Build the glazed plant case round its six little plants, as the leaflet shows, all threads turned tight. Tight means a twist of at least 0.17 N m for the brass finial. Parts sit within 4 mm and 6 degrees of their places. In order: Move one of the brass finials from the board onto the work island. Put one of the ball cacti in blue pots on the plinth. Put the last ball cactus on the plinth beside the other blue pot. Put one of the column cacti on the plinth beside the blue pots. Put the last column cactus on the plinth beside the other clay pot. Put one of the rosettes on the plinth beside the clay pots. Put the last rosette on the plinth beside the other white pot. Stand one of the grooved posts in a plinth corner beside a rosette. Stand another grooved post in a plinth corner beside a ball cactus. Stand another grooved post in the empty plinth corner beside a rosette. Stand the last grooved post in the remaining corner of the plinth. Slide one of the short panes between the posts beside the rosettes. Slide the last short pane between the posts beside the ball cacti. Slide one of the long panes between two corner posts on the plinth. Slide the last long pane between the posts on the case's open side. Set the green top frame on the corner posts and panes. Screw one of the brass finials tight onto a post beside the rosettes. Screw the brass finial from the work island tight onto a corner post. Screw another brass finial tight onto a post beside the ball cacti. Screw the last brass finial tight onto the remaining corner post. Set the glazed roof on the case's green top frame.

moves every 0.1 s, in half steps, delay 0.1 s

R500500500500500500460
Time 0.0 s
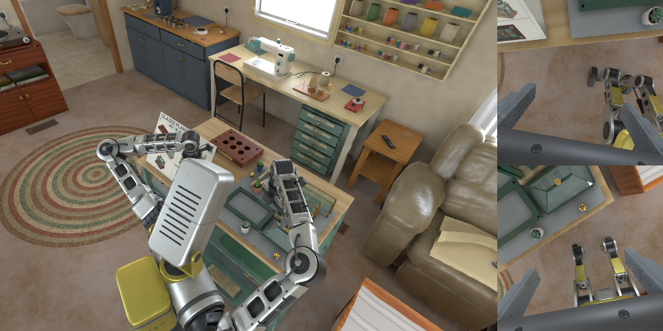C543 R536703405500600500552500414110e547661335 L460719453500600500552500415110e389677447

R504516500500500500460 L492494505504490496500
R508542501500498500460 L481484511509472487500
R516572503500498500466 L469476516515458481500
R522596502500498500500 L463472521519452481500
R526610504500496500500e528544500 L462470523521450480500
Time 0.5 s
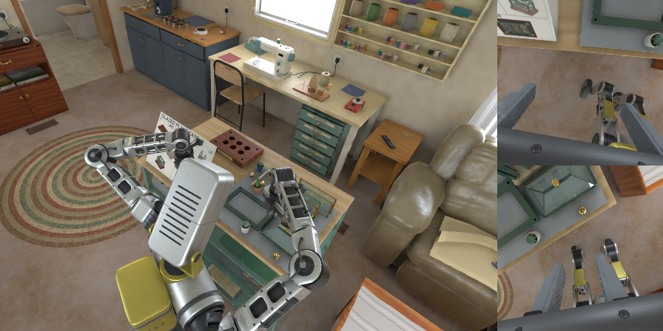C543 R539714406500600500553500415036e550665335 L455716456509599509570500429110e382677439

R526616504500496500500e524544504 L460470525523448482500
R526616504500496500500e525550506 L458470525525448486500e468508442
R526618504e523556508 L456470525525448488500e475520464
R527618506502496500500e519558511 L458470523526452492500e483526481
R527614506e515558511 L459472521524456494500e489518487
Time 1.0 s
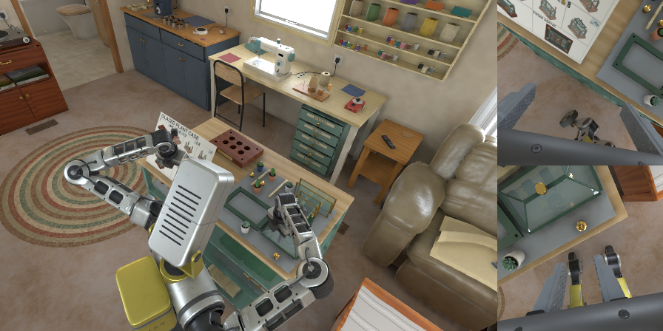C543 R546746407500600500555500417036e557679336 L443707463512592537595500470110e372679422

R522598502500498500500 L473480514516468497500e492510495
R518576503500498500500 L488492507508486499500
R510546503
R504518502
hold
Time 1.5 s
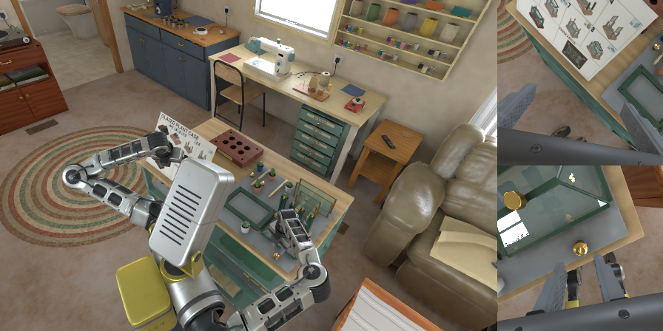C543 R551767408499600500557500418036e559691339 L439704465505588548599500489110e371682421

hold
R500502500
R500524500
R500548498500500498500
R500558498
R498554500
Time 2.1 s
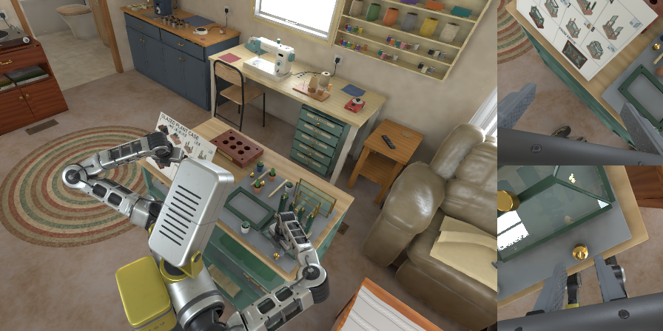C543 R551772408500600500557500418036e560694340 L439704465505588548599500488110e371682421

R500546500
R500534500
R500516500
hold
R500500500
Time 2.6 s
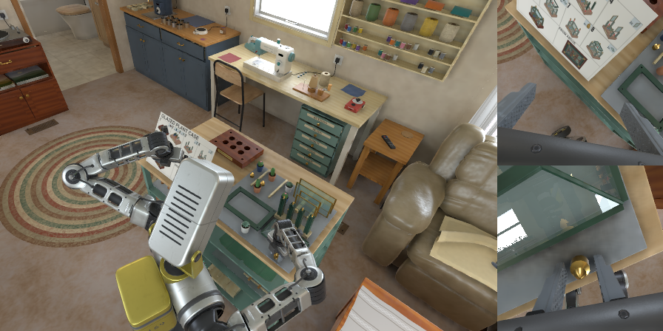C543 R551783408500600500557500418036e559701341 L439704465505588548599500488110e371682421

hold
R500500500500500500464
hold
hold
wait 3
R500472500e500478496
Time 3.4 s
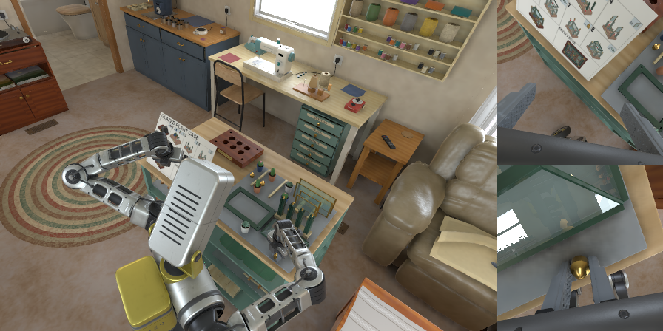C543 R551783408501600500557500418023e559701341 L439704465505588548599500488110e371682421

R502444496e501460490
R505418480e508446471
R509408457
R517426427
R521452400
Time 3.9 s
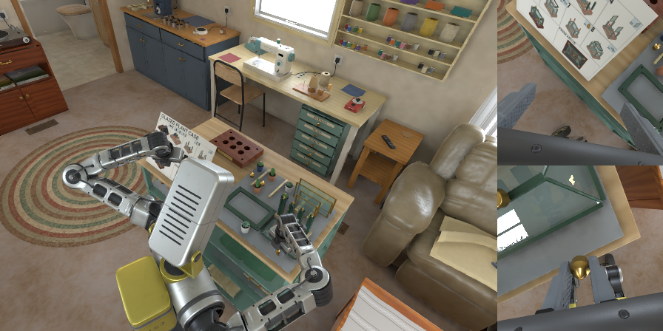C543 R552767403501600500557500418023e561690335 L439704465505588548599500488110e371682421

R524468386e522468386
R524476382e514476383
R524480384e506484383
R524480388
R520482408
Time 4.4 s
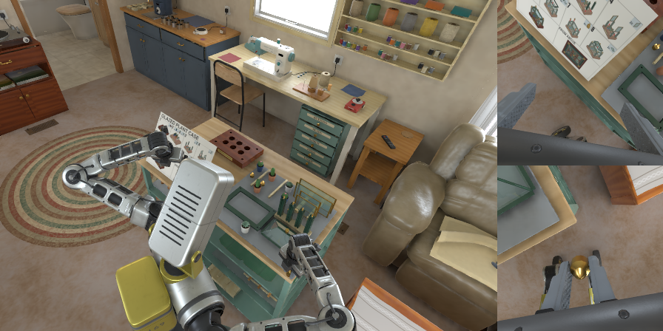C543 R558757374501600501557500418023e566682304 L439704465505588548599500488110e371682421

R513488431
R507496463
R503500488
hold
hold
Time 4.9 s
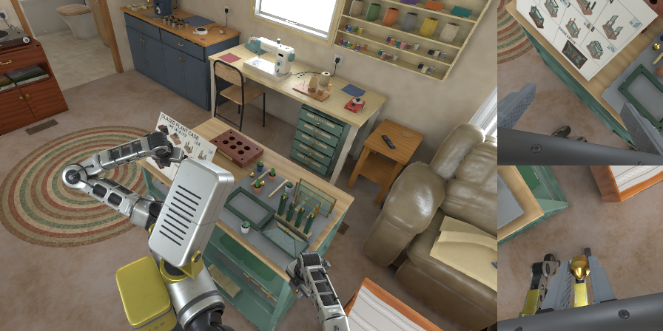C543 R561755358501600500557500418023e565683288 L439704465505588548599500488110e371682421

R500498500
R500490500e500486500 L500490500e500490498
R500474502e500470500 L500474500e500474498
R500458502e500460500 L500458500e500462500
R500450500e498458498 L500452500e502456502
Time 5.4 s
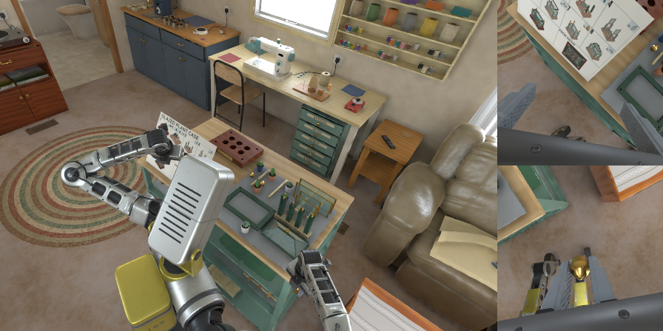C543 R561751359500600500557500418023e565680289 L439700465505588548599500488110e371679421

R500454500e500460498 L500454500e500458500
R500458500e500460498 L500460498e500460500
R500468500e500462500 L500468500e498464498
R500482500e502474502 L500484500e498476498
R500496500e502490502
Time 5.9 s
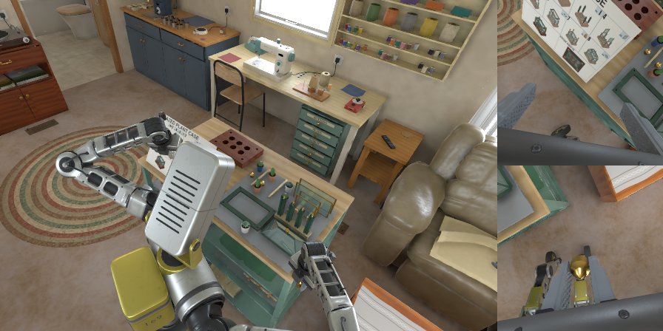C543 R561740359501600500557500418023e565669288 L439689465505588548599500488110e371668421

hold
hold
hold
hold
B500500502
B500500507
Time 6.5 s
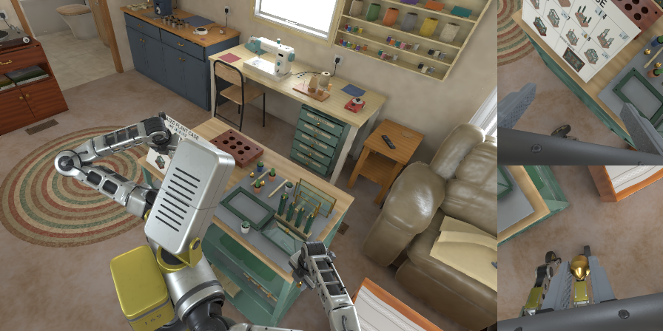C543 R561740359501600500557500418023e565667289 L439689465505588548599500488110e371667421

B500500513
B500500518
B500500524
B500500530
L498500500 B500500535
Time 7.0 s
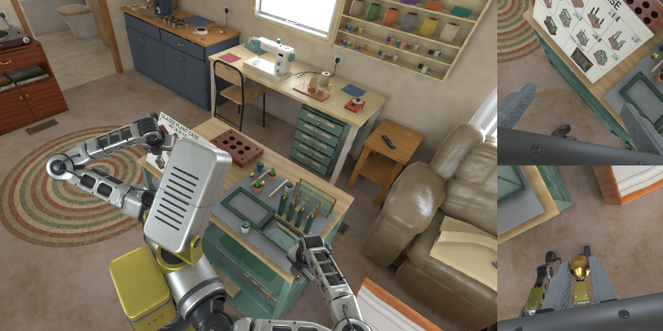C543 R560740366501600500563500422023e568667295 L431689463502588548600500495110e367667416

R500500502500498500500 B500500540
B500500545
B500500550
B500500555
R498498500 B500500559
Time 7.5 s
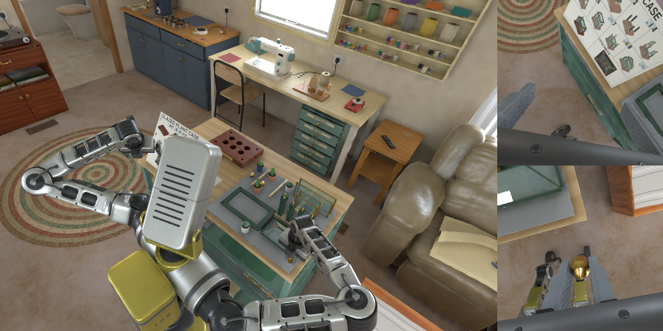C543 R555740383500600500575500434023e574667313 L411689458494588548599500512110e356667400

B500500563
B500500566
L498500498 B500500570
B500500573
B500500576
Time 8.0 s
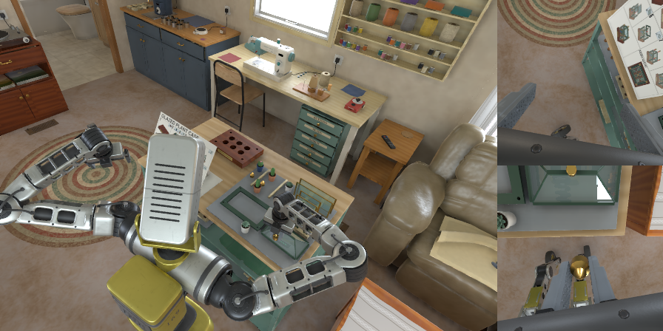C543 R542739407500600500589500455023e578667343 L384689442482588545593500536110e346667374

B500500579
B500500581
B500500582
R500500500 B500500583
B500500584
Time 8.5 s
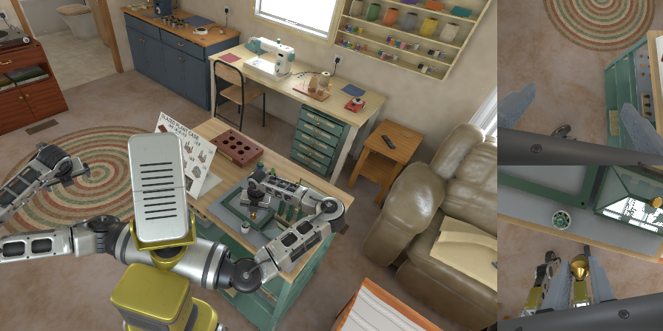C543 R519739430500600500599500484023e573667380 L358689416470588538578500563110e342667340

B500500585
B500500586
B500500585
B500500584
B500500583
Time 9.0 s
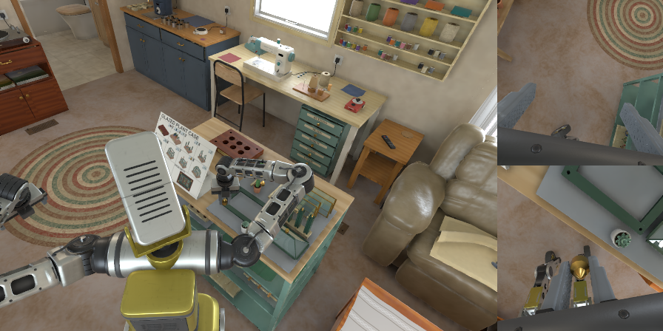C543 R489740446500600500599500517023e556667415 L340689381459588526554500584110e349667304

B500500582
B500500580
B500500578
B500500576
B500500573
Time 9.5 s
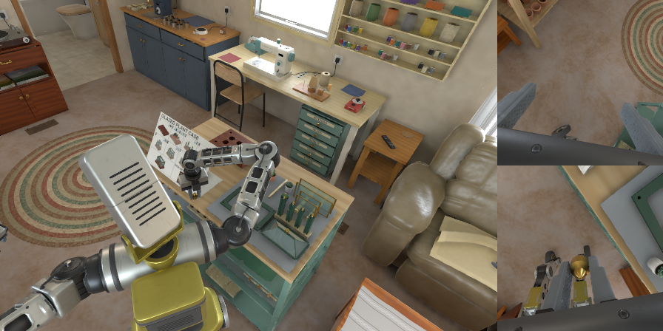C543 R453740451500600500588500548023e523667446 L334689340453588511523500597110e371667268

B500500570
B500500566
B500500562
B500500558
B500500553
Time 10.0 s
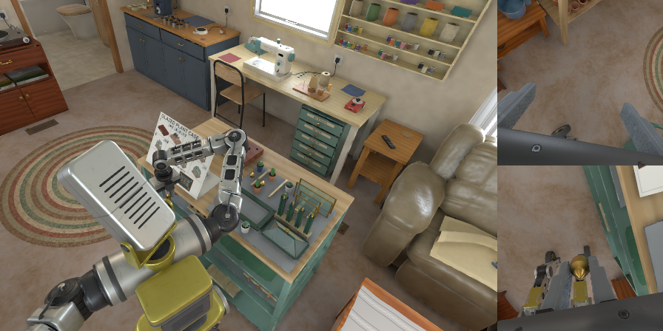C543 R430740447500600500575500567023e501667458 L338689313452588500501500600110e388667252

L500500502 B500500549
B500500544
B500500539
B500500534
B500500529
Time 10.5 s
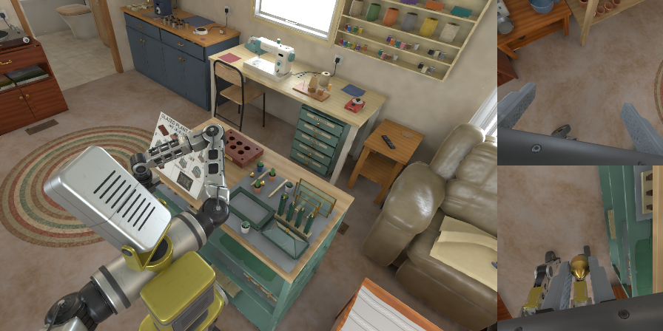C543 R412740441500600501562500578023e480667464 L345689294452588492484500599110e406667242

B500500523
R502500502 B500500517
L498500502 B500500511
B500500506
B502500502
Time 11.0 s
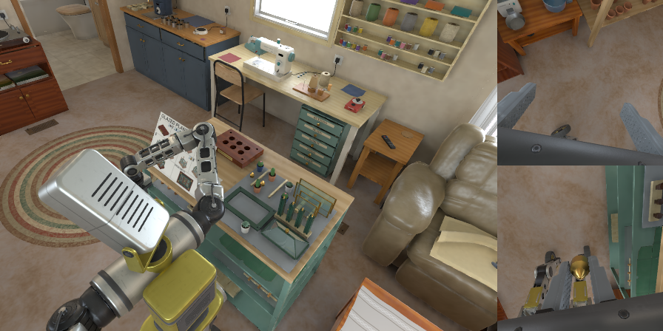C543 R406740438500600500556500583023e471668466 L349689286453588489477500597110e414667238

B506500500
B513500499
B520500499
B526500500
B532500500
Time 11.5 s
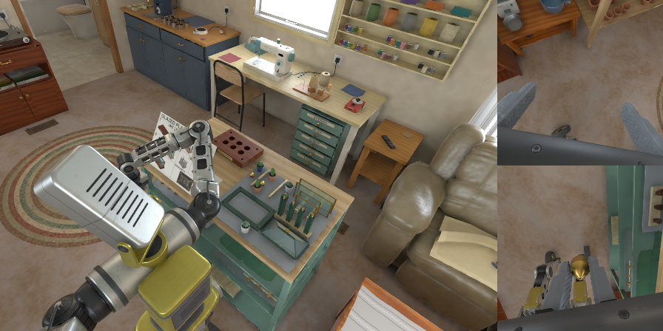C543 R401740442500600501557500583023e467668469 L344689290453588489477500597110e410667241

B537500500
B543500500
B548500500
B553500499
B557500499
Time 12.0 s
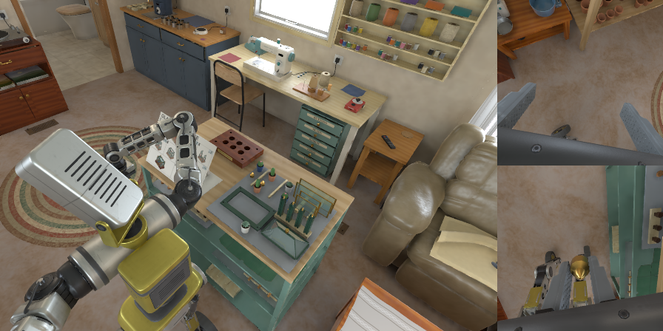C543 R381740459500600501557500582023e445668486 L323689307453588489477500597110e388667258

B560500500
B564500500
B567500499
B569500499
B571500500
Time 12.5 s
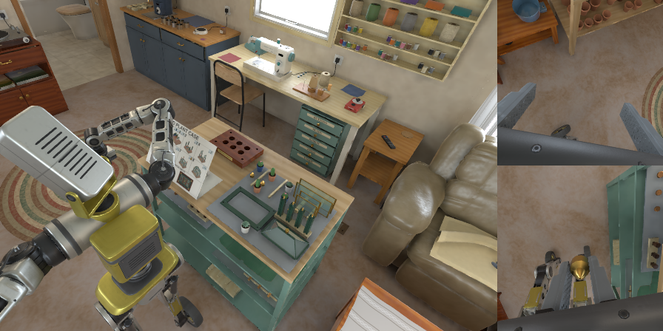C543 R356740478500600500557500582023e424668503 L298689327453588489477500597110e366667276

B572500500
B572500499
B572500499
B572500500
B571500500
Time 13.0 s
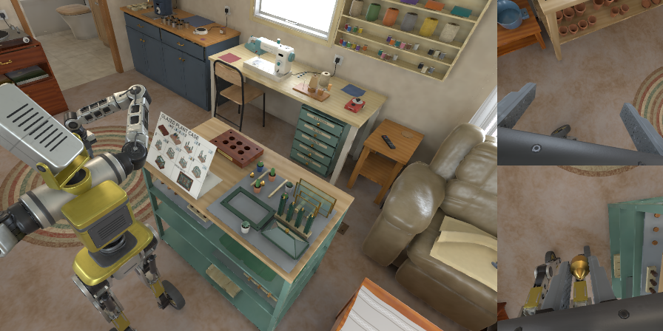C543 R326740503500600500557500582023e393668528 L268689352453588489477500597110e335667300

B569500499
B567500499
B564500499
B561500500
B557500500
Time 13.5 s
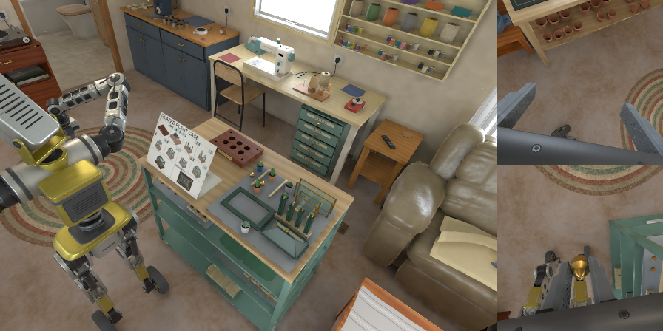C543 R297740527500600500557500582023e364668551 L239689375453588489477500597110e306667324

B552500500
B547500499
B543500499
B538500500
B531500500
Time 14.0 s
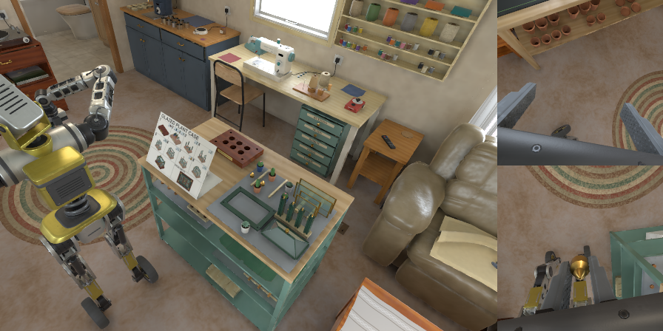C543 R276740543500600500557500582023e343668569 L218689392453588489478500597110e284666341

B525500500
B519500500
B513500500
B507500500
L502498498 B503500498
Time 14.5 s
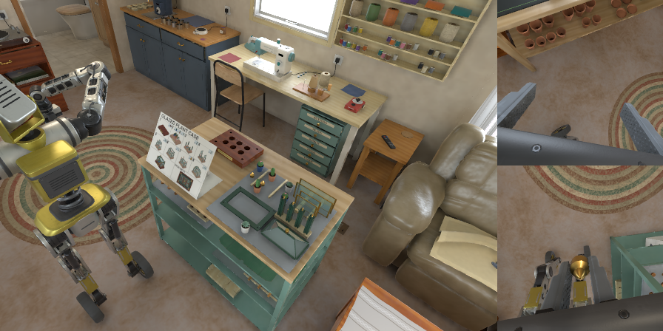C543 R268740550500600500557500582023e333668577 L209689399453588489478500597110e274666349

B505500494
B511500488
B518499482
B524499476
R500500502 B530499470
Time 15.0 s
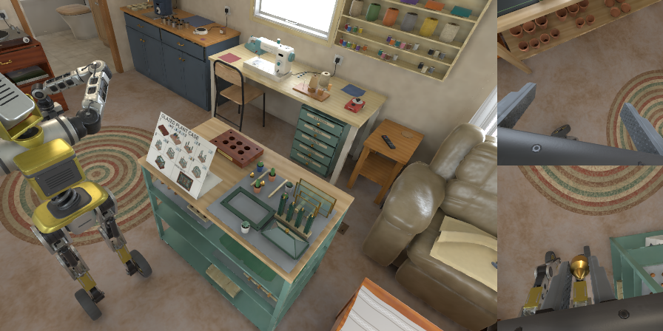C543 R268740556500600501561500580023e333668579 L203689407453588491482500598110e267667354

R502500500500502500500 L498500502 B535499464
B540499459
R500500502 B545498454
L500500502 B549498449
B553497445
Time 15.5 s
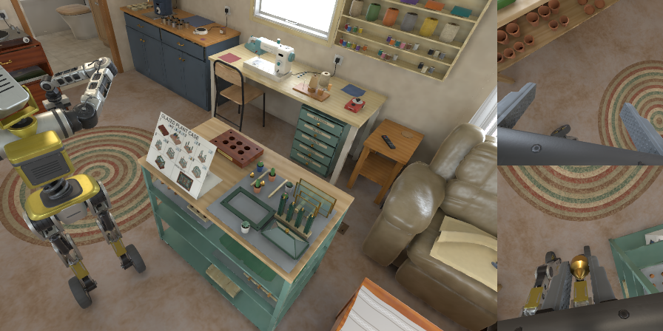C543 R268739577500600501573500569023e336668590 L181689440452588498497500600110e238666376

B557497441
B560497437
B563496434
B566496431
B569495429
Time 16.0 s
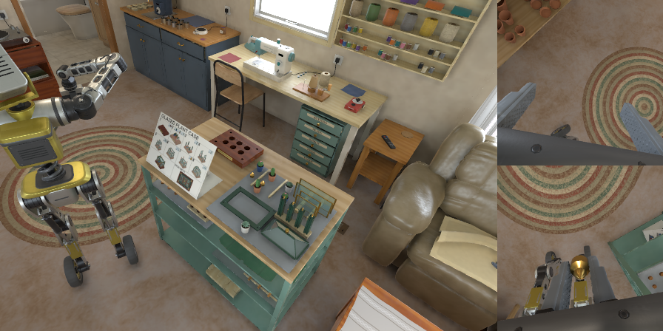C543 R275739608500600501587500550023e344668604 L158689496453588510520500598110e200666419

L500500502 B571495427
B572495425
B572495424
R502500500 B573495424
B573495424
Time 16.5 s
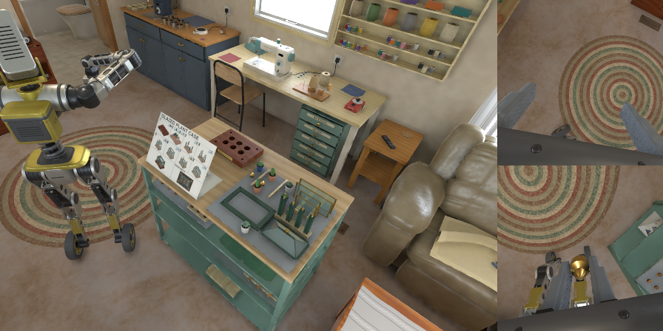C543 R295739646500600501598500521023e361668622 L149689575458588524550500587110e163666495

B573495425
B572495426
B570495427
B568495428
B566496431
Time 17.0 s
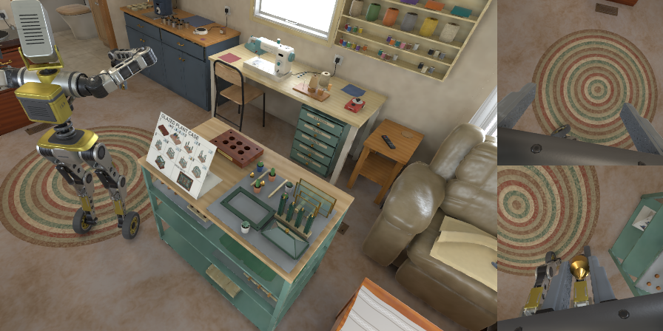C543 R320740671500600501600500495023e376668630 L161689639465588533570500571110e154666551

B563497434
B560497438
B556497442
B552497446
B548497450
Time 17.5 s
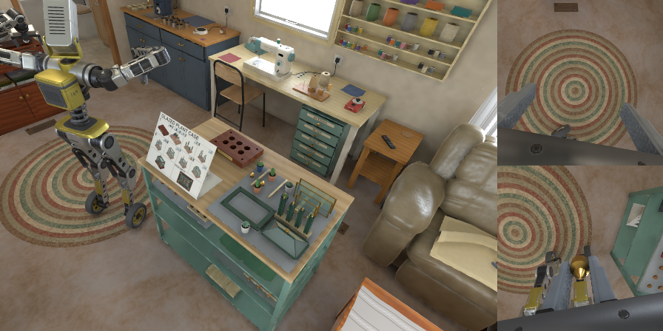C543 R348740688500600501596500472023e393668635 L186689695474588541585500553110e159666613

B544498454
B539499459
B534499465
R498498500 B528499471
B522500477
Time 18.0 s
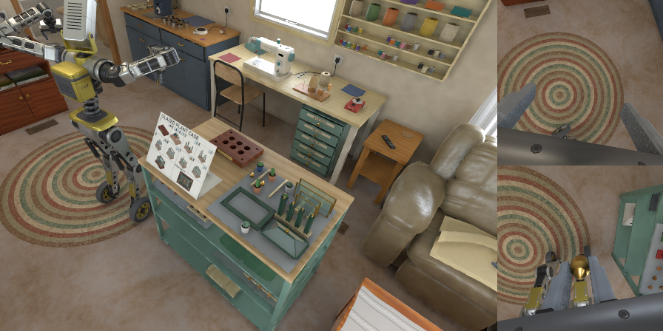C543 R368740695500600500590500457023e405668635 L209689728481588544592500539110e171666653

L498500496 B517500482
L496500496 B512500488
R498500500
B504500498
B508500497
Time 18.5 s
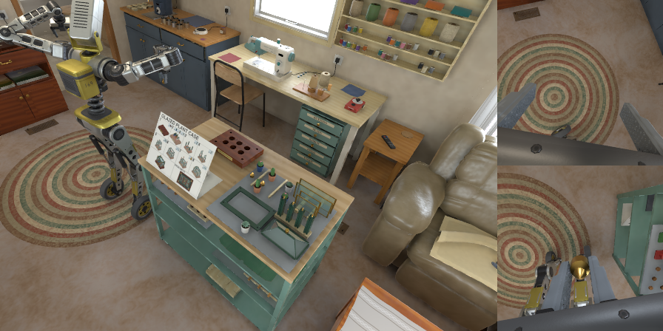C543 R375740697500600500588500453023e409668636 L217689737483588545594501534110e176666666

B517500493
B526500490
B534500487
B541499484
B548499482
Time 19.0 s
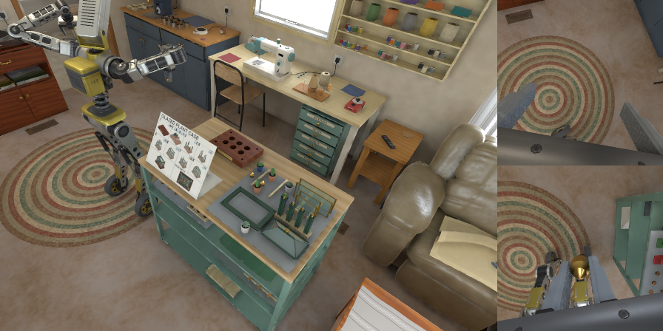C543 R383739704501600501586500449023e415668641 L227689749485588546595500531110e183667678

B553499480
B558499478
R502500500 B562499476
B566499474
L502500502 B568498473
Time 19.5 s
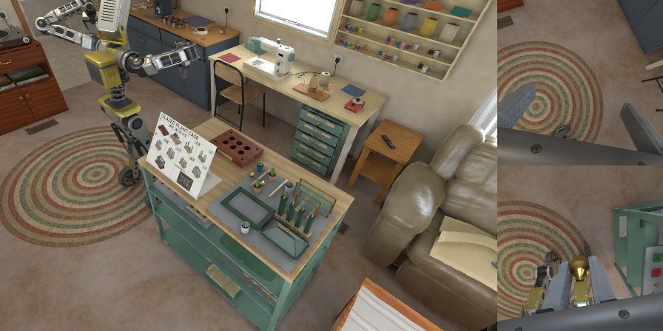C543 R406739722501600501582500442023e432668655 L254689780489588547597500523110e203667711

R500500500 B570498473
B571498473
B570498473
B568498474
B566499475
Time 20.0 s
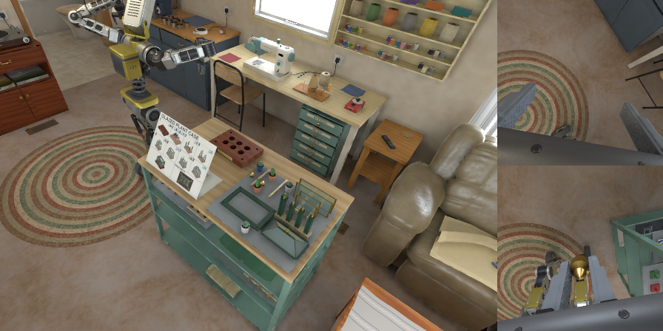C543 R437740740501600500575500434023e455668672 L292689814494588548599500513110e233666751

B563499476
B559499477
B554499479
B548499481
R498498500 L498500498 B541499484
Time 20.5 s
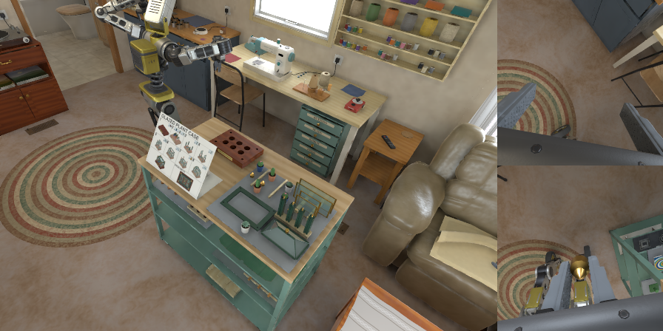C543 R464740754500600500569500428023e476668684 L326689840498588548600500504110e263666783

B534499487
B527500490
B519500492
B510500496
B504500498
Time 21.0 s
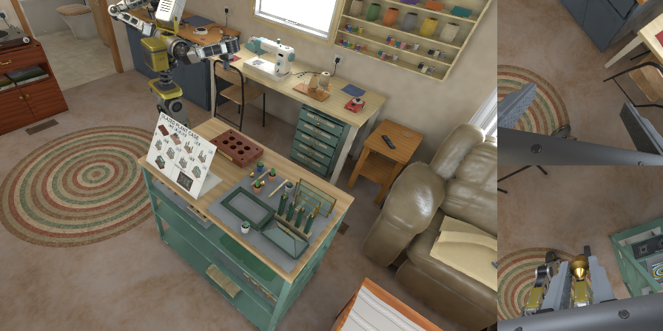C543 R477740759500600500566500425023e488668690 L343689851500588548600500500110e279666798

B505500494
B511500486
B519500478
B526499471
R502502500 B532499463
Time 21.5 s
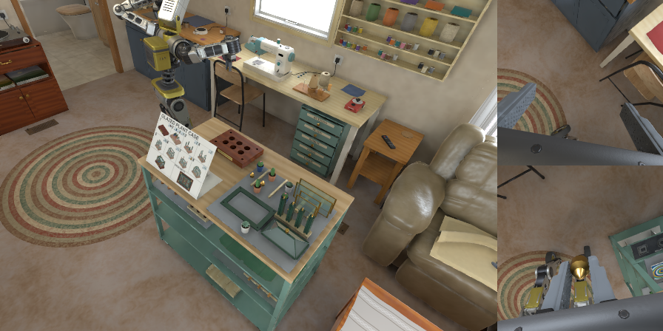C543 R482739758501600500563500422023e490667688 L353689856502588548600500495110e286667805

B537499456
L504500500 B543498449
R502500500 B548497443
R502500498 B553497437
B557497432
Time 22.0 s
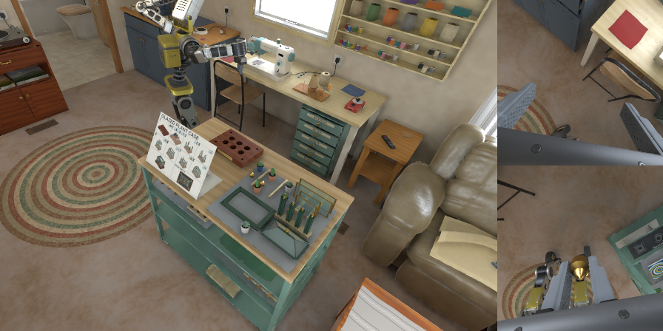C543 R505740749501600500547500412023e499668680 L396689869511588547597500476110e318666831

B560496428
L502500500 B563495425
B566495422
B568495420
B568495418
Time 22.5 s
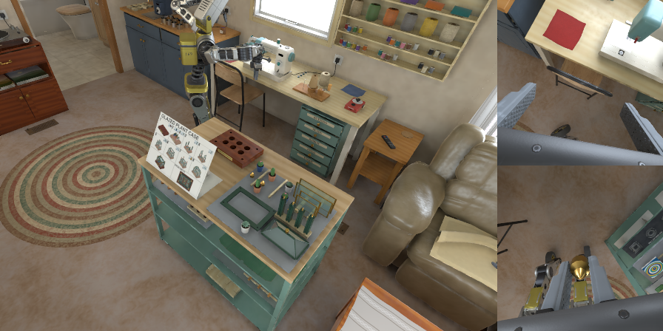C543 R534739728501600500520500402023e508668664 L463689875524588542587500450110e376666859

B569495417
L500498498 B569495418
B568495419
B566495421
B564495423
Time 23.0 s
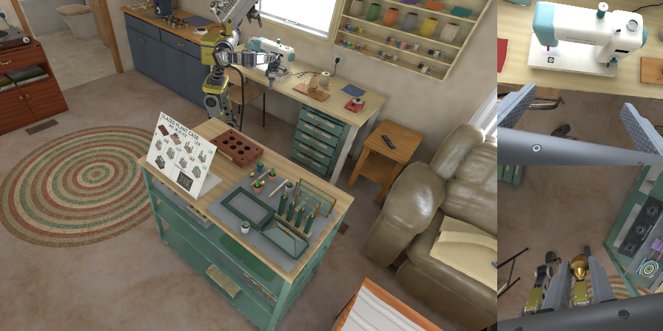C543 R557740698501600500489500401023e513668644 L536689859535588532567500426110e448666870

B561495427
B558496431
B554497435
B550498440
B545498447
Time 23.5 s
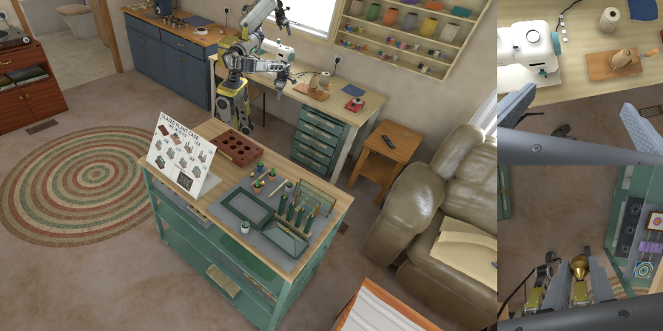C543 R569740666500600500463500407023e513668626 L591689827543588522545500411110e511666861

L498500502 B539498454
B533499460
L496498502 B527499467
R500498502 B521500475
B514500484
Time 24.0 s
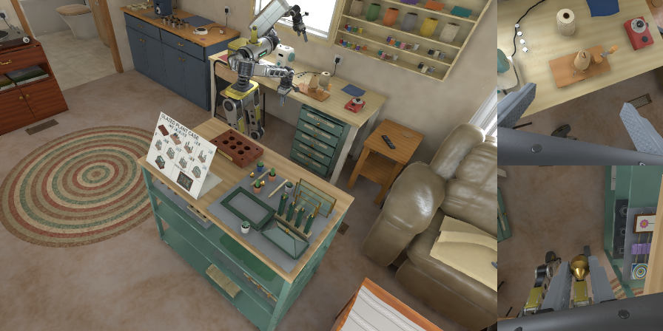C543 R572740647500600500449500414023e510668615 L619689803546588515530500405110e548666847

R500498502 L496500502 B507500491
L496500504 B504500497
B508500500
B516500500
R504502498 B525500498
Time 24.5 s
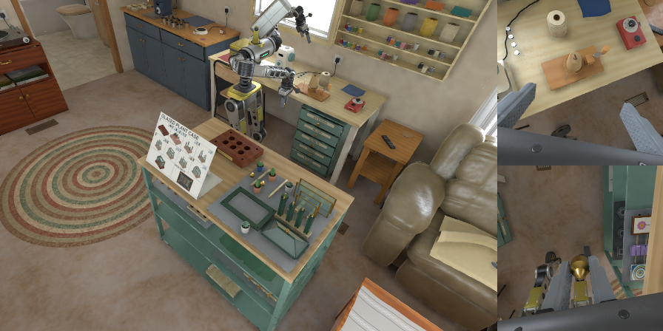C543 R575739643501600499447500415023e512668612 L624689798546588514528500404110e557667842

B534500497
B541500497
B548500497
B554500497
B559500497
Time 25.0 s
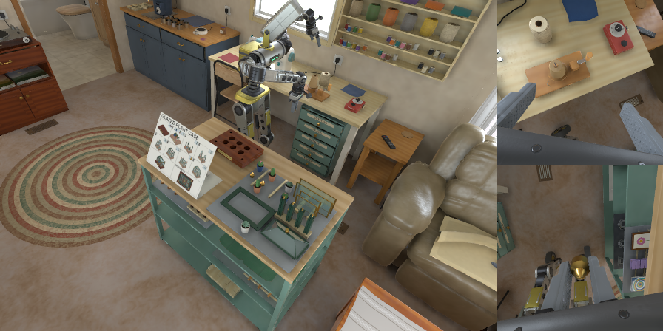C543 R590739630501600499446500416023e525668602 L641689785546588513527500404110e572667832

B562500496
B566499496
B568499495
B570500495
B570500496
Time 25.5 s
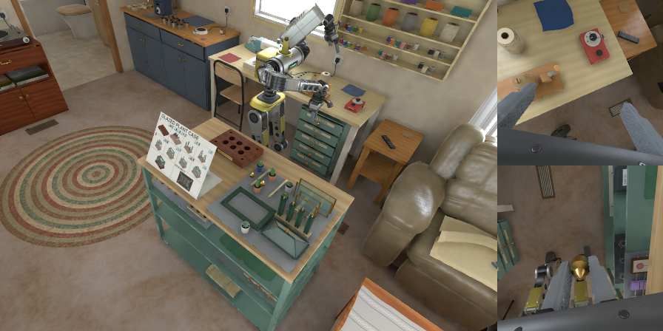C543 R618740608500600500445500417023e551668581 L671689761547588513526500403110e601667811

B568500496
B566500496
B563500496
L500500500 B559500496
B554500496
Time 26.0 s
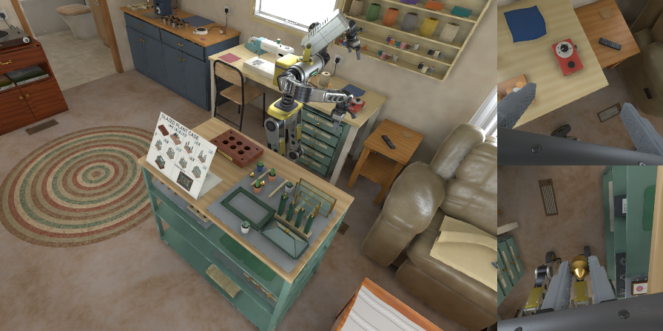C543 R645740585500600500444500417023e578668559 L701689738547588512524500403110e633667788

B549499497
B542499498
B534500498
B526500498
B518500499
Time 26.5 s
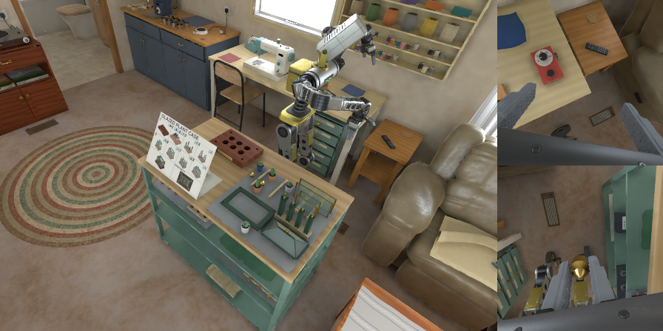C543 R663740570500600500443500418023e597668543 L720689722547588512523500403110e654666771

B509500500
hold
hold
hold
hold
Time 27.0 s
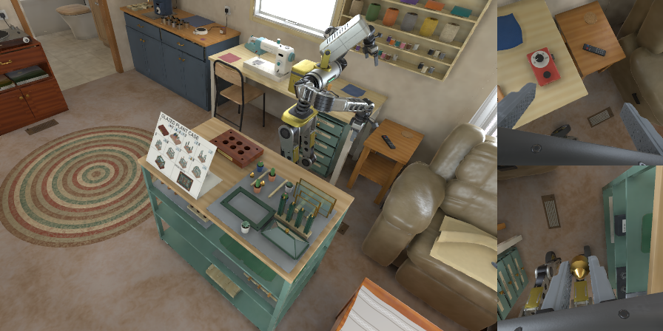C543 R665739568500600499443500418023e600668540 L722689720547588511523500403110e658666768

hold
hold
hold
B502500498
B510500492
B521500484
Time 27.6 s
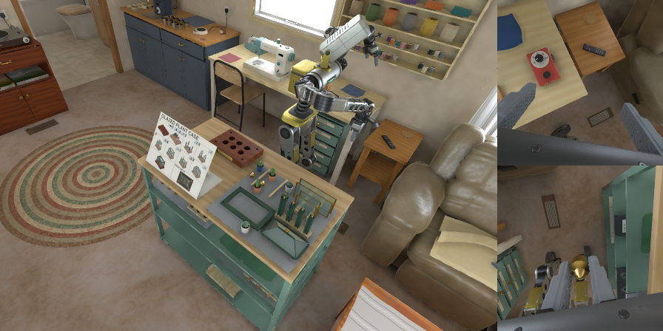C543 R665739568500600499442500418023e600668540 L723689719547588511523500403110e658666768

B533499476
B543499468
L502500496 B551498462
R500500498 B557498457
B561497453
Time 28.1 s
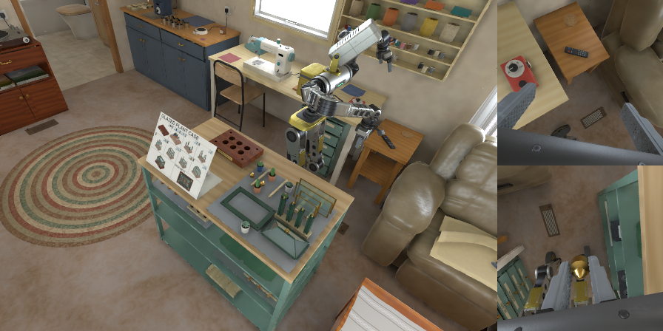C543 R669739551500600499435500424023e602668530 L742689696548588506513500401110e682666751

L502500498 B564497451
B566497450
B565497451
B562497453
B557498457
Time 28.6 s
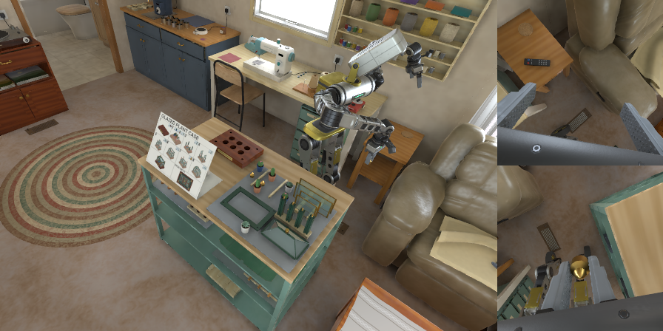C543 R673739518500600499422500438023e603668510 L772689647548588498495500400110e723666713

B550498461
B542498468
B532499475
B522500483
R500498504 L498500506 B511500491
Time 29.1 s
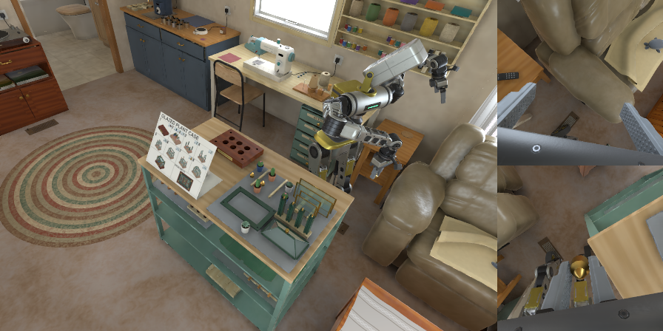C543 R672740494500600500414500449023e602668496 L787689608547588492481501402110e748666680

B503500493
B499500485
B499500470
L500500496 B500500455
R498500498 B501500444
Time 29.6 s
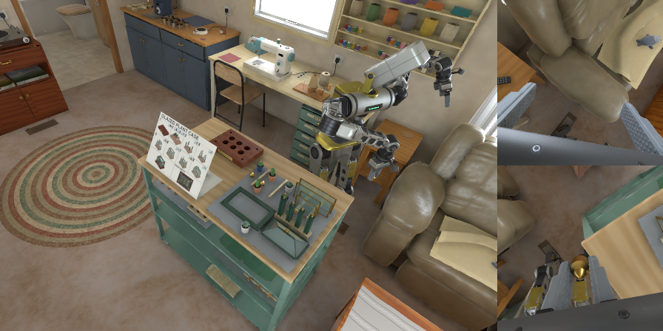C543 R667739492500600499411500454023e597668498 L788689600547588488475500403110e753666673

B501500435
R498500500 B501500430
B500500428
B500500430
L500500500 B500500436
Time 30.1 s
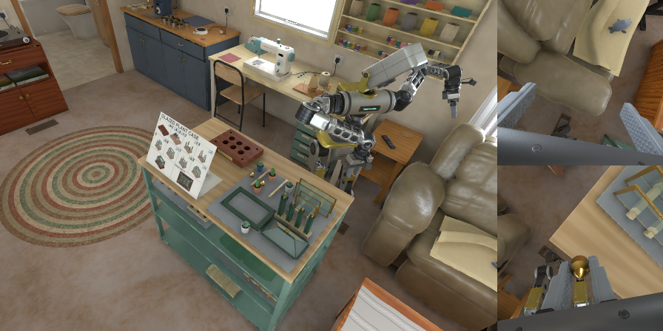C543 R640740495500600499403500477023e574668518 L785689569542588477452500412110e769666649

B500500444
B500500456
B500500469
R502498500 L500500502 B500500484
R504500500 L502500504
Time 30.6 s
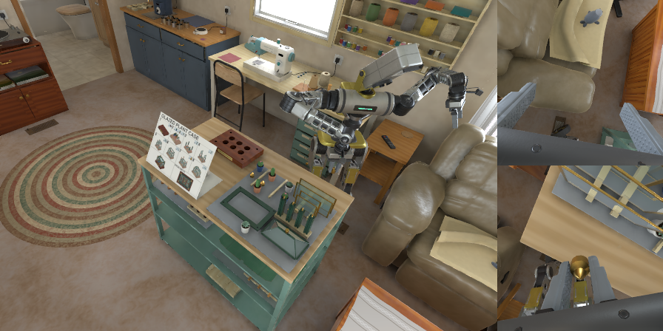C543 R620740502500600499400500497023e560668538 L777689546537588469436500423110e777666627

hold
hold
hold
R496502502
R479512516500508500500
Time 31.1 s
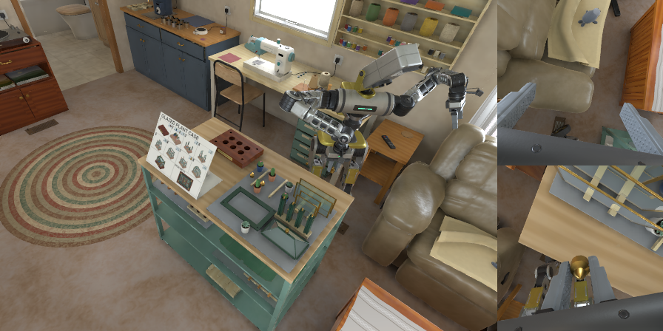C543 R621740502500600499400500497023e560668537 L777689546537588469436500423110e777667628

R458526533500516500500
R434540553500524500500
R417550566500530500500
R409554573500534500500
R409556575502534500500e438570615
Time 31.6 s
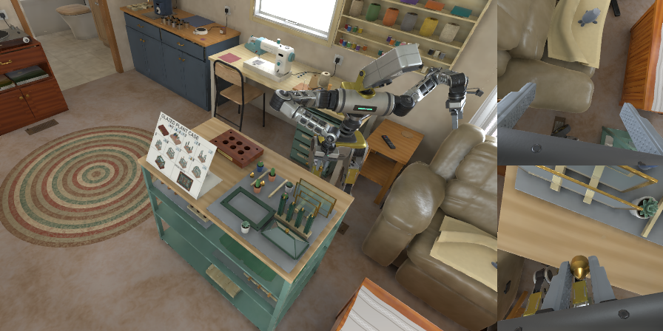C543 R607748512500600499401500514023e548674550 L777689546537588469436500423110e777667628

R407556573502534500500e449578628
R405556573500534502500
R407556575500536502500
R409556573500536500500
R407556573502534500500
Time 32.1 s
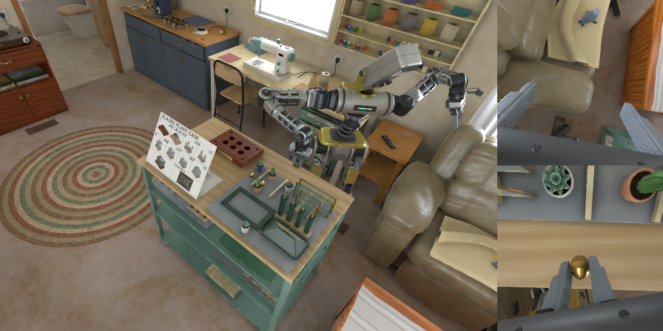C543 R581763532500600499411500546023e536692586 L777689546537588469436500423110e777666628

R405556573502534500500
R405556573500534500500
R409554571500534502500
R424546560500528502500
R441534546500522500500
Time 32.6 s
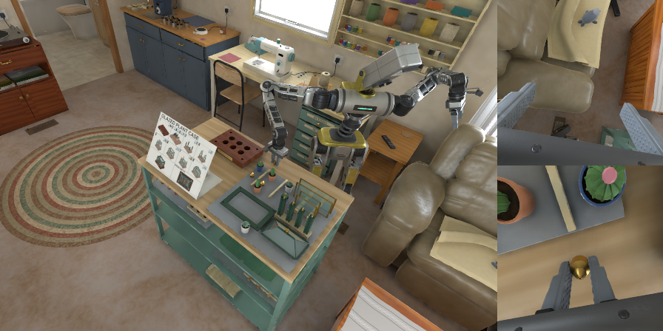C543 R556779552500600500430500572023e542696617 L777689546537588469436500423110e777666628

R458524533500512500500e514502527
R472516522e509504515
R485508511e505502508
Re502502504
hold
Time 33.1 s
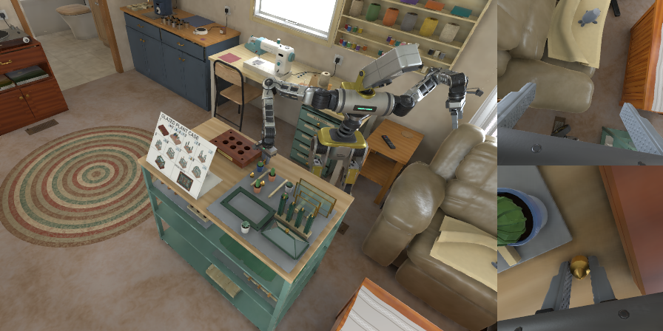C543 R545785560500600500438500578023e546696624 L777689546537588469436500423110e777667628

hold
R500502498500500500513
hold
hold
hold
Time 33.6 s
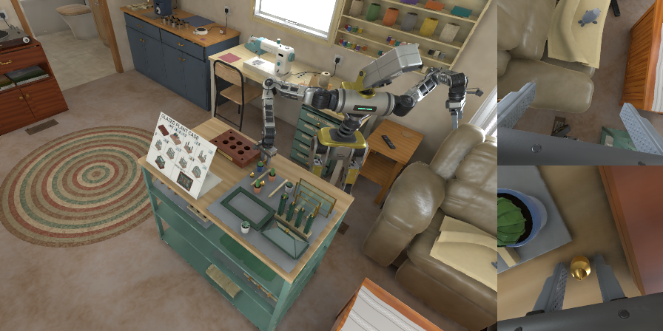C543 R545785560500600500438500578036e546696624 L777689546537588469436500423110e777667628

hold
hold
R500472500
R498442496
R488420479500502500500
R477408458500504500500e493502488
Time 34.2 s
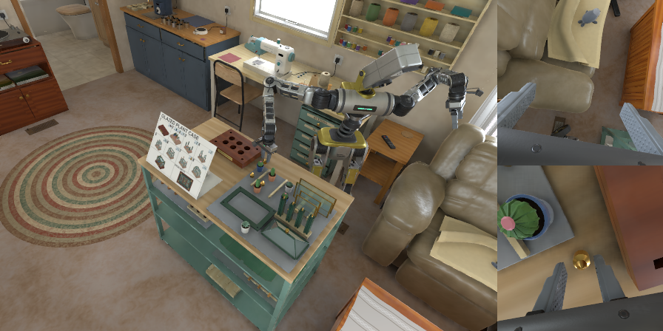C543 R544774558500600499438500579036e547695626 L777689547537588469436500423110e777667628

R468410438502506500500e479508463
R461424429502506500500
R468452438500506500500
R477478458500504500500
R488492479
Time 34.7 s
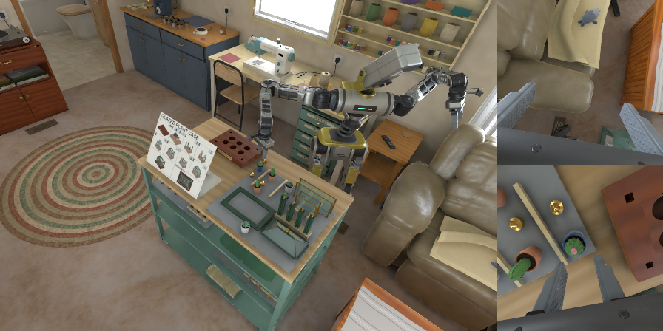C543 R536758544500600500442500582036e542695616 L777689546537588469436500423110e777666628

R495498492
hold
hold
R502530500500500500517
R504560502
R504572502
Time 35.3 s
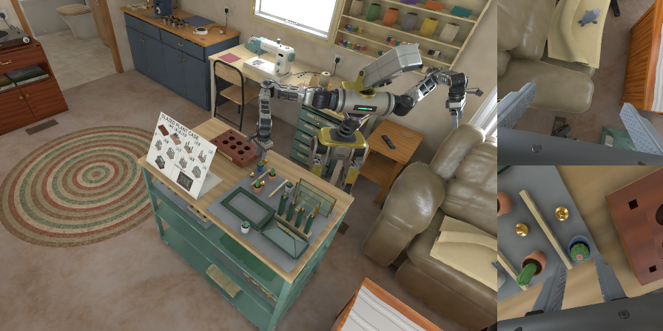C543 R536760542500600500442500582051e541694613 L777689546537588469436500423110e777666628

R504570500e495504484
R504556500
R504538500
R502520502
hold
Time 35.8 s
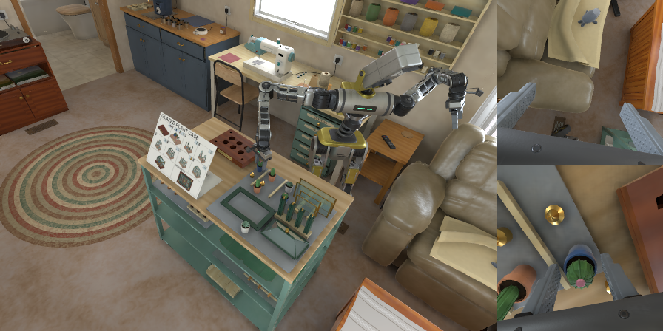C543 R537776542500600500442500582053e539694609 L777689546537588469436500423110e777667628

hold
hold
R500500500500500500460
R500500500500500500460
R500500500500500500460
R500500500500500500490
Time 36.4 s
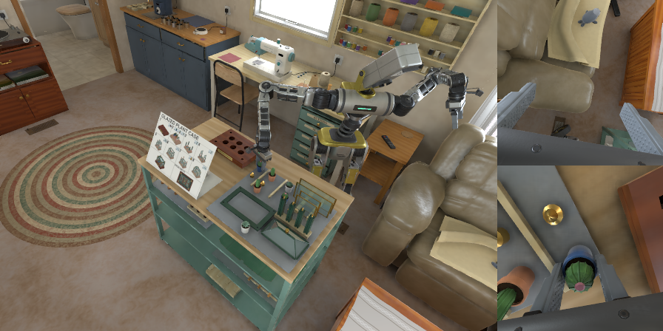C543 R537777542500600500442500582040e539694608 L777689546537588469436500423110e777667628

R500500500500500500490
R500500500500500500490
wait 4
R498472502
R491446509500504500500
R466440532500520500500
R440448556500538500500
R421468576500550500500e528508560
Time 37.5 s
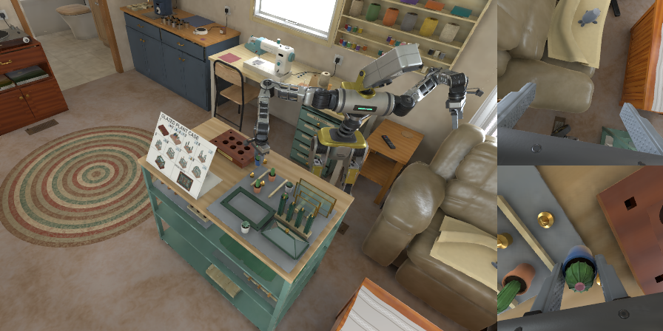C543 R532767547500600500451500587040e541694614 L777689546537588469436500423110e777667628

R412488585500554500500e528510552
R408496587500556500500e525510542
R408498587500556502500e518506529
R410498587502554502500e511504517
R410496587502554500500
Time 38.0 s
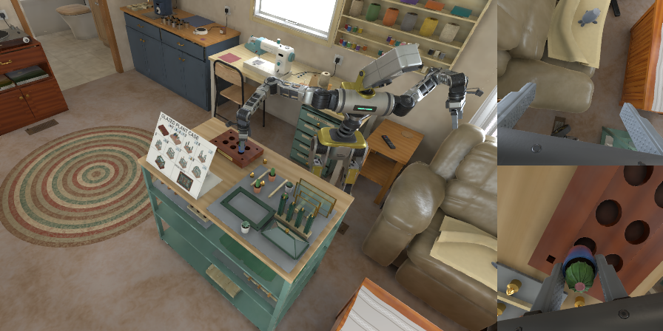C543 R507764570500600500501500600040e548696627 L777689546537588469436500423110e777667628

R410496585500554500500
R418500580500550502500
R436510561502538502500
R459518537502524502500
R481514515500510502500
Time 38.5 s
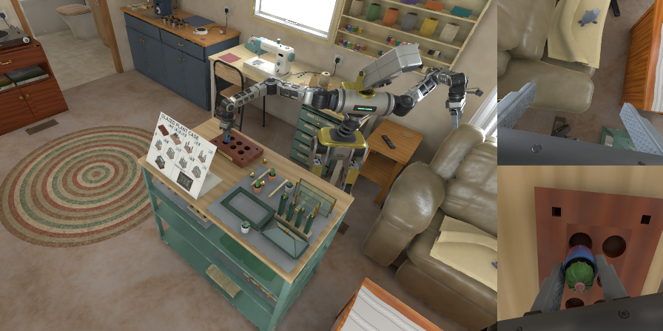C543 R487765590501600500543500590040e547697627 L777689546537588469436500423110e777667628

hold
R500500500
hold
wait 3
R500500498
hold
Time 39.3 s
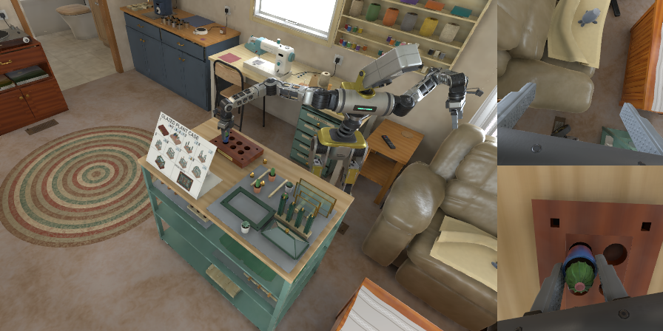C543 R485766591500600500545500589040e547698626 L777689546537588469436500423110e777667628

hold
hold
R502506500500502500500
R502514500
R502516500
R500514500
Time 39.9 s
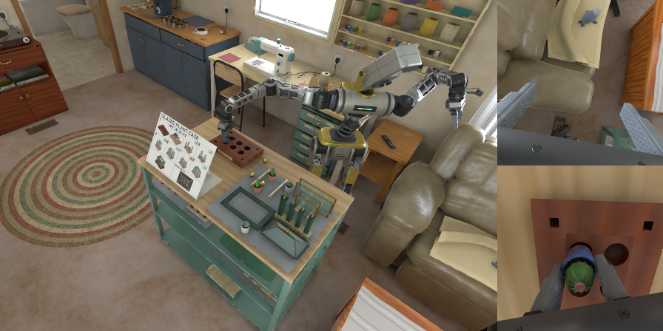C543 R485768590500600500546500589040e547698625 L777689546537588469436500423110e777667628

R500514500
R500516500
R500518500
R500516500
R500510500
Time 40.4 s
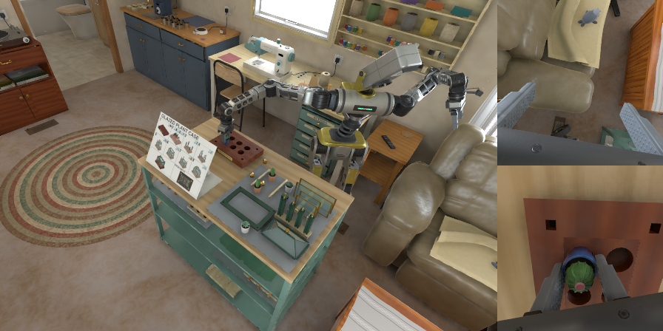C543 R485772591500600500546500589040e547699624 L777689546537588469436500423110e777667628

hold
hold
R500502500500500500513
hold
hold
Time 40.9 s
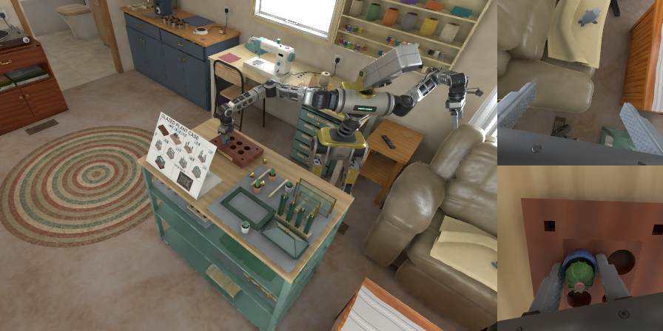C543 R485773591500600500546500589052e546700624 L777689546537588469436500423110e777667628

hold
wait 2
R502468498
R504436494
R518412477e507478516
R535404455502498500500e507478514
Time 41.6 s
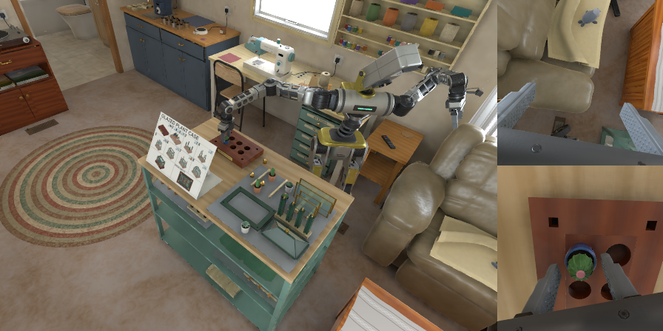C543 R486767590500600500546500589053e547697626 L777689546537588469436500423110e777667628

R555430426502494500500
R571466403500490500500
R579492392500490498500
R580504390500490498500
R582508390500492498500e477504458
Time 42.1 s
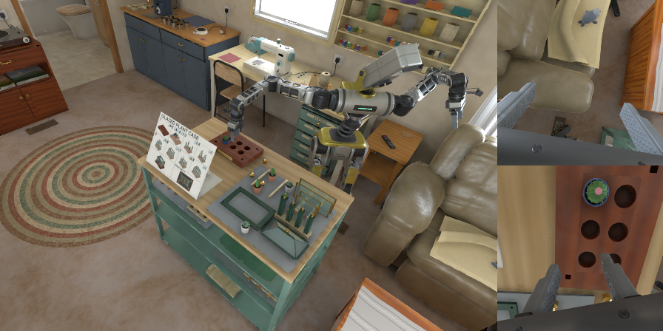C543 R501752569499600500541500591053e547693625 L777689546537588469436500423110e777666628

R582508392500492500500e474504448
R582508392498490500500e471496436
R580508390498490498500e473494428
R581508392500492498500e474496414
R580508390500492500500e477492405
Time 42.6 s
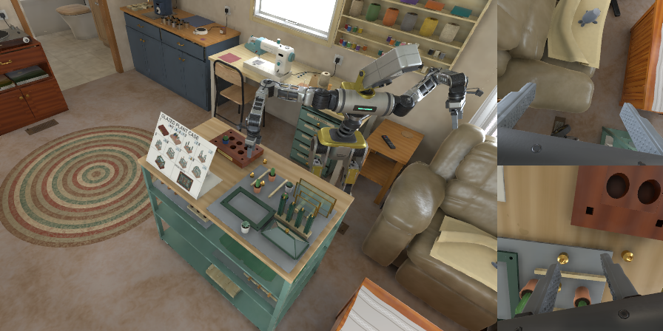C543 R524754540500600500533500595053e539693610 L777689546537588469436500423110e777667628

R581508392498490500500
R581508392498490498500
R581508392500492498500
R581508392500492500500
R579508392498490500500
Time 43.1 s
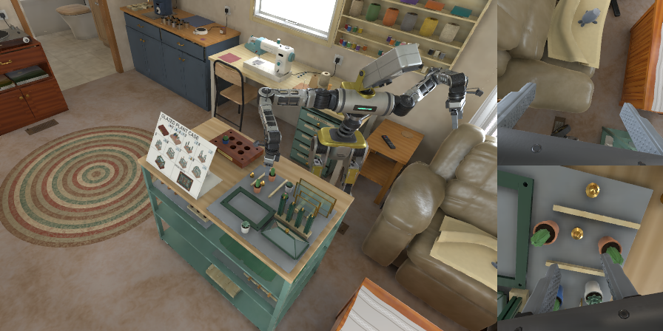C543 R546756510500600501525499597053e536691580 L777689546537588469436500423110e777667628

R577506396498492500500
R564506415500494500500e533494407
R548504436498494500500e527496432
R524502466498496500500e514498467
R507500489e505502490
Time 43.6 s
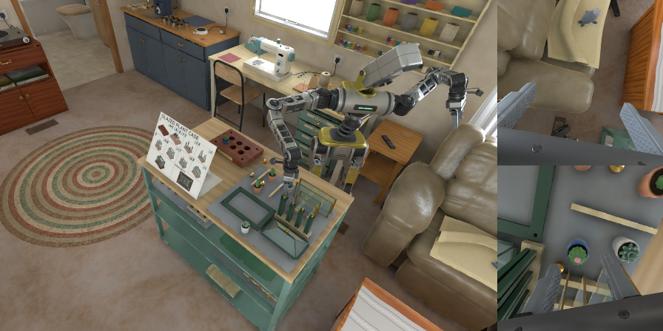C543 R565758486500600500518500598053e544690553 L777689546537588469436500423110e777666628

Re500500500
hold
hold
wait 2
R498500502
hold
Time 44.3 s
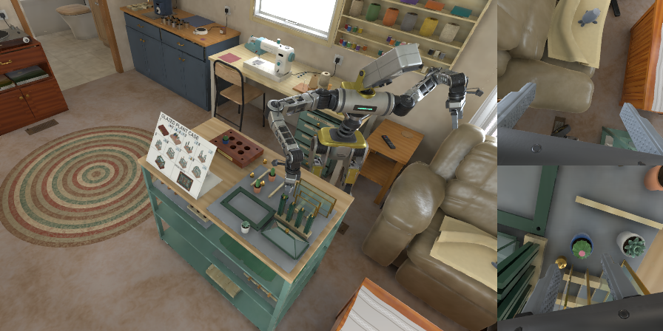C543 R566758484500600500517500598053e545690552 L777689546537588469436500423110e777666628

hold
hold
R500530500
R500560502
R500574504
R500572502
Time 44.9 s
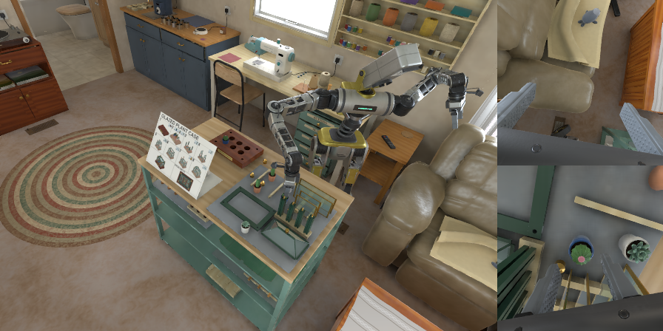C543 R566764485500600500517500598053e545692551 L777689546537588469436500423110e777666628

R500560502e507514489
R500542502
R500520500
R500506500
hold
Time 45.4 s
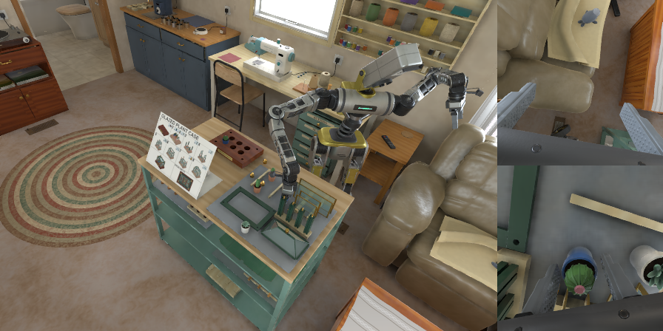C543 R566778485500600500517500598053e547696549 L777689546537588469436500423110e777666628

hold
hold
R500500500500500500460
R500500500500500500460
R500500500500500500460
R500500500500500500490
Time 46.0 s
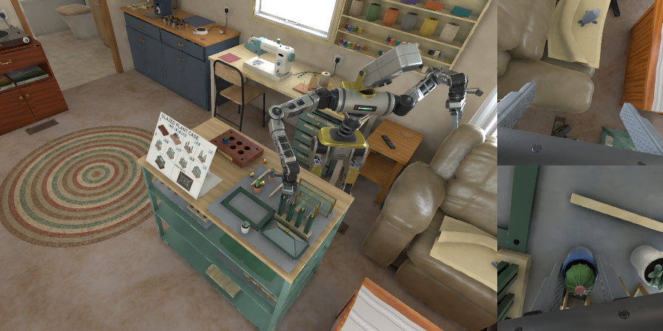C543 R566778485500600500517500598040e547696549 L777689546537588469436500423110e777666628

R500500500500500500490
R500500500500500500490
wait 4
R496468504
R489438515500502500500
R471426546500516500500
R454428580502530500500
R441434598500536498500
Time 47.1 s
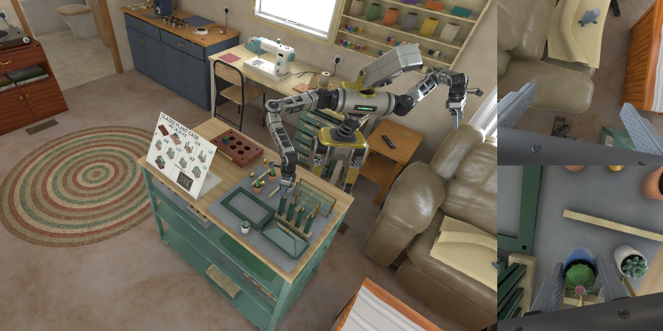C543 R561766492499600500525500597040e543693556 L777689546537588469436500423110e777666628

R435440607500538498500
R436442609502538500500
R435444607502538500500
R434448609502538500500e506512618
R432452611502538500500e516524613
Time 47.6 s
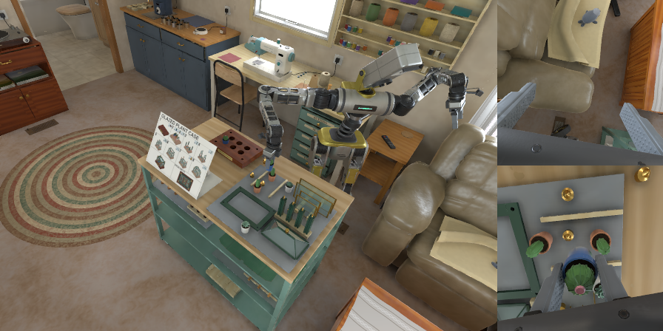C543 R544749520500600499557501582040e536690589 L777689546537588469436500423110e777666628

R432460613502538500500
R432468615502538500500
R430476617502540500500
R428482617500540500500
R428492617500538500500e541512573
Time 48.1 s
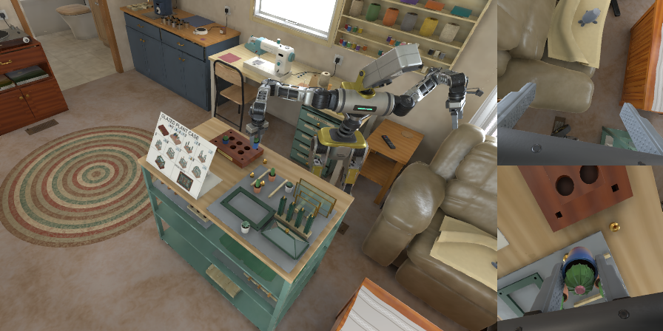C543 R525740551500600500583500556040e543695618 L777689546537588469436500423110e777667628

R428500617502538500500e541496565
R428506617502538500500e536482554
R428512615500538502500e533492544
R430524613500540502500
R433544607500540500500
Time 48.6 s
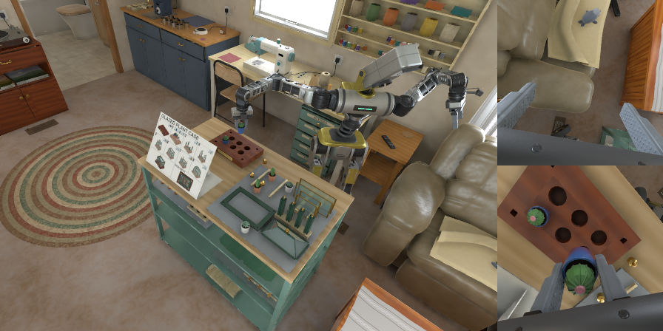C543 R505742583500600499597500523040e553695635 L777689546537588469436500423110e777667628

R448576586502528500500
R462600561502516502500
R478596534
R491578511e504534496
R498544500e502526496
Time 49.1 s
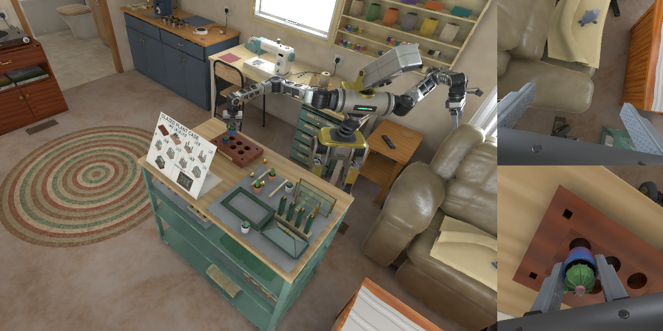C543 R494763601500600500600500504040e556699637 L777689546537588469436500423110e777667628

Re500508498
hold
hold
hold
hold
R502508500
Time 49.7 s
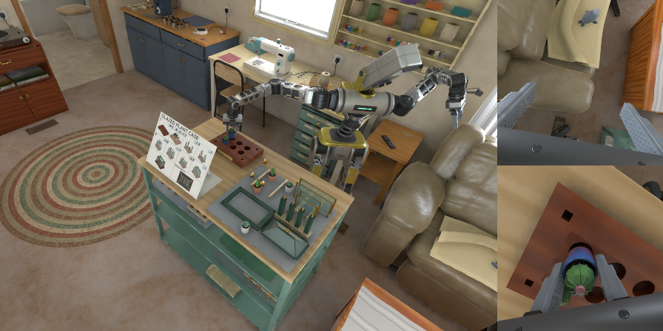C543 R494767601500600500600500505040e556702637 L777689546537588469436500423110e777667628

R502516500
R500516500
R500514500
R502516500
R500518500
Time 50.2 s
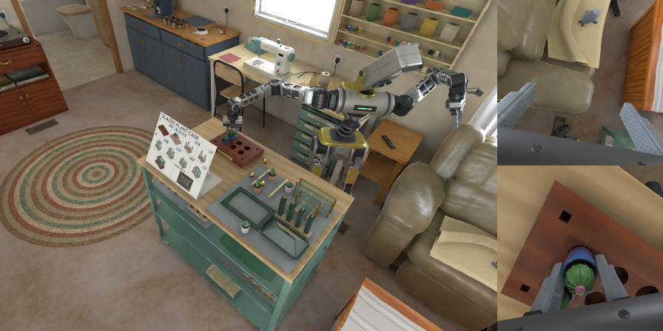C543 R494771601500600500600500505040e556704636 L777689546537588469436500423110e777667628

R500518502
R500516500
R500510500
hold
hold
R500504500500500500513
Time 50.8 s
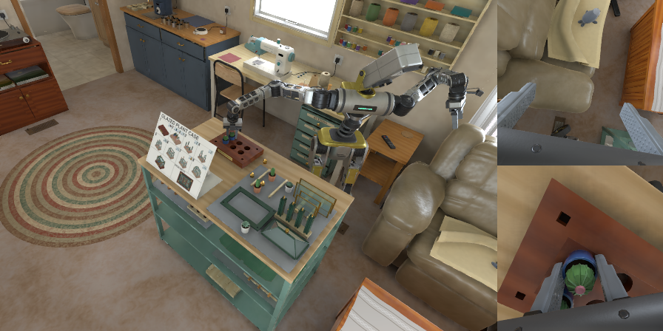C543 R494774601500600500600500505040e556705636 L777689546537588469436500423110e777667628

hold
hold
hold
hold
hold
R500468500
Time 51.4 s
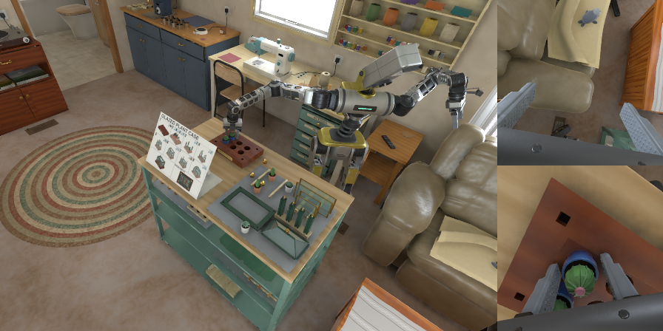C543 R494775601500600500600500505053e556705636 L777689546537588469436500423110e777667628

R502436498
R509406487
R520394472500496500500
R542410443500474498500
R562440417500452498500e496490496
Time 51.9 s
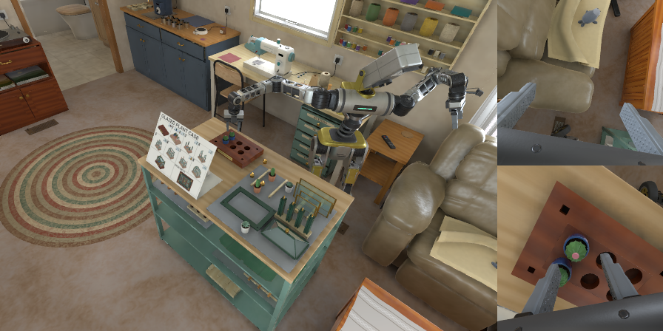C543 R496756598499600500600501506053e556698638 L777689546537588469436500423110e777667628

R575476400500442500500e489498489
R579504394500444500500e483500481
R581516394500446498500e474502470
R579518392500446498500e467500460
R581518394500446498500e462498451
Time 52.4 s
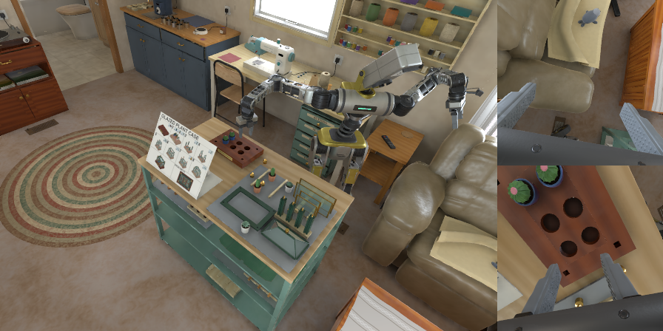C543 R516750572499600500585500552053e553696634 L777689546537588469436500423110e777667628

R581518394498446498500e460498439
R579518394498446498500e456496423
R579518394500446500500e456490411
R579518396500448500500e459486403
R575516402500450498500e469488398
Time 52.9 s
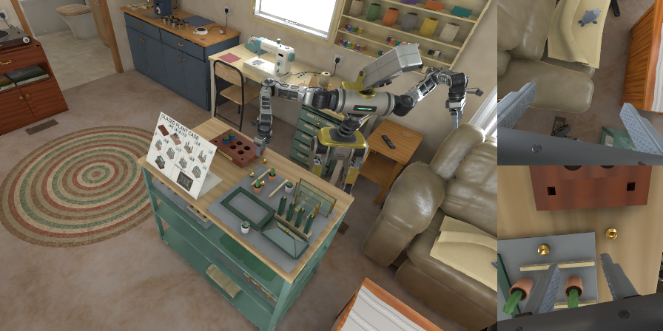C543 R538755543500600500549500587053e542695615 L777689546537588469436500423110e777667628

R560512419500460498500
R542508441498470500500
R524506470498484500500
R507502489
hold
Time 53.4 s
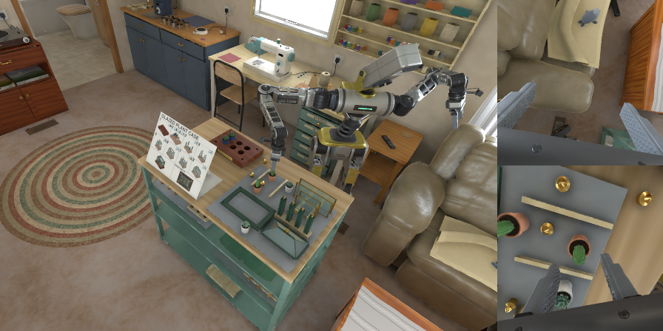C543 R552758525500600500517500598053e536692594 L777689546537588469436500423110e777666628

hold
R500528502
R500558502
R500574500
R498574500
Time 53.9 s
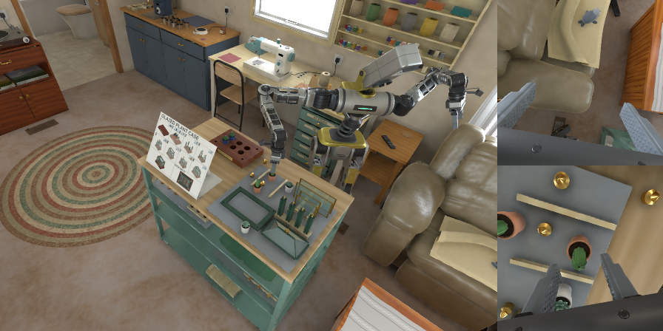C543 R553764525500600500517500598053e536692593 L777689546537588469436500423110e777666628

R500558500
R500540500
R500520500
hold
hold
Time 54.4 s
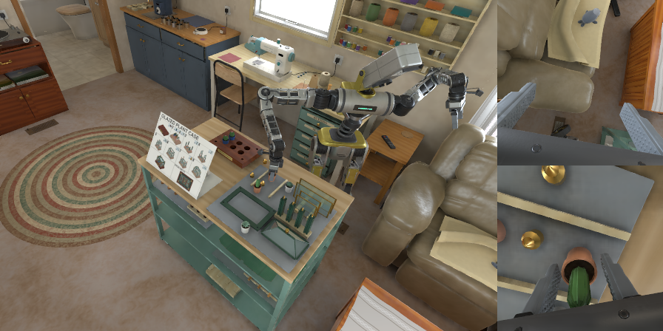C543 R552778525500600500518500598053e536692588 L777689546537588469436500423110e777666628

R500500500500500500460
R500500500500500500460
R500500500500500500460
hold
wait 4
R496470506
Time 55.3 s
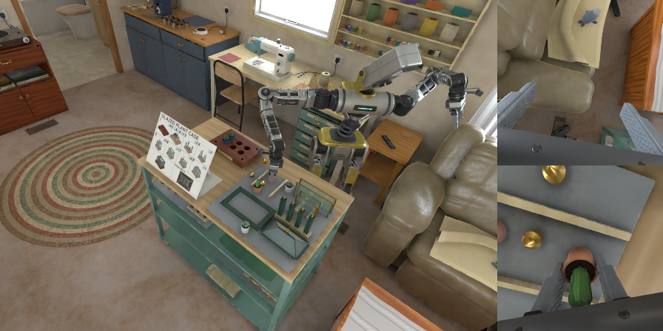C543 R552778525500600500518500598039e536692588 L777689546537588469436500423110e777666628

R485444515500504500500
R457442541500522500500e509506574
R431456571500542500500
R414470588500552498500
R407478595502554500500
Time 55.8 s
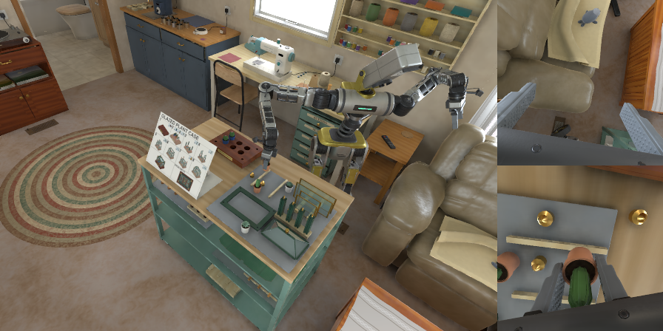C543 R541766536500600499538501592039e538693603 L777689546537588469436500423110e777667628

R407486595502554500500
R407490595500554500500e533508570
R405494595500554502500e530512556
R407500595502554502500
R406502593502552500500
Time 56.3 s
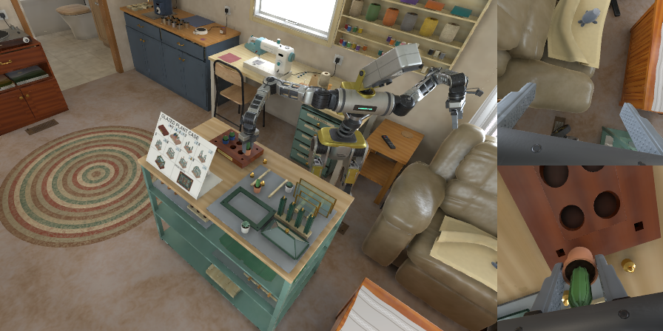C543 R515763562500600500579500562039e546695624 L777689546537588469436500423110e777666628

R412504588500548502500
R433514567500536502500
R457522543500524502500
R479516520500512502500
hold
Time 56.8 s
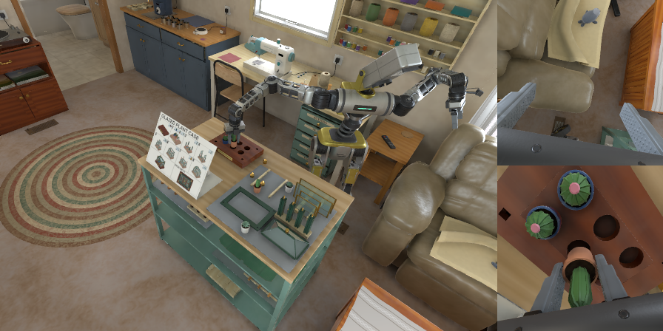C543 R497766580500600500595500531039e548695628 L777689546537588469436500423110e777667628

R500500500
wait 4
R500500498
hold
hold
hold
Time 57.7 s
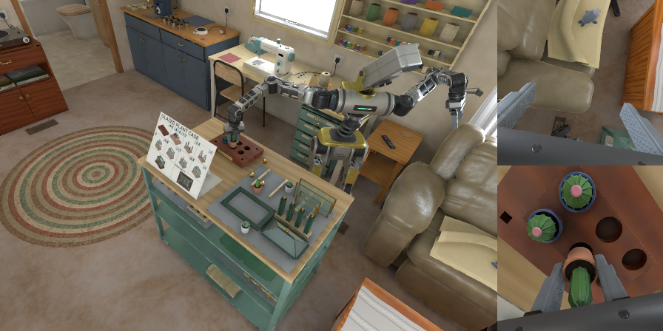C543 R497767580500600500595500531039e548695628 L777689546537588469436500423110e777667628

R502506500
R502514502502500498500
R502516502
R500514500
R500514498e500510498
R500516500
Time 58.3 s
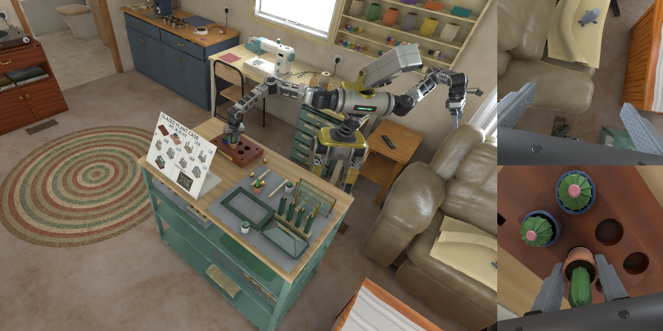C543 R497770580500600501595499530039e548696627 L777689546537588469436500423110e777667628

R500518500
R500518500
hold
hold
hold
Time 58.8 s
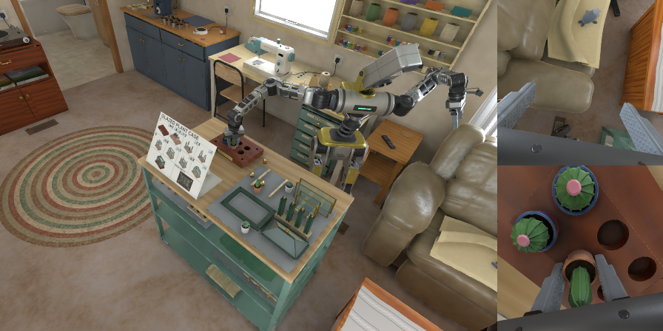C543 R497774580500600501595499530039e547698626 L777689546537588469436500423110e777667628

R500502500500500500514
hold
hold
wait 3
R502472500
R505448492
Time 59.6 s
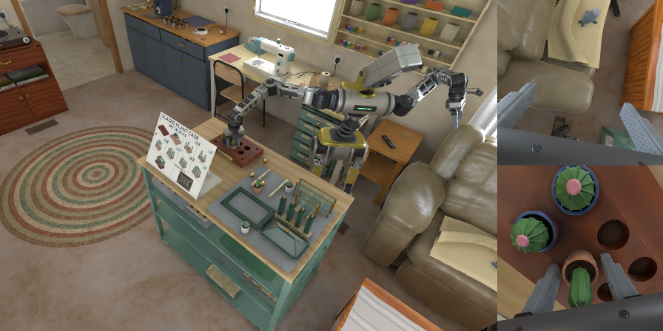C543 R497774580500600501595499530053e547698626 L777689546537588469436500423110e777667628

R517444459500492500500
R531454424500484500500
R541472399500478500500e477496462
R546486390500478500500e472502448
R548492386500478500500e469498436
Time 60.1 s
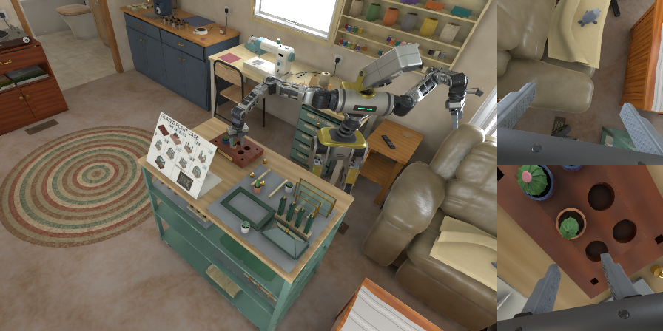C543 R503762566500600500592500540053e545694623 L777689546537588469436500423110e777667628

R550494386500476500500e471494430
R550494386500476500500e472494420
R548492386498476500500
R548492386498476500500
R548492388500478500500
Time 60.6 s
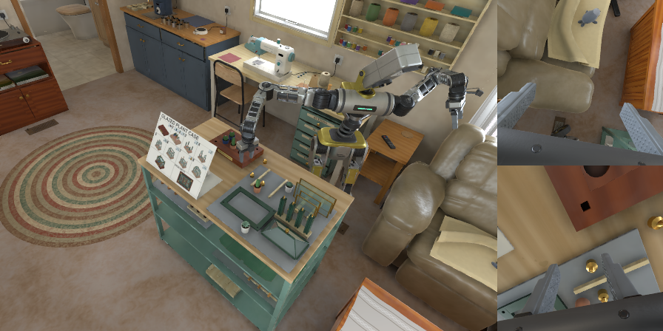C543 R517760535500600500580500560053e538693602 L777689546537588469436500423110e777667628

R548492388500478498500
R545494395500478500500
R536496413498482500500
R527496436498486500500
R514496467
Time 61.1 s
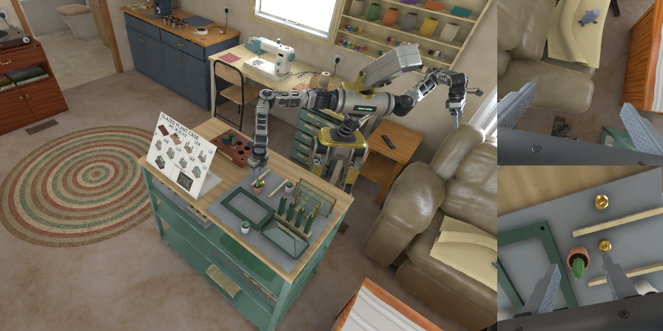C543 R529758506500600501567500574053e537691576 L777689546537588469436500423110e777667628

hold
R500500500
hold
R500506500
R500530502
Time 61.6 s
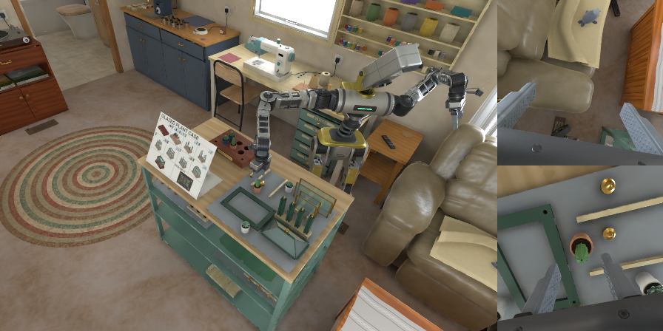C543 R531758502500600500565500576053e538690572 L777689546537588469436500423110e777667628

R500556502
R502572502e501506484
R502574502e505506482
R500558502
R500542502
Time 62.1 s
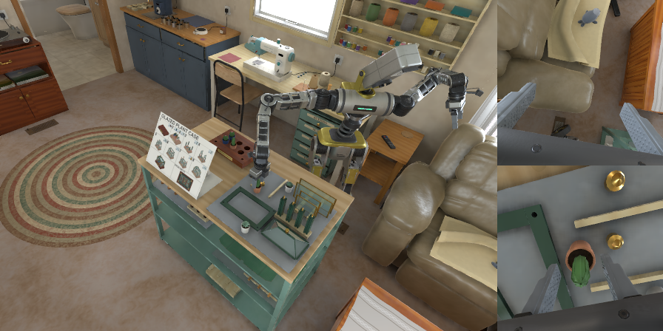C543 R532773502500600500565500576053e538692569 L777689546537588469436500423110e777667628

R500520500
hold
R500500500
hold
R500500500500498500460
R500500500500498500460
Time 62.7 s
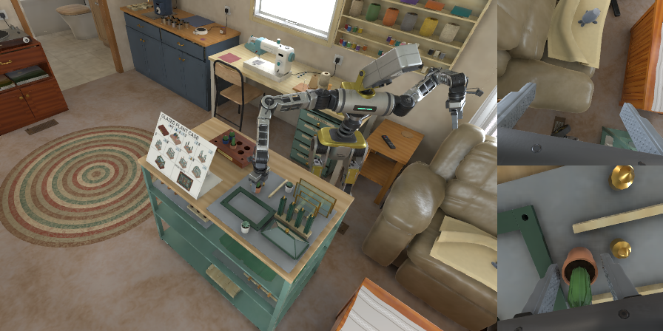C543 R532778502500600500564500576053e539693568 L777689546537588469436500423110e777667628

R500500500500500500460
R500500502500500500490
R500500500500500500490
R500500500500500500490
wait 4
R498470504
R497438514500502500500
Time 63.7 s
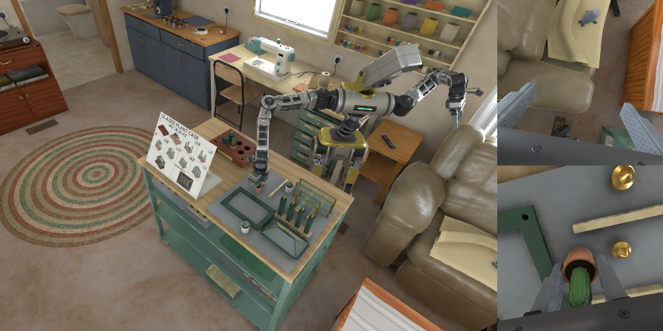C543 R532778503500600500564500577039e539693568 L777689546537588469436500423110e777667628

R487424547500514500500
R476428584500526500500
R468442611500530500500
R465456623502532498500
R463462627502534498500e517512619
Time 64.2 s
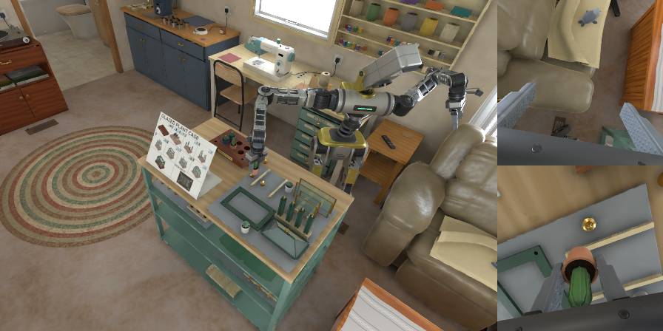C543 R526760522499600499577501564039e536691589 L777689546537588469436500423110e777667627

R465464627502536500500e529520618
R465464627502536500500
R465464627500534500500
R463464627502534500500
R463466627502534500500e548504579
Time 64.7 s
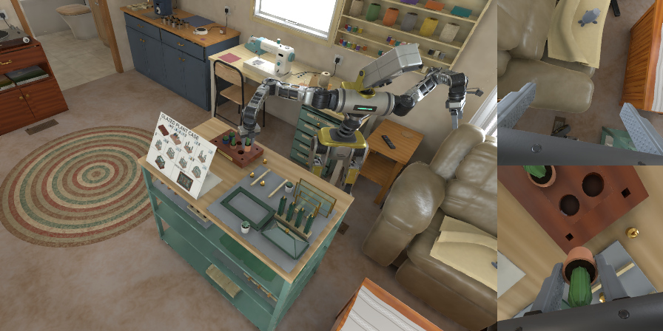C543 R516750557499600499594501535039e544695620 L777689546537588469436500423110e777666628

R463480627502538500500e549508569
R465504623500540500500e546508557
R471550596500528500500e539512543
R481590566500514500500e526524524
R490596533e513524509
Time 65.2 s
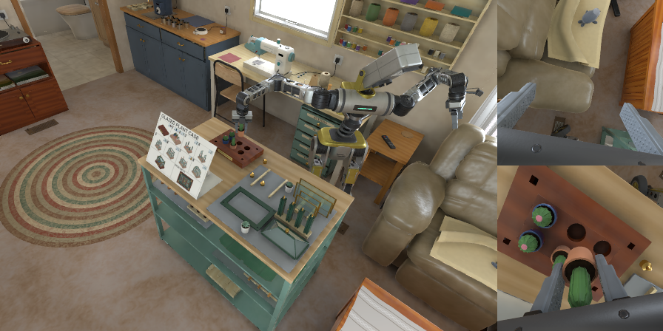C543 R507753587500600500600500506039e556697638 L777689547537588469436500423110e777667628

R497578512e504520500
R500542500e500516496
R500512498
hold
hold
R502506502
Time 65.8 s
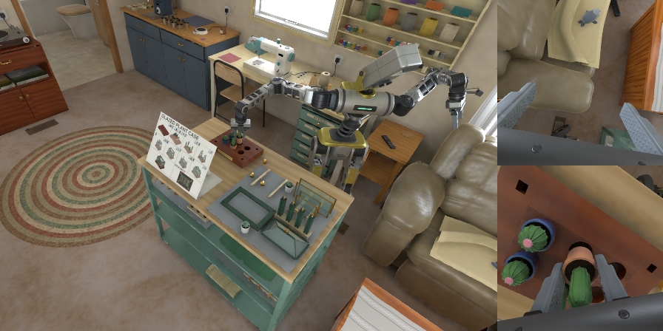C543 R506767590500600500600500505039e558702639 L777689546537588469436500423110e777667628

R502514504502500500500
R502516502
R500514500
R500514500
R500516500
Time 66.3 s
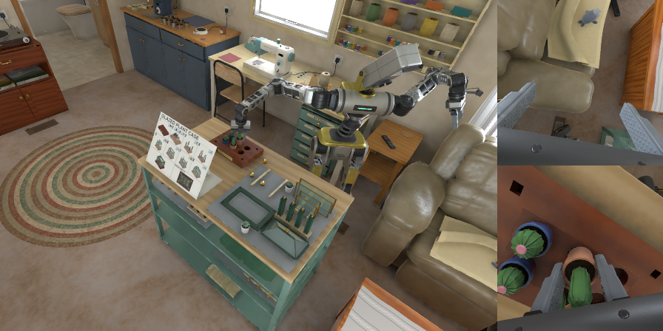C543 R506771590500600501600500505039e558703639 L777689546537588469436500423110e777667628

R500518500
R500518500
hold
R500502500
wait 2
R500502500500500500514
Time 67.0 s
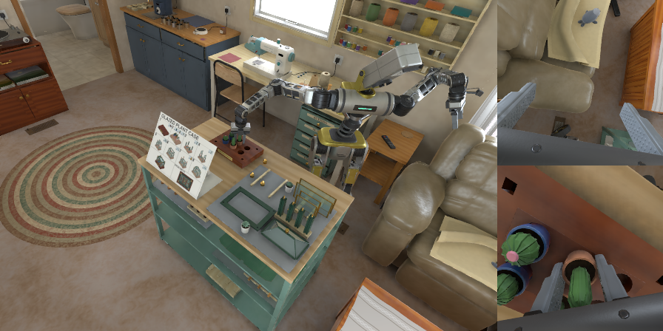C543 R506774590500600501600500505039e558704638 L777689546537588469436500423110e777667628

hold
hold
hold
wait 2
R500470500
R502438498
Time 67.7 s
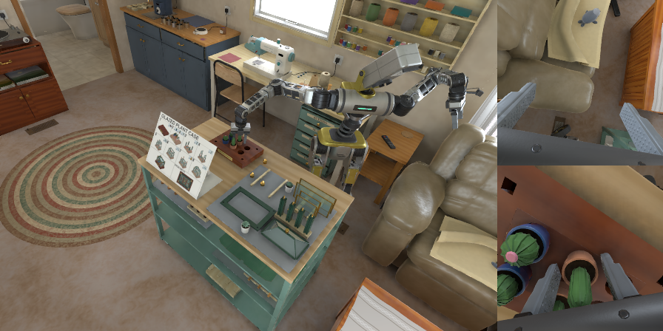C543 R506774590500600501600500505053e558704638 L777689546537588469436500423110e777667628

R509408489
R520394474500498500500e500474506
R540410447500482500500e492482495
R561438421500466498500e481488481
R573472405500460498500e472492470
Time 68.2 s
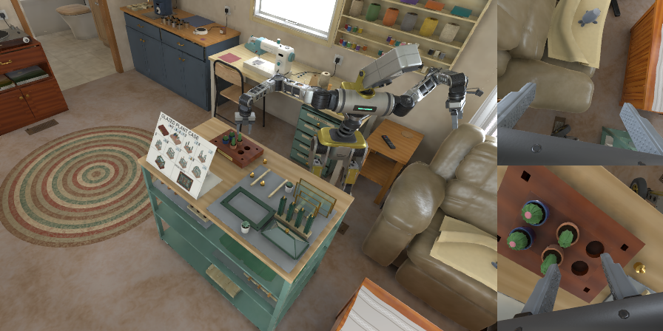C543 R515749579500600500598500518053e556697638 L777689546537588469436500423110e777667627

R579500398500462500500e465498458
R581512398500462500500e460498451
R581514398500462498500e456496439
R581516398500462498500e453494425
R581516396498462500500e454494415
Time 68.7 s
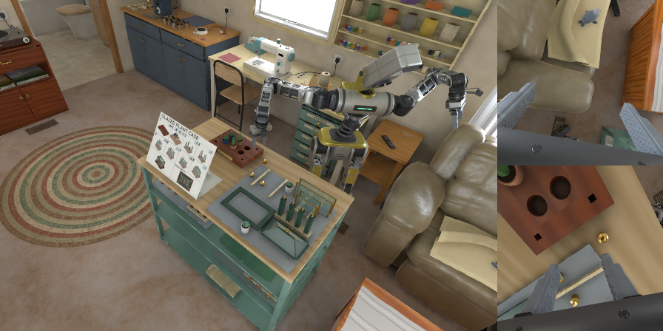C543 R535751554500600501587500549053e548696627 L777689546537588469436500423110e777667628

R581516398498464500500
R579514398500464498500
R579516398500462498500
R579516398498462498500
R579514400498464500500
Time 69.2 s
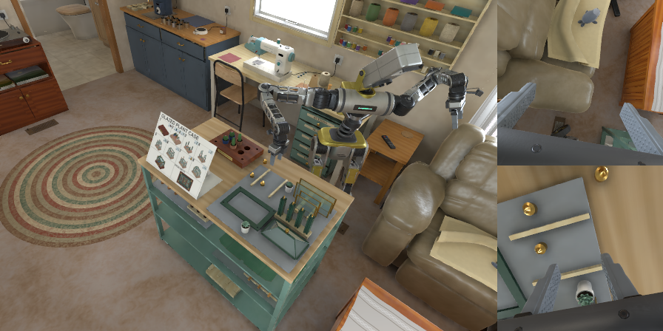C543 R557755527500600501565500576053e537692598 L777689546537588469436500423110e777666628

R575514404500466500500
R562512419500470500500
R546508441498478498500
R524502470
R507500491
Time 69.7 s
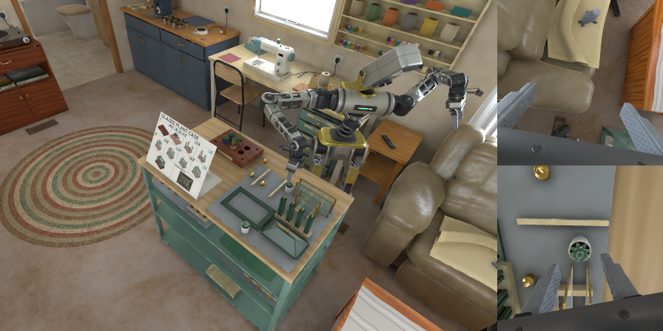C543 R574758506500600501543500590053e539689568 L777689546537588469436500423110e777666628

hold
R498500500500498500500
hold
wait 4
R500500502
hold
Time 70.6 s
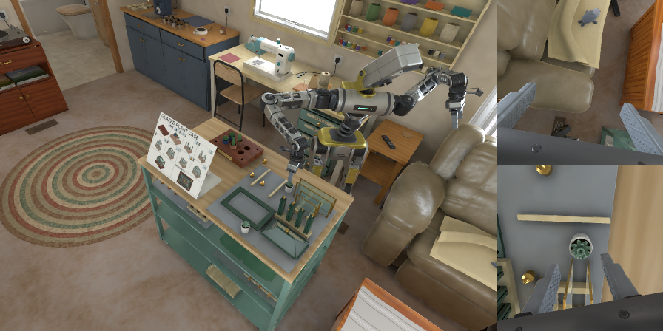C543 R574758506500600500542500591053e539689567 L777689546537588469436500423110e777666628

hold
hold
R500530500
R500560500
R500574500
R500574500498502500500
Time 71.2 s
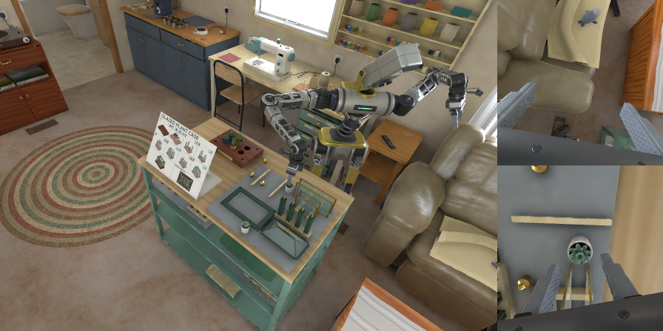C543 R574764506500600500542500591053e539691566 L777689546537588469436500423110e777666628

R500560500
R502540500
R500520500e503500490
hold
hold
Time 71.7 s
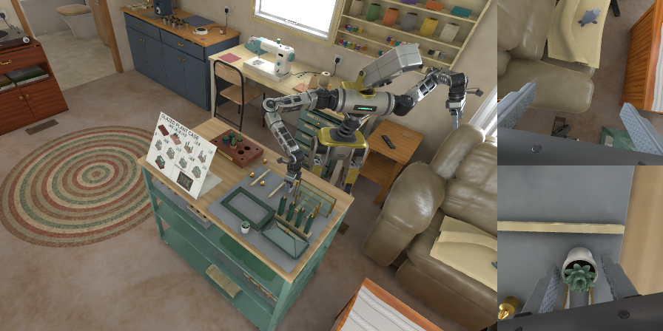C543 R574778506500600500543500590053e540694563 L777689546537588469436500423110e777667628

hold
R500500502500500500460
R500500502500500500460
R500500500500500500460
hold
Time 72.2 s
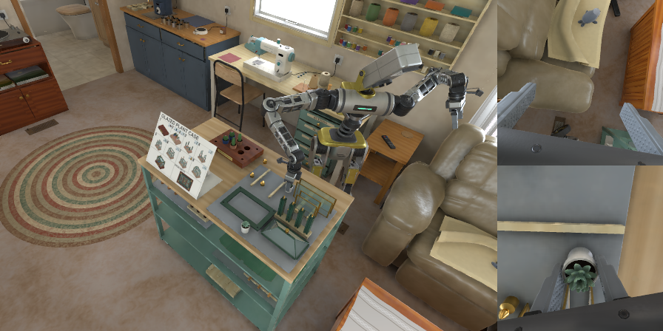C543 R574778506500600500543500590040e540694563 L777689546537588469436500423110e777667628

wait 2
R496472504
R487446513500502500500
R459448541500518500500
R429466569500536500500
R412480586500544500500
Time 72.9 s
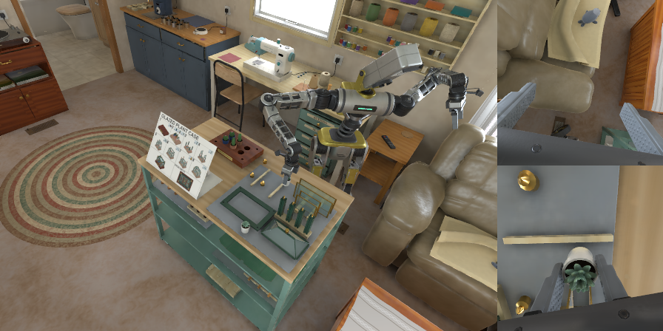C543 R565768514500600499555501584040e537692577 L777689546537588469436500423110e777667628

R408490591502546500500
R406494593502546500500
R406494591500544500500e518504613
R408492591500544500500e526510604
R408494593502546500500e529508590
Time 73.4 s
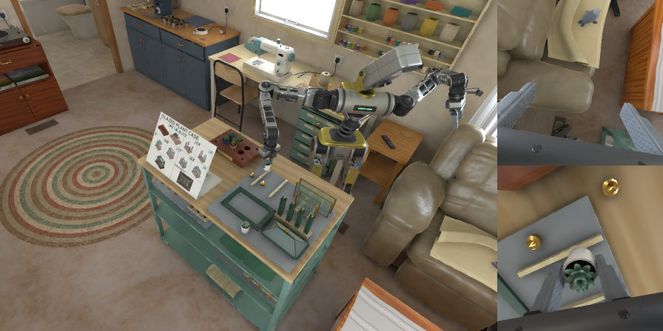C543 R539766539500600499585500553040e539693609 L777689546537588469436500423110e777667628

R406494593502544502500e530500576
R406494591502544502500e531500568
R408492591500544500500e528500554
R414496586500542500500e523500540
R434508565500532502500e516504525
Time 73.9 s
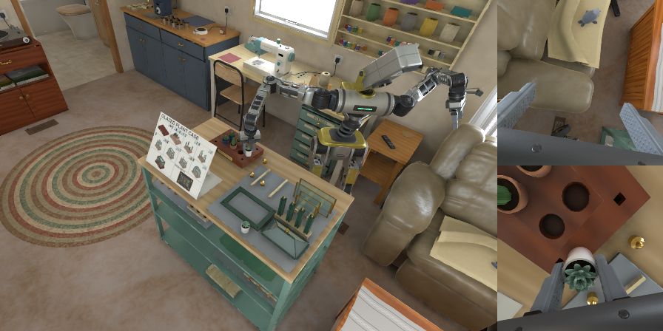C543 R517765562500600500598500518040e546693624 L777689546537588469436500423110e777667627

R459516541502520502500
R479514520
R494506504500502500500
hold
R500498500
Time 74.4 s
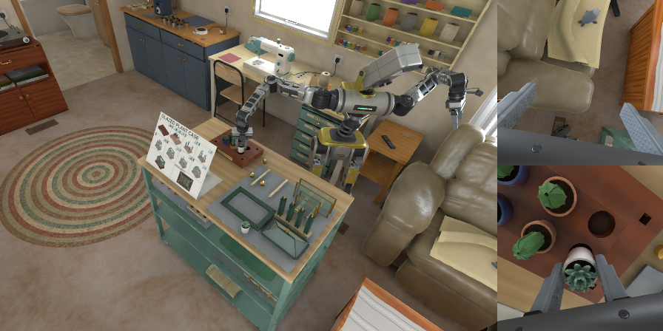C543 R509767569500600500600500505040e548693627 L777689546537588469436500423110e777667628

R500500500
R502506498
R502512498
R502514500
R500516500
R500516500
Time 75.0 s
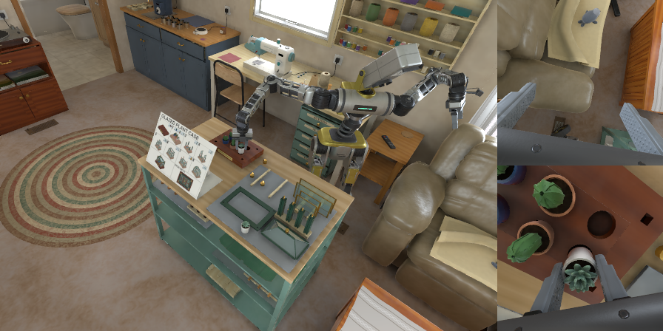C543 R509769569500600500600500505040e547694627 L777689546537588469436500423110e777667628

R500516500
R500518500
R500518500
hold
R500502500
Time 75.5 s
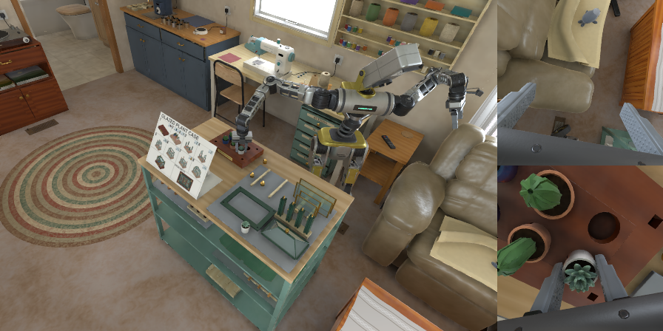C543 R509774569500600500600500505040e547694625 L777689546537588469436500423110e777667628

hold
hold
R500502500500500500513
hold
hold
hold
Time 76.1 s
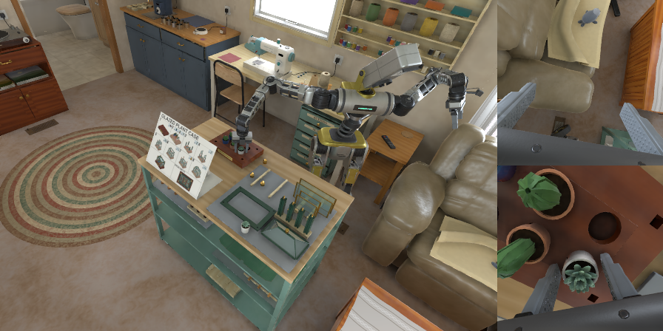C543 R509774569500600500600500505053e547694626 L777689546537588469436500423110e777667628

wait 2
R498468498
R494434494498502500500e507496512
R473410482492512501500e505498508
R450396468484524501500e493496490
R433394455478532502500e486498477
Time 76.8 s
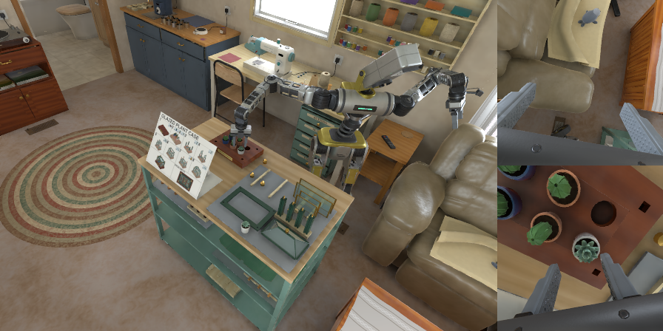C543 R505759566499600495600501499053e547694627 L777689547537588469436500423110e777667628

R422396447476534502500e479502461
R418398444474536504500
R416402442474536508500
R411406438475536510500
R409410434477536512500
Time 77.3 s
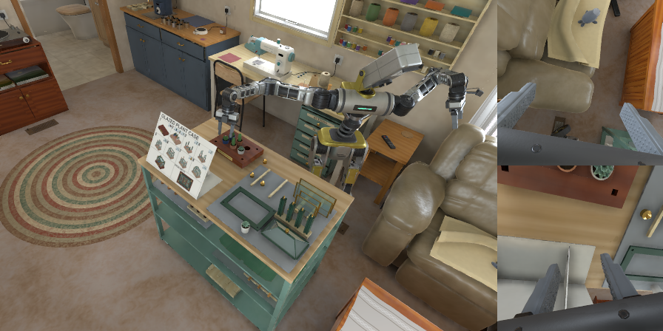C543 R481729550489595472593500463053e540692612 L777689546537588469436500423110e777667628

R407416428477536514500
R407424428479536514500
R421440439483530513500
R443460454487522511500
R466478474493512509500
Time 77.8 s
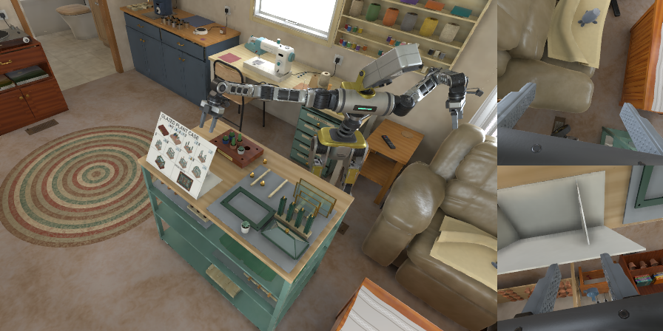C543 R462712534473588462580499440053e536688591 L777689546537588469436500423110e777667628

hold
hold
hold
B500500501
B500500508
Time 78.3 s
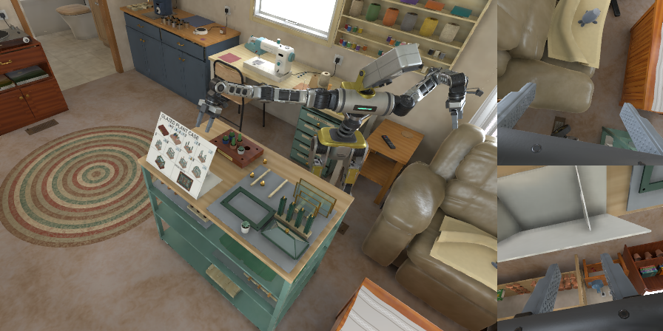C543 R459710532469587461578500438053e536687585 L777689546537588469436500423110e777667628

B500500521
R502500498 B500500536
R502500496 L502500502 B500500549
B500500560
R502498498 B500500567
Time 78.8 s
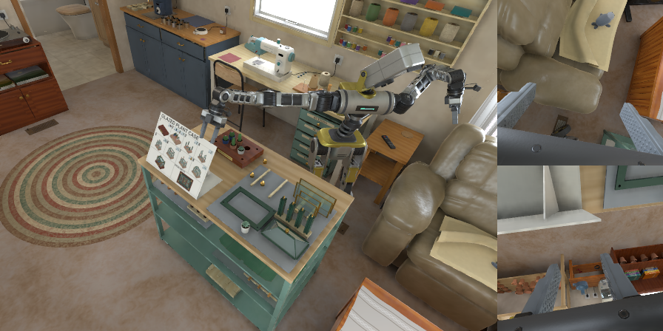C543 R471710502475587457587500450053e540687566 L784689564541588475448500415110e771667644

R502498498 B500500571
B500500571
B500500569
B500500563
B500500553
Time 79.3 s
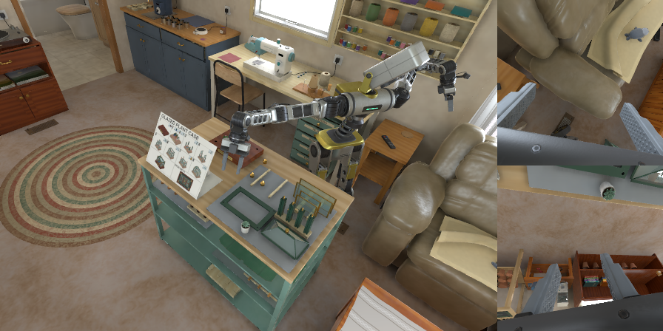C543 R500710458486587452596500472053e549687539 L788689592546588485470500405110e759667665

R498500502 B500500541
B500500528
R496500502 B500500513
R496500502 L500500498
hold
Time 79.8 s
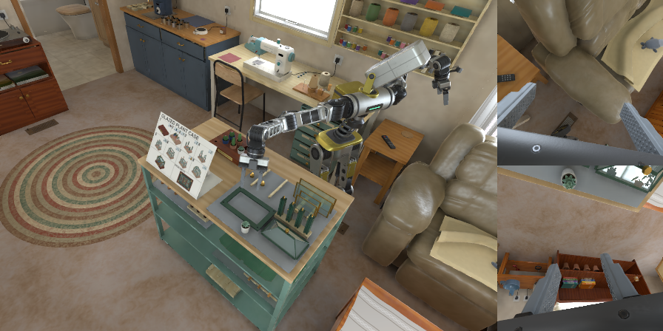C543 R516710440491587451599500483053e559687524 L788689606547588491481500402110e749667677

hold
hold
R500530500
R500566500
R500600500
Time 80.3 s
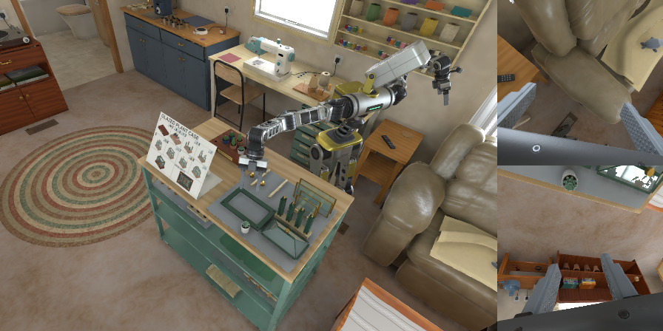C543 R516714440491586451599500483053e558687525 L788689606547588491480500402110e749667677

R502622502
R500634504
R500630502
R500608502
R500580502
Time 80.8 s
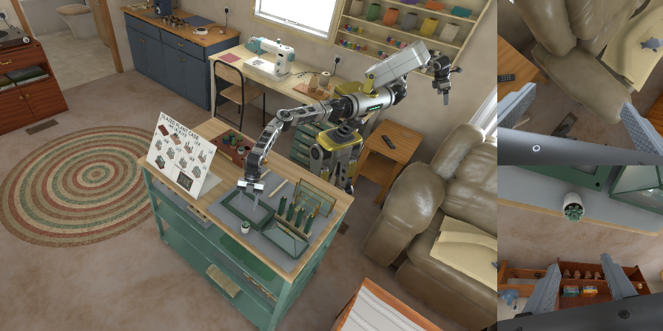C543 R516747440491587451599500483053e555690531 L788689606547588491480500402110e749667677

R500544502
hold
hold
hold
R502530500502500500500
R502560500
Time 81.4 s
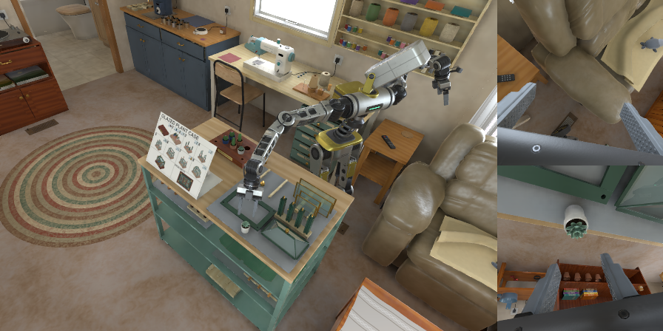C543 R516755441491586450599500483053e556691528 L788689606547588491480500402110e749667677

R502576498
R500574500500502500500
R500558500
R500540500
R500520500
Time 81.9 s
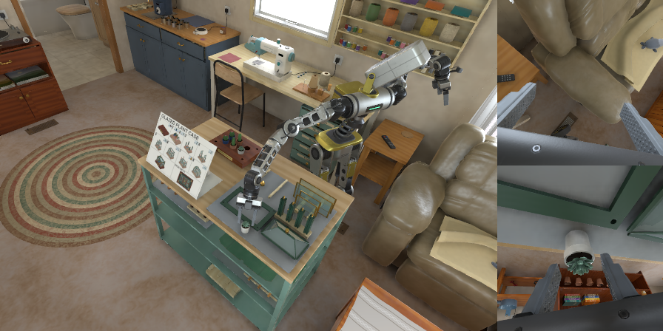C543 R516772441491587451598500482053e561696521 L788689606547588491480500402110e749667677

R500506500
hold
hold
R500500500500500500460
R500500500500500500460
R500500500500500500460
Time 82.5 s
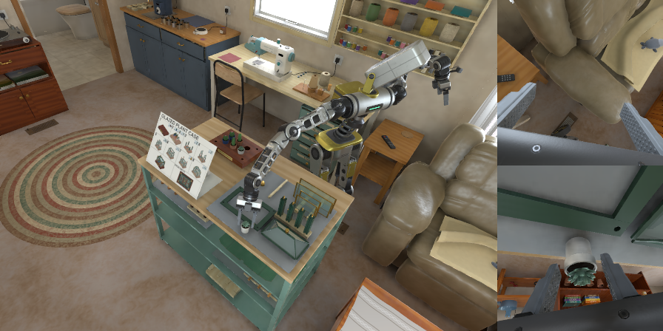C543 R516775441491587451598500482050e562698519 L788689606547588491480500402110e749667677

R500500500500500500490
R500500500500500500490
R500500500500500500490
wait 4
R502472504
R505446512500494500500
R514444531500464500500
R528458548502430500500
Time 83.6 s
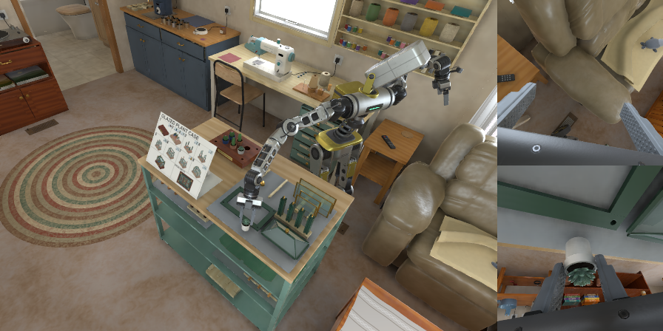C543 R517769442492587451599500484039e558694524 L788689606547588491480500402110e749667677

R534472562500412498500
R537480572500406498500
R538484578500404498500e493504519 Le500500500
R538484580500404498500
R538484580500404498500
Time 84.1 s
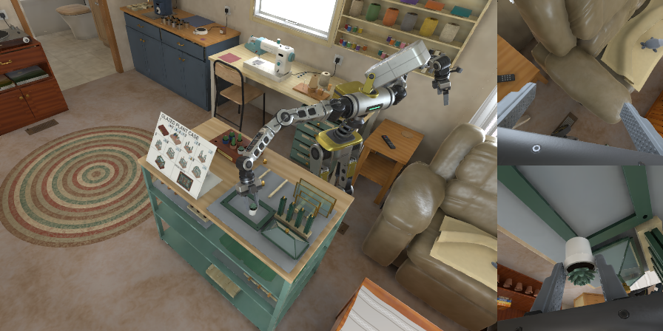C543 R525762459528587460582500557039e554691534 L788689606547588491480500402110e749667677

R534484584500404500500
R532484584500404498500
R530484586502404498500
R528484586502404498500
R526482586500404498500
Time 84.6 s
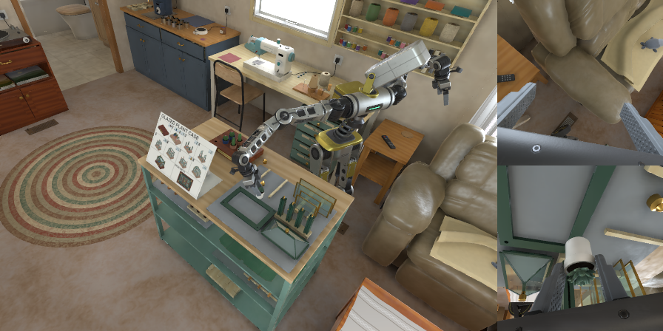C543 R534758481549587496507500600039e553690535 L788689606547588491480500402110e749667677

R524482584500404498500
R522484583502404500500
R520484583502404500500
R518484579502408498500
R513486567502420498500e493484549
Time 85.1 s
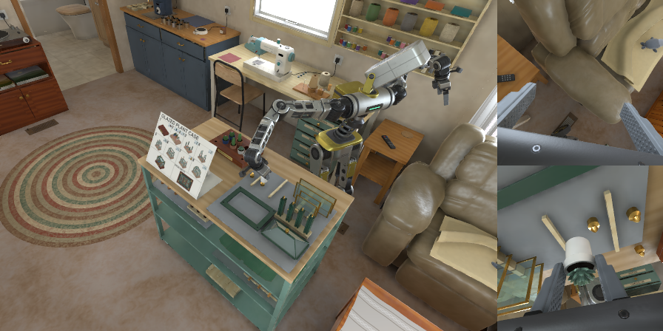C543 R540753504533587536427500568039e550684547 L788689606547588491480500402110e749667677

R510488551502438498500
R506494528500466498500
R503498508500488500500
hold
hold
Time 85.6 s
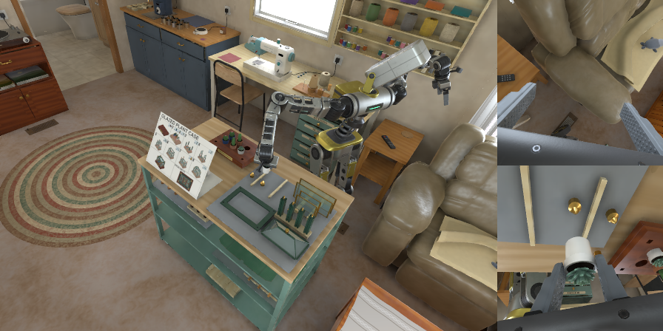C543 R542751515514587548404500528039e549681556 L788689606547588491480500402110e749666677

B500500499
B500500491
B500500478
R498500502 L500500498 B500500462
B500500449
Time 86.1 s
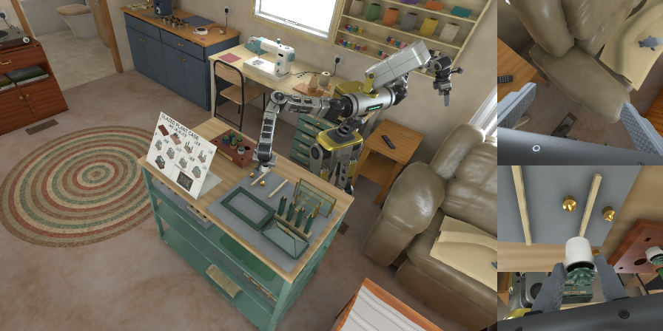C543 R539751519515587547405500530039e548681560 L788689602547588489477500403110e752666675

B500500439
R500500502 B500500433
L500500498 B500500430
B500500431
B500500436
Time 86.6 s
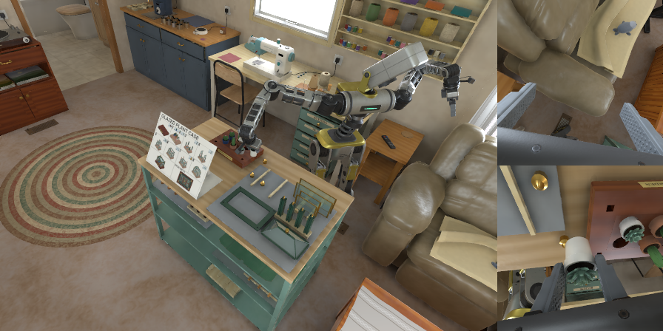C543 R524751551526587543414500552039e542681588 L786689574543588479456500410110e767666653

B500500445
L500500502 B500500457
B500500471
R500500498 B500500486
R500500496 L502500502
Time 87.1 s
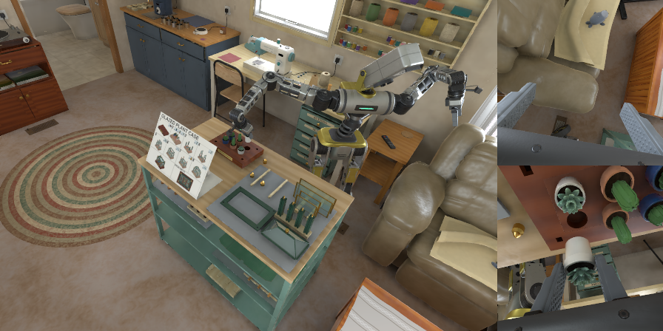C543 R518751579533587537426500567039e542681612 L779689552539588471440500420110e776666633

hold
hold
hold
R500524500
R500548502
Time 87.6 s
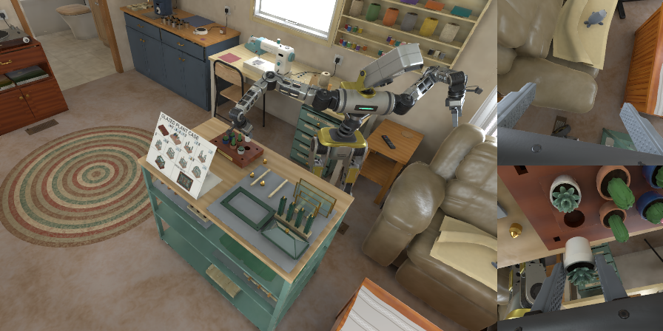C543 R518751579533587537426500567039e542681612 L779689551538588471439500421110e776666633

R500558502
R498554502
R498532500
R500510500
hold
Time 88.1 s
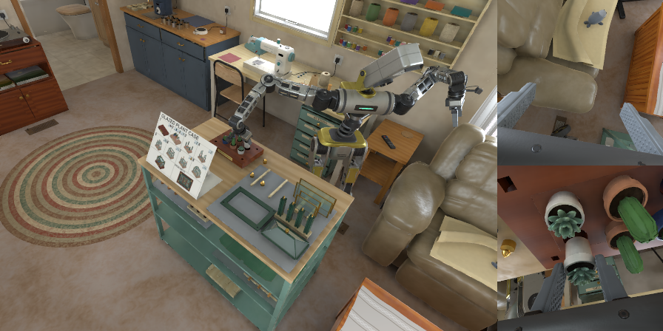C543 R518764579534587537426500567039e541683608 L779689551538588471439500421110e776666632

hold
R500506500
R500514498
R500516498
R500514500
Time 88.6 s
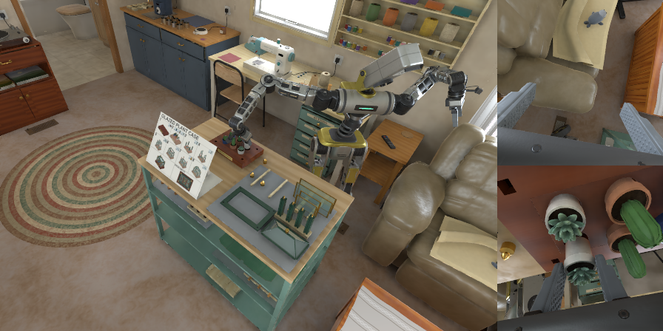C543 R518766579533587537426500567039e540684607 L779689551538588471439500421110e776666632

R500514500
R500516500
R500518500
R500518500
hold
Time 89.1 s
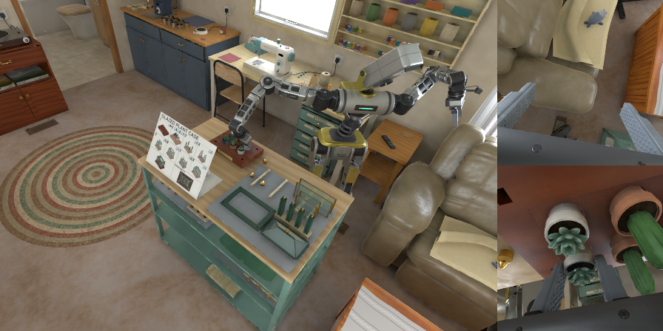C543 R518770579533587537426500567039e540685606 L779689551538588471439500421110e776666632

R500502500
hold
hold
R500502500500502500514
hold
R500502500500500500500
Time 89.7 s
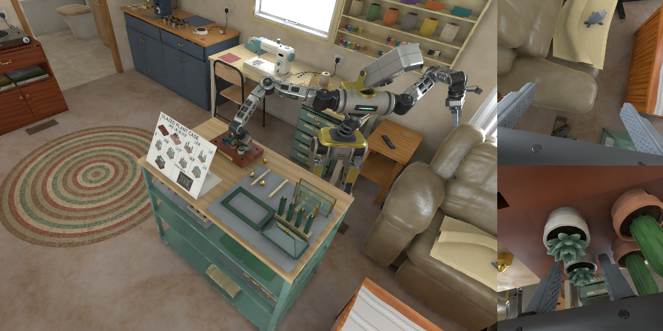C543 R518771579534587537426500568053e539685605 L779689551538588471439500421110e776666632

R500500500
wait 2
R500468498
R503436492500498500500
R514418465496486502500e508490522
R523418430492470505500e502498506
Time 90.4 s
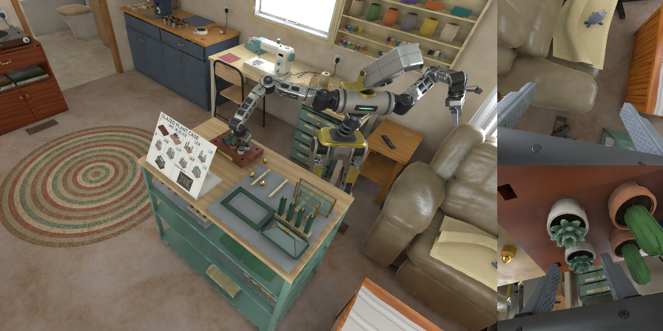C543 R518765578533587537426500567053e540683608 L779689551538588471439500421110e776666632

R531442400490458507500e492508478
R537470379489452509500
R541486369484448507500
R543488369484446505500
R543488369484448503500
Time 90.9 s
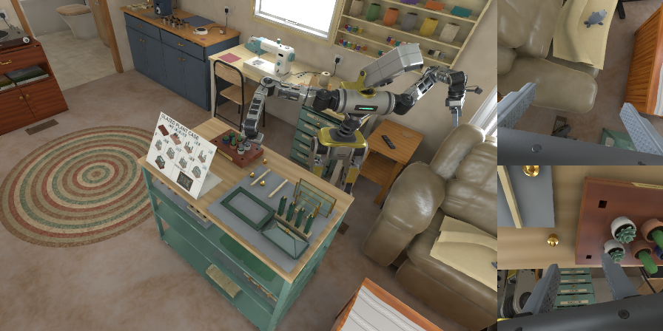C543 R527751551513592536406500534053e538685599 L779689551538588471439500421110e776666632

R545488368482448501500
R545486366482448499500
R545486366482448499500
R545488368482448497500
R545488368482448495500
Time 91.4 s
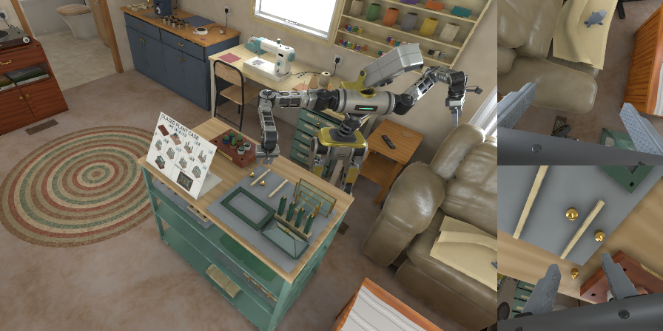C543 R539748515497597524401500485053e537691574 L779689551538588471439500421110e776666632

R547486366484450495500e529506404
R549486366483450493500e537498403
R547486370483448491500
R545486376485450491500
R537488397489460493500
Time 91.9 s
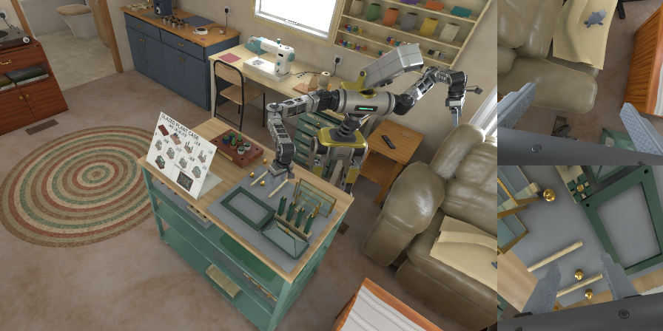C543 R554744476497600505423501436053e550693542 L779689551538588471439500421110e776667632

R527492424492472495500
R513498461494484496500
R503500488
hold
hold
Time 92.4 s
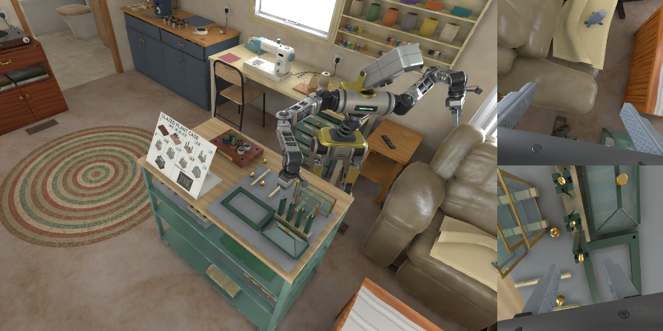C543 R559742463500600500436500423053e556693535 L779689551538588471439500421110e776667632

R498528500500500500481
R498554500
R498568498
R500564498
R500552500
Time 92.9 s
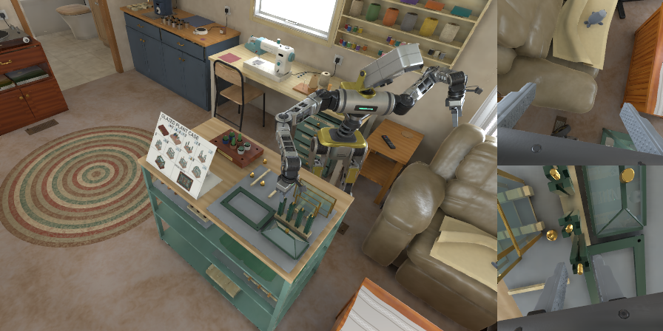C543 R559752462500600500436500423034e557697535 L779689551538588471439500421110e776667632

R500536500
R500520500
hold
hold
hold
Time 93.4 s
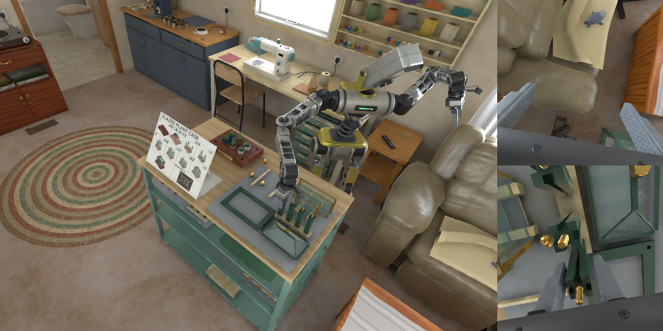C543 R559760462500600500436500423034e557700534 L779689551538588471439500421110e776667632

hold
R500498500500502500466
hold
R500500500
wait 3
R500470500
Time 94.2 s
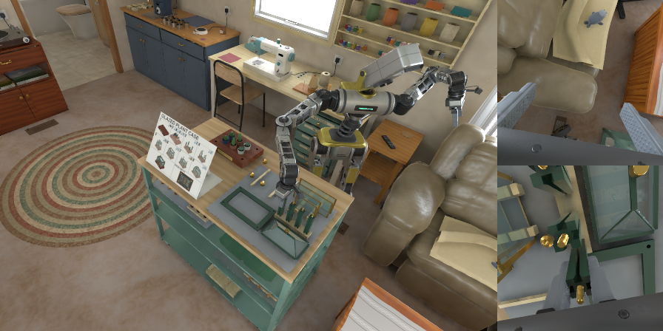C543 R559760462500600500435500424022e557700535 L779689551538588471439500421110e776667632

R497442508
R479436542e463466537
R460448579
R445470604
R440490617502502500500
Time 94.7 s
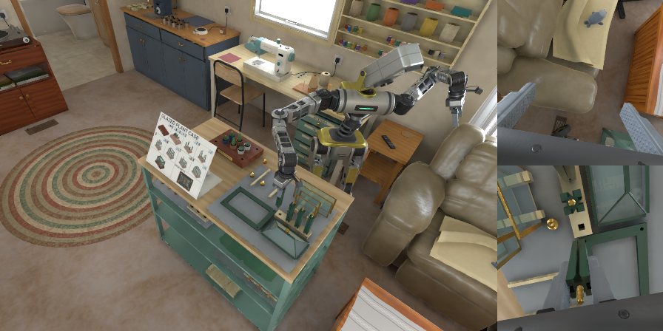C543 R554748471500600499435499424022e550695543 L779689551538588471439500421110e776666632

R440500621
R440500621
R440500621
R440498621500502498500
R440498621
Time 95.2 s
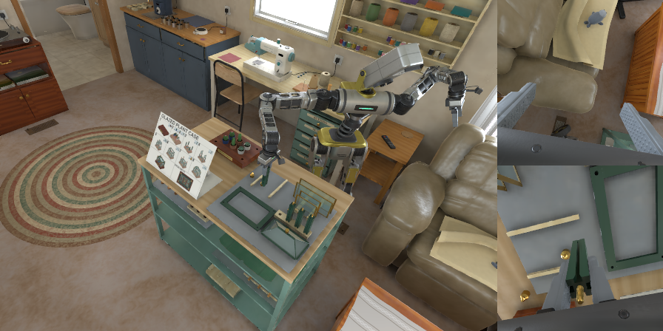C543 R538747503499600500435499424022e537691575 L779689551538588471439500421110e776666632

R440498619e506476610
R440498619502502500500e516480605
R440498617e523478599
R440500617e526482586
R444500610
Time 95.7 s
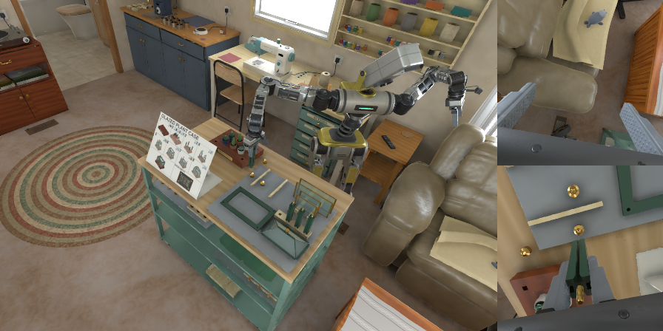C543 R521746535500600499433500426022e539684605 L779689551538588471439500421110e776666632

R456510585500502500500
R472520556
R486514527
hold
hold
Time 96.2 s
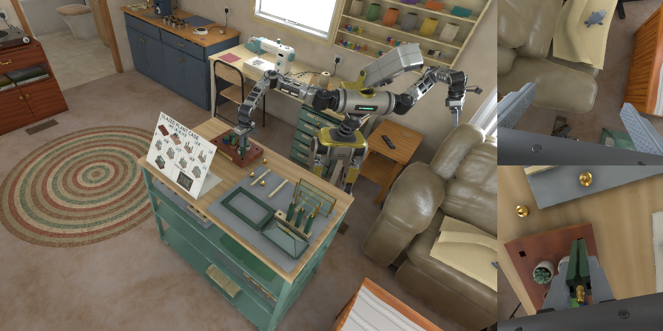C543 R511749555500600499433500426022e545682618 L779689551538588471439500421110e776666632

hold
hold
R500508498
R500516496500500502500
R500516498
R502514500
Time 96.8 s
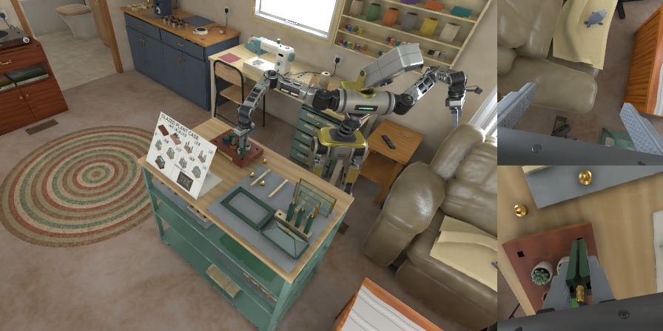C543 R511751554500600500433500426022e544682617 L779689551538588471439500421110e776666632

R502514500
R500516500
R500518500
R500518500
R500510500
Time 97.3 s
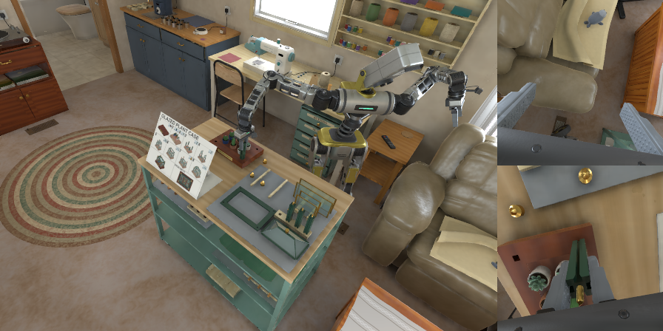C543 R511755554499600500433499426022e544682616 L779689551538588471439500421110e776666632

hold
hold
R500504500500500500512
hold
hold
hold
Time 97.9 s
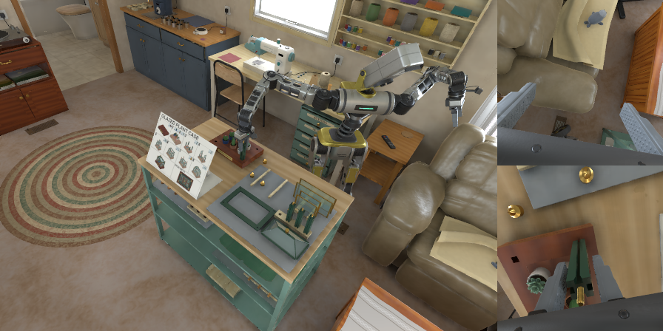C543 R511756554500600500433500426034e544682616 L779689551538588471439500421110e776666632

hold
hold
R498468500
R502436496
R523414480e505494508
R547410461e498500494
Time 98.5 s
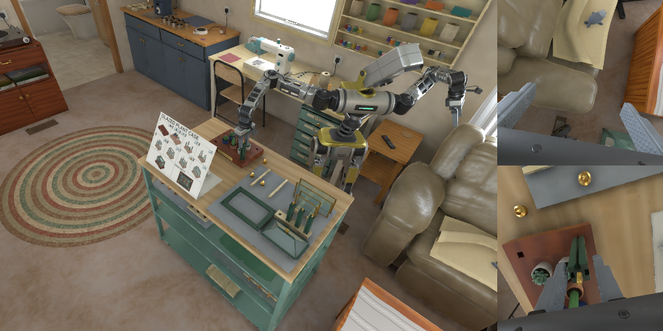C543 R512747554499600500433499426034e544681617 L779689551538588471439500421110e776666632

R572440435
R588478414
R589500399
R580504390
R568504383
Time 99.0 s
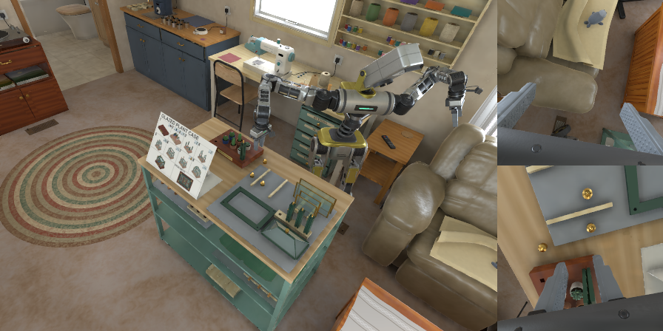C543 R532737533499600500433499426034e540682607 L779689551538588471439500421110e776666632

R557504378
R553504376
R553502374
R555502374e521530368
R555504376e535522371
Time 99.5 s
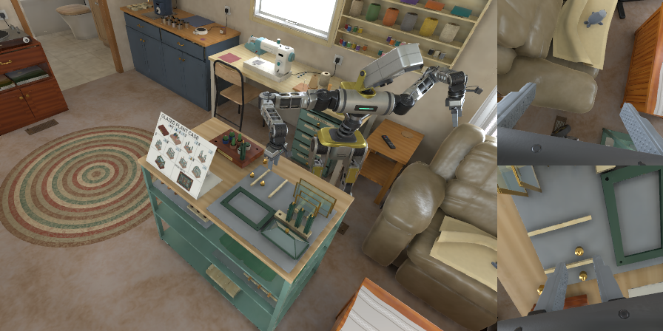C543 R548738499500600500433500426034e538691573 L779689551538588471439500421110e776667632

R553502376498500500500e547512374
R553504376
R553502376498500500500
R550506382
R538514409
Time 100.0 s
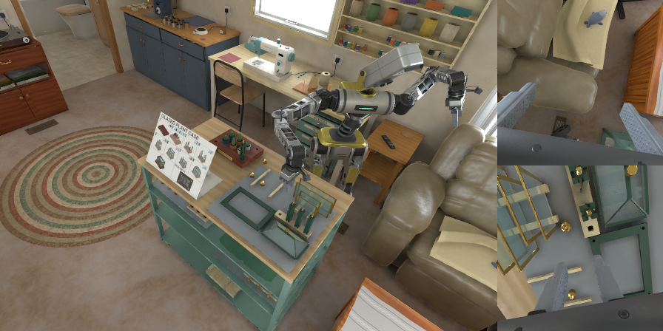C543 R564739466501600501432501426034e553695539 L779689551538588471439500421110e776666632

R524520440
R508516469
hold
hold
hold
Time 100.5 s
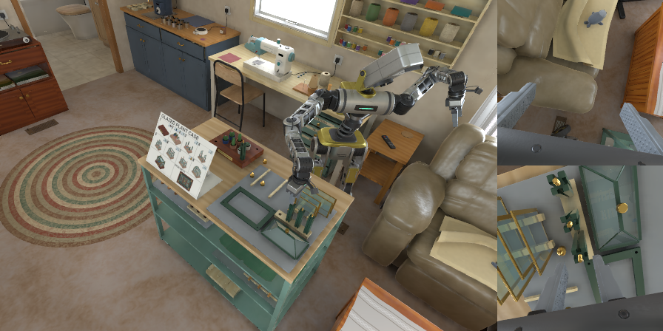C543 R568742454500600500432500426034e566695526 L779689551538588471439500421110e776666632

R500528500500498500500
R500554500500496500500
R498566498500496500500
R500564498500496500500
R500554500500496500500
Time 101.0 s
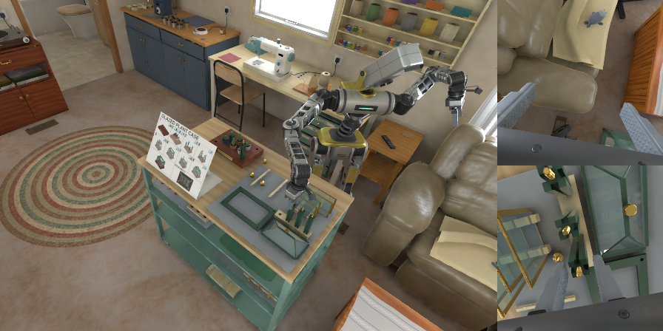C543 R568753454500600500434500425034e566699526 L779689551538588471439500421110e776666632

R500538500
R500518500
hold
hold
R498500500500500500466
hold
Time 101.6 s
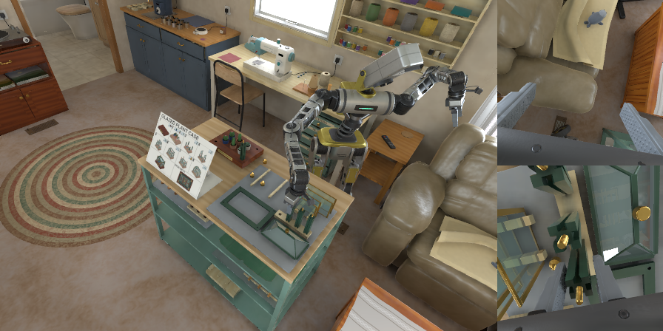C543 R568760454500600500435500424034e567703526 L779689551538588471439500421110e776666632

R500500500
hold
hold
hold
R500468502e492480503
R495436508500502500500
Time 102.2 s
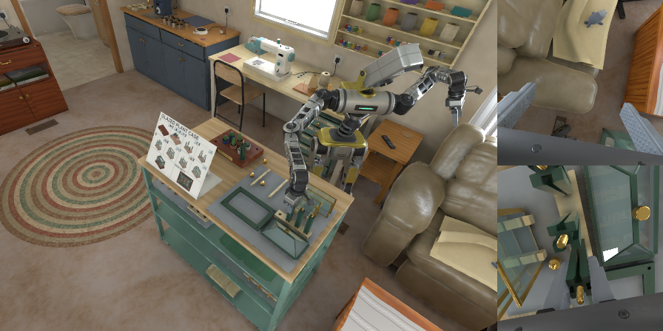C543 R568760454500600500435500424022e567703526 L779689551538588471439500421110e776666632

R471430540500514500500
R447444576500526500500
R429464601500534500500
R422480612500536500500
R420486614502538498500
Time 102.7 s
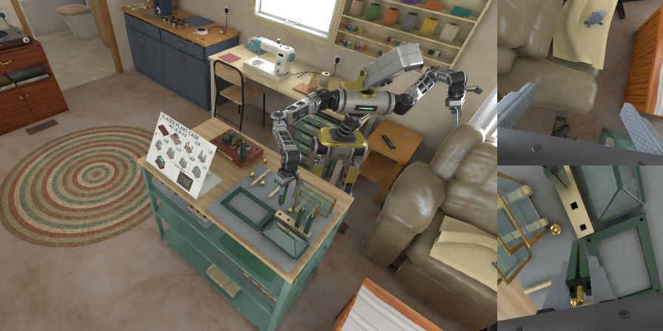C543 R556745471499600499421499438022e552697540 L779689551538588471439500421110e776666632

R422486614502538498500
R422488614502538500500
R420490614502538500500
R420490614500538500500
R420492614500538500500
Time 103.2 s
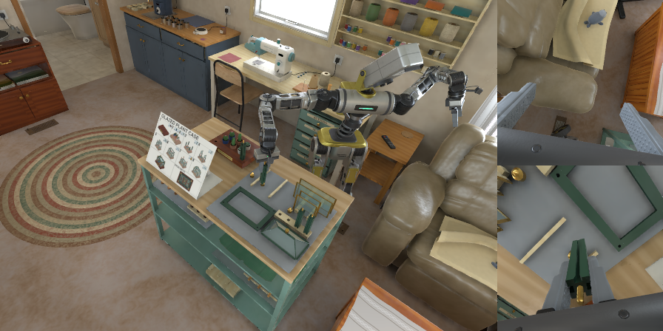C543 R534742502500600500405500470022e538692571 L779689551538588471439500421110e776666632

R420494614502538500500e497470600
R420496614502538500500e506474590
R422500612500538500500
R422502614500538500500
R420504614500536500500
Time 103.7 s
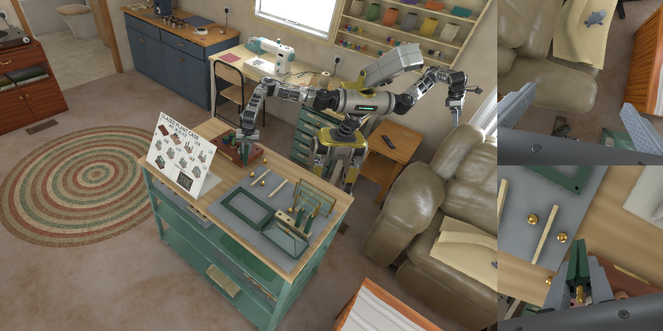C543 R512741533500600500400500505022e538683598 L779689551538588471439500421110e776666632

R420506612500536500500
R422508612500538500500
R422510612502538500500
R422512612502538502500
R422512612500538502500e503514514
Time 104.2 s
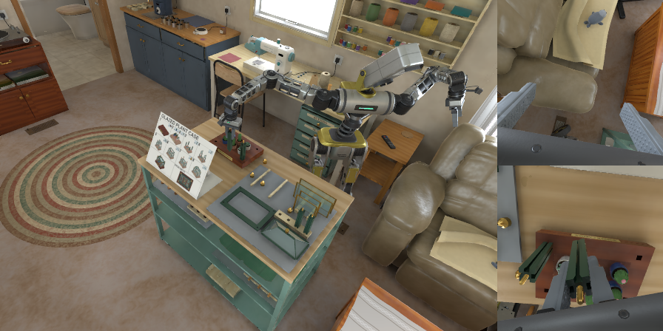C543 R490743564500600500408500540022e542679612 L779689551538588471439500421110e776666632

R422510612500536502500e496520500
R425512606502534500500e490518479
R444518580502526500500
R464524551500518502500
R482516523
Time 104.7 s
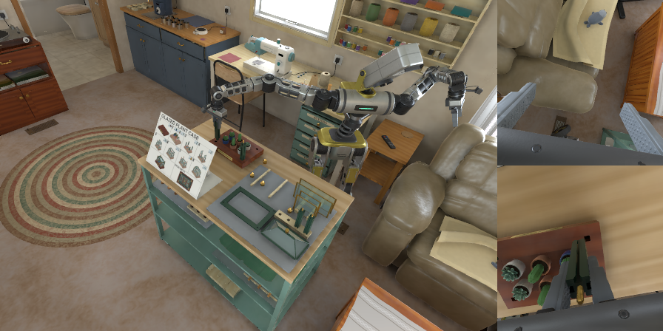C543 R472747590500600500424500565022e541684610 L779689551538588471439500421110e776666632

R494506506
hold
hold
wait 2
R500506498
R500514498
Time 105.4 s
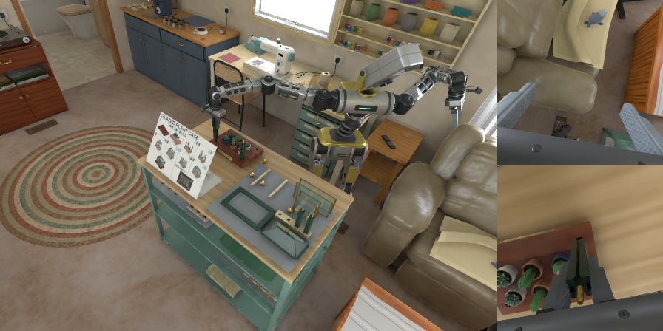C543 R470749592499600500426500567022e540685608 L779689551538588471439500421110e776666632

R500516498
R500514500
R500514500
R500516500
R500518500
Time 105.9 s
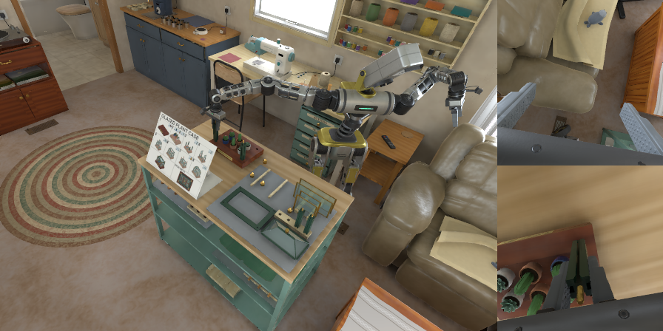C543 R470753591499600500426500567022e540687608 L779689551538588471439500421110e776666632

R500516500
R500510498
R500504498502500500500
R500502500
hold
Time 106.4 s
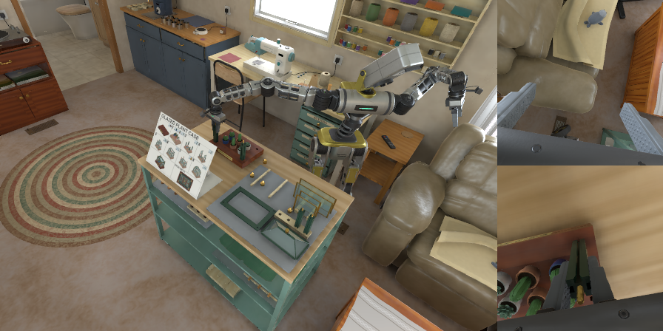C543 R470756591499600500426499567022e540688607 L779689551538588471439500421110e776666632

R500502500500500500512
hold
hold
hold
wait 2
R500468500
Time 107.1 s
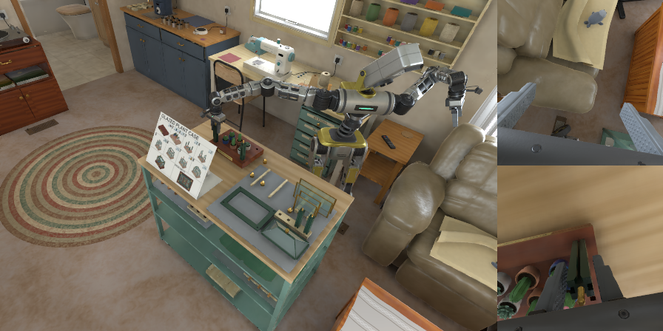C543 R470756591499600501426499567034e540688607 L779689551538588471439500421110e776666632

R500432500
R502398500
R507378491
R524380468500494498500
R542398443500486498500
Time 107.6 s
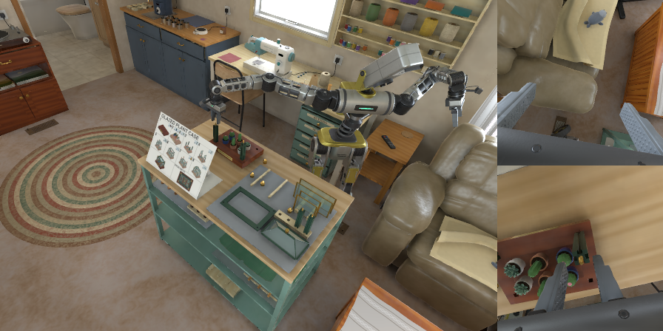C543 R471736590499600501426499567034e541680609 L779689551538588471439500421110e776666632

R560436415500474500500
R575474398500466500500
R582500390500464498500e507488508
R582512386498464498500
R582518386498466498500
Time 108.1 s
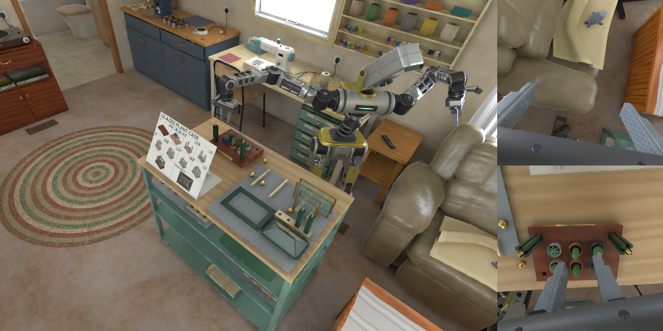C543 R488721568499600501412499547034e544673613 L779689551538588471439500421110e776666632

R584518386498466498500
R584516388500466498500
R582516388500466498500
R582518388500466500500
R580516388498466500500
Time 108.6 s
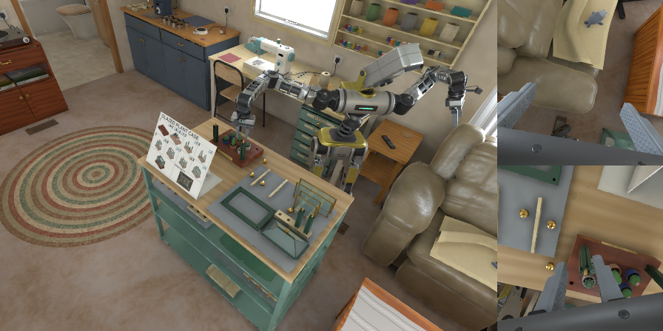C543 R510726537500600501401500517034e540676603 L779689551538588471439500421110e776666632

R580516390498466498500
R580516390500466498500
R582516388500466500500
R580516388500466500500
R580516390500468500500
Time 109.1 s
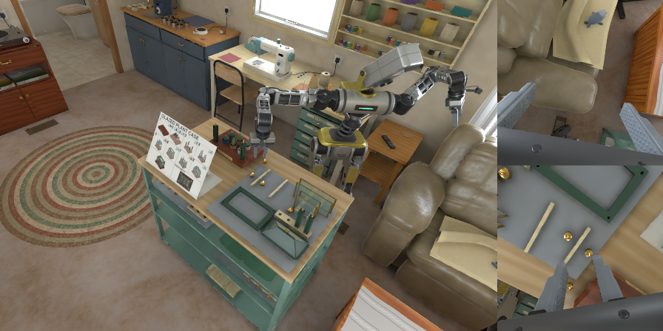C543 R535731504500600500402500481034e538693571 L779689551538588471439500421110e776666632

R580516390498468500500e536538385
R582516388498466500500
R580516388498466500500
R580518388500466500500
R580516388500466500500
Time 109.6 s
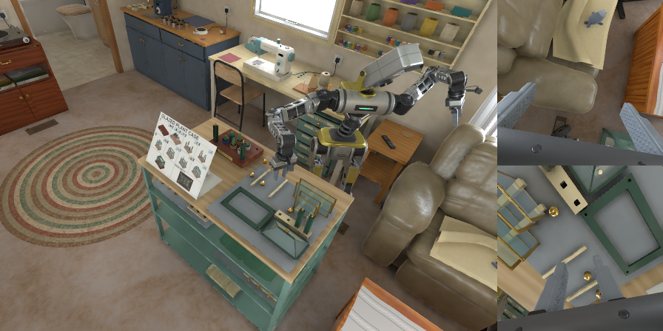C543 R555735477500600500411500455034e549700546 L779689551538588471439500421110e776667632

R580516390498466500500
R575518396498468500500
R558524420498476502500
R536528445498484502500
R514520473
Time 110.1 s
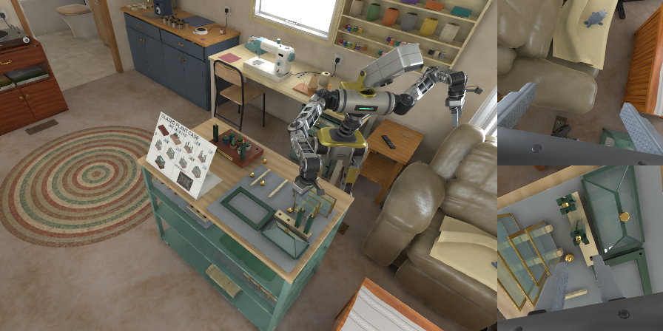C543 R576739450500600501428501431034e575697520 L779689551538588471439500421110e776666632

hold
hold
hold
R500528498498496498500
R502556498498494498500
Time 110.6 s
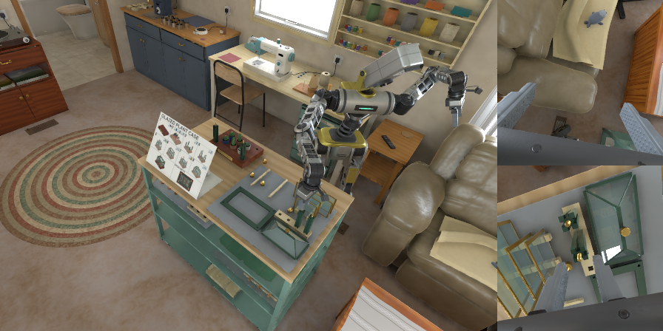C543 R578742446500600500430500428034e579698518 L779689551538588471439500421110e776666632

R500570498500492500500
R500566498500492500500
R502552500
R500536500
R500518500
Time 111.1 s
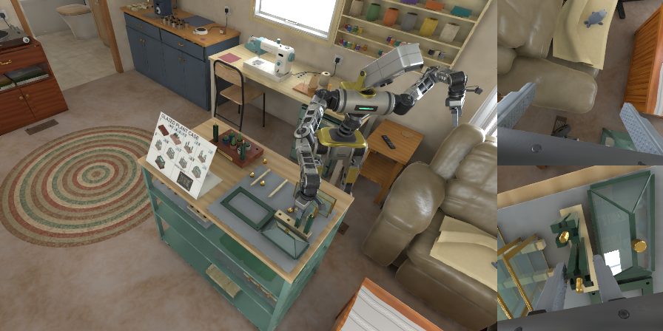C543 R578759446501600500434500425034e581704518 L779689551538588471439500421110e776666632

R500506500
hold
hold
R500500500500500500466
hold
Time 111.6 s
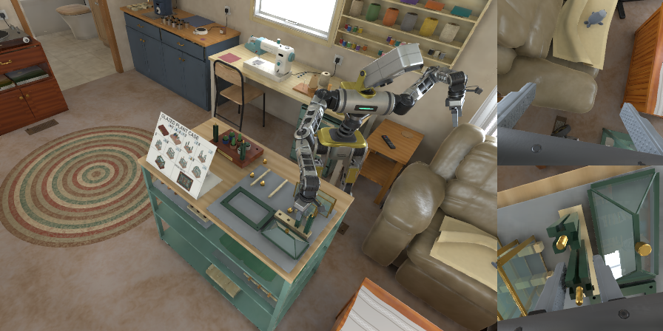C543 R578760446501600500434500425032e581705518 L779689551538588471439500421110e776666632

hold
hold
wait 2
R498468500
R496440506
R488442531e444490528
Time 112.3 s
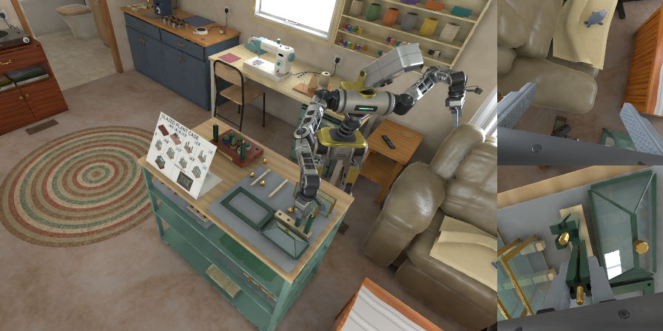C543 R578754447501600500434500425022e579703519 L779689551538588471439500421110e776666632

R482462557e416504554
R475474576e412512564
R471484594
R464492615
R457498629
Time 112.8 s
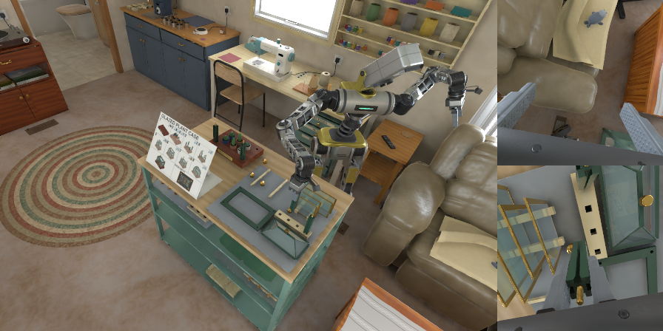C543 R572747465500600499434499425022e560705533 L779689551538588471439500421110e776667632

R455500634
R457500633
R457498633502502498500
R457498633
R457498633
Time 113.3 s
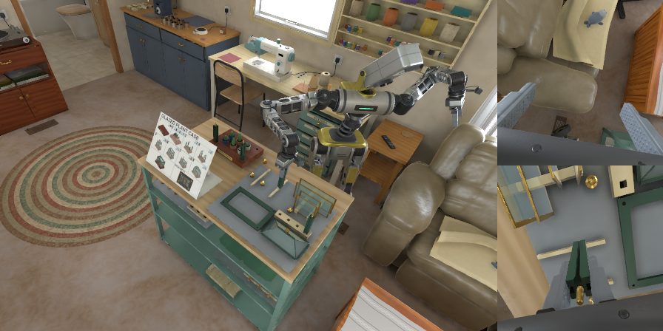C543 R559747501500600499434499425022e539699567 L779689551538588471439500421110e776666632

R457498633e501386632
R457498633e521396631
R457498633e539408624
R457498633
R457498631502502498500
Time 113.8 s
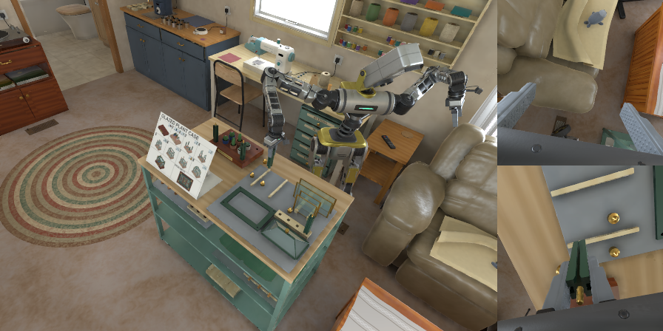C543 R547747537501600499434500425022e541671603 L779689551538588471439500421110e776666632

R457498631
R455498630
R457498627
R465508603e552496558
R477518572e531508538
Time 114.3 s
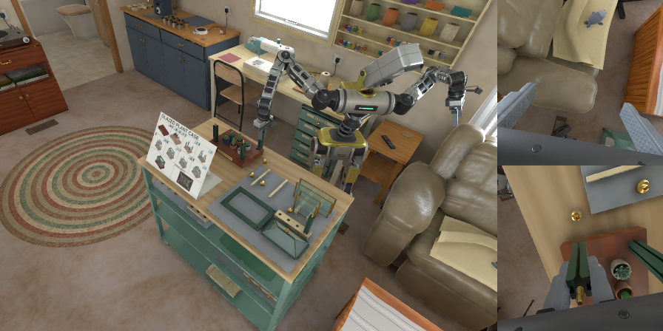C543 R535746572502600499433500426022e559658629 L779689551538588471439500421110e776666632

R487516537e513506517
R495506512
hold
hold
R500508498
R500514496
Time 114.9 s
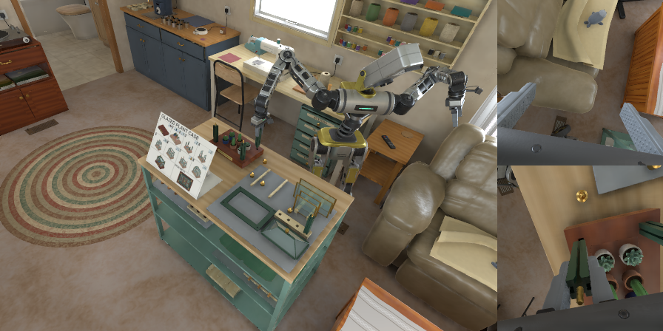C543 R533749579501600500433501426022e564660634 L779689551538588471439500421110e776666632

R500516496
R500514498498502500500
R500514500
R500516500
R500518500
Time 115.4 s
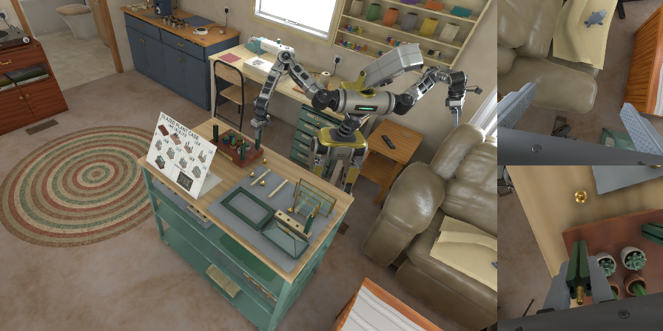C543 R533753578501600499432500426022e562661633 L779689551538588471439500421110e776666632

R500518500
hold
hold
hold
R500504500500500500512
hold
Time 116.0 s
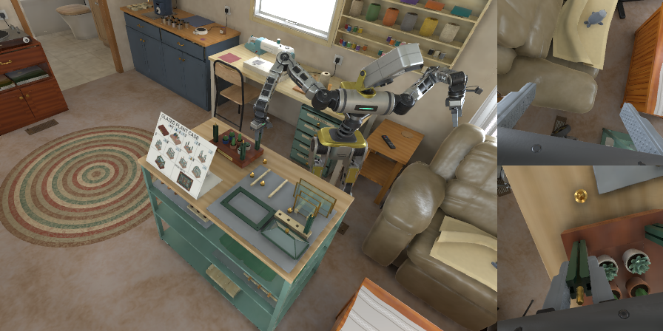C543 R533756578501600499432500426022e561662632 L779689551538588471439500421110e776666632

hold
hold
hold
hold
R500468500
R500438500
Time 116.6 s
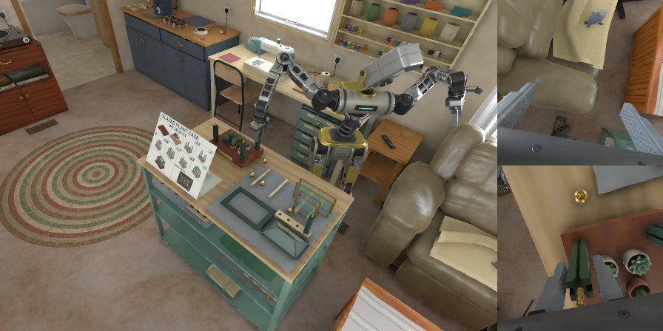C543 R533756578501600499432500426034e560662632 L779689551538588471439500421110e776666632

R502438498
R504452496e517494513
R502460496e510538529
R502460496e503580542
R500458498e500570530
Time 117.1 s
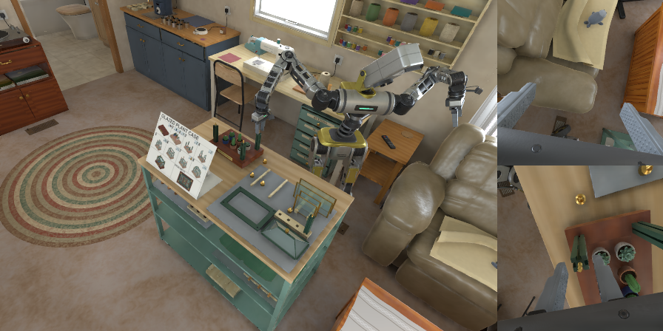C543 R533741577501600499433500426034e566662637 L779689551538588471439500421110e776667632

R500458496e499536512
R512446469502490500500e481520491
R525428434502478502500e460504467
R535442403502468502500
R544476385502460502500
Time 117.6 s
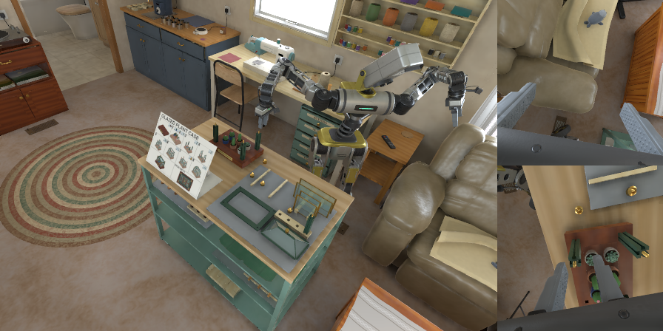C543 R537725568500600500441500419034e562672638 L779689551538588471439500421110e776667632

R547504374502456504500e422496393
R547514372502456504500e425508381
R549516372500456502500
R549518372500458502500
R547518372500458504500
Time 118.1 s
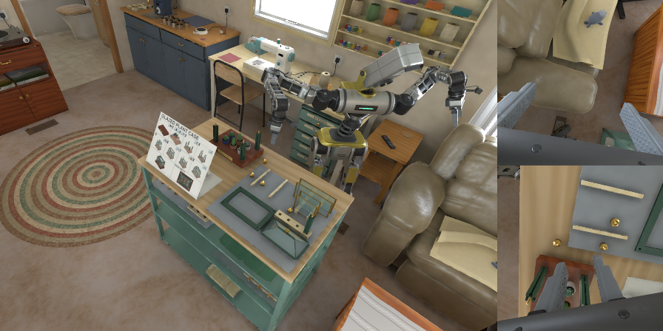C543 R550727534497600501478501403034e542674608 L779689551538588471439500421110e776666632

R547518372498458504500
R549516372498458504500
R549516372498458504500e521580350
R547516372498458504500e538556361
R547514372496458504500
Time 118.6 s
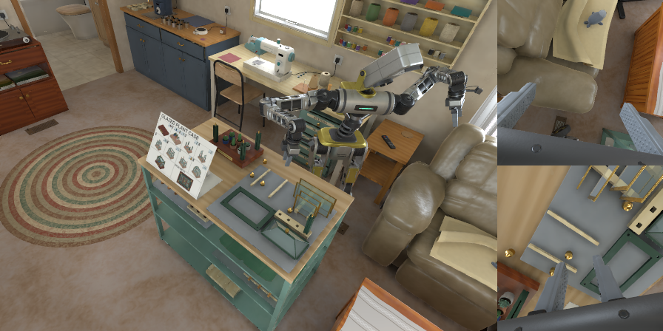C543 R564732496493600499521501402034e541698560 L779689551538588471439500421110e776667632

R549516372496458504500e558516384
R547516370496458504500e565502393
R547516370496458506500e573494401
R547516370496458504500
R543514379494460504500
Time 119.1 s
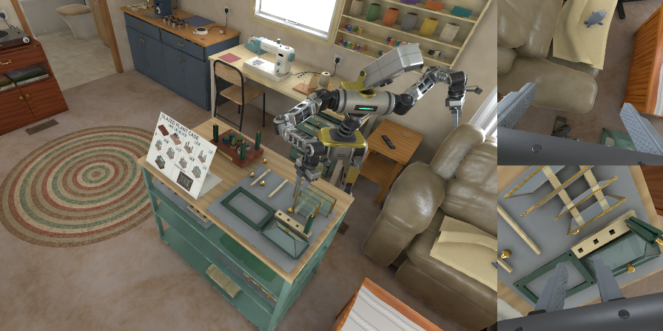C543 R577736465491600496553501415034e556700536 L779689551538588471439500421110e776667632

R538512391494464504500
R531512404494470502500
R523520424494476502500
R514526449496484502500
R504516474496492502500
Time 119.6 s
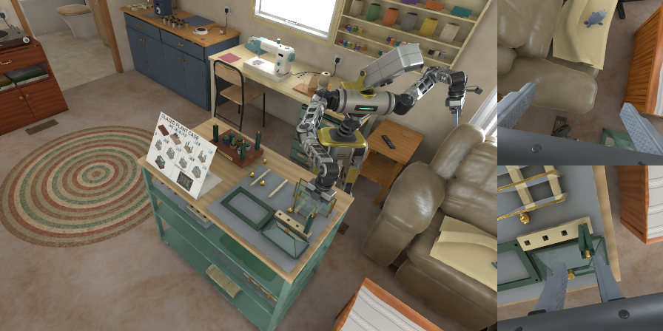C543 R587740440492599491575500434034e581695517 L779689551538588471439500421110e776667632

hold
hold
hold
hold
hold
hold
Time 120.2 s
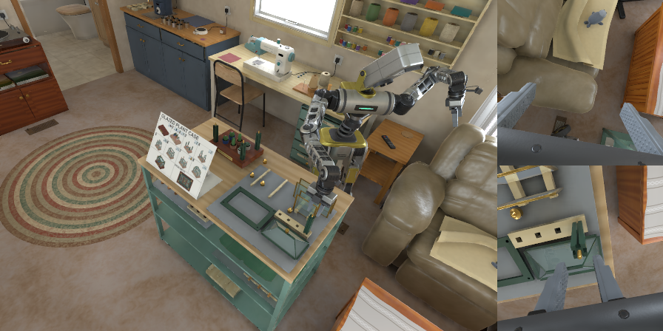C543 R587742438491599489576500435034e585695515 L779689551538588471439500421110e776667632

R500500498
hold
hold
hold
R500526500
R500554500
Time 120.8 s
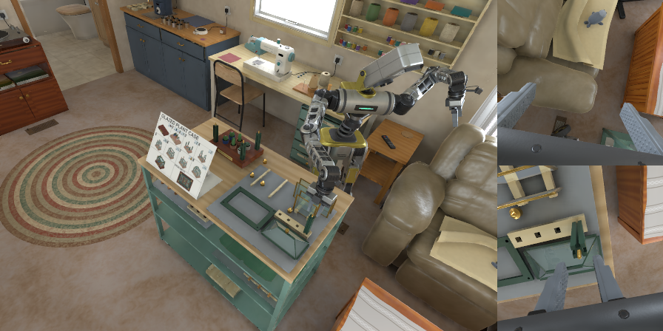C543 R587742438491599489576500435034e586695515 L779689551538588471439500421110e776667632

R500568500
R500566498
R500554500
R500538500
R500518500
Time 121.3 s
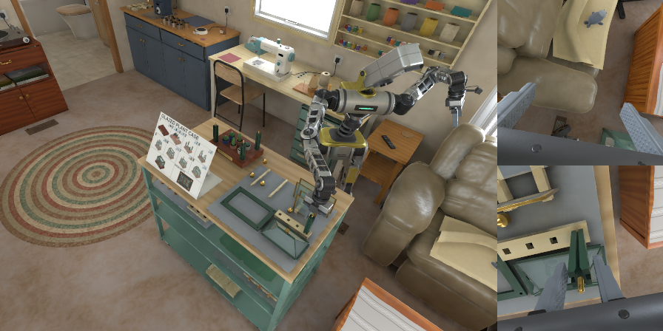C543 R587757438491599490576500435034e587702516 L779689551538588471439500421110e776667632

hold
hold
hold
hold
R500500500500498500467
hold
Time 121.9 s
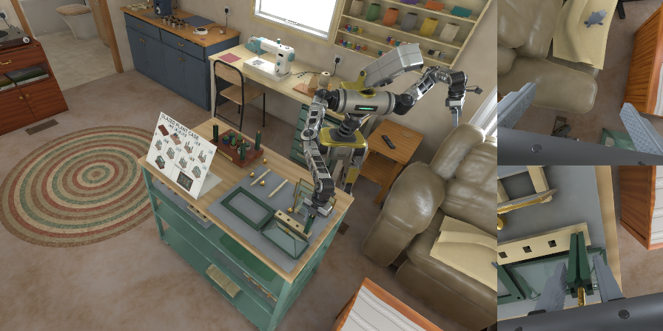C543 R587760438491599489577500436031e587703516 L779689551538588471439500421110e776667632

hold
hold
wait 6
R500468502
R499438508502504500500
R484436531500516500500
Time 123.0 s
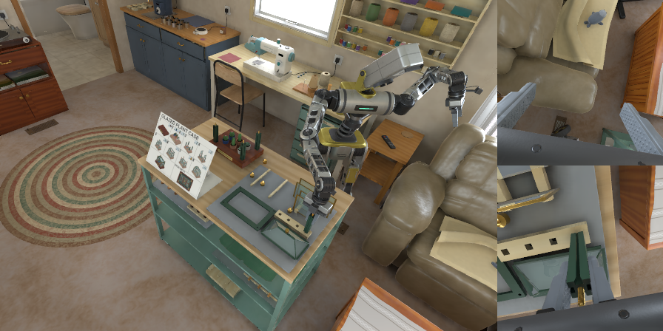C543 R587753438491599490576500435022e585701516 L779689551538588471439500421110e776667632

R470452558500530500500
R457464577500540500500e408504553
R447474598502550498500e403504569
R438484619502558498500
R433486627502562500500
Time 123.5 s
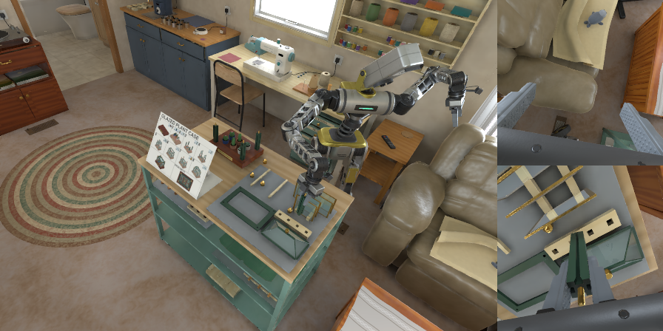C543 R576744457488599492550499413022e566702527 L779689551538588471439500421110e776666632

R433486627502564500500
R435486625502564498500
R435486625502564498500
R435486625502564500500
R437484625502564500500
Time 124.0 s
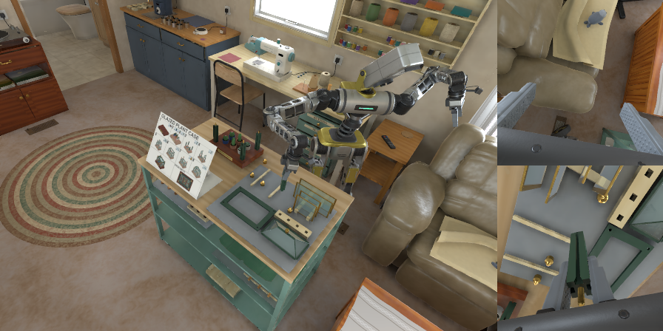C543 R558740491486599500493499400022e544701555 L779689551538588471439500421110e776666632

R437484625502564498500
R437484625502564498500
R437484625502564500500e499424624
R437484625502564500500e515430621
R437484625500564500500e527440618
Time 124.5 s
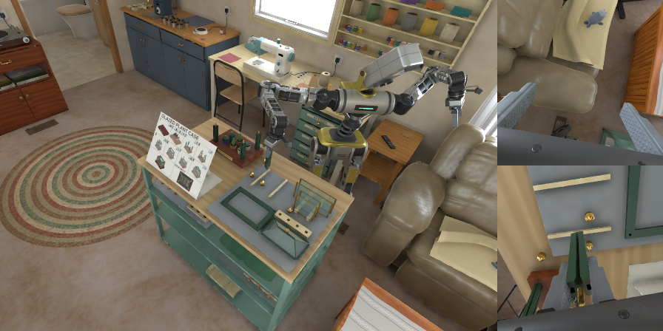C543 R541736525489599509438500422022e537683588 L779689551538588471439500421110e776667632

R437484623500562500500
R437486623500562500500
R437486623502562500500
R438484621502562500500
R438484621500562500500
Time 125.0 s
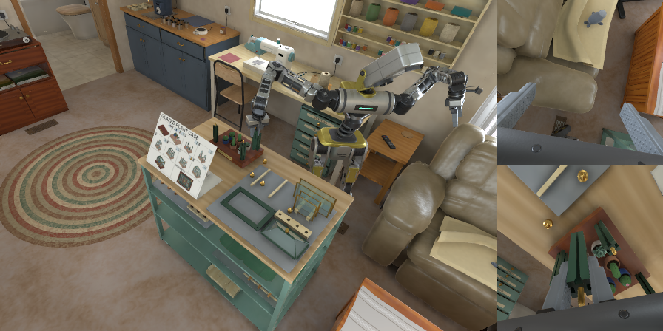C543 R523732559496599513405500470022e547669617 L779689551538588471439500421110e776666632

R436484621500562500500e542490555
R436484621502562500500
R438484621502562500500
R438488621502564502500
R438498619502568502500
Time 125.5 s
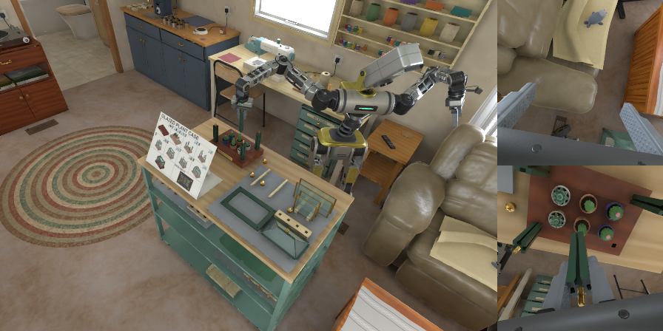C543 R506728592505599513404501529022e557666631 L779689551538588471439500421110e776667632

R442522610502564500500
R452562590502546500500
R464590563502526502500
R480590531502512502500
R493570509
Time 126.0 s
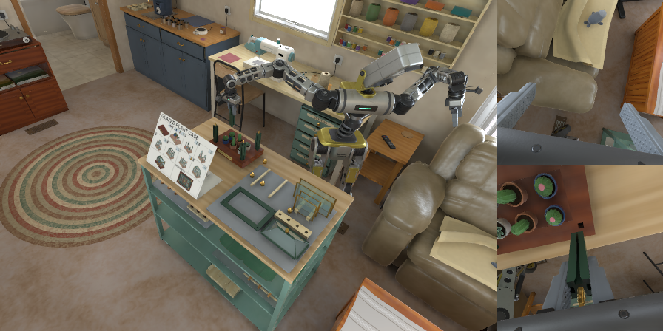C543 R493744616510599510426501568022e555675632 L779689551538588471439500421110e776667632

R498536500500498502500
R500510498
hold
hold
hold
R500508498
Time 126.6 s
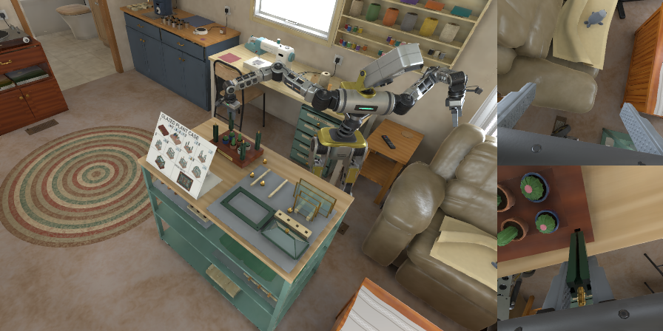C543 R493749616509599510426500567022e555677632 L779689551538588471439500421110e776667632

R498514496
R498516498
R500514500
R500514500
R500516498
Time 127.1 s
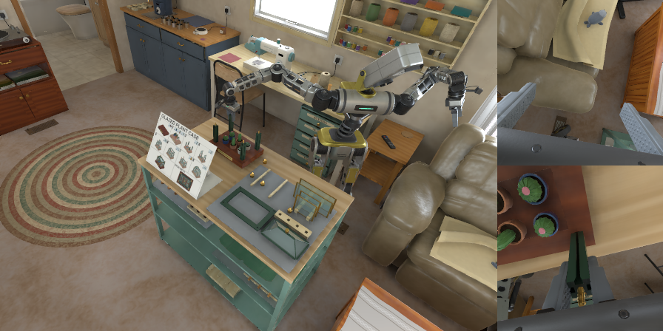C543 R493752616509599511426500567022e554678631 L779689551538588471439500421110e776667632

R500518498
R500518500
R500510500
hold
hold
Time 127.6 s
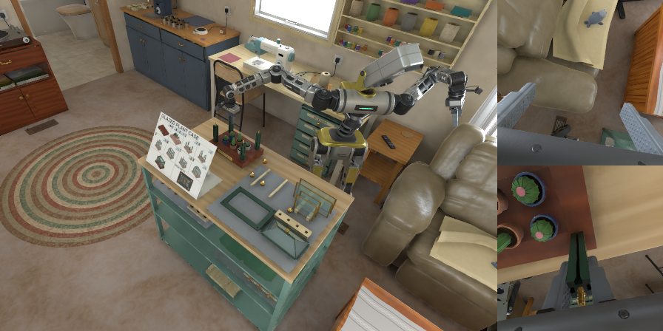C543 R493756616509599511426500567022e553680631 L779689551538588471439500421110e776667632

R500504500500500500513
hold
hold
hold
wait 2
R500470500
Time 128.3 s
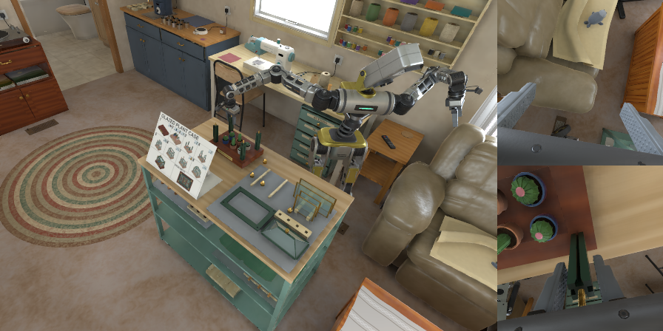C543 R493756616509599511426500567035e553680631 L779689551538588471439500421110e776667632

R500436500
R502406496
R507388489
R524390466500492500500
R542410439498482500500
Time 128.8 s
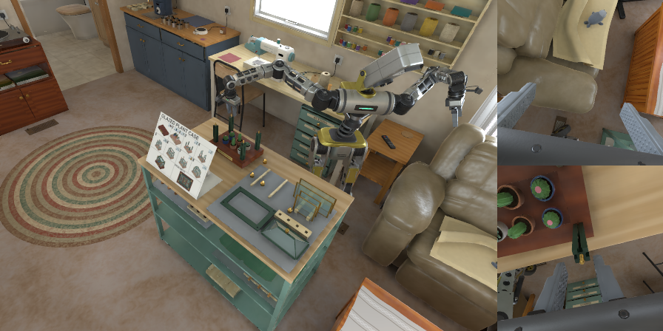C543 R493737615509599511426500567035e556672632 L779689551538588471439500421110e776667632

R558448416498472500500
R567484401498464500500
R571510393496462500500
R573520393496464500500
R575522392496464500500
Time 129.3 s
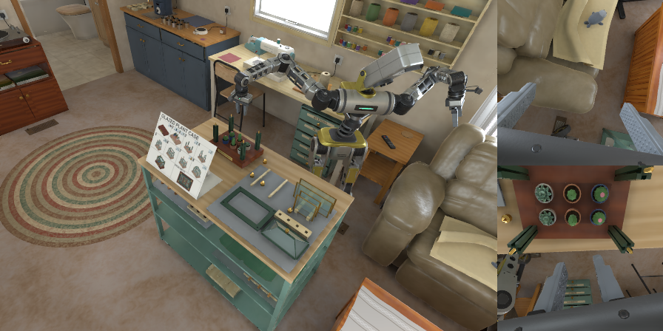C543 R509725592505599511411499545035e560664633 L779689551538588471439500421110e776667632

R575524392496466500500
R574524390496466498500
R572524391496464498500
R573522393496464498500
R573522393496466500500
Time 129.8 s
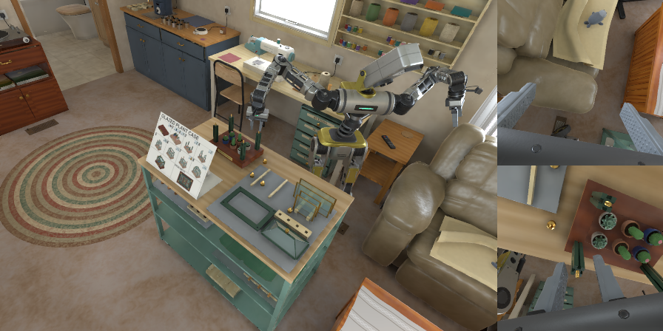C543 R531732561501600509400500510035e551666622 L779689551538588471439500421110e776667632

R573522393494466500500
R575522392496466498500
R575522394496466498500
R573522393496466498500
R573522395496466498500
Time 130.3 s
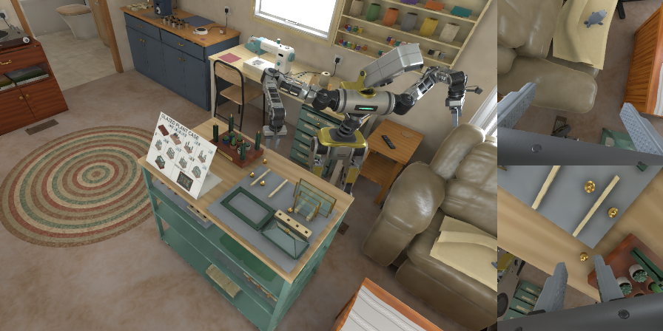C543 R549737534499600506402500481035e540674602 L779689551538588471439500421110e776667632

R573522395496466498500
R573522393496464498500
R573522393496464498500e519578374
R575522392496466498500
R575520394496466500500
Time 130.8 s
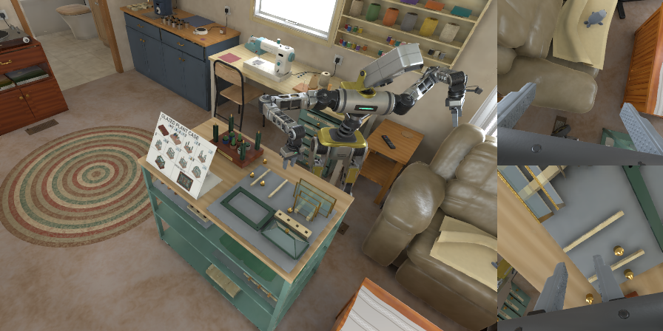C543 R569743506499600503413501450035e539696569 L779689551538588471439500421110e776667632

R573522397498466498500
R569520401496468498500
R558518418496472498500
R542514439498480498500
R520506467498490500500
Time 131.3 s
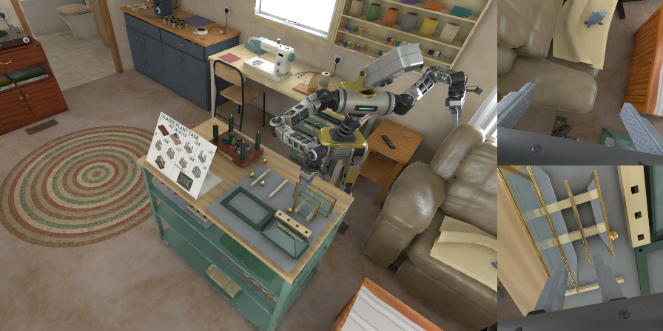C543 R588749479500600501432501427035e554707541 L779689551538588471439500421110e776667632

R505502490
hold
hold
hold
hold
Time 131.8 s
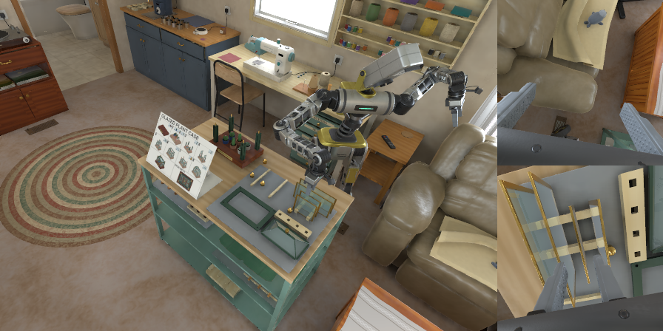C543 R591749475500600500435500424035e557708537 L779689551538588471439500421110e776667632

R500520500500500500489
R500540500
R500546500500498498500
R498542500
R498536500
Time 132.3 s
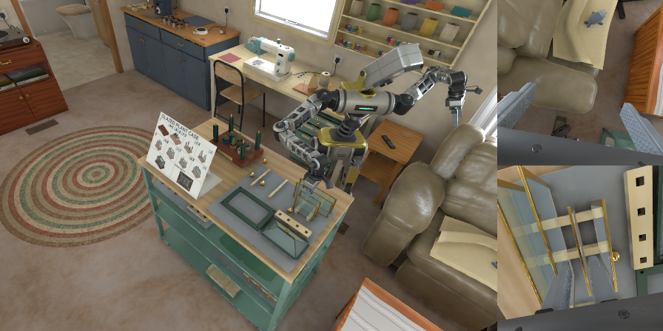C543 R591758475501600500436500423024e557711538 L779689551538588471439500421110e776667632

R500528498
R500516500
hold
hold
hold
R500500500500500500477
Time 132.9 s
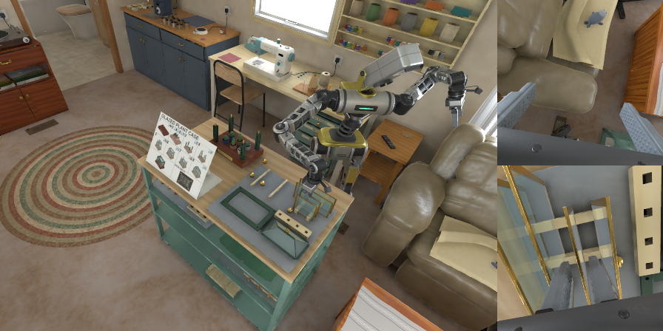C543 R591762475501600500436500423024e557713539 L779689551538588471439500421110e776667632

hold
hold
hold
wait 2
R500470500
R500436500
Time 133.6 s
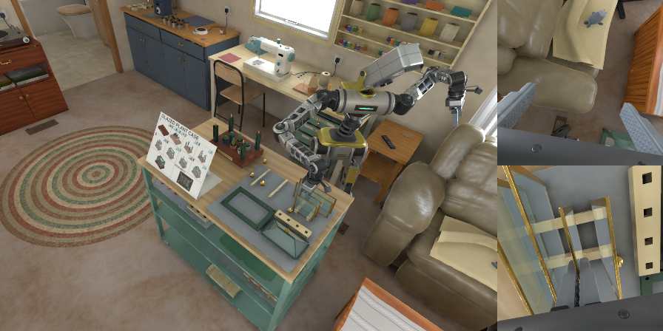C543 R591762475501600500436500423002e557713539 L779689551538588471439500421110e776667632

R496402504e491458493
R489384515500504500500e484446499
R475386538500514500500e468440522
R458402561500528500500e453438547
R442430584502544500500e445454574
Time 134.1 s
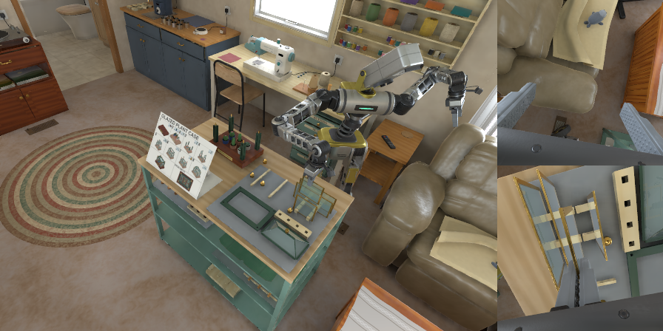C543 R588737479500600499433500426002e553701540 L779689551538588471439500421110e776667632

R431456599502554500500e443472598
R425472606502556500500e448474612
R426480610502554500500
R426482610500554498500
R426484610500554500500
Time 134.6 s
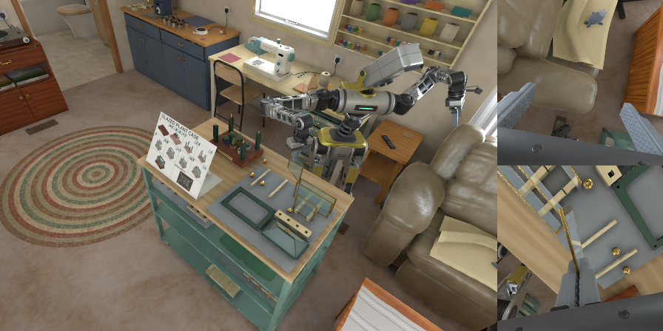C543 R570724505500600499407500464002e539691566 L779689551538588471439500421110e776667632

R426484610502552500500
R425482608502552500500
R425482608502554500500
R425482608500552500500
R425482608500552500500e550464615
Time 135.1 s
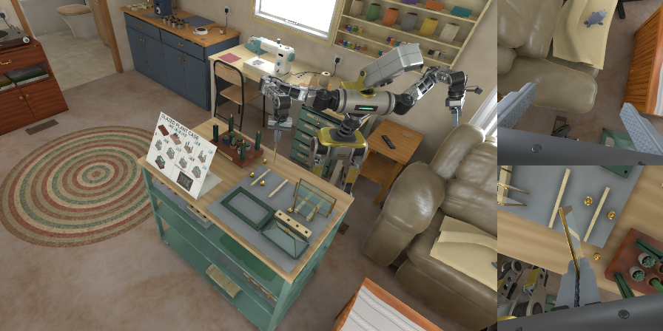C543 R549720534500600499401500514002e540681604 L779689551538588471439500421110e776667632

R425482608500552500500e555468598
R427482605502552500500e554476582
R431484599502548500500e549484565
R447498576502536502500e535494544
R465512549500524502500
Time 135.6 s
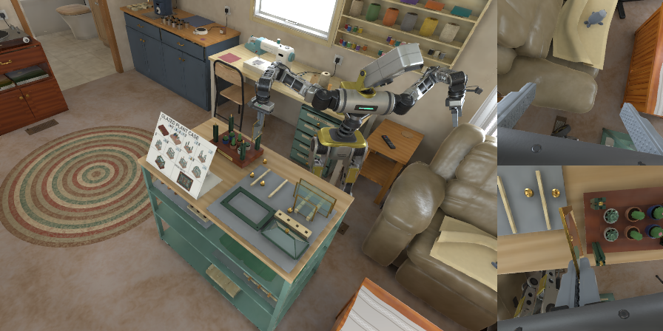C543 R529715563500600499419501558002e553674629 L779689551538588471439500421110e776667632

R484512523500512500500
hold
hold
hold
hold
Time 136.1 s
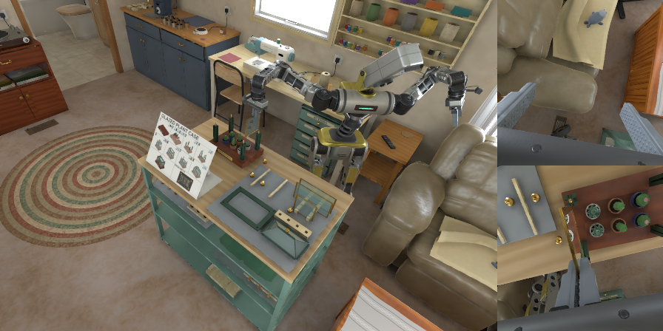C543 R525717569500600499426501567002e556674633 L779689551538588471439500421110e776667632

R498516498500500502500
R498530498
R500530498
R500524500500502500500
R500520500
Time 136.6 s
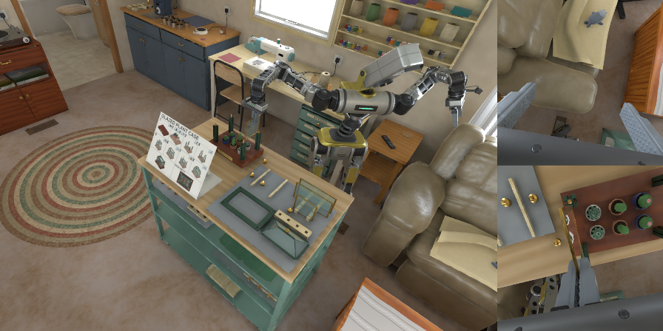C543 R524722569499600500426500567002e556675634 L779689551538588471439500421110e776667632

R500516500
R500510500
hold
hold
R500498500
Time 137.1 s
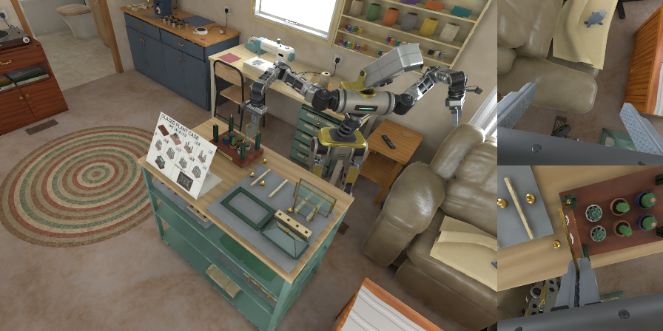C543 R524725569499600500426500568002e556676634 L779689551538588471439500421110e776667632

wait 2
R500526500
R500552500
R500564498
R500566500
R500568500e494520496
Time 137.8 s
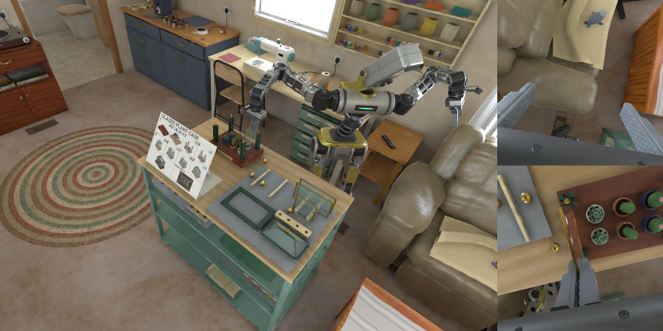C543 R524735569499600500426500568002e556677634 L779689551538588471439500421110e776667632

R500566500
R500556500
R500542500
R500530500
R500522500
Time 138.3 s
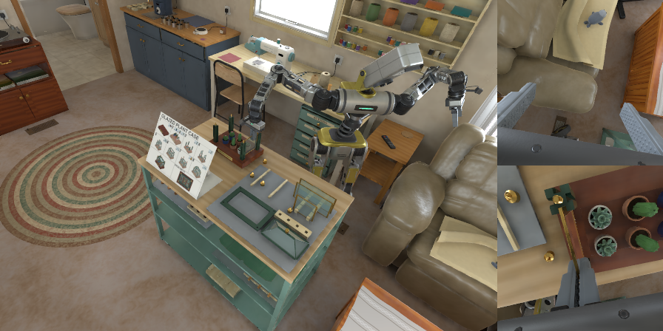C543 R524751569499600500426500568002e555681633 L779689551538588471439500421110e776667632

R500512500
R500504500
hold
hold
R500502500500500500522
hold
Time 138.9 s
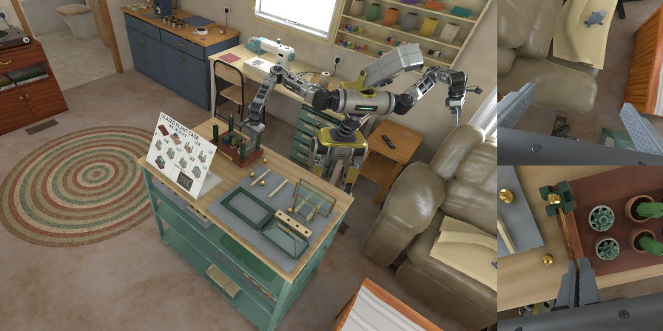C543 R524754569499600500426500568008e554681632 L779689551538588471439500421110e776667632

hold
hold
hold
hold
hold
R502470500
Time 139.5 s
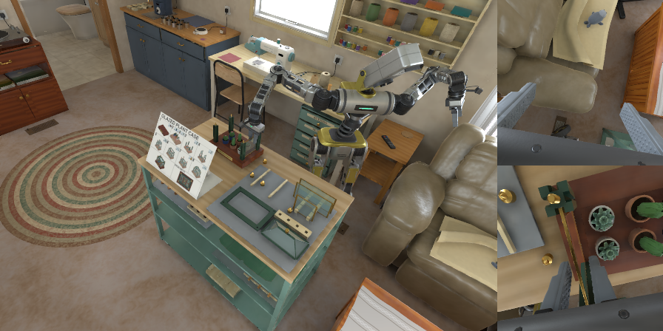C543 R524754569499600500426500568024e554681632 L779689551538588471439500421110e776667632

R504436494500498500500e506490506
R516412473500492500500e498490496
R530408448500482500500e482492477
R548442416500462500500
R563482393502446500500
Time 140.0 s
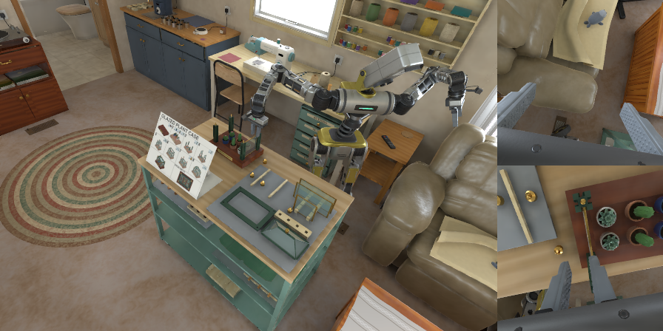C543 R528737563499600499422500563024e553679631 L779689551538588471439500421110e776667632

R570506383502442500500
R570518383500446498500
R570522385500446498500
R570522385498446500500
R568522385498448500500
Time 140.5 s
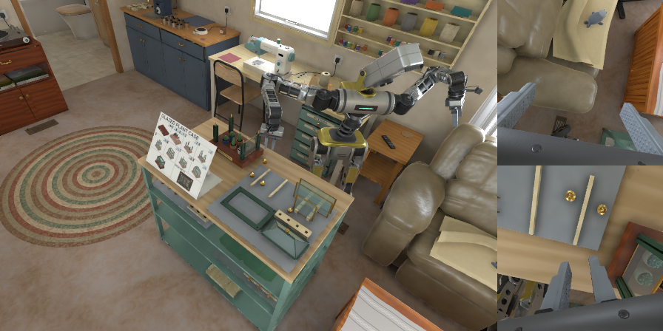C543 R546738533500600500401500516024e540682605 L779689551538588471439500421110e776667632

R568520385500448500500
R568520385500448500500
R570522383498448498500
R570522385498448498500e531532371
R568520385500448500500e543524377
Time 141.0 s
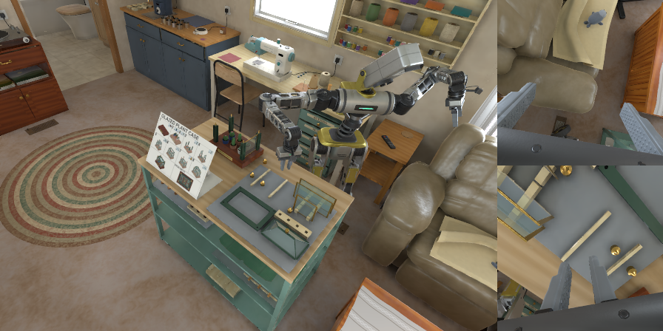C543 R565743501500600500406500467024e539693568 L779689551538588471439500421110e776667632

R566518385498448502500e554520384
R564520391498450500500
R554516410498458500500
R537512433498470500500
R518506465498484500500
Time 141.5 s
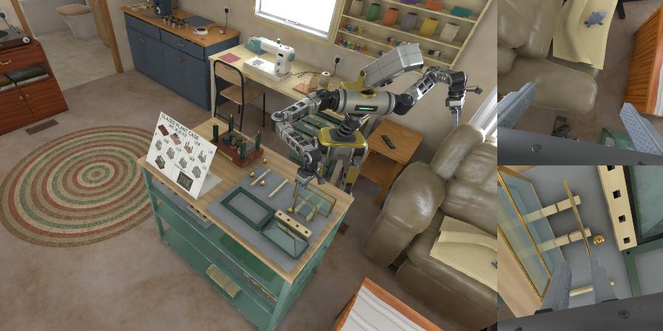C543 R583749473500600501430501428024e554699538 L779689551538588471439500421110e776667632

R503502490
hold
hold
R498520498
R498540498
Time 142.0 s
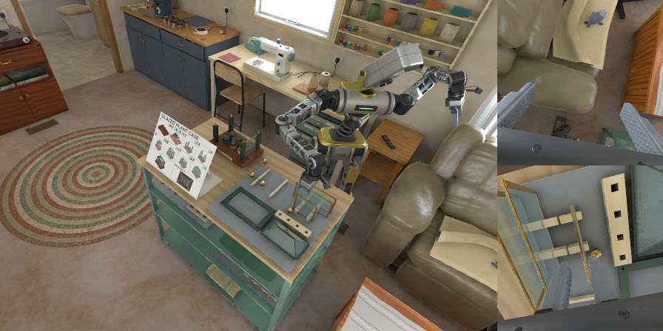C543 R585749468500600500436500423024e557699535 L779689551538588471439500421110e776667632

R498546498
R500540498
R500534500500500502500
R500528500
R500516500
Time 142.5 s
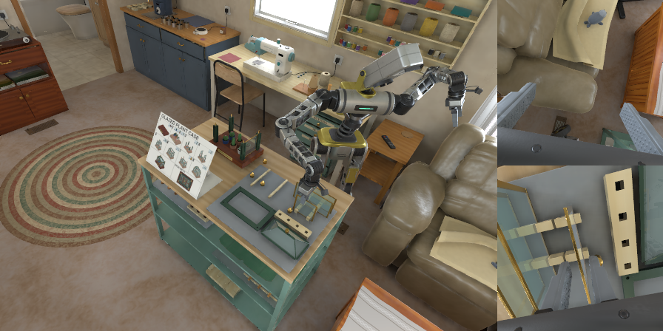C543 R585760468500600500436500423024e558703535 L779689551538588471439500421110e776667632

hold
R500500500
hold
R500500500500500500476
hold
hold
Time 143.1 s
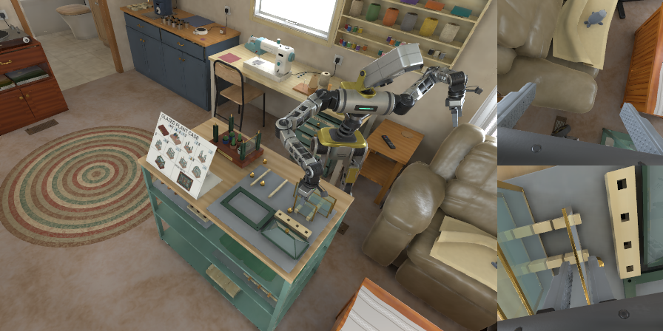C543 R585762468500600500436500424006e558704534 L779689551538588471439500421110e776667632

hold
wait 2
R500470500
R496436504500502500500
R478416528500510500500e472462524
R460416557500518500500
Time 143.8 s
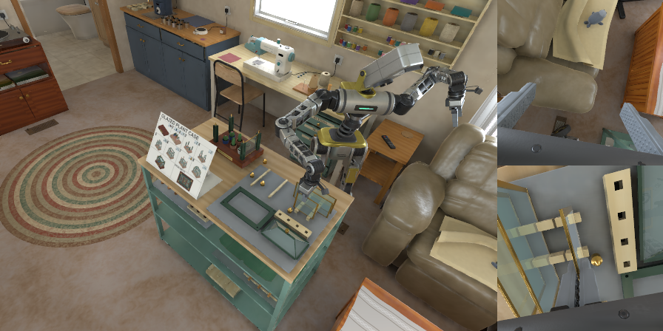C543 R585756468500600500435500424002e557702535 L779689551538588471439500421110e776667632

R442428582500528500500
R431444597502534500500
R425452602502534498500
R425454604502534498500
R425454606502536500500
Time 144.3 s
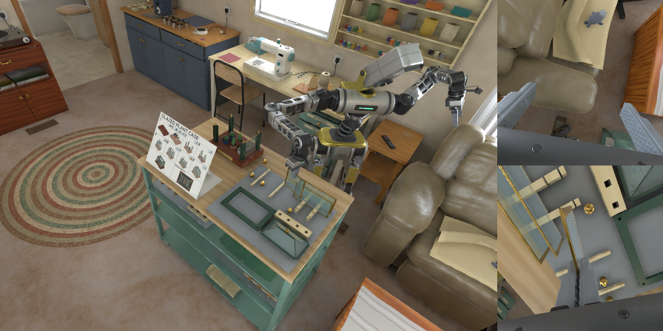C543 R569737489500600499418500443002e543694556 L779689551538588471439500421110e776667632

R425454604502536500500
R425454604502536500500
R425456606500536500500
R425460606500536500500e504486610
R423464606502536500500e513492603
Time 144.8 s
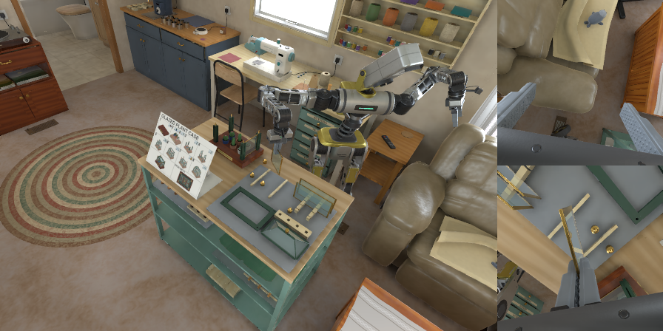C543 R548725517500600500404500473002e537687587 L779689551538588471439500421110e776667632

R423470608502534500500e521484599
R423474608502534500500e533456604
R423480608500536500500e543440595
R421482608500536500500e548440581
R421484606500536500500e545456565
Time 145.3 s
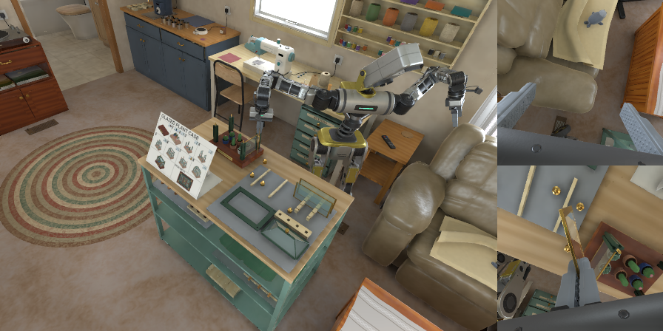C543 R527717547501600500400500506002e544678615 L779689551538588471439500421110e776667632

R421488608500536502500
R421494608500534502500
R422496610502534500500
R421498608502534500500
R421498608502536502500
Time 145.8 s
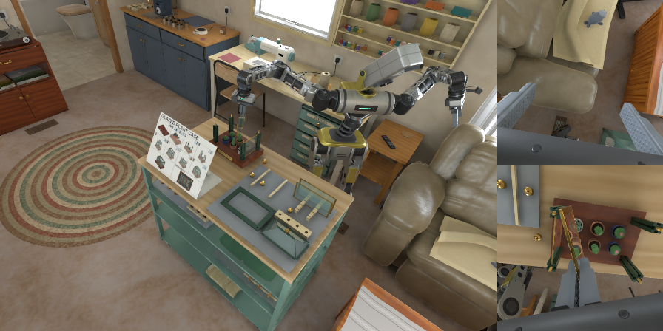C543 R506715576501600500408501539002e553672629 L779689551538588471439500421110e776667632

R421498608502536502500
R425498602500532502500
R441510576500524502500
R462520551502516500500
R482516523502508500500
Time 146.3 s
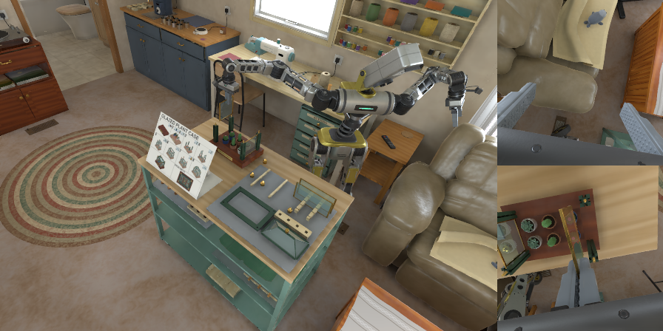C543 R486715603500600499423501564002e553672628 L779689551538588471439500421110e776667632

hold
hold
hold
hold
hold
R500514498
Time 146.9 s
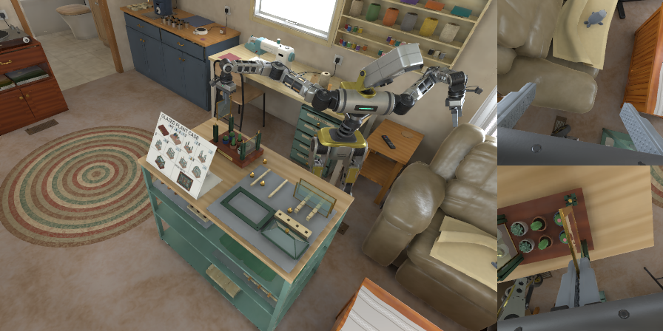C543 R484717606500600500426500567002e552673627 L779689551538588471439500421110e776667632

R500530498
R498532498
R498524498
R500520498
R502516500
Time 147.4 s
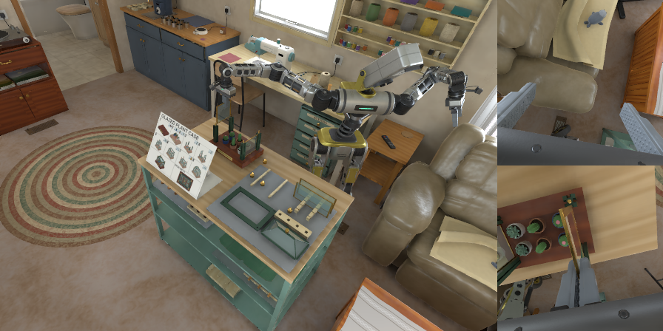C543 R483723606500600500426500567002e551676627 L779689551538588471439500421110e776667632

R500510500
R500502500500502500500
hold
hold
R500524500
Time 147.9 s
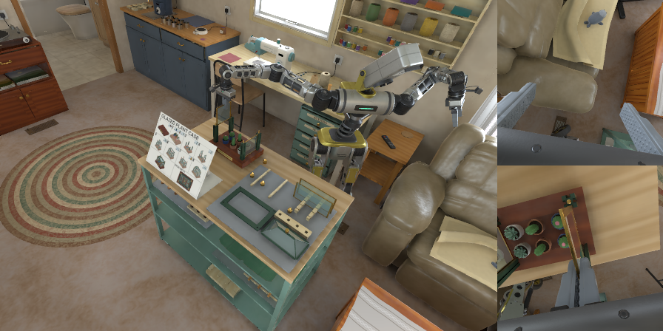C543 R483725606500600500426500568002e551677628 L779689551538588471439500421110e776667632

R500552500
R500566500
R500568502
R500568500
R500566498
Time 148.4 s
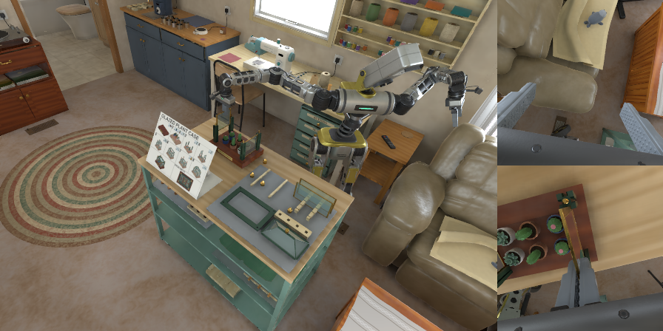C543 R483738606500600500426500568002e551682629 L779689551538588471439500421110e776667632

R500556500
R500542502
R500530500
R500522500
R500512500
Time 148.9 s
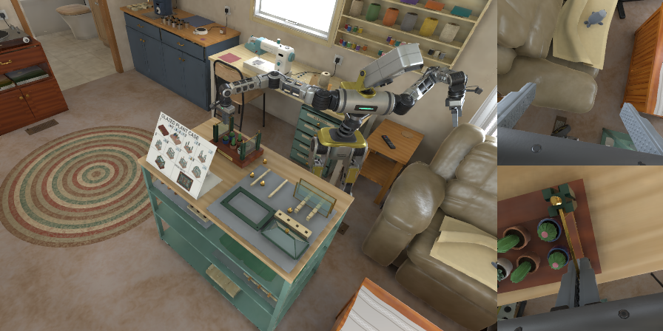C543 R483752606500600500426500568002e551688629 L779689551538588471439500421110e776667632

hold
hold
R500502500500500500522
hold
hold
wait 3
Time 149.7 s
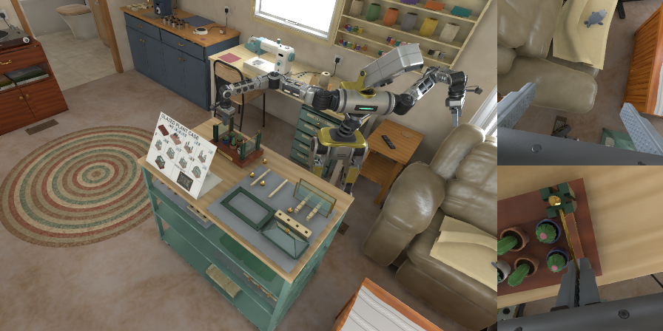C543 R483754606500600500426500568011e551689629 L779689551538588471439500421110e776667632

hold
hold
hold
R502470500
R506438496500498500500
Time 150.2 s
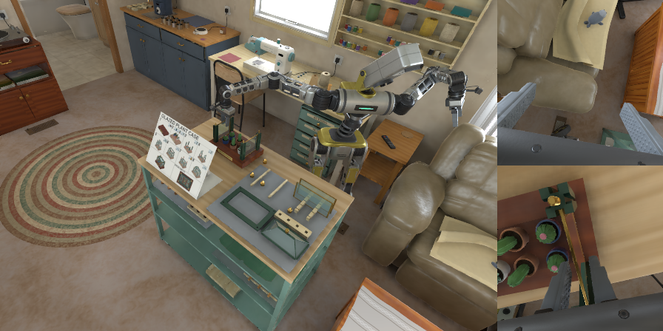C543 R483754606500600500426500568024e551689629 L779689551538588471439500421110e776667632

R521414480500496500500
R537408461500490500500
R562434437500474500500
R582472416500460500500
R592498407500458498500
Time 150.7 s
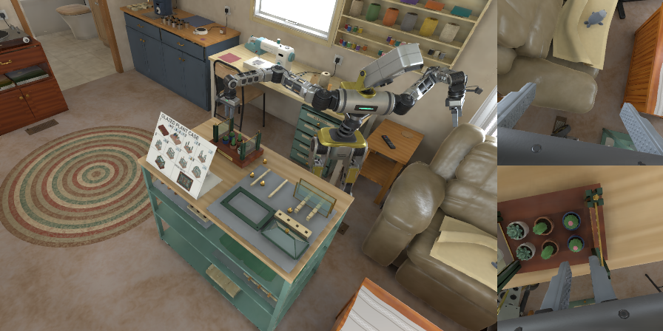C543 R492734598499600500420500560024e555680633 L779689551538588471439500421110e776667632

R593512405500460498500
R593518405500460498500
R593518405500460498500
R593518403498460498500
R595518403498460498500
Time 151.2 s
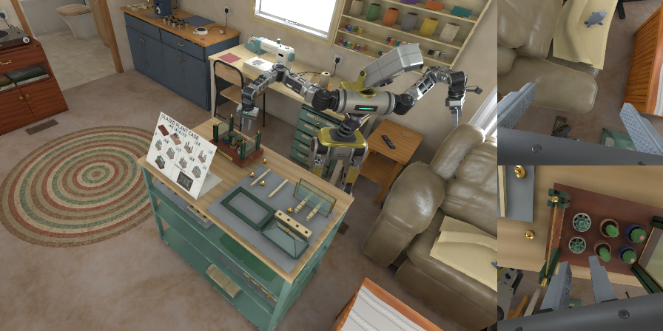C543 R517736573499600501403499525024e555679633 L779689551538588471439500421110e776667632

R595516405498462498500e462514451
R593516405500462498500
R591516405500460498500
R593518405500460498500
R591516405498462500500
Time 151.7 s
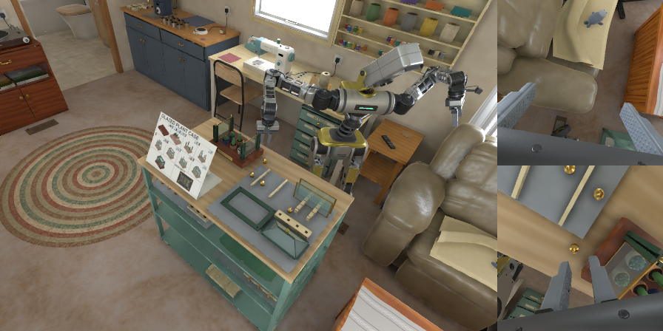C543 R542741547500600501401500489024e545681618 L779689551538588471439500421110e776667632

R592516407498462500500
R592516407498462498500
R592516407500462498500
R592516407500462500500
R591514405498460500500
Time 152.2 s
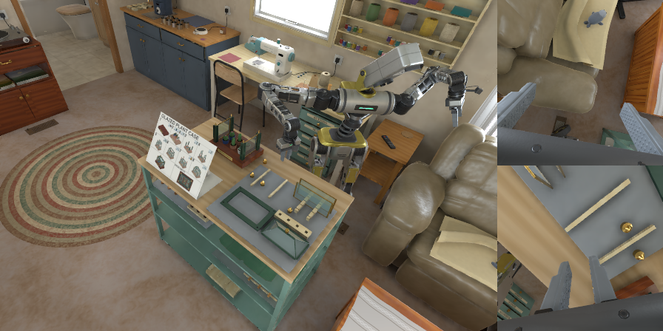C543 R568745522500600501411500454024e537687586 L779689551538588471439500421110e776667632

R592514407498462500500
R588514414500464500500
R571512429500470500500e537514403
R552510446498478498500e531506434
R528504470498488498500
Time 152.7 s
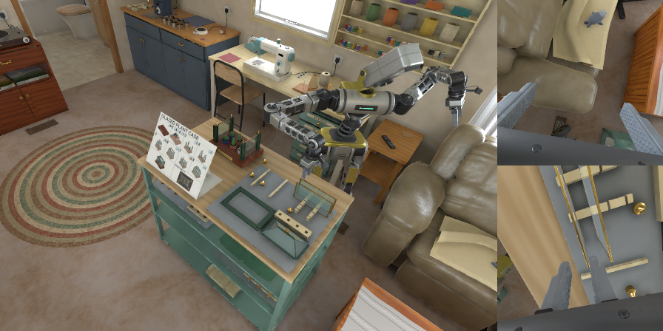C543 R592749497500600501433500426024e546696550 L779689551538588471439500421110e776667632

hold
hold
hold
hold
hold
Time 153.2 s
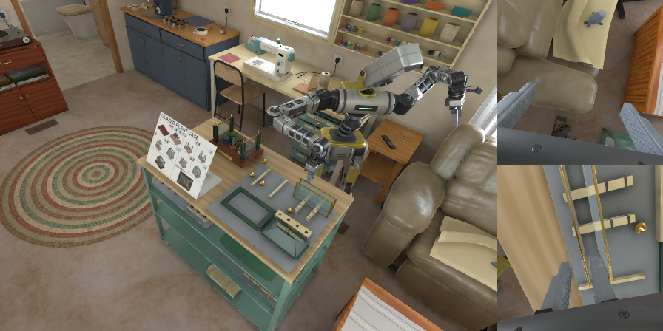C543 R595750495500600500436500424024e547696548 L779689551538588471439500421110e776667632

R500520500
R500540500
R500544500
R498540498
R500534498
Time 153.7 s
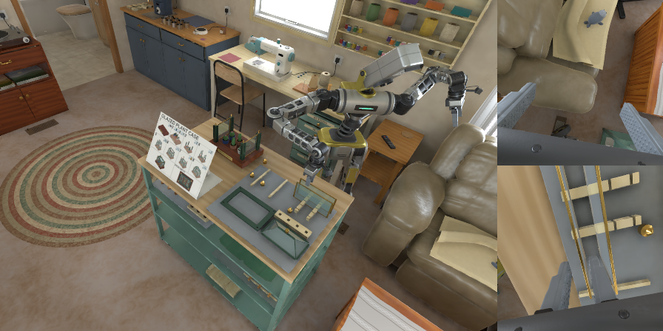C543 R595757494500600500436500424024e547699548 L779689551538588471439500421110e776667632

R500528500
R500516500
hold
hold
hold
R500500500500500502476
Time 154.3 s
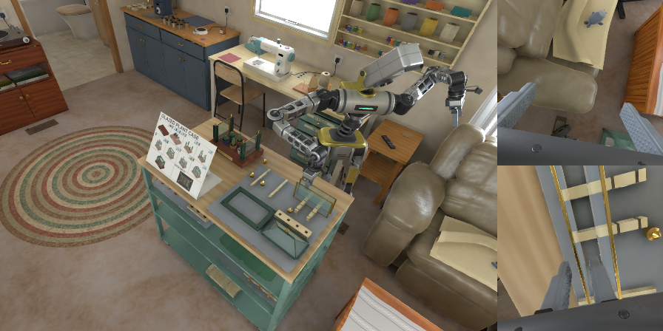C543 R595762494500600500435500424024e547701548 L779689551538588471439500421110e776667632

hold
hold
hold
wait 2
R500468500
R500434502
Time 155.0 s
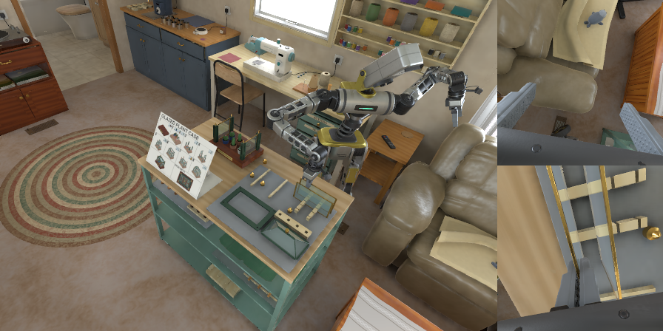C543 R595762494500600500436500424002e547701548 L779689551538588471439500421110e776667632

R501402512
R498388528500506498500
R497398544500528498500
R496420558500554500500
R497436572500566500500
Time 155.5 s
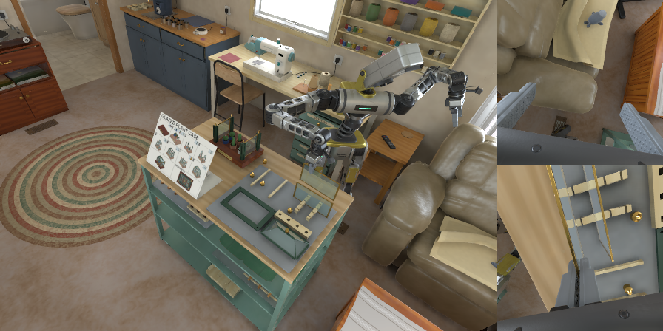C543 R594738500500600500429500430003e545694552 L779689551538588471439500421110e776667632

R496442584500568500500
R492446589502568500500
R486450585502568498500
R476456580502568498500
R467462575500568500500
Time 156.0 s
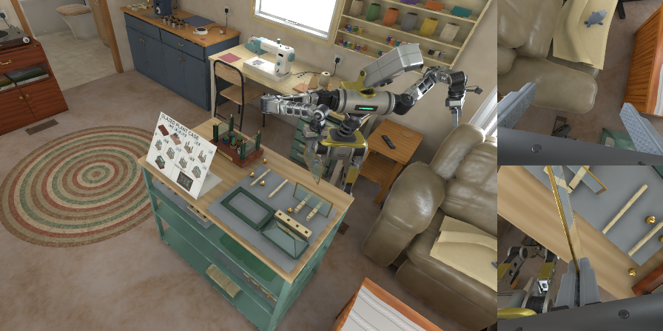C543 R592722522500600500401500485003e539688566 L779689551538588471439500421110e776667632

R455470567500568500500
R444476560500568500500
R432482553502568500500e501506600
R421488546500568498500e511508601
R411492538500568498500e520498607
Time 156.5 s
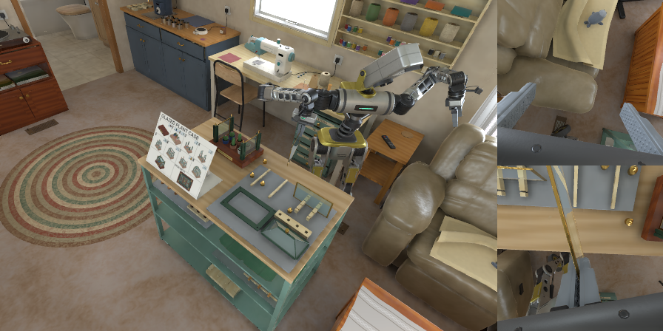C543 R576714541500600500415500552003e538688597 L779689551538588471439500421110e776667632

R404496535500568500500e529472602
R400500531500566502500e537452592
R398500531500566502500e539444575
R398498531500566502500e540436559
R398498531500566502500e537436541
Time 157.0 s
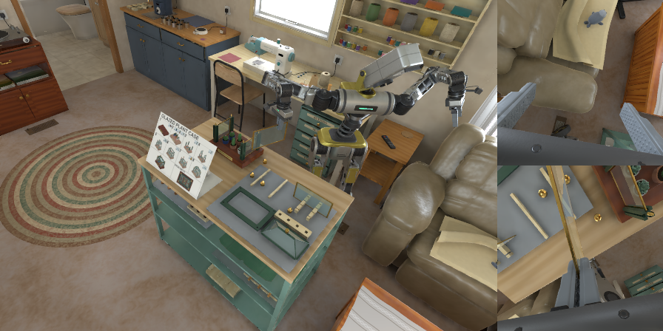C543 R552714549501600500457500590003e545680617 L779689551538588471439500421110e776667632

R398500529500568502500e524462522
R398500529500568502500
R398500529500566502500
R398500531500566502500
R400502529500566502500
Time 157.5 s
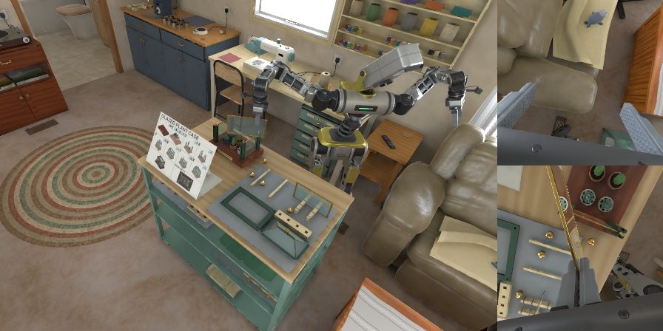C543 R524714557501600500520500598003e550670623 L779689551538588471439500421110e776667632

R404504527500564502500
R421514522500552502500
R447522514500534502500
R474516506500516502500
R494506500
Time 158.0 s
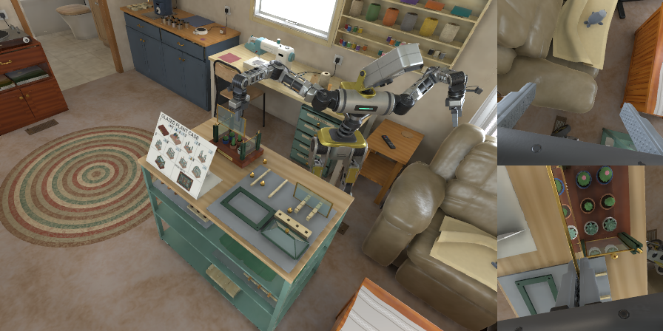C543 R502716564500600499566500575003e548669619 L779689551538588471439500421110e776667632

hold
hold
R500516498502500500500
R500530498
R500530496
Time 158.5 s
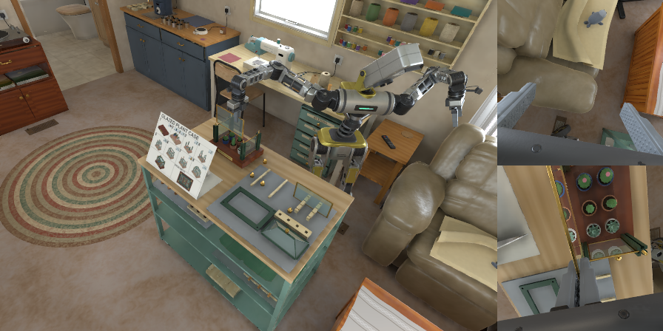C543 R501718564500600500567500574003e548669618 L779689551538588471439500421110e776667632

R500524498500502500500
R502520500
R502516500
R500508502
R500502500
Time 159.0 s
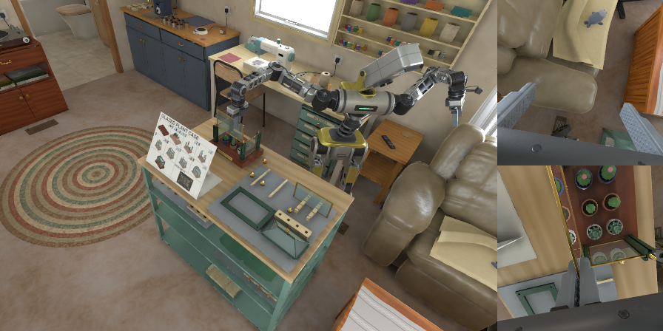C543 R501725564500600500568500574003e547671619 L779689551538588471439500421110e776667632

hold
hold
R500524500
R500552500
R500566500
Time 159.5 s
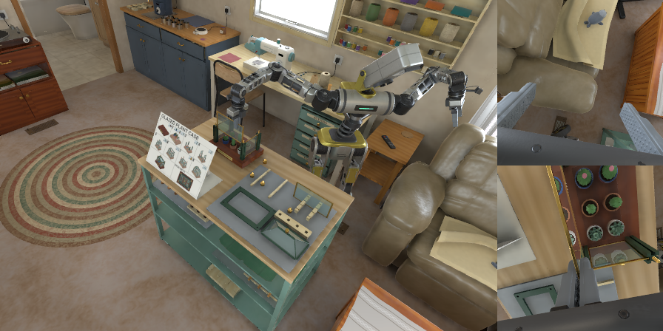C543 R501729564500600500568500574003e547671619 L779689551538588471439500421110e776667632

R500566500
R500568500
R500566500e492520495
R500554500
R500542500
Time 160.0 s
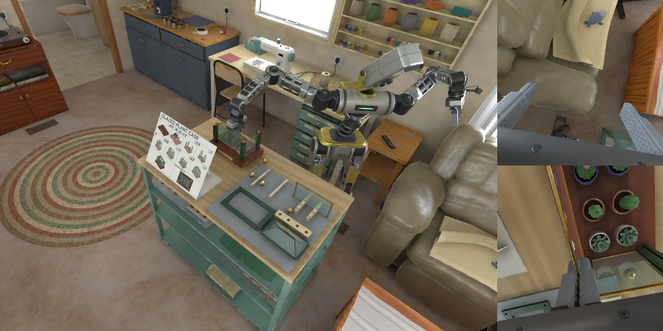C543 R501748564500600500568500574003e546675618 L779689551538588471439500421110e776667632

R500532500
R500522500
R500510502
hold
hold
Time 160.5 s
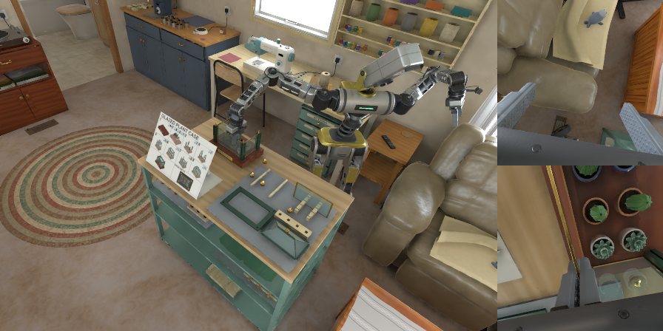C543 R501754564500600500568500574003e545677617 L779689551538588471439500421110e776667632

R500504500502500500522
hold
R500502500
hold
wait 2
R500472500
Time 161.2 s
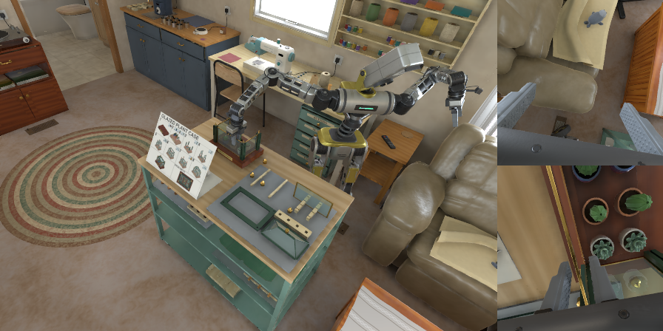C543 R501754564500600501568499574025e545677616 L779689551538588471439500421110e776667632

R504440496500498500500
R521422484500488500500
R540420467500472500500
R561446450500446500500
R578480436500420498500
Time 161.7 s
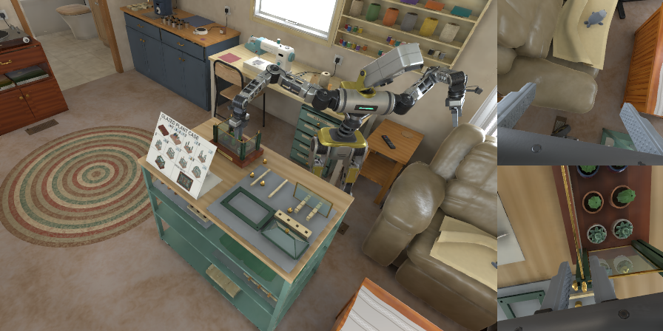C543 R505739560500600500560500580025e546674618 L779689551538588471439500421110e776667632

R589502425500410498500e484518475
R594512419500410500500
R598514417500410500500
R598516419500410498500
R596516419500410498500
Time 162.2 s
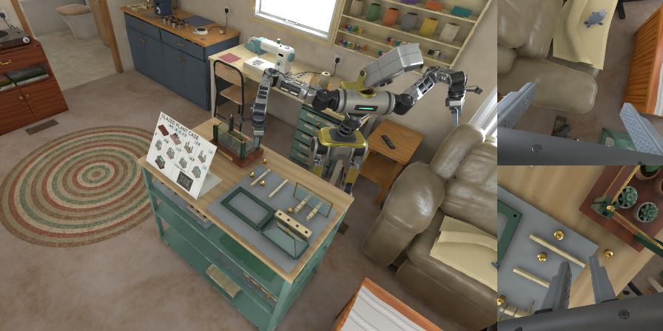C543 R529738540499600500483499599025e542677611 L779689551538588471439500421110e776667632

R596516419500410498500
R596514419500410500500
R596514419498410500500
R596516419498412498500
R598516419500412498500
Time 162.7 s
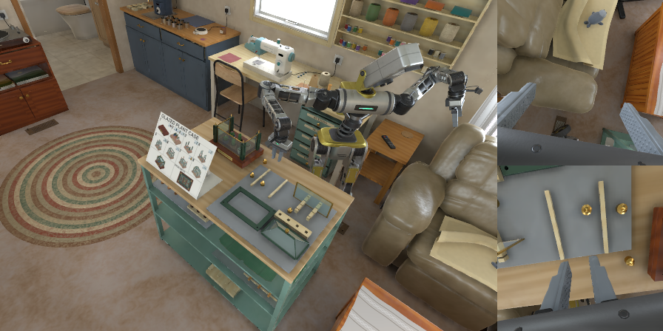C543 R556742518499600500414499551025e537686588 L779689551538588471439500421110e776667632

R598514419500410500500
R596514419500410500500e530540382
R596514419498410500500
R596514419498412500500
R595516423500414500500
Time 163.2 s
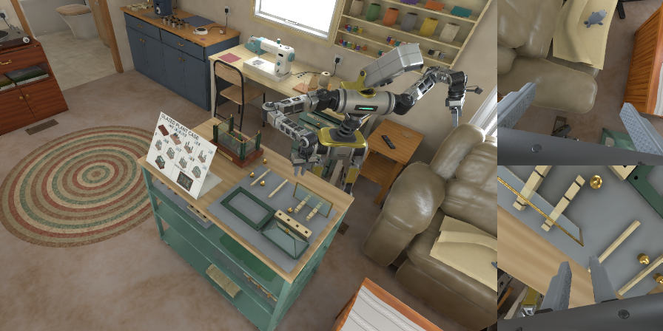C543 R583746496500600500405500469025e543698556 L779689551538588471439500421110e776667632

R587514428500420500500
R570510441498436498500
R549506458498454498500
R525504480498476500500
R508502493
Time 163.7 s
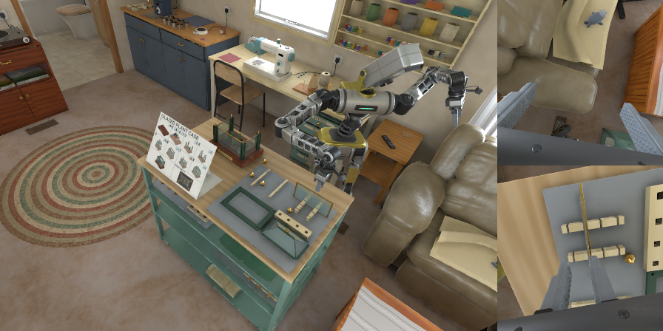C543 R604749479500600500444501417025e558703534 L779689551538588471439500421110e776667632

hold
R498500500500500500500
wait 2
B500500499
B500500489
B500500472
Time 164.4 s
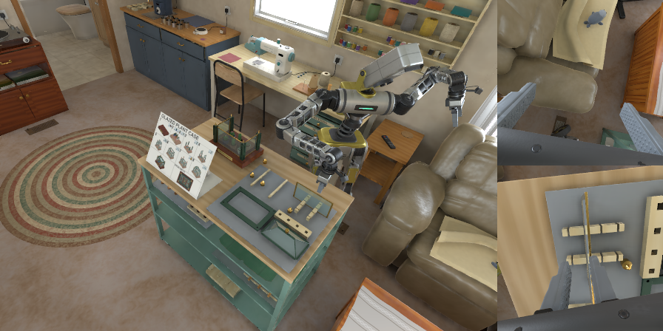C543 R604750479500600500446500416025e559703534 L779689551538588471439500421110e776667632

B500500459
R498500500 L498500498 B500500457
B500500467
B500500484
R504500500 L502500502
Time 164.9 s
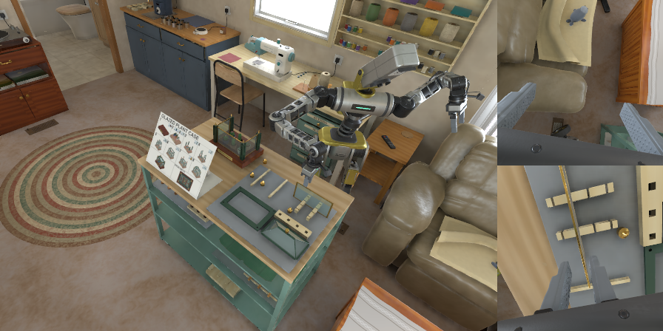C543 R589750488500600500436500423025e552703548 L772689536534588466429500429110e780667618

hold
R500500500
hold
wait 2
R500520500
R498540500
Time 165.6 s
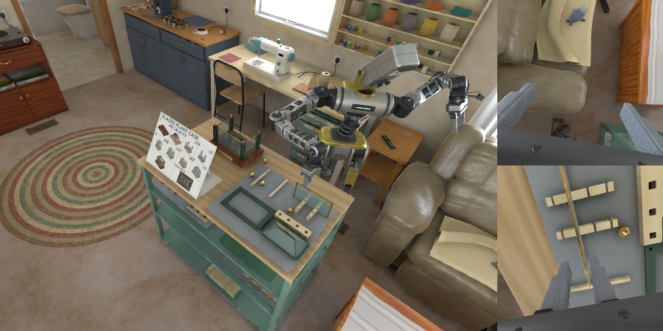C543 R589750488500600500436500423025e551703548 L772689537534588466429500429110e780667617

R498546500
R500540500
R500534500
R498528498
R498516500
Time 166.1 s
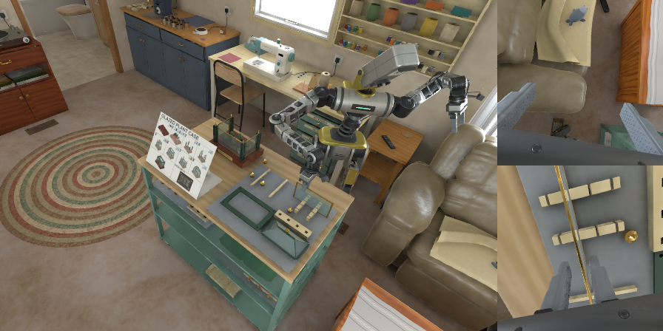C543 R589760488500600500436500423025e552707549 L772689537534588466429500429110e780667617

hold
hold
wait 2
R500500500500500500476
hold
hold
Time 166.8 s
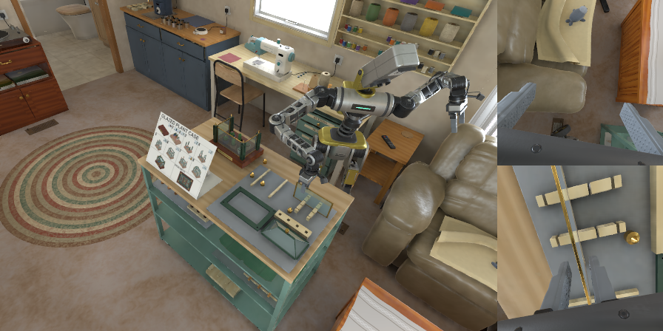C543 R589762488500600500436500423019e552708550 L772689537534588466429500429110e780667617

hold
hold
hold
R500470500
R498440502500502500500
R491422515500514500500
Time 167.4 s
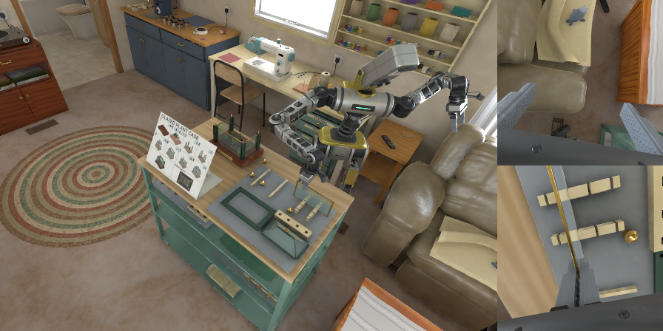C543 R589756488500600500435500424003e551706549 L772689537534588466429500429110e780667617

R480422531500530500500
R467434548500546498500
R460450561500558498500
R457458567500564500500
R457460569502566500500e467472567
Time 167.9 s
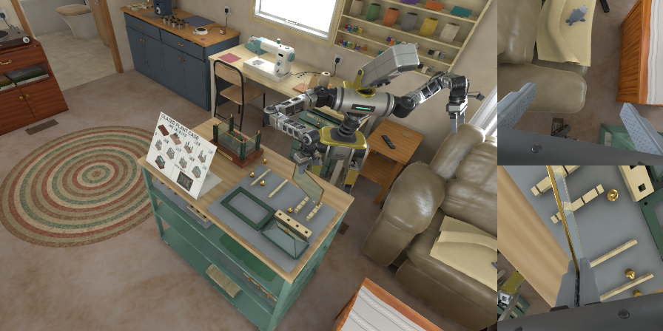C543 R581740499500600499411500454003e545701558 L772689537534588466429500429110e780667617

R455460569502566500500
R455460567500566500500
R455460569500566498500
R455462569500564498500
R455464569500564500500
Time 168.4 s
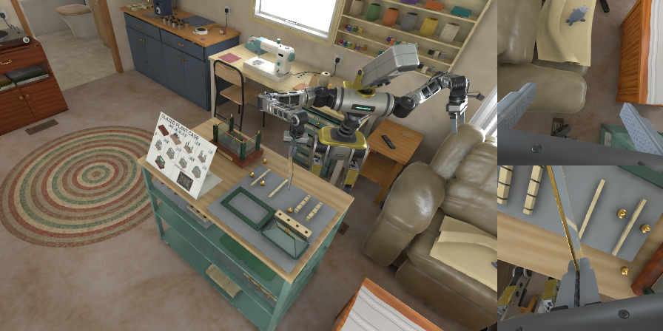C543 R567729520500600500402500520003e536692583 L772689537534588466429500429110e780667617

R455466569502566500500
R455466569500566500500
R455470569500564500500
R453472572500564500500
R453474572500564500500
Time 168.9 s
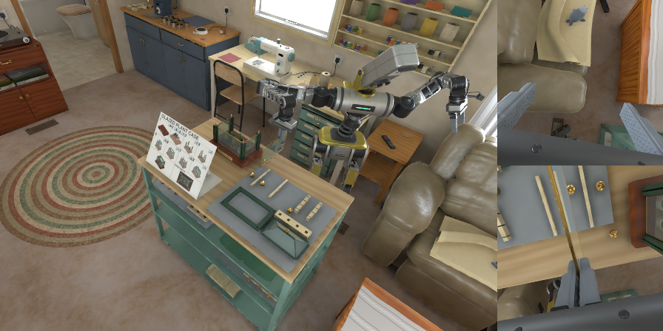C543 R556721537500600500428500569003e536687601 L772689537534588466429500429110e780667617

R453476574500566500500e524486581
R453480574500566500500e532478582
R451484574502564500500e542456587
R451484574502564500500e550446583
R451486576500564502500e557444574
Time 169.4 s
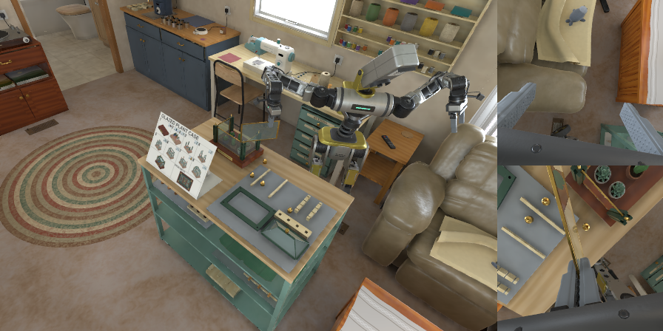C543 R543715557501600500482500598003e544679625 L772689537534588466429500429110e780667617

R449488576500564502500e557458566
R449488576500564502500
R451488574500566500500
R451490574500566500500
R455496569502560502500
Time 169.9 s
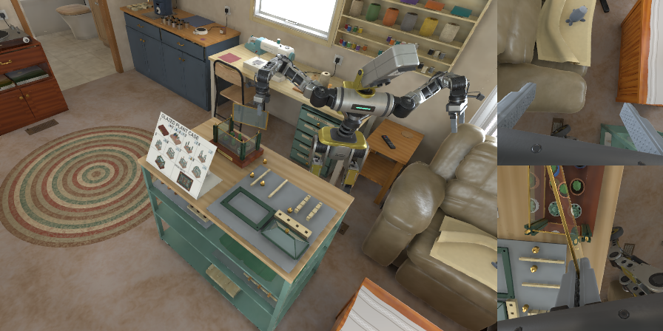C543 R529712578501600499543500590003e558669642 L772689537534588466429500429110e780667617

R466516553502544502500e518510521
R480532531500526502500e507524516
R491526515500510500500
hold
R500500500
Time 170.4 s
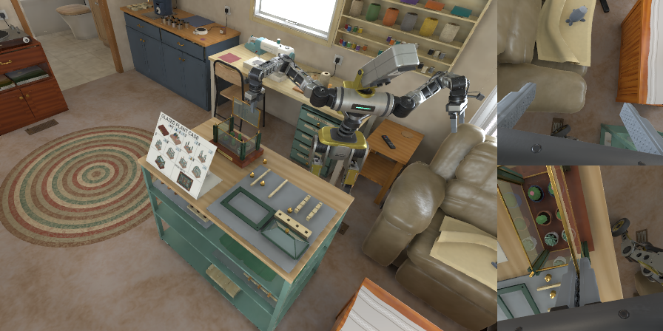C543 R522717588500600499567500574003e563671647 L772689537534588466429500429110e780667617

hold
R500502498
R500514498
R500526500502502502500
R500528500
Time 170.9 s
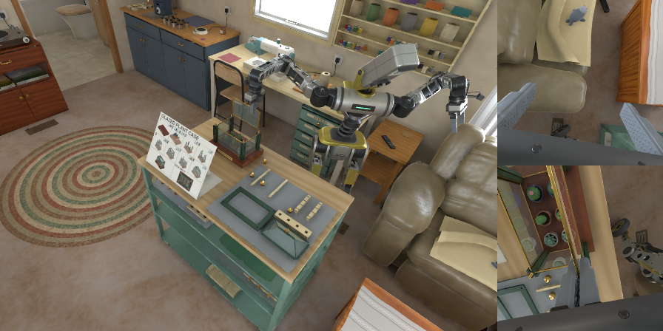C543 R522719588500600500567500574003e563671647 L772689537534588466429500429110e780667617

R502526500
R502522500
R500516500
R500508500
hold
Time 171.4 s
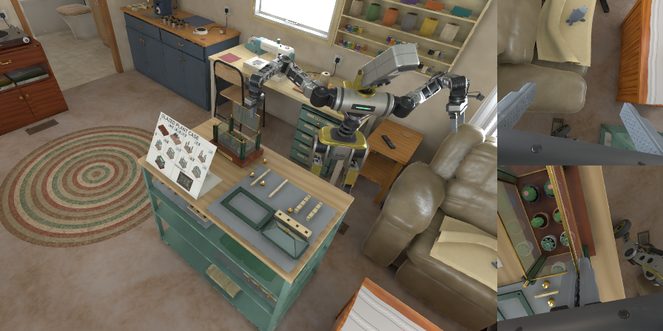C543 R523725588500600500568500574003e563672648 L772689537534588466429500429110e780667617

hold
R500524500
R500552500
R500564500
R500566500
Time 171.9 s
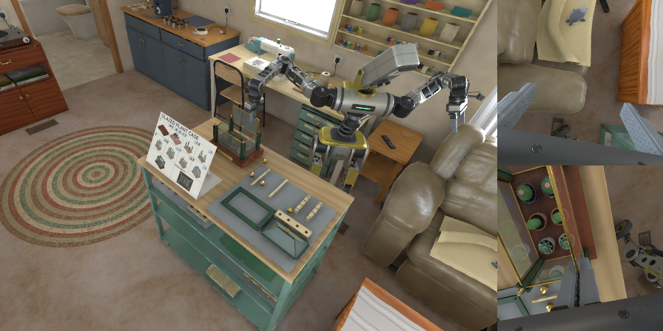C543 R523733588500600500568500574003e562673648 L772689537534588466429500429110e780667617

R500568500e492520499
R500566500
R500556500
R500542502
R500530500
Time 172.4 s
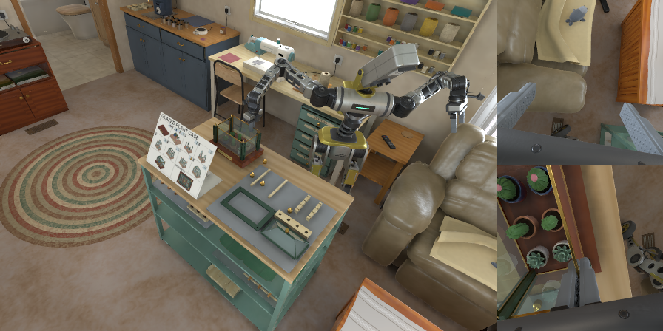C543 R522750588500600500568500574003e560677647 L772689537534588466429500429110e780667617

R500520500
R500510500
hold
hold
R500504500500500500522
hold
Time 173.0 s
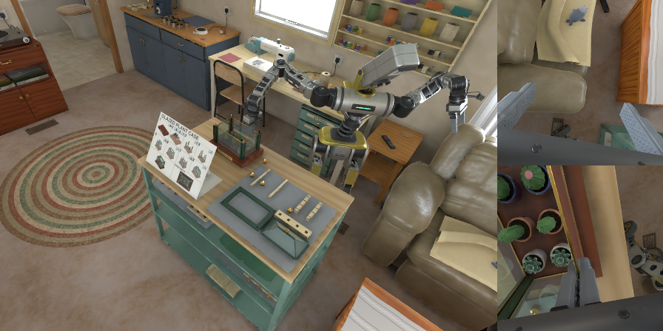C543 R522753588500600500568500574003e559678646 L772689537534588466429500429110e780667617

hold
hold
hold
hold
R500468500
R502436496
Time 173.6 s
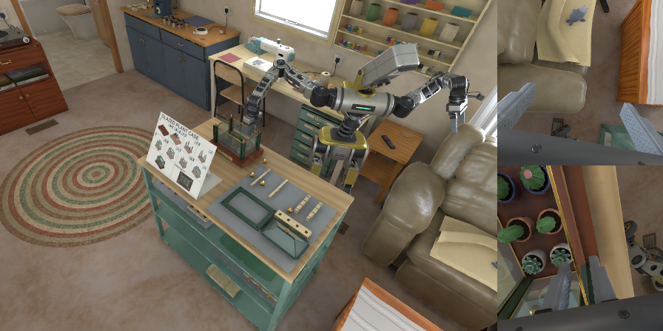C543 R522754588500600500568500574025e559678646 L772689537534588466429500429110e780667617

R504410476e500488496
R508402449e480492479
R514428415e455496453
R520466386500498500500e435504426
R523498372e427516407
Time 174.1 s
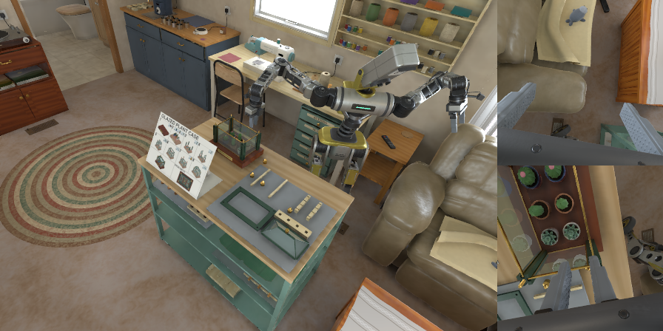C543 R524733577499600500568500574025e556675642 L772689537534588466429500429110e780667617

R523516370
R523524370
R523526370500498500500
R523526370
R523524368498498500500
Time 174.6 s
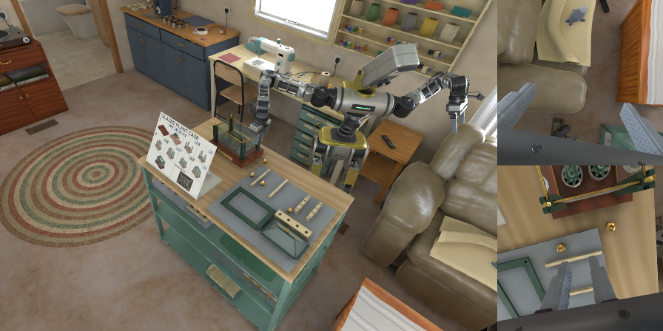C543 R531736542500600501567500575025e539682613 L772689537534588466429500429110e780667617

R521524370
R521524370
R521524370e515540373
R523524370
R521522370498498502500
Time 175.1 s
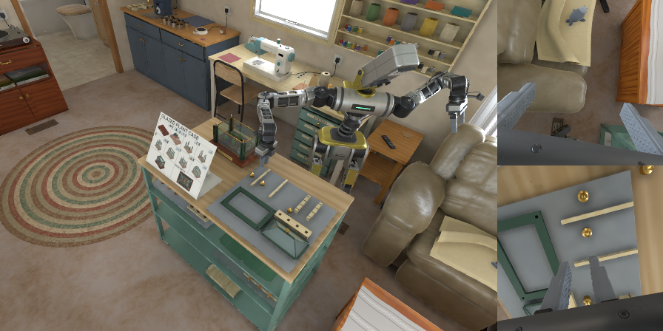C543 R537743507501600501566499575025e537696578 L772689537534588466429500429110e780667617

R519522376
R515518399498498502500
R511512425
R503506460
R499502486
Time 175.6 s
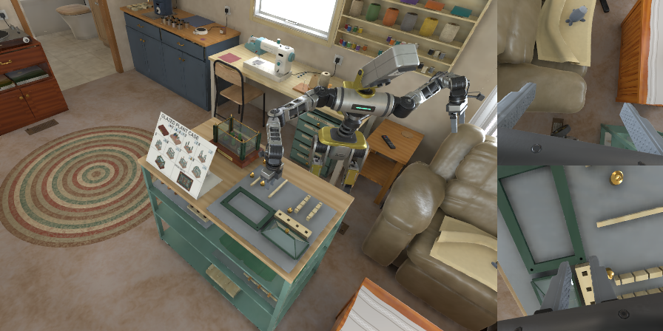C543 R543748477500600501565499576025e551700549 L772689537534588466429500429110e780667617

hold
hold
hold
hold
R498500500
R496500500
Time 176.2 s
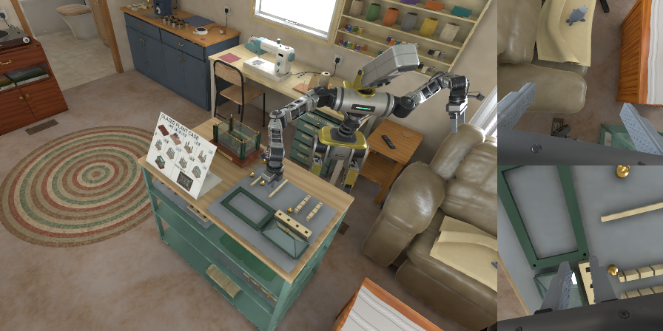C543 R543749476500600500565500576025e552700547 L772689537534588466429500429110e780667617

hold
hold
hold
R502530500500500500513
R502564500
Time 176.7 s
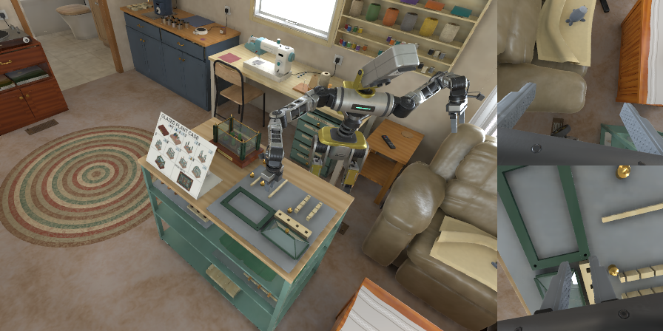C543 R543749476500600500565500576025e552700547 L772689537534588466429500429110e780667617

R500598502
R498614502
R500608502500498500500e518536493
R500588500
R500562500
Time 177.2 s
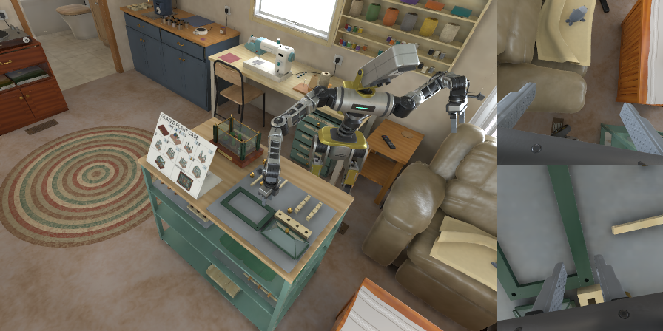C543 R543776476500600500565500576038e555710546 L772689537534588466429500429110e780667617

R500542502
R500520500
hold
hold
hold
hold
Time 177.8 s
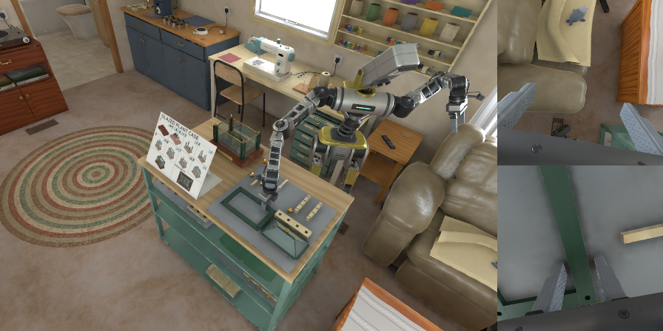C543 R543784476500600500564500576038e558713545 L772689537534588466429500429110e780667617

R500500500500500500463
hold
hold
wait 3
R498472504
R495442510
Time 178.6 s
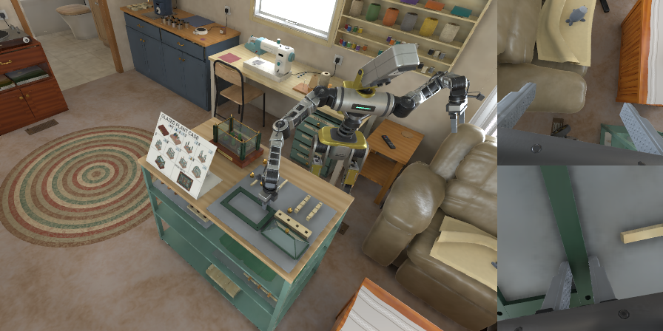C543 R543783476500600500564500576023e558713545 L772689537534588466429500429110e780667617

R484420535
R476414564
R468416585
R467420593502502498500
R467422597e455452595
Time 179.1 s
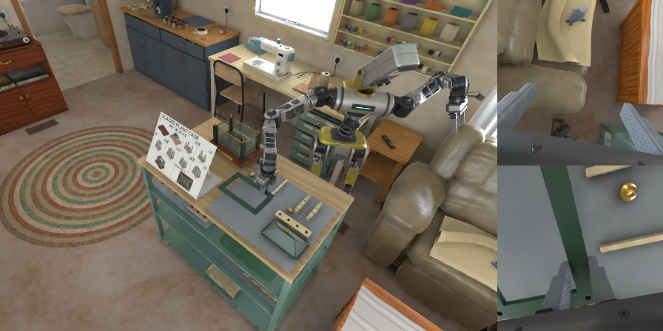C543 R538764488499600499564501576023e545706560 L772689537534588466429500429110e780667617

R467424599
R469430602
R472434606500502500500
R476442612
R480450616502502500500
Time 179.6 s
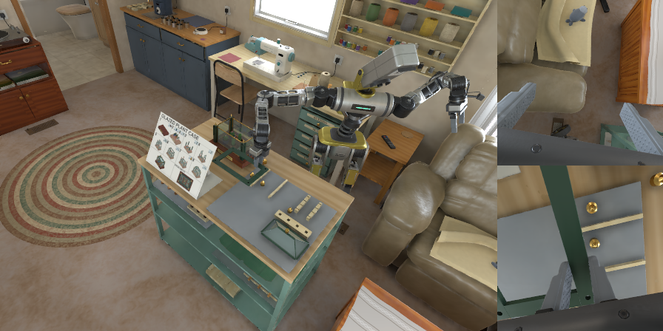C543 R529744515500600500566500575023e536694587 L772689537534588466429500429110e780667617

R484456619
R487464623
R491472625e538454614
R495478627
R497482627500502500500
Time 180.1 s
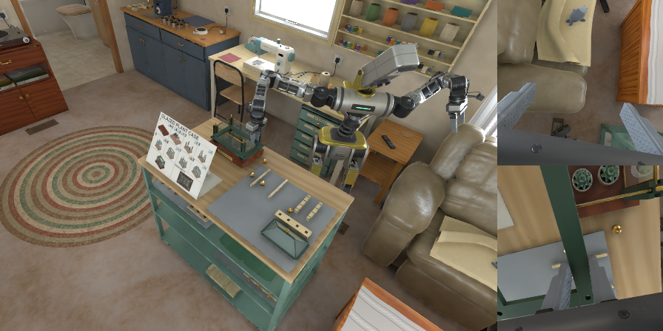C543 R525733551500600500566500575023e544677624 L772689537534588466429500429110e780667617

R499486626
R499492622e573482589
R498504612502502500500e570492575
R499528576e545500545
R499544538e520508521
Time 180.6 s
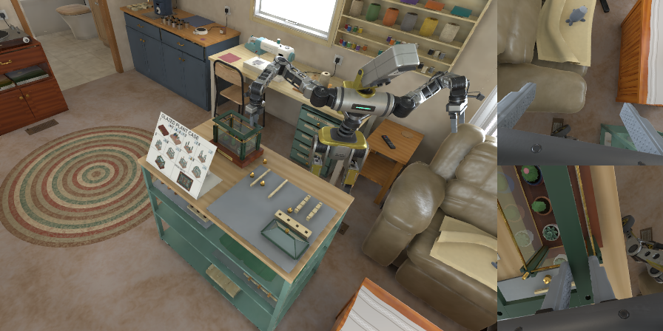C543 R524732584501600500568500574023e561673646 L772689537534588466429500429110e780667617

R499532514
R498512504
R500500500
R500498498500500502500
hold
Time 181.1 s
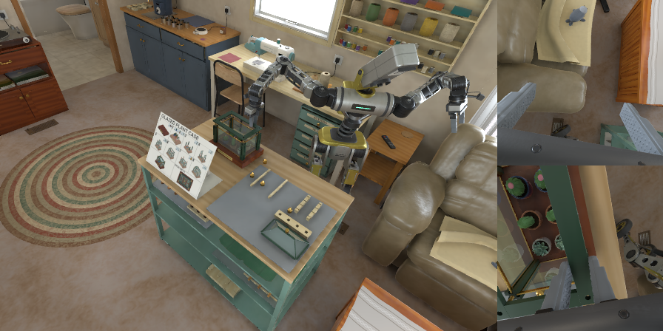C543 R524738587501600501567499574023e561674647 L772689537534588466429500429110e780667617

R500500500
R500508500500500502500
R500514500498498504500
R500514500
R500512500
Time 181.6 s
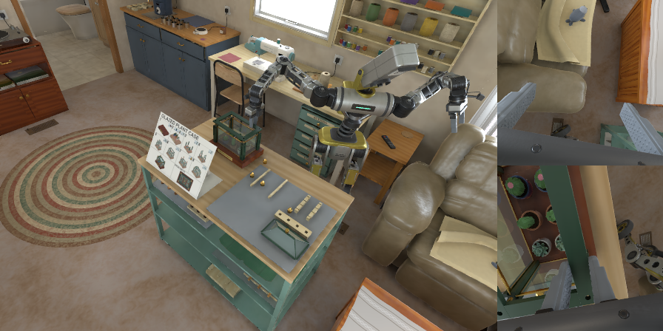C543 R524740586499600500567500574023e562674647 L772689537534588466429500429110e780667617

R500514500
R500516500
R500518500
R500516500
R500510500
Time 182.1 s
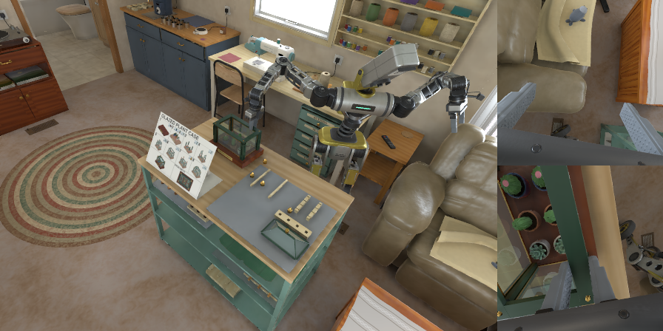C543 R524744587499600500567501574023e561675647 L772689537534588466429500429110e780667617

hold
hold
hold
R500502500502500500515
hold
hold
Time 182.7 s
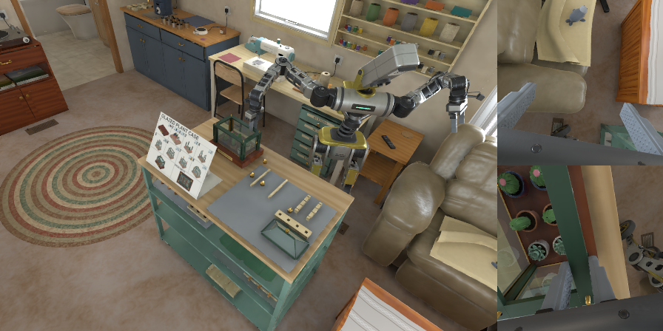C543 R524745586499600500567500574037e561675647 L772689537534588466429500429110e780667617

hold
hold
hold
R500470500
R500440494500498500500
R500430478498482500500
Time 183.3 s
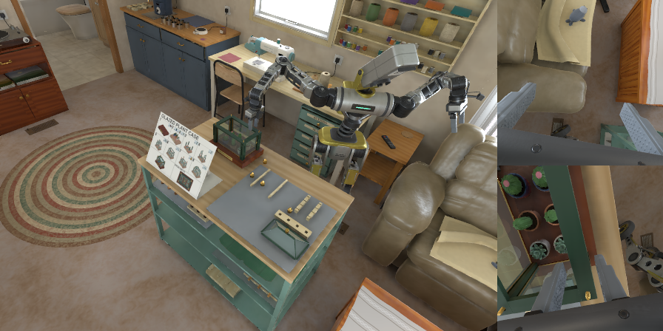C543 R524741586499600501567500575038e561674647 L772689537534588466429500429110e780667617

R499436462500462500500e481502483
R499456452500436500500e470510474
R500478446500414500500e466514470
R502492442500406500500e459518459
R501500436500404500500
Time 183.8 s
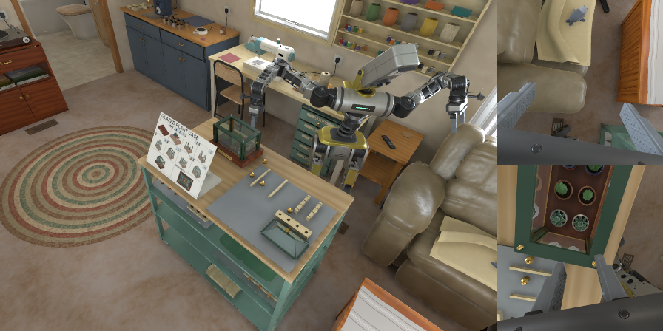C543 R524729573499600499509501600038e554676639 L772689537534588466429500429110e780667617

R501510434500404500500
R502516438500404500500
R500522442500404500500
R500530444500404500500
R500538448500402500500
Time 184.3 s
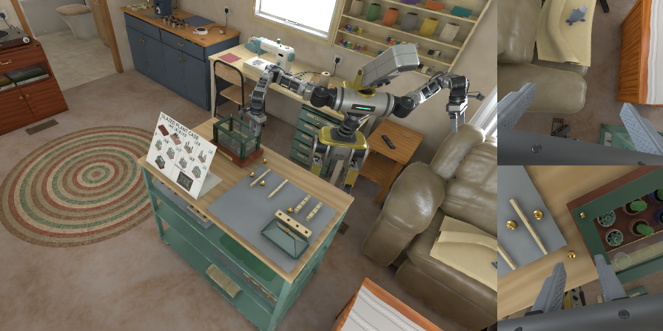C543 R525732558500600499434501575038e546679629 L772689537534588466429500429110e780667617

R501542452500402500500
R501548456500404500500
R501552458500404500500e481520457
R501554460500404502500e483524457
R501554458498404502500
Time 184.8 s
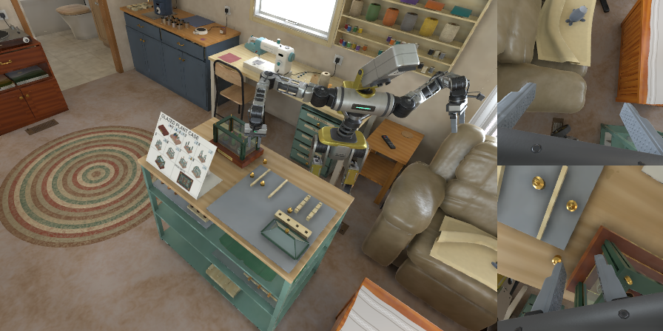C543 R525745545501600500400501493038e540683616 L772689537534588466429500429110e780667617

R501556460500404500500
R499556460500402500500
R499554458500402500500
R501552460498406500500
R502548466498418502500
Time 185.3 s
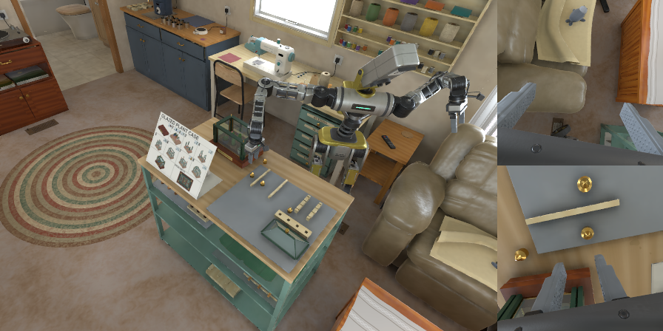C543 R525760534501600501445501417038e536688604 L772689537534588466429500429110e780667617

R500538472498432502500
R499520484500460500500
R500506494
hold
hold
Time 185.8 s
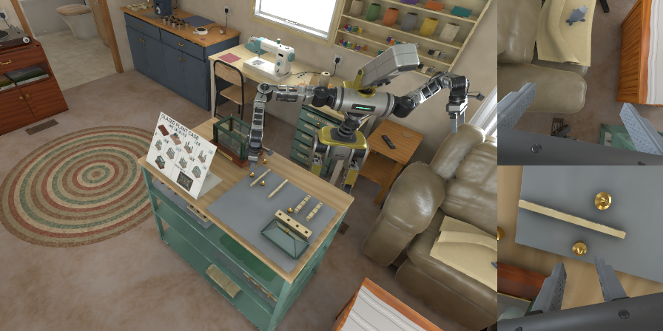C543 R525767529500600500482501402038e535691597 L772689537534588466429500429110e780667617

hold
hold
R500524500500500500497
R502550502
R502560502
R500556500498500502500
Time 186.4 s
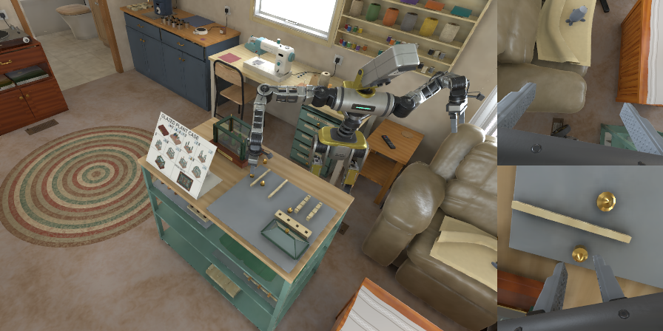C543 R526774529500600501482501402035e535692595 L772689537534588466429500429110e780667617

R502546500
R500534500500500500500
R500518500
hold
hold
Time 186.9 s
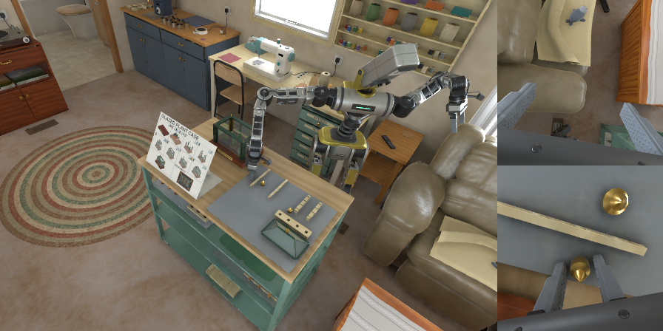C543 R526784529500600500482500402035e536695592 L772689537534588466429500429110e780667617

hold
hold
hold
R500500500500500500465
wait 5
R498470500
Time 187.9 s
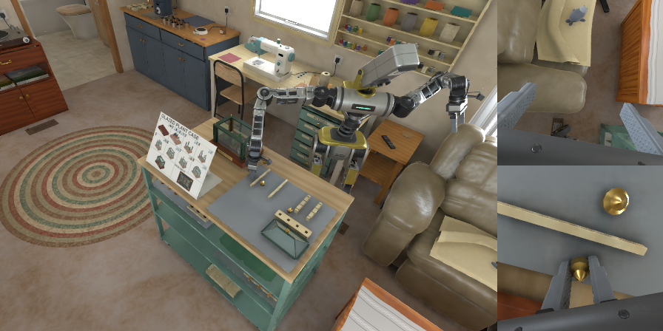C543 R526783529500600500482500402023e536695592 L772689537534588466429500429110e780667617

R494434500500498500500
R480402503500488500500
R465386509500478500500
R449382516500464500500
R440388526500452500500
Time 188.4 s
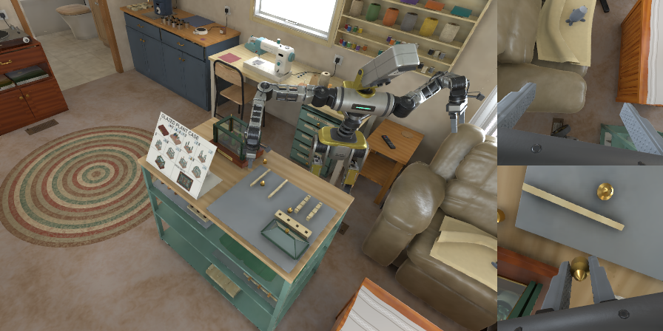C543 R520761530500600500494500400023e536690598 L772689537534588466429500429110e780667617

R449392548502446500500
R467396569502446500500e508488556
R486410585500444500500
R498434590500444500500
R503488568502464500500
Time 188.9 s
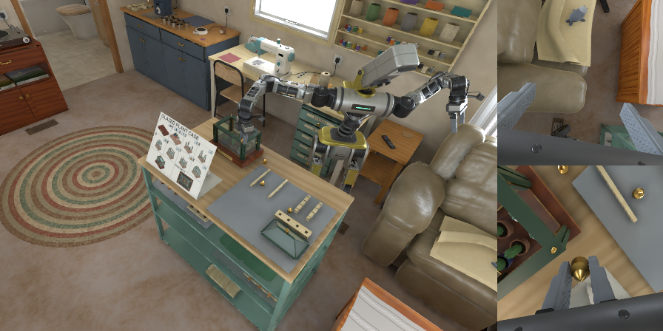C543 R510734547500600499544500410023e538686611 L772689537534588466429500429110e780667617

R503536536502486498500
R499538512
hold
hold
hold
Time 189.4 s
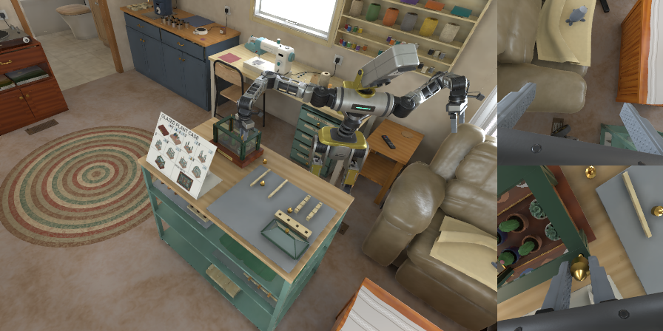C543 R510738554500600500554500416023e541684620 L772689537534588466429500429110e780667617

R504506500500500502500
R506514500
R504514500
R500512500
R500514500
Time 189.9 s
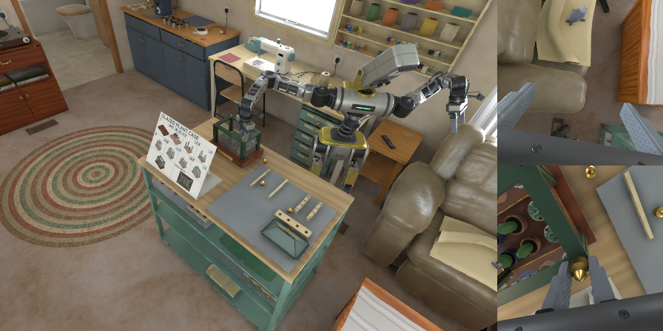C543 R511740554499600500554501416023e541683620 L772689537534588466429500429110e780667617

R500514500
hold
hold
hold
R500502500500548500500
R500502500500598500500
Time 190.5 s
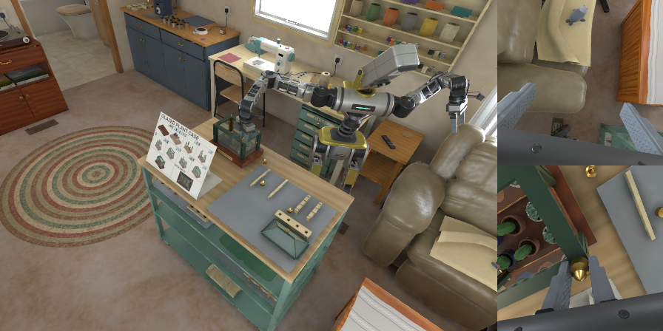C543 R511742554499600500554500416023e541683620 L772689537534588466429500429110e780667617

R500502500500616500500
R500502498500618500500e500506502
R500502498500618500500
R500502498500618500500
R500502500498618500500
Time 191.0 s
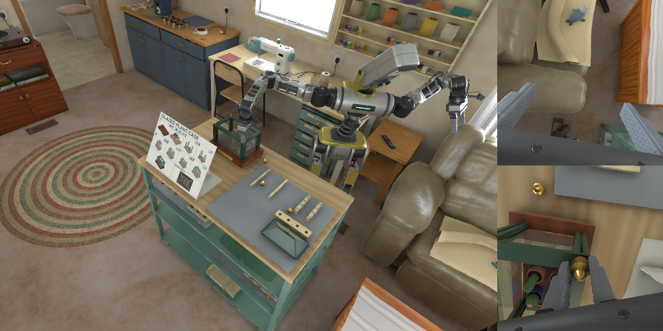C543 R511742554500600500456500410023e541684620 L772689537534588466429500429110e780667617

R500502500498618500500
R500502498500618500500
R500502498500618500500
R498502500498618500500e500504502
R498502500498618500500
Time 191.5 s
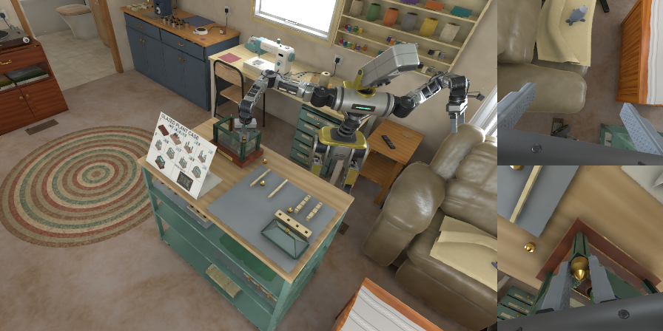C543 R511742554500600501400500499023e541682619 L772689537534588466429500429110e780667617

R498502500498618500500
R500502498500618500500
R500502498500618500500
R500502500498618500500e500500500
R500502500498618500500
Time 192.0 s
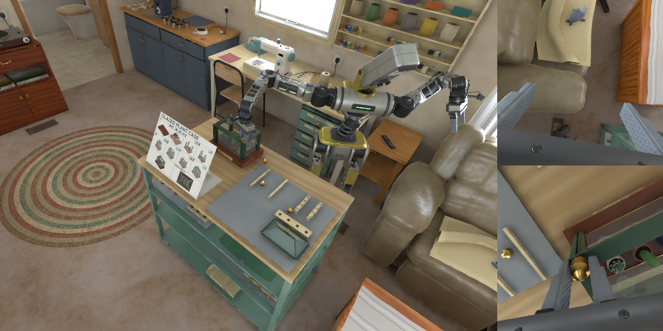C543 R511742554500600501454499589023e541682619 L772689537534588466429500429110e780667617

R500502500498618500500
R500502500500618500500
R500502500500618500500e500500500
R500502500500618500500
R500502500500616500500
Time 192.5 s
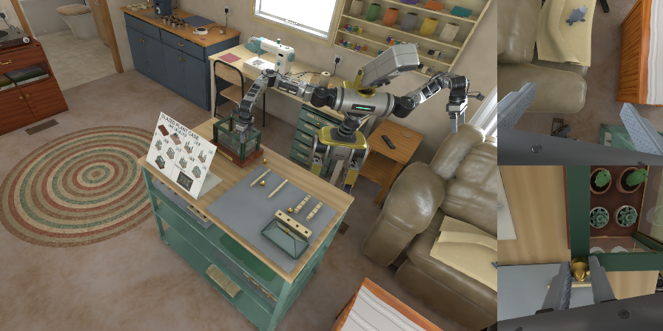C543 R511742554500600500559500580023e541681620 L772689537534588466429500429110e780667617

R500502500500618500500e500504502
R500502500500610502500
R500502500500568502500
R500502500500524500500
hold
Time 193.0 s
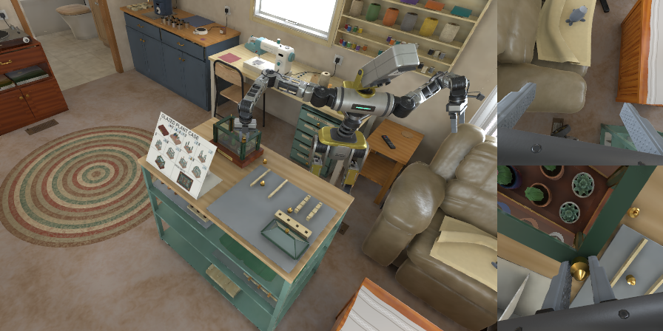C543 R511742554500600500600500498023e541681620 L772689537534588466429500429110e780667617

hold
R500502500500494500510
R500502500500480500509
R500502500500444500500
R500500500500406500500
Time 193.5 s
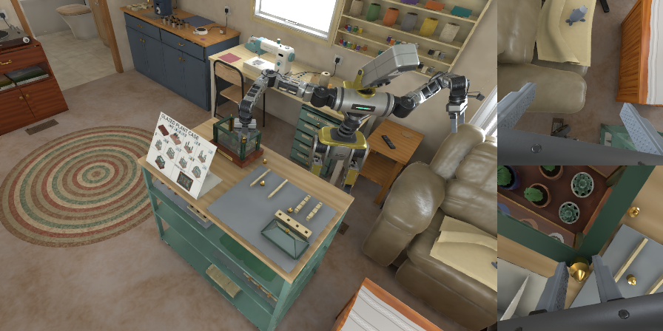C543 R511742554500600500600500503032e541681620 L772689537534588466429500429110e780667617

R500500500500388500500
R500500500500386500500
R500500500500386500500
R500500500500386500500e500506502
R500500500500386500500
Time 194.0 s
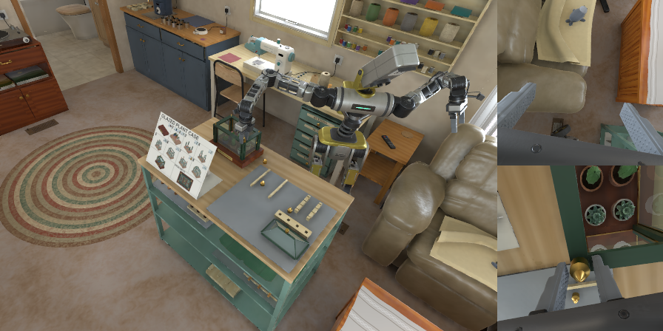C543 R511743554500600500553500585032e541681620 L772689537534588466429500429110e780667617

R500500498500386500500
R500500498500386500500
R500500500500386500500
R500500502502386500500e500506502
R500500502502386500500
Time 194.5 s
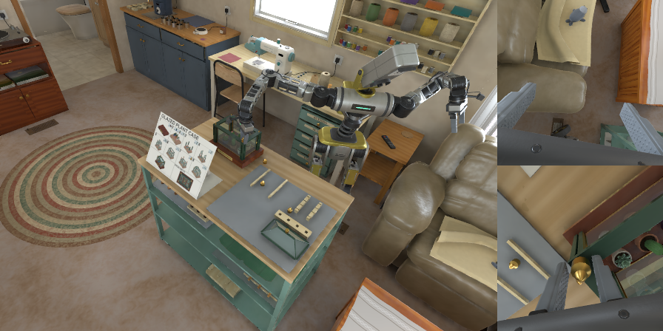C543 R511743554500600499450500587032e541681620 L772689537534588466429500429110e780667617

R500500498500386500500
R500500500500386500500
R500500500500386500500
R500500500500386500500e500506502
R500500500500386500500
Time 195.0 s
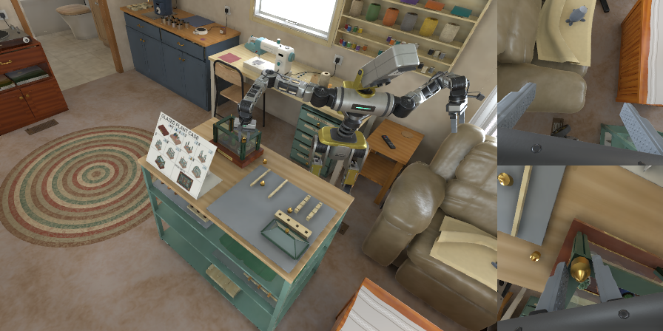C543 R511743554500600500400500498032e541682620 L772689537534588466429500429110e780667617

R500500500500386500500
R500500500500386500500
R500500500500386500500
R500500500500386500500e500508502
R500500500500386502500
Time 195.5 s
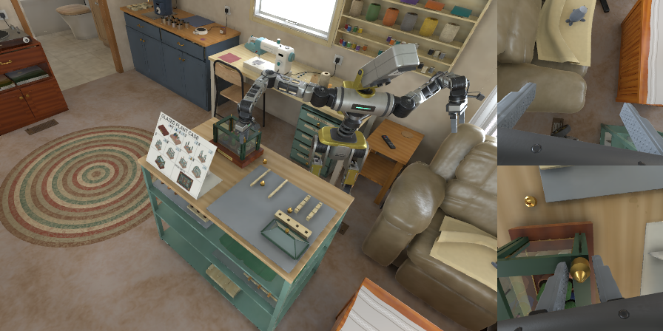C543 R511743554500600500464500407032e541683620 L772689537534588466429500429110e780667617

R500500500500384502500
R500500500500386500500
R500500500502386500500
R500500500500394500500
R500500500500434500500
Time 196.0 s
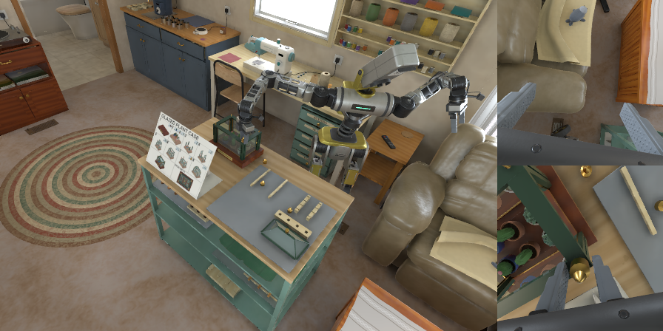C543 R511743554500600500557500418032e541683620 L772689537534588466429500429110e780667617

R500500500500476500500
R500500500
hold
R500500500500500500487
hold
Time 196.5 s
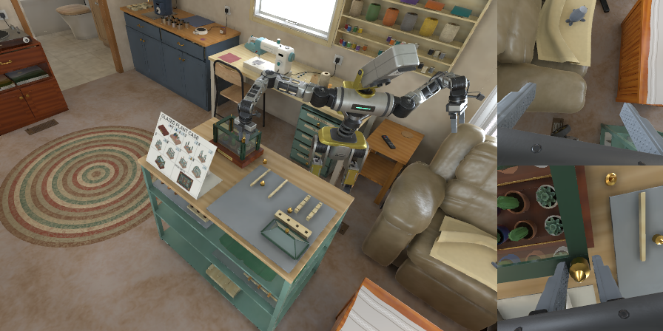C543 R511743554500600500578500438032e541683620 L772689537534588466429500429110e780667617

R500500500
hold
R500500500500502500493
R500500500500502500504
R500500500500500500500
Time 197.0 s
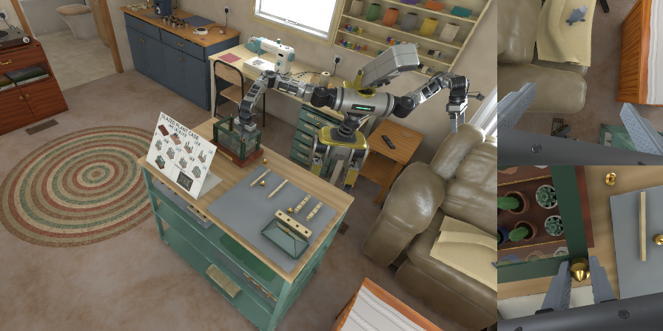C543 R511743554500600500578500438023e541683620 L772689537534588466429500429110e780667617

hold
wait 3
R500500500500548500500e500506502
R500500500500596500500
R500500500500614500500
R500500500500616500500
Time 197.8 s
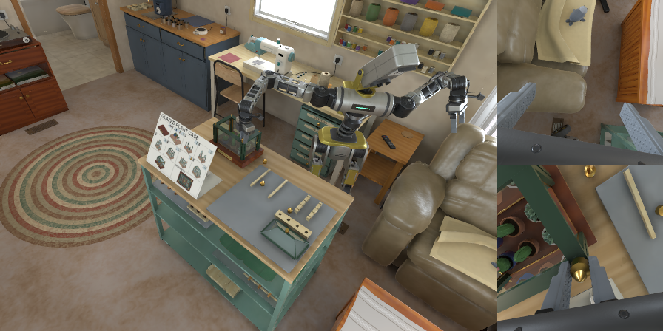C543 R511743554500600500543500410023e541683620 L772689537534588466429500429110e780667617

R500500500500616500500
R500500500500616500500e500506502
R500500500500616500500
R500500500500614500500
R500500500500616500500
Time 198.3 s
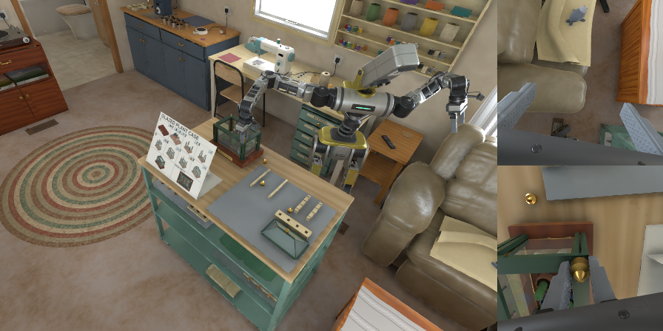C543 R511743554500600500440500420023e541683620 L772689537534588466429500429110e780667617

R500500500500616500500
R500500500500616500500
R500500500500616500500e500500500
R500500500498616500500
R500500500498616500500
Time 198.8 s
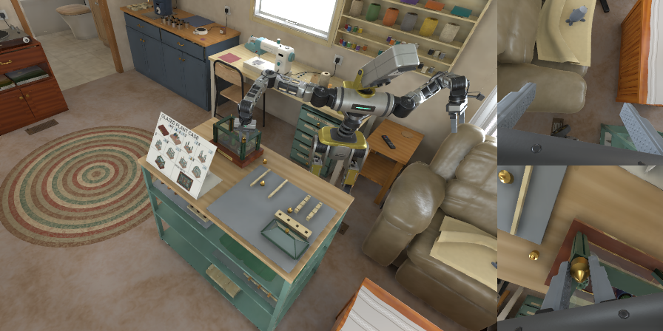C543 R511743554500600500401500517023e541682620 L772689537534588466429500429110e780667617

R500500500500616500500e500502500
R500500500500614500500
R500500500500614500500
R500500500498616500500
R500500500498616500500
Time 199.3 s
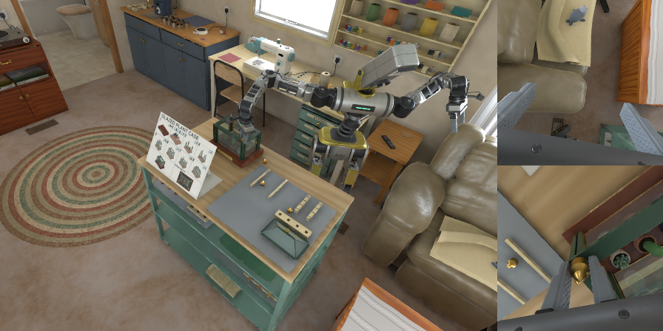C543 R511743554500600500468500595023e541682620 L772689537534588466429500429110e780667617

R500500500500616500500e500504502
R500500498500616500500
R500500498500616500500
R500500500500616502500
R500500500500616502500
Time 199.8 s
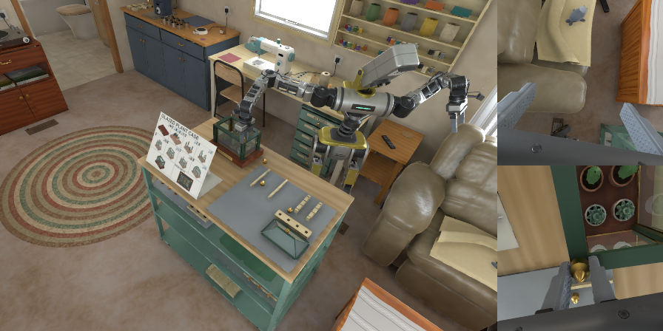C543 R511743554500600500577500564023e541681620 L772689537534588466429500429110e780667617

R500500500498616500500
R500500500498608500500e500504502
R500500500500566500500
R500500500500524500500
hold
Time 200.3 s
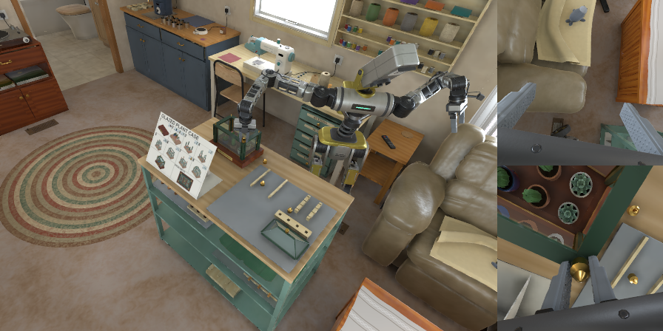C543 R511743554500600500600500496023e541682620 L772689537534588466429500429110e780667617

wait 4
R502500500
hold
hold
R502500500500494500510
R500500500500480500509
R500500500500444500500
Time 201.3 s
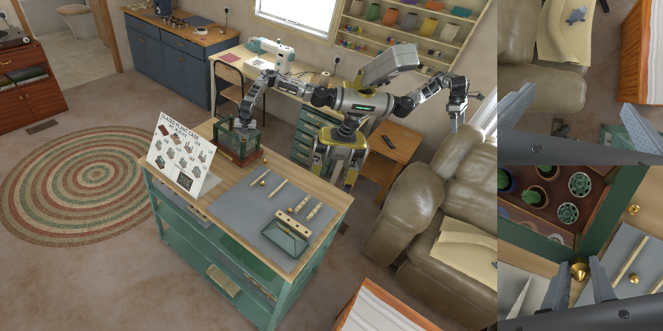C543 R511743554500600500600500497033e541681620 L772689537534588466429500429110e780667617

R500500500500406500500
R500500500500388500500
R500500500500386500500
R500500500500386500500
R500500500500386500500e500506502
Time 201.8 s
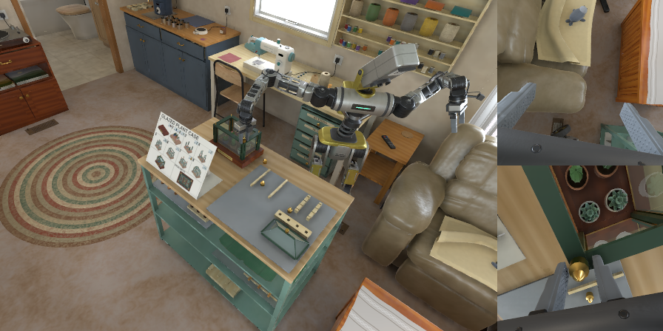C543 R511743554500600500570501571032e541681620 L772689537534588466429500429110e780667617

R500500500502386500500
R500500500502386500500
R500500498500384500500
R500500500500384500500e500506502
R500500500500386500500
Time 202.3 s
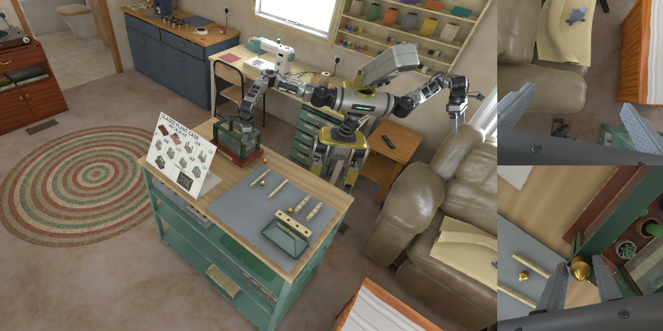C543 R511743554500600500470500595032e541682620 L772689537534588466429500429110e780667617

R500500500500386500500
R500500500500386500500
R500500500500386500500
R500500500500386500500e498506496
R500500500502386500500
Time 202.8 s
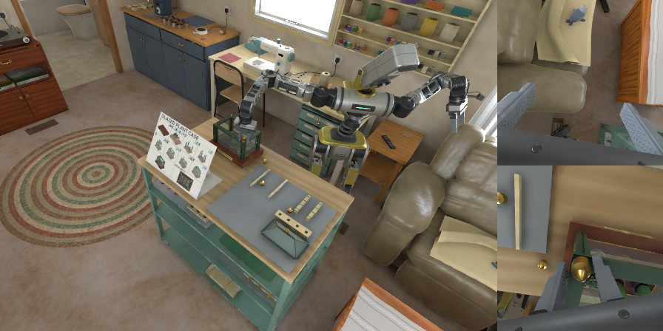C543 R511743554500600500402500519032e541682620 L772689537534588466429500429110e780667617

R500500500502386500500
R500500500500384500500
R500500500500384500500
R500500500500386500500e500506502
R500500500500386500500
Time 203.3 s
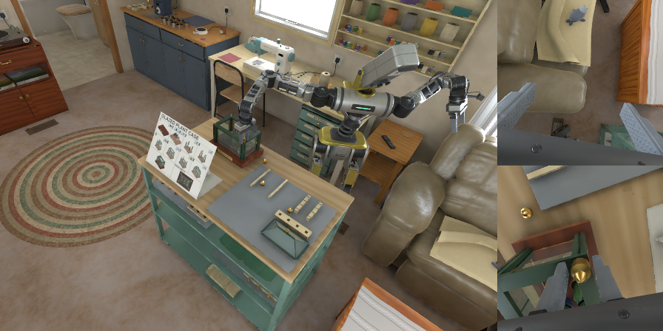C543 R511743554500600500437500422032e541682620 L772689537534588466429500429110e780667617

R500500500500386500500
R500500500500386500500
R500500500500386500500
R500500500500386500500e500506502
R500500500500392500500
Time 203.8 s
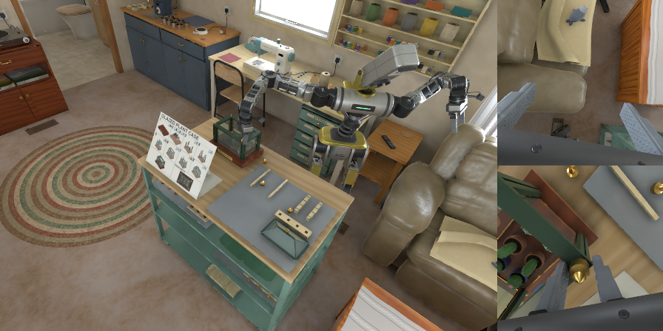C543 R511743554500600500538500408032e541683620 L772689537534588466429500429110e780667617

R500500500500432500500
hold
hold
R498498500500500500500
hold
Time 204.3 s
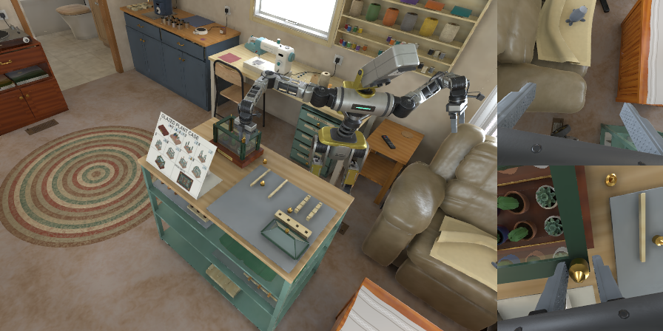C543 R511743554500600500579500438032e541684620 L772689537534588466429500429110e780667617

R500500500
R502500500500500500487
hold
R500500500
R500500500500500500493
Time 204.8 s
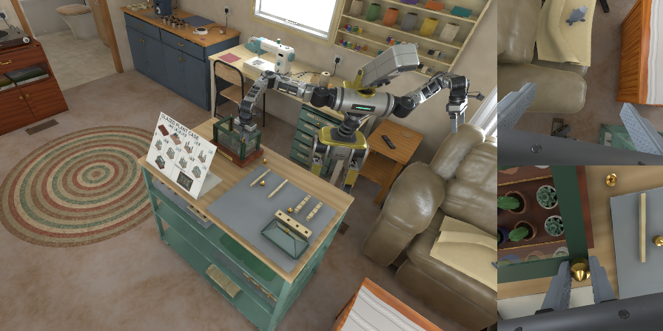C543 R511743554500600500579500439023e541684620 L772689537534588466429500429110e780667617

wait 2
R500500500500550500504
R500500500500598500500
R500500498500614500500
R500500498500614500500e500506502
R500500500500616500500
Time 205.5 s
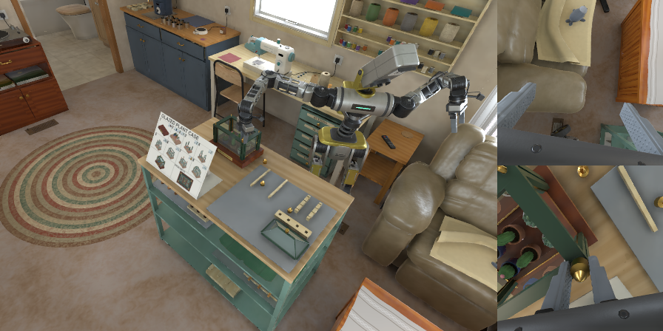C543 R511743554500600500533500406023e541683620 L772689537534588466429500429110e780667617

R500500500500616500500
R498500500500616500500
R498500500500616500500
R498500500500616500500
R500500500500616500500e500502500
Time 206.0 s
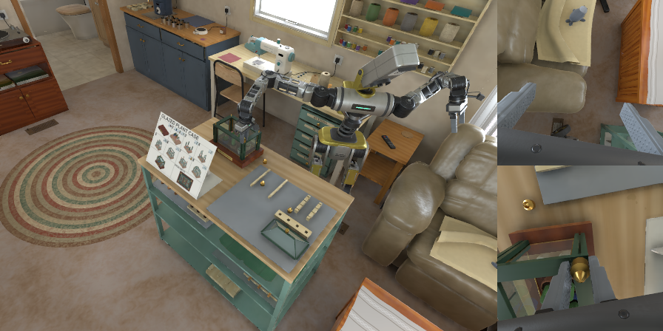C543 R511743554500600500432500427023e541683620 L772689537534588466429500429110e780667617

R500500500500616500500
R500500500500616500500
R500500500500616500500
R500500500500616500500
R500500502500616500500e500504502
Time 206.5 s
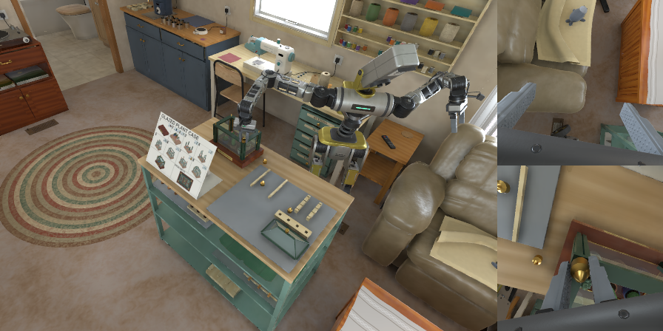C543 R511743554500600500404500527023e541682620 L772689537534588466429500429110e780667617

R500500502500616500500
R500500500500614500500
R500500500500614500500
R500500502498616500500
R500500502498616500500e500504502
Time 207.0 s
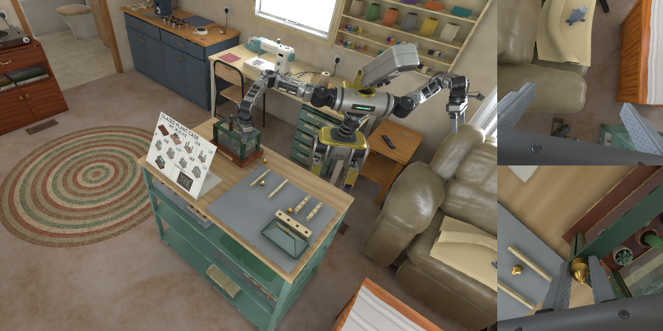C543 R511743554500600500478500598023e541682620 L772689537534588466429500429110e780667617

R502500500500616500500
R502500500500616500500
R502500500500616500500
R500500500500616500500
R500500500500616500500
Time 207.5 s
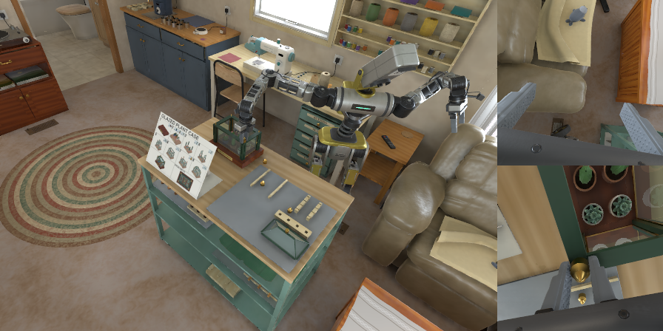C543 R511743555500600500577500564023e541681620 L772689537534588466429500429110e780667617

R502500500500608500500
R502500500500568502500e500504502
hold
R500500500500504500500
hold
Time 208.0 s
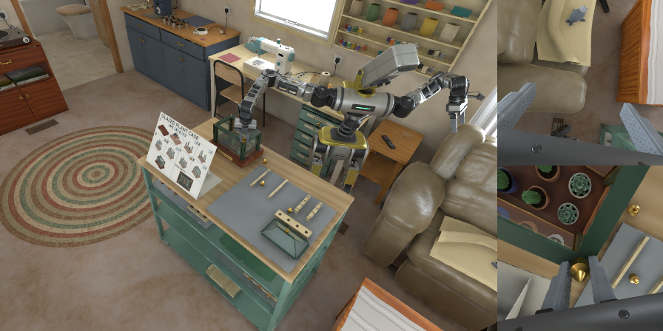C543 R511743555499600500600501496023e541681620 L772689537534588466429500429110e780667617

R500500500500498500510
R500500500500492500509
R500500500500482500500
R500500500500444500500
R500500500500406500500
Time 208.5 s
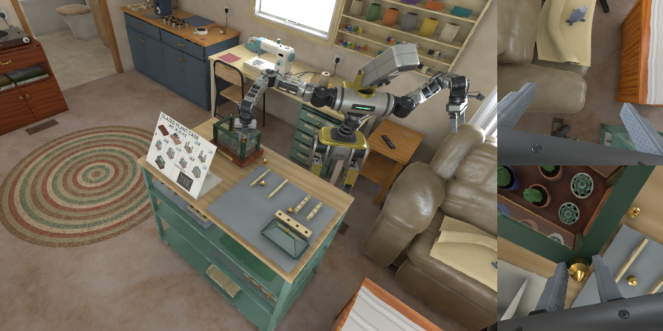C543 R511743555499600500600501502032e541681620 L772689537534588466429500429110e780667617

R500500500500390500500
R500500500500386500500
R498500500500384500500e500506502
R498500500500386500500
R500500500502386500500
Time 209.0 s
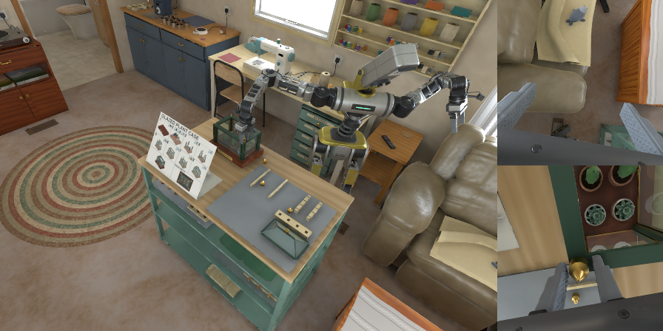C543 R511743555499600500553501585032e541681620 L772689537534588466429500429110e780667617

R500500500502386500500
R500500498500386500500
R500500498500384500500e500506502
R500500500502384500500
R500500500502386500500
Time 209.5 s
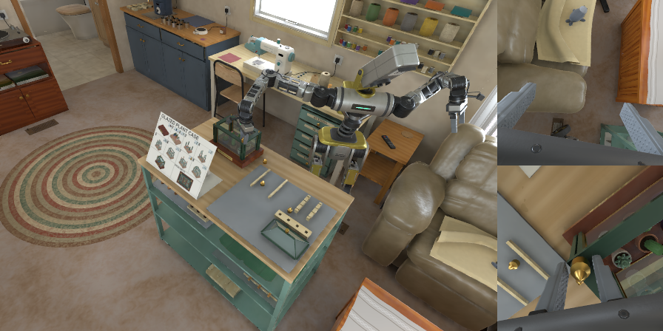C543 R511743555499600500450500587032e541682620 L772689537534588466429500429110e780667617

R500502500500386500500
R500500500500386500500
R500500500500386500500e500508502
R500500500500386500500
R500500500502386500500
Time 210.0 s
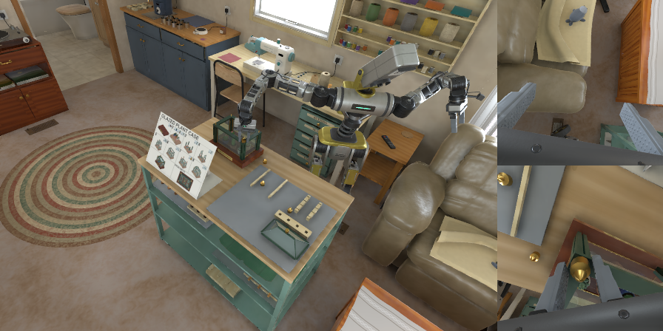C543 R511743554500600500400500498032e541683620 L772689537534588466429500429110e780667617

R500500500502384500500
R500500500500384500500
R500500500500386500500
R500500500500386500500e500506502
R500500500500386500500
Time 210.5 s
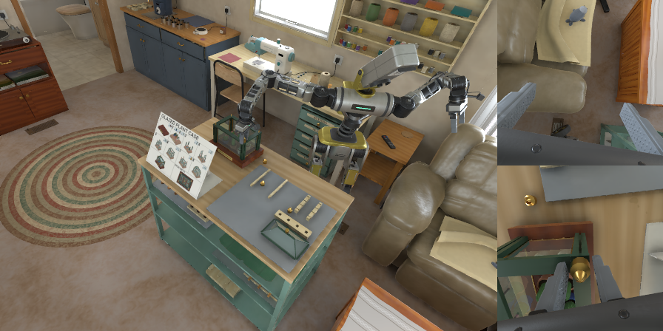C543 R511743554500600500455500411032e541682620 L772689537534588466429500429110e780667617

R498500500500386500500
R500500500500386500500
R500500500500386500500
R500500500500392500500e500506502
R500500500500432500500
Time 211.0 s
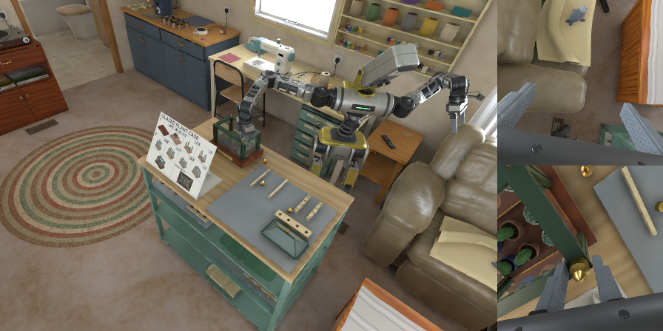C543 R511743554500600500557500418032e541683620 L772689537534588466429500429110e780667617

R500500500
hold
hold
R500500500500500500486
hold
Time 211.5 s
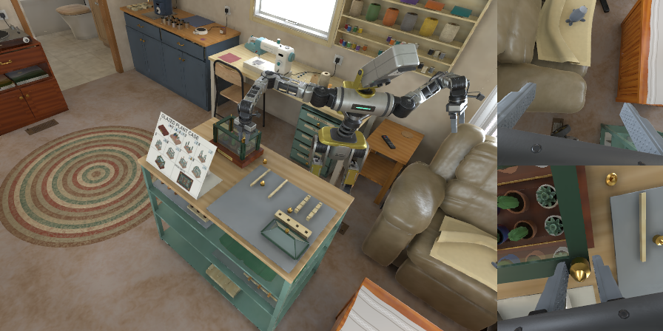C543 R511743554500600500579500438032e541684620 L772689537534588466429500429110e780667617

hold
hold
R500500500500500500493
R500500500500500500504
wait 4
R500500500500548500500
R500500500500598500500
R500500500500614500500
R500500500500614500500
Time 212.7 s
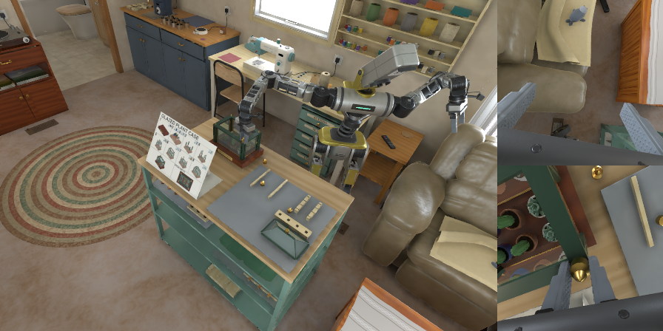C543 R511743554500600500553500415023e541683620 L772689537534588466429500429110e780667617

R500500500500616500500e500506502
R500500500500616500500
R500500500500616500500
R500500500500616500500
R500500500500616500500
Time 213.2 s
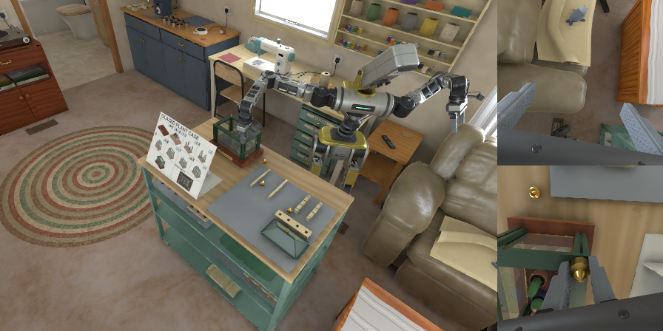C543 R511743554500600500449500414023e541683620 L772689537534588466429500429110e780667617

R500500500500616500500
R500500500500616500500e500500500
R500500500500616500500
R500500500500616500500
R500500500500616500500
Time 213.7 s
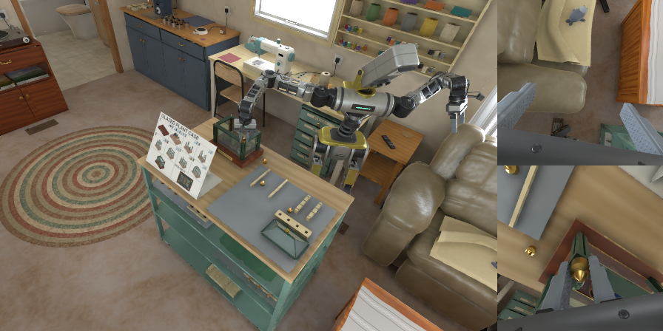C543 R511743554500600500400500505023e541682620 L772689537534588466429500429110e780667617

R500500500500616500500e500504502
R500500500500616500500
R500500500500616500500
R500500500500616500500
R500500500500616500500
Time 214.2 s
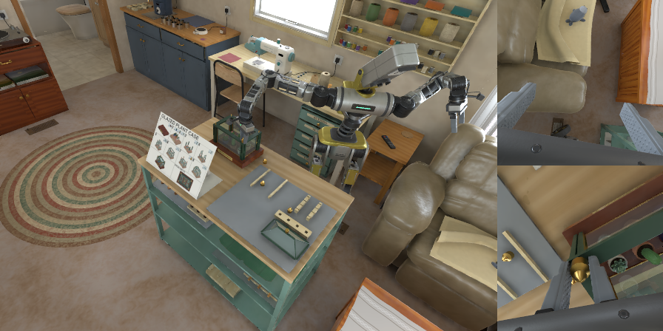C543 R511743554500600500458500591023e541682620 L772689537534588466429500429110e780667617

R500500500500616500500e500500500
R500500500500616500500
R500500500500614502500
R500500500500614502500
R500500500500616500500e500500500
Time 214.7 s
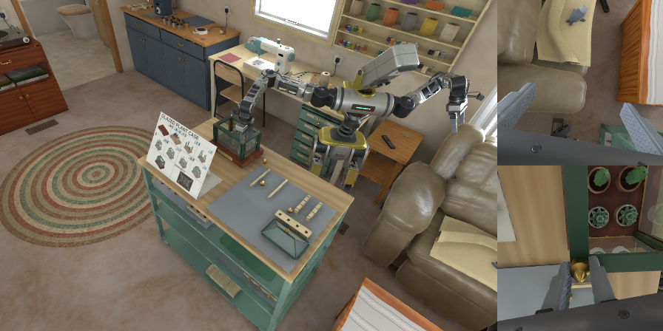C543 R511743554500600500561500579023e541681620 L772689537534588466429500429110e780667617

R500500500498616500500
R500500500500608502500
R500500500500568500500
R500500500500524500500
hold
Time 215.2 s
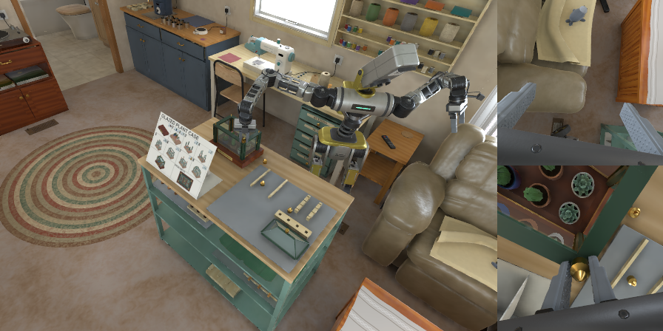C543 R511743555500600500600500498023e541681620 L772689537534588466429500429110e780667617

hold
R500500500500494500510
R500500500500482500509
R500500500500444500500e500510504
R500500500500404500500
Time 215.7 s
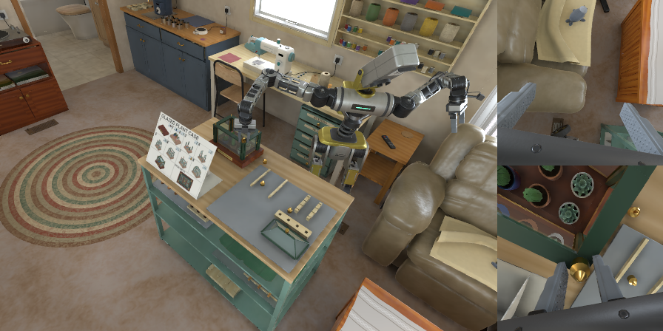C543 R511743555500600500600500502032e541681620 L772689537534588466429500429110e780667617

R500500500500388500500
R500500500500384500500
R500500500500384500500
R500500500500384500500
R500500500500384500500e500506502
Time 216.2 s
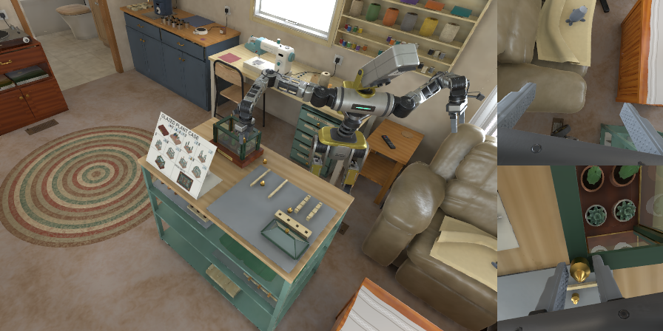C543 R511743555500600500552500585032e541681620 L772689537534588466429500429110e780667617

R500500500500384500500
R500500500502384500500
R500500500502384500500
R500500498500384500500
R500500500500384500500e500506502
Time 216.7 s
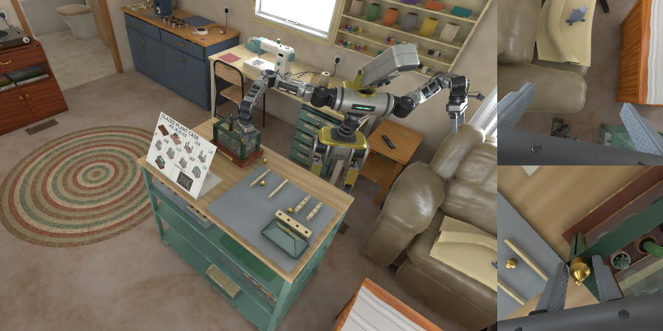C543 R511743555500600500448500586032e541682620 L772689537534588466429500429110e780667617

R500500500500384500500
R500500500500384500500
R500500500500384500500
R500500500502384500500
R500500500502384500500e500508502
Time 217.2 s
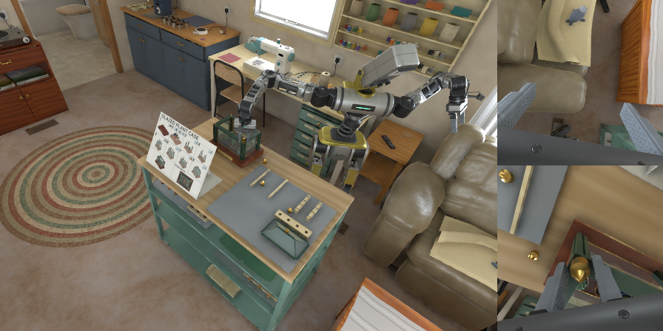C543 R511743554500600500400500493032e541682620 L772689537534588466429500429110e780667617

R500500500500384500500
R500500500500384500500
R500500502500384500500
R500500500500384500500
R500500500500384500500
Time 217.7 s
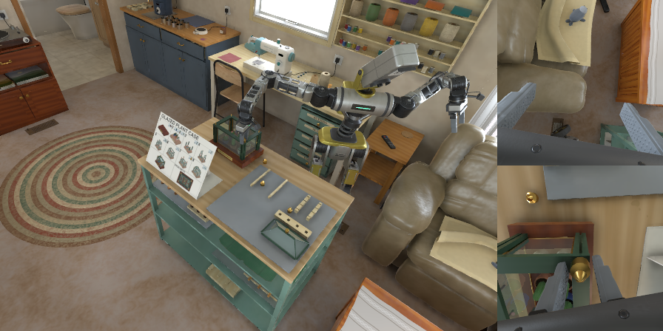C543 R511743555500600500460500408032e541683620 L772689537534588466429500429110e780667617

R500500500500384500500e500506502
R500500500500392500500
R500500500500432500500
R500500500500476500500
hold
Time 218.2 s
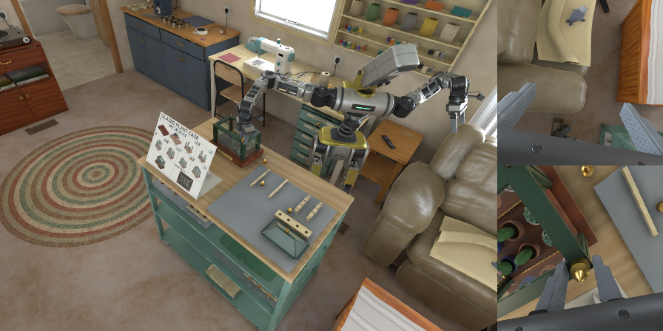C543 R511743555500600500550500414032e541684620 L772689537534588466429500429110e780667617

hold
R500500500500500500487
hold
hold
R500500500500500500493
hold
R500500500500500500504
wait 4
R500500500500546500500
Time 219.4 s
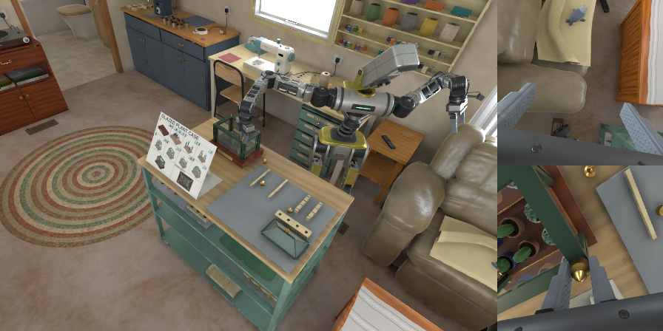C543 R511743554500600500552500415023e541684620 L772689537534588466429500429110e780667617

R500500500500592500500
R500500500500608500500
R500500500500608500500e500506502
R500500500500608500500
R500500500500608500500
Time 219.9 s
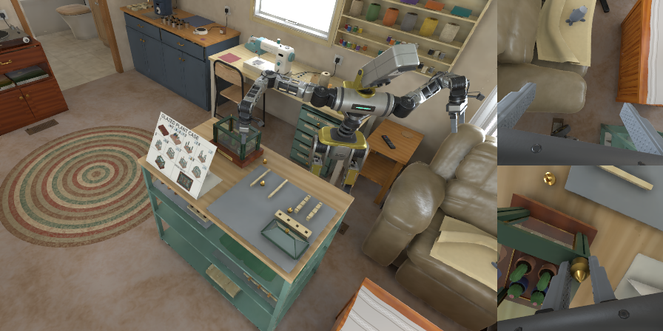C543 R511743554500600500480500402023e541683620 L772689537534588466429500429110e780667617

R500500500500610500500
R500500500500610500500
R500500500500608500500
R500500500500608500500
R500500500500610500500e500506502
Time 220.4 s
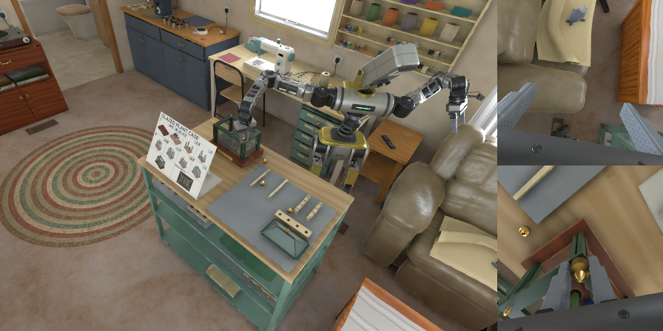C543 R511743554500600500406500466023e541682620 L772689537534588466429500429110e780667617

R500500500500610500500
R500500500500608500500
R500500500500608500500
R500500500500608500500
R500500500500610500500
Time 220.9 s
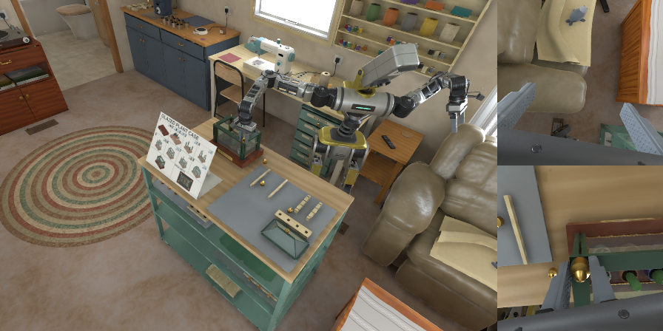C543 R511743554500600500422500562023e541682620 L772689537534588466429500429110e780667617

R500500500500610500500
R500500500500610500500e500500500
R500500500500610500500
R500500500500610500500
R500500500500610502500e500502502
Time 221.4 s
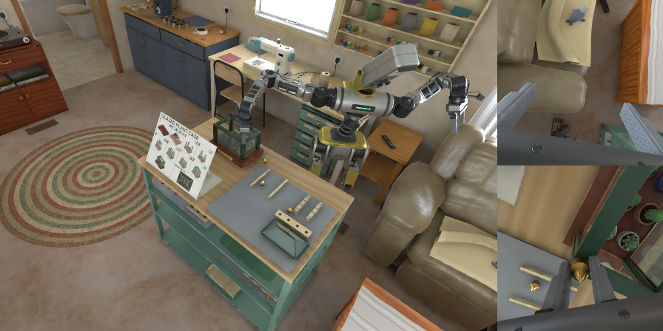C543 R511743554500600500512500599024e541682620 L772689537534588466429500429110e780667617

R500500500500604502500
R500500500498566500500
hold
R500500500500504500500
hold
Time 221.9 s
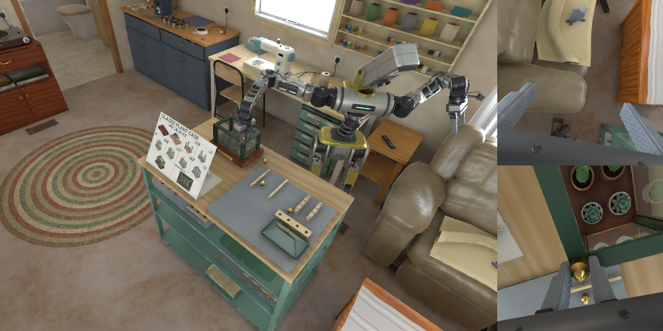C543 R511743554500600500573500569023e541682620 L772689537534588466429500429110e780667617

hold
R500500500500502500513
hold
R500500500500500500500
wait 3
R502470500
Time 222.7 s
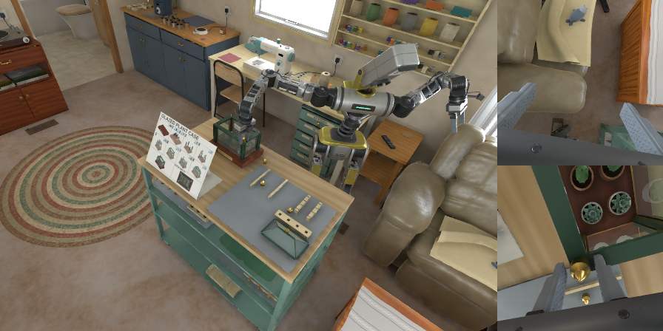C543 R511743554499600500573500568036e541682620 L772689537534588466429500429110e780667617

R504440502500498500500
R518432505500482500500
R532444504500460500500
R534472506500434500500
R532496506500412500500e507502516
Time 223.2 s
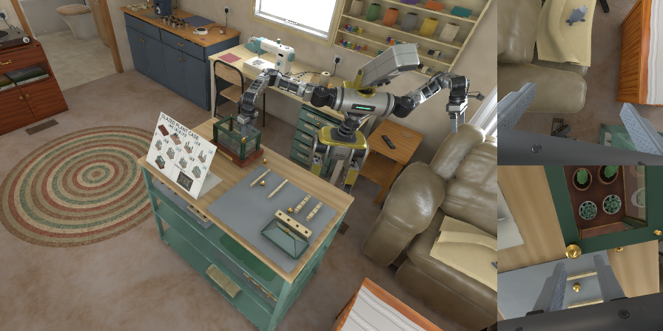C543 R515730555499600500562501578036e542681622 L772689537534588466429500429110e780667617

R536514505500402498500e507506516
R541522507502402498500e507504516
R545528507502402500500e509498519
R547534507500400500500e509500517
R545536507500400500500e509500517
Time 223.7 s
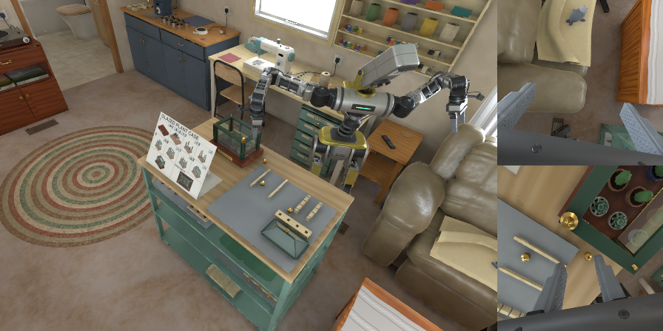C543 R525734557500600500479500598036e544681627 L772689537534588466429500429110e780667617

R543536507500402500500e507502512
R539538507500402500500e507502512
R536540505500400498500e505498508
R532542506502400500500e500500500
R530548504500408500500
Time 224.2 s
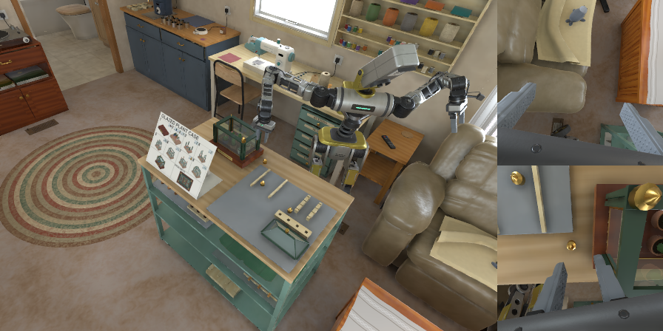C543 R537744559500600500409500540036e546681630 L772689537534588466429500429110e780667617

R532570504500436500500
R532592506500468500500
R522590504e488508479
R512574503
R504540502500500500500
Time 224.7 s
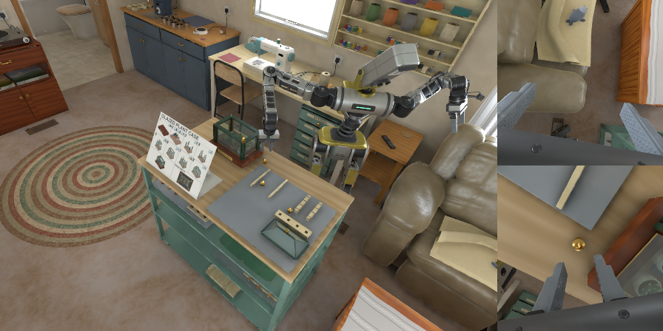C543 R545764560500600500400500491036e544681627 L772689537534588466429500429110e780667617

R500512500
hold
hold
R500524500
R500550500
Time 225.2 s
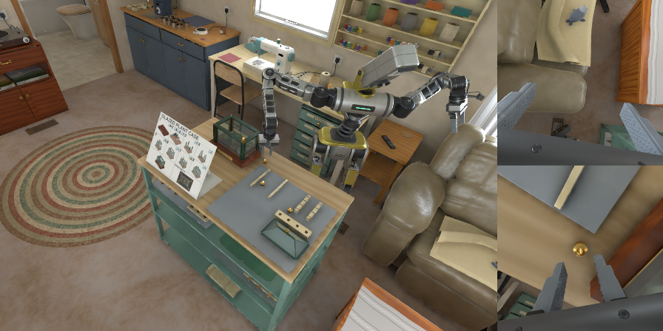C543 R545770560500600500400500491036e543682625 L772689537534588466429500429110e780667617

R498558498
R498556500
R500546500
R500532500
R500516500
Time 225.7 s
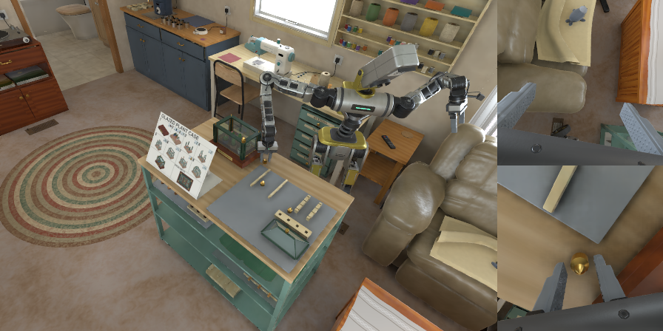C543 R545784560500600500400500491036e540685617 L772689537534588466429500429110e780667617

R500506500
hold
hold
R500500500500500500464
hold
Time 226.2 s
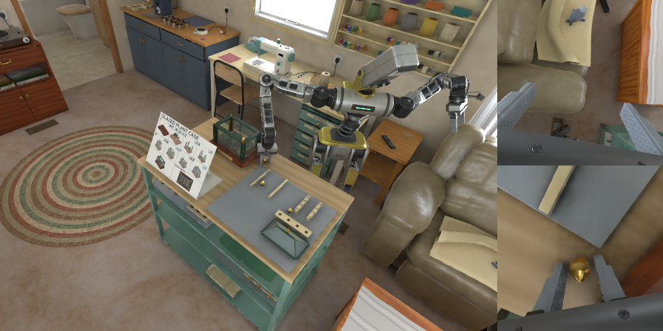C543 R545786560500600500400500491036e539685616 L772689537534588466429500429110e780667617

hold
hold
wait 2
R500468500
R500434500
R500402500e524486556
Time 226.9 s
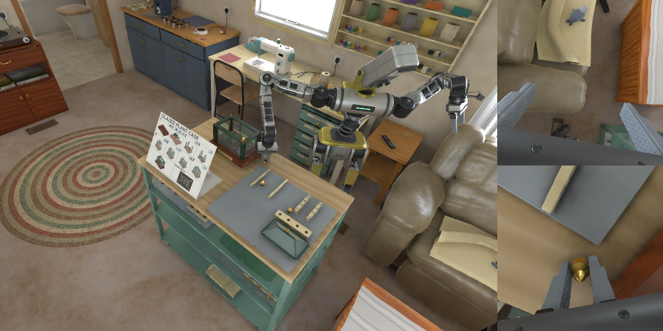C543 R545781560500600500400500491023e540684617 L772689537534588466429500429110e780667617

R502384504
R503384520500488498500
R505396538500472498500
R507418548500442500500e547486563
R508438554502416500500e549490563
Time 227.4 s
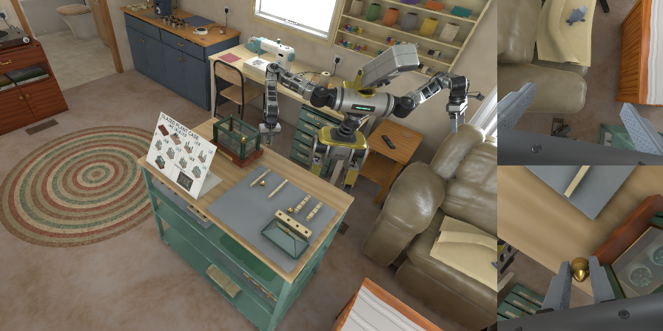C543 R546752566500600499403500477023e549679634 L772689537534588466429500429110e780667617

R508452562502404500500e557490562
R507458570500402500500e569492565
R505460566500402500500e566496555
R498464556500402500500e557498542
R480468531500402500500e528506520
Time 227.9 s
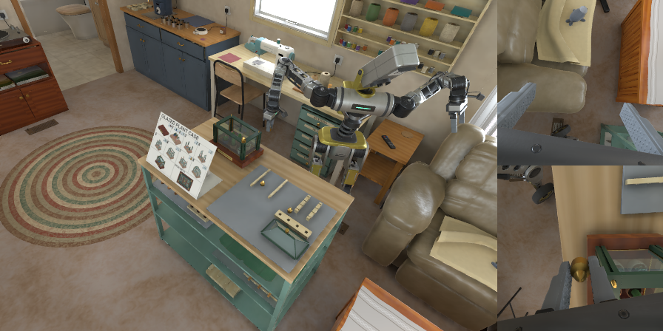C543 R547740583500600500458500409023e565677651 L772689537534588466429500429110e780667617

R464472507502402500500e492510497
R448476480502402500500e462508477
R441486466500406500500e449510462
R452508469500430500500
R469528480500460502500
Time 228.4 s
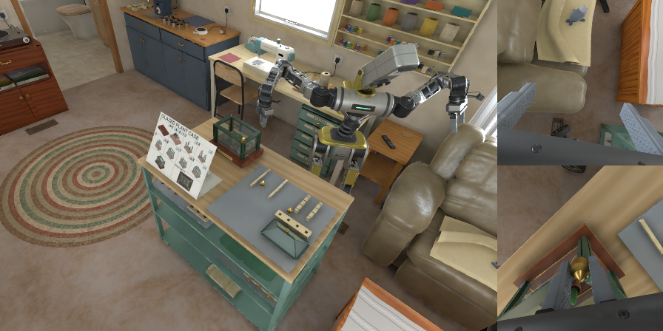C543 R536734581501600500543500410023e562679649 L772689537534588466429500429110e780667617

R485524491500482502500
hold
hold
hold
R502506498498500500500
R502514498
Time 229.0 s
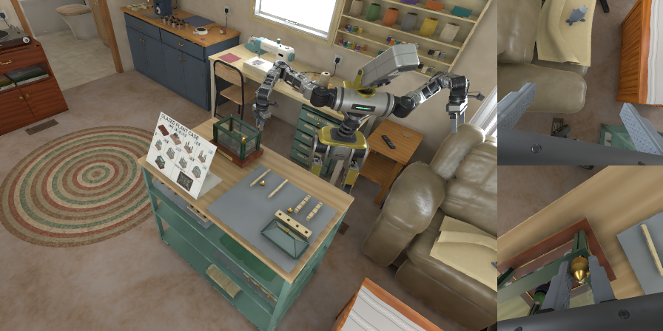C543 R533738579500600501554501416023e559680646 L772689537534588466429500429110e780667617

R502514498
R500512498
R500512500
R500512500
R500508500
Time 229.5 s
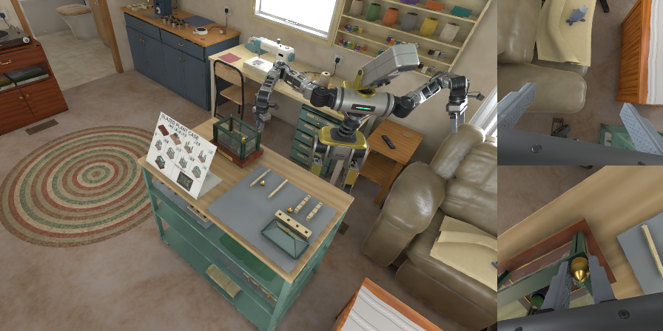C543 R533741578500600500554500416023e559680646 L772689537534588466429500429110e780667617

hold
hold
R500502500500548500500
R500502500500596500500e500500500
R500502500500616498500
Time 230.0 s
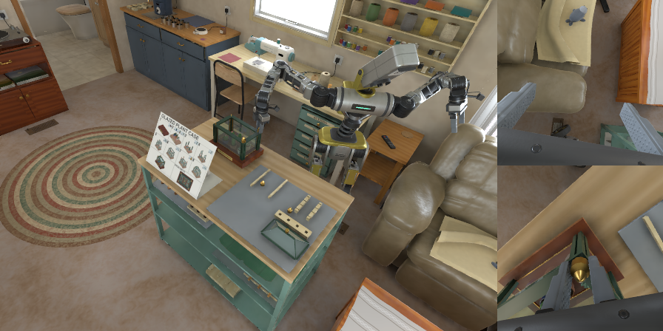C543 R533742578500600500532500405023e558680646 L772689537534588466429500429110e780667617

R500502500500618498500
R502502498500618500500e500494500
R502502498500618500500
R500502500500618498500
R500502500500618498500e500498500
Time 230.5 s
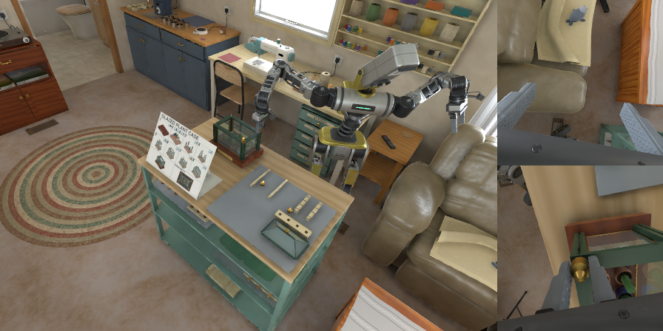C543 R533742578500600500431500428023e558678645 L772689537534588466429500429110e780667617

R500502500500618498500
R500502500500616498500
R500502500500616498500e500492498
R502502500500616500500
R502502500500616500500
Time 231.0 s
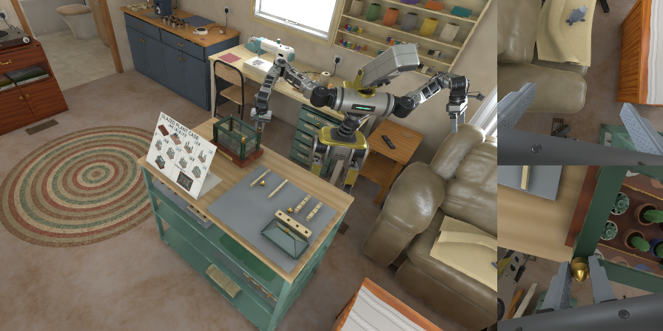C543 R533742578500600500404500529023e558676645 L772689537534588466429500429110e780667617

R500502500498616498500e502494500
R500502500498618498500
R500502500500618498500
R500502500500616498500e500492496
R500502500498616500500
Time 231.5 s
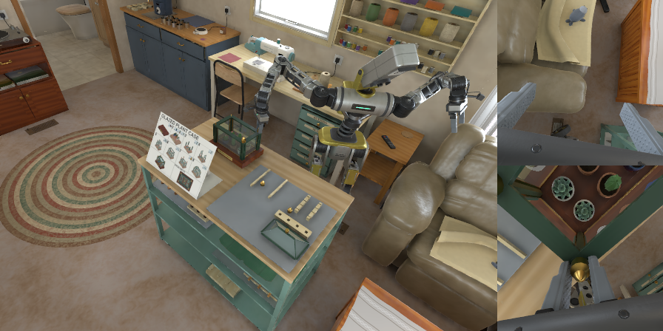C543 R533742578500600500482500598023e559673644 L772689537534588466429500429110e780667617

R502502500498616500500
R502502500500616500500e500492498
R500502498500618498500
R500502500498618498500
R500502500498616500500e504488498
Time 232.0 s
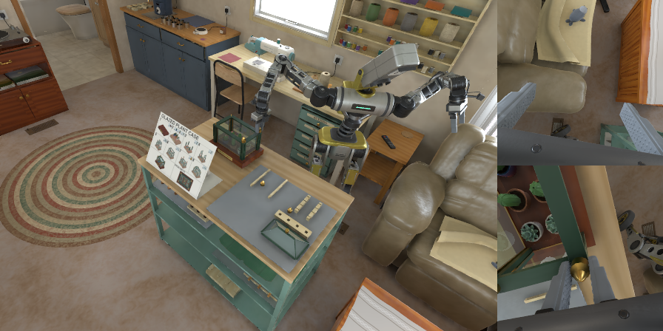C543 R533742579500600500586500552023e559669643 L772689537534588466429500429110e780667617

R502502500500608500500
R500502498500568500500
R500502500500524500500
hold
hold
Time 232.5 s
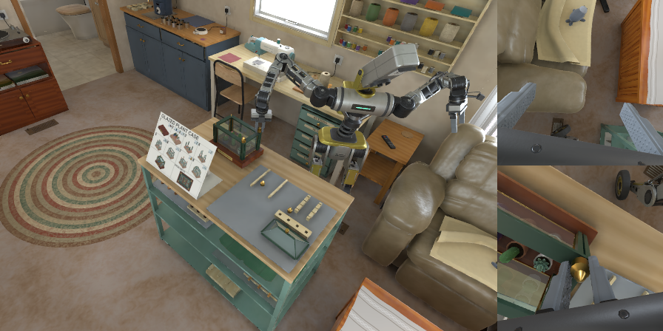C543 R533742579500600500600500502023e559668643 L772689537534588466429500429110e780667617

R500502500500494500510
R500502500500480500509
R500502498500442500500
R500500498500406500500e498516506
R500500500500390500500
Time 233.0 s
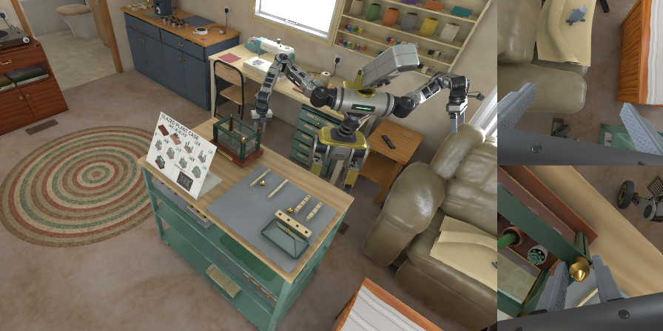C543 R533743578500600500595500532032e559668643 L772689537534588466429500429110e780667617

R500500500500386500500
R500500500500386500500e498514504
R500500500500386500500
R500500500500386500500
R500500500500386500500e500514506
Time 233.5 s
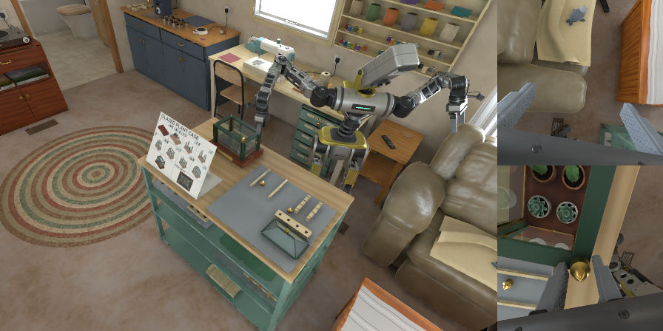C543 R533743578500600500518500598032e559672644 L772689537534588466429500429110e780667617

R500500500500386500500
R498500500500386500500
R498500500500386500500e498512502
R500500500500386500500
R500500500500386500500
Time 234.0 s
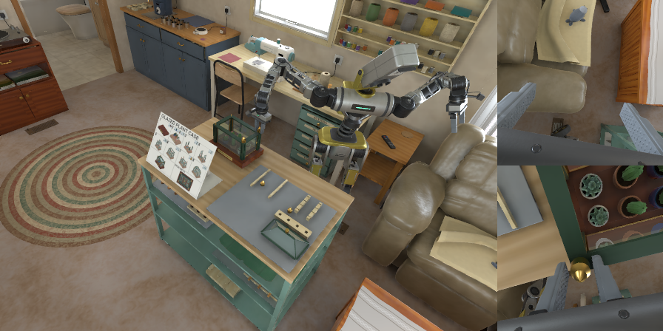C543 R533742578500600500416501554032e559676645 L772689537534588466429500429110e780667617

R502500500500386500500e498510500
R502500500500388500500
R500502500500386502500
R500502500498386502500e500510500
R500500500500386500500
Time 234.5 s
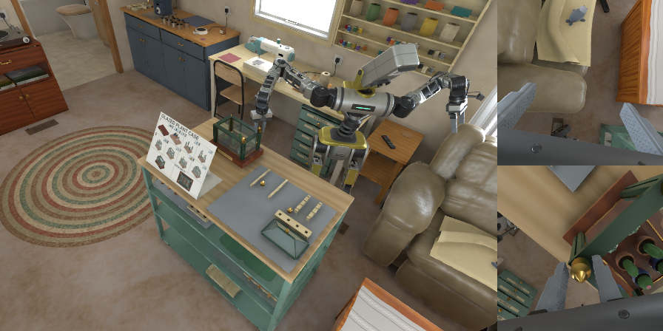C543 R533743578500600500408500461032e558677645 L772689537534588466429500429110e780667617

R500498500500386500500e500512504
R500500500500386500500
R500500500500386500500
R500500500500386500500e500506502
R500500500500386500500
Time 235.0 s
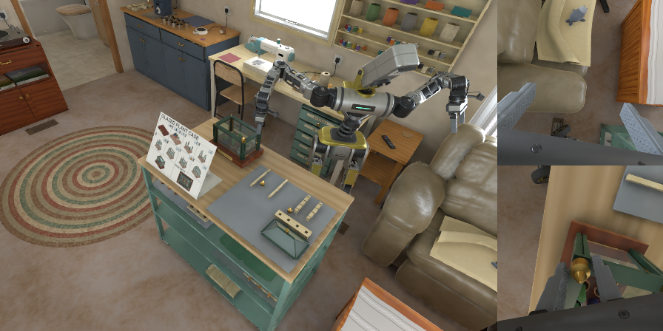C543 R533743578500600500490500401032e558679645 L772689537534588466429500429110e780667617

R500500500500386500500e500512504
R500500500500386500500
R500500500498394500500
R498500500498434500500
hold
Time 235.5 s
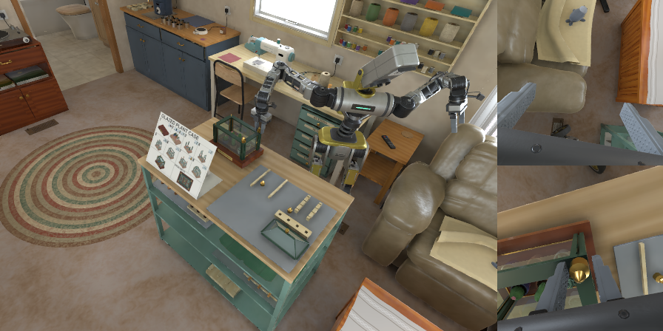C543 R533743578500600500578499438032e558681646 L772689537534588466429500429110e780667617

hold
hold
R500500500500500502487
hold
hold
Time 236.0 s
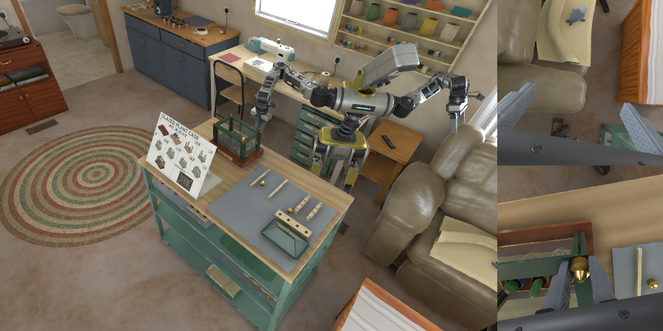C543 R533743578500600499581500441023e559681646 L772689537534588466429500429110e780667617

hold
R500500500500500500493
R500500500500500500504
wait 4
R500500500500548500500e500500500
R500500500500596500500
R500500500500614498500e500496500
R500500500500616498500
R502500500500616498500e500498500
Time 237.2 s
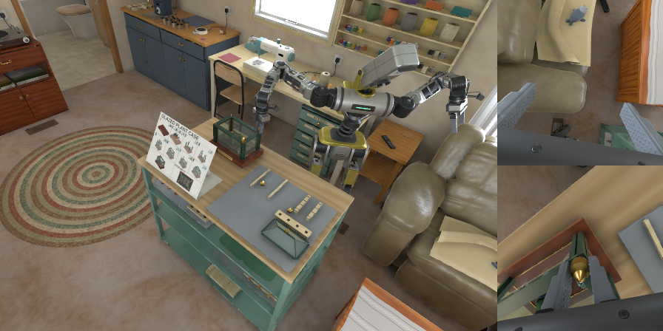C543 R533743578500600499537500407023e559680646 L772689537534588466429500429110e780667617

R502500500500614500500
R502500500500614498500
R500500500500616498500e500494500
R500500500500616498500
R500500500500616498500
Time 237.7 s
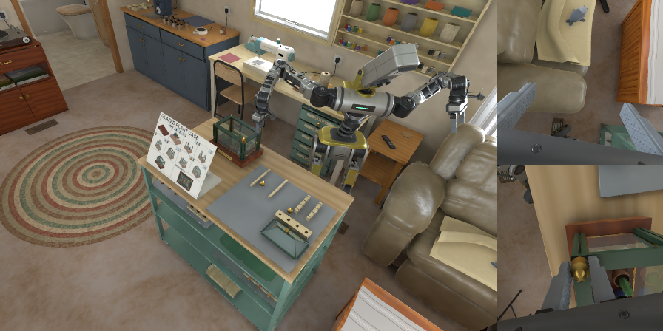C543 R533743578500600499435499424023e559679646 L772689537534588466429500429110e780667617

R502500500500616498500e500496498
R502500500500614498500
R502500500500614498500
R502500500500616498500e500490496
R502500500500616498500
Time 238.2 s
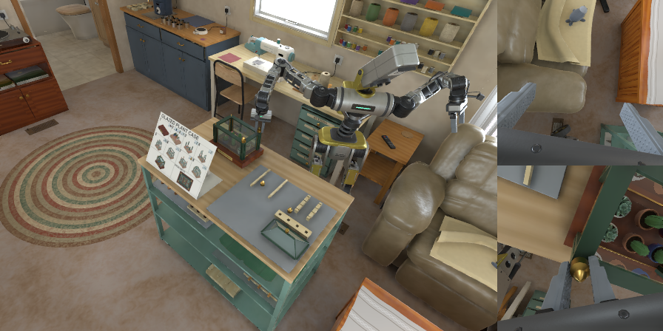C543 R533743579499600499402500522023e559676645 L772689537534588466429500429110e780667617

R500500500500614498500e500496500
R500500500500614498500
R500500500500616498500
R502500500500616498500e500492498
R502500500498616498500
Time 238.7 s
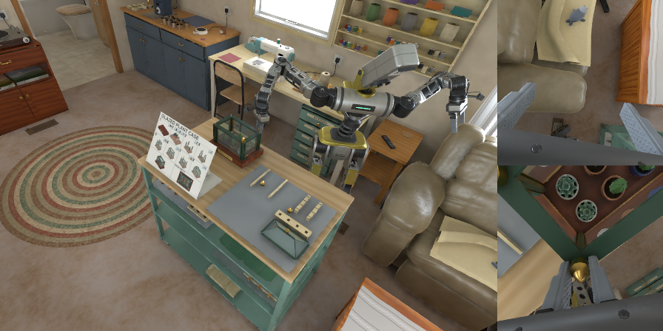C543 R533743579500600500474500596023e559673644 L772689537534588466429500429110e780667617

R500500500498616500500
R500500498500616500500e500490496
R500500498500614500500
R500500500500614500500
R500500500500616500500e502490500
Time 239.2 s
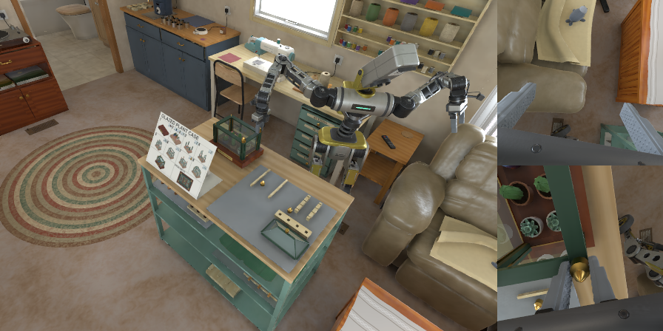C543 R533743578500600500573500568023e559671644 L772689537534588466429500429110e780667617

R500500500500608500500
R500500500500568500500
hold
hold
hold
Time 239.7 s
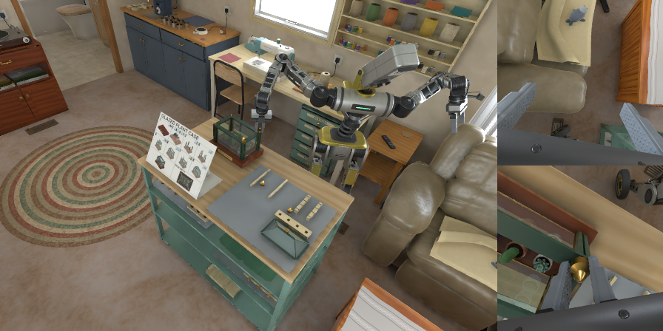C543 R533743578500600500600500502023e559668643 L772689537534588466429500429110e780667617

R500500500500494500510
R500500500500480500509
R500500500500444500500
R500500500500408500500e498514504
R500500500500390500500
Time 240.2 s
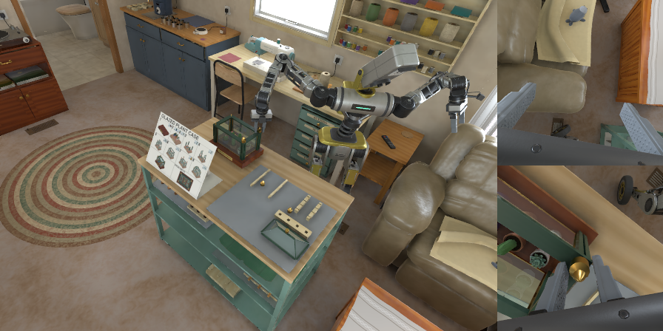C543 R533743578500600500598500522032e559669643 L772689537534588466429500429110e780667617

R500500500500386500500
R500502500500386500500e500514506
R500500500500386500500
R500500500500386500500
R500500500500386500500e498514504
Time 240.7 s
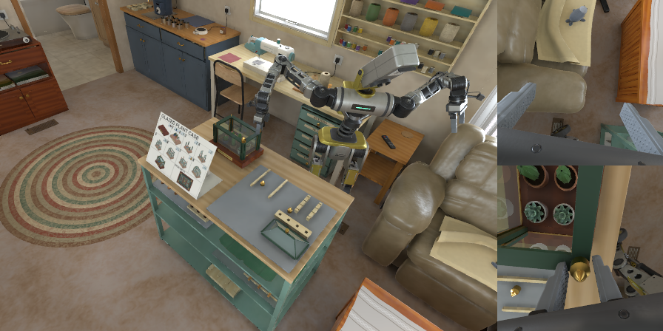C543 R533743578500600499529501596032e559672644 L772689537534588466429500429110e780667617

R500500500500386500500
R500500500500386500500
R500500500500386500500e498512500
R500500500500386500500
R500500500500386502500
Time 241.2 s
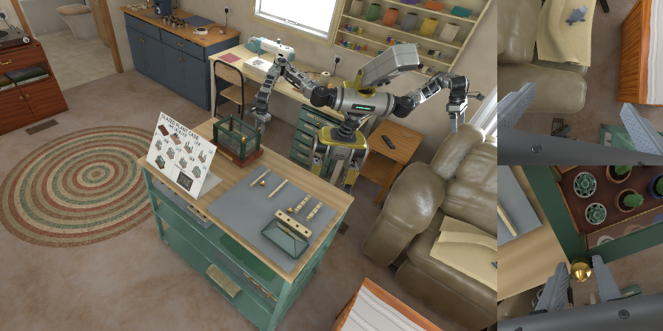C543 R533743578501600499430501571032e559675645 L772689537534588466429500429110e780667617

R500500500500384502500e500510504
R500500500500386500500
R500500500500386500500
R500500500500386500500e500510504
R500500500500386500500
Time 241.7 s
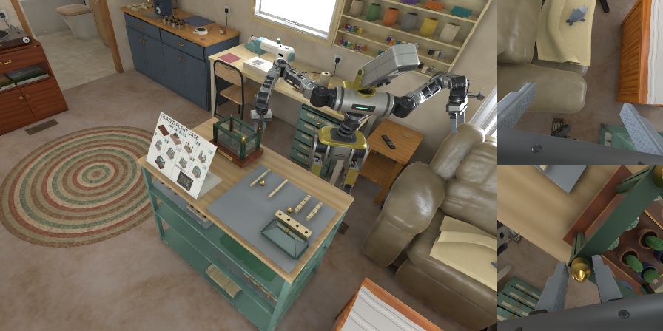C543 R533743578500600500404500472032e559677645 L772689537534588466429500429110e780667617

R500500500500386500500
R500500500500386502500e500508502
R500500500500386502500
R500500500500386500500
R500500500500386500500e500510502
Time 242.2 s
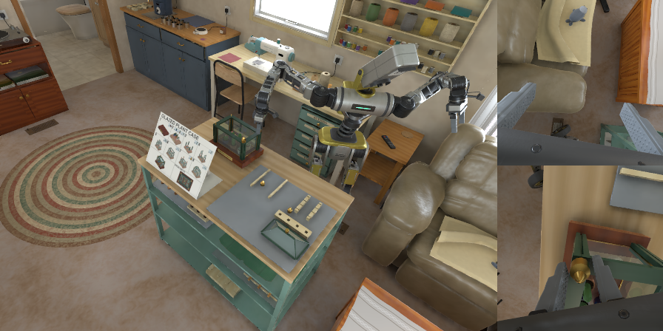C543 R533743578500600500479500402032e558679645 L772689537534588466429500429110e780667617

R500500500500386500500
R500500500500386500500
R500500500500394500500e500506502
R500500500500434500500
R500500500500476500500
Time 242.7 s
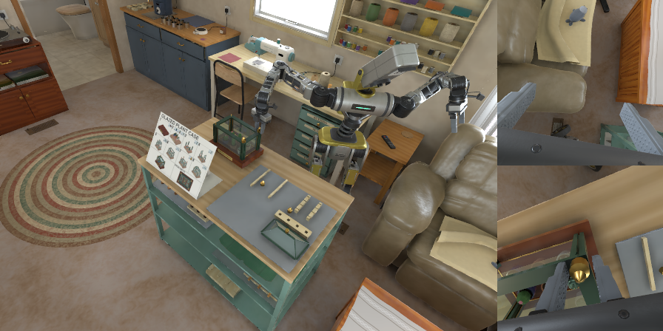C543 R533743578500600500578500438032e558681646 L772689537534588466429500429110e780667617

hold
hold
R500500500500500500487
hold
hold
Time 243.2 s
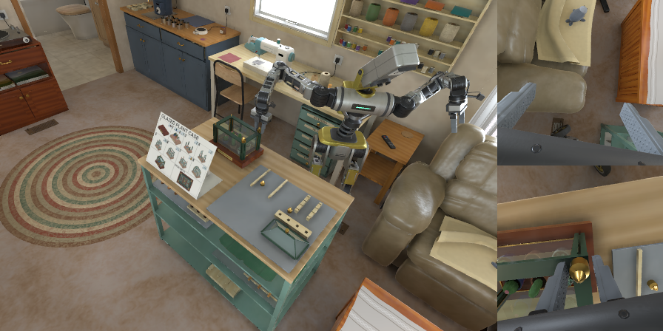C543 R533743578500600500581500442023e558681646 L772689537534588466429500429110e780667617

R500500500500500500493
hold
R500500500500500500504
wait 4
R500500500500548500500
R500500500500598500500e500500500
R500500500500614500500
R500500500500614500500
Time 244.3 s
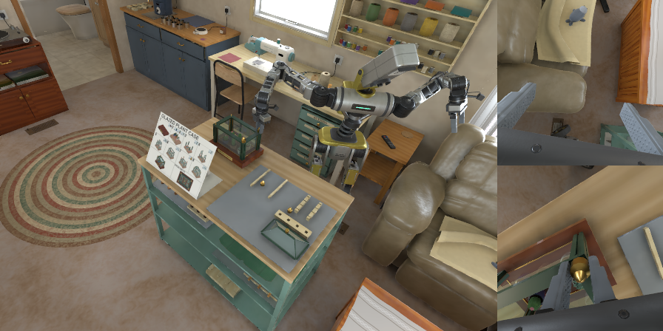C543 R533743578500600500547500412023e558681646 L772689537534588466429500429110e780667617

R500500498500616500500
R500500498500616500500e500496500
R500500498500616498500
R500500500500616498500
R500500500500614500500e500496500
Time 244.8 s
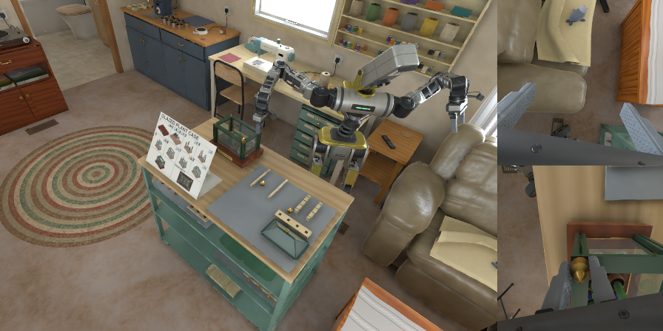C543 R533743578500600500444500417023e558679645 L772689537534588466429500429110e780667617

R500500500500614500500
R500500500500616500500
R500500500500616498500e500494498
R500500500500616498500
R500500500500616498500
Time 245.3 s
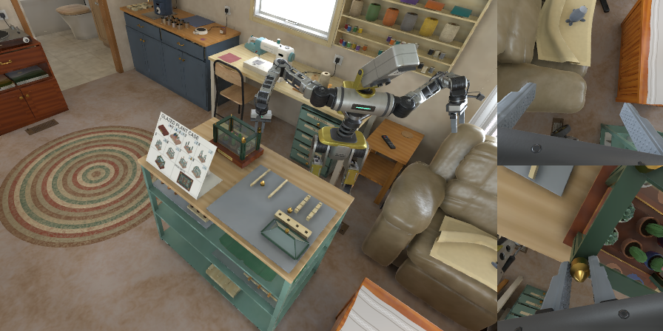C543 R533743578500600500401500511023e558677645 L772689537534588466429500429110e780667617

R502500500500614500500e502496502
R500500500500614500500
R500500500498616498500
R500500500498616498500e502492498
R500500500500616498500
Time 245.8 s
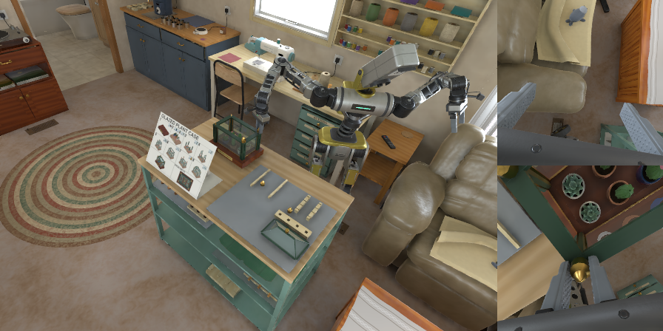C543 R533743578500600500463500593023e559674645 L772689537534588466429500429110e780667617

R500500500500616500500
R500500500500616500500e502492502
R500500500500614500500
R500500500500614500500
R502500500500616500500e502490498
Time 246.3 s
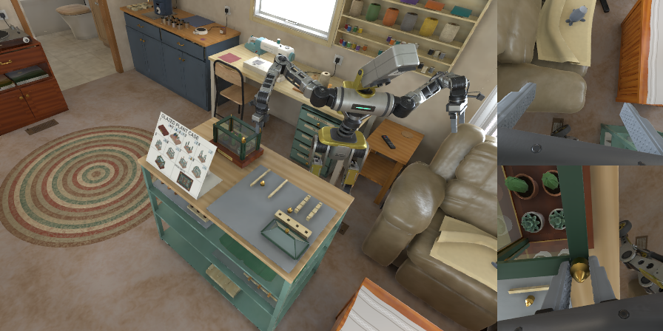C543 R533743578500600500565500576023e559672644 L772689537534588466429500429110e780667617

R502500500500616500500
R502500500500608500500
R500500500498568500500
hold
hold
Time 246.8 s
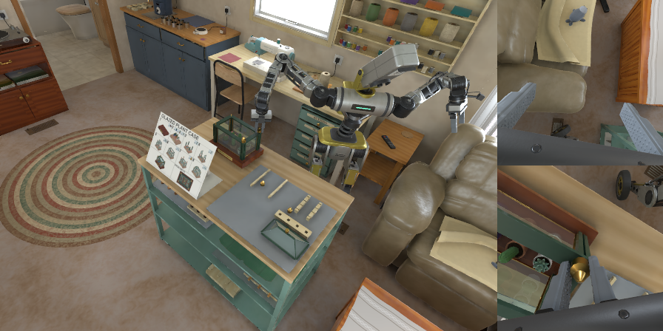C543 R533743579500600500600500502023e559668643 L772689537534588466429500429110e780667617

R500500500500500500500
hold
R500500500500498500510
R500500500500494500509
R500500500500482500500
R500500500500444500500e498514504
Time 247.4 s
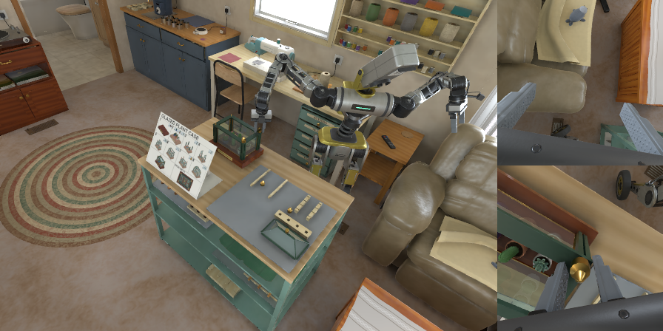C543 R533743579500600500600500505032e559668643 L772689537534588466429500429110e780667617

R500500500500406500500
R500500500500390500500
R500500500500386500500e498514502
R500500500500386500500
R500500500500386500500
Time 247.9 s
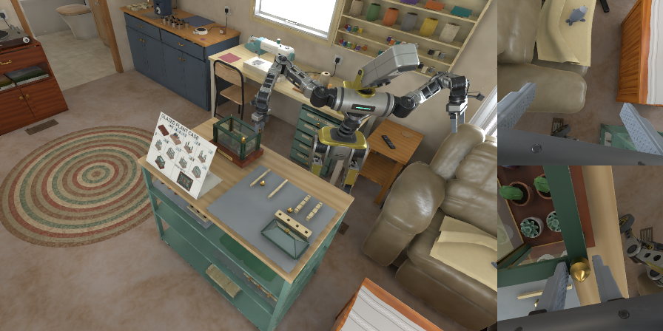C543 R533743578500600499557501582032e559671644 L772689537534588466429500429110e780667617

R500500500500386500500e498514502
R500500500500386500500
R500500500500386502500
R500500500500386502500e498512500
R500500500500386500500
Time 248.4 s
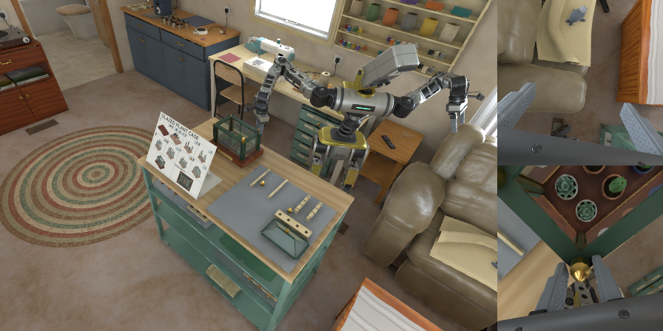C543 R533743578500600499455500589032e559674645 L772689537534588466429500429110e780667617

R500500500500386500500
R500502500500386500500e498510500
R502500500500386500500
R500500500500386500500
R500500500500386502500e498510498
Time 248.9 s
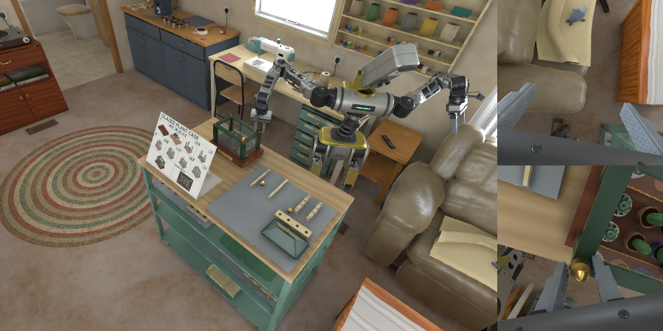C543 R533743578501600499400501503032e559677645 L772689537534588466429500429110e780667617

R500500500500386502500
R500500500500386500500
R500500500500386500500e498512500
R500500498500386500500
R500500500500386500500
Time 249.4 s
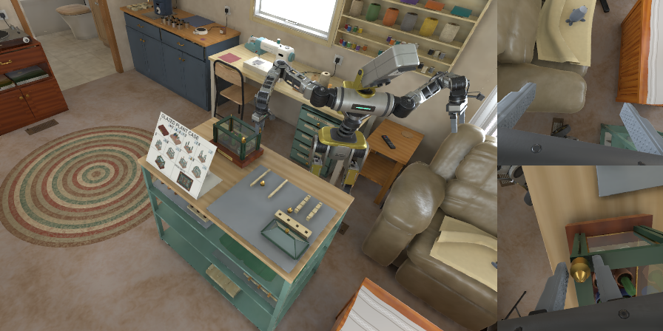C543 R533743578500600500449500414032e558679645 L772689537534588466429500429110e780667617

R500500500500386500500e500506502
R500500500500386500500
R500500500498386500500
R500500500498386502500e502508502
R500500500500394502500
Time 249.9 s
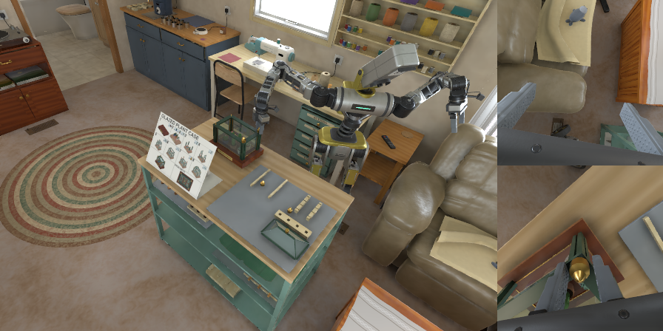C543 R533743578500600499560500420032e558681646 L772689537534588466429500429110e780667617

R500500500500434500500
hold
R500500500500498500500
hold
R500500500500500500487
hold
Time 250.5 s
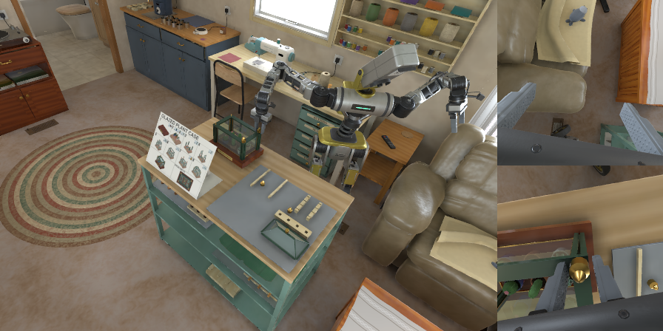C543 R533743578500600500581500441032e558681646 L772689537534588466429500429110e780667617

hold
R500500500500500500493
hold
R500500500500500500504
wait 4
R500500500500548500500e500502500
R500500500500596500500
R500500500500614500500e500496500
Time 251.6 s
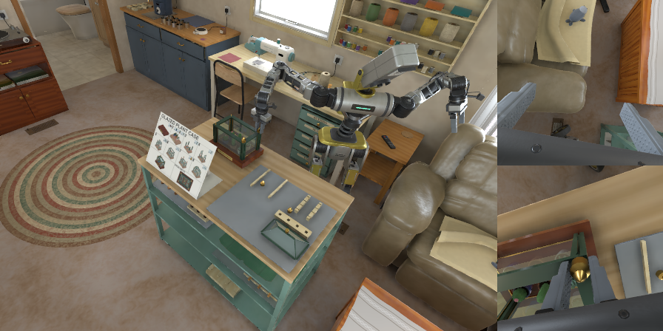C543 R533743578500600500564500423023e558681646 L772689537534588466429500429110e780667617

R500500500500614498500
R500500500500616498500e500496500
R502500500500616498500
R502500500500614500500
R502500500500614498500e500494498
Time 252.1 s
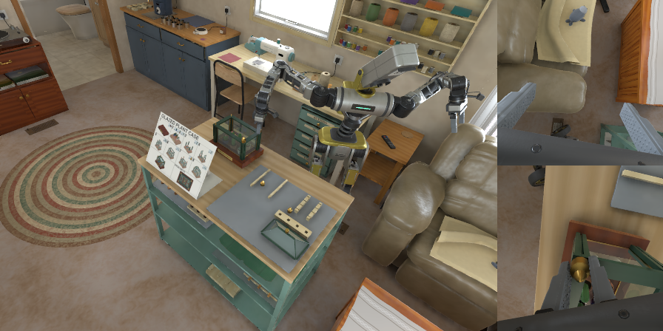C543 R533743578500600499463499407023e559680646 L772689537534588466429500429110e780667617

R500500500500616498500
R500500500500616498500e498500496
R502500500500616498500
R502500500500616498500
R502500500500616498500e500492498
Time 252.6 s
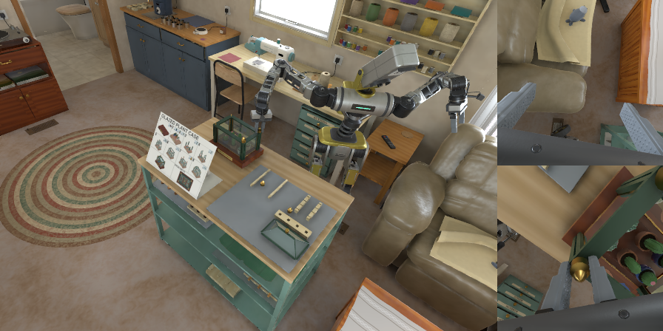C543 R533743578500600499401500490023e559678645 L772689537534588466429500429110e780667617

R502500500500614498500
R502500500500614498500
R500500500500616498500e498494494
R500500500500616498500
R500500500500616498500
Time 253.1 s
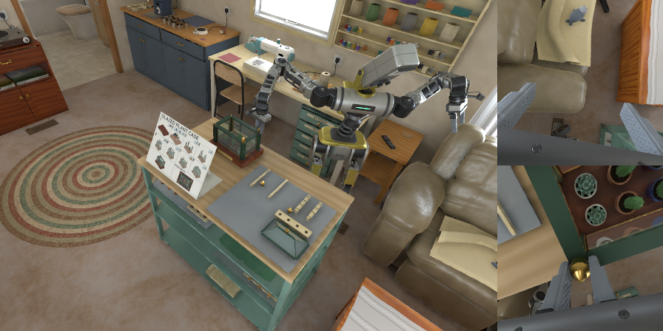C543 R533743578499600500444500583023e559675645 L772689537534588466429500429110e780667617

R500500500498616498500e502494500
R502500500498614498500
R502500498500614498500
R500500498500616500500e500492498
R500500500500616500500
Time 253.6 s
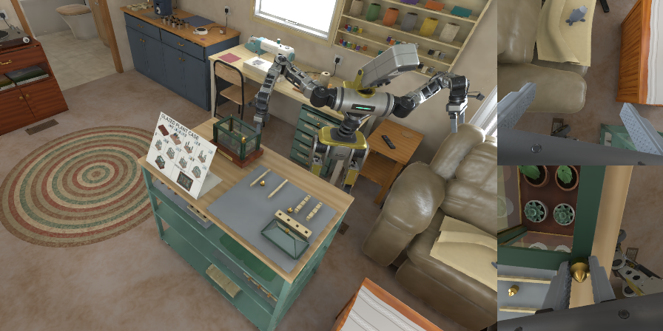C543 R533743578500600500547500588023e559672644 L772689537534588466429500429110e780667617

R500500500500616500500
R500500500500616500500e502490500
R500500500500606500500
R500500500500566500500
R500500500500524500500
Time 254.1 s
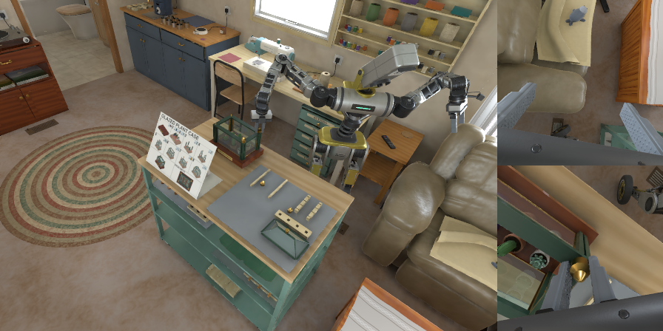C543 R533743578500600500600500504023e559669643 L772689537534588466429500429110e780667617

hold
hold
R500500500500494500510
R500500500500482500509
R500500500500446500500
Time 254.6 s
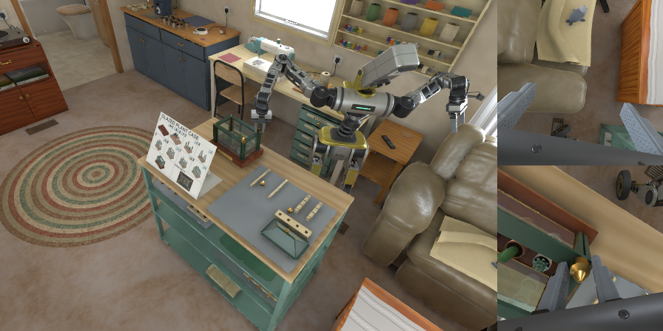C543 R533743578499600500600501506033e559669643 L772689537534588466429500429110e780667617

R500500500500410500500e498514502
R500500500500394500500
R500500500500392500500
R500500502500390500500e500512504
R500500502500390500500
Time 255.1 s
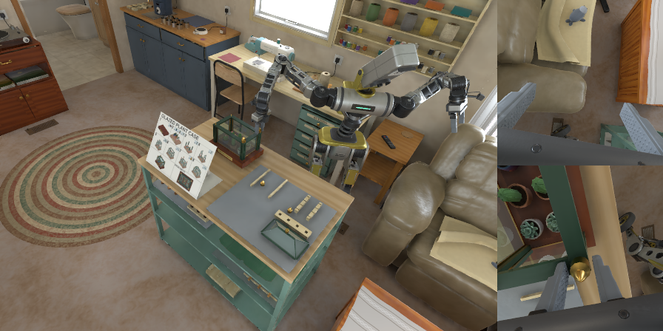C543 R533743578500600499561501580032e559671644 L772689537534588466429500429110e780667617

R500500500500392500500
R500500500500392500500e498512502
R500500500500390500500
R500500500500390500500
R500500500500390502500e498514500
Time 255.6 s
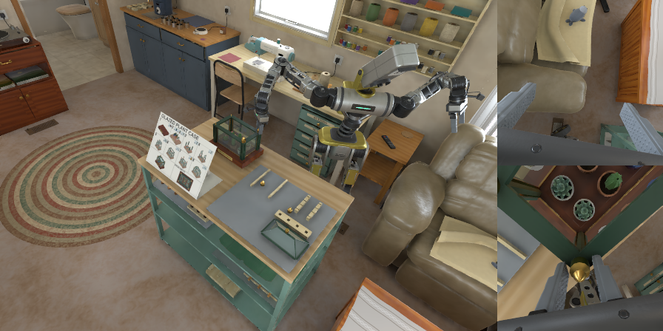C543 R533743578500600499463501593032e559674645 L772689537534588466429500429110e780667617

R500500500500390502500
R500500500500390500500
R500500500500392500500e498506498
R500500500500392500500
R500500500500390500500e498510500
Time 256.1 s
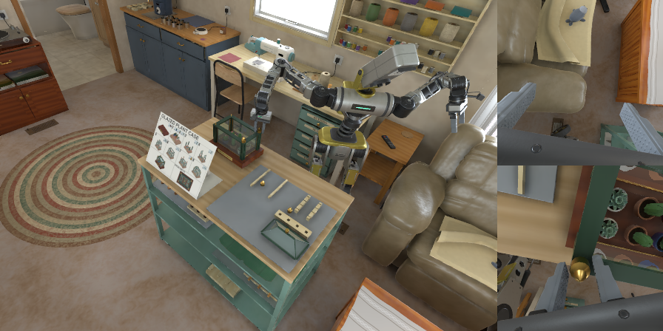C543 R533743578500600499401500516032e559677645 L772689537534588466429500429110e780667617

R500500500500390500500
R500500500500390502500
R500500500500392502500e500510502
R500500500500392500500
R500500500500390500500
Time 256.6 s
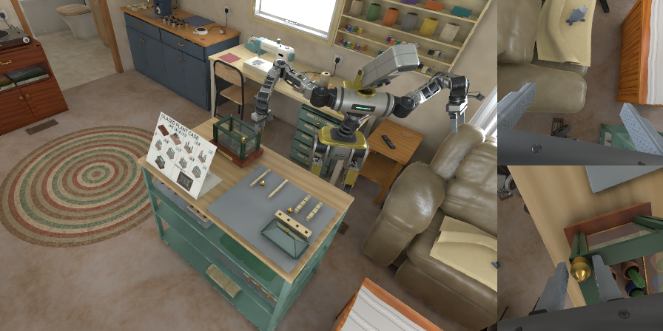C543 R533743578500600500435500424032e559679645 L772689537534588466429500429110e780667617

R500500500500390500500e500506502
R502500500500390500500
R500500500500392500500e500512504
R500500500500392500500
R500500500500398500500
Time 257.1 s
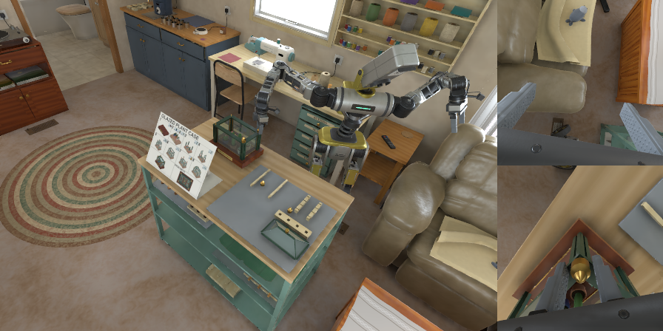C543 R533743578500600500532500405032e558681646 L772689537534588466429500429110e780667617

R500500500500436500500
R500500500498478500500
hold
R500500500500500500500
R500500500500500500487
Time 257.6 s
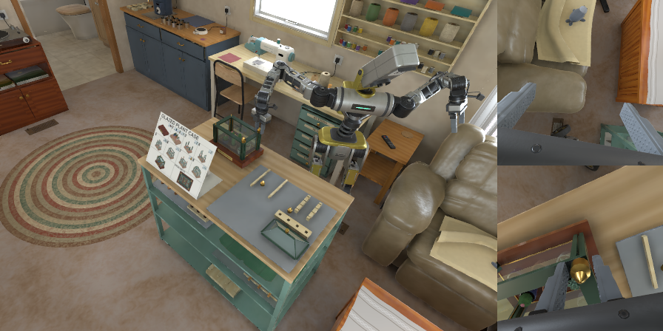C543 R533743579500600499565499424032e559681646 L772689537534588466429500429110e780667617

hold
hold
R500500500500500500493
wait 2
R500500500500546500504e500502500
R500500500500594500500
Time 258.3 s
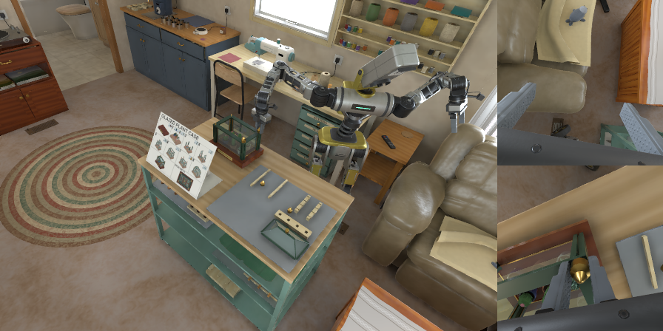C543 R533743579500600499562499422023e559681646 L772689537534588466429500429110e780667617

R500500500502610500500e498496498
R500500498502612500500
R500500498500612500500
R502500500500612500500e500496498
R502500500500612498500
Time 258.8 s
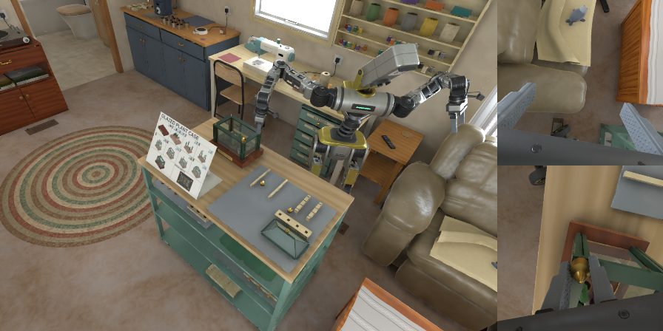C543 R533743578500600500465500406023e558679645 L772689537534588466429500429110e780667617

R500500500500612498500
R500500498500612498500e498494496
R500500498500612498500
R500500498500612498500e498496496
R500500500500612498500
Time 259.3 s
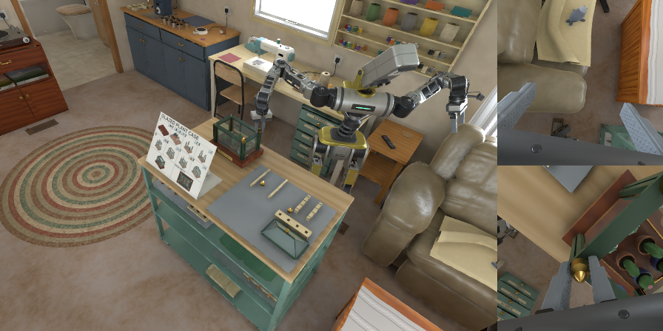C543 R533743578500600500401500484023e558678645 L772689537534588466429500429110e780667617

R500500500500612498500e500494498
R500500500500612498500
R502500498500612498500e498496496
R502500498500612498500
R500500500498612498500
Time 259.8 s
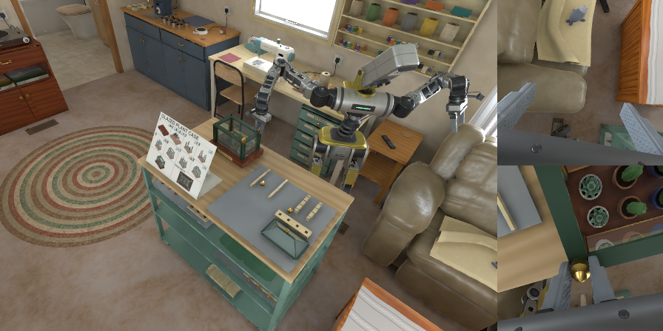C543 R533743578500600500437500578023e558676645 L772689537534588466429500429110e780667617

R500500500498612500500e502492498
R500500500500612500500
R500500500500614498500e500494498
R500500500498614498500
R500500498498606500500
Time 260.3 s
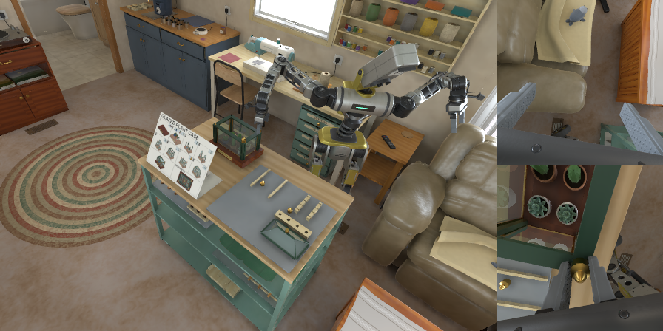C543 R533743579500600500536500593024e559673644 L772689537534588466429500429110e780667617

R500500498500568500500
R500500498500526500500e500502502
hold
hold
R498500500500544500500
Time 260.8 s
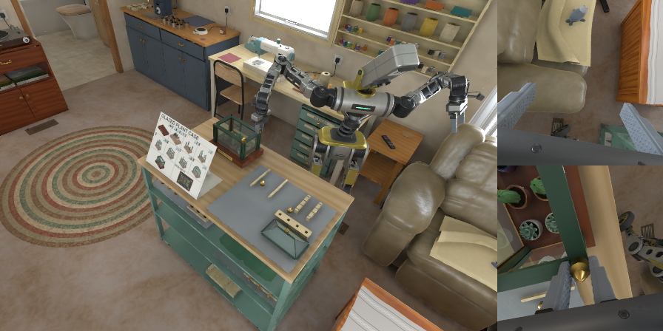C543 R533743578500600500569500572023e559672644 L772689537534588466429500429110e780667617

R498500500500588500500e502492500
R498500500500604500500
R500500498500598500500
R500500498500562500500
R498500500500524502500
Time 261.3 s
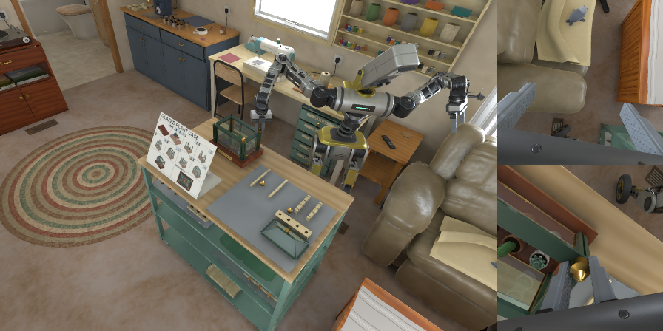C543 R533743578500600500600500507024e559669643 L772689537534588466429500429110e780667617

hold
hold
R500500500500502500513
Re498508500
hold
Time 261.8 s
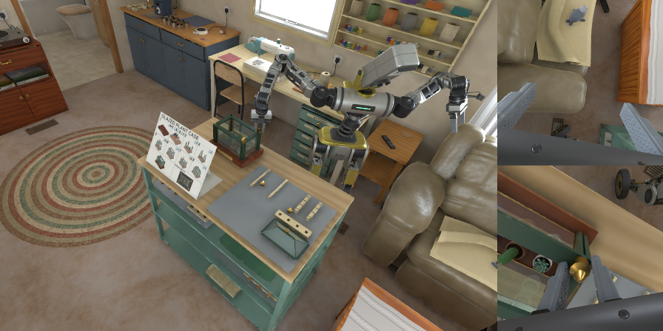C543 R533743578500600499600500502036e559669643 L772689537534588466429500429110e780667617

R500502500500500500500
hold
R500500500
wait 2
R500470500
R502440494500496500500
R503438480500476500500
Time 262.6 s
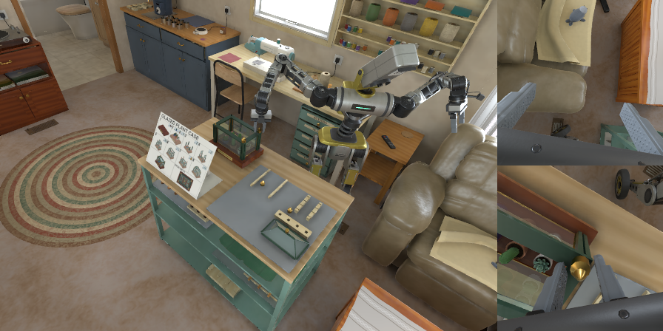C543 R533741578500600499600500501036e559669643 L772689537534588466429500429110e780667617

R503458462500450500500
R505486452500426500500e464520469
R504512448500408500500e459526463
R504528442500402500500e457526457
R506538437500402500500e456524449
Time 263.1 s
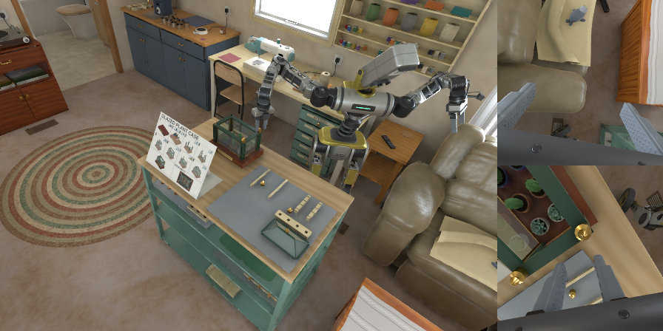C543 R534733568500600499586500552036e553672638 L772689537534588466429500429110e780667617

R507540435500400500500e458524445
R508540437500400500500e462524445
R506540437500402500500e466524442
R506540437500402500500e467530436
R507540435498400500500
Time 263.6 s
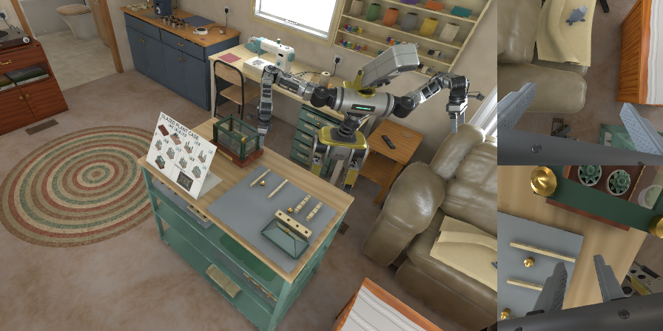C543 R536743551501600500509500600036e542678622 L772689537534588466429500429110e780667617

R505540435498400500500
R506542437500402502500
R505540435498402502500
R508540437498400500500
R508540437500400500500
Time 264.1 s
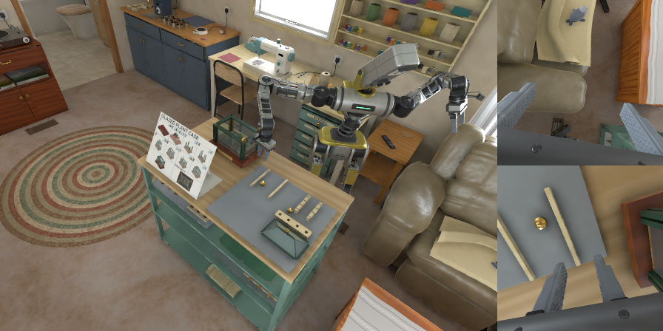C543 R537755534500600500425500566036e536686604 L772689537534588466429500429110e780667617

R506540437500402500500
R506538437500404500500
R504534446498414500500
R505526458498430500500
R502514476498460502500
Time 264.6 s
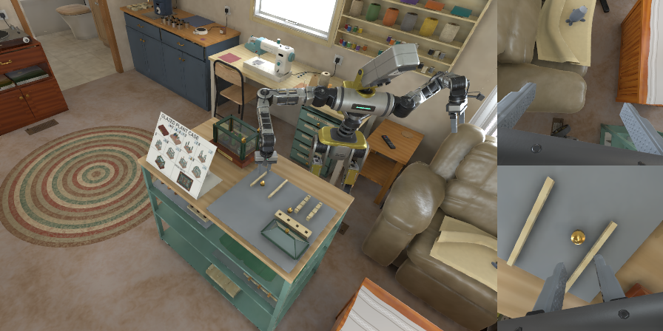C543 R539765517501600500401501483036e536696587 L772689537534588466429500429110e780667617

hold
hold
R500500500
R500504500
R500526500
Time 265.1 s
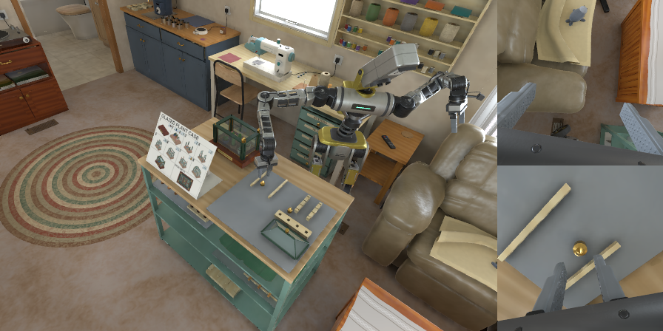C543 R540767514500600500406500466036e536697584 L772689537534588466429500429110e780667617

R500548498
R500558498
R500556500
R500548500
R500534500500500500500
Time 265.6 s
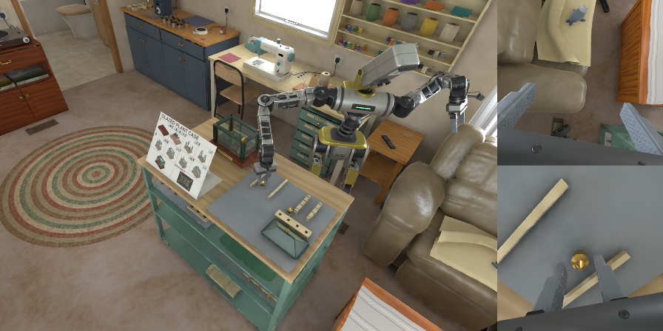C543 R540779514500600500406500466036e537701582 L772689537534588466429500429110e780667617

R500518500
hold
hold
hold
R500500500500500500464
hold
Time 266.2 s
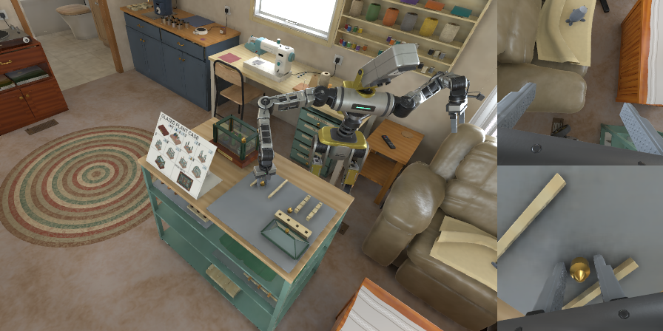C543 R539784514500600500406500466036e537702581 L772689537534588466429500429110e780667617

hold
hold
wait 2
R498470500
R492438505
R473414518500492500500
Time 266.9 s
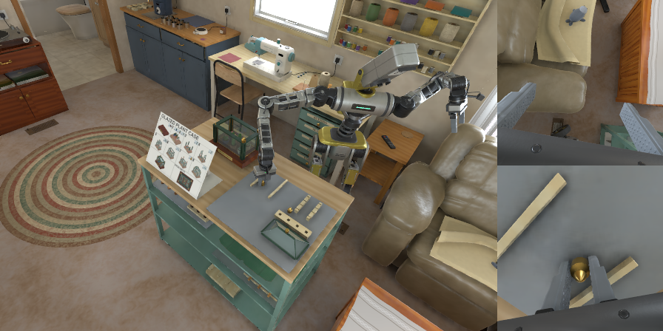C543 R539781514500600500406500466023e537702581 L772689537534588466429500429110e780667617

R452404533500482500500
R429414549500474498500
R412430562502470498500
R405440567502468500500
R405442569500466502500
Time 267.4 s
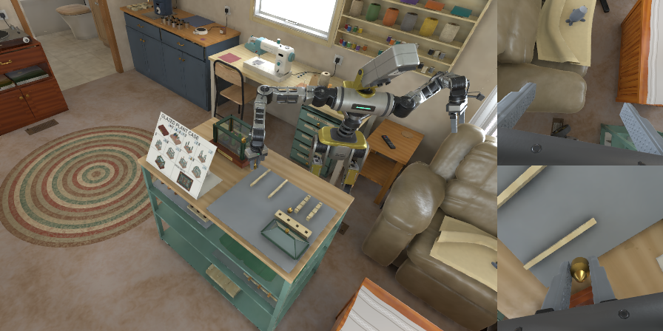C543 R524759524501600500413501450023e535692594 L772689537534588466429500429110e780667617

R409446575500464502500
R412450581500464500500e505484542
R414454586500466500500e507488540
R418458592500466500500e509488537
R425462600500464502500e509486537
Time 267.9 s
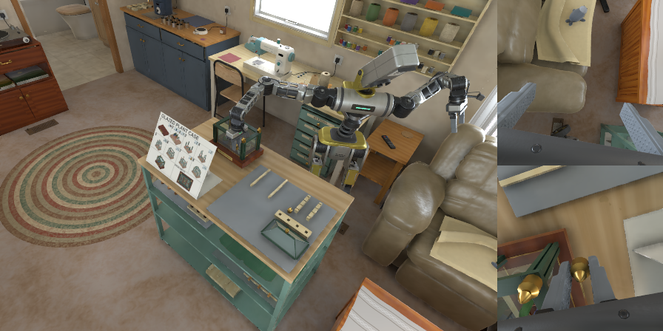C543 R499745545501600500434500425023e537686606 L772689537534588466429500429110e780667617

R429466603500464502500
R433470607500466500500
R438474611502466500500
R440476611502466502500
R443482604500468502500
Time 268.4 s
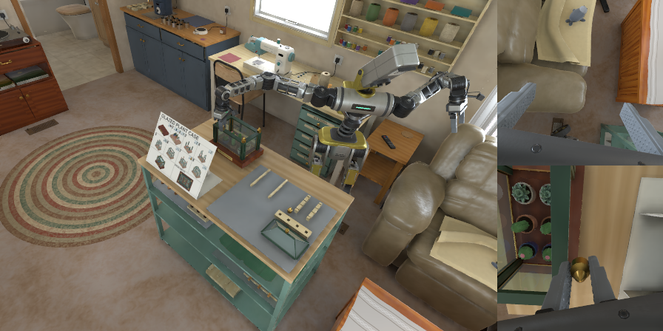C543 R480736574501600500461500408023e539682615 L772689537534588466429500429110e780667617

R457506577500476500500
R475530546502486500500
R489526517502494502500
hold
R500500500
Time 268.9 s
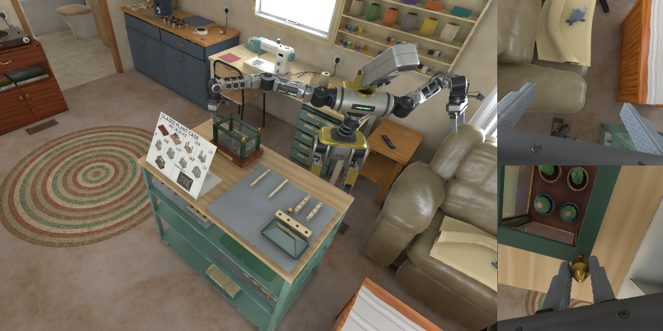C543 R470738591500600500478500402023e539683614 L772689537534588466429500429110e780667617

hold
hold
R500508498500498500500
R502516498
R502516500
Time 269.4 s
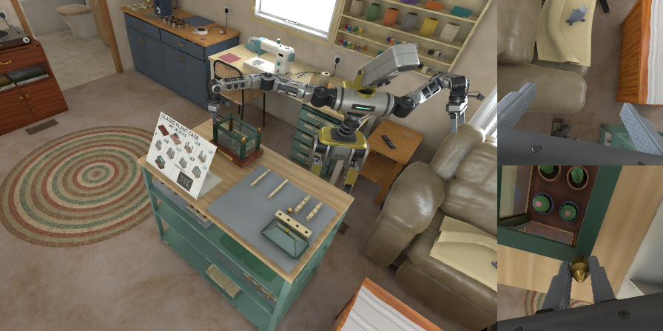C543 R470739591500600500479500402023e539683614 L772689537534588466429500429110e780667617

R500512500
R500512500
R500512500
hold
R500504498
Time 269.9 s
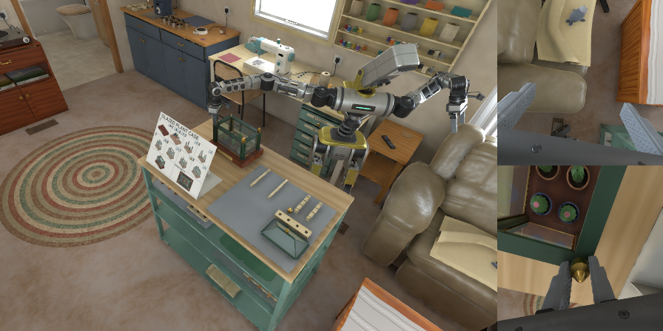C543 R470742591500600500479500402023e539684614 L772689537534588466429500429110e780667617

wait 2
R500504500500546500500
R500504498500592500500
R500504498500608500500
R500504498500610500500
R500504500500610500500
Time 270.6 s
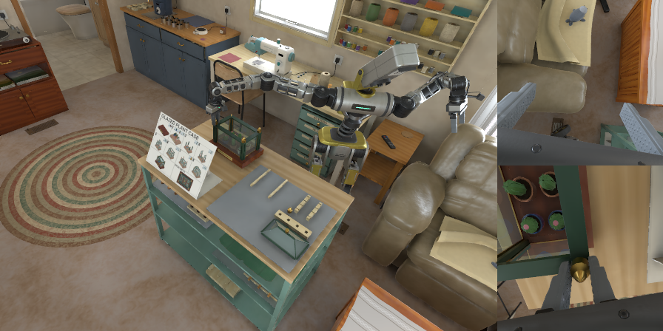C543 R470742591500600500432500426023e539684614 L772689537534588466429500429110e780667617

R500504500500610500500
R500504498500612498500
R500504498500612498500
R502504498500610500500
R502504498500610500500
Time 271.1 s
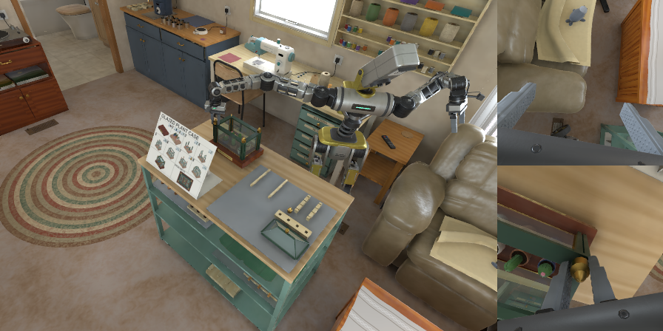C543 R470742591500600500402500520023e539683613 L772689537534588466429500429110e780667617

R500504498500612500500
R500504498498612500500
R500504498498610500500
R500504498498610498500
R500504498500612498500
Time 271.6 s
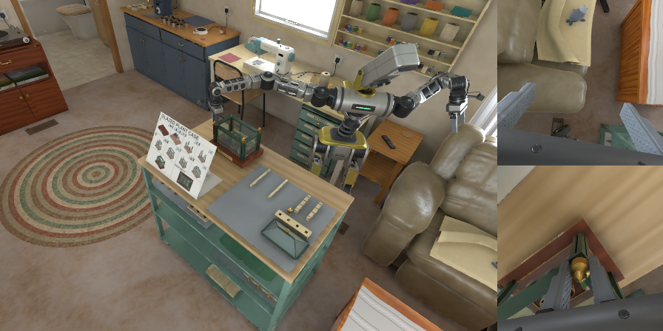C543 R470742591500600500467500594023e539682614 L772689537534588466429500429110e780667617

R500504498500612500500
R500504498500610500500
R500504498498610500500
R500504498498612500500
R500504498500612500500
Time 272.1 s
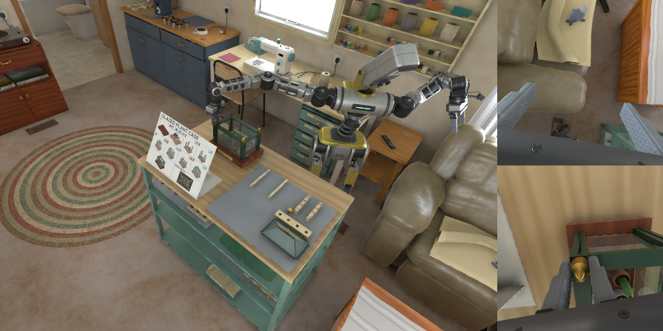C543 R470742591500600500564500577023e539682613 L772689537534588466429500429110e780667617

R500504498500610500500
R500504498498610500500
R500504498498612500500
R500504498500612500500
R500504498500610500500
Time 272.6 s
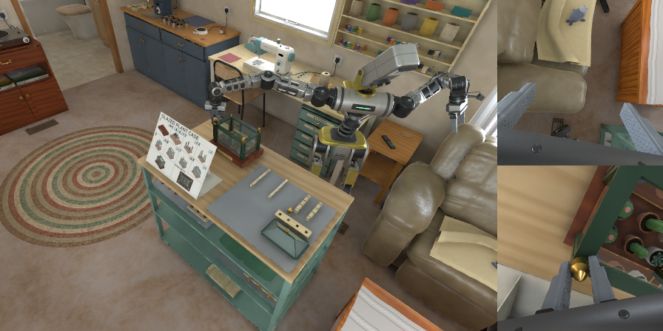C543 R470742591500600500599500484023e539681613 L772689537534588466429500429110e780667617

R500504498500602500500
R500504498500566500500
hold
hold
hold
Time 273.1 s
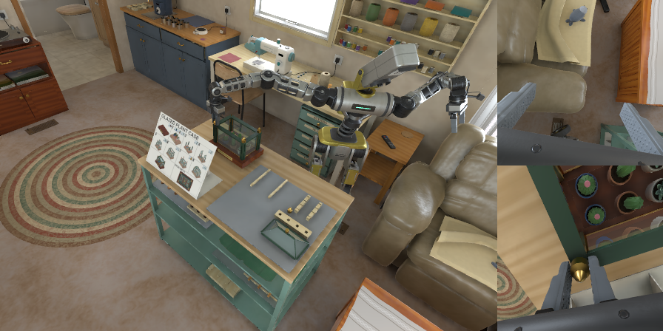C543 R470742591500600500565500424023e539680613 L772689537534588466429500429110e780667617

R500504498500494500510
R500504498500482500509
R498504498500444500500
R498502500500406500500
R500500502500390500500
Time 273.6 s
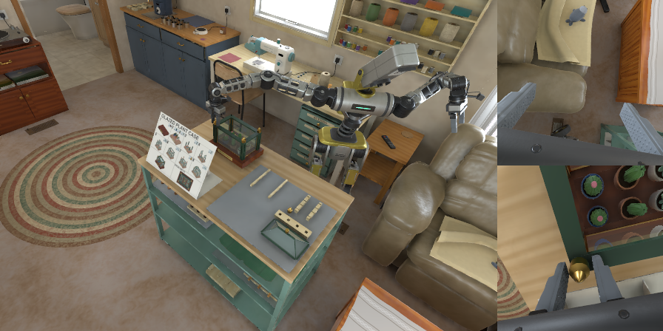C543 R470743591500600500579500439032e539680613 L772689537534588466429500429110e780667617

R502500500500386498500
R500500500500386498500
R500500500500386500500
R500500500500386500500
R500500500500386500500
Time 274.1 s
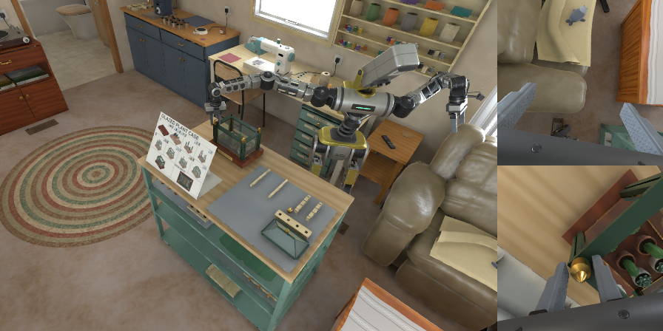C543 R470743591500600500592500539032e539681613 L772689537534588466429500429110e780667617

R500500500500386500500
R500500500500386500500
R500500500500386500500
R500500500500386498500
R500500500500386498500
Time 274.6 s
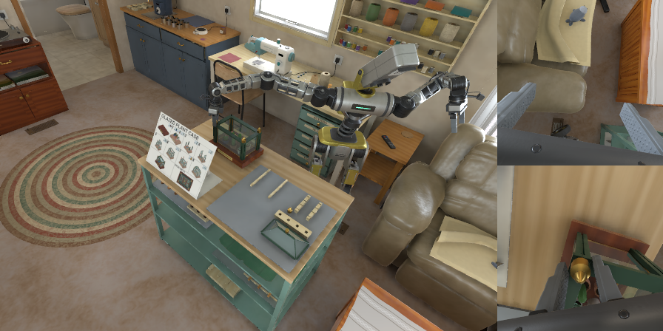C543 R470743591500600500499500600032e539682613 L772689537534588466429500429110e780667617

R500500500500386500500
R500500500500386500500
R500500500500386500500
R500500498500386500500
R500500500500386500500
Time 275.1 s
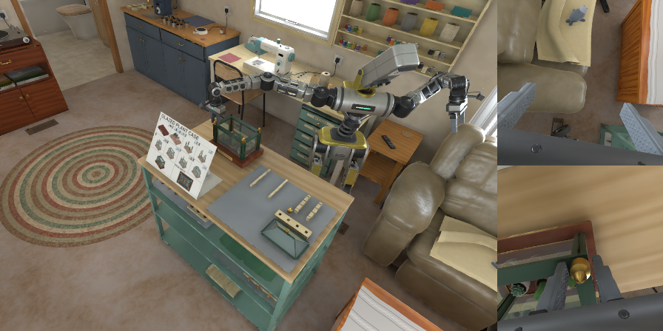C543 R470743591500600500417500556032e539683613 L772689537534588466429500429110e780667617

R500500500500386500500
R500500500500386500500
R500500500500386500500
R500500500500386500500
R500500500500386500500
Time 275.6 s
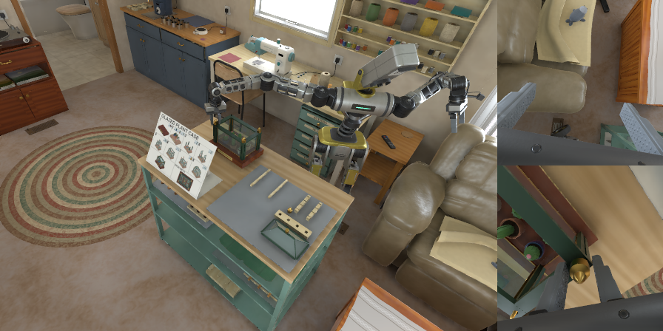C543 R470743591500600500411500454032e539683613 L772689537534588466429500429110e780667617

R500500500500386500500
R500500500500386500500
R500500500500394500500
R500500500500434500500
hold
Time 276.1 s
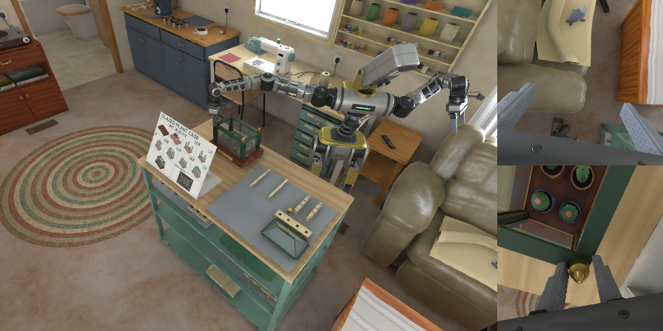C543 R470743591500600500496500400032e539684614 L772689537534588466429500429110e780667617

hold
R500500500500500500500
hold
hold
R500500500500500500487
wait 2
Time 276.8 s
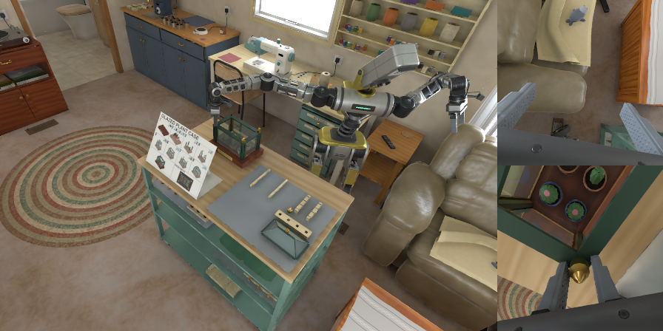C543 R470743591500600500506500400023e539684614 L772689537534588466429500429110e780667617

hold
R500500500500500500493
R500500500500500500504
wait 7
R500500500500548500500
R500500502500598500500
R500500500500614500500
R500500500500614500500
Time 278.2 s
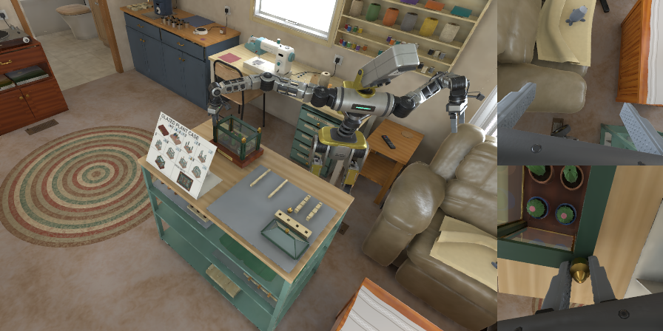C543 R470743591500600500451500413023e539683614 L772689537534588466429500429110e780667617

R500500500500616500500
R500500500500616500500
R500500500500616500500
R500500500500616500500
R500500500500614500500
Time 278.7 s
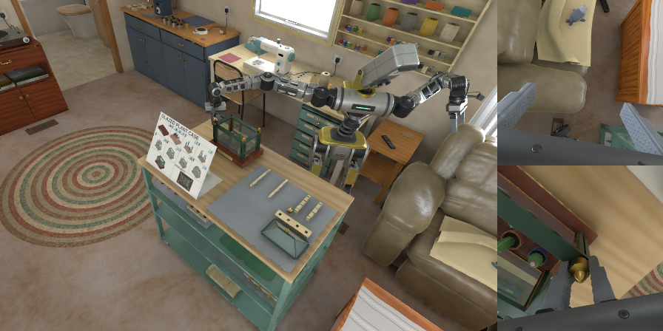C543 R470743591500600500400500492023e539683614 L772689537534588466429500429110e780667617

R502500500500614500500
R502500500498616500500
R500500500498616500500
R500500500500616498500e502506498
R502500500500616498500
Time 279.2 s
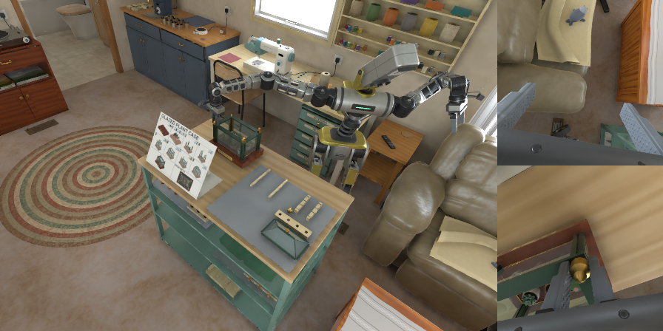C543 R470743591500600500446500584023e539682614 L772689537534588466429500429110e780667617

R502500500498616500500
R502500500498614500500
R502500498500614500500
R502500498500616500500
R502500500498616500500
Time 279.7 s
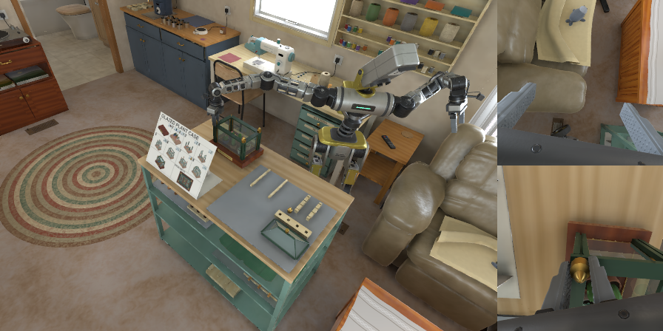C543 R470743591500600501549500587023e539682614 L772689537534588466429500429110e780667617

R500500500498616500500
R500500500500616500500
R500500500500616500500
R500500500500616500500
R500500500500614500500
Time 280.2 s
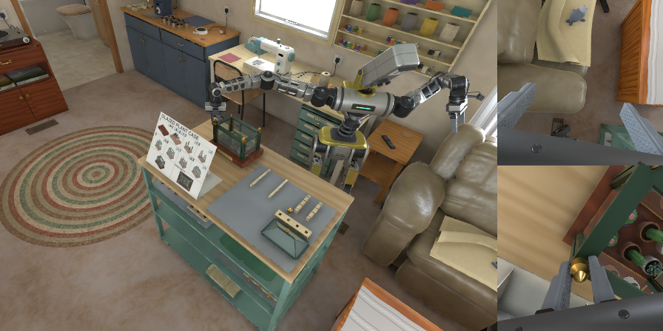C543 R470743591500600500600500497023e539681613 L772689537534588466429500429110e780667617

R500500500500614500500
R500500500500608500500
R500500500500568500500
R500500500500524500500
hold
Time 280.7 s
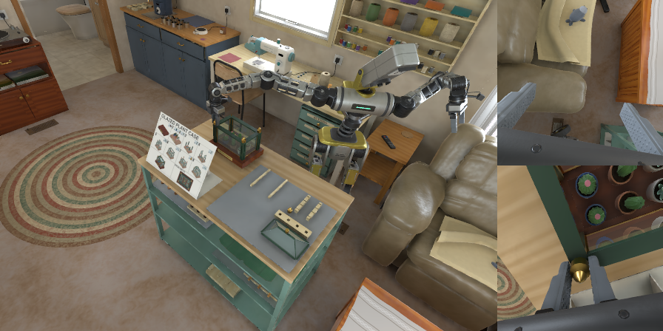C543 R470743591500600500565500424023e539681613 L772689537534588466429500429110e780667617

hold
R500500498500494500510
R500500498500480500509
R500500500500444500500
R502500502500406500500
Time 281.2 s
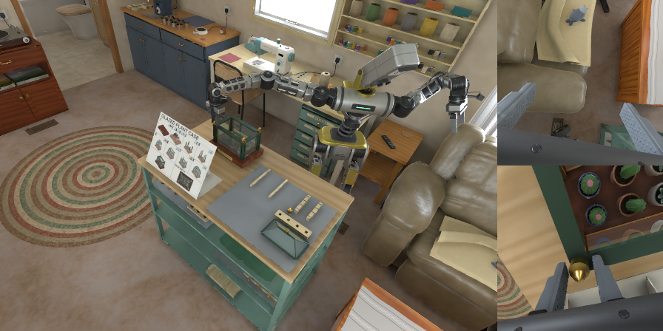C543 R470743591500600500573500432032e539681613 L772689537534588466429500429110e780667617

R500500502500390500500
R500500500500386500500
R500500498500386498500
R500500500500386498500
R500500500500386500500
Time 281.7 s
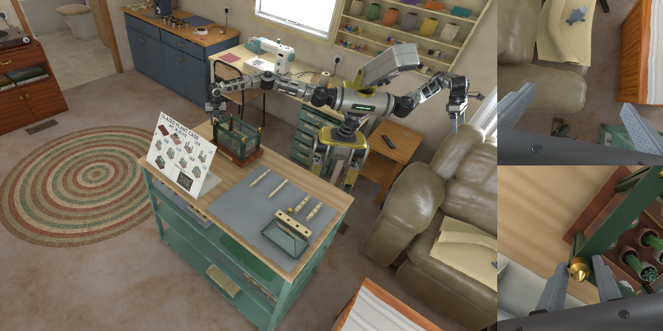C543 R470743591500600500596500528032e539681613 L772689537534588466429500429110e780667617

R500500500500386500500
R500500500500386500500
R500502500500386500500
R500500500500386500500
R500500500500386500500
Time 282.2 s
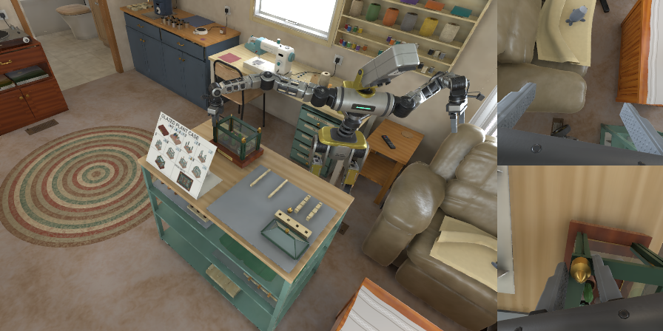C543 R470743591500600500521500598032e539682614 L772689537534588466429500429110e780667617

R500500500500386500500
R500500500500384500500
R502500500500384500500
R502500500500386500500
R500500500500386500500
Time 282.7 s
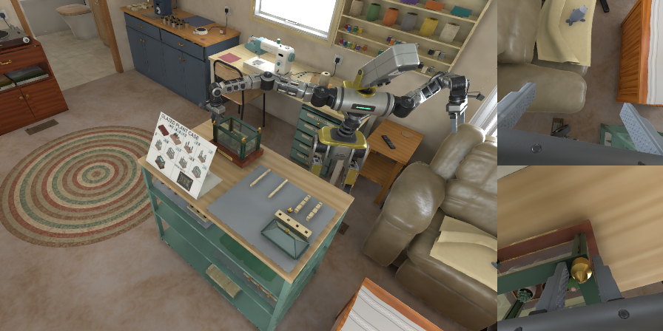C543 R471743591500600500424500565032e539683614 L772689537534588466429500429110e780667617

R498500500500386500500
R500500500502386500500
R500500500502386500500
R500500500500386500500
R500500500498386500500
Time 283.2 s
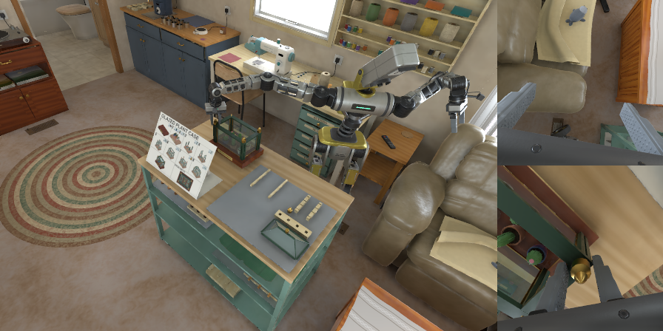C543 R470743591500600500407500464032e539683614 L772689537534588466429500429110e780667617

R500500500500386500500
R500500500500386500500
R500500500500386500500
R500500500500394500500
R500500500500434500500
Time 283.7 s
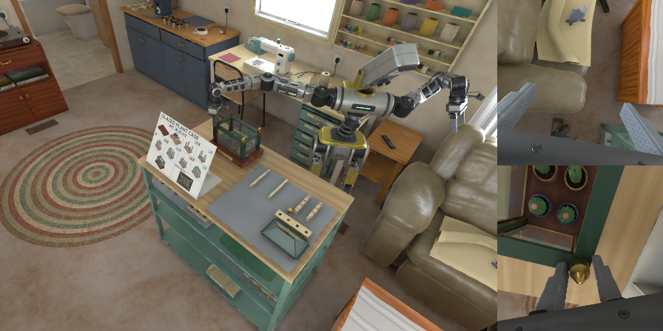C543 R471743591500600500487500401032e539684614 L772689537534588466429500429110e780667617

R500500500500476500500
hold
hold
R500500500500500500487
hold
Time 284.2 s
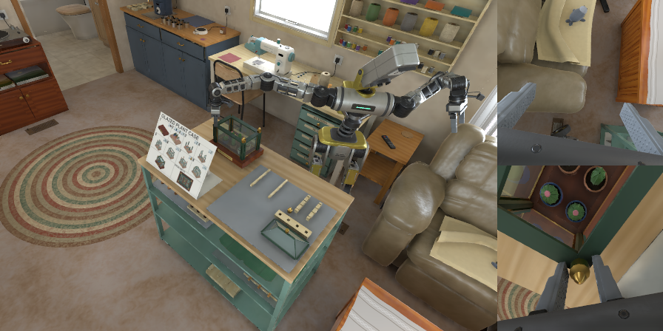C543 R471743591500600500507500400026e539684614 L772689537534588466429500429110e780667617

R500500500500500500494
hold
R500500500500500500493
R500500500500500500504
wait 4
R500500500500548500500
R500500500500598500500
R500500498500614500500
R500500498500614500500
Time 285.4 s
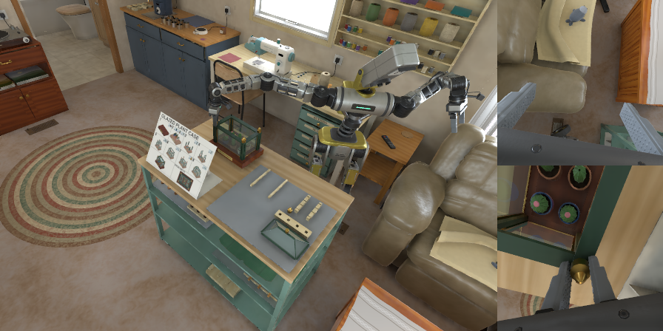C543 R471743591500600500471500404023e539684614 L772689537534588466429500429110e780667617

R500500498500616500500
R500500500500616500500
R500500500500616500500
R500500500500616498500
R500500500500616498500
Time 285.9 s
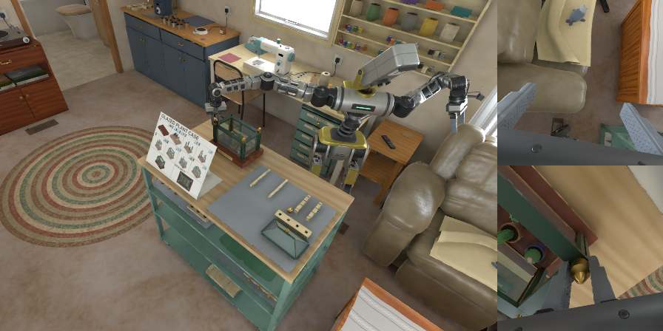C543 R470743591500600500402500480023e539683614 L772689537534588466429500429110e780667617

R500500500500614500500
R502500500500614500500
R502500500498616500500
R502500500498616500500
R502500500500616498500
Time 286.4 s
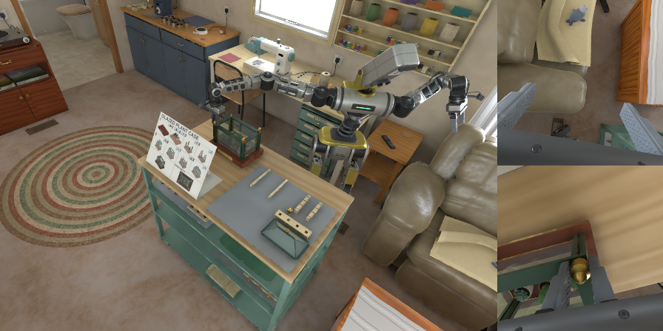C543 R470743591500600500437500577023e539682614 L772689537534588466429500429110e780667617

R502500500500616498500
R502500500498616500500e500504504
R502500500498614500500
R500500500498614500500
R500500500500616500500
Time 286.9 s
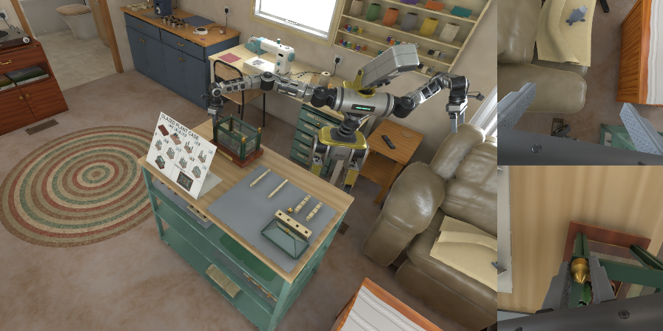C543 R470743591500600500539500592023e539683613 L772689537534588466429500429110e780667617

R502500500500616500500
R502500500500616500500
R502500500500616500500
R500500500500616500500
R500500500500616500500
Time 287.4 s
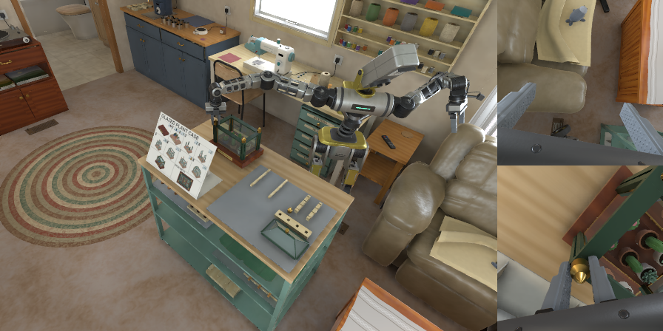C543 R470743591500600500600500508023e539681614 L772689537534588466429500429110e780667617

R502500498500616500500
R502500498500608500500
R500500500498566500500
R500500500498524500500
hold
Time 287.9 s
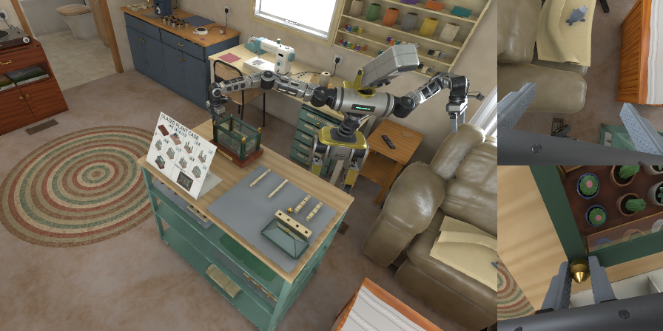C543 R471743591500600500566500425023e539681613 L772689537534588466429500429110e780667617

hold
R500500498500494500510
R500500498500480498509
R500500500500442498500
R500500500498406500500
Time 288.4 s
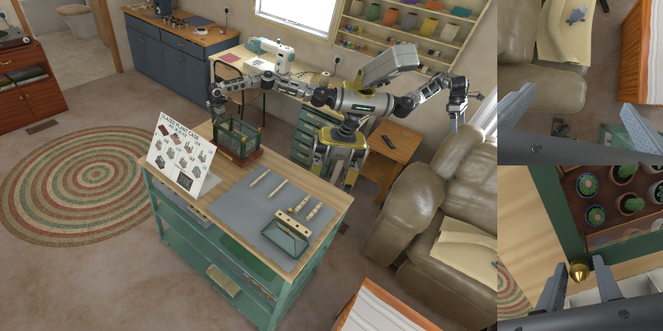C543 R471743591500600500569500428032e539681613 L772689537534588466429500429110e780667617

R500500500498390500500
R500500500500386500500
R500502500500386500500
R500502500500386500500
R500500500500386500500
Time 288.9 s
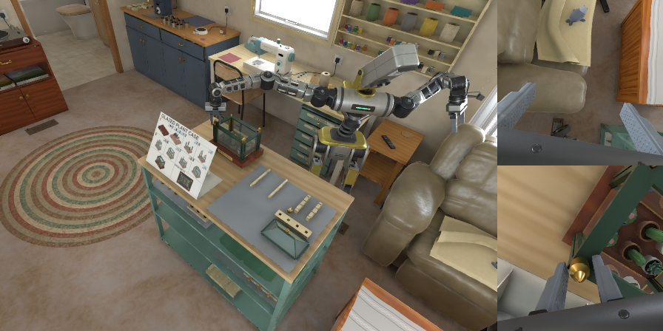C543 R470743591500600500598500518032e539682613 L772689537534588466429500429110e780667617

R500500498500384500500
R500500498500384500500
R500500500500386500500
R500500500500386500500
R500500500500386500500
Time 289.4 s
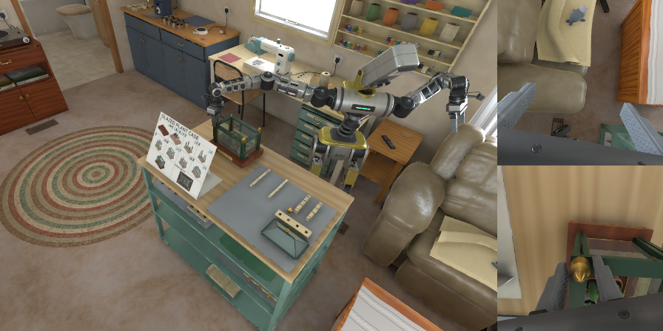C543 R471743591500600500531500595032e539682614 L772689537534588466429500429110e780667617

R500500500500386500500
R500500502500386500500
R500500502500386500500
R500500500500386500500
R500500500500386500500
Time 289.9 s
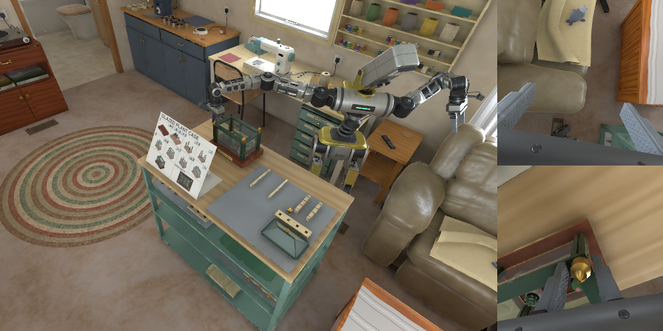C543 R471743591500600500431500572032e539683614 L772689537534588466429500429110e780667617

R500500500500386500500
R500500500500386500500
R500500498500384500500
R500500500500384500500
R500500500500386500500
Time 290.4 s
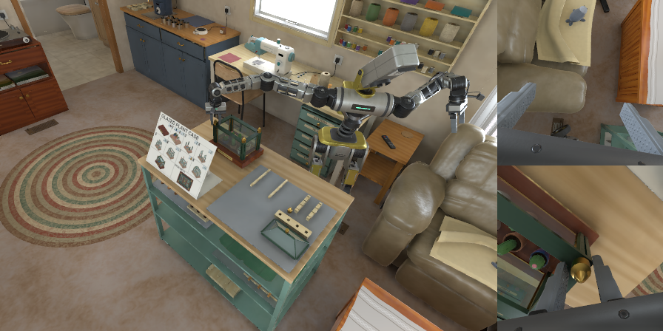C543 R471743591500600500404500473032e539684614 L772689537534588466429500429110e780667617

R500500500500386500500
R500500498500386500500
R500500500500386500500
R500502500500394500500
R500500500500434500500
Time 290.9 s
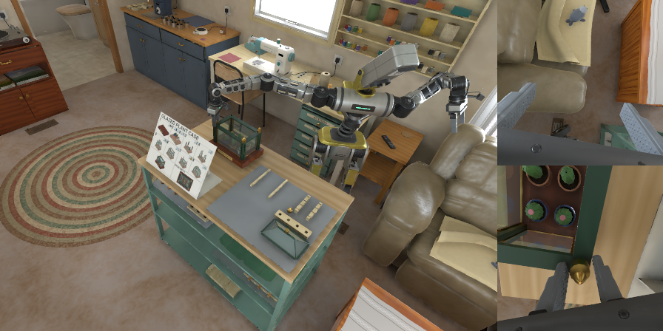C543 R471743591500600500478500403032e539684614 L772689537534588466429500429110e780667617

R500500500500476500500
hold
hold
R500500500500500500487
hold
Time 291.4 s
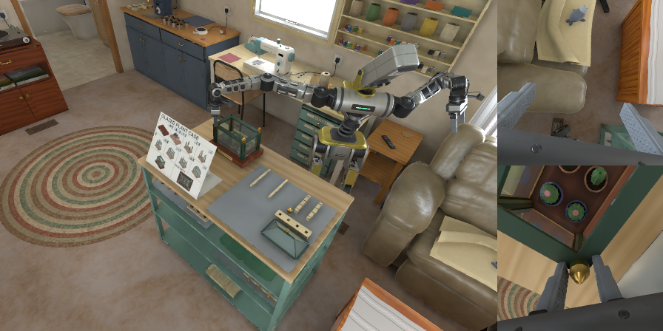C543 R471743591500600500507500400032e539684614 L772689537534588466429500429110e780667617

R500500500500500500493
hold
hold
R500500500500500500504
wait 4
R500500500500548500500
R500500500500598500500
R500500500500614500500
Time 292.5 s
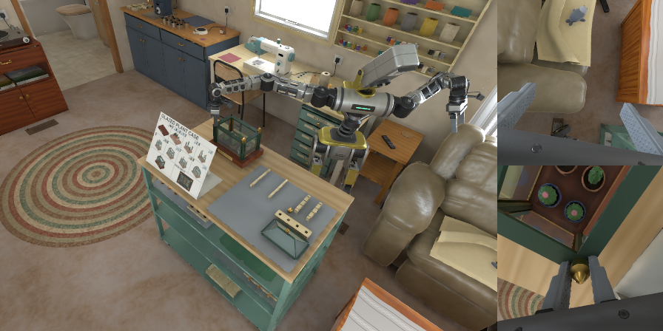C543 R471743591500600500494500400023e539684614 L772689537534588466429500429110e780667617

R500500500500614500500
R500500500500616500500
R500500500500616500500
R500500500500616500500
R500500500500616500500
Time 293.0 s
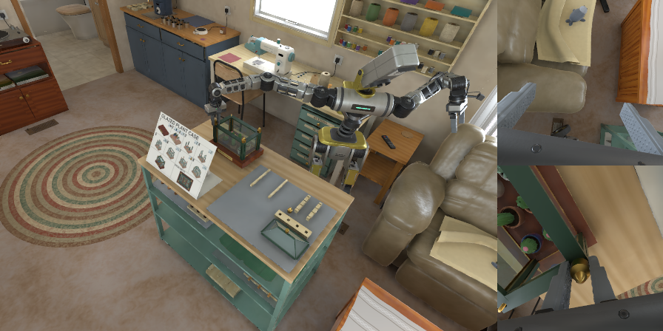C543 R470743591500600500409500459023e539683614 L772689537534588466429500429110e780667617

R500500500500616500500
R500500500500616500500
R500500500500616500500
R500502500500616500500
R500502500498616500500
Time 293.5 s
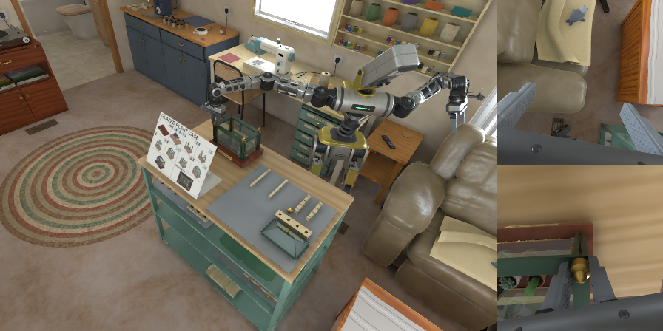C543 R470743591500600500421500562023e539683613 L772689537534588466429500429110e780667617

R502502500498616500500
R502502500500614500500
R502502500500614498500
R502502500500616498500
R502502500500616500500
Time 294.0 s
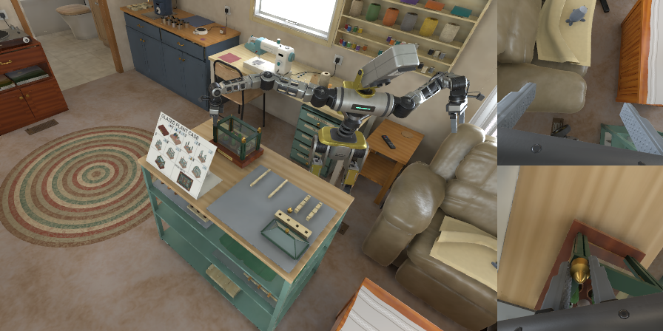C543 R470743591500600500518500598023e539682613 L772689537534588466429500429110e780667617

R502502500500616500500
R502502500500616500500
R502502500500616500500
R502502500500616500500
R502502500500616500500
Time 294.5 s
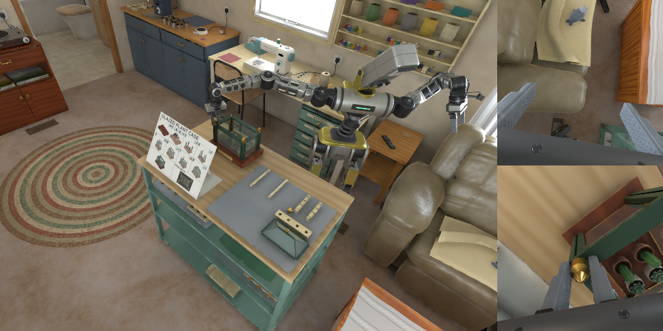C543 R470743591500600500595500530023e539681613 L772689537534588466429500429110e780667617

R502502500500616500500
R500502498500616500500e500504500
R500502498500608500500
R500502500500568500500
hold
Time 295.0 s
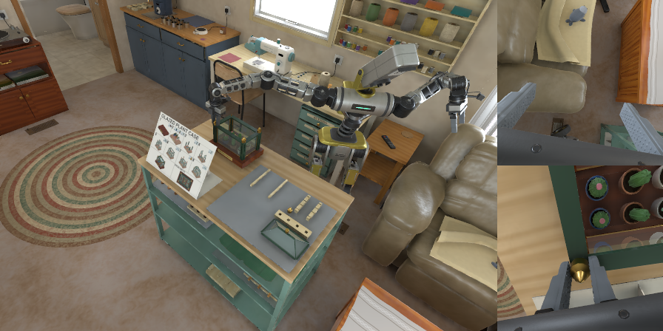C543 R471743591500600500568500427023e539681613 L772689537534588466429500429110e780667617

R500502500500504500500
hold
hold
R500502500500492500510
R500502500500480500509
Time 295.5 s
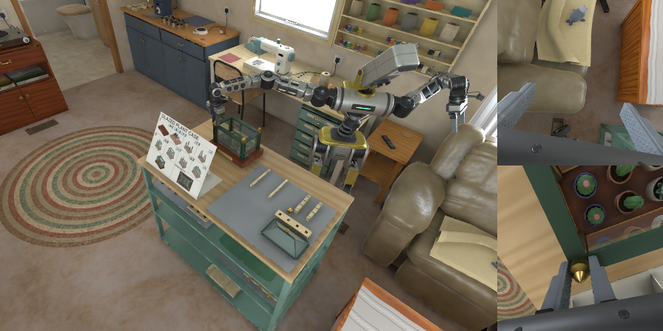C543 R471743591500600500564500423023e539681613 L772689537534588466429500429110e780667617

R500502498500442498500
R500502500500404500500
R500502502500388500500
R500502502500384500500
R500502500500384500500
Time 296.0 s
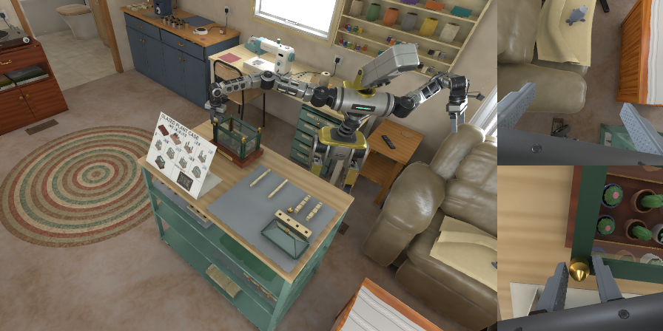C543 R471743591500600500597500475032e539681613 L772689537534588466429500429110e780667617

R500502498500384500500
R500502500500384500500
R498502500500384500500
R498502502500384500500
R498502500500384500500
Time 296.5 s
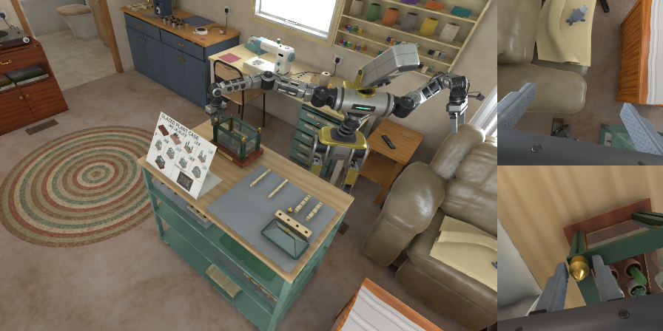C543 R471743591500600500558500581032e539682614 L772689537534588466429500429110e780667617

R498502502500384500500
R498502500500384500500
R500502500500384500500
R498502500500384500500
R498502500500384500500
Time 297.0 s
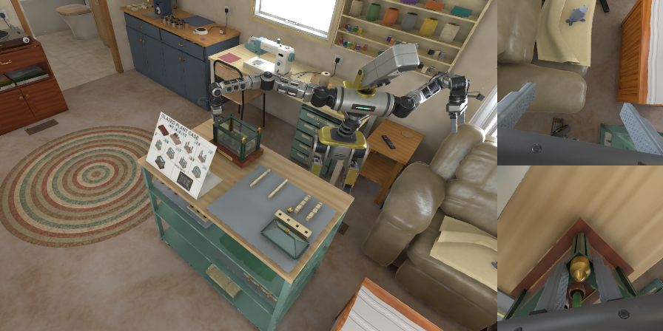C543 R471743591500600500465500594032e539683614 L772689537534588466429500429110e780667617

R500502498500384500500
R502502498500382500500
R502502500500382500500
R500502500500384500500
R500502498500384500500
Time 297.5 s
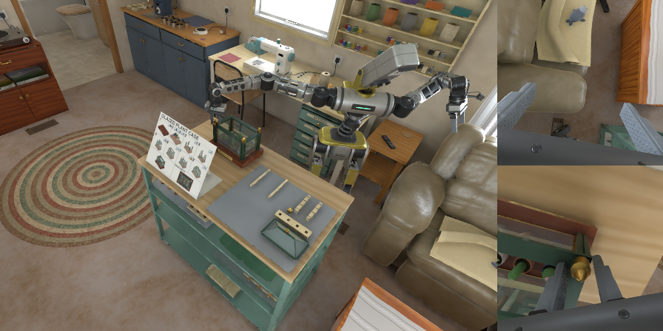C543 R471743591500600500401500512032e539683614 L772689537534588466429500429110e780667617

R500502498500384500500
R500502500500384500500
R500502500500384500500
R498502500500392500500
R498502500500432500500
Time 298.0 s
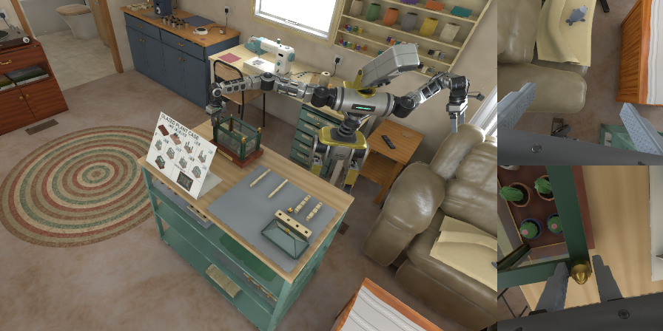C543 R471743591500600500444500417032e539684614 L772689537534588466429500429110e780667617

hold
R500502500500496500500
hold
hold
R500502500500502500487
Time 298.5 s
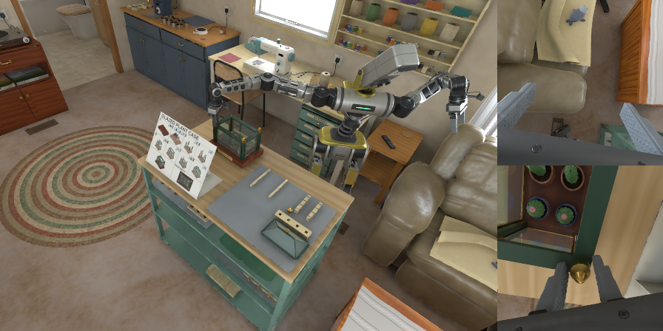C543 R471743591500600500472500404032e539684614 L772689537534588466429500429110e780667617

hold
R500502500500502500493
hold
hold
R500502500500500500504
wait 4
R500502500500546500500
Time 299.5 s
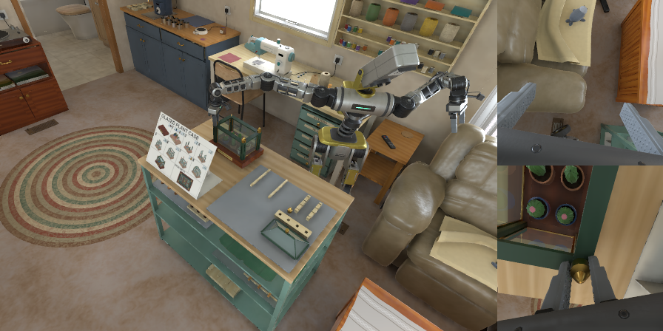C543 R471743591500600500472500404023e539684614 L772689537534588466429500429110e780667617

R498502498500592500500
R498502498500610500500
R500502498500610500500
R500502500500610500500
R498502498500610498500
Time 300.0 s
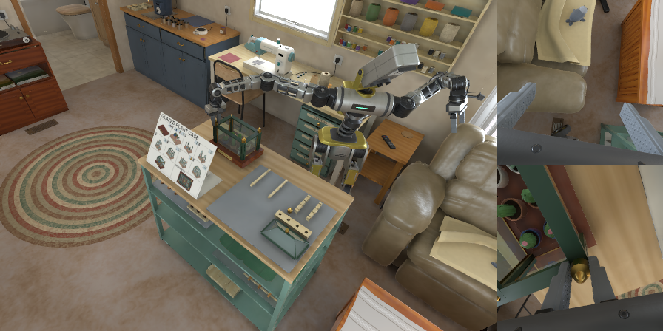C543 R470743591500600500414500448023e539684614 L772689537534588466429500429110e780667617

R498502498500608498500
R500502498500608500500
R500502500500608500500
R500502500500608500500
R500502500500608500500
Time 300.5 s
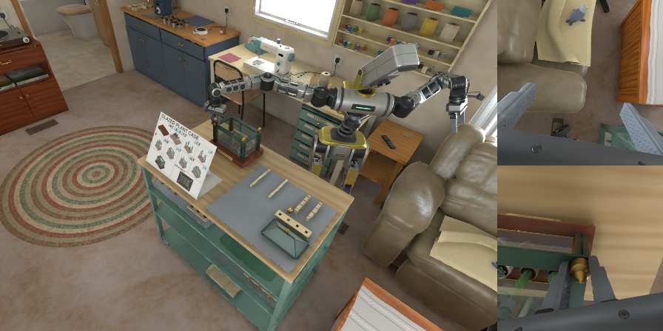C543 R470743591500600500411500546023e539683613 L772689537534588466429500429110e780667617

R498502500500610500500
R498502500500610500500
R498502500500608500500
R500502500500608500500
R500502500498610500500
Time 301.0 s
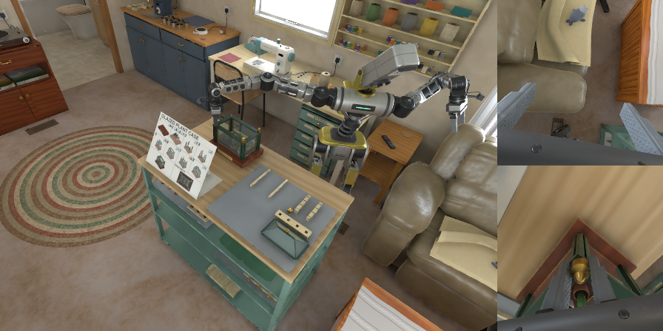C543 R470743591500600500493500600023e538683612 L772689537534588466429500429110e780667617

R500502500500610500500
R500502500500608500500
R500502500500610502500
R498502500500610500500
R500502500500610500500
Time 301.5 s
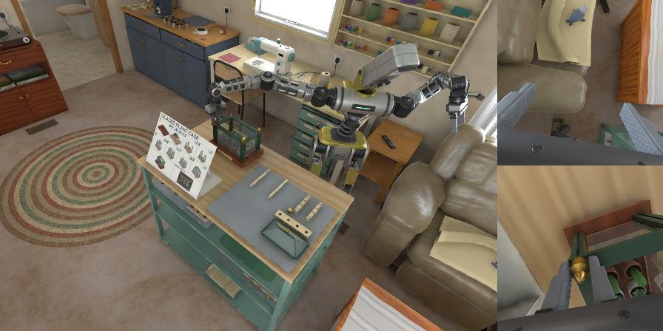C543 R470743591500600500581500559024e539682613 L772689537534588466429500429110e780667617

R500502500500604500500
R500502500500566500500
R500502500500524500500
hold
hold
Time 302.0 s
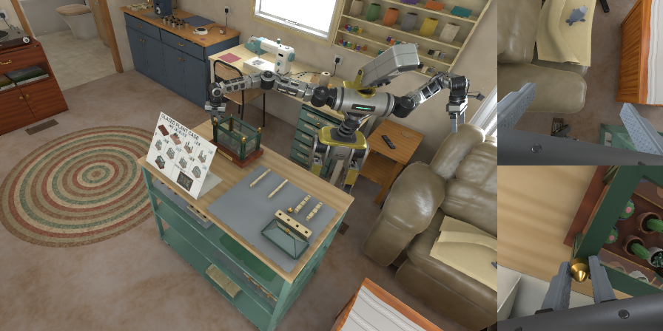C543 R470743591500600500600500493024e539681613 L772689537534588466429500429110e780667617

R500502500500544500500
R500502500500588500500e498504500
R500502500500604500500
R500502500500600500500
R500502500500564500500
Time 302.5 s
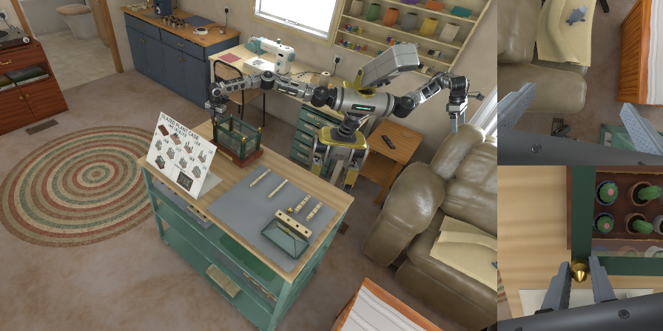C543 R470743591500600500584500446024e539681613 L772689537534588466429500429110e780667617

hold
hold
hold
R500502500500502500513
hold
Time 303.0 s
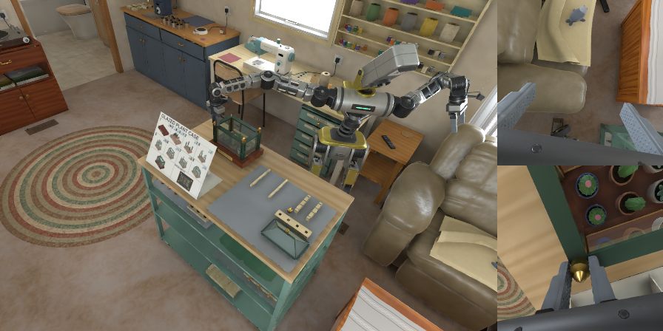C543 R470743591500600500566500425023e539681613 L772689537534588466429500429110e780667617

hold
hold
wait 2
R500472498
R504438494500496500500
R517420483500484500500
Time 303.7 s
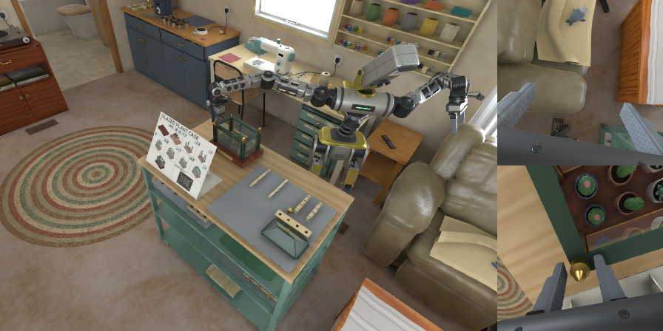C543 R471741591500600500565500424036e539680613 L772689537534588466429500429110e780667617

R531422464500466500500
R540446449500438500500
R548474440502412500500
R555496432500402500500
R563506425500400498500
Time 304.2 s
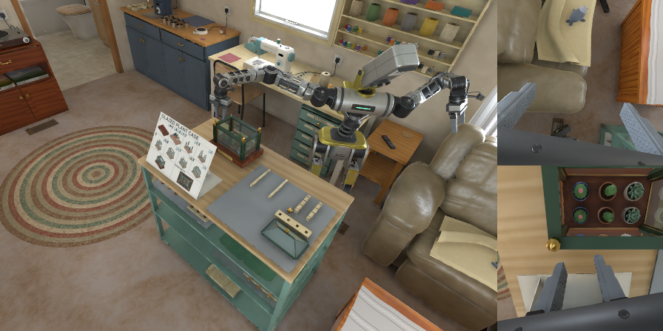C543 R481725579499600501595501469036e542675618 L772689537534588466429500429110e780667617

R565508423500400498500
R565510421500400498500
R565510421498400498500
R565510421498400498500
R565512421500402500500
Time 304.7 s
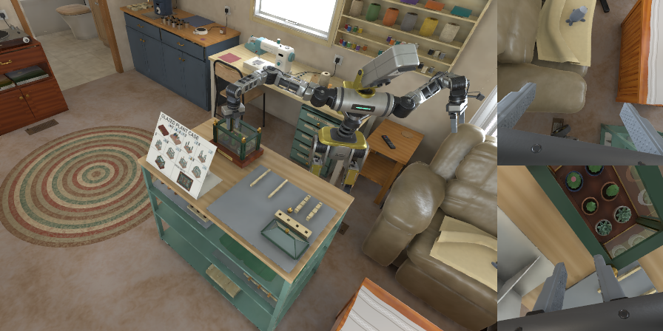C543 R497727560500600500586500552036e541676617 L772689537534588466429500429110e780667617

R565514421500402500500
R563518423500400498500
R563520425500400498500
R563522425500400500500
R561524425500400500500
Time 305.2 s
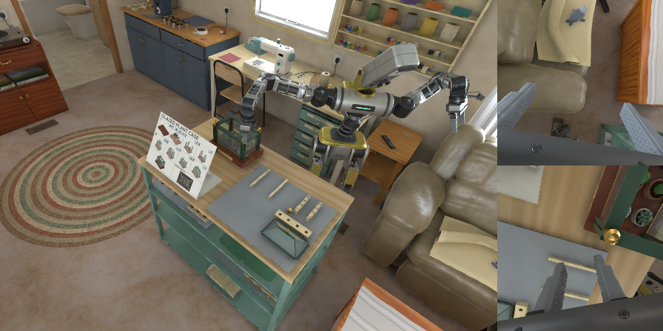C543 R514731539500600500508500600036e537682607 L772689537534588466429500429110e780667617

R561526425500402500500
R561530425500402500500
R561532427500400500500
R559534428500400498500e503536432
R559536428500400498500
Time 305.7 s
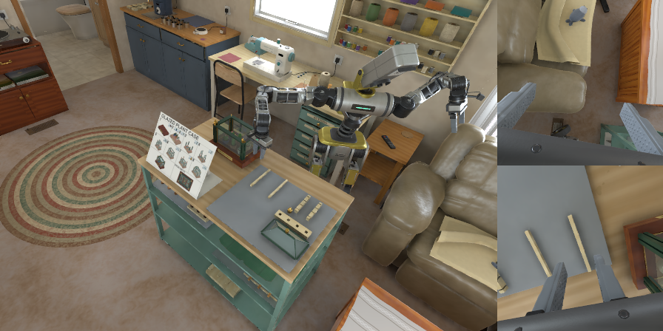C543 R532739519500600500424500565036e536693590 L772689537534588466429500429110e780667617

R559538428498400500500
R559542430498400500500
R557542430500400500500
R559544428500400500500
R559544428500400500500
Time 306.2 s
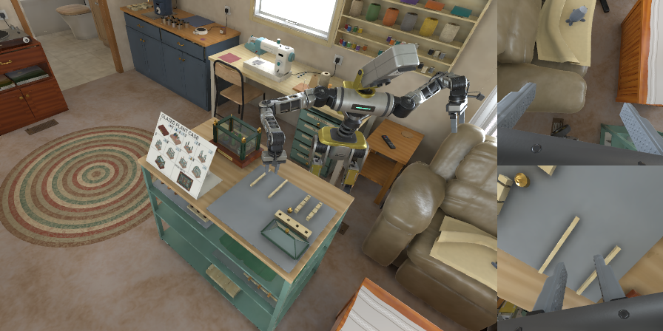C543 R548750499500600500403500476036e540703570 L772689537534588466429500429110e780667617

R559542430498400500500
R559542430498400500500e541514431
R557542430500402500500
R555540432498404500500
R548536442498418500500
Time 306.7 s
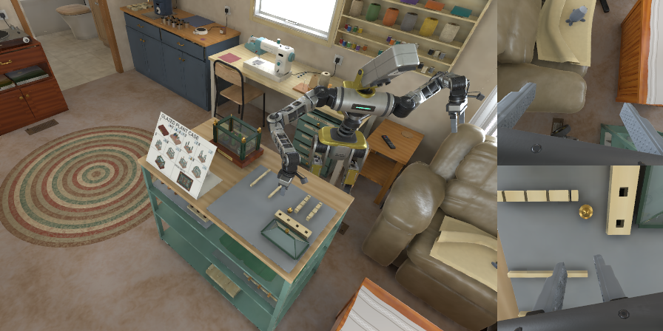C543 R564761480500600501462501407036e552709550 L772689537534588466429500429110e780667617

R535526457498438500500
R518514477498466500500
hold
hold
R500498500500500500500
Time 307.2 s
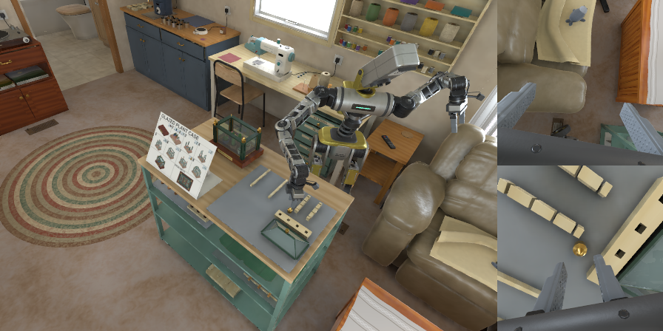C543 R572767471500600500509500400036e560711542 L772689537534588466429500429110e780667617

hold
hold
R500526500
R500550500
R502562502
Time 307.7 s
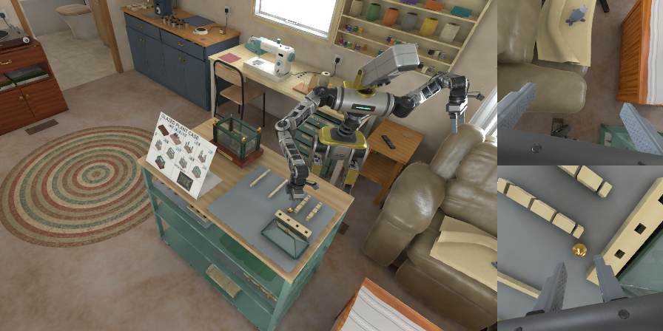C543 R572769470500600500509500400036e560712541 L772689537534588466429500429110e780667617

R502558500
R500548500
R500534500
R500518500
R500506500
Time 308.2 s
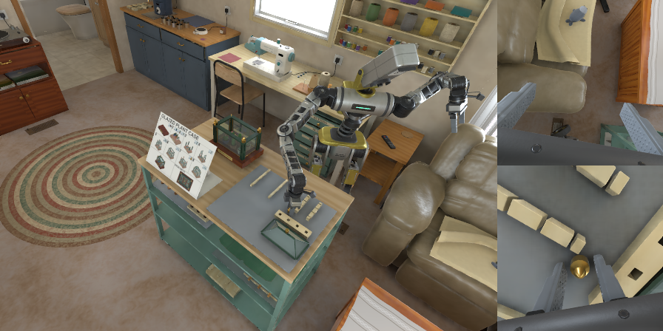C543 R572783471500600500509500400036e563717541 L772689537534588466429500429110e780667617

hold
hold
R500500500500502500464
hold
R500500500500500500500
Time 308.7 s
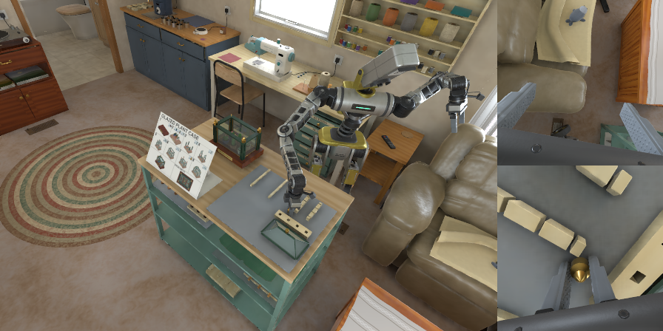C543 R572784471500600500508500400023e564717541 L772689537534588466429500429110e780667617

hold
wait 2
R498472504
R493442513
R477428542e445468542
R459432575
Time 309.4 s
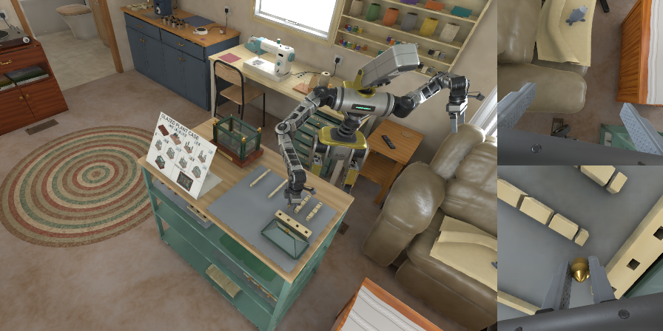C543 R571776473500600500508500400023e561715543 L772689537534588466429500429110e780667617

R447440596
R445446604
R443448606502502500500
R443448606
R443448606
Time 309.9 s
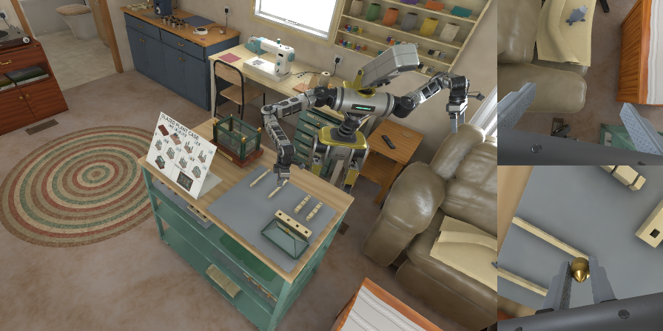C543 R557760499499600500507500400023e542706567 L772689537534588466429500429110e780667617

R441448606
R441450606
R441454606
R441456606
R442460608502502498500e520434607
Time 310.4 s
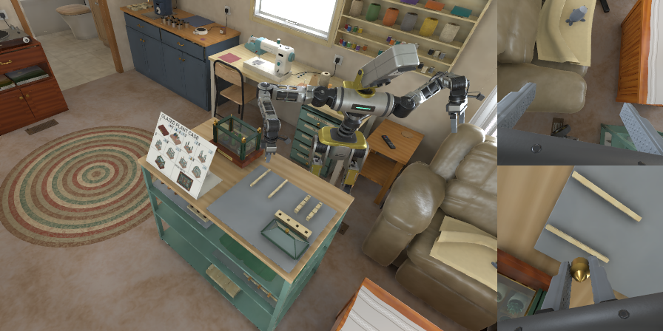C543 R541746528499600500507500400023e535690597 L772689537534588466429500429110e780667617

R440464611e531438604
R440468611e539446595
R440474613e544456587
R440478611e546468579
R438480613
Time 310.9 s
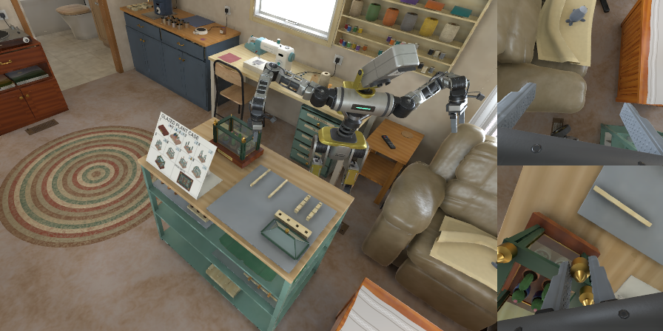C543 R522737561500600500507500400023e547672628 L772689537534588466429500429110e780667617

R438484613500502502500
R440488613
R438490613
R438490613
R438490613
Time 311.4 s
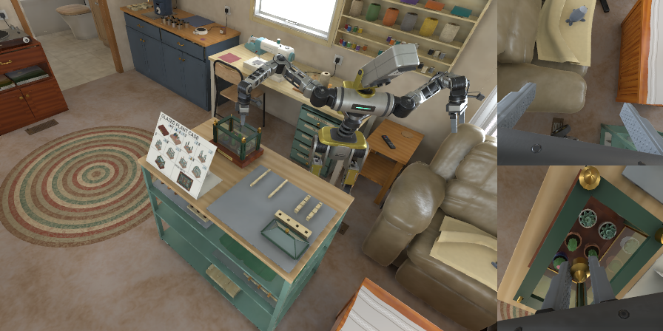C543 R507734589500600500506500400023e556669639 L772689537534588466429500429110e780667617

R440490613
R443496604
R459518577502502500500
R475536544
R489528517
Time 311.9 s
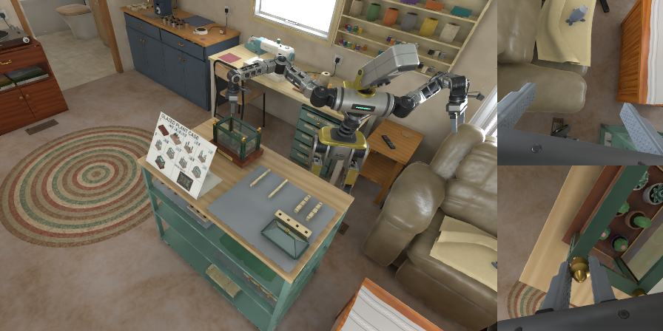C543 R493736614500600500505500400023e559672644 L772689537534588466429500429110e780667617

hold
hold
hold
hold
Re500520506
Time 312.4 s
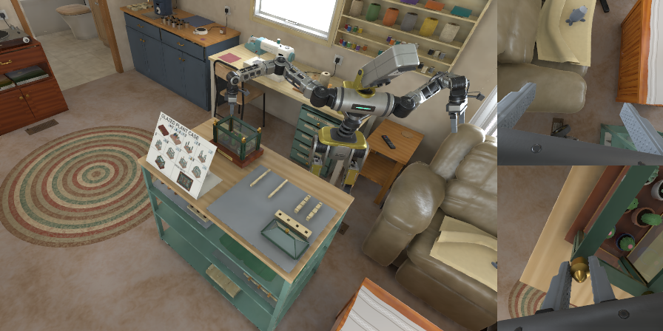C543 R492738615500600500505500400023e558673644 L772689537534588466429500429110e780667617

Re501536510
Re501544510
Re501548508
Re498546504
Re498546502
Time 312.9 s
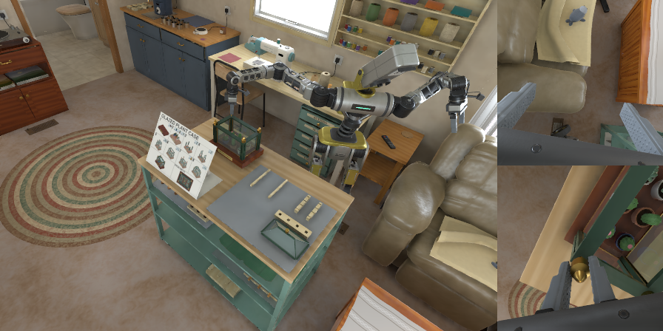C543 R492738615500600500505500400023e558682646 L772689537534588466429500429110e780667617

Re496538500
R498500500
hold
hold
R502506498
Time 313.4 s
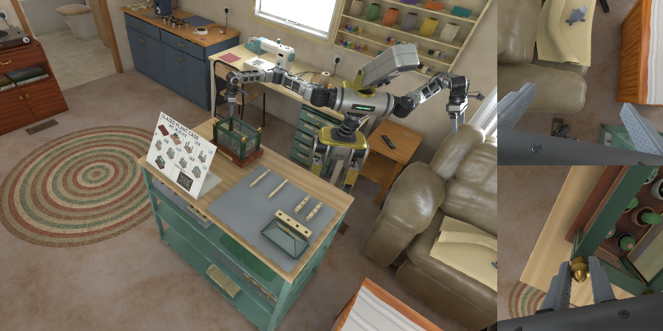C543 R492738615500600500505500400023e557690645 L772689537534588466429500429110e780667617

R504512498
R502514500498498500500
R500512500
R500514500500500500500
R500514500
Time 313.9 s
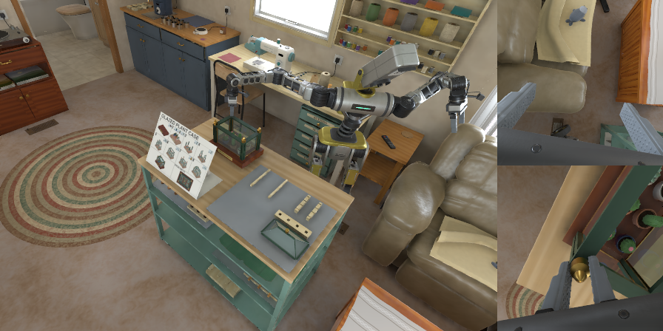C543 R492741615500600500506500400023e558691646 L772689537534588466429500429110e780667617

hold
hold
hold
R500502500500548500500
R500502500500594500500
R500502500500612500500e498510498
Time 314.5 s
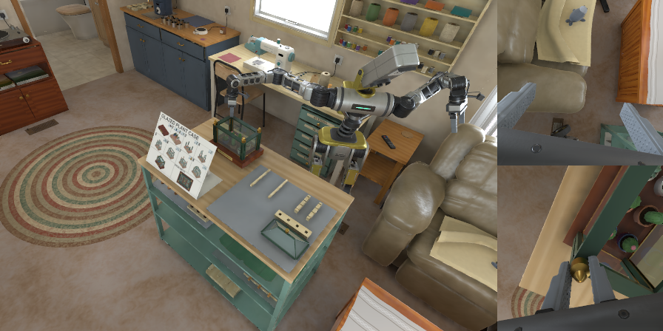C543 R493742615500600500492500400023e558691646 L772689537534588466429500429110e780667617

R500502498500614500500
R498502498500614500500
R498502498500614500500
R498502500500614500500
R498502500498612500500
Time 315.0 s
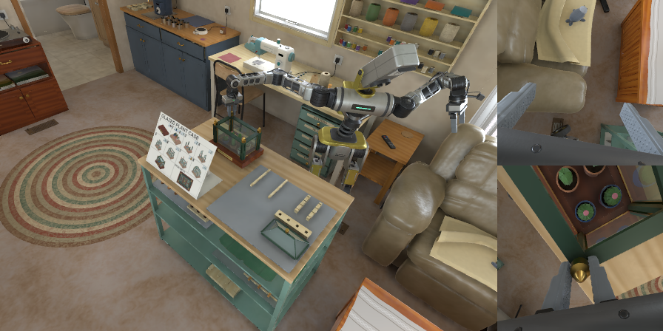C543 R492742615500600500409500458023e557692645 L772689537534588466429500429110e780667617

R498502500498612500500e498510498
R500502500500612500500
R500502500500614500500
R500502500500614500500
R498502500498612500500
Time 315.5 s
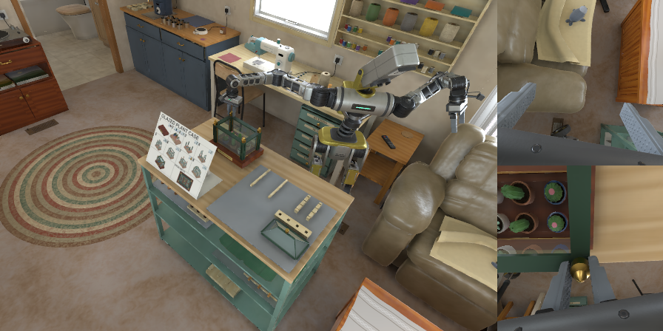C543 R492742615500600500419500559023e557693645 L772689537534588466429500429110e780667617

R498502500498612500500e498510498
R500502500498614500500
R500502500500612500500
R500502500498612500500
R500502500498614500500e498512498
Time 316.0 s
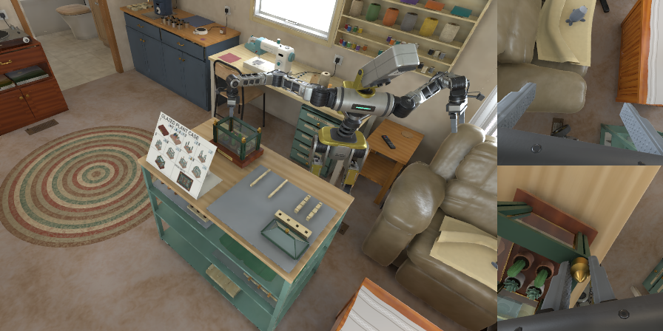C543 R492742615500600500512500599023e557694645 L772689537534588466429500429110e780667617

R500502500498614500500
R500502500498612500500
R500502500498612500500
R500502500498612500500
R502502500498614500500
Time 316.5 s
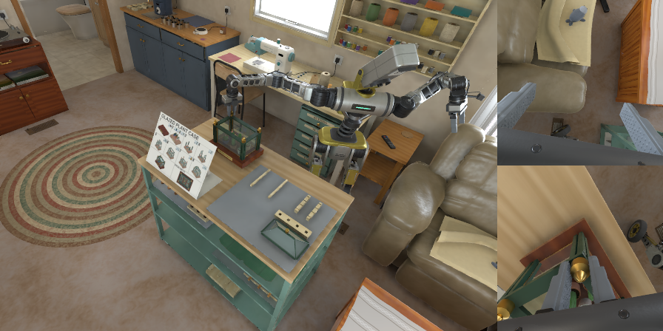C543 R492742616500600500592500538023e557696645 L772689537534588466429500429110e780667617

R502502500500614500500e500516498
R502502498500612500500
R502502498500604500500
R500502500500566500500
R500502500498524500500
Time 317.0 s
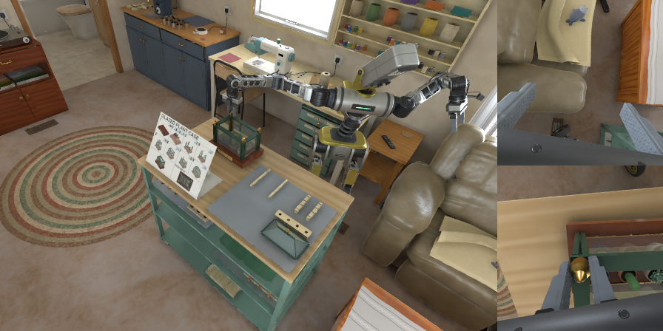C543 R492742615500600500580500440023e557699645 L772689537534588466429500429110e780667617

hold
hold
R500502500500494500510
R500502500500480500509
R500502500500442500500
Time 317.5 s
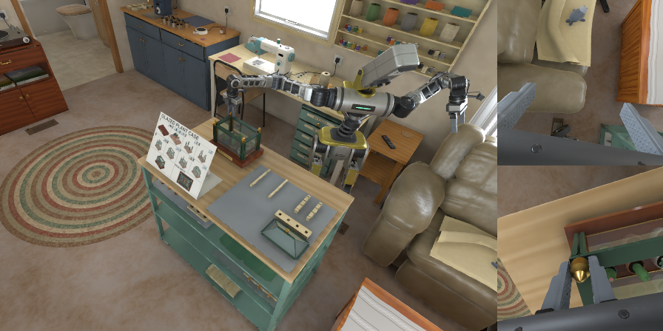C543 R492742616500600500574500433032e558699645 L772689537534588466429500429110e780667617

R500500500500406500500
R500500500500390500500
R500500500500386500500
R500500500500386500500e500500500
R500500500500386500500
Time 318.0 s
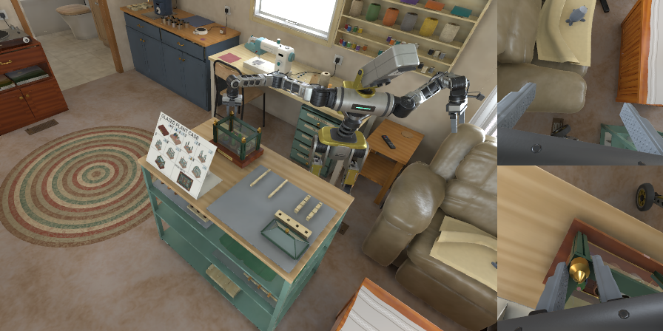C543 R492743615499600500600501508032e558696645 L772689537534588466429500429110e780667617

R500500500500386500500
R500500500500386500500
R500500500500386500500
R500500500500386500500
R500500500500386500500e500498500
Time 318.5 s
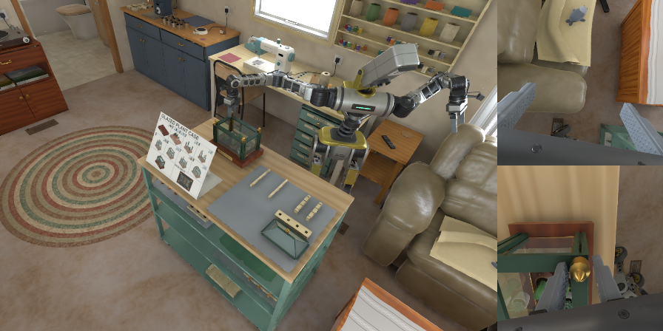C543 R492743615500600499540501591032e558695646 L772689537534588466429500429110e780667617

R500500500500386500500
R500500500500386500500
R500500500500386500500
R500500500502386500500
R500500500500384500500e498502498
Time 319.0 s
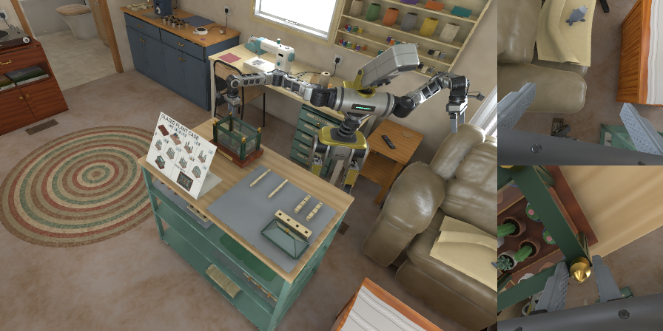C543 R492743615500600499439501579032e558693646 L772689537534588466429500429110e780667617

R500500500500384500500
R500500500500386500500
R500500500500386500500
R500500500500386500500
R500500500500386502500
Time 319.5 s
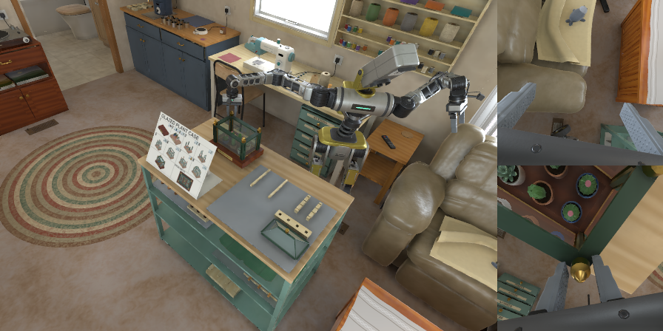C543 R492743615501600500401501483032e558692645 L772689537534588466429500429110e780667617

R500500500500386502500
R500500500500386500500e500502500
R500500500500386500500
R498500500500386500500
R500500500500394500500
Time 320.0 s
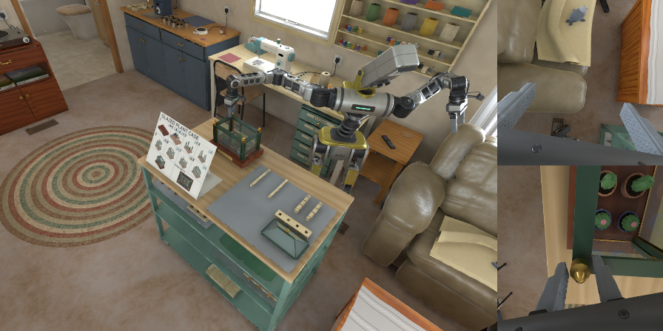C543 R492743615500600500468500405032e558692646 L772689537534588466429500429110e780667617

R500500500500434500500
R500500500500476500500
hold
hold
R500500500500502500487
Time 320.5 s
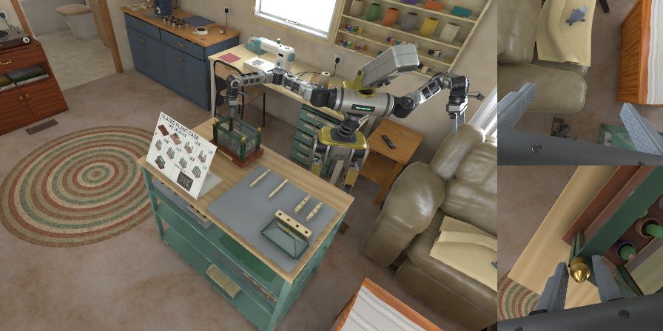C543 R492743615500600500518500402032e558691646 L772689537534588466429500429110e780667617

hold
R500500500500500500500
R500500500500500500493
hold
hold
R500500500500548500504
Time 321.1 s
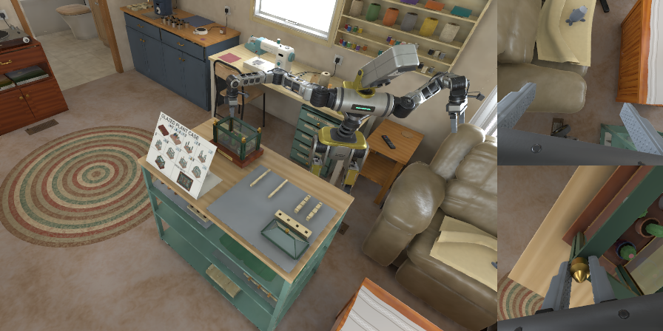C543 R492743615500600500518500402023e558691646 L772689537534588466429500429110e780667617

R500500500500596500500e498508498
R500500500500614500500
R500500500500614500500
R500500500500616500500
R500500500500616500500
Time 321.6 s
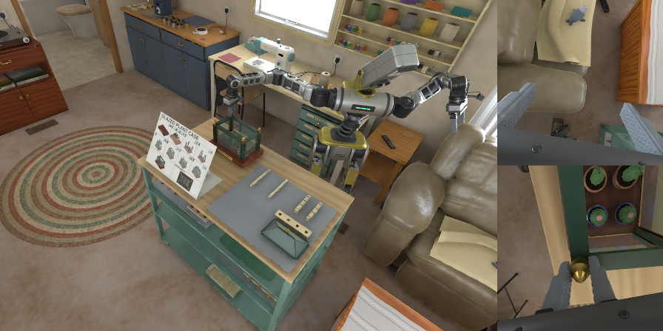C543 R492743615500600500435500424023e558692646 L772689537534588466429500429110e780667617

R500500500500616500500e498508498
R500500500500616500500
R500500500500614500500
R502500500500614500500
R502500500500616498500
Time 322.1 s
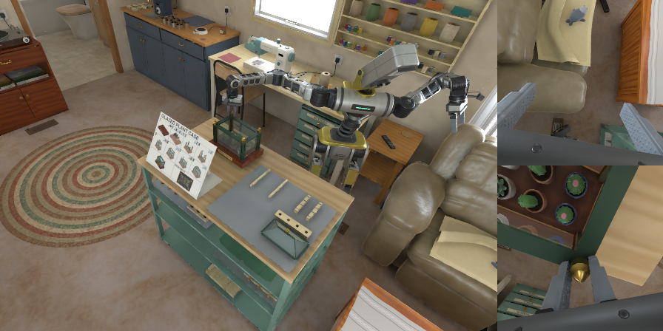C543 R492743615500600500402500522023e558693646 L772689537534588466429500429110e780667617

R500500500498616498500e496508496
R500500498500616500500
R502500498500616500500
R502500498498616500500
R500500500498616500500e500508500
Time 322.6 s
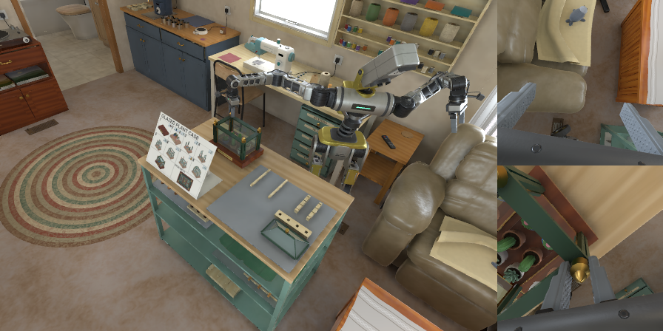C543 R492743615500600500485500599023e558694646 L772689537534588466429500429110e780667617

R500500500498614498500
R500500500498614498500
R500500498498616500500e498508498
R500500498500616500500
R500500498500616500500
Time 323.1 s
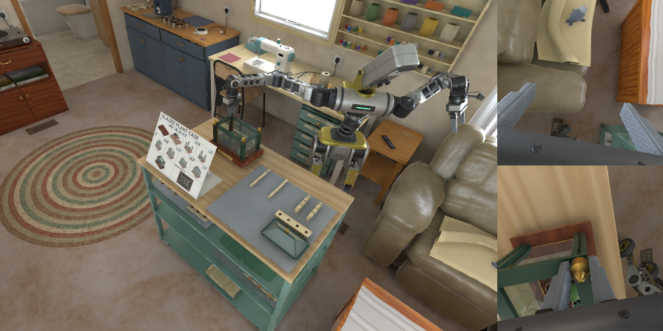C543 R492743615500600500574500568023e558695645 L772689537534588466429500429110e780667617

R500500500500616500500e502510500
R500500500498616500500
R500500500498616500500
R500500500500614500500e500512498
R500500500500606500500
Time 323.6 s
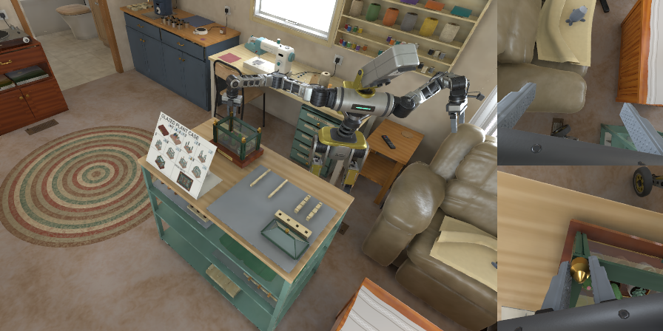C543 R492743615500600500594500466023e558697645 L772689537534588466429500429110e780667617

R500500498500568500500
hold
R500500500500504500500
hold
R500500500500500500510
R500500500500494500509
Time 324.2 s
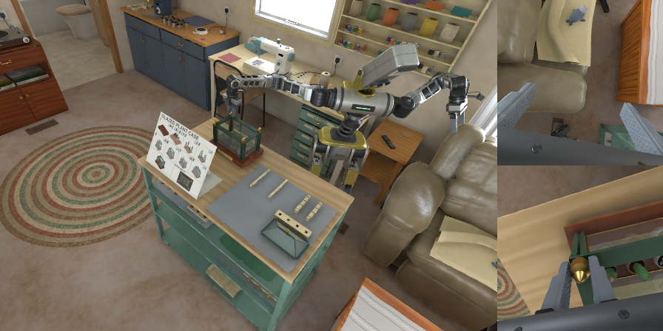C543 R492743615500600500573500432023e557699645 L772689537534588466429500429110e780667617

R500500500500480500500
R500500500500444500500
R500500500500408500500
R502500500500390500500
R502500500500386500500
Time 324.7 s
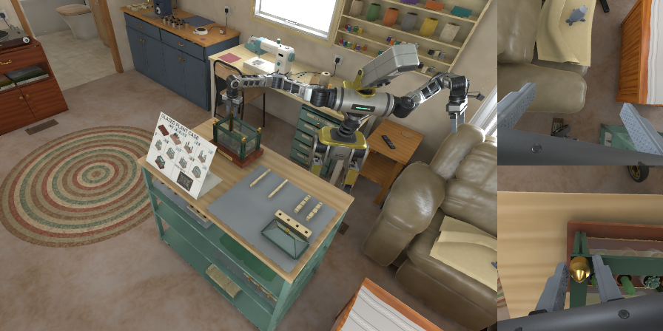C543 R492743615499600500594500466032e558697645 L772689537534588466429500429110e780667617

R500500500500386500500e500498500
R500500500500386500500
R500500500500386500500
R500500500500386500500
R500500500500386500500
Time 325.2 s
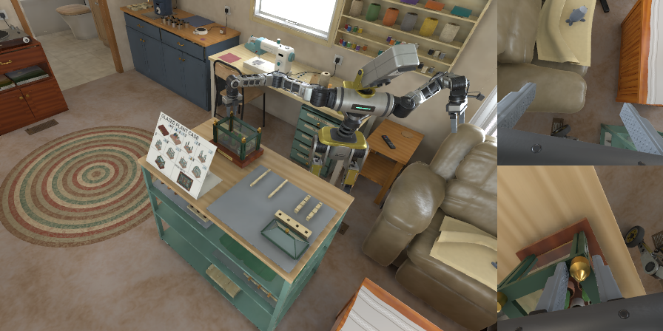C543 R492743615500600499575501566032e558696645 L772689537534588466429500429110e780667617

R500500500500384500500
R500500500500386500500e498500498
R500500500500386500500
R500502500500386500500
R500502500500386502500
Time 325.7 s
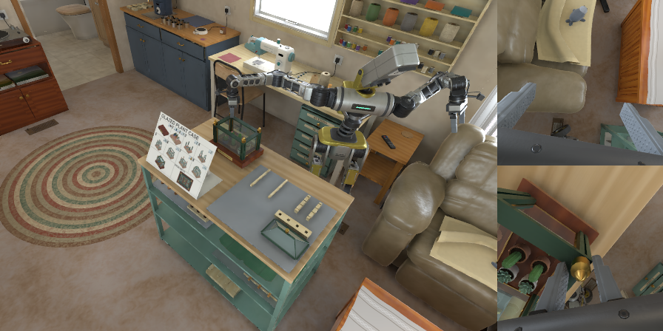C543 R492743615500600499477501597032e558694645 L772689537534588466429500429110e780667617

R500500500500386502500
R500498500500386500500
R500500500500386500500e498502498
R500500500500386500500
R500500500500386500500
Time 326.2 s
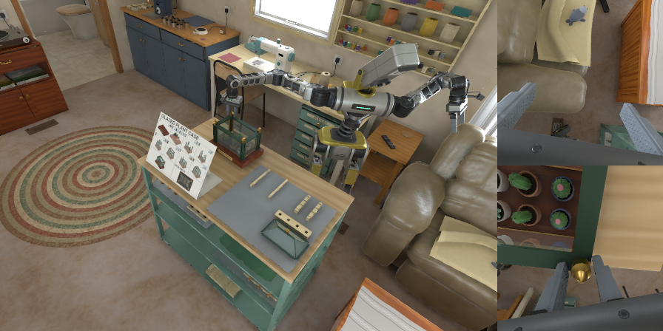C543 R492743615500600499404500527032e558693645 L772689537534588466429500429110e780667617

R500500500500386502500
R500500500500386502500
R500500502502386500500
R500500500500386500500e500500500
R500500500500386500500
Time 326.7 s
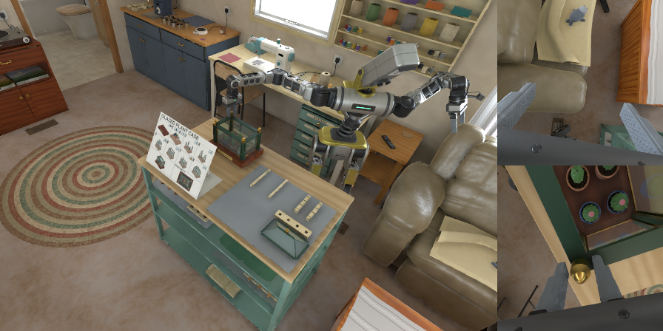C543 R492743615500600500431500428032e558691646 L772689537534588466429500429110e780667617

R500500500500386500500
R500500500500394500500
R500500500500432500500
hold
hold
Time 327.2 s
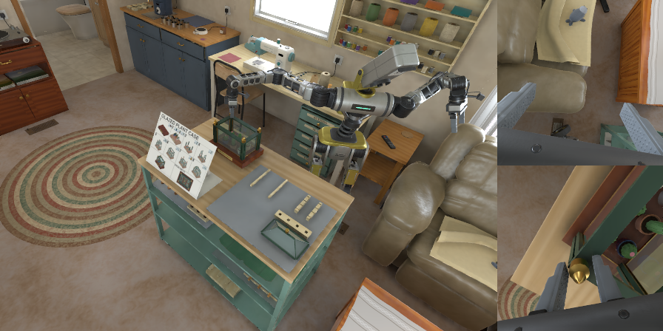C543 R492743615500600500516500401032e558690646 L772689537534588466429500429110e780667617

hold
R500500500500500500487
hold
hold
hold
R500500500500500500493
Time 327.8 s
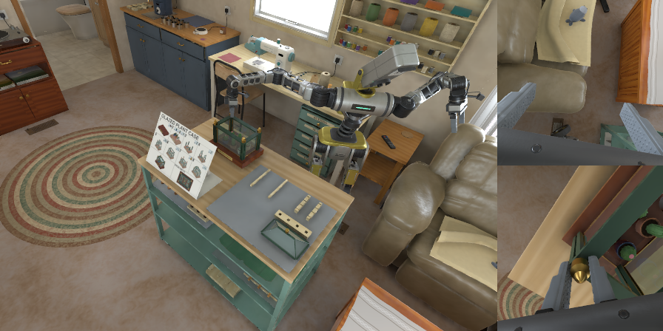C543 R492743615500600500518500402023e558690646 L772689537534588466429500429110e780667617

hold
hold
R500500500500500500504
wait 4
R500500500500548500500e498510498
R500500500500598500500
R500500500500614500500
R500500500500614500500
R500500500500616500500
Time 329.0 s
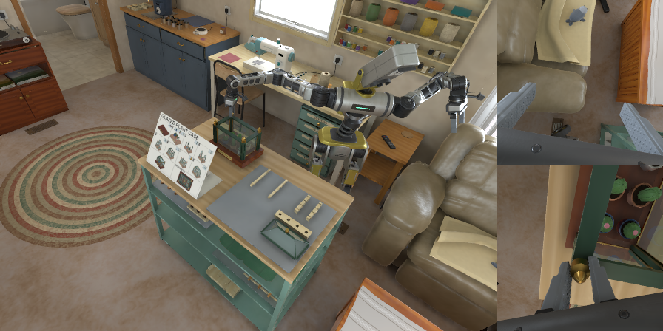C543 R492743615500600500462500407023e558692646 L772689537534588466429500429110e780667617

R500500500500616500500
R500500500500616500500e498508498
R500500500500616500500
R500500500500616500500
R502500500500614498500
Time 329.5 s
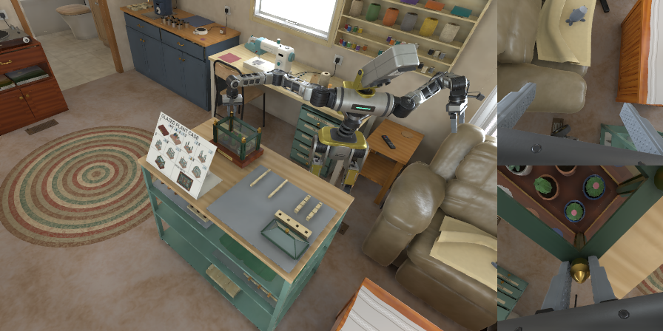C543 R492743615500600500400500491023e558693646 L772689537534588466429500429110e780667617

R502500500498614498500
R502500500498616498500e498510498
R502500500500616498500
R502500500500616498500
R502500500500616500500
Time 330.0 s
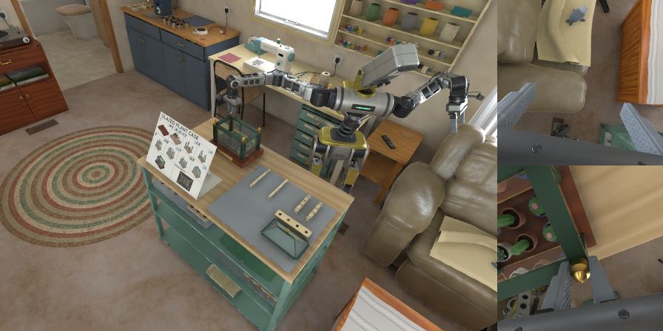C543 R492743615500600500445500584023e558694645 L772689537534588466429500429110e780667617

R502500500498616500500
R502500500498614498500e502512500
R502500498498614498500
R502500498498616500500
R502500498500616500500
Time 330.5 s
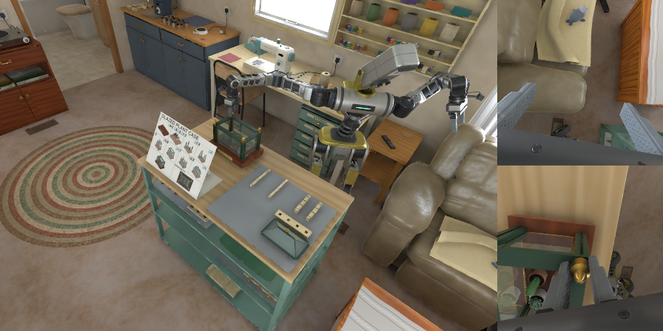C543 R492743615500600500557500582023e558695645 L772689537534588466429500429110e780667617

R500500498500616500500
R500500498498616500500e500514498
R500500500498616500500
R500500500500614500500
R500500498500614500500
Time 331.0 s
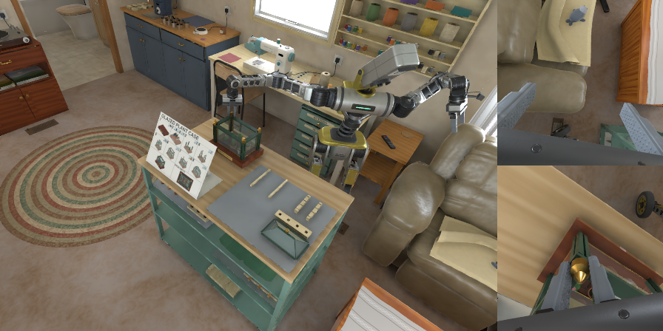C543 R492743615499600500600501498023e558697645 L772689537534588466429500429110e780667617

R500500498500608500500
R500500498500568500500
hold
R500500500498504498500
hold
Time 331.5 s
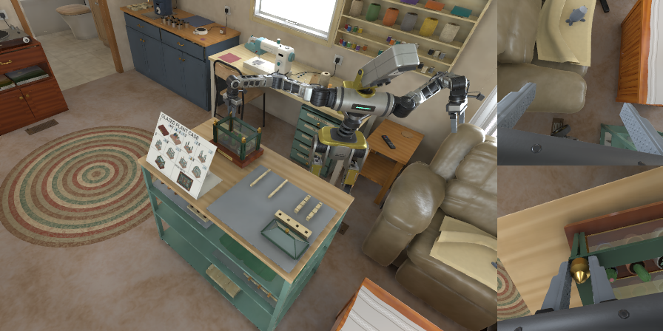C543 R492743615499600500573501432023e558698645 L772689537534588466429500429110e780667617

R500500500500500500500
hold
hold
R500500500500494500510
R500500500500480500509
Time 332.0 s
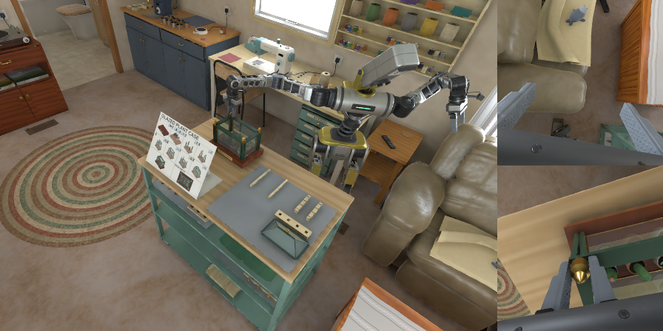C543 R492743615500600500573500432023e558698645 L772689537534588466429500429110e780667617

R500500500500444500500e500502500
R500500500500406500500
R500500500500390500500
R500500500500386500500
R500500500500386500500
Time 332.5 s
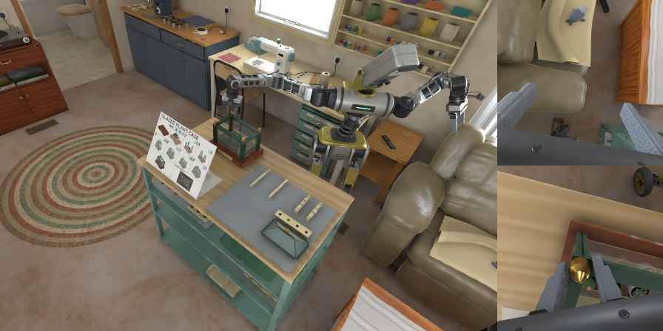C543 R492743615500600500599500486032e558697645 L772689537534588466429500429110e780667617

R500500500500386500500
R500500500500386500500e500498500
R500500500500386500500
R500500500500386500500
R500500500500386500500
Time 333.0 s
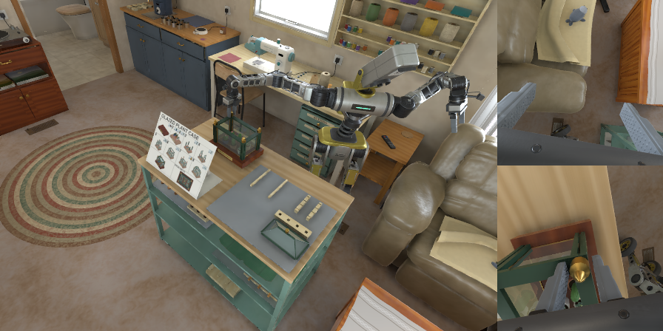C543 R492743615500600499559501581032e558695645 L772689537534588466429500429110e780667617

R500500500500386500500
R500500500500386500500e498500498
R500500500500386500500
R500502500500384500500
R500500500502384500500
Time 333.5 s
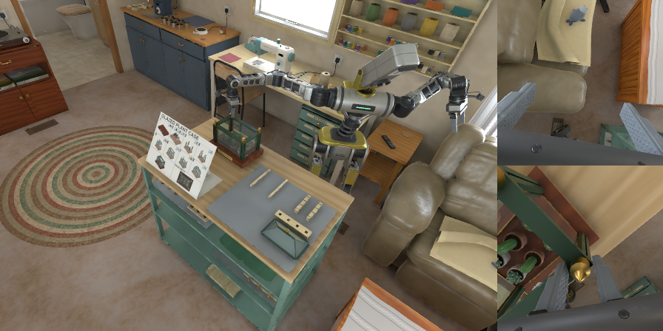C543 R492743615500600499457501590032e558694645 L772689537534588466429500429110e780667617

R500500500500386502500
R500500500500386500500e500500500
R502500502500386500500
R500500500500386500500
R500500500500386500500
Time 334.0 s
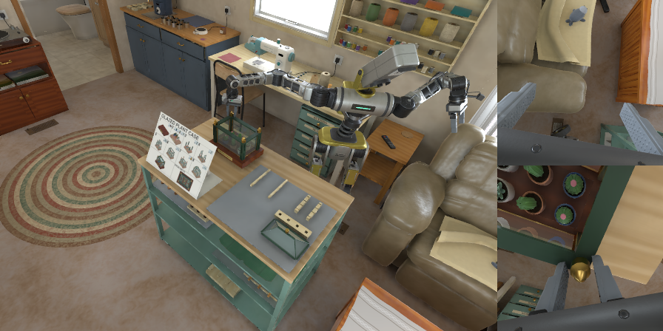C543 R492743615501600500400501505032e558693645 L772689537534588466429500429110e780667617

R500500500500386500500
R500500500500386500500
R500500500500386500500e504506502
R500500500500386500500
R500500500500386500500
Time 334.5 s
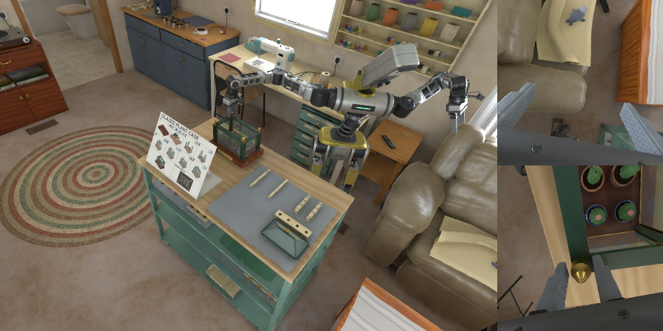C543 R492743615500600500448500415032e558692645 L772689537534588466429500429110e780667617

R500500500500394500500
R500500500498434500500
R500500500498476500500
hold
hold
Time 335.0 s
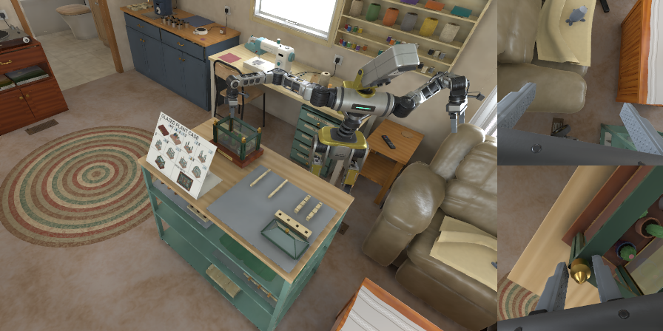C543 R492743615500600500518500402032e558691646 L772689537534588466429500429110e780667617

R500500500500500500487
hold
R500500500500500500493
hold
hold
R500500500500500500504
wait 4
R500500500502550500500
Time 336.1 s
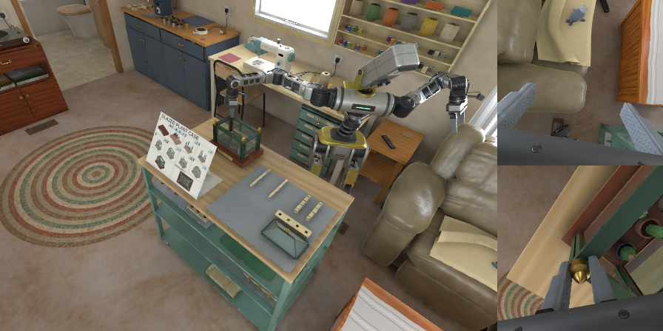C543 R492743615500600500518500402023e558691646 L772689537534588466429500429110e780667617

R500500500502598500500
R500500500500614500500e500506500
R500500500500614500500
R500500500500616500500
R500500500500616500500
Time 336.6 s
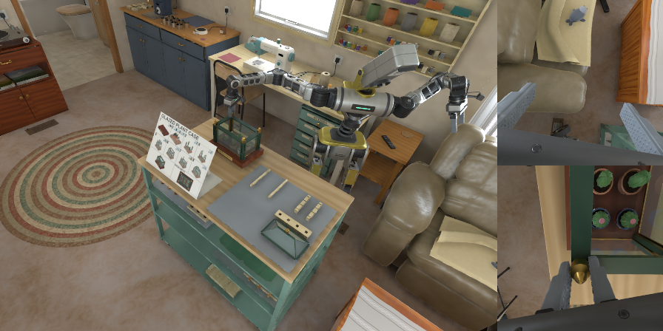C543 R492743615500600500443500418023e558692646 L772689537534588466429500429110e780667617

R500500500500616498500e496504496
R500500500500616498500
R500500500500616498500
R500500500500616498500e500510498
R500500500500616498500
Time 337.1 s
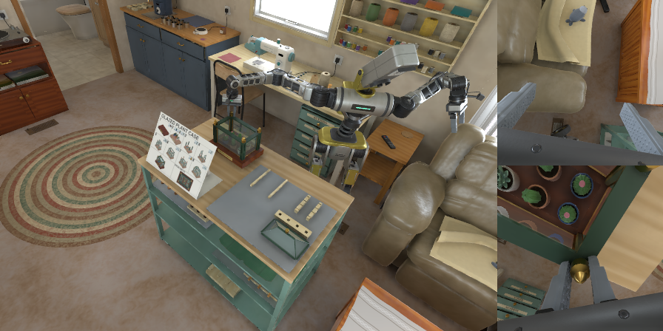C543 R492743615500600500401500512023e558692646 L772689537534588466429500429110e780667617

R500500500500614498500
R500500500500614500500
R502500500500616500500
R502500500498616500500
R500500500498616500500e500508500
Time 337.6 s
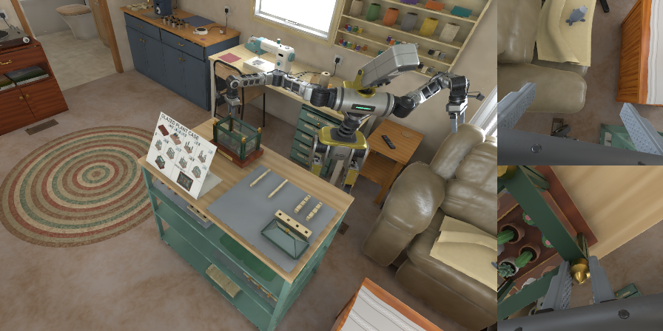C543 R492743615500600500464500593023e557693645 L772689537534588466429500429110e780667617

R500500500498616498500
R500500500498616500500
R500500498498616500500e502512500
R500500498500616500500
R500500498498616500500
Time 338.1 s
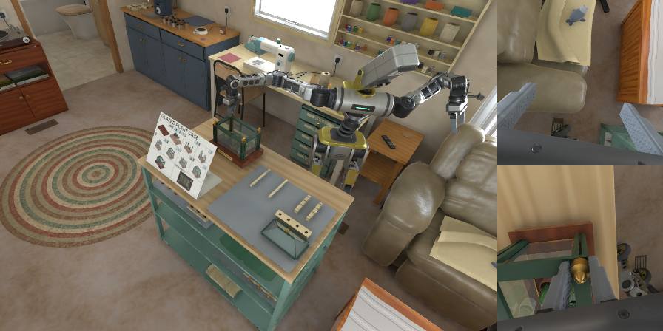C543 R492743616500600500566500575023e558695645 L772689537534588466429500429110e780667617

R502500498498616500500
R500500498500616500500
R500500498500616500500e500512498
R500500498500616500500
R500500498500608500500
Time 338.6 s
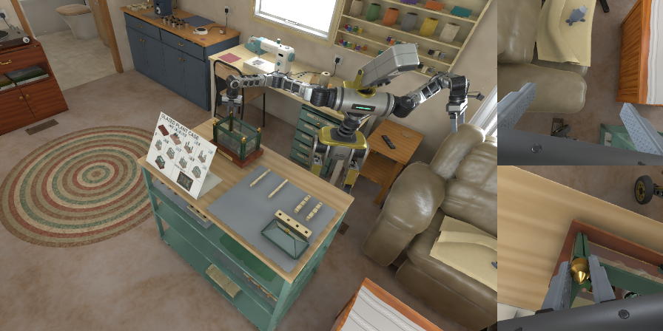C543 R492743616500600500597500476023e557697645 L772689537534588466429500429110e780667617

R500500498500566500500
R500500500500524502500
hold
hold
R500500498500494500510
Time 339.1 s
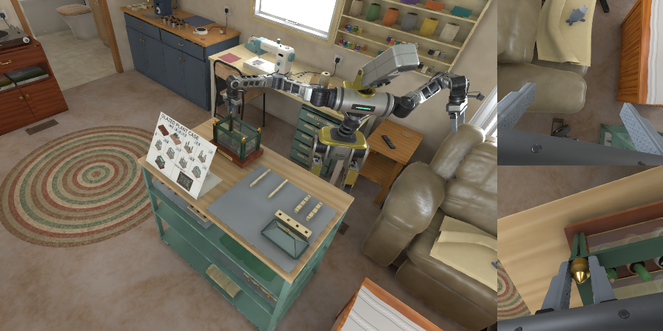C543 R492743615500600500572500431023e558698645 L772689537534588466429500429110e780667617

R500500498500482500509
R500500500500444500500
R500500502500408500500
R500500502498392500500e502500502
R500500500498388500500
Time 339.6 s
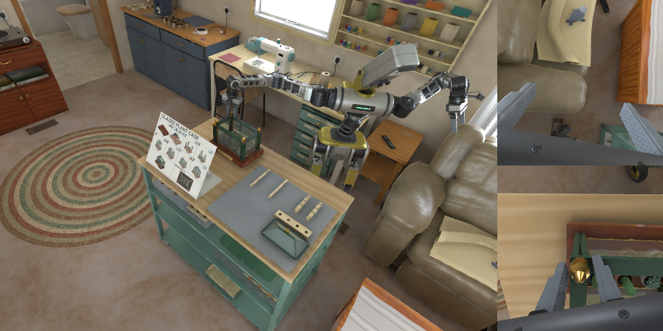C543 R492743615500600500593500464032e557697645 L772689537534588466429500429110e780667617

R500500500500388502500
R500500500500388502500
R500500500500388500500
R500502500500388500500
R500502500500386500500
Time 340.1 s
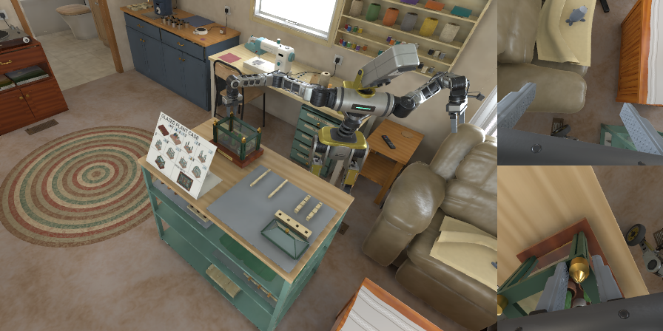C543 R492743615500600499577501563032e558695646 L772689537534588466429500429110e780667617

R500500500500386500500e498502498
R500500498500388500500
R500500498500388500500
R500500498500388500500
R500500498500388500500
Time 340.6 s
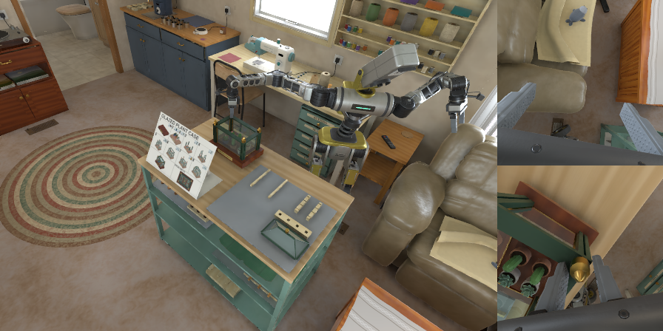C543 R492743615500600499482501598032e558694645 L772689537534588466429500429110e780667617

R500500500500388502500
R500500500500386502500
R500500502500386500500e500498500
R500500500502388500500
R500500500500388500500
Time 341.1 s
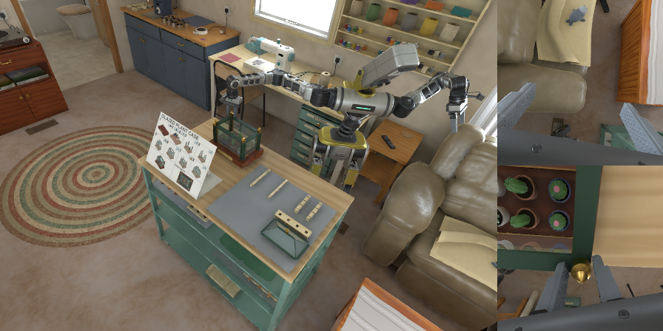C543 R492743615500600499405501532032e558693646 L772689537534588466429500429110e780667617

R500500500500388500500
R500500500500388500500
R500500500500388500500e498504498
R500500500500388500500
R500502500500396500500
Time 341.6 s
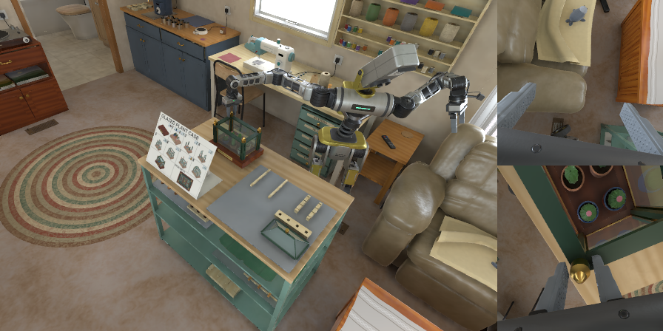C543 R492743615500600500425500434032e557692645 L772689537534588466429500429110e780667617

R500500500500434500500
R500500500500476500500
hold
R500500500
R500500500500500500487
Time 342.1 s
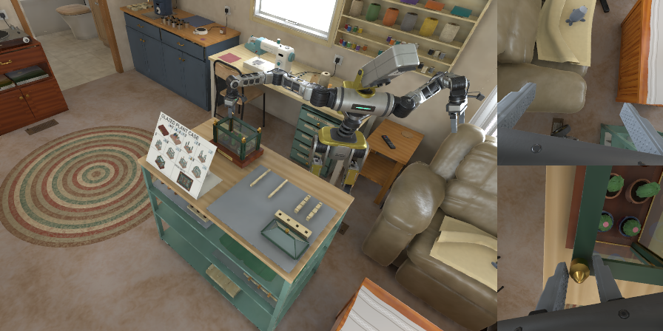C543 R492743615500600500467500406032e557691645 L772689537534588466429500429110e780667617

hold
hold
R500500500500500500493
hold
R500500500500500500504
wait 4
R500500500500548500500
R500500500500598500500
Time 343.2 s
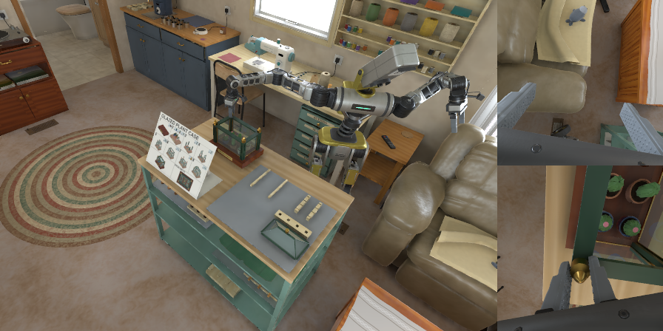C543 R492743615500600500467500406023e557691645 L772689537534588466429500429110e780667617

R500500500500614500500e498506498
R500500500500614500500
R500500500500616500500
R500500500500616500500
R500500500500616500500
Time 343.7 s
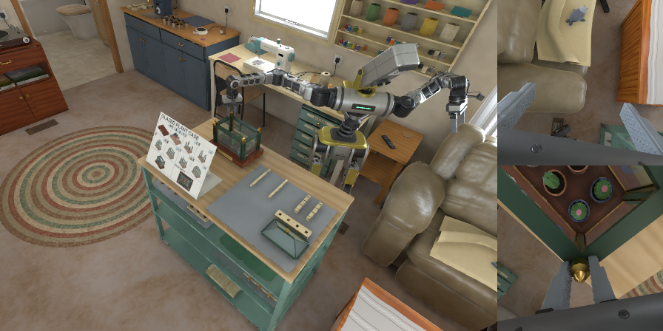C543 R492743615500600500403500477023e557692645 L772689537534588466429500429110e780667617

R502500500500616500500e500510500
R502500500500614500500
R500500500498614500500
R500500498498616500500
R500500498498616500500
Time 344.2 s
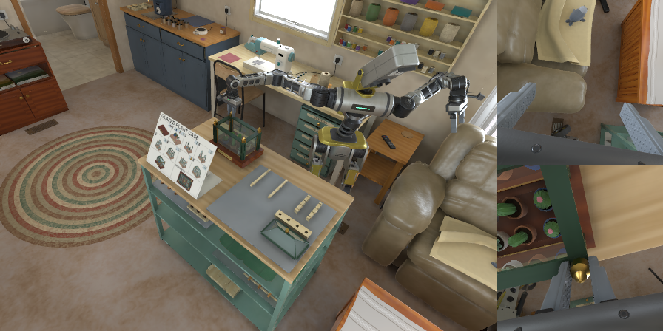C543 R492743615500600500443500582023e558693646 L772689537534588466429500429110e780667617

R500500498500616498500
R502500498498616500500e500510500
R502500498498614500500
R502500498498614500500
R500502498498616500500
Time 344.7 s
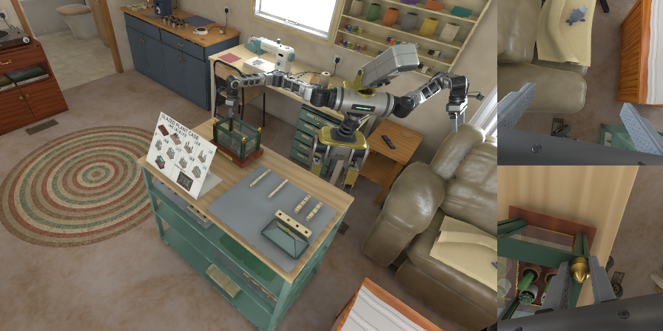C543 R492743615500600500535500594024e558695646 L772689537534588466429500429110e780667617

R498502498498618500500e500514498
R498500500500618500500
R498502500500610500500
R500502500498570500500
hold
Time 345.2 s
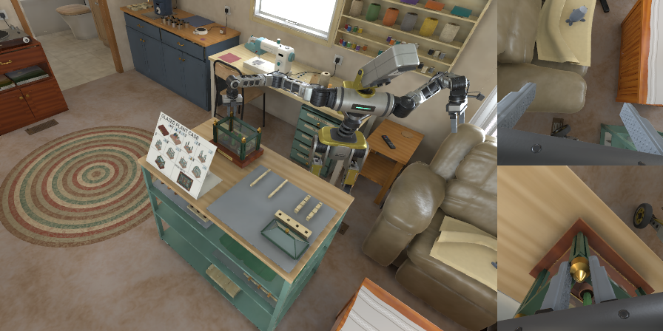C543 R492743615500600500599500515023e557696645 L772689537534588466429500429110e780667617

R500502500500506500500
hold
hold
R500502500500544500500
R498502500500588500500
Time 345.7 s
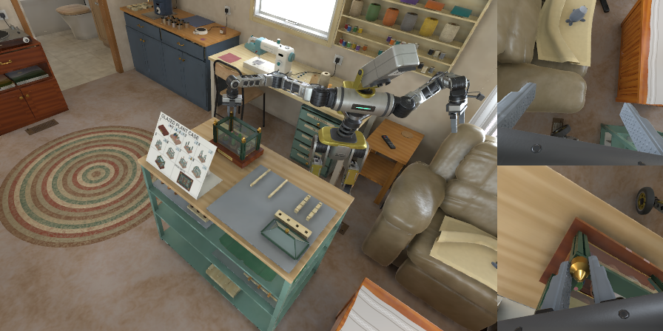C543 R492743615500600499600500504023e558697645 L772689537534588466429500429110e780667617

R498502500500604500500
R500502500500598500500e500512498
R500502500500562500500
R500502500500524500500
hold
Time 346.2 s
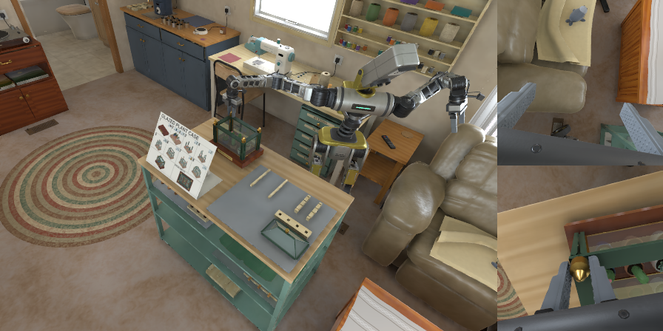C543 R492743615500600500575500434024e557698645 L772689537534588466429500429110e780667617

hold
R500502500500500500513
hold
hold
hold
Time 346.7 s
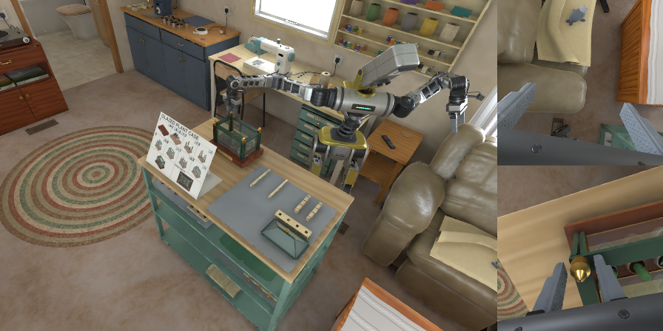C543 R492743615500600500573500432036e557698645 L772689537534588466429500429110e780667617

R500474498
R500446494500496500500
R492430471500486500500e481466483
R484430441500472500500e468442470
R477460409502454500500e458444451
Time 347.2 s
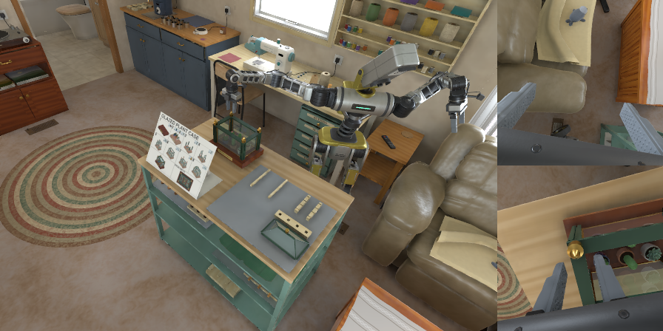C543 R491732611500600500578500437036e555694643 L772689537534588466429500429110e780667617

R472496392500442500500
R472514388500440500500
R472514394500444500500
R478512413500456500500
R483508437500468502500
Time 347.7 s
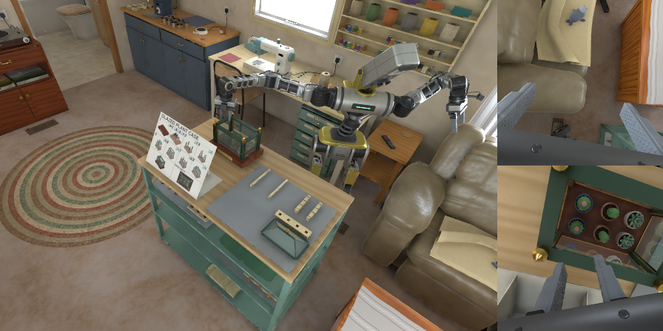C543 R484731583500600500599500483036e543687626 L772689537534588466429500429110e780667617

R492504469500482502500
hold
R500500500
hold
B500500501
B500500506
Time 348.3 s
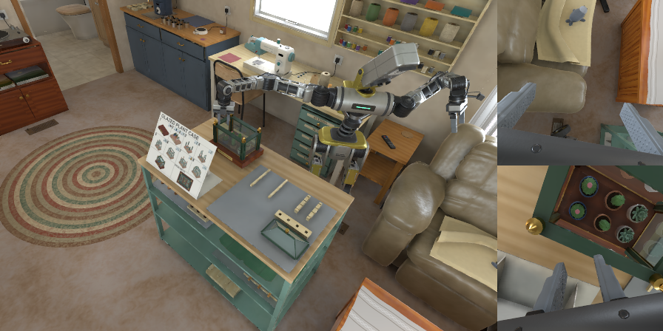C543 R483732577500600500600500494036e540687619 L772689537534588466429500429110e780667617

B500500514
B500500525
R500500498 B500500536
L500500502 B500500545
R502500498 B500500553
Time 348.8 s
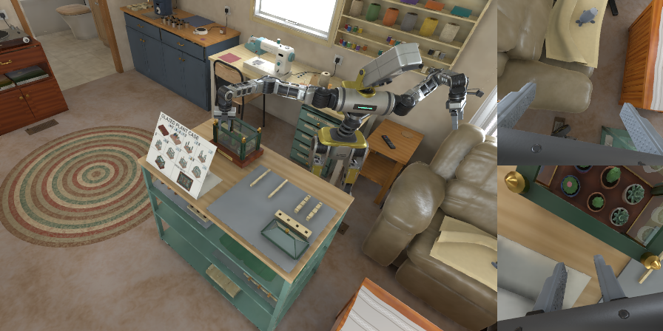C543 R485732560500600500600500503036e539687610 L777689546537588469436500423110e778667625

B500500561
R500500498 L502500500 B500500567
B500500572
B500500576
L500500502 B500500578
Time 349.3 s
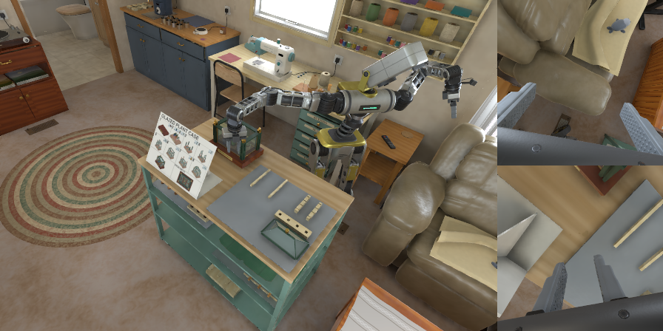C543 R500732516500600500596500528036e540687579 L787689575544588479456500410110e769667651

R502500500 B500500579
B500500579
R500500500 B500500577
B500500573
B500500567
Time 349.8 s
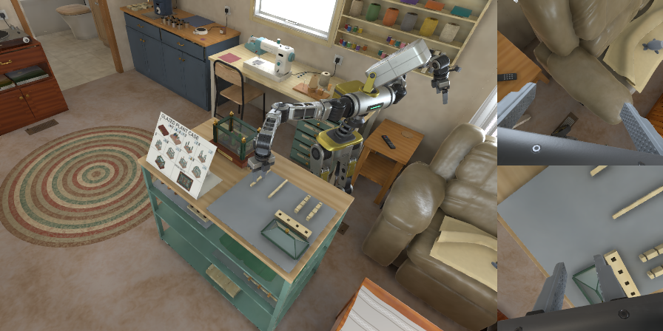C543 R532732471500600500584500555036e551687543 L788689612548588493485500401110e748667679

B500500561
B500500555
L500500498 B500500547
R498500502 B500500537
B500500527
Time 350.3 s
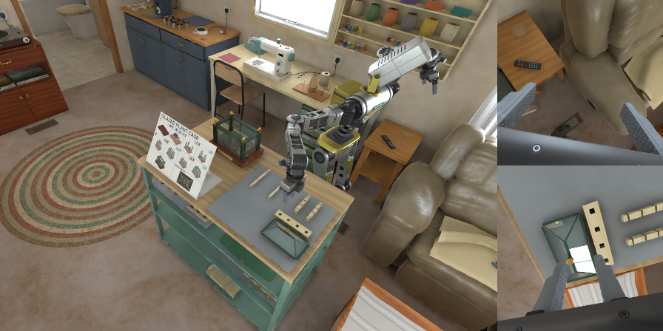C543 R562732446499600500570500571036e566687518 L782689637548588503506500400110e728667695

B500500517
R496500500 L500500498 B500500507
hold
hold
hold
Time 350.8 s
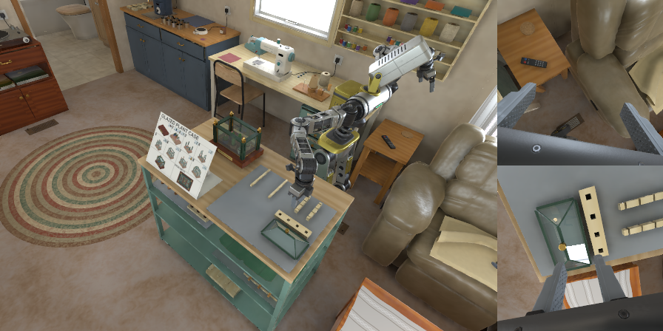C543 R567732442500600500567500574036e571687513 L780689641548588505510500401110e723667698

hold
R495530490
R490566479
R486598467
R483616461500498500500
R483616463
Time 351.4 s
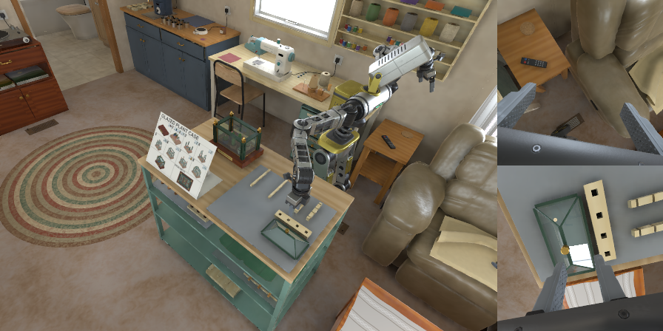C543 R566745437500600500567500574036e573688509 L780689641548588505510500401110e723667698

R486602469500498500500
R490574479
R493546488
R496522496
hold
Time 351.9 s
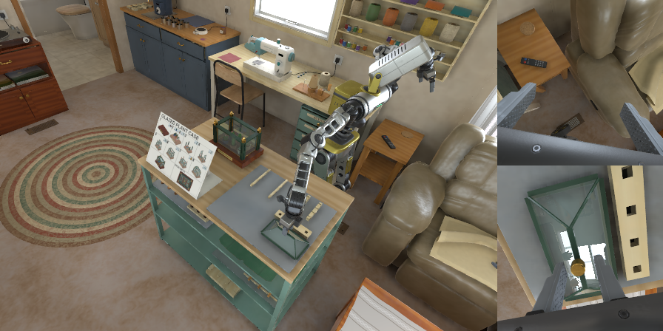C543 R562768430500600501566499575036e585692495 L781689641548588505510500401110e723667698

hold
hold
R500500500500500500464
hold
hold
hold
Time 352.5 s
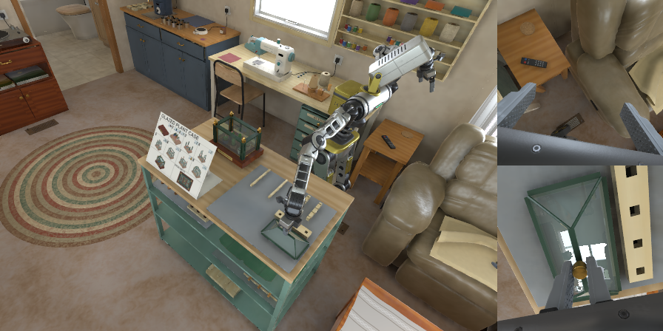C543 R562769430500600500566500575017e586692495 L780689641548588505510500401110e723667698

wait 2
R500470502
R501438510500498500500
R496412532500486498500
R492400557500472498500
R488398579498462500500
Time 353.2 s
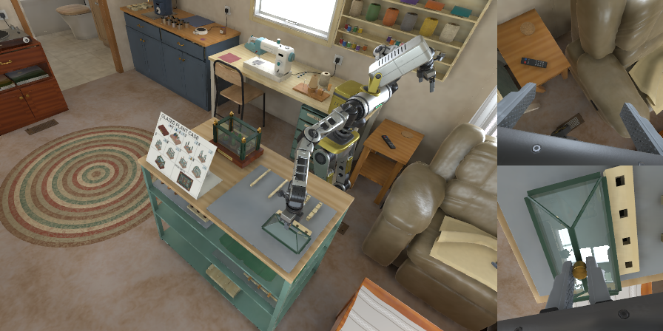C543 R562758433500600501563499578017e579689502 L780689641548588505510500401110e723667698

R489406593500456500500e441494606
R487410599502454500500e457492597
R489412599502452500500
R489414599502452500500
R489418593502456498500e486460583
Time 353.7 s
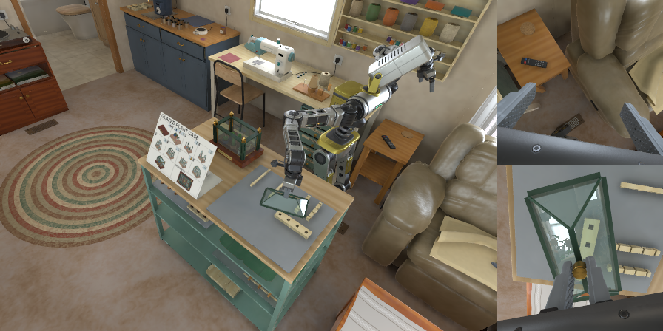C543 R558732457499600499527501596017e564686529 L780689641548588505510500401110e723667698

R491432577502464498500e493456569
R496450556502472500500e500456552
R498474530502484500500e502468528
hold
hold
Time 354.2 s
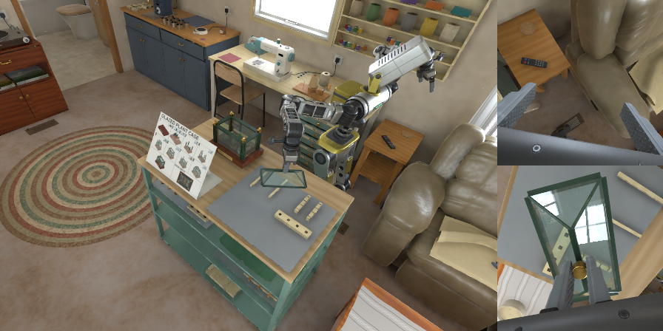C543 R556716475499600500498500600017e562677546 L781689641548588505510500401110e723667698

hold
B500500499
B500500494
B500500484
B500500472
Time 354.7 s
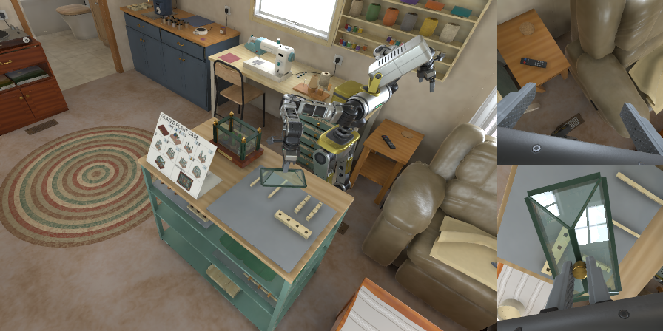C543 R555716476499600500499500600017e562677546 L781689641548588505510500400110e724667698

R498498502 L500500498 B500500460
B500500450
B500500442
B500500435
R500498502 L502500500 B500500429
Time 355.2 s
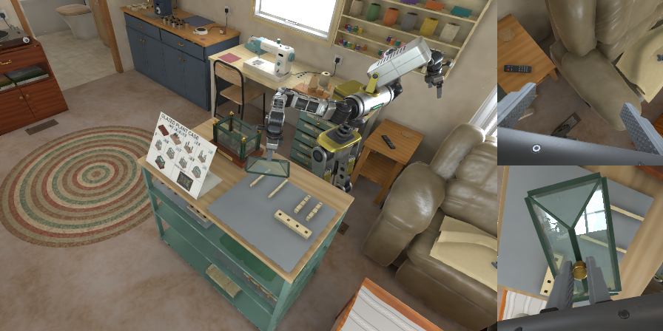C543 R537716496499600500515500599017e555676564 L786689622548588497494500400110e739667687

B500500425
B500500423
R500500500 B500500422
B500500424
B500500428
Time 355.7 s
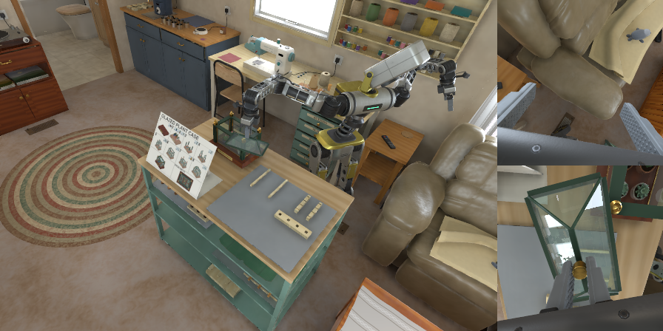C543 R513716537499600500542500591017e550677597 L788689587545588484466500406110e762666663

B500500434
B500500441
B500500449
R500498498 B500500458
B500500469
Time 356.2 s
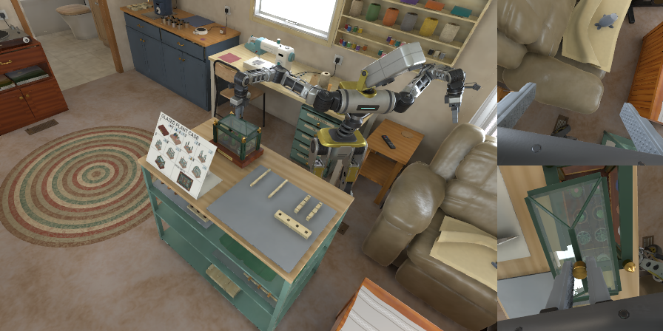C543 R503716575499600500562500578017e553677625 L782689558540588473444500417110e774666639

L500500502 B500500481
R502498498
hold
hold
R500500498
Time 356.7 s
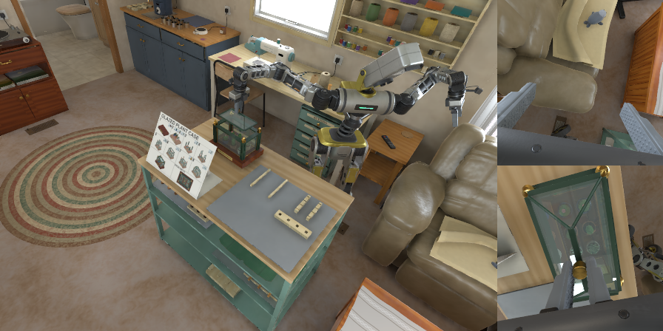C543 R502716585499600500567500574017e555676632 L779689551538588471439500421110e777667632

hold
hold
hold
R500518500
R500536500
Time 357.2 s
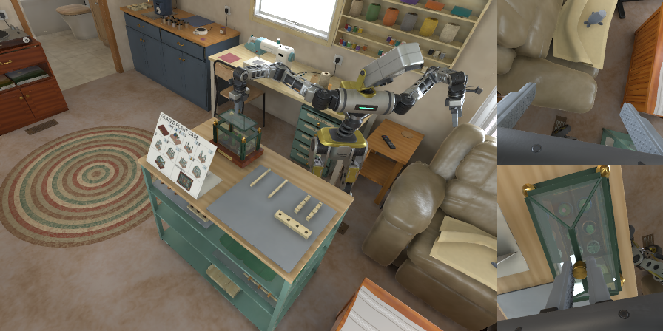C543 R502717585499600500567500574017e555677632 L779689551538588471439500421110e777667632

R500544502
R500540502
R502522500
R502506500
hold
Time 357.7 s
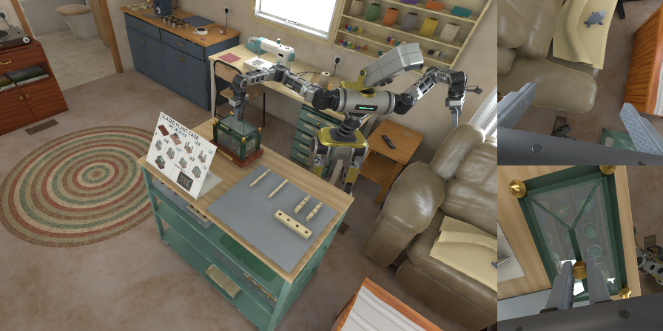C543 R502726585499600501567500574017e555679633 L779689551538588471439500421110e777667632

hold
R498506500
R496512498
R496514498
R500512500
R502512500
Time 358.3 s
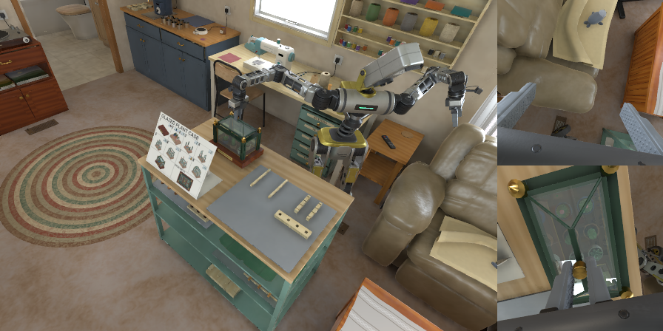C543 R501728585499600500567500574017e555680633 L779689551538588471439500421110e777667632

R500514500
hold
R500502500
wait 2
R500502500500500500519
hold
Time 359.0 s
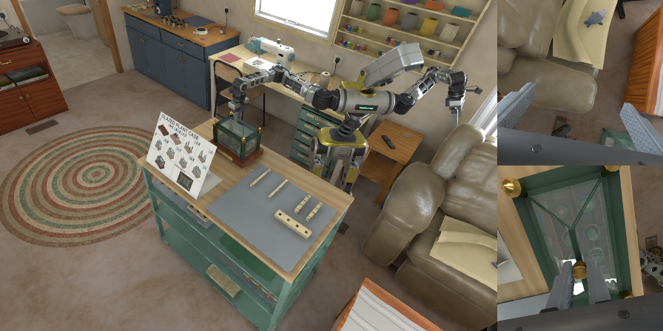C543 R501731585499600500567500574017e555681633 L779689551538588471439500421110e777667632

hold
hold
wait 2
R500468500
R508438497
R545432481
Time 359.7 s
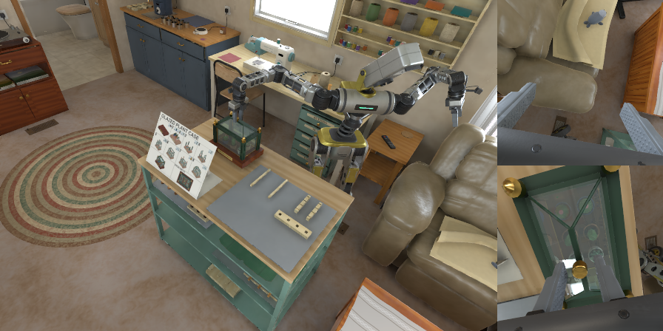C543 R501728585499600500567500574036e555680633 L779689551538588471439500421110e777667632

R586442464
R611458454e520498521
R623474449e513500513
R625480447
R621482447
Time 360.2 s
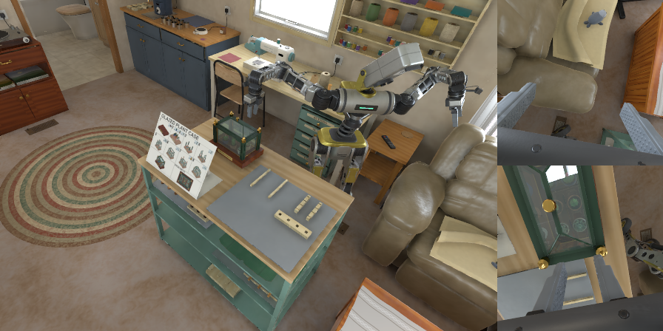C543 R524715575498600501567501574036e559677637 L779689551538588471439500421110e777667632

R601486457
R576490469
R543494481
Re494506496
hold
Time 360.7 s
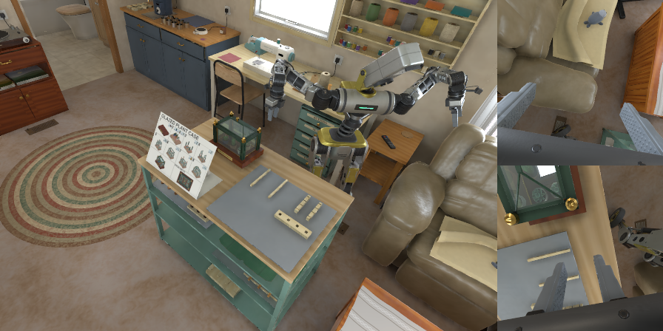C543 R547711566498600501567500574036e558673635 L779689551538588471439500421110e777667632

hold
hold
hold
hold
hold
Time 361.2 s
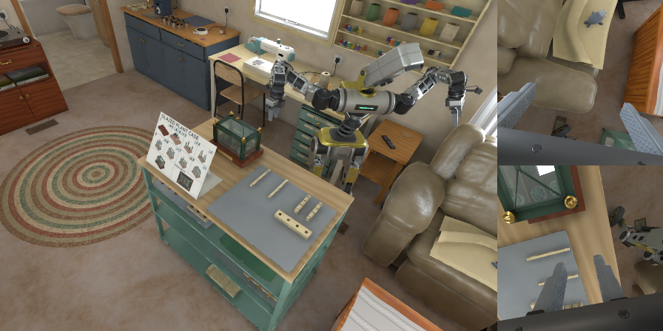C543 R548711566499600500567500574036e557674635 L779689551538588471439500421110e777667632

hold
hold
hold
hold
hold
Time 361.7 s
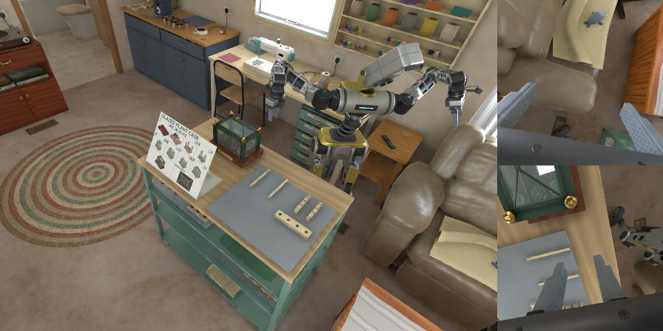C543 R548711566499600500567500574036e557674635 L779689551538588471439500421110e777667632

done
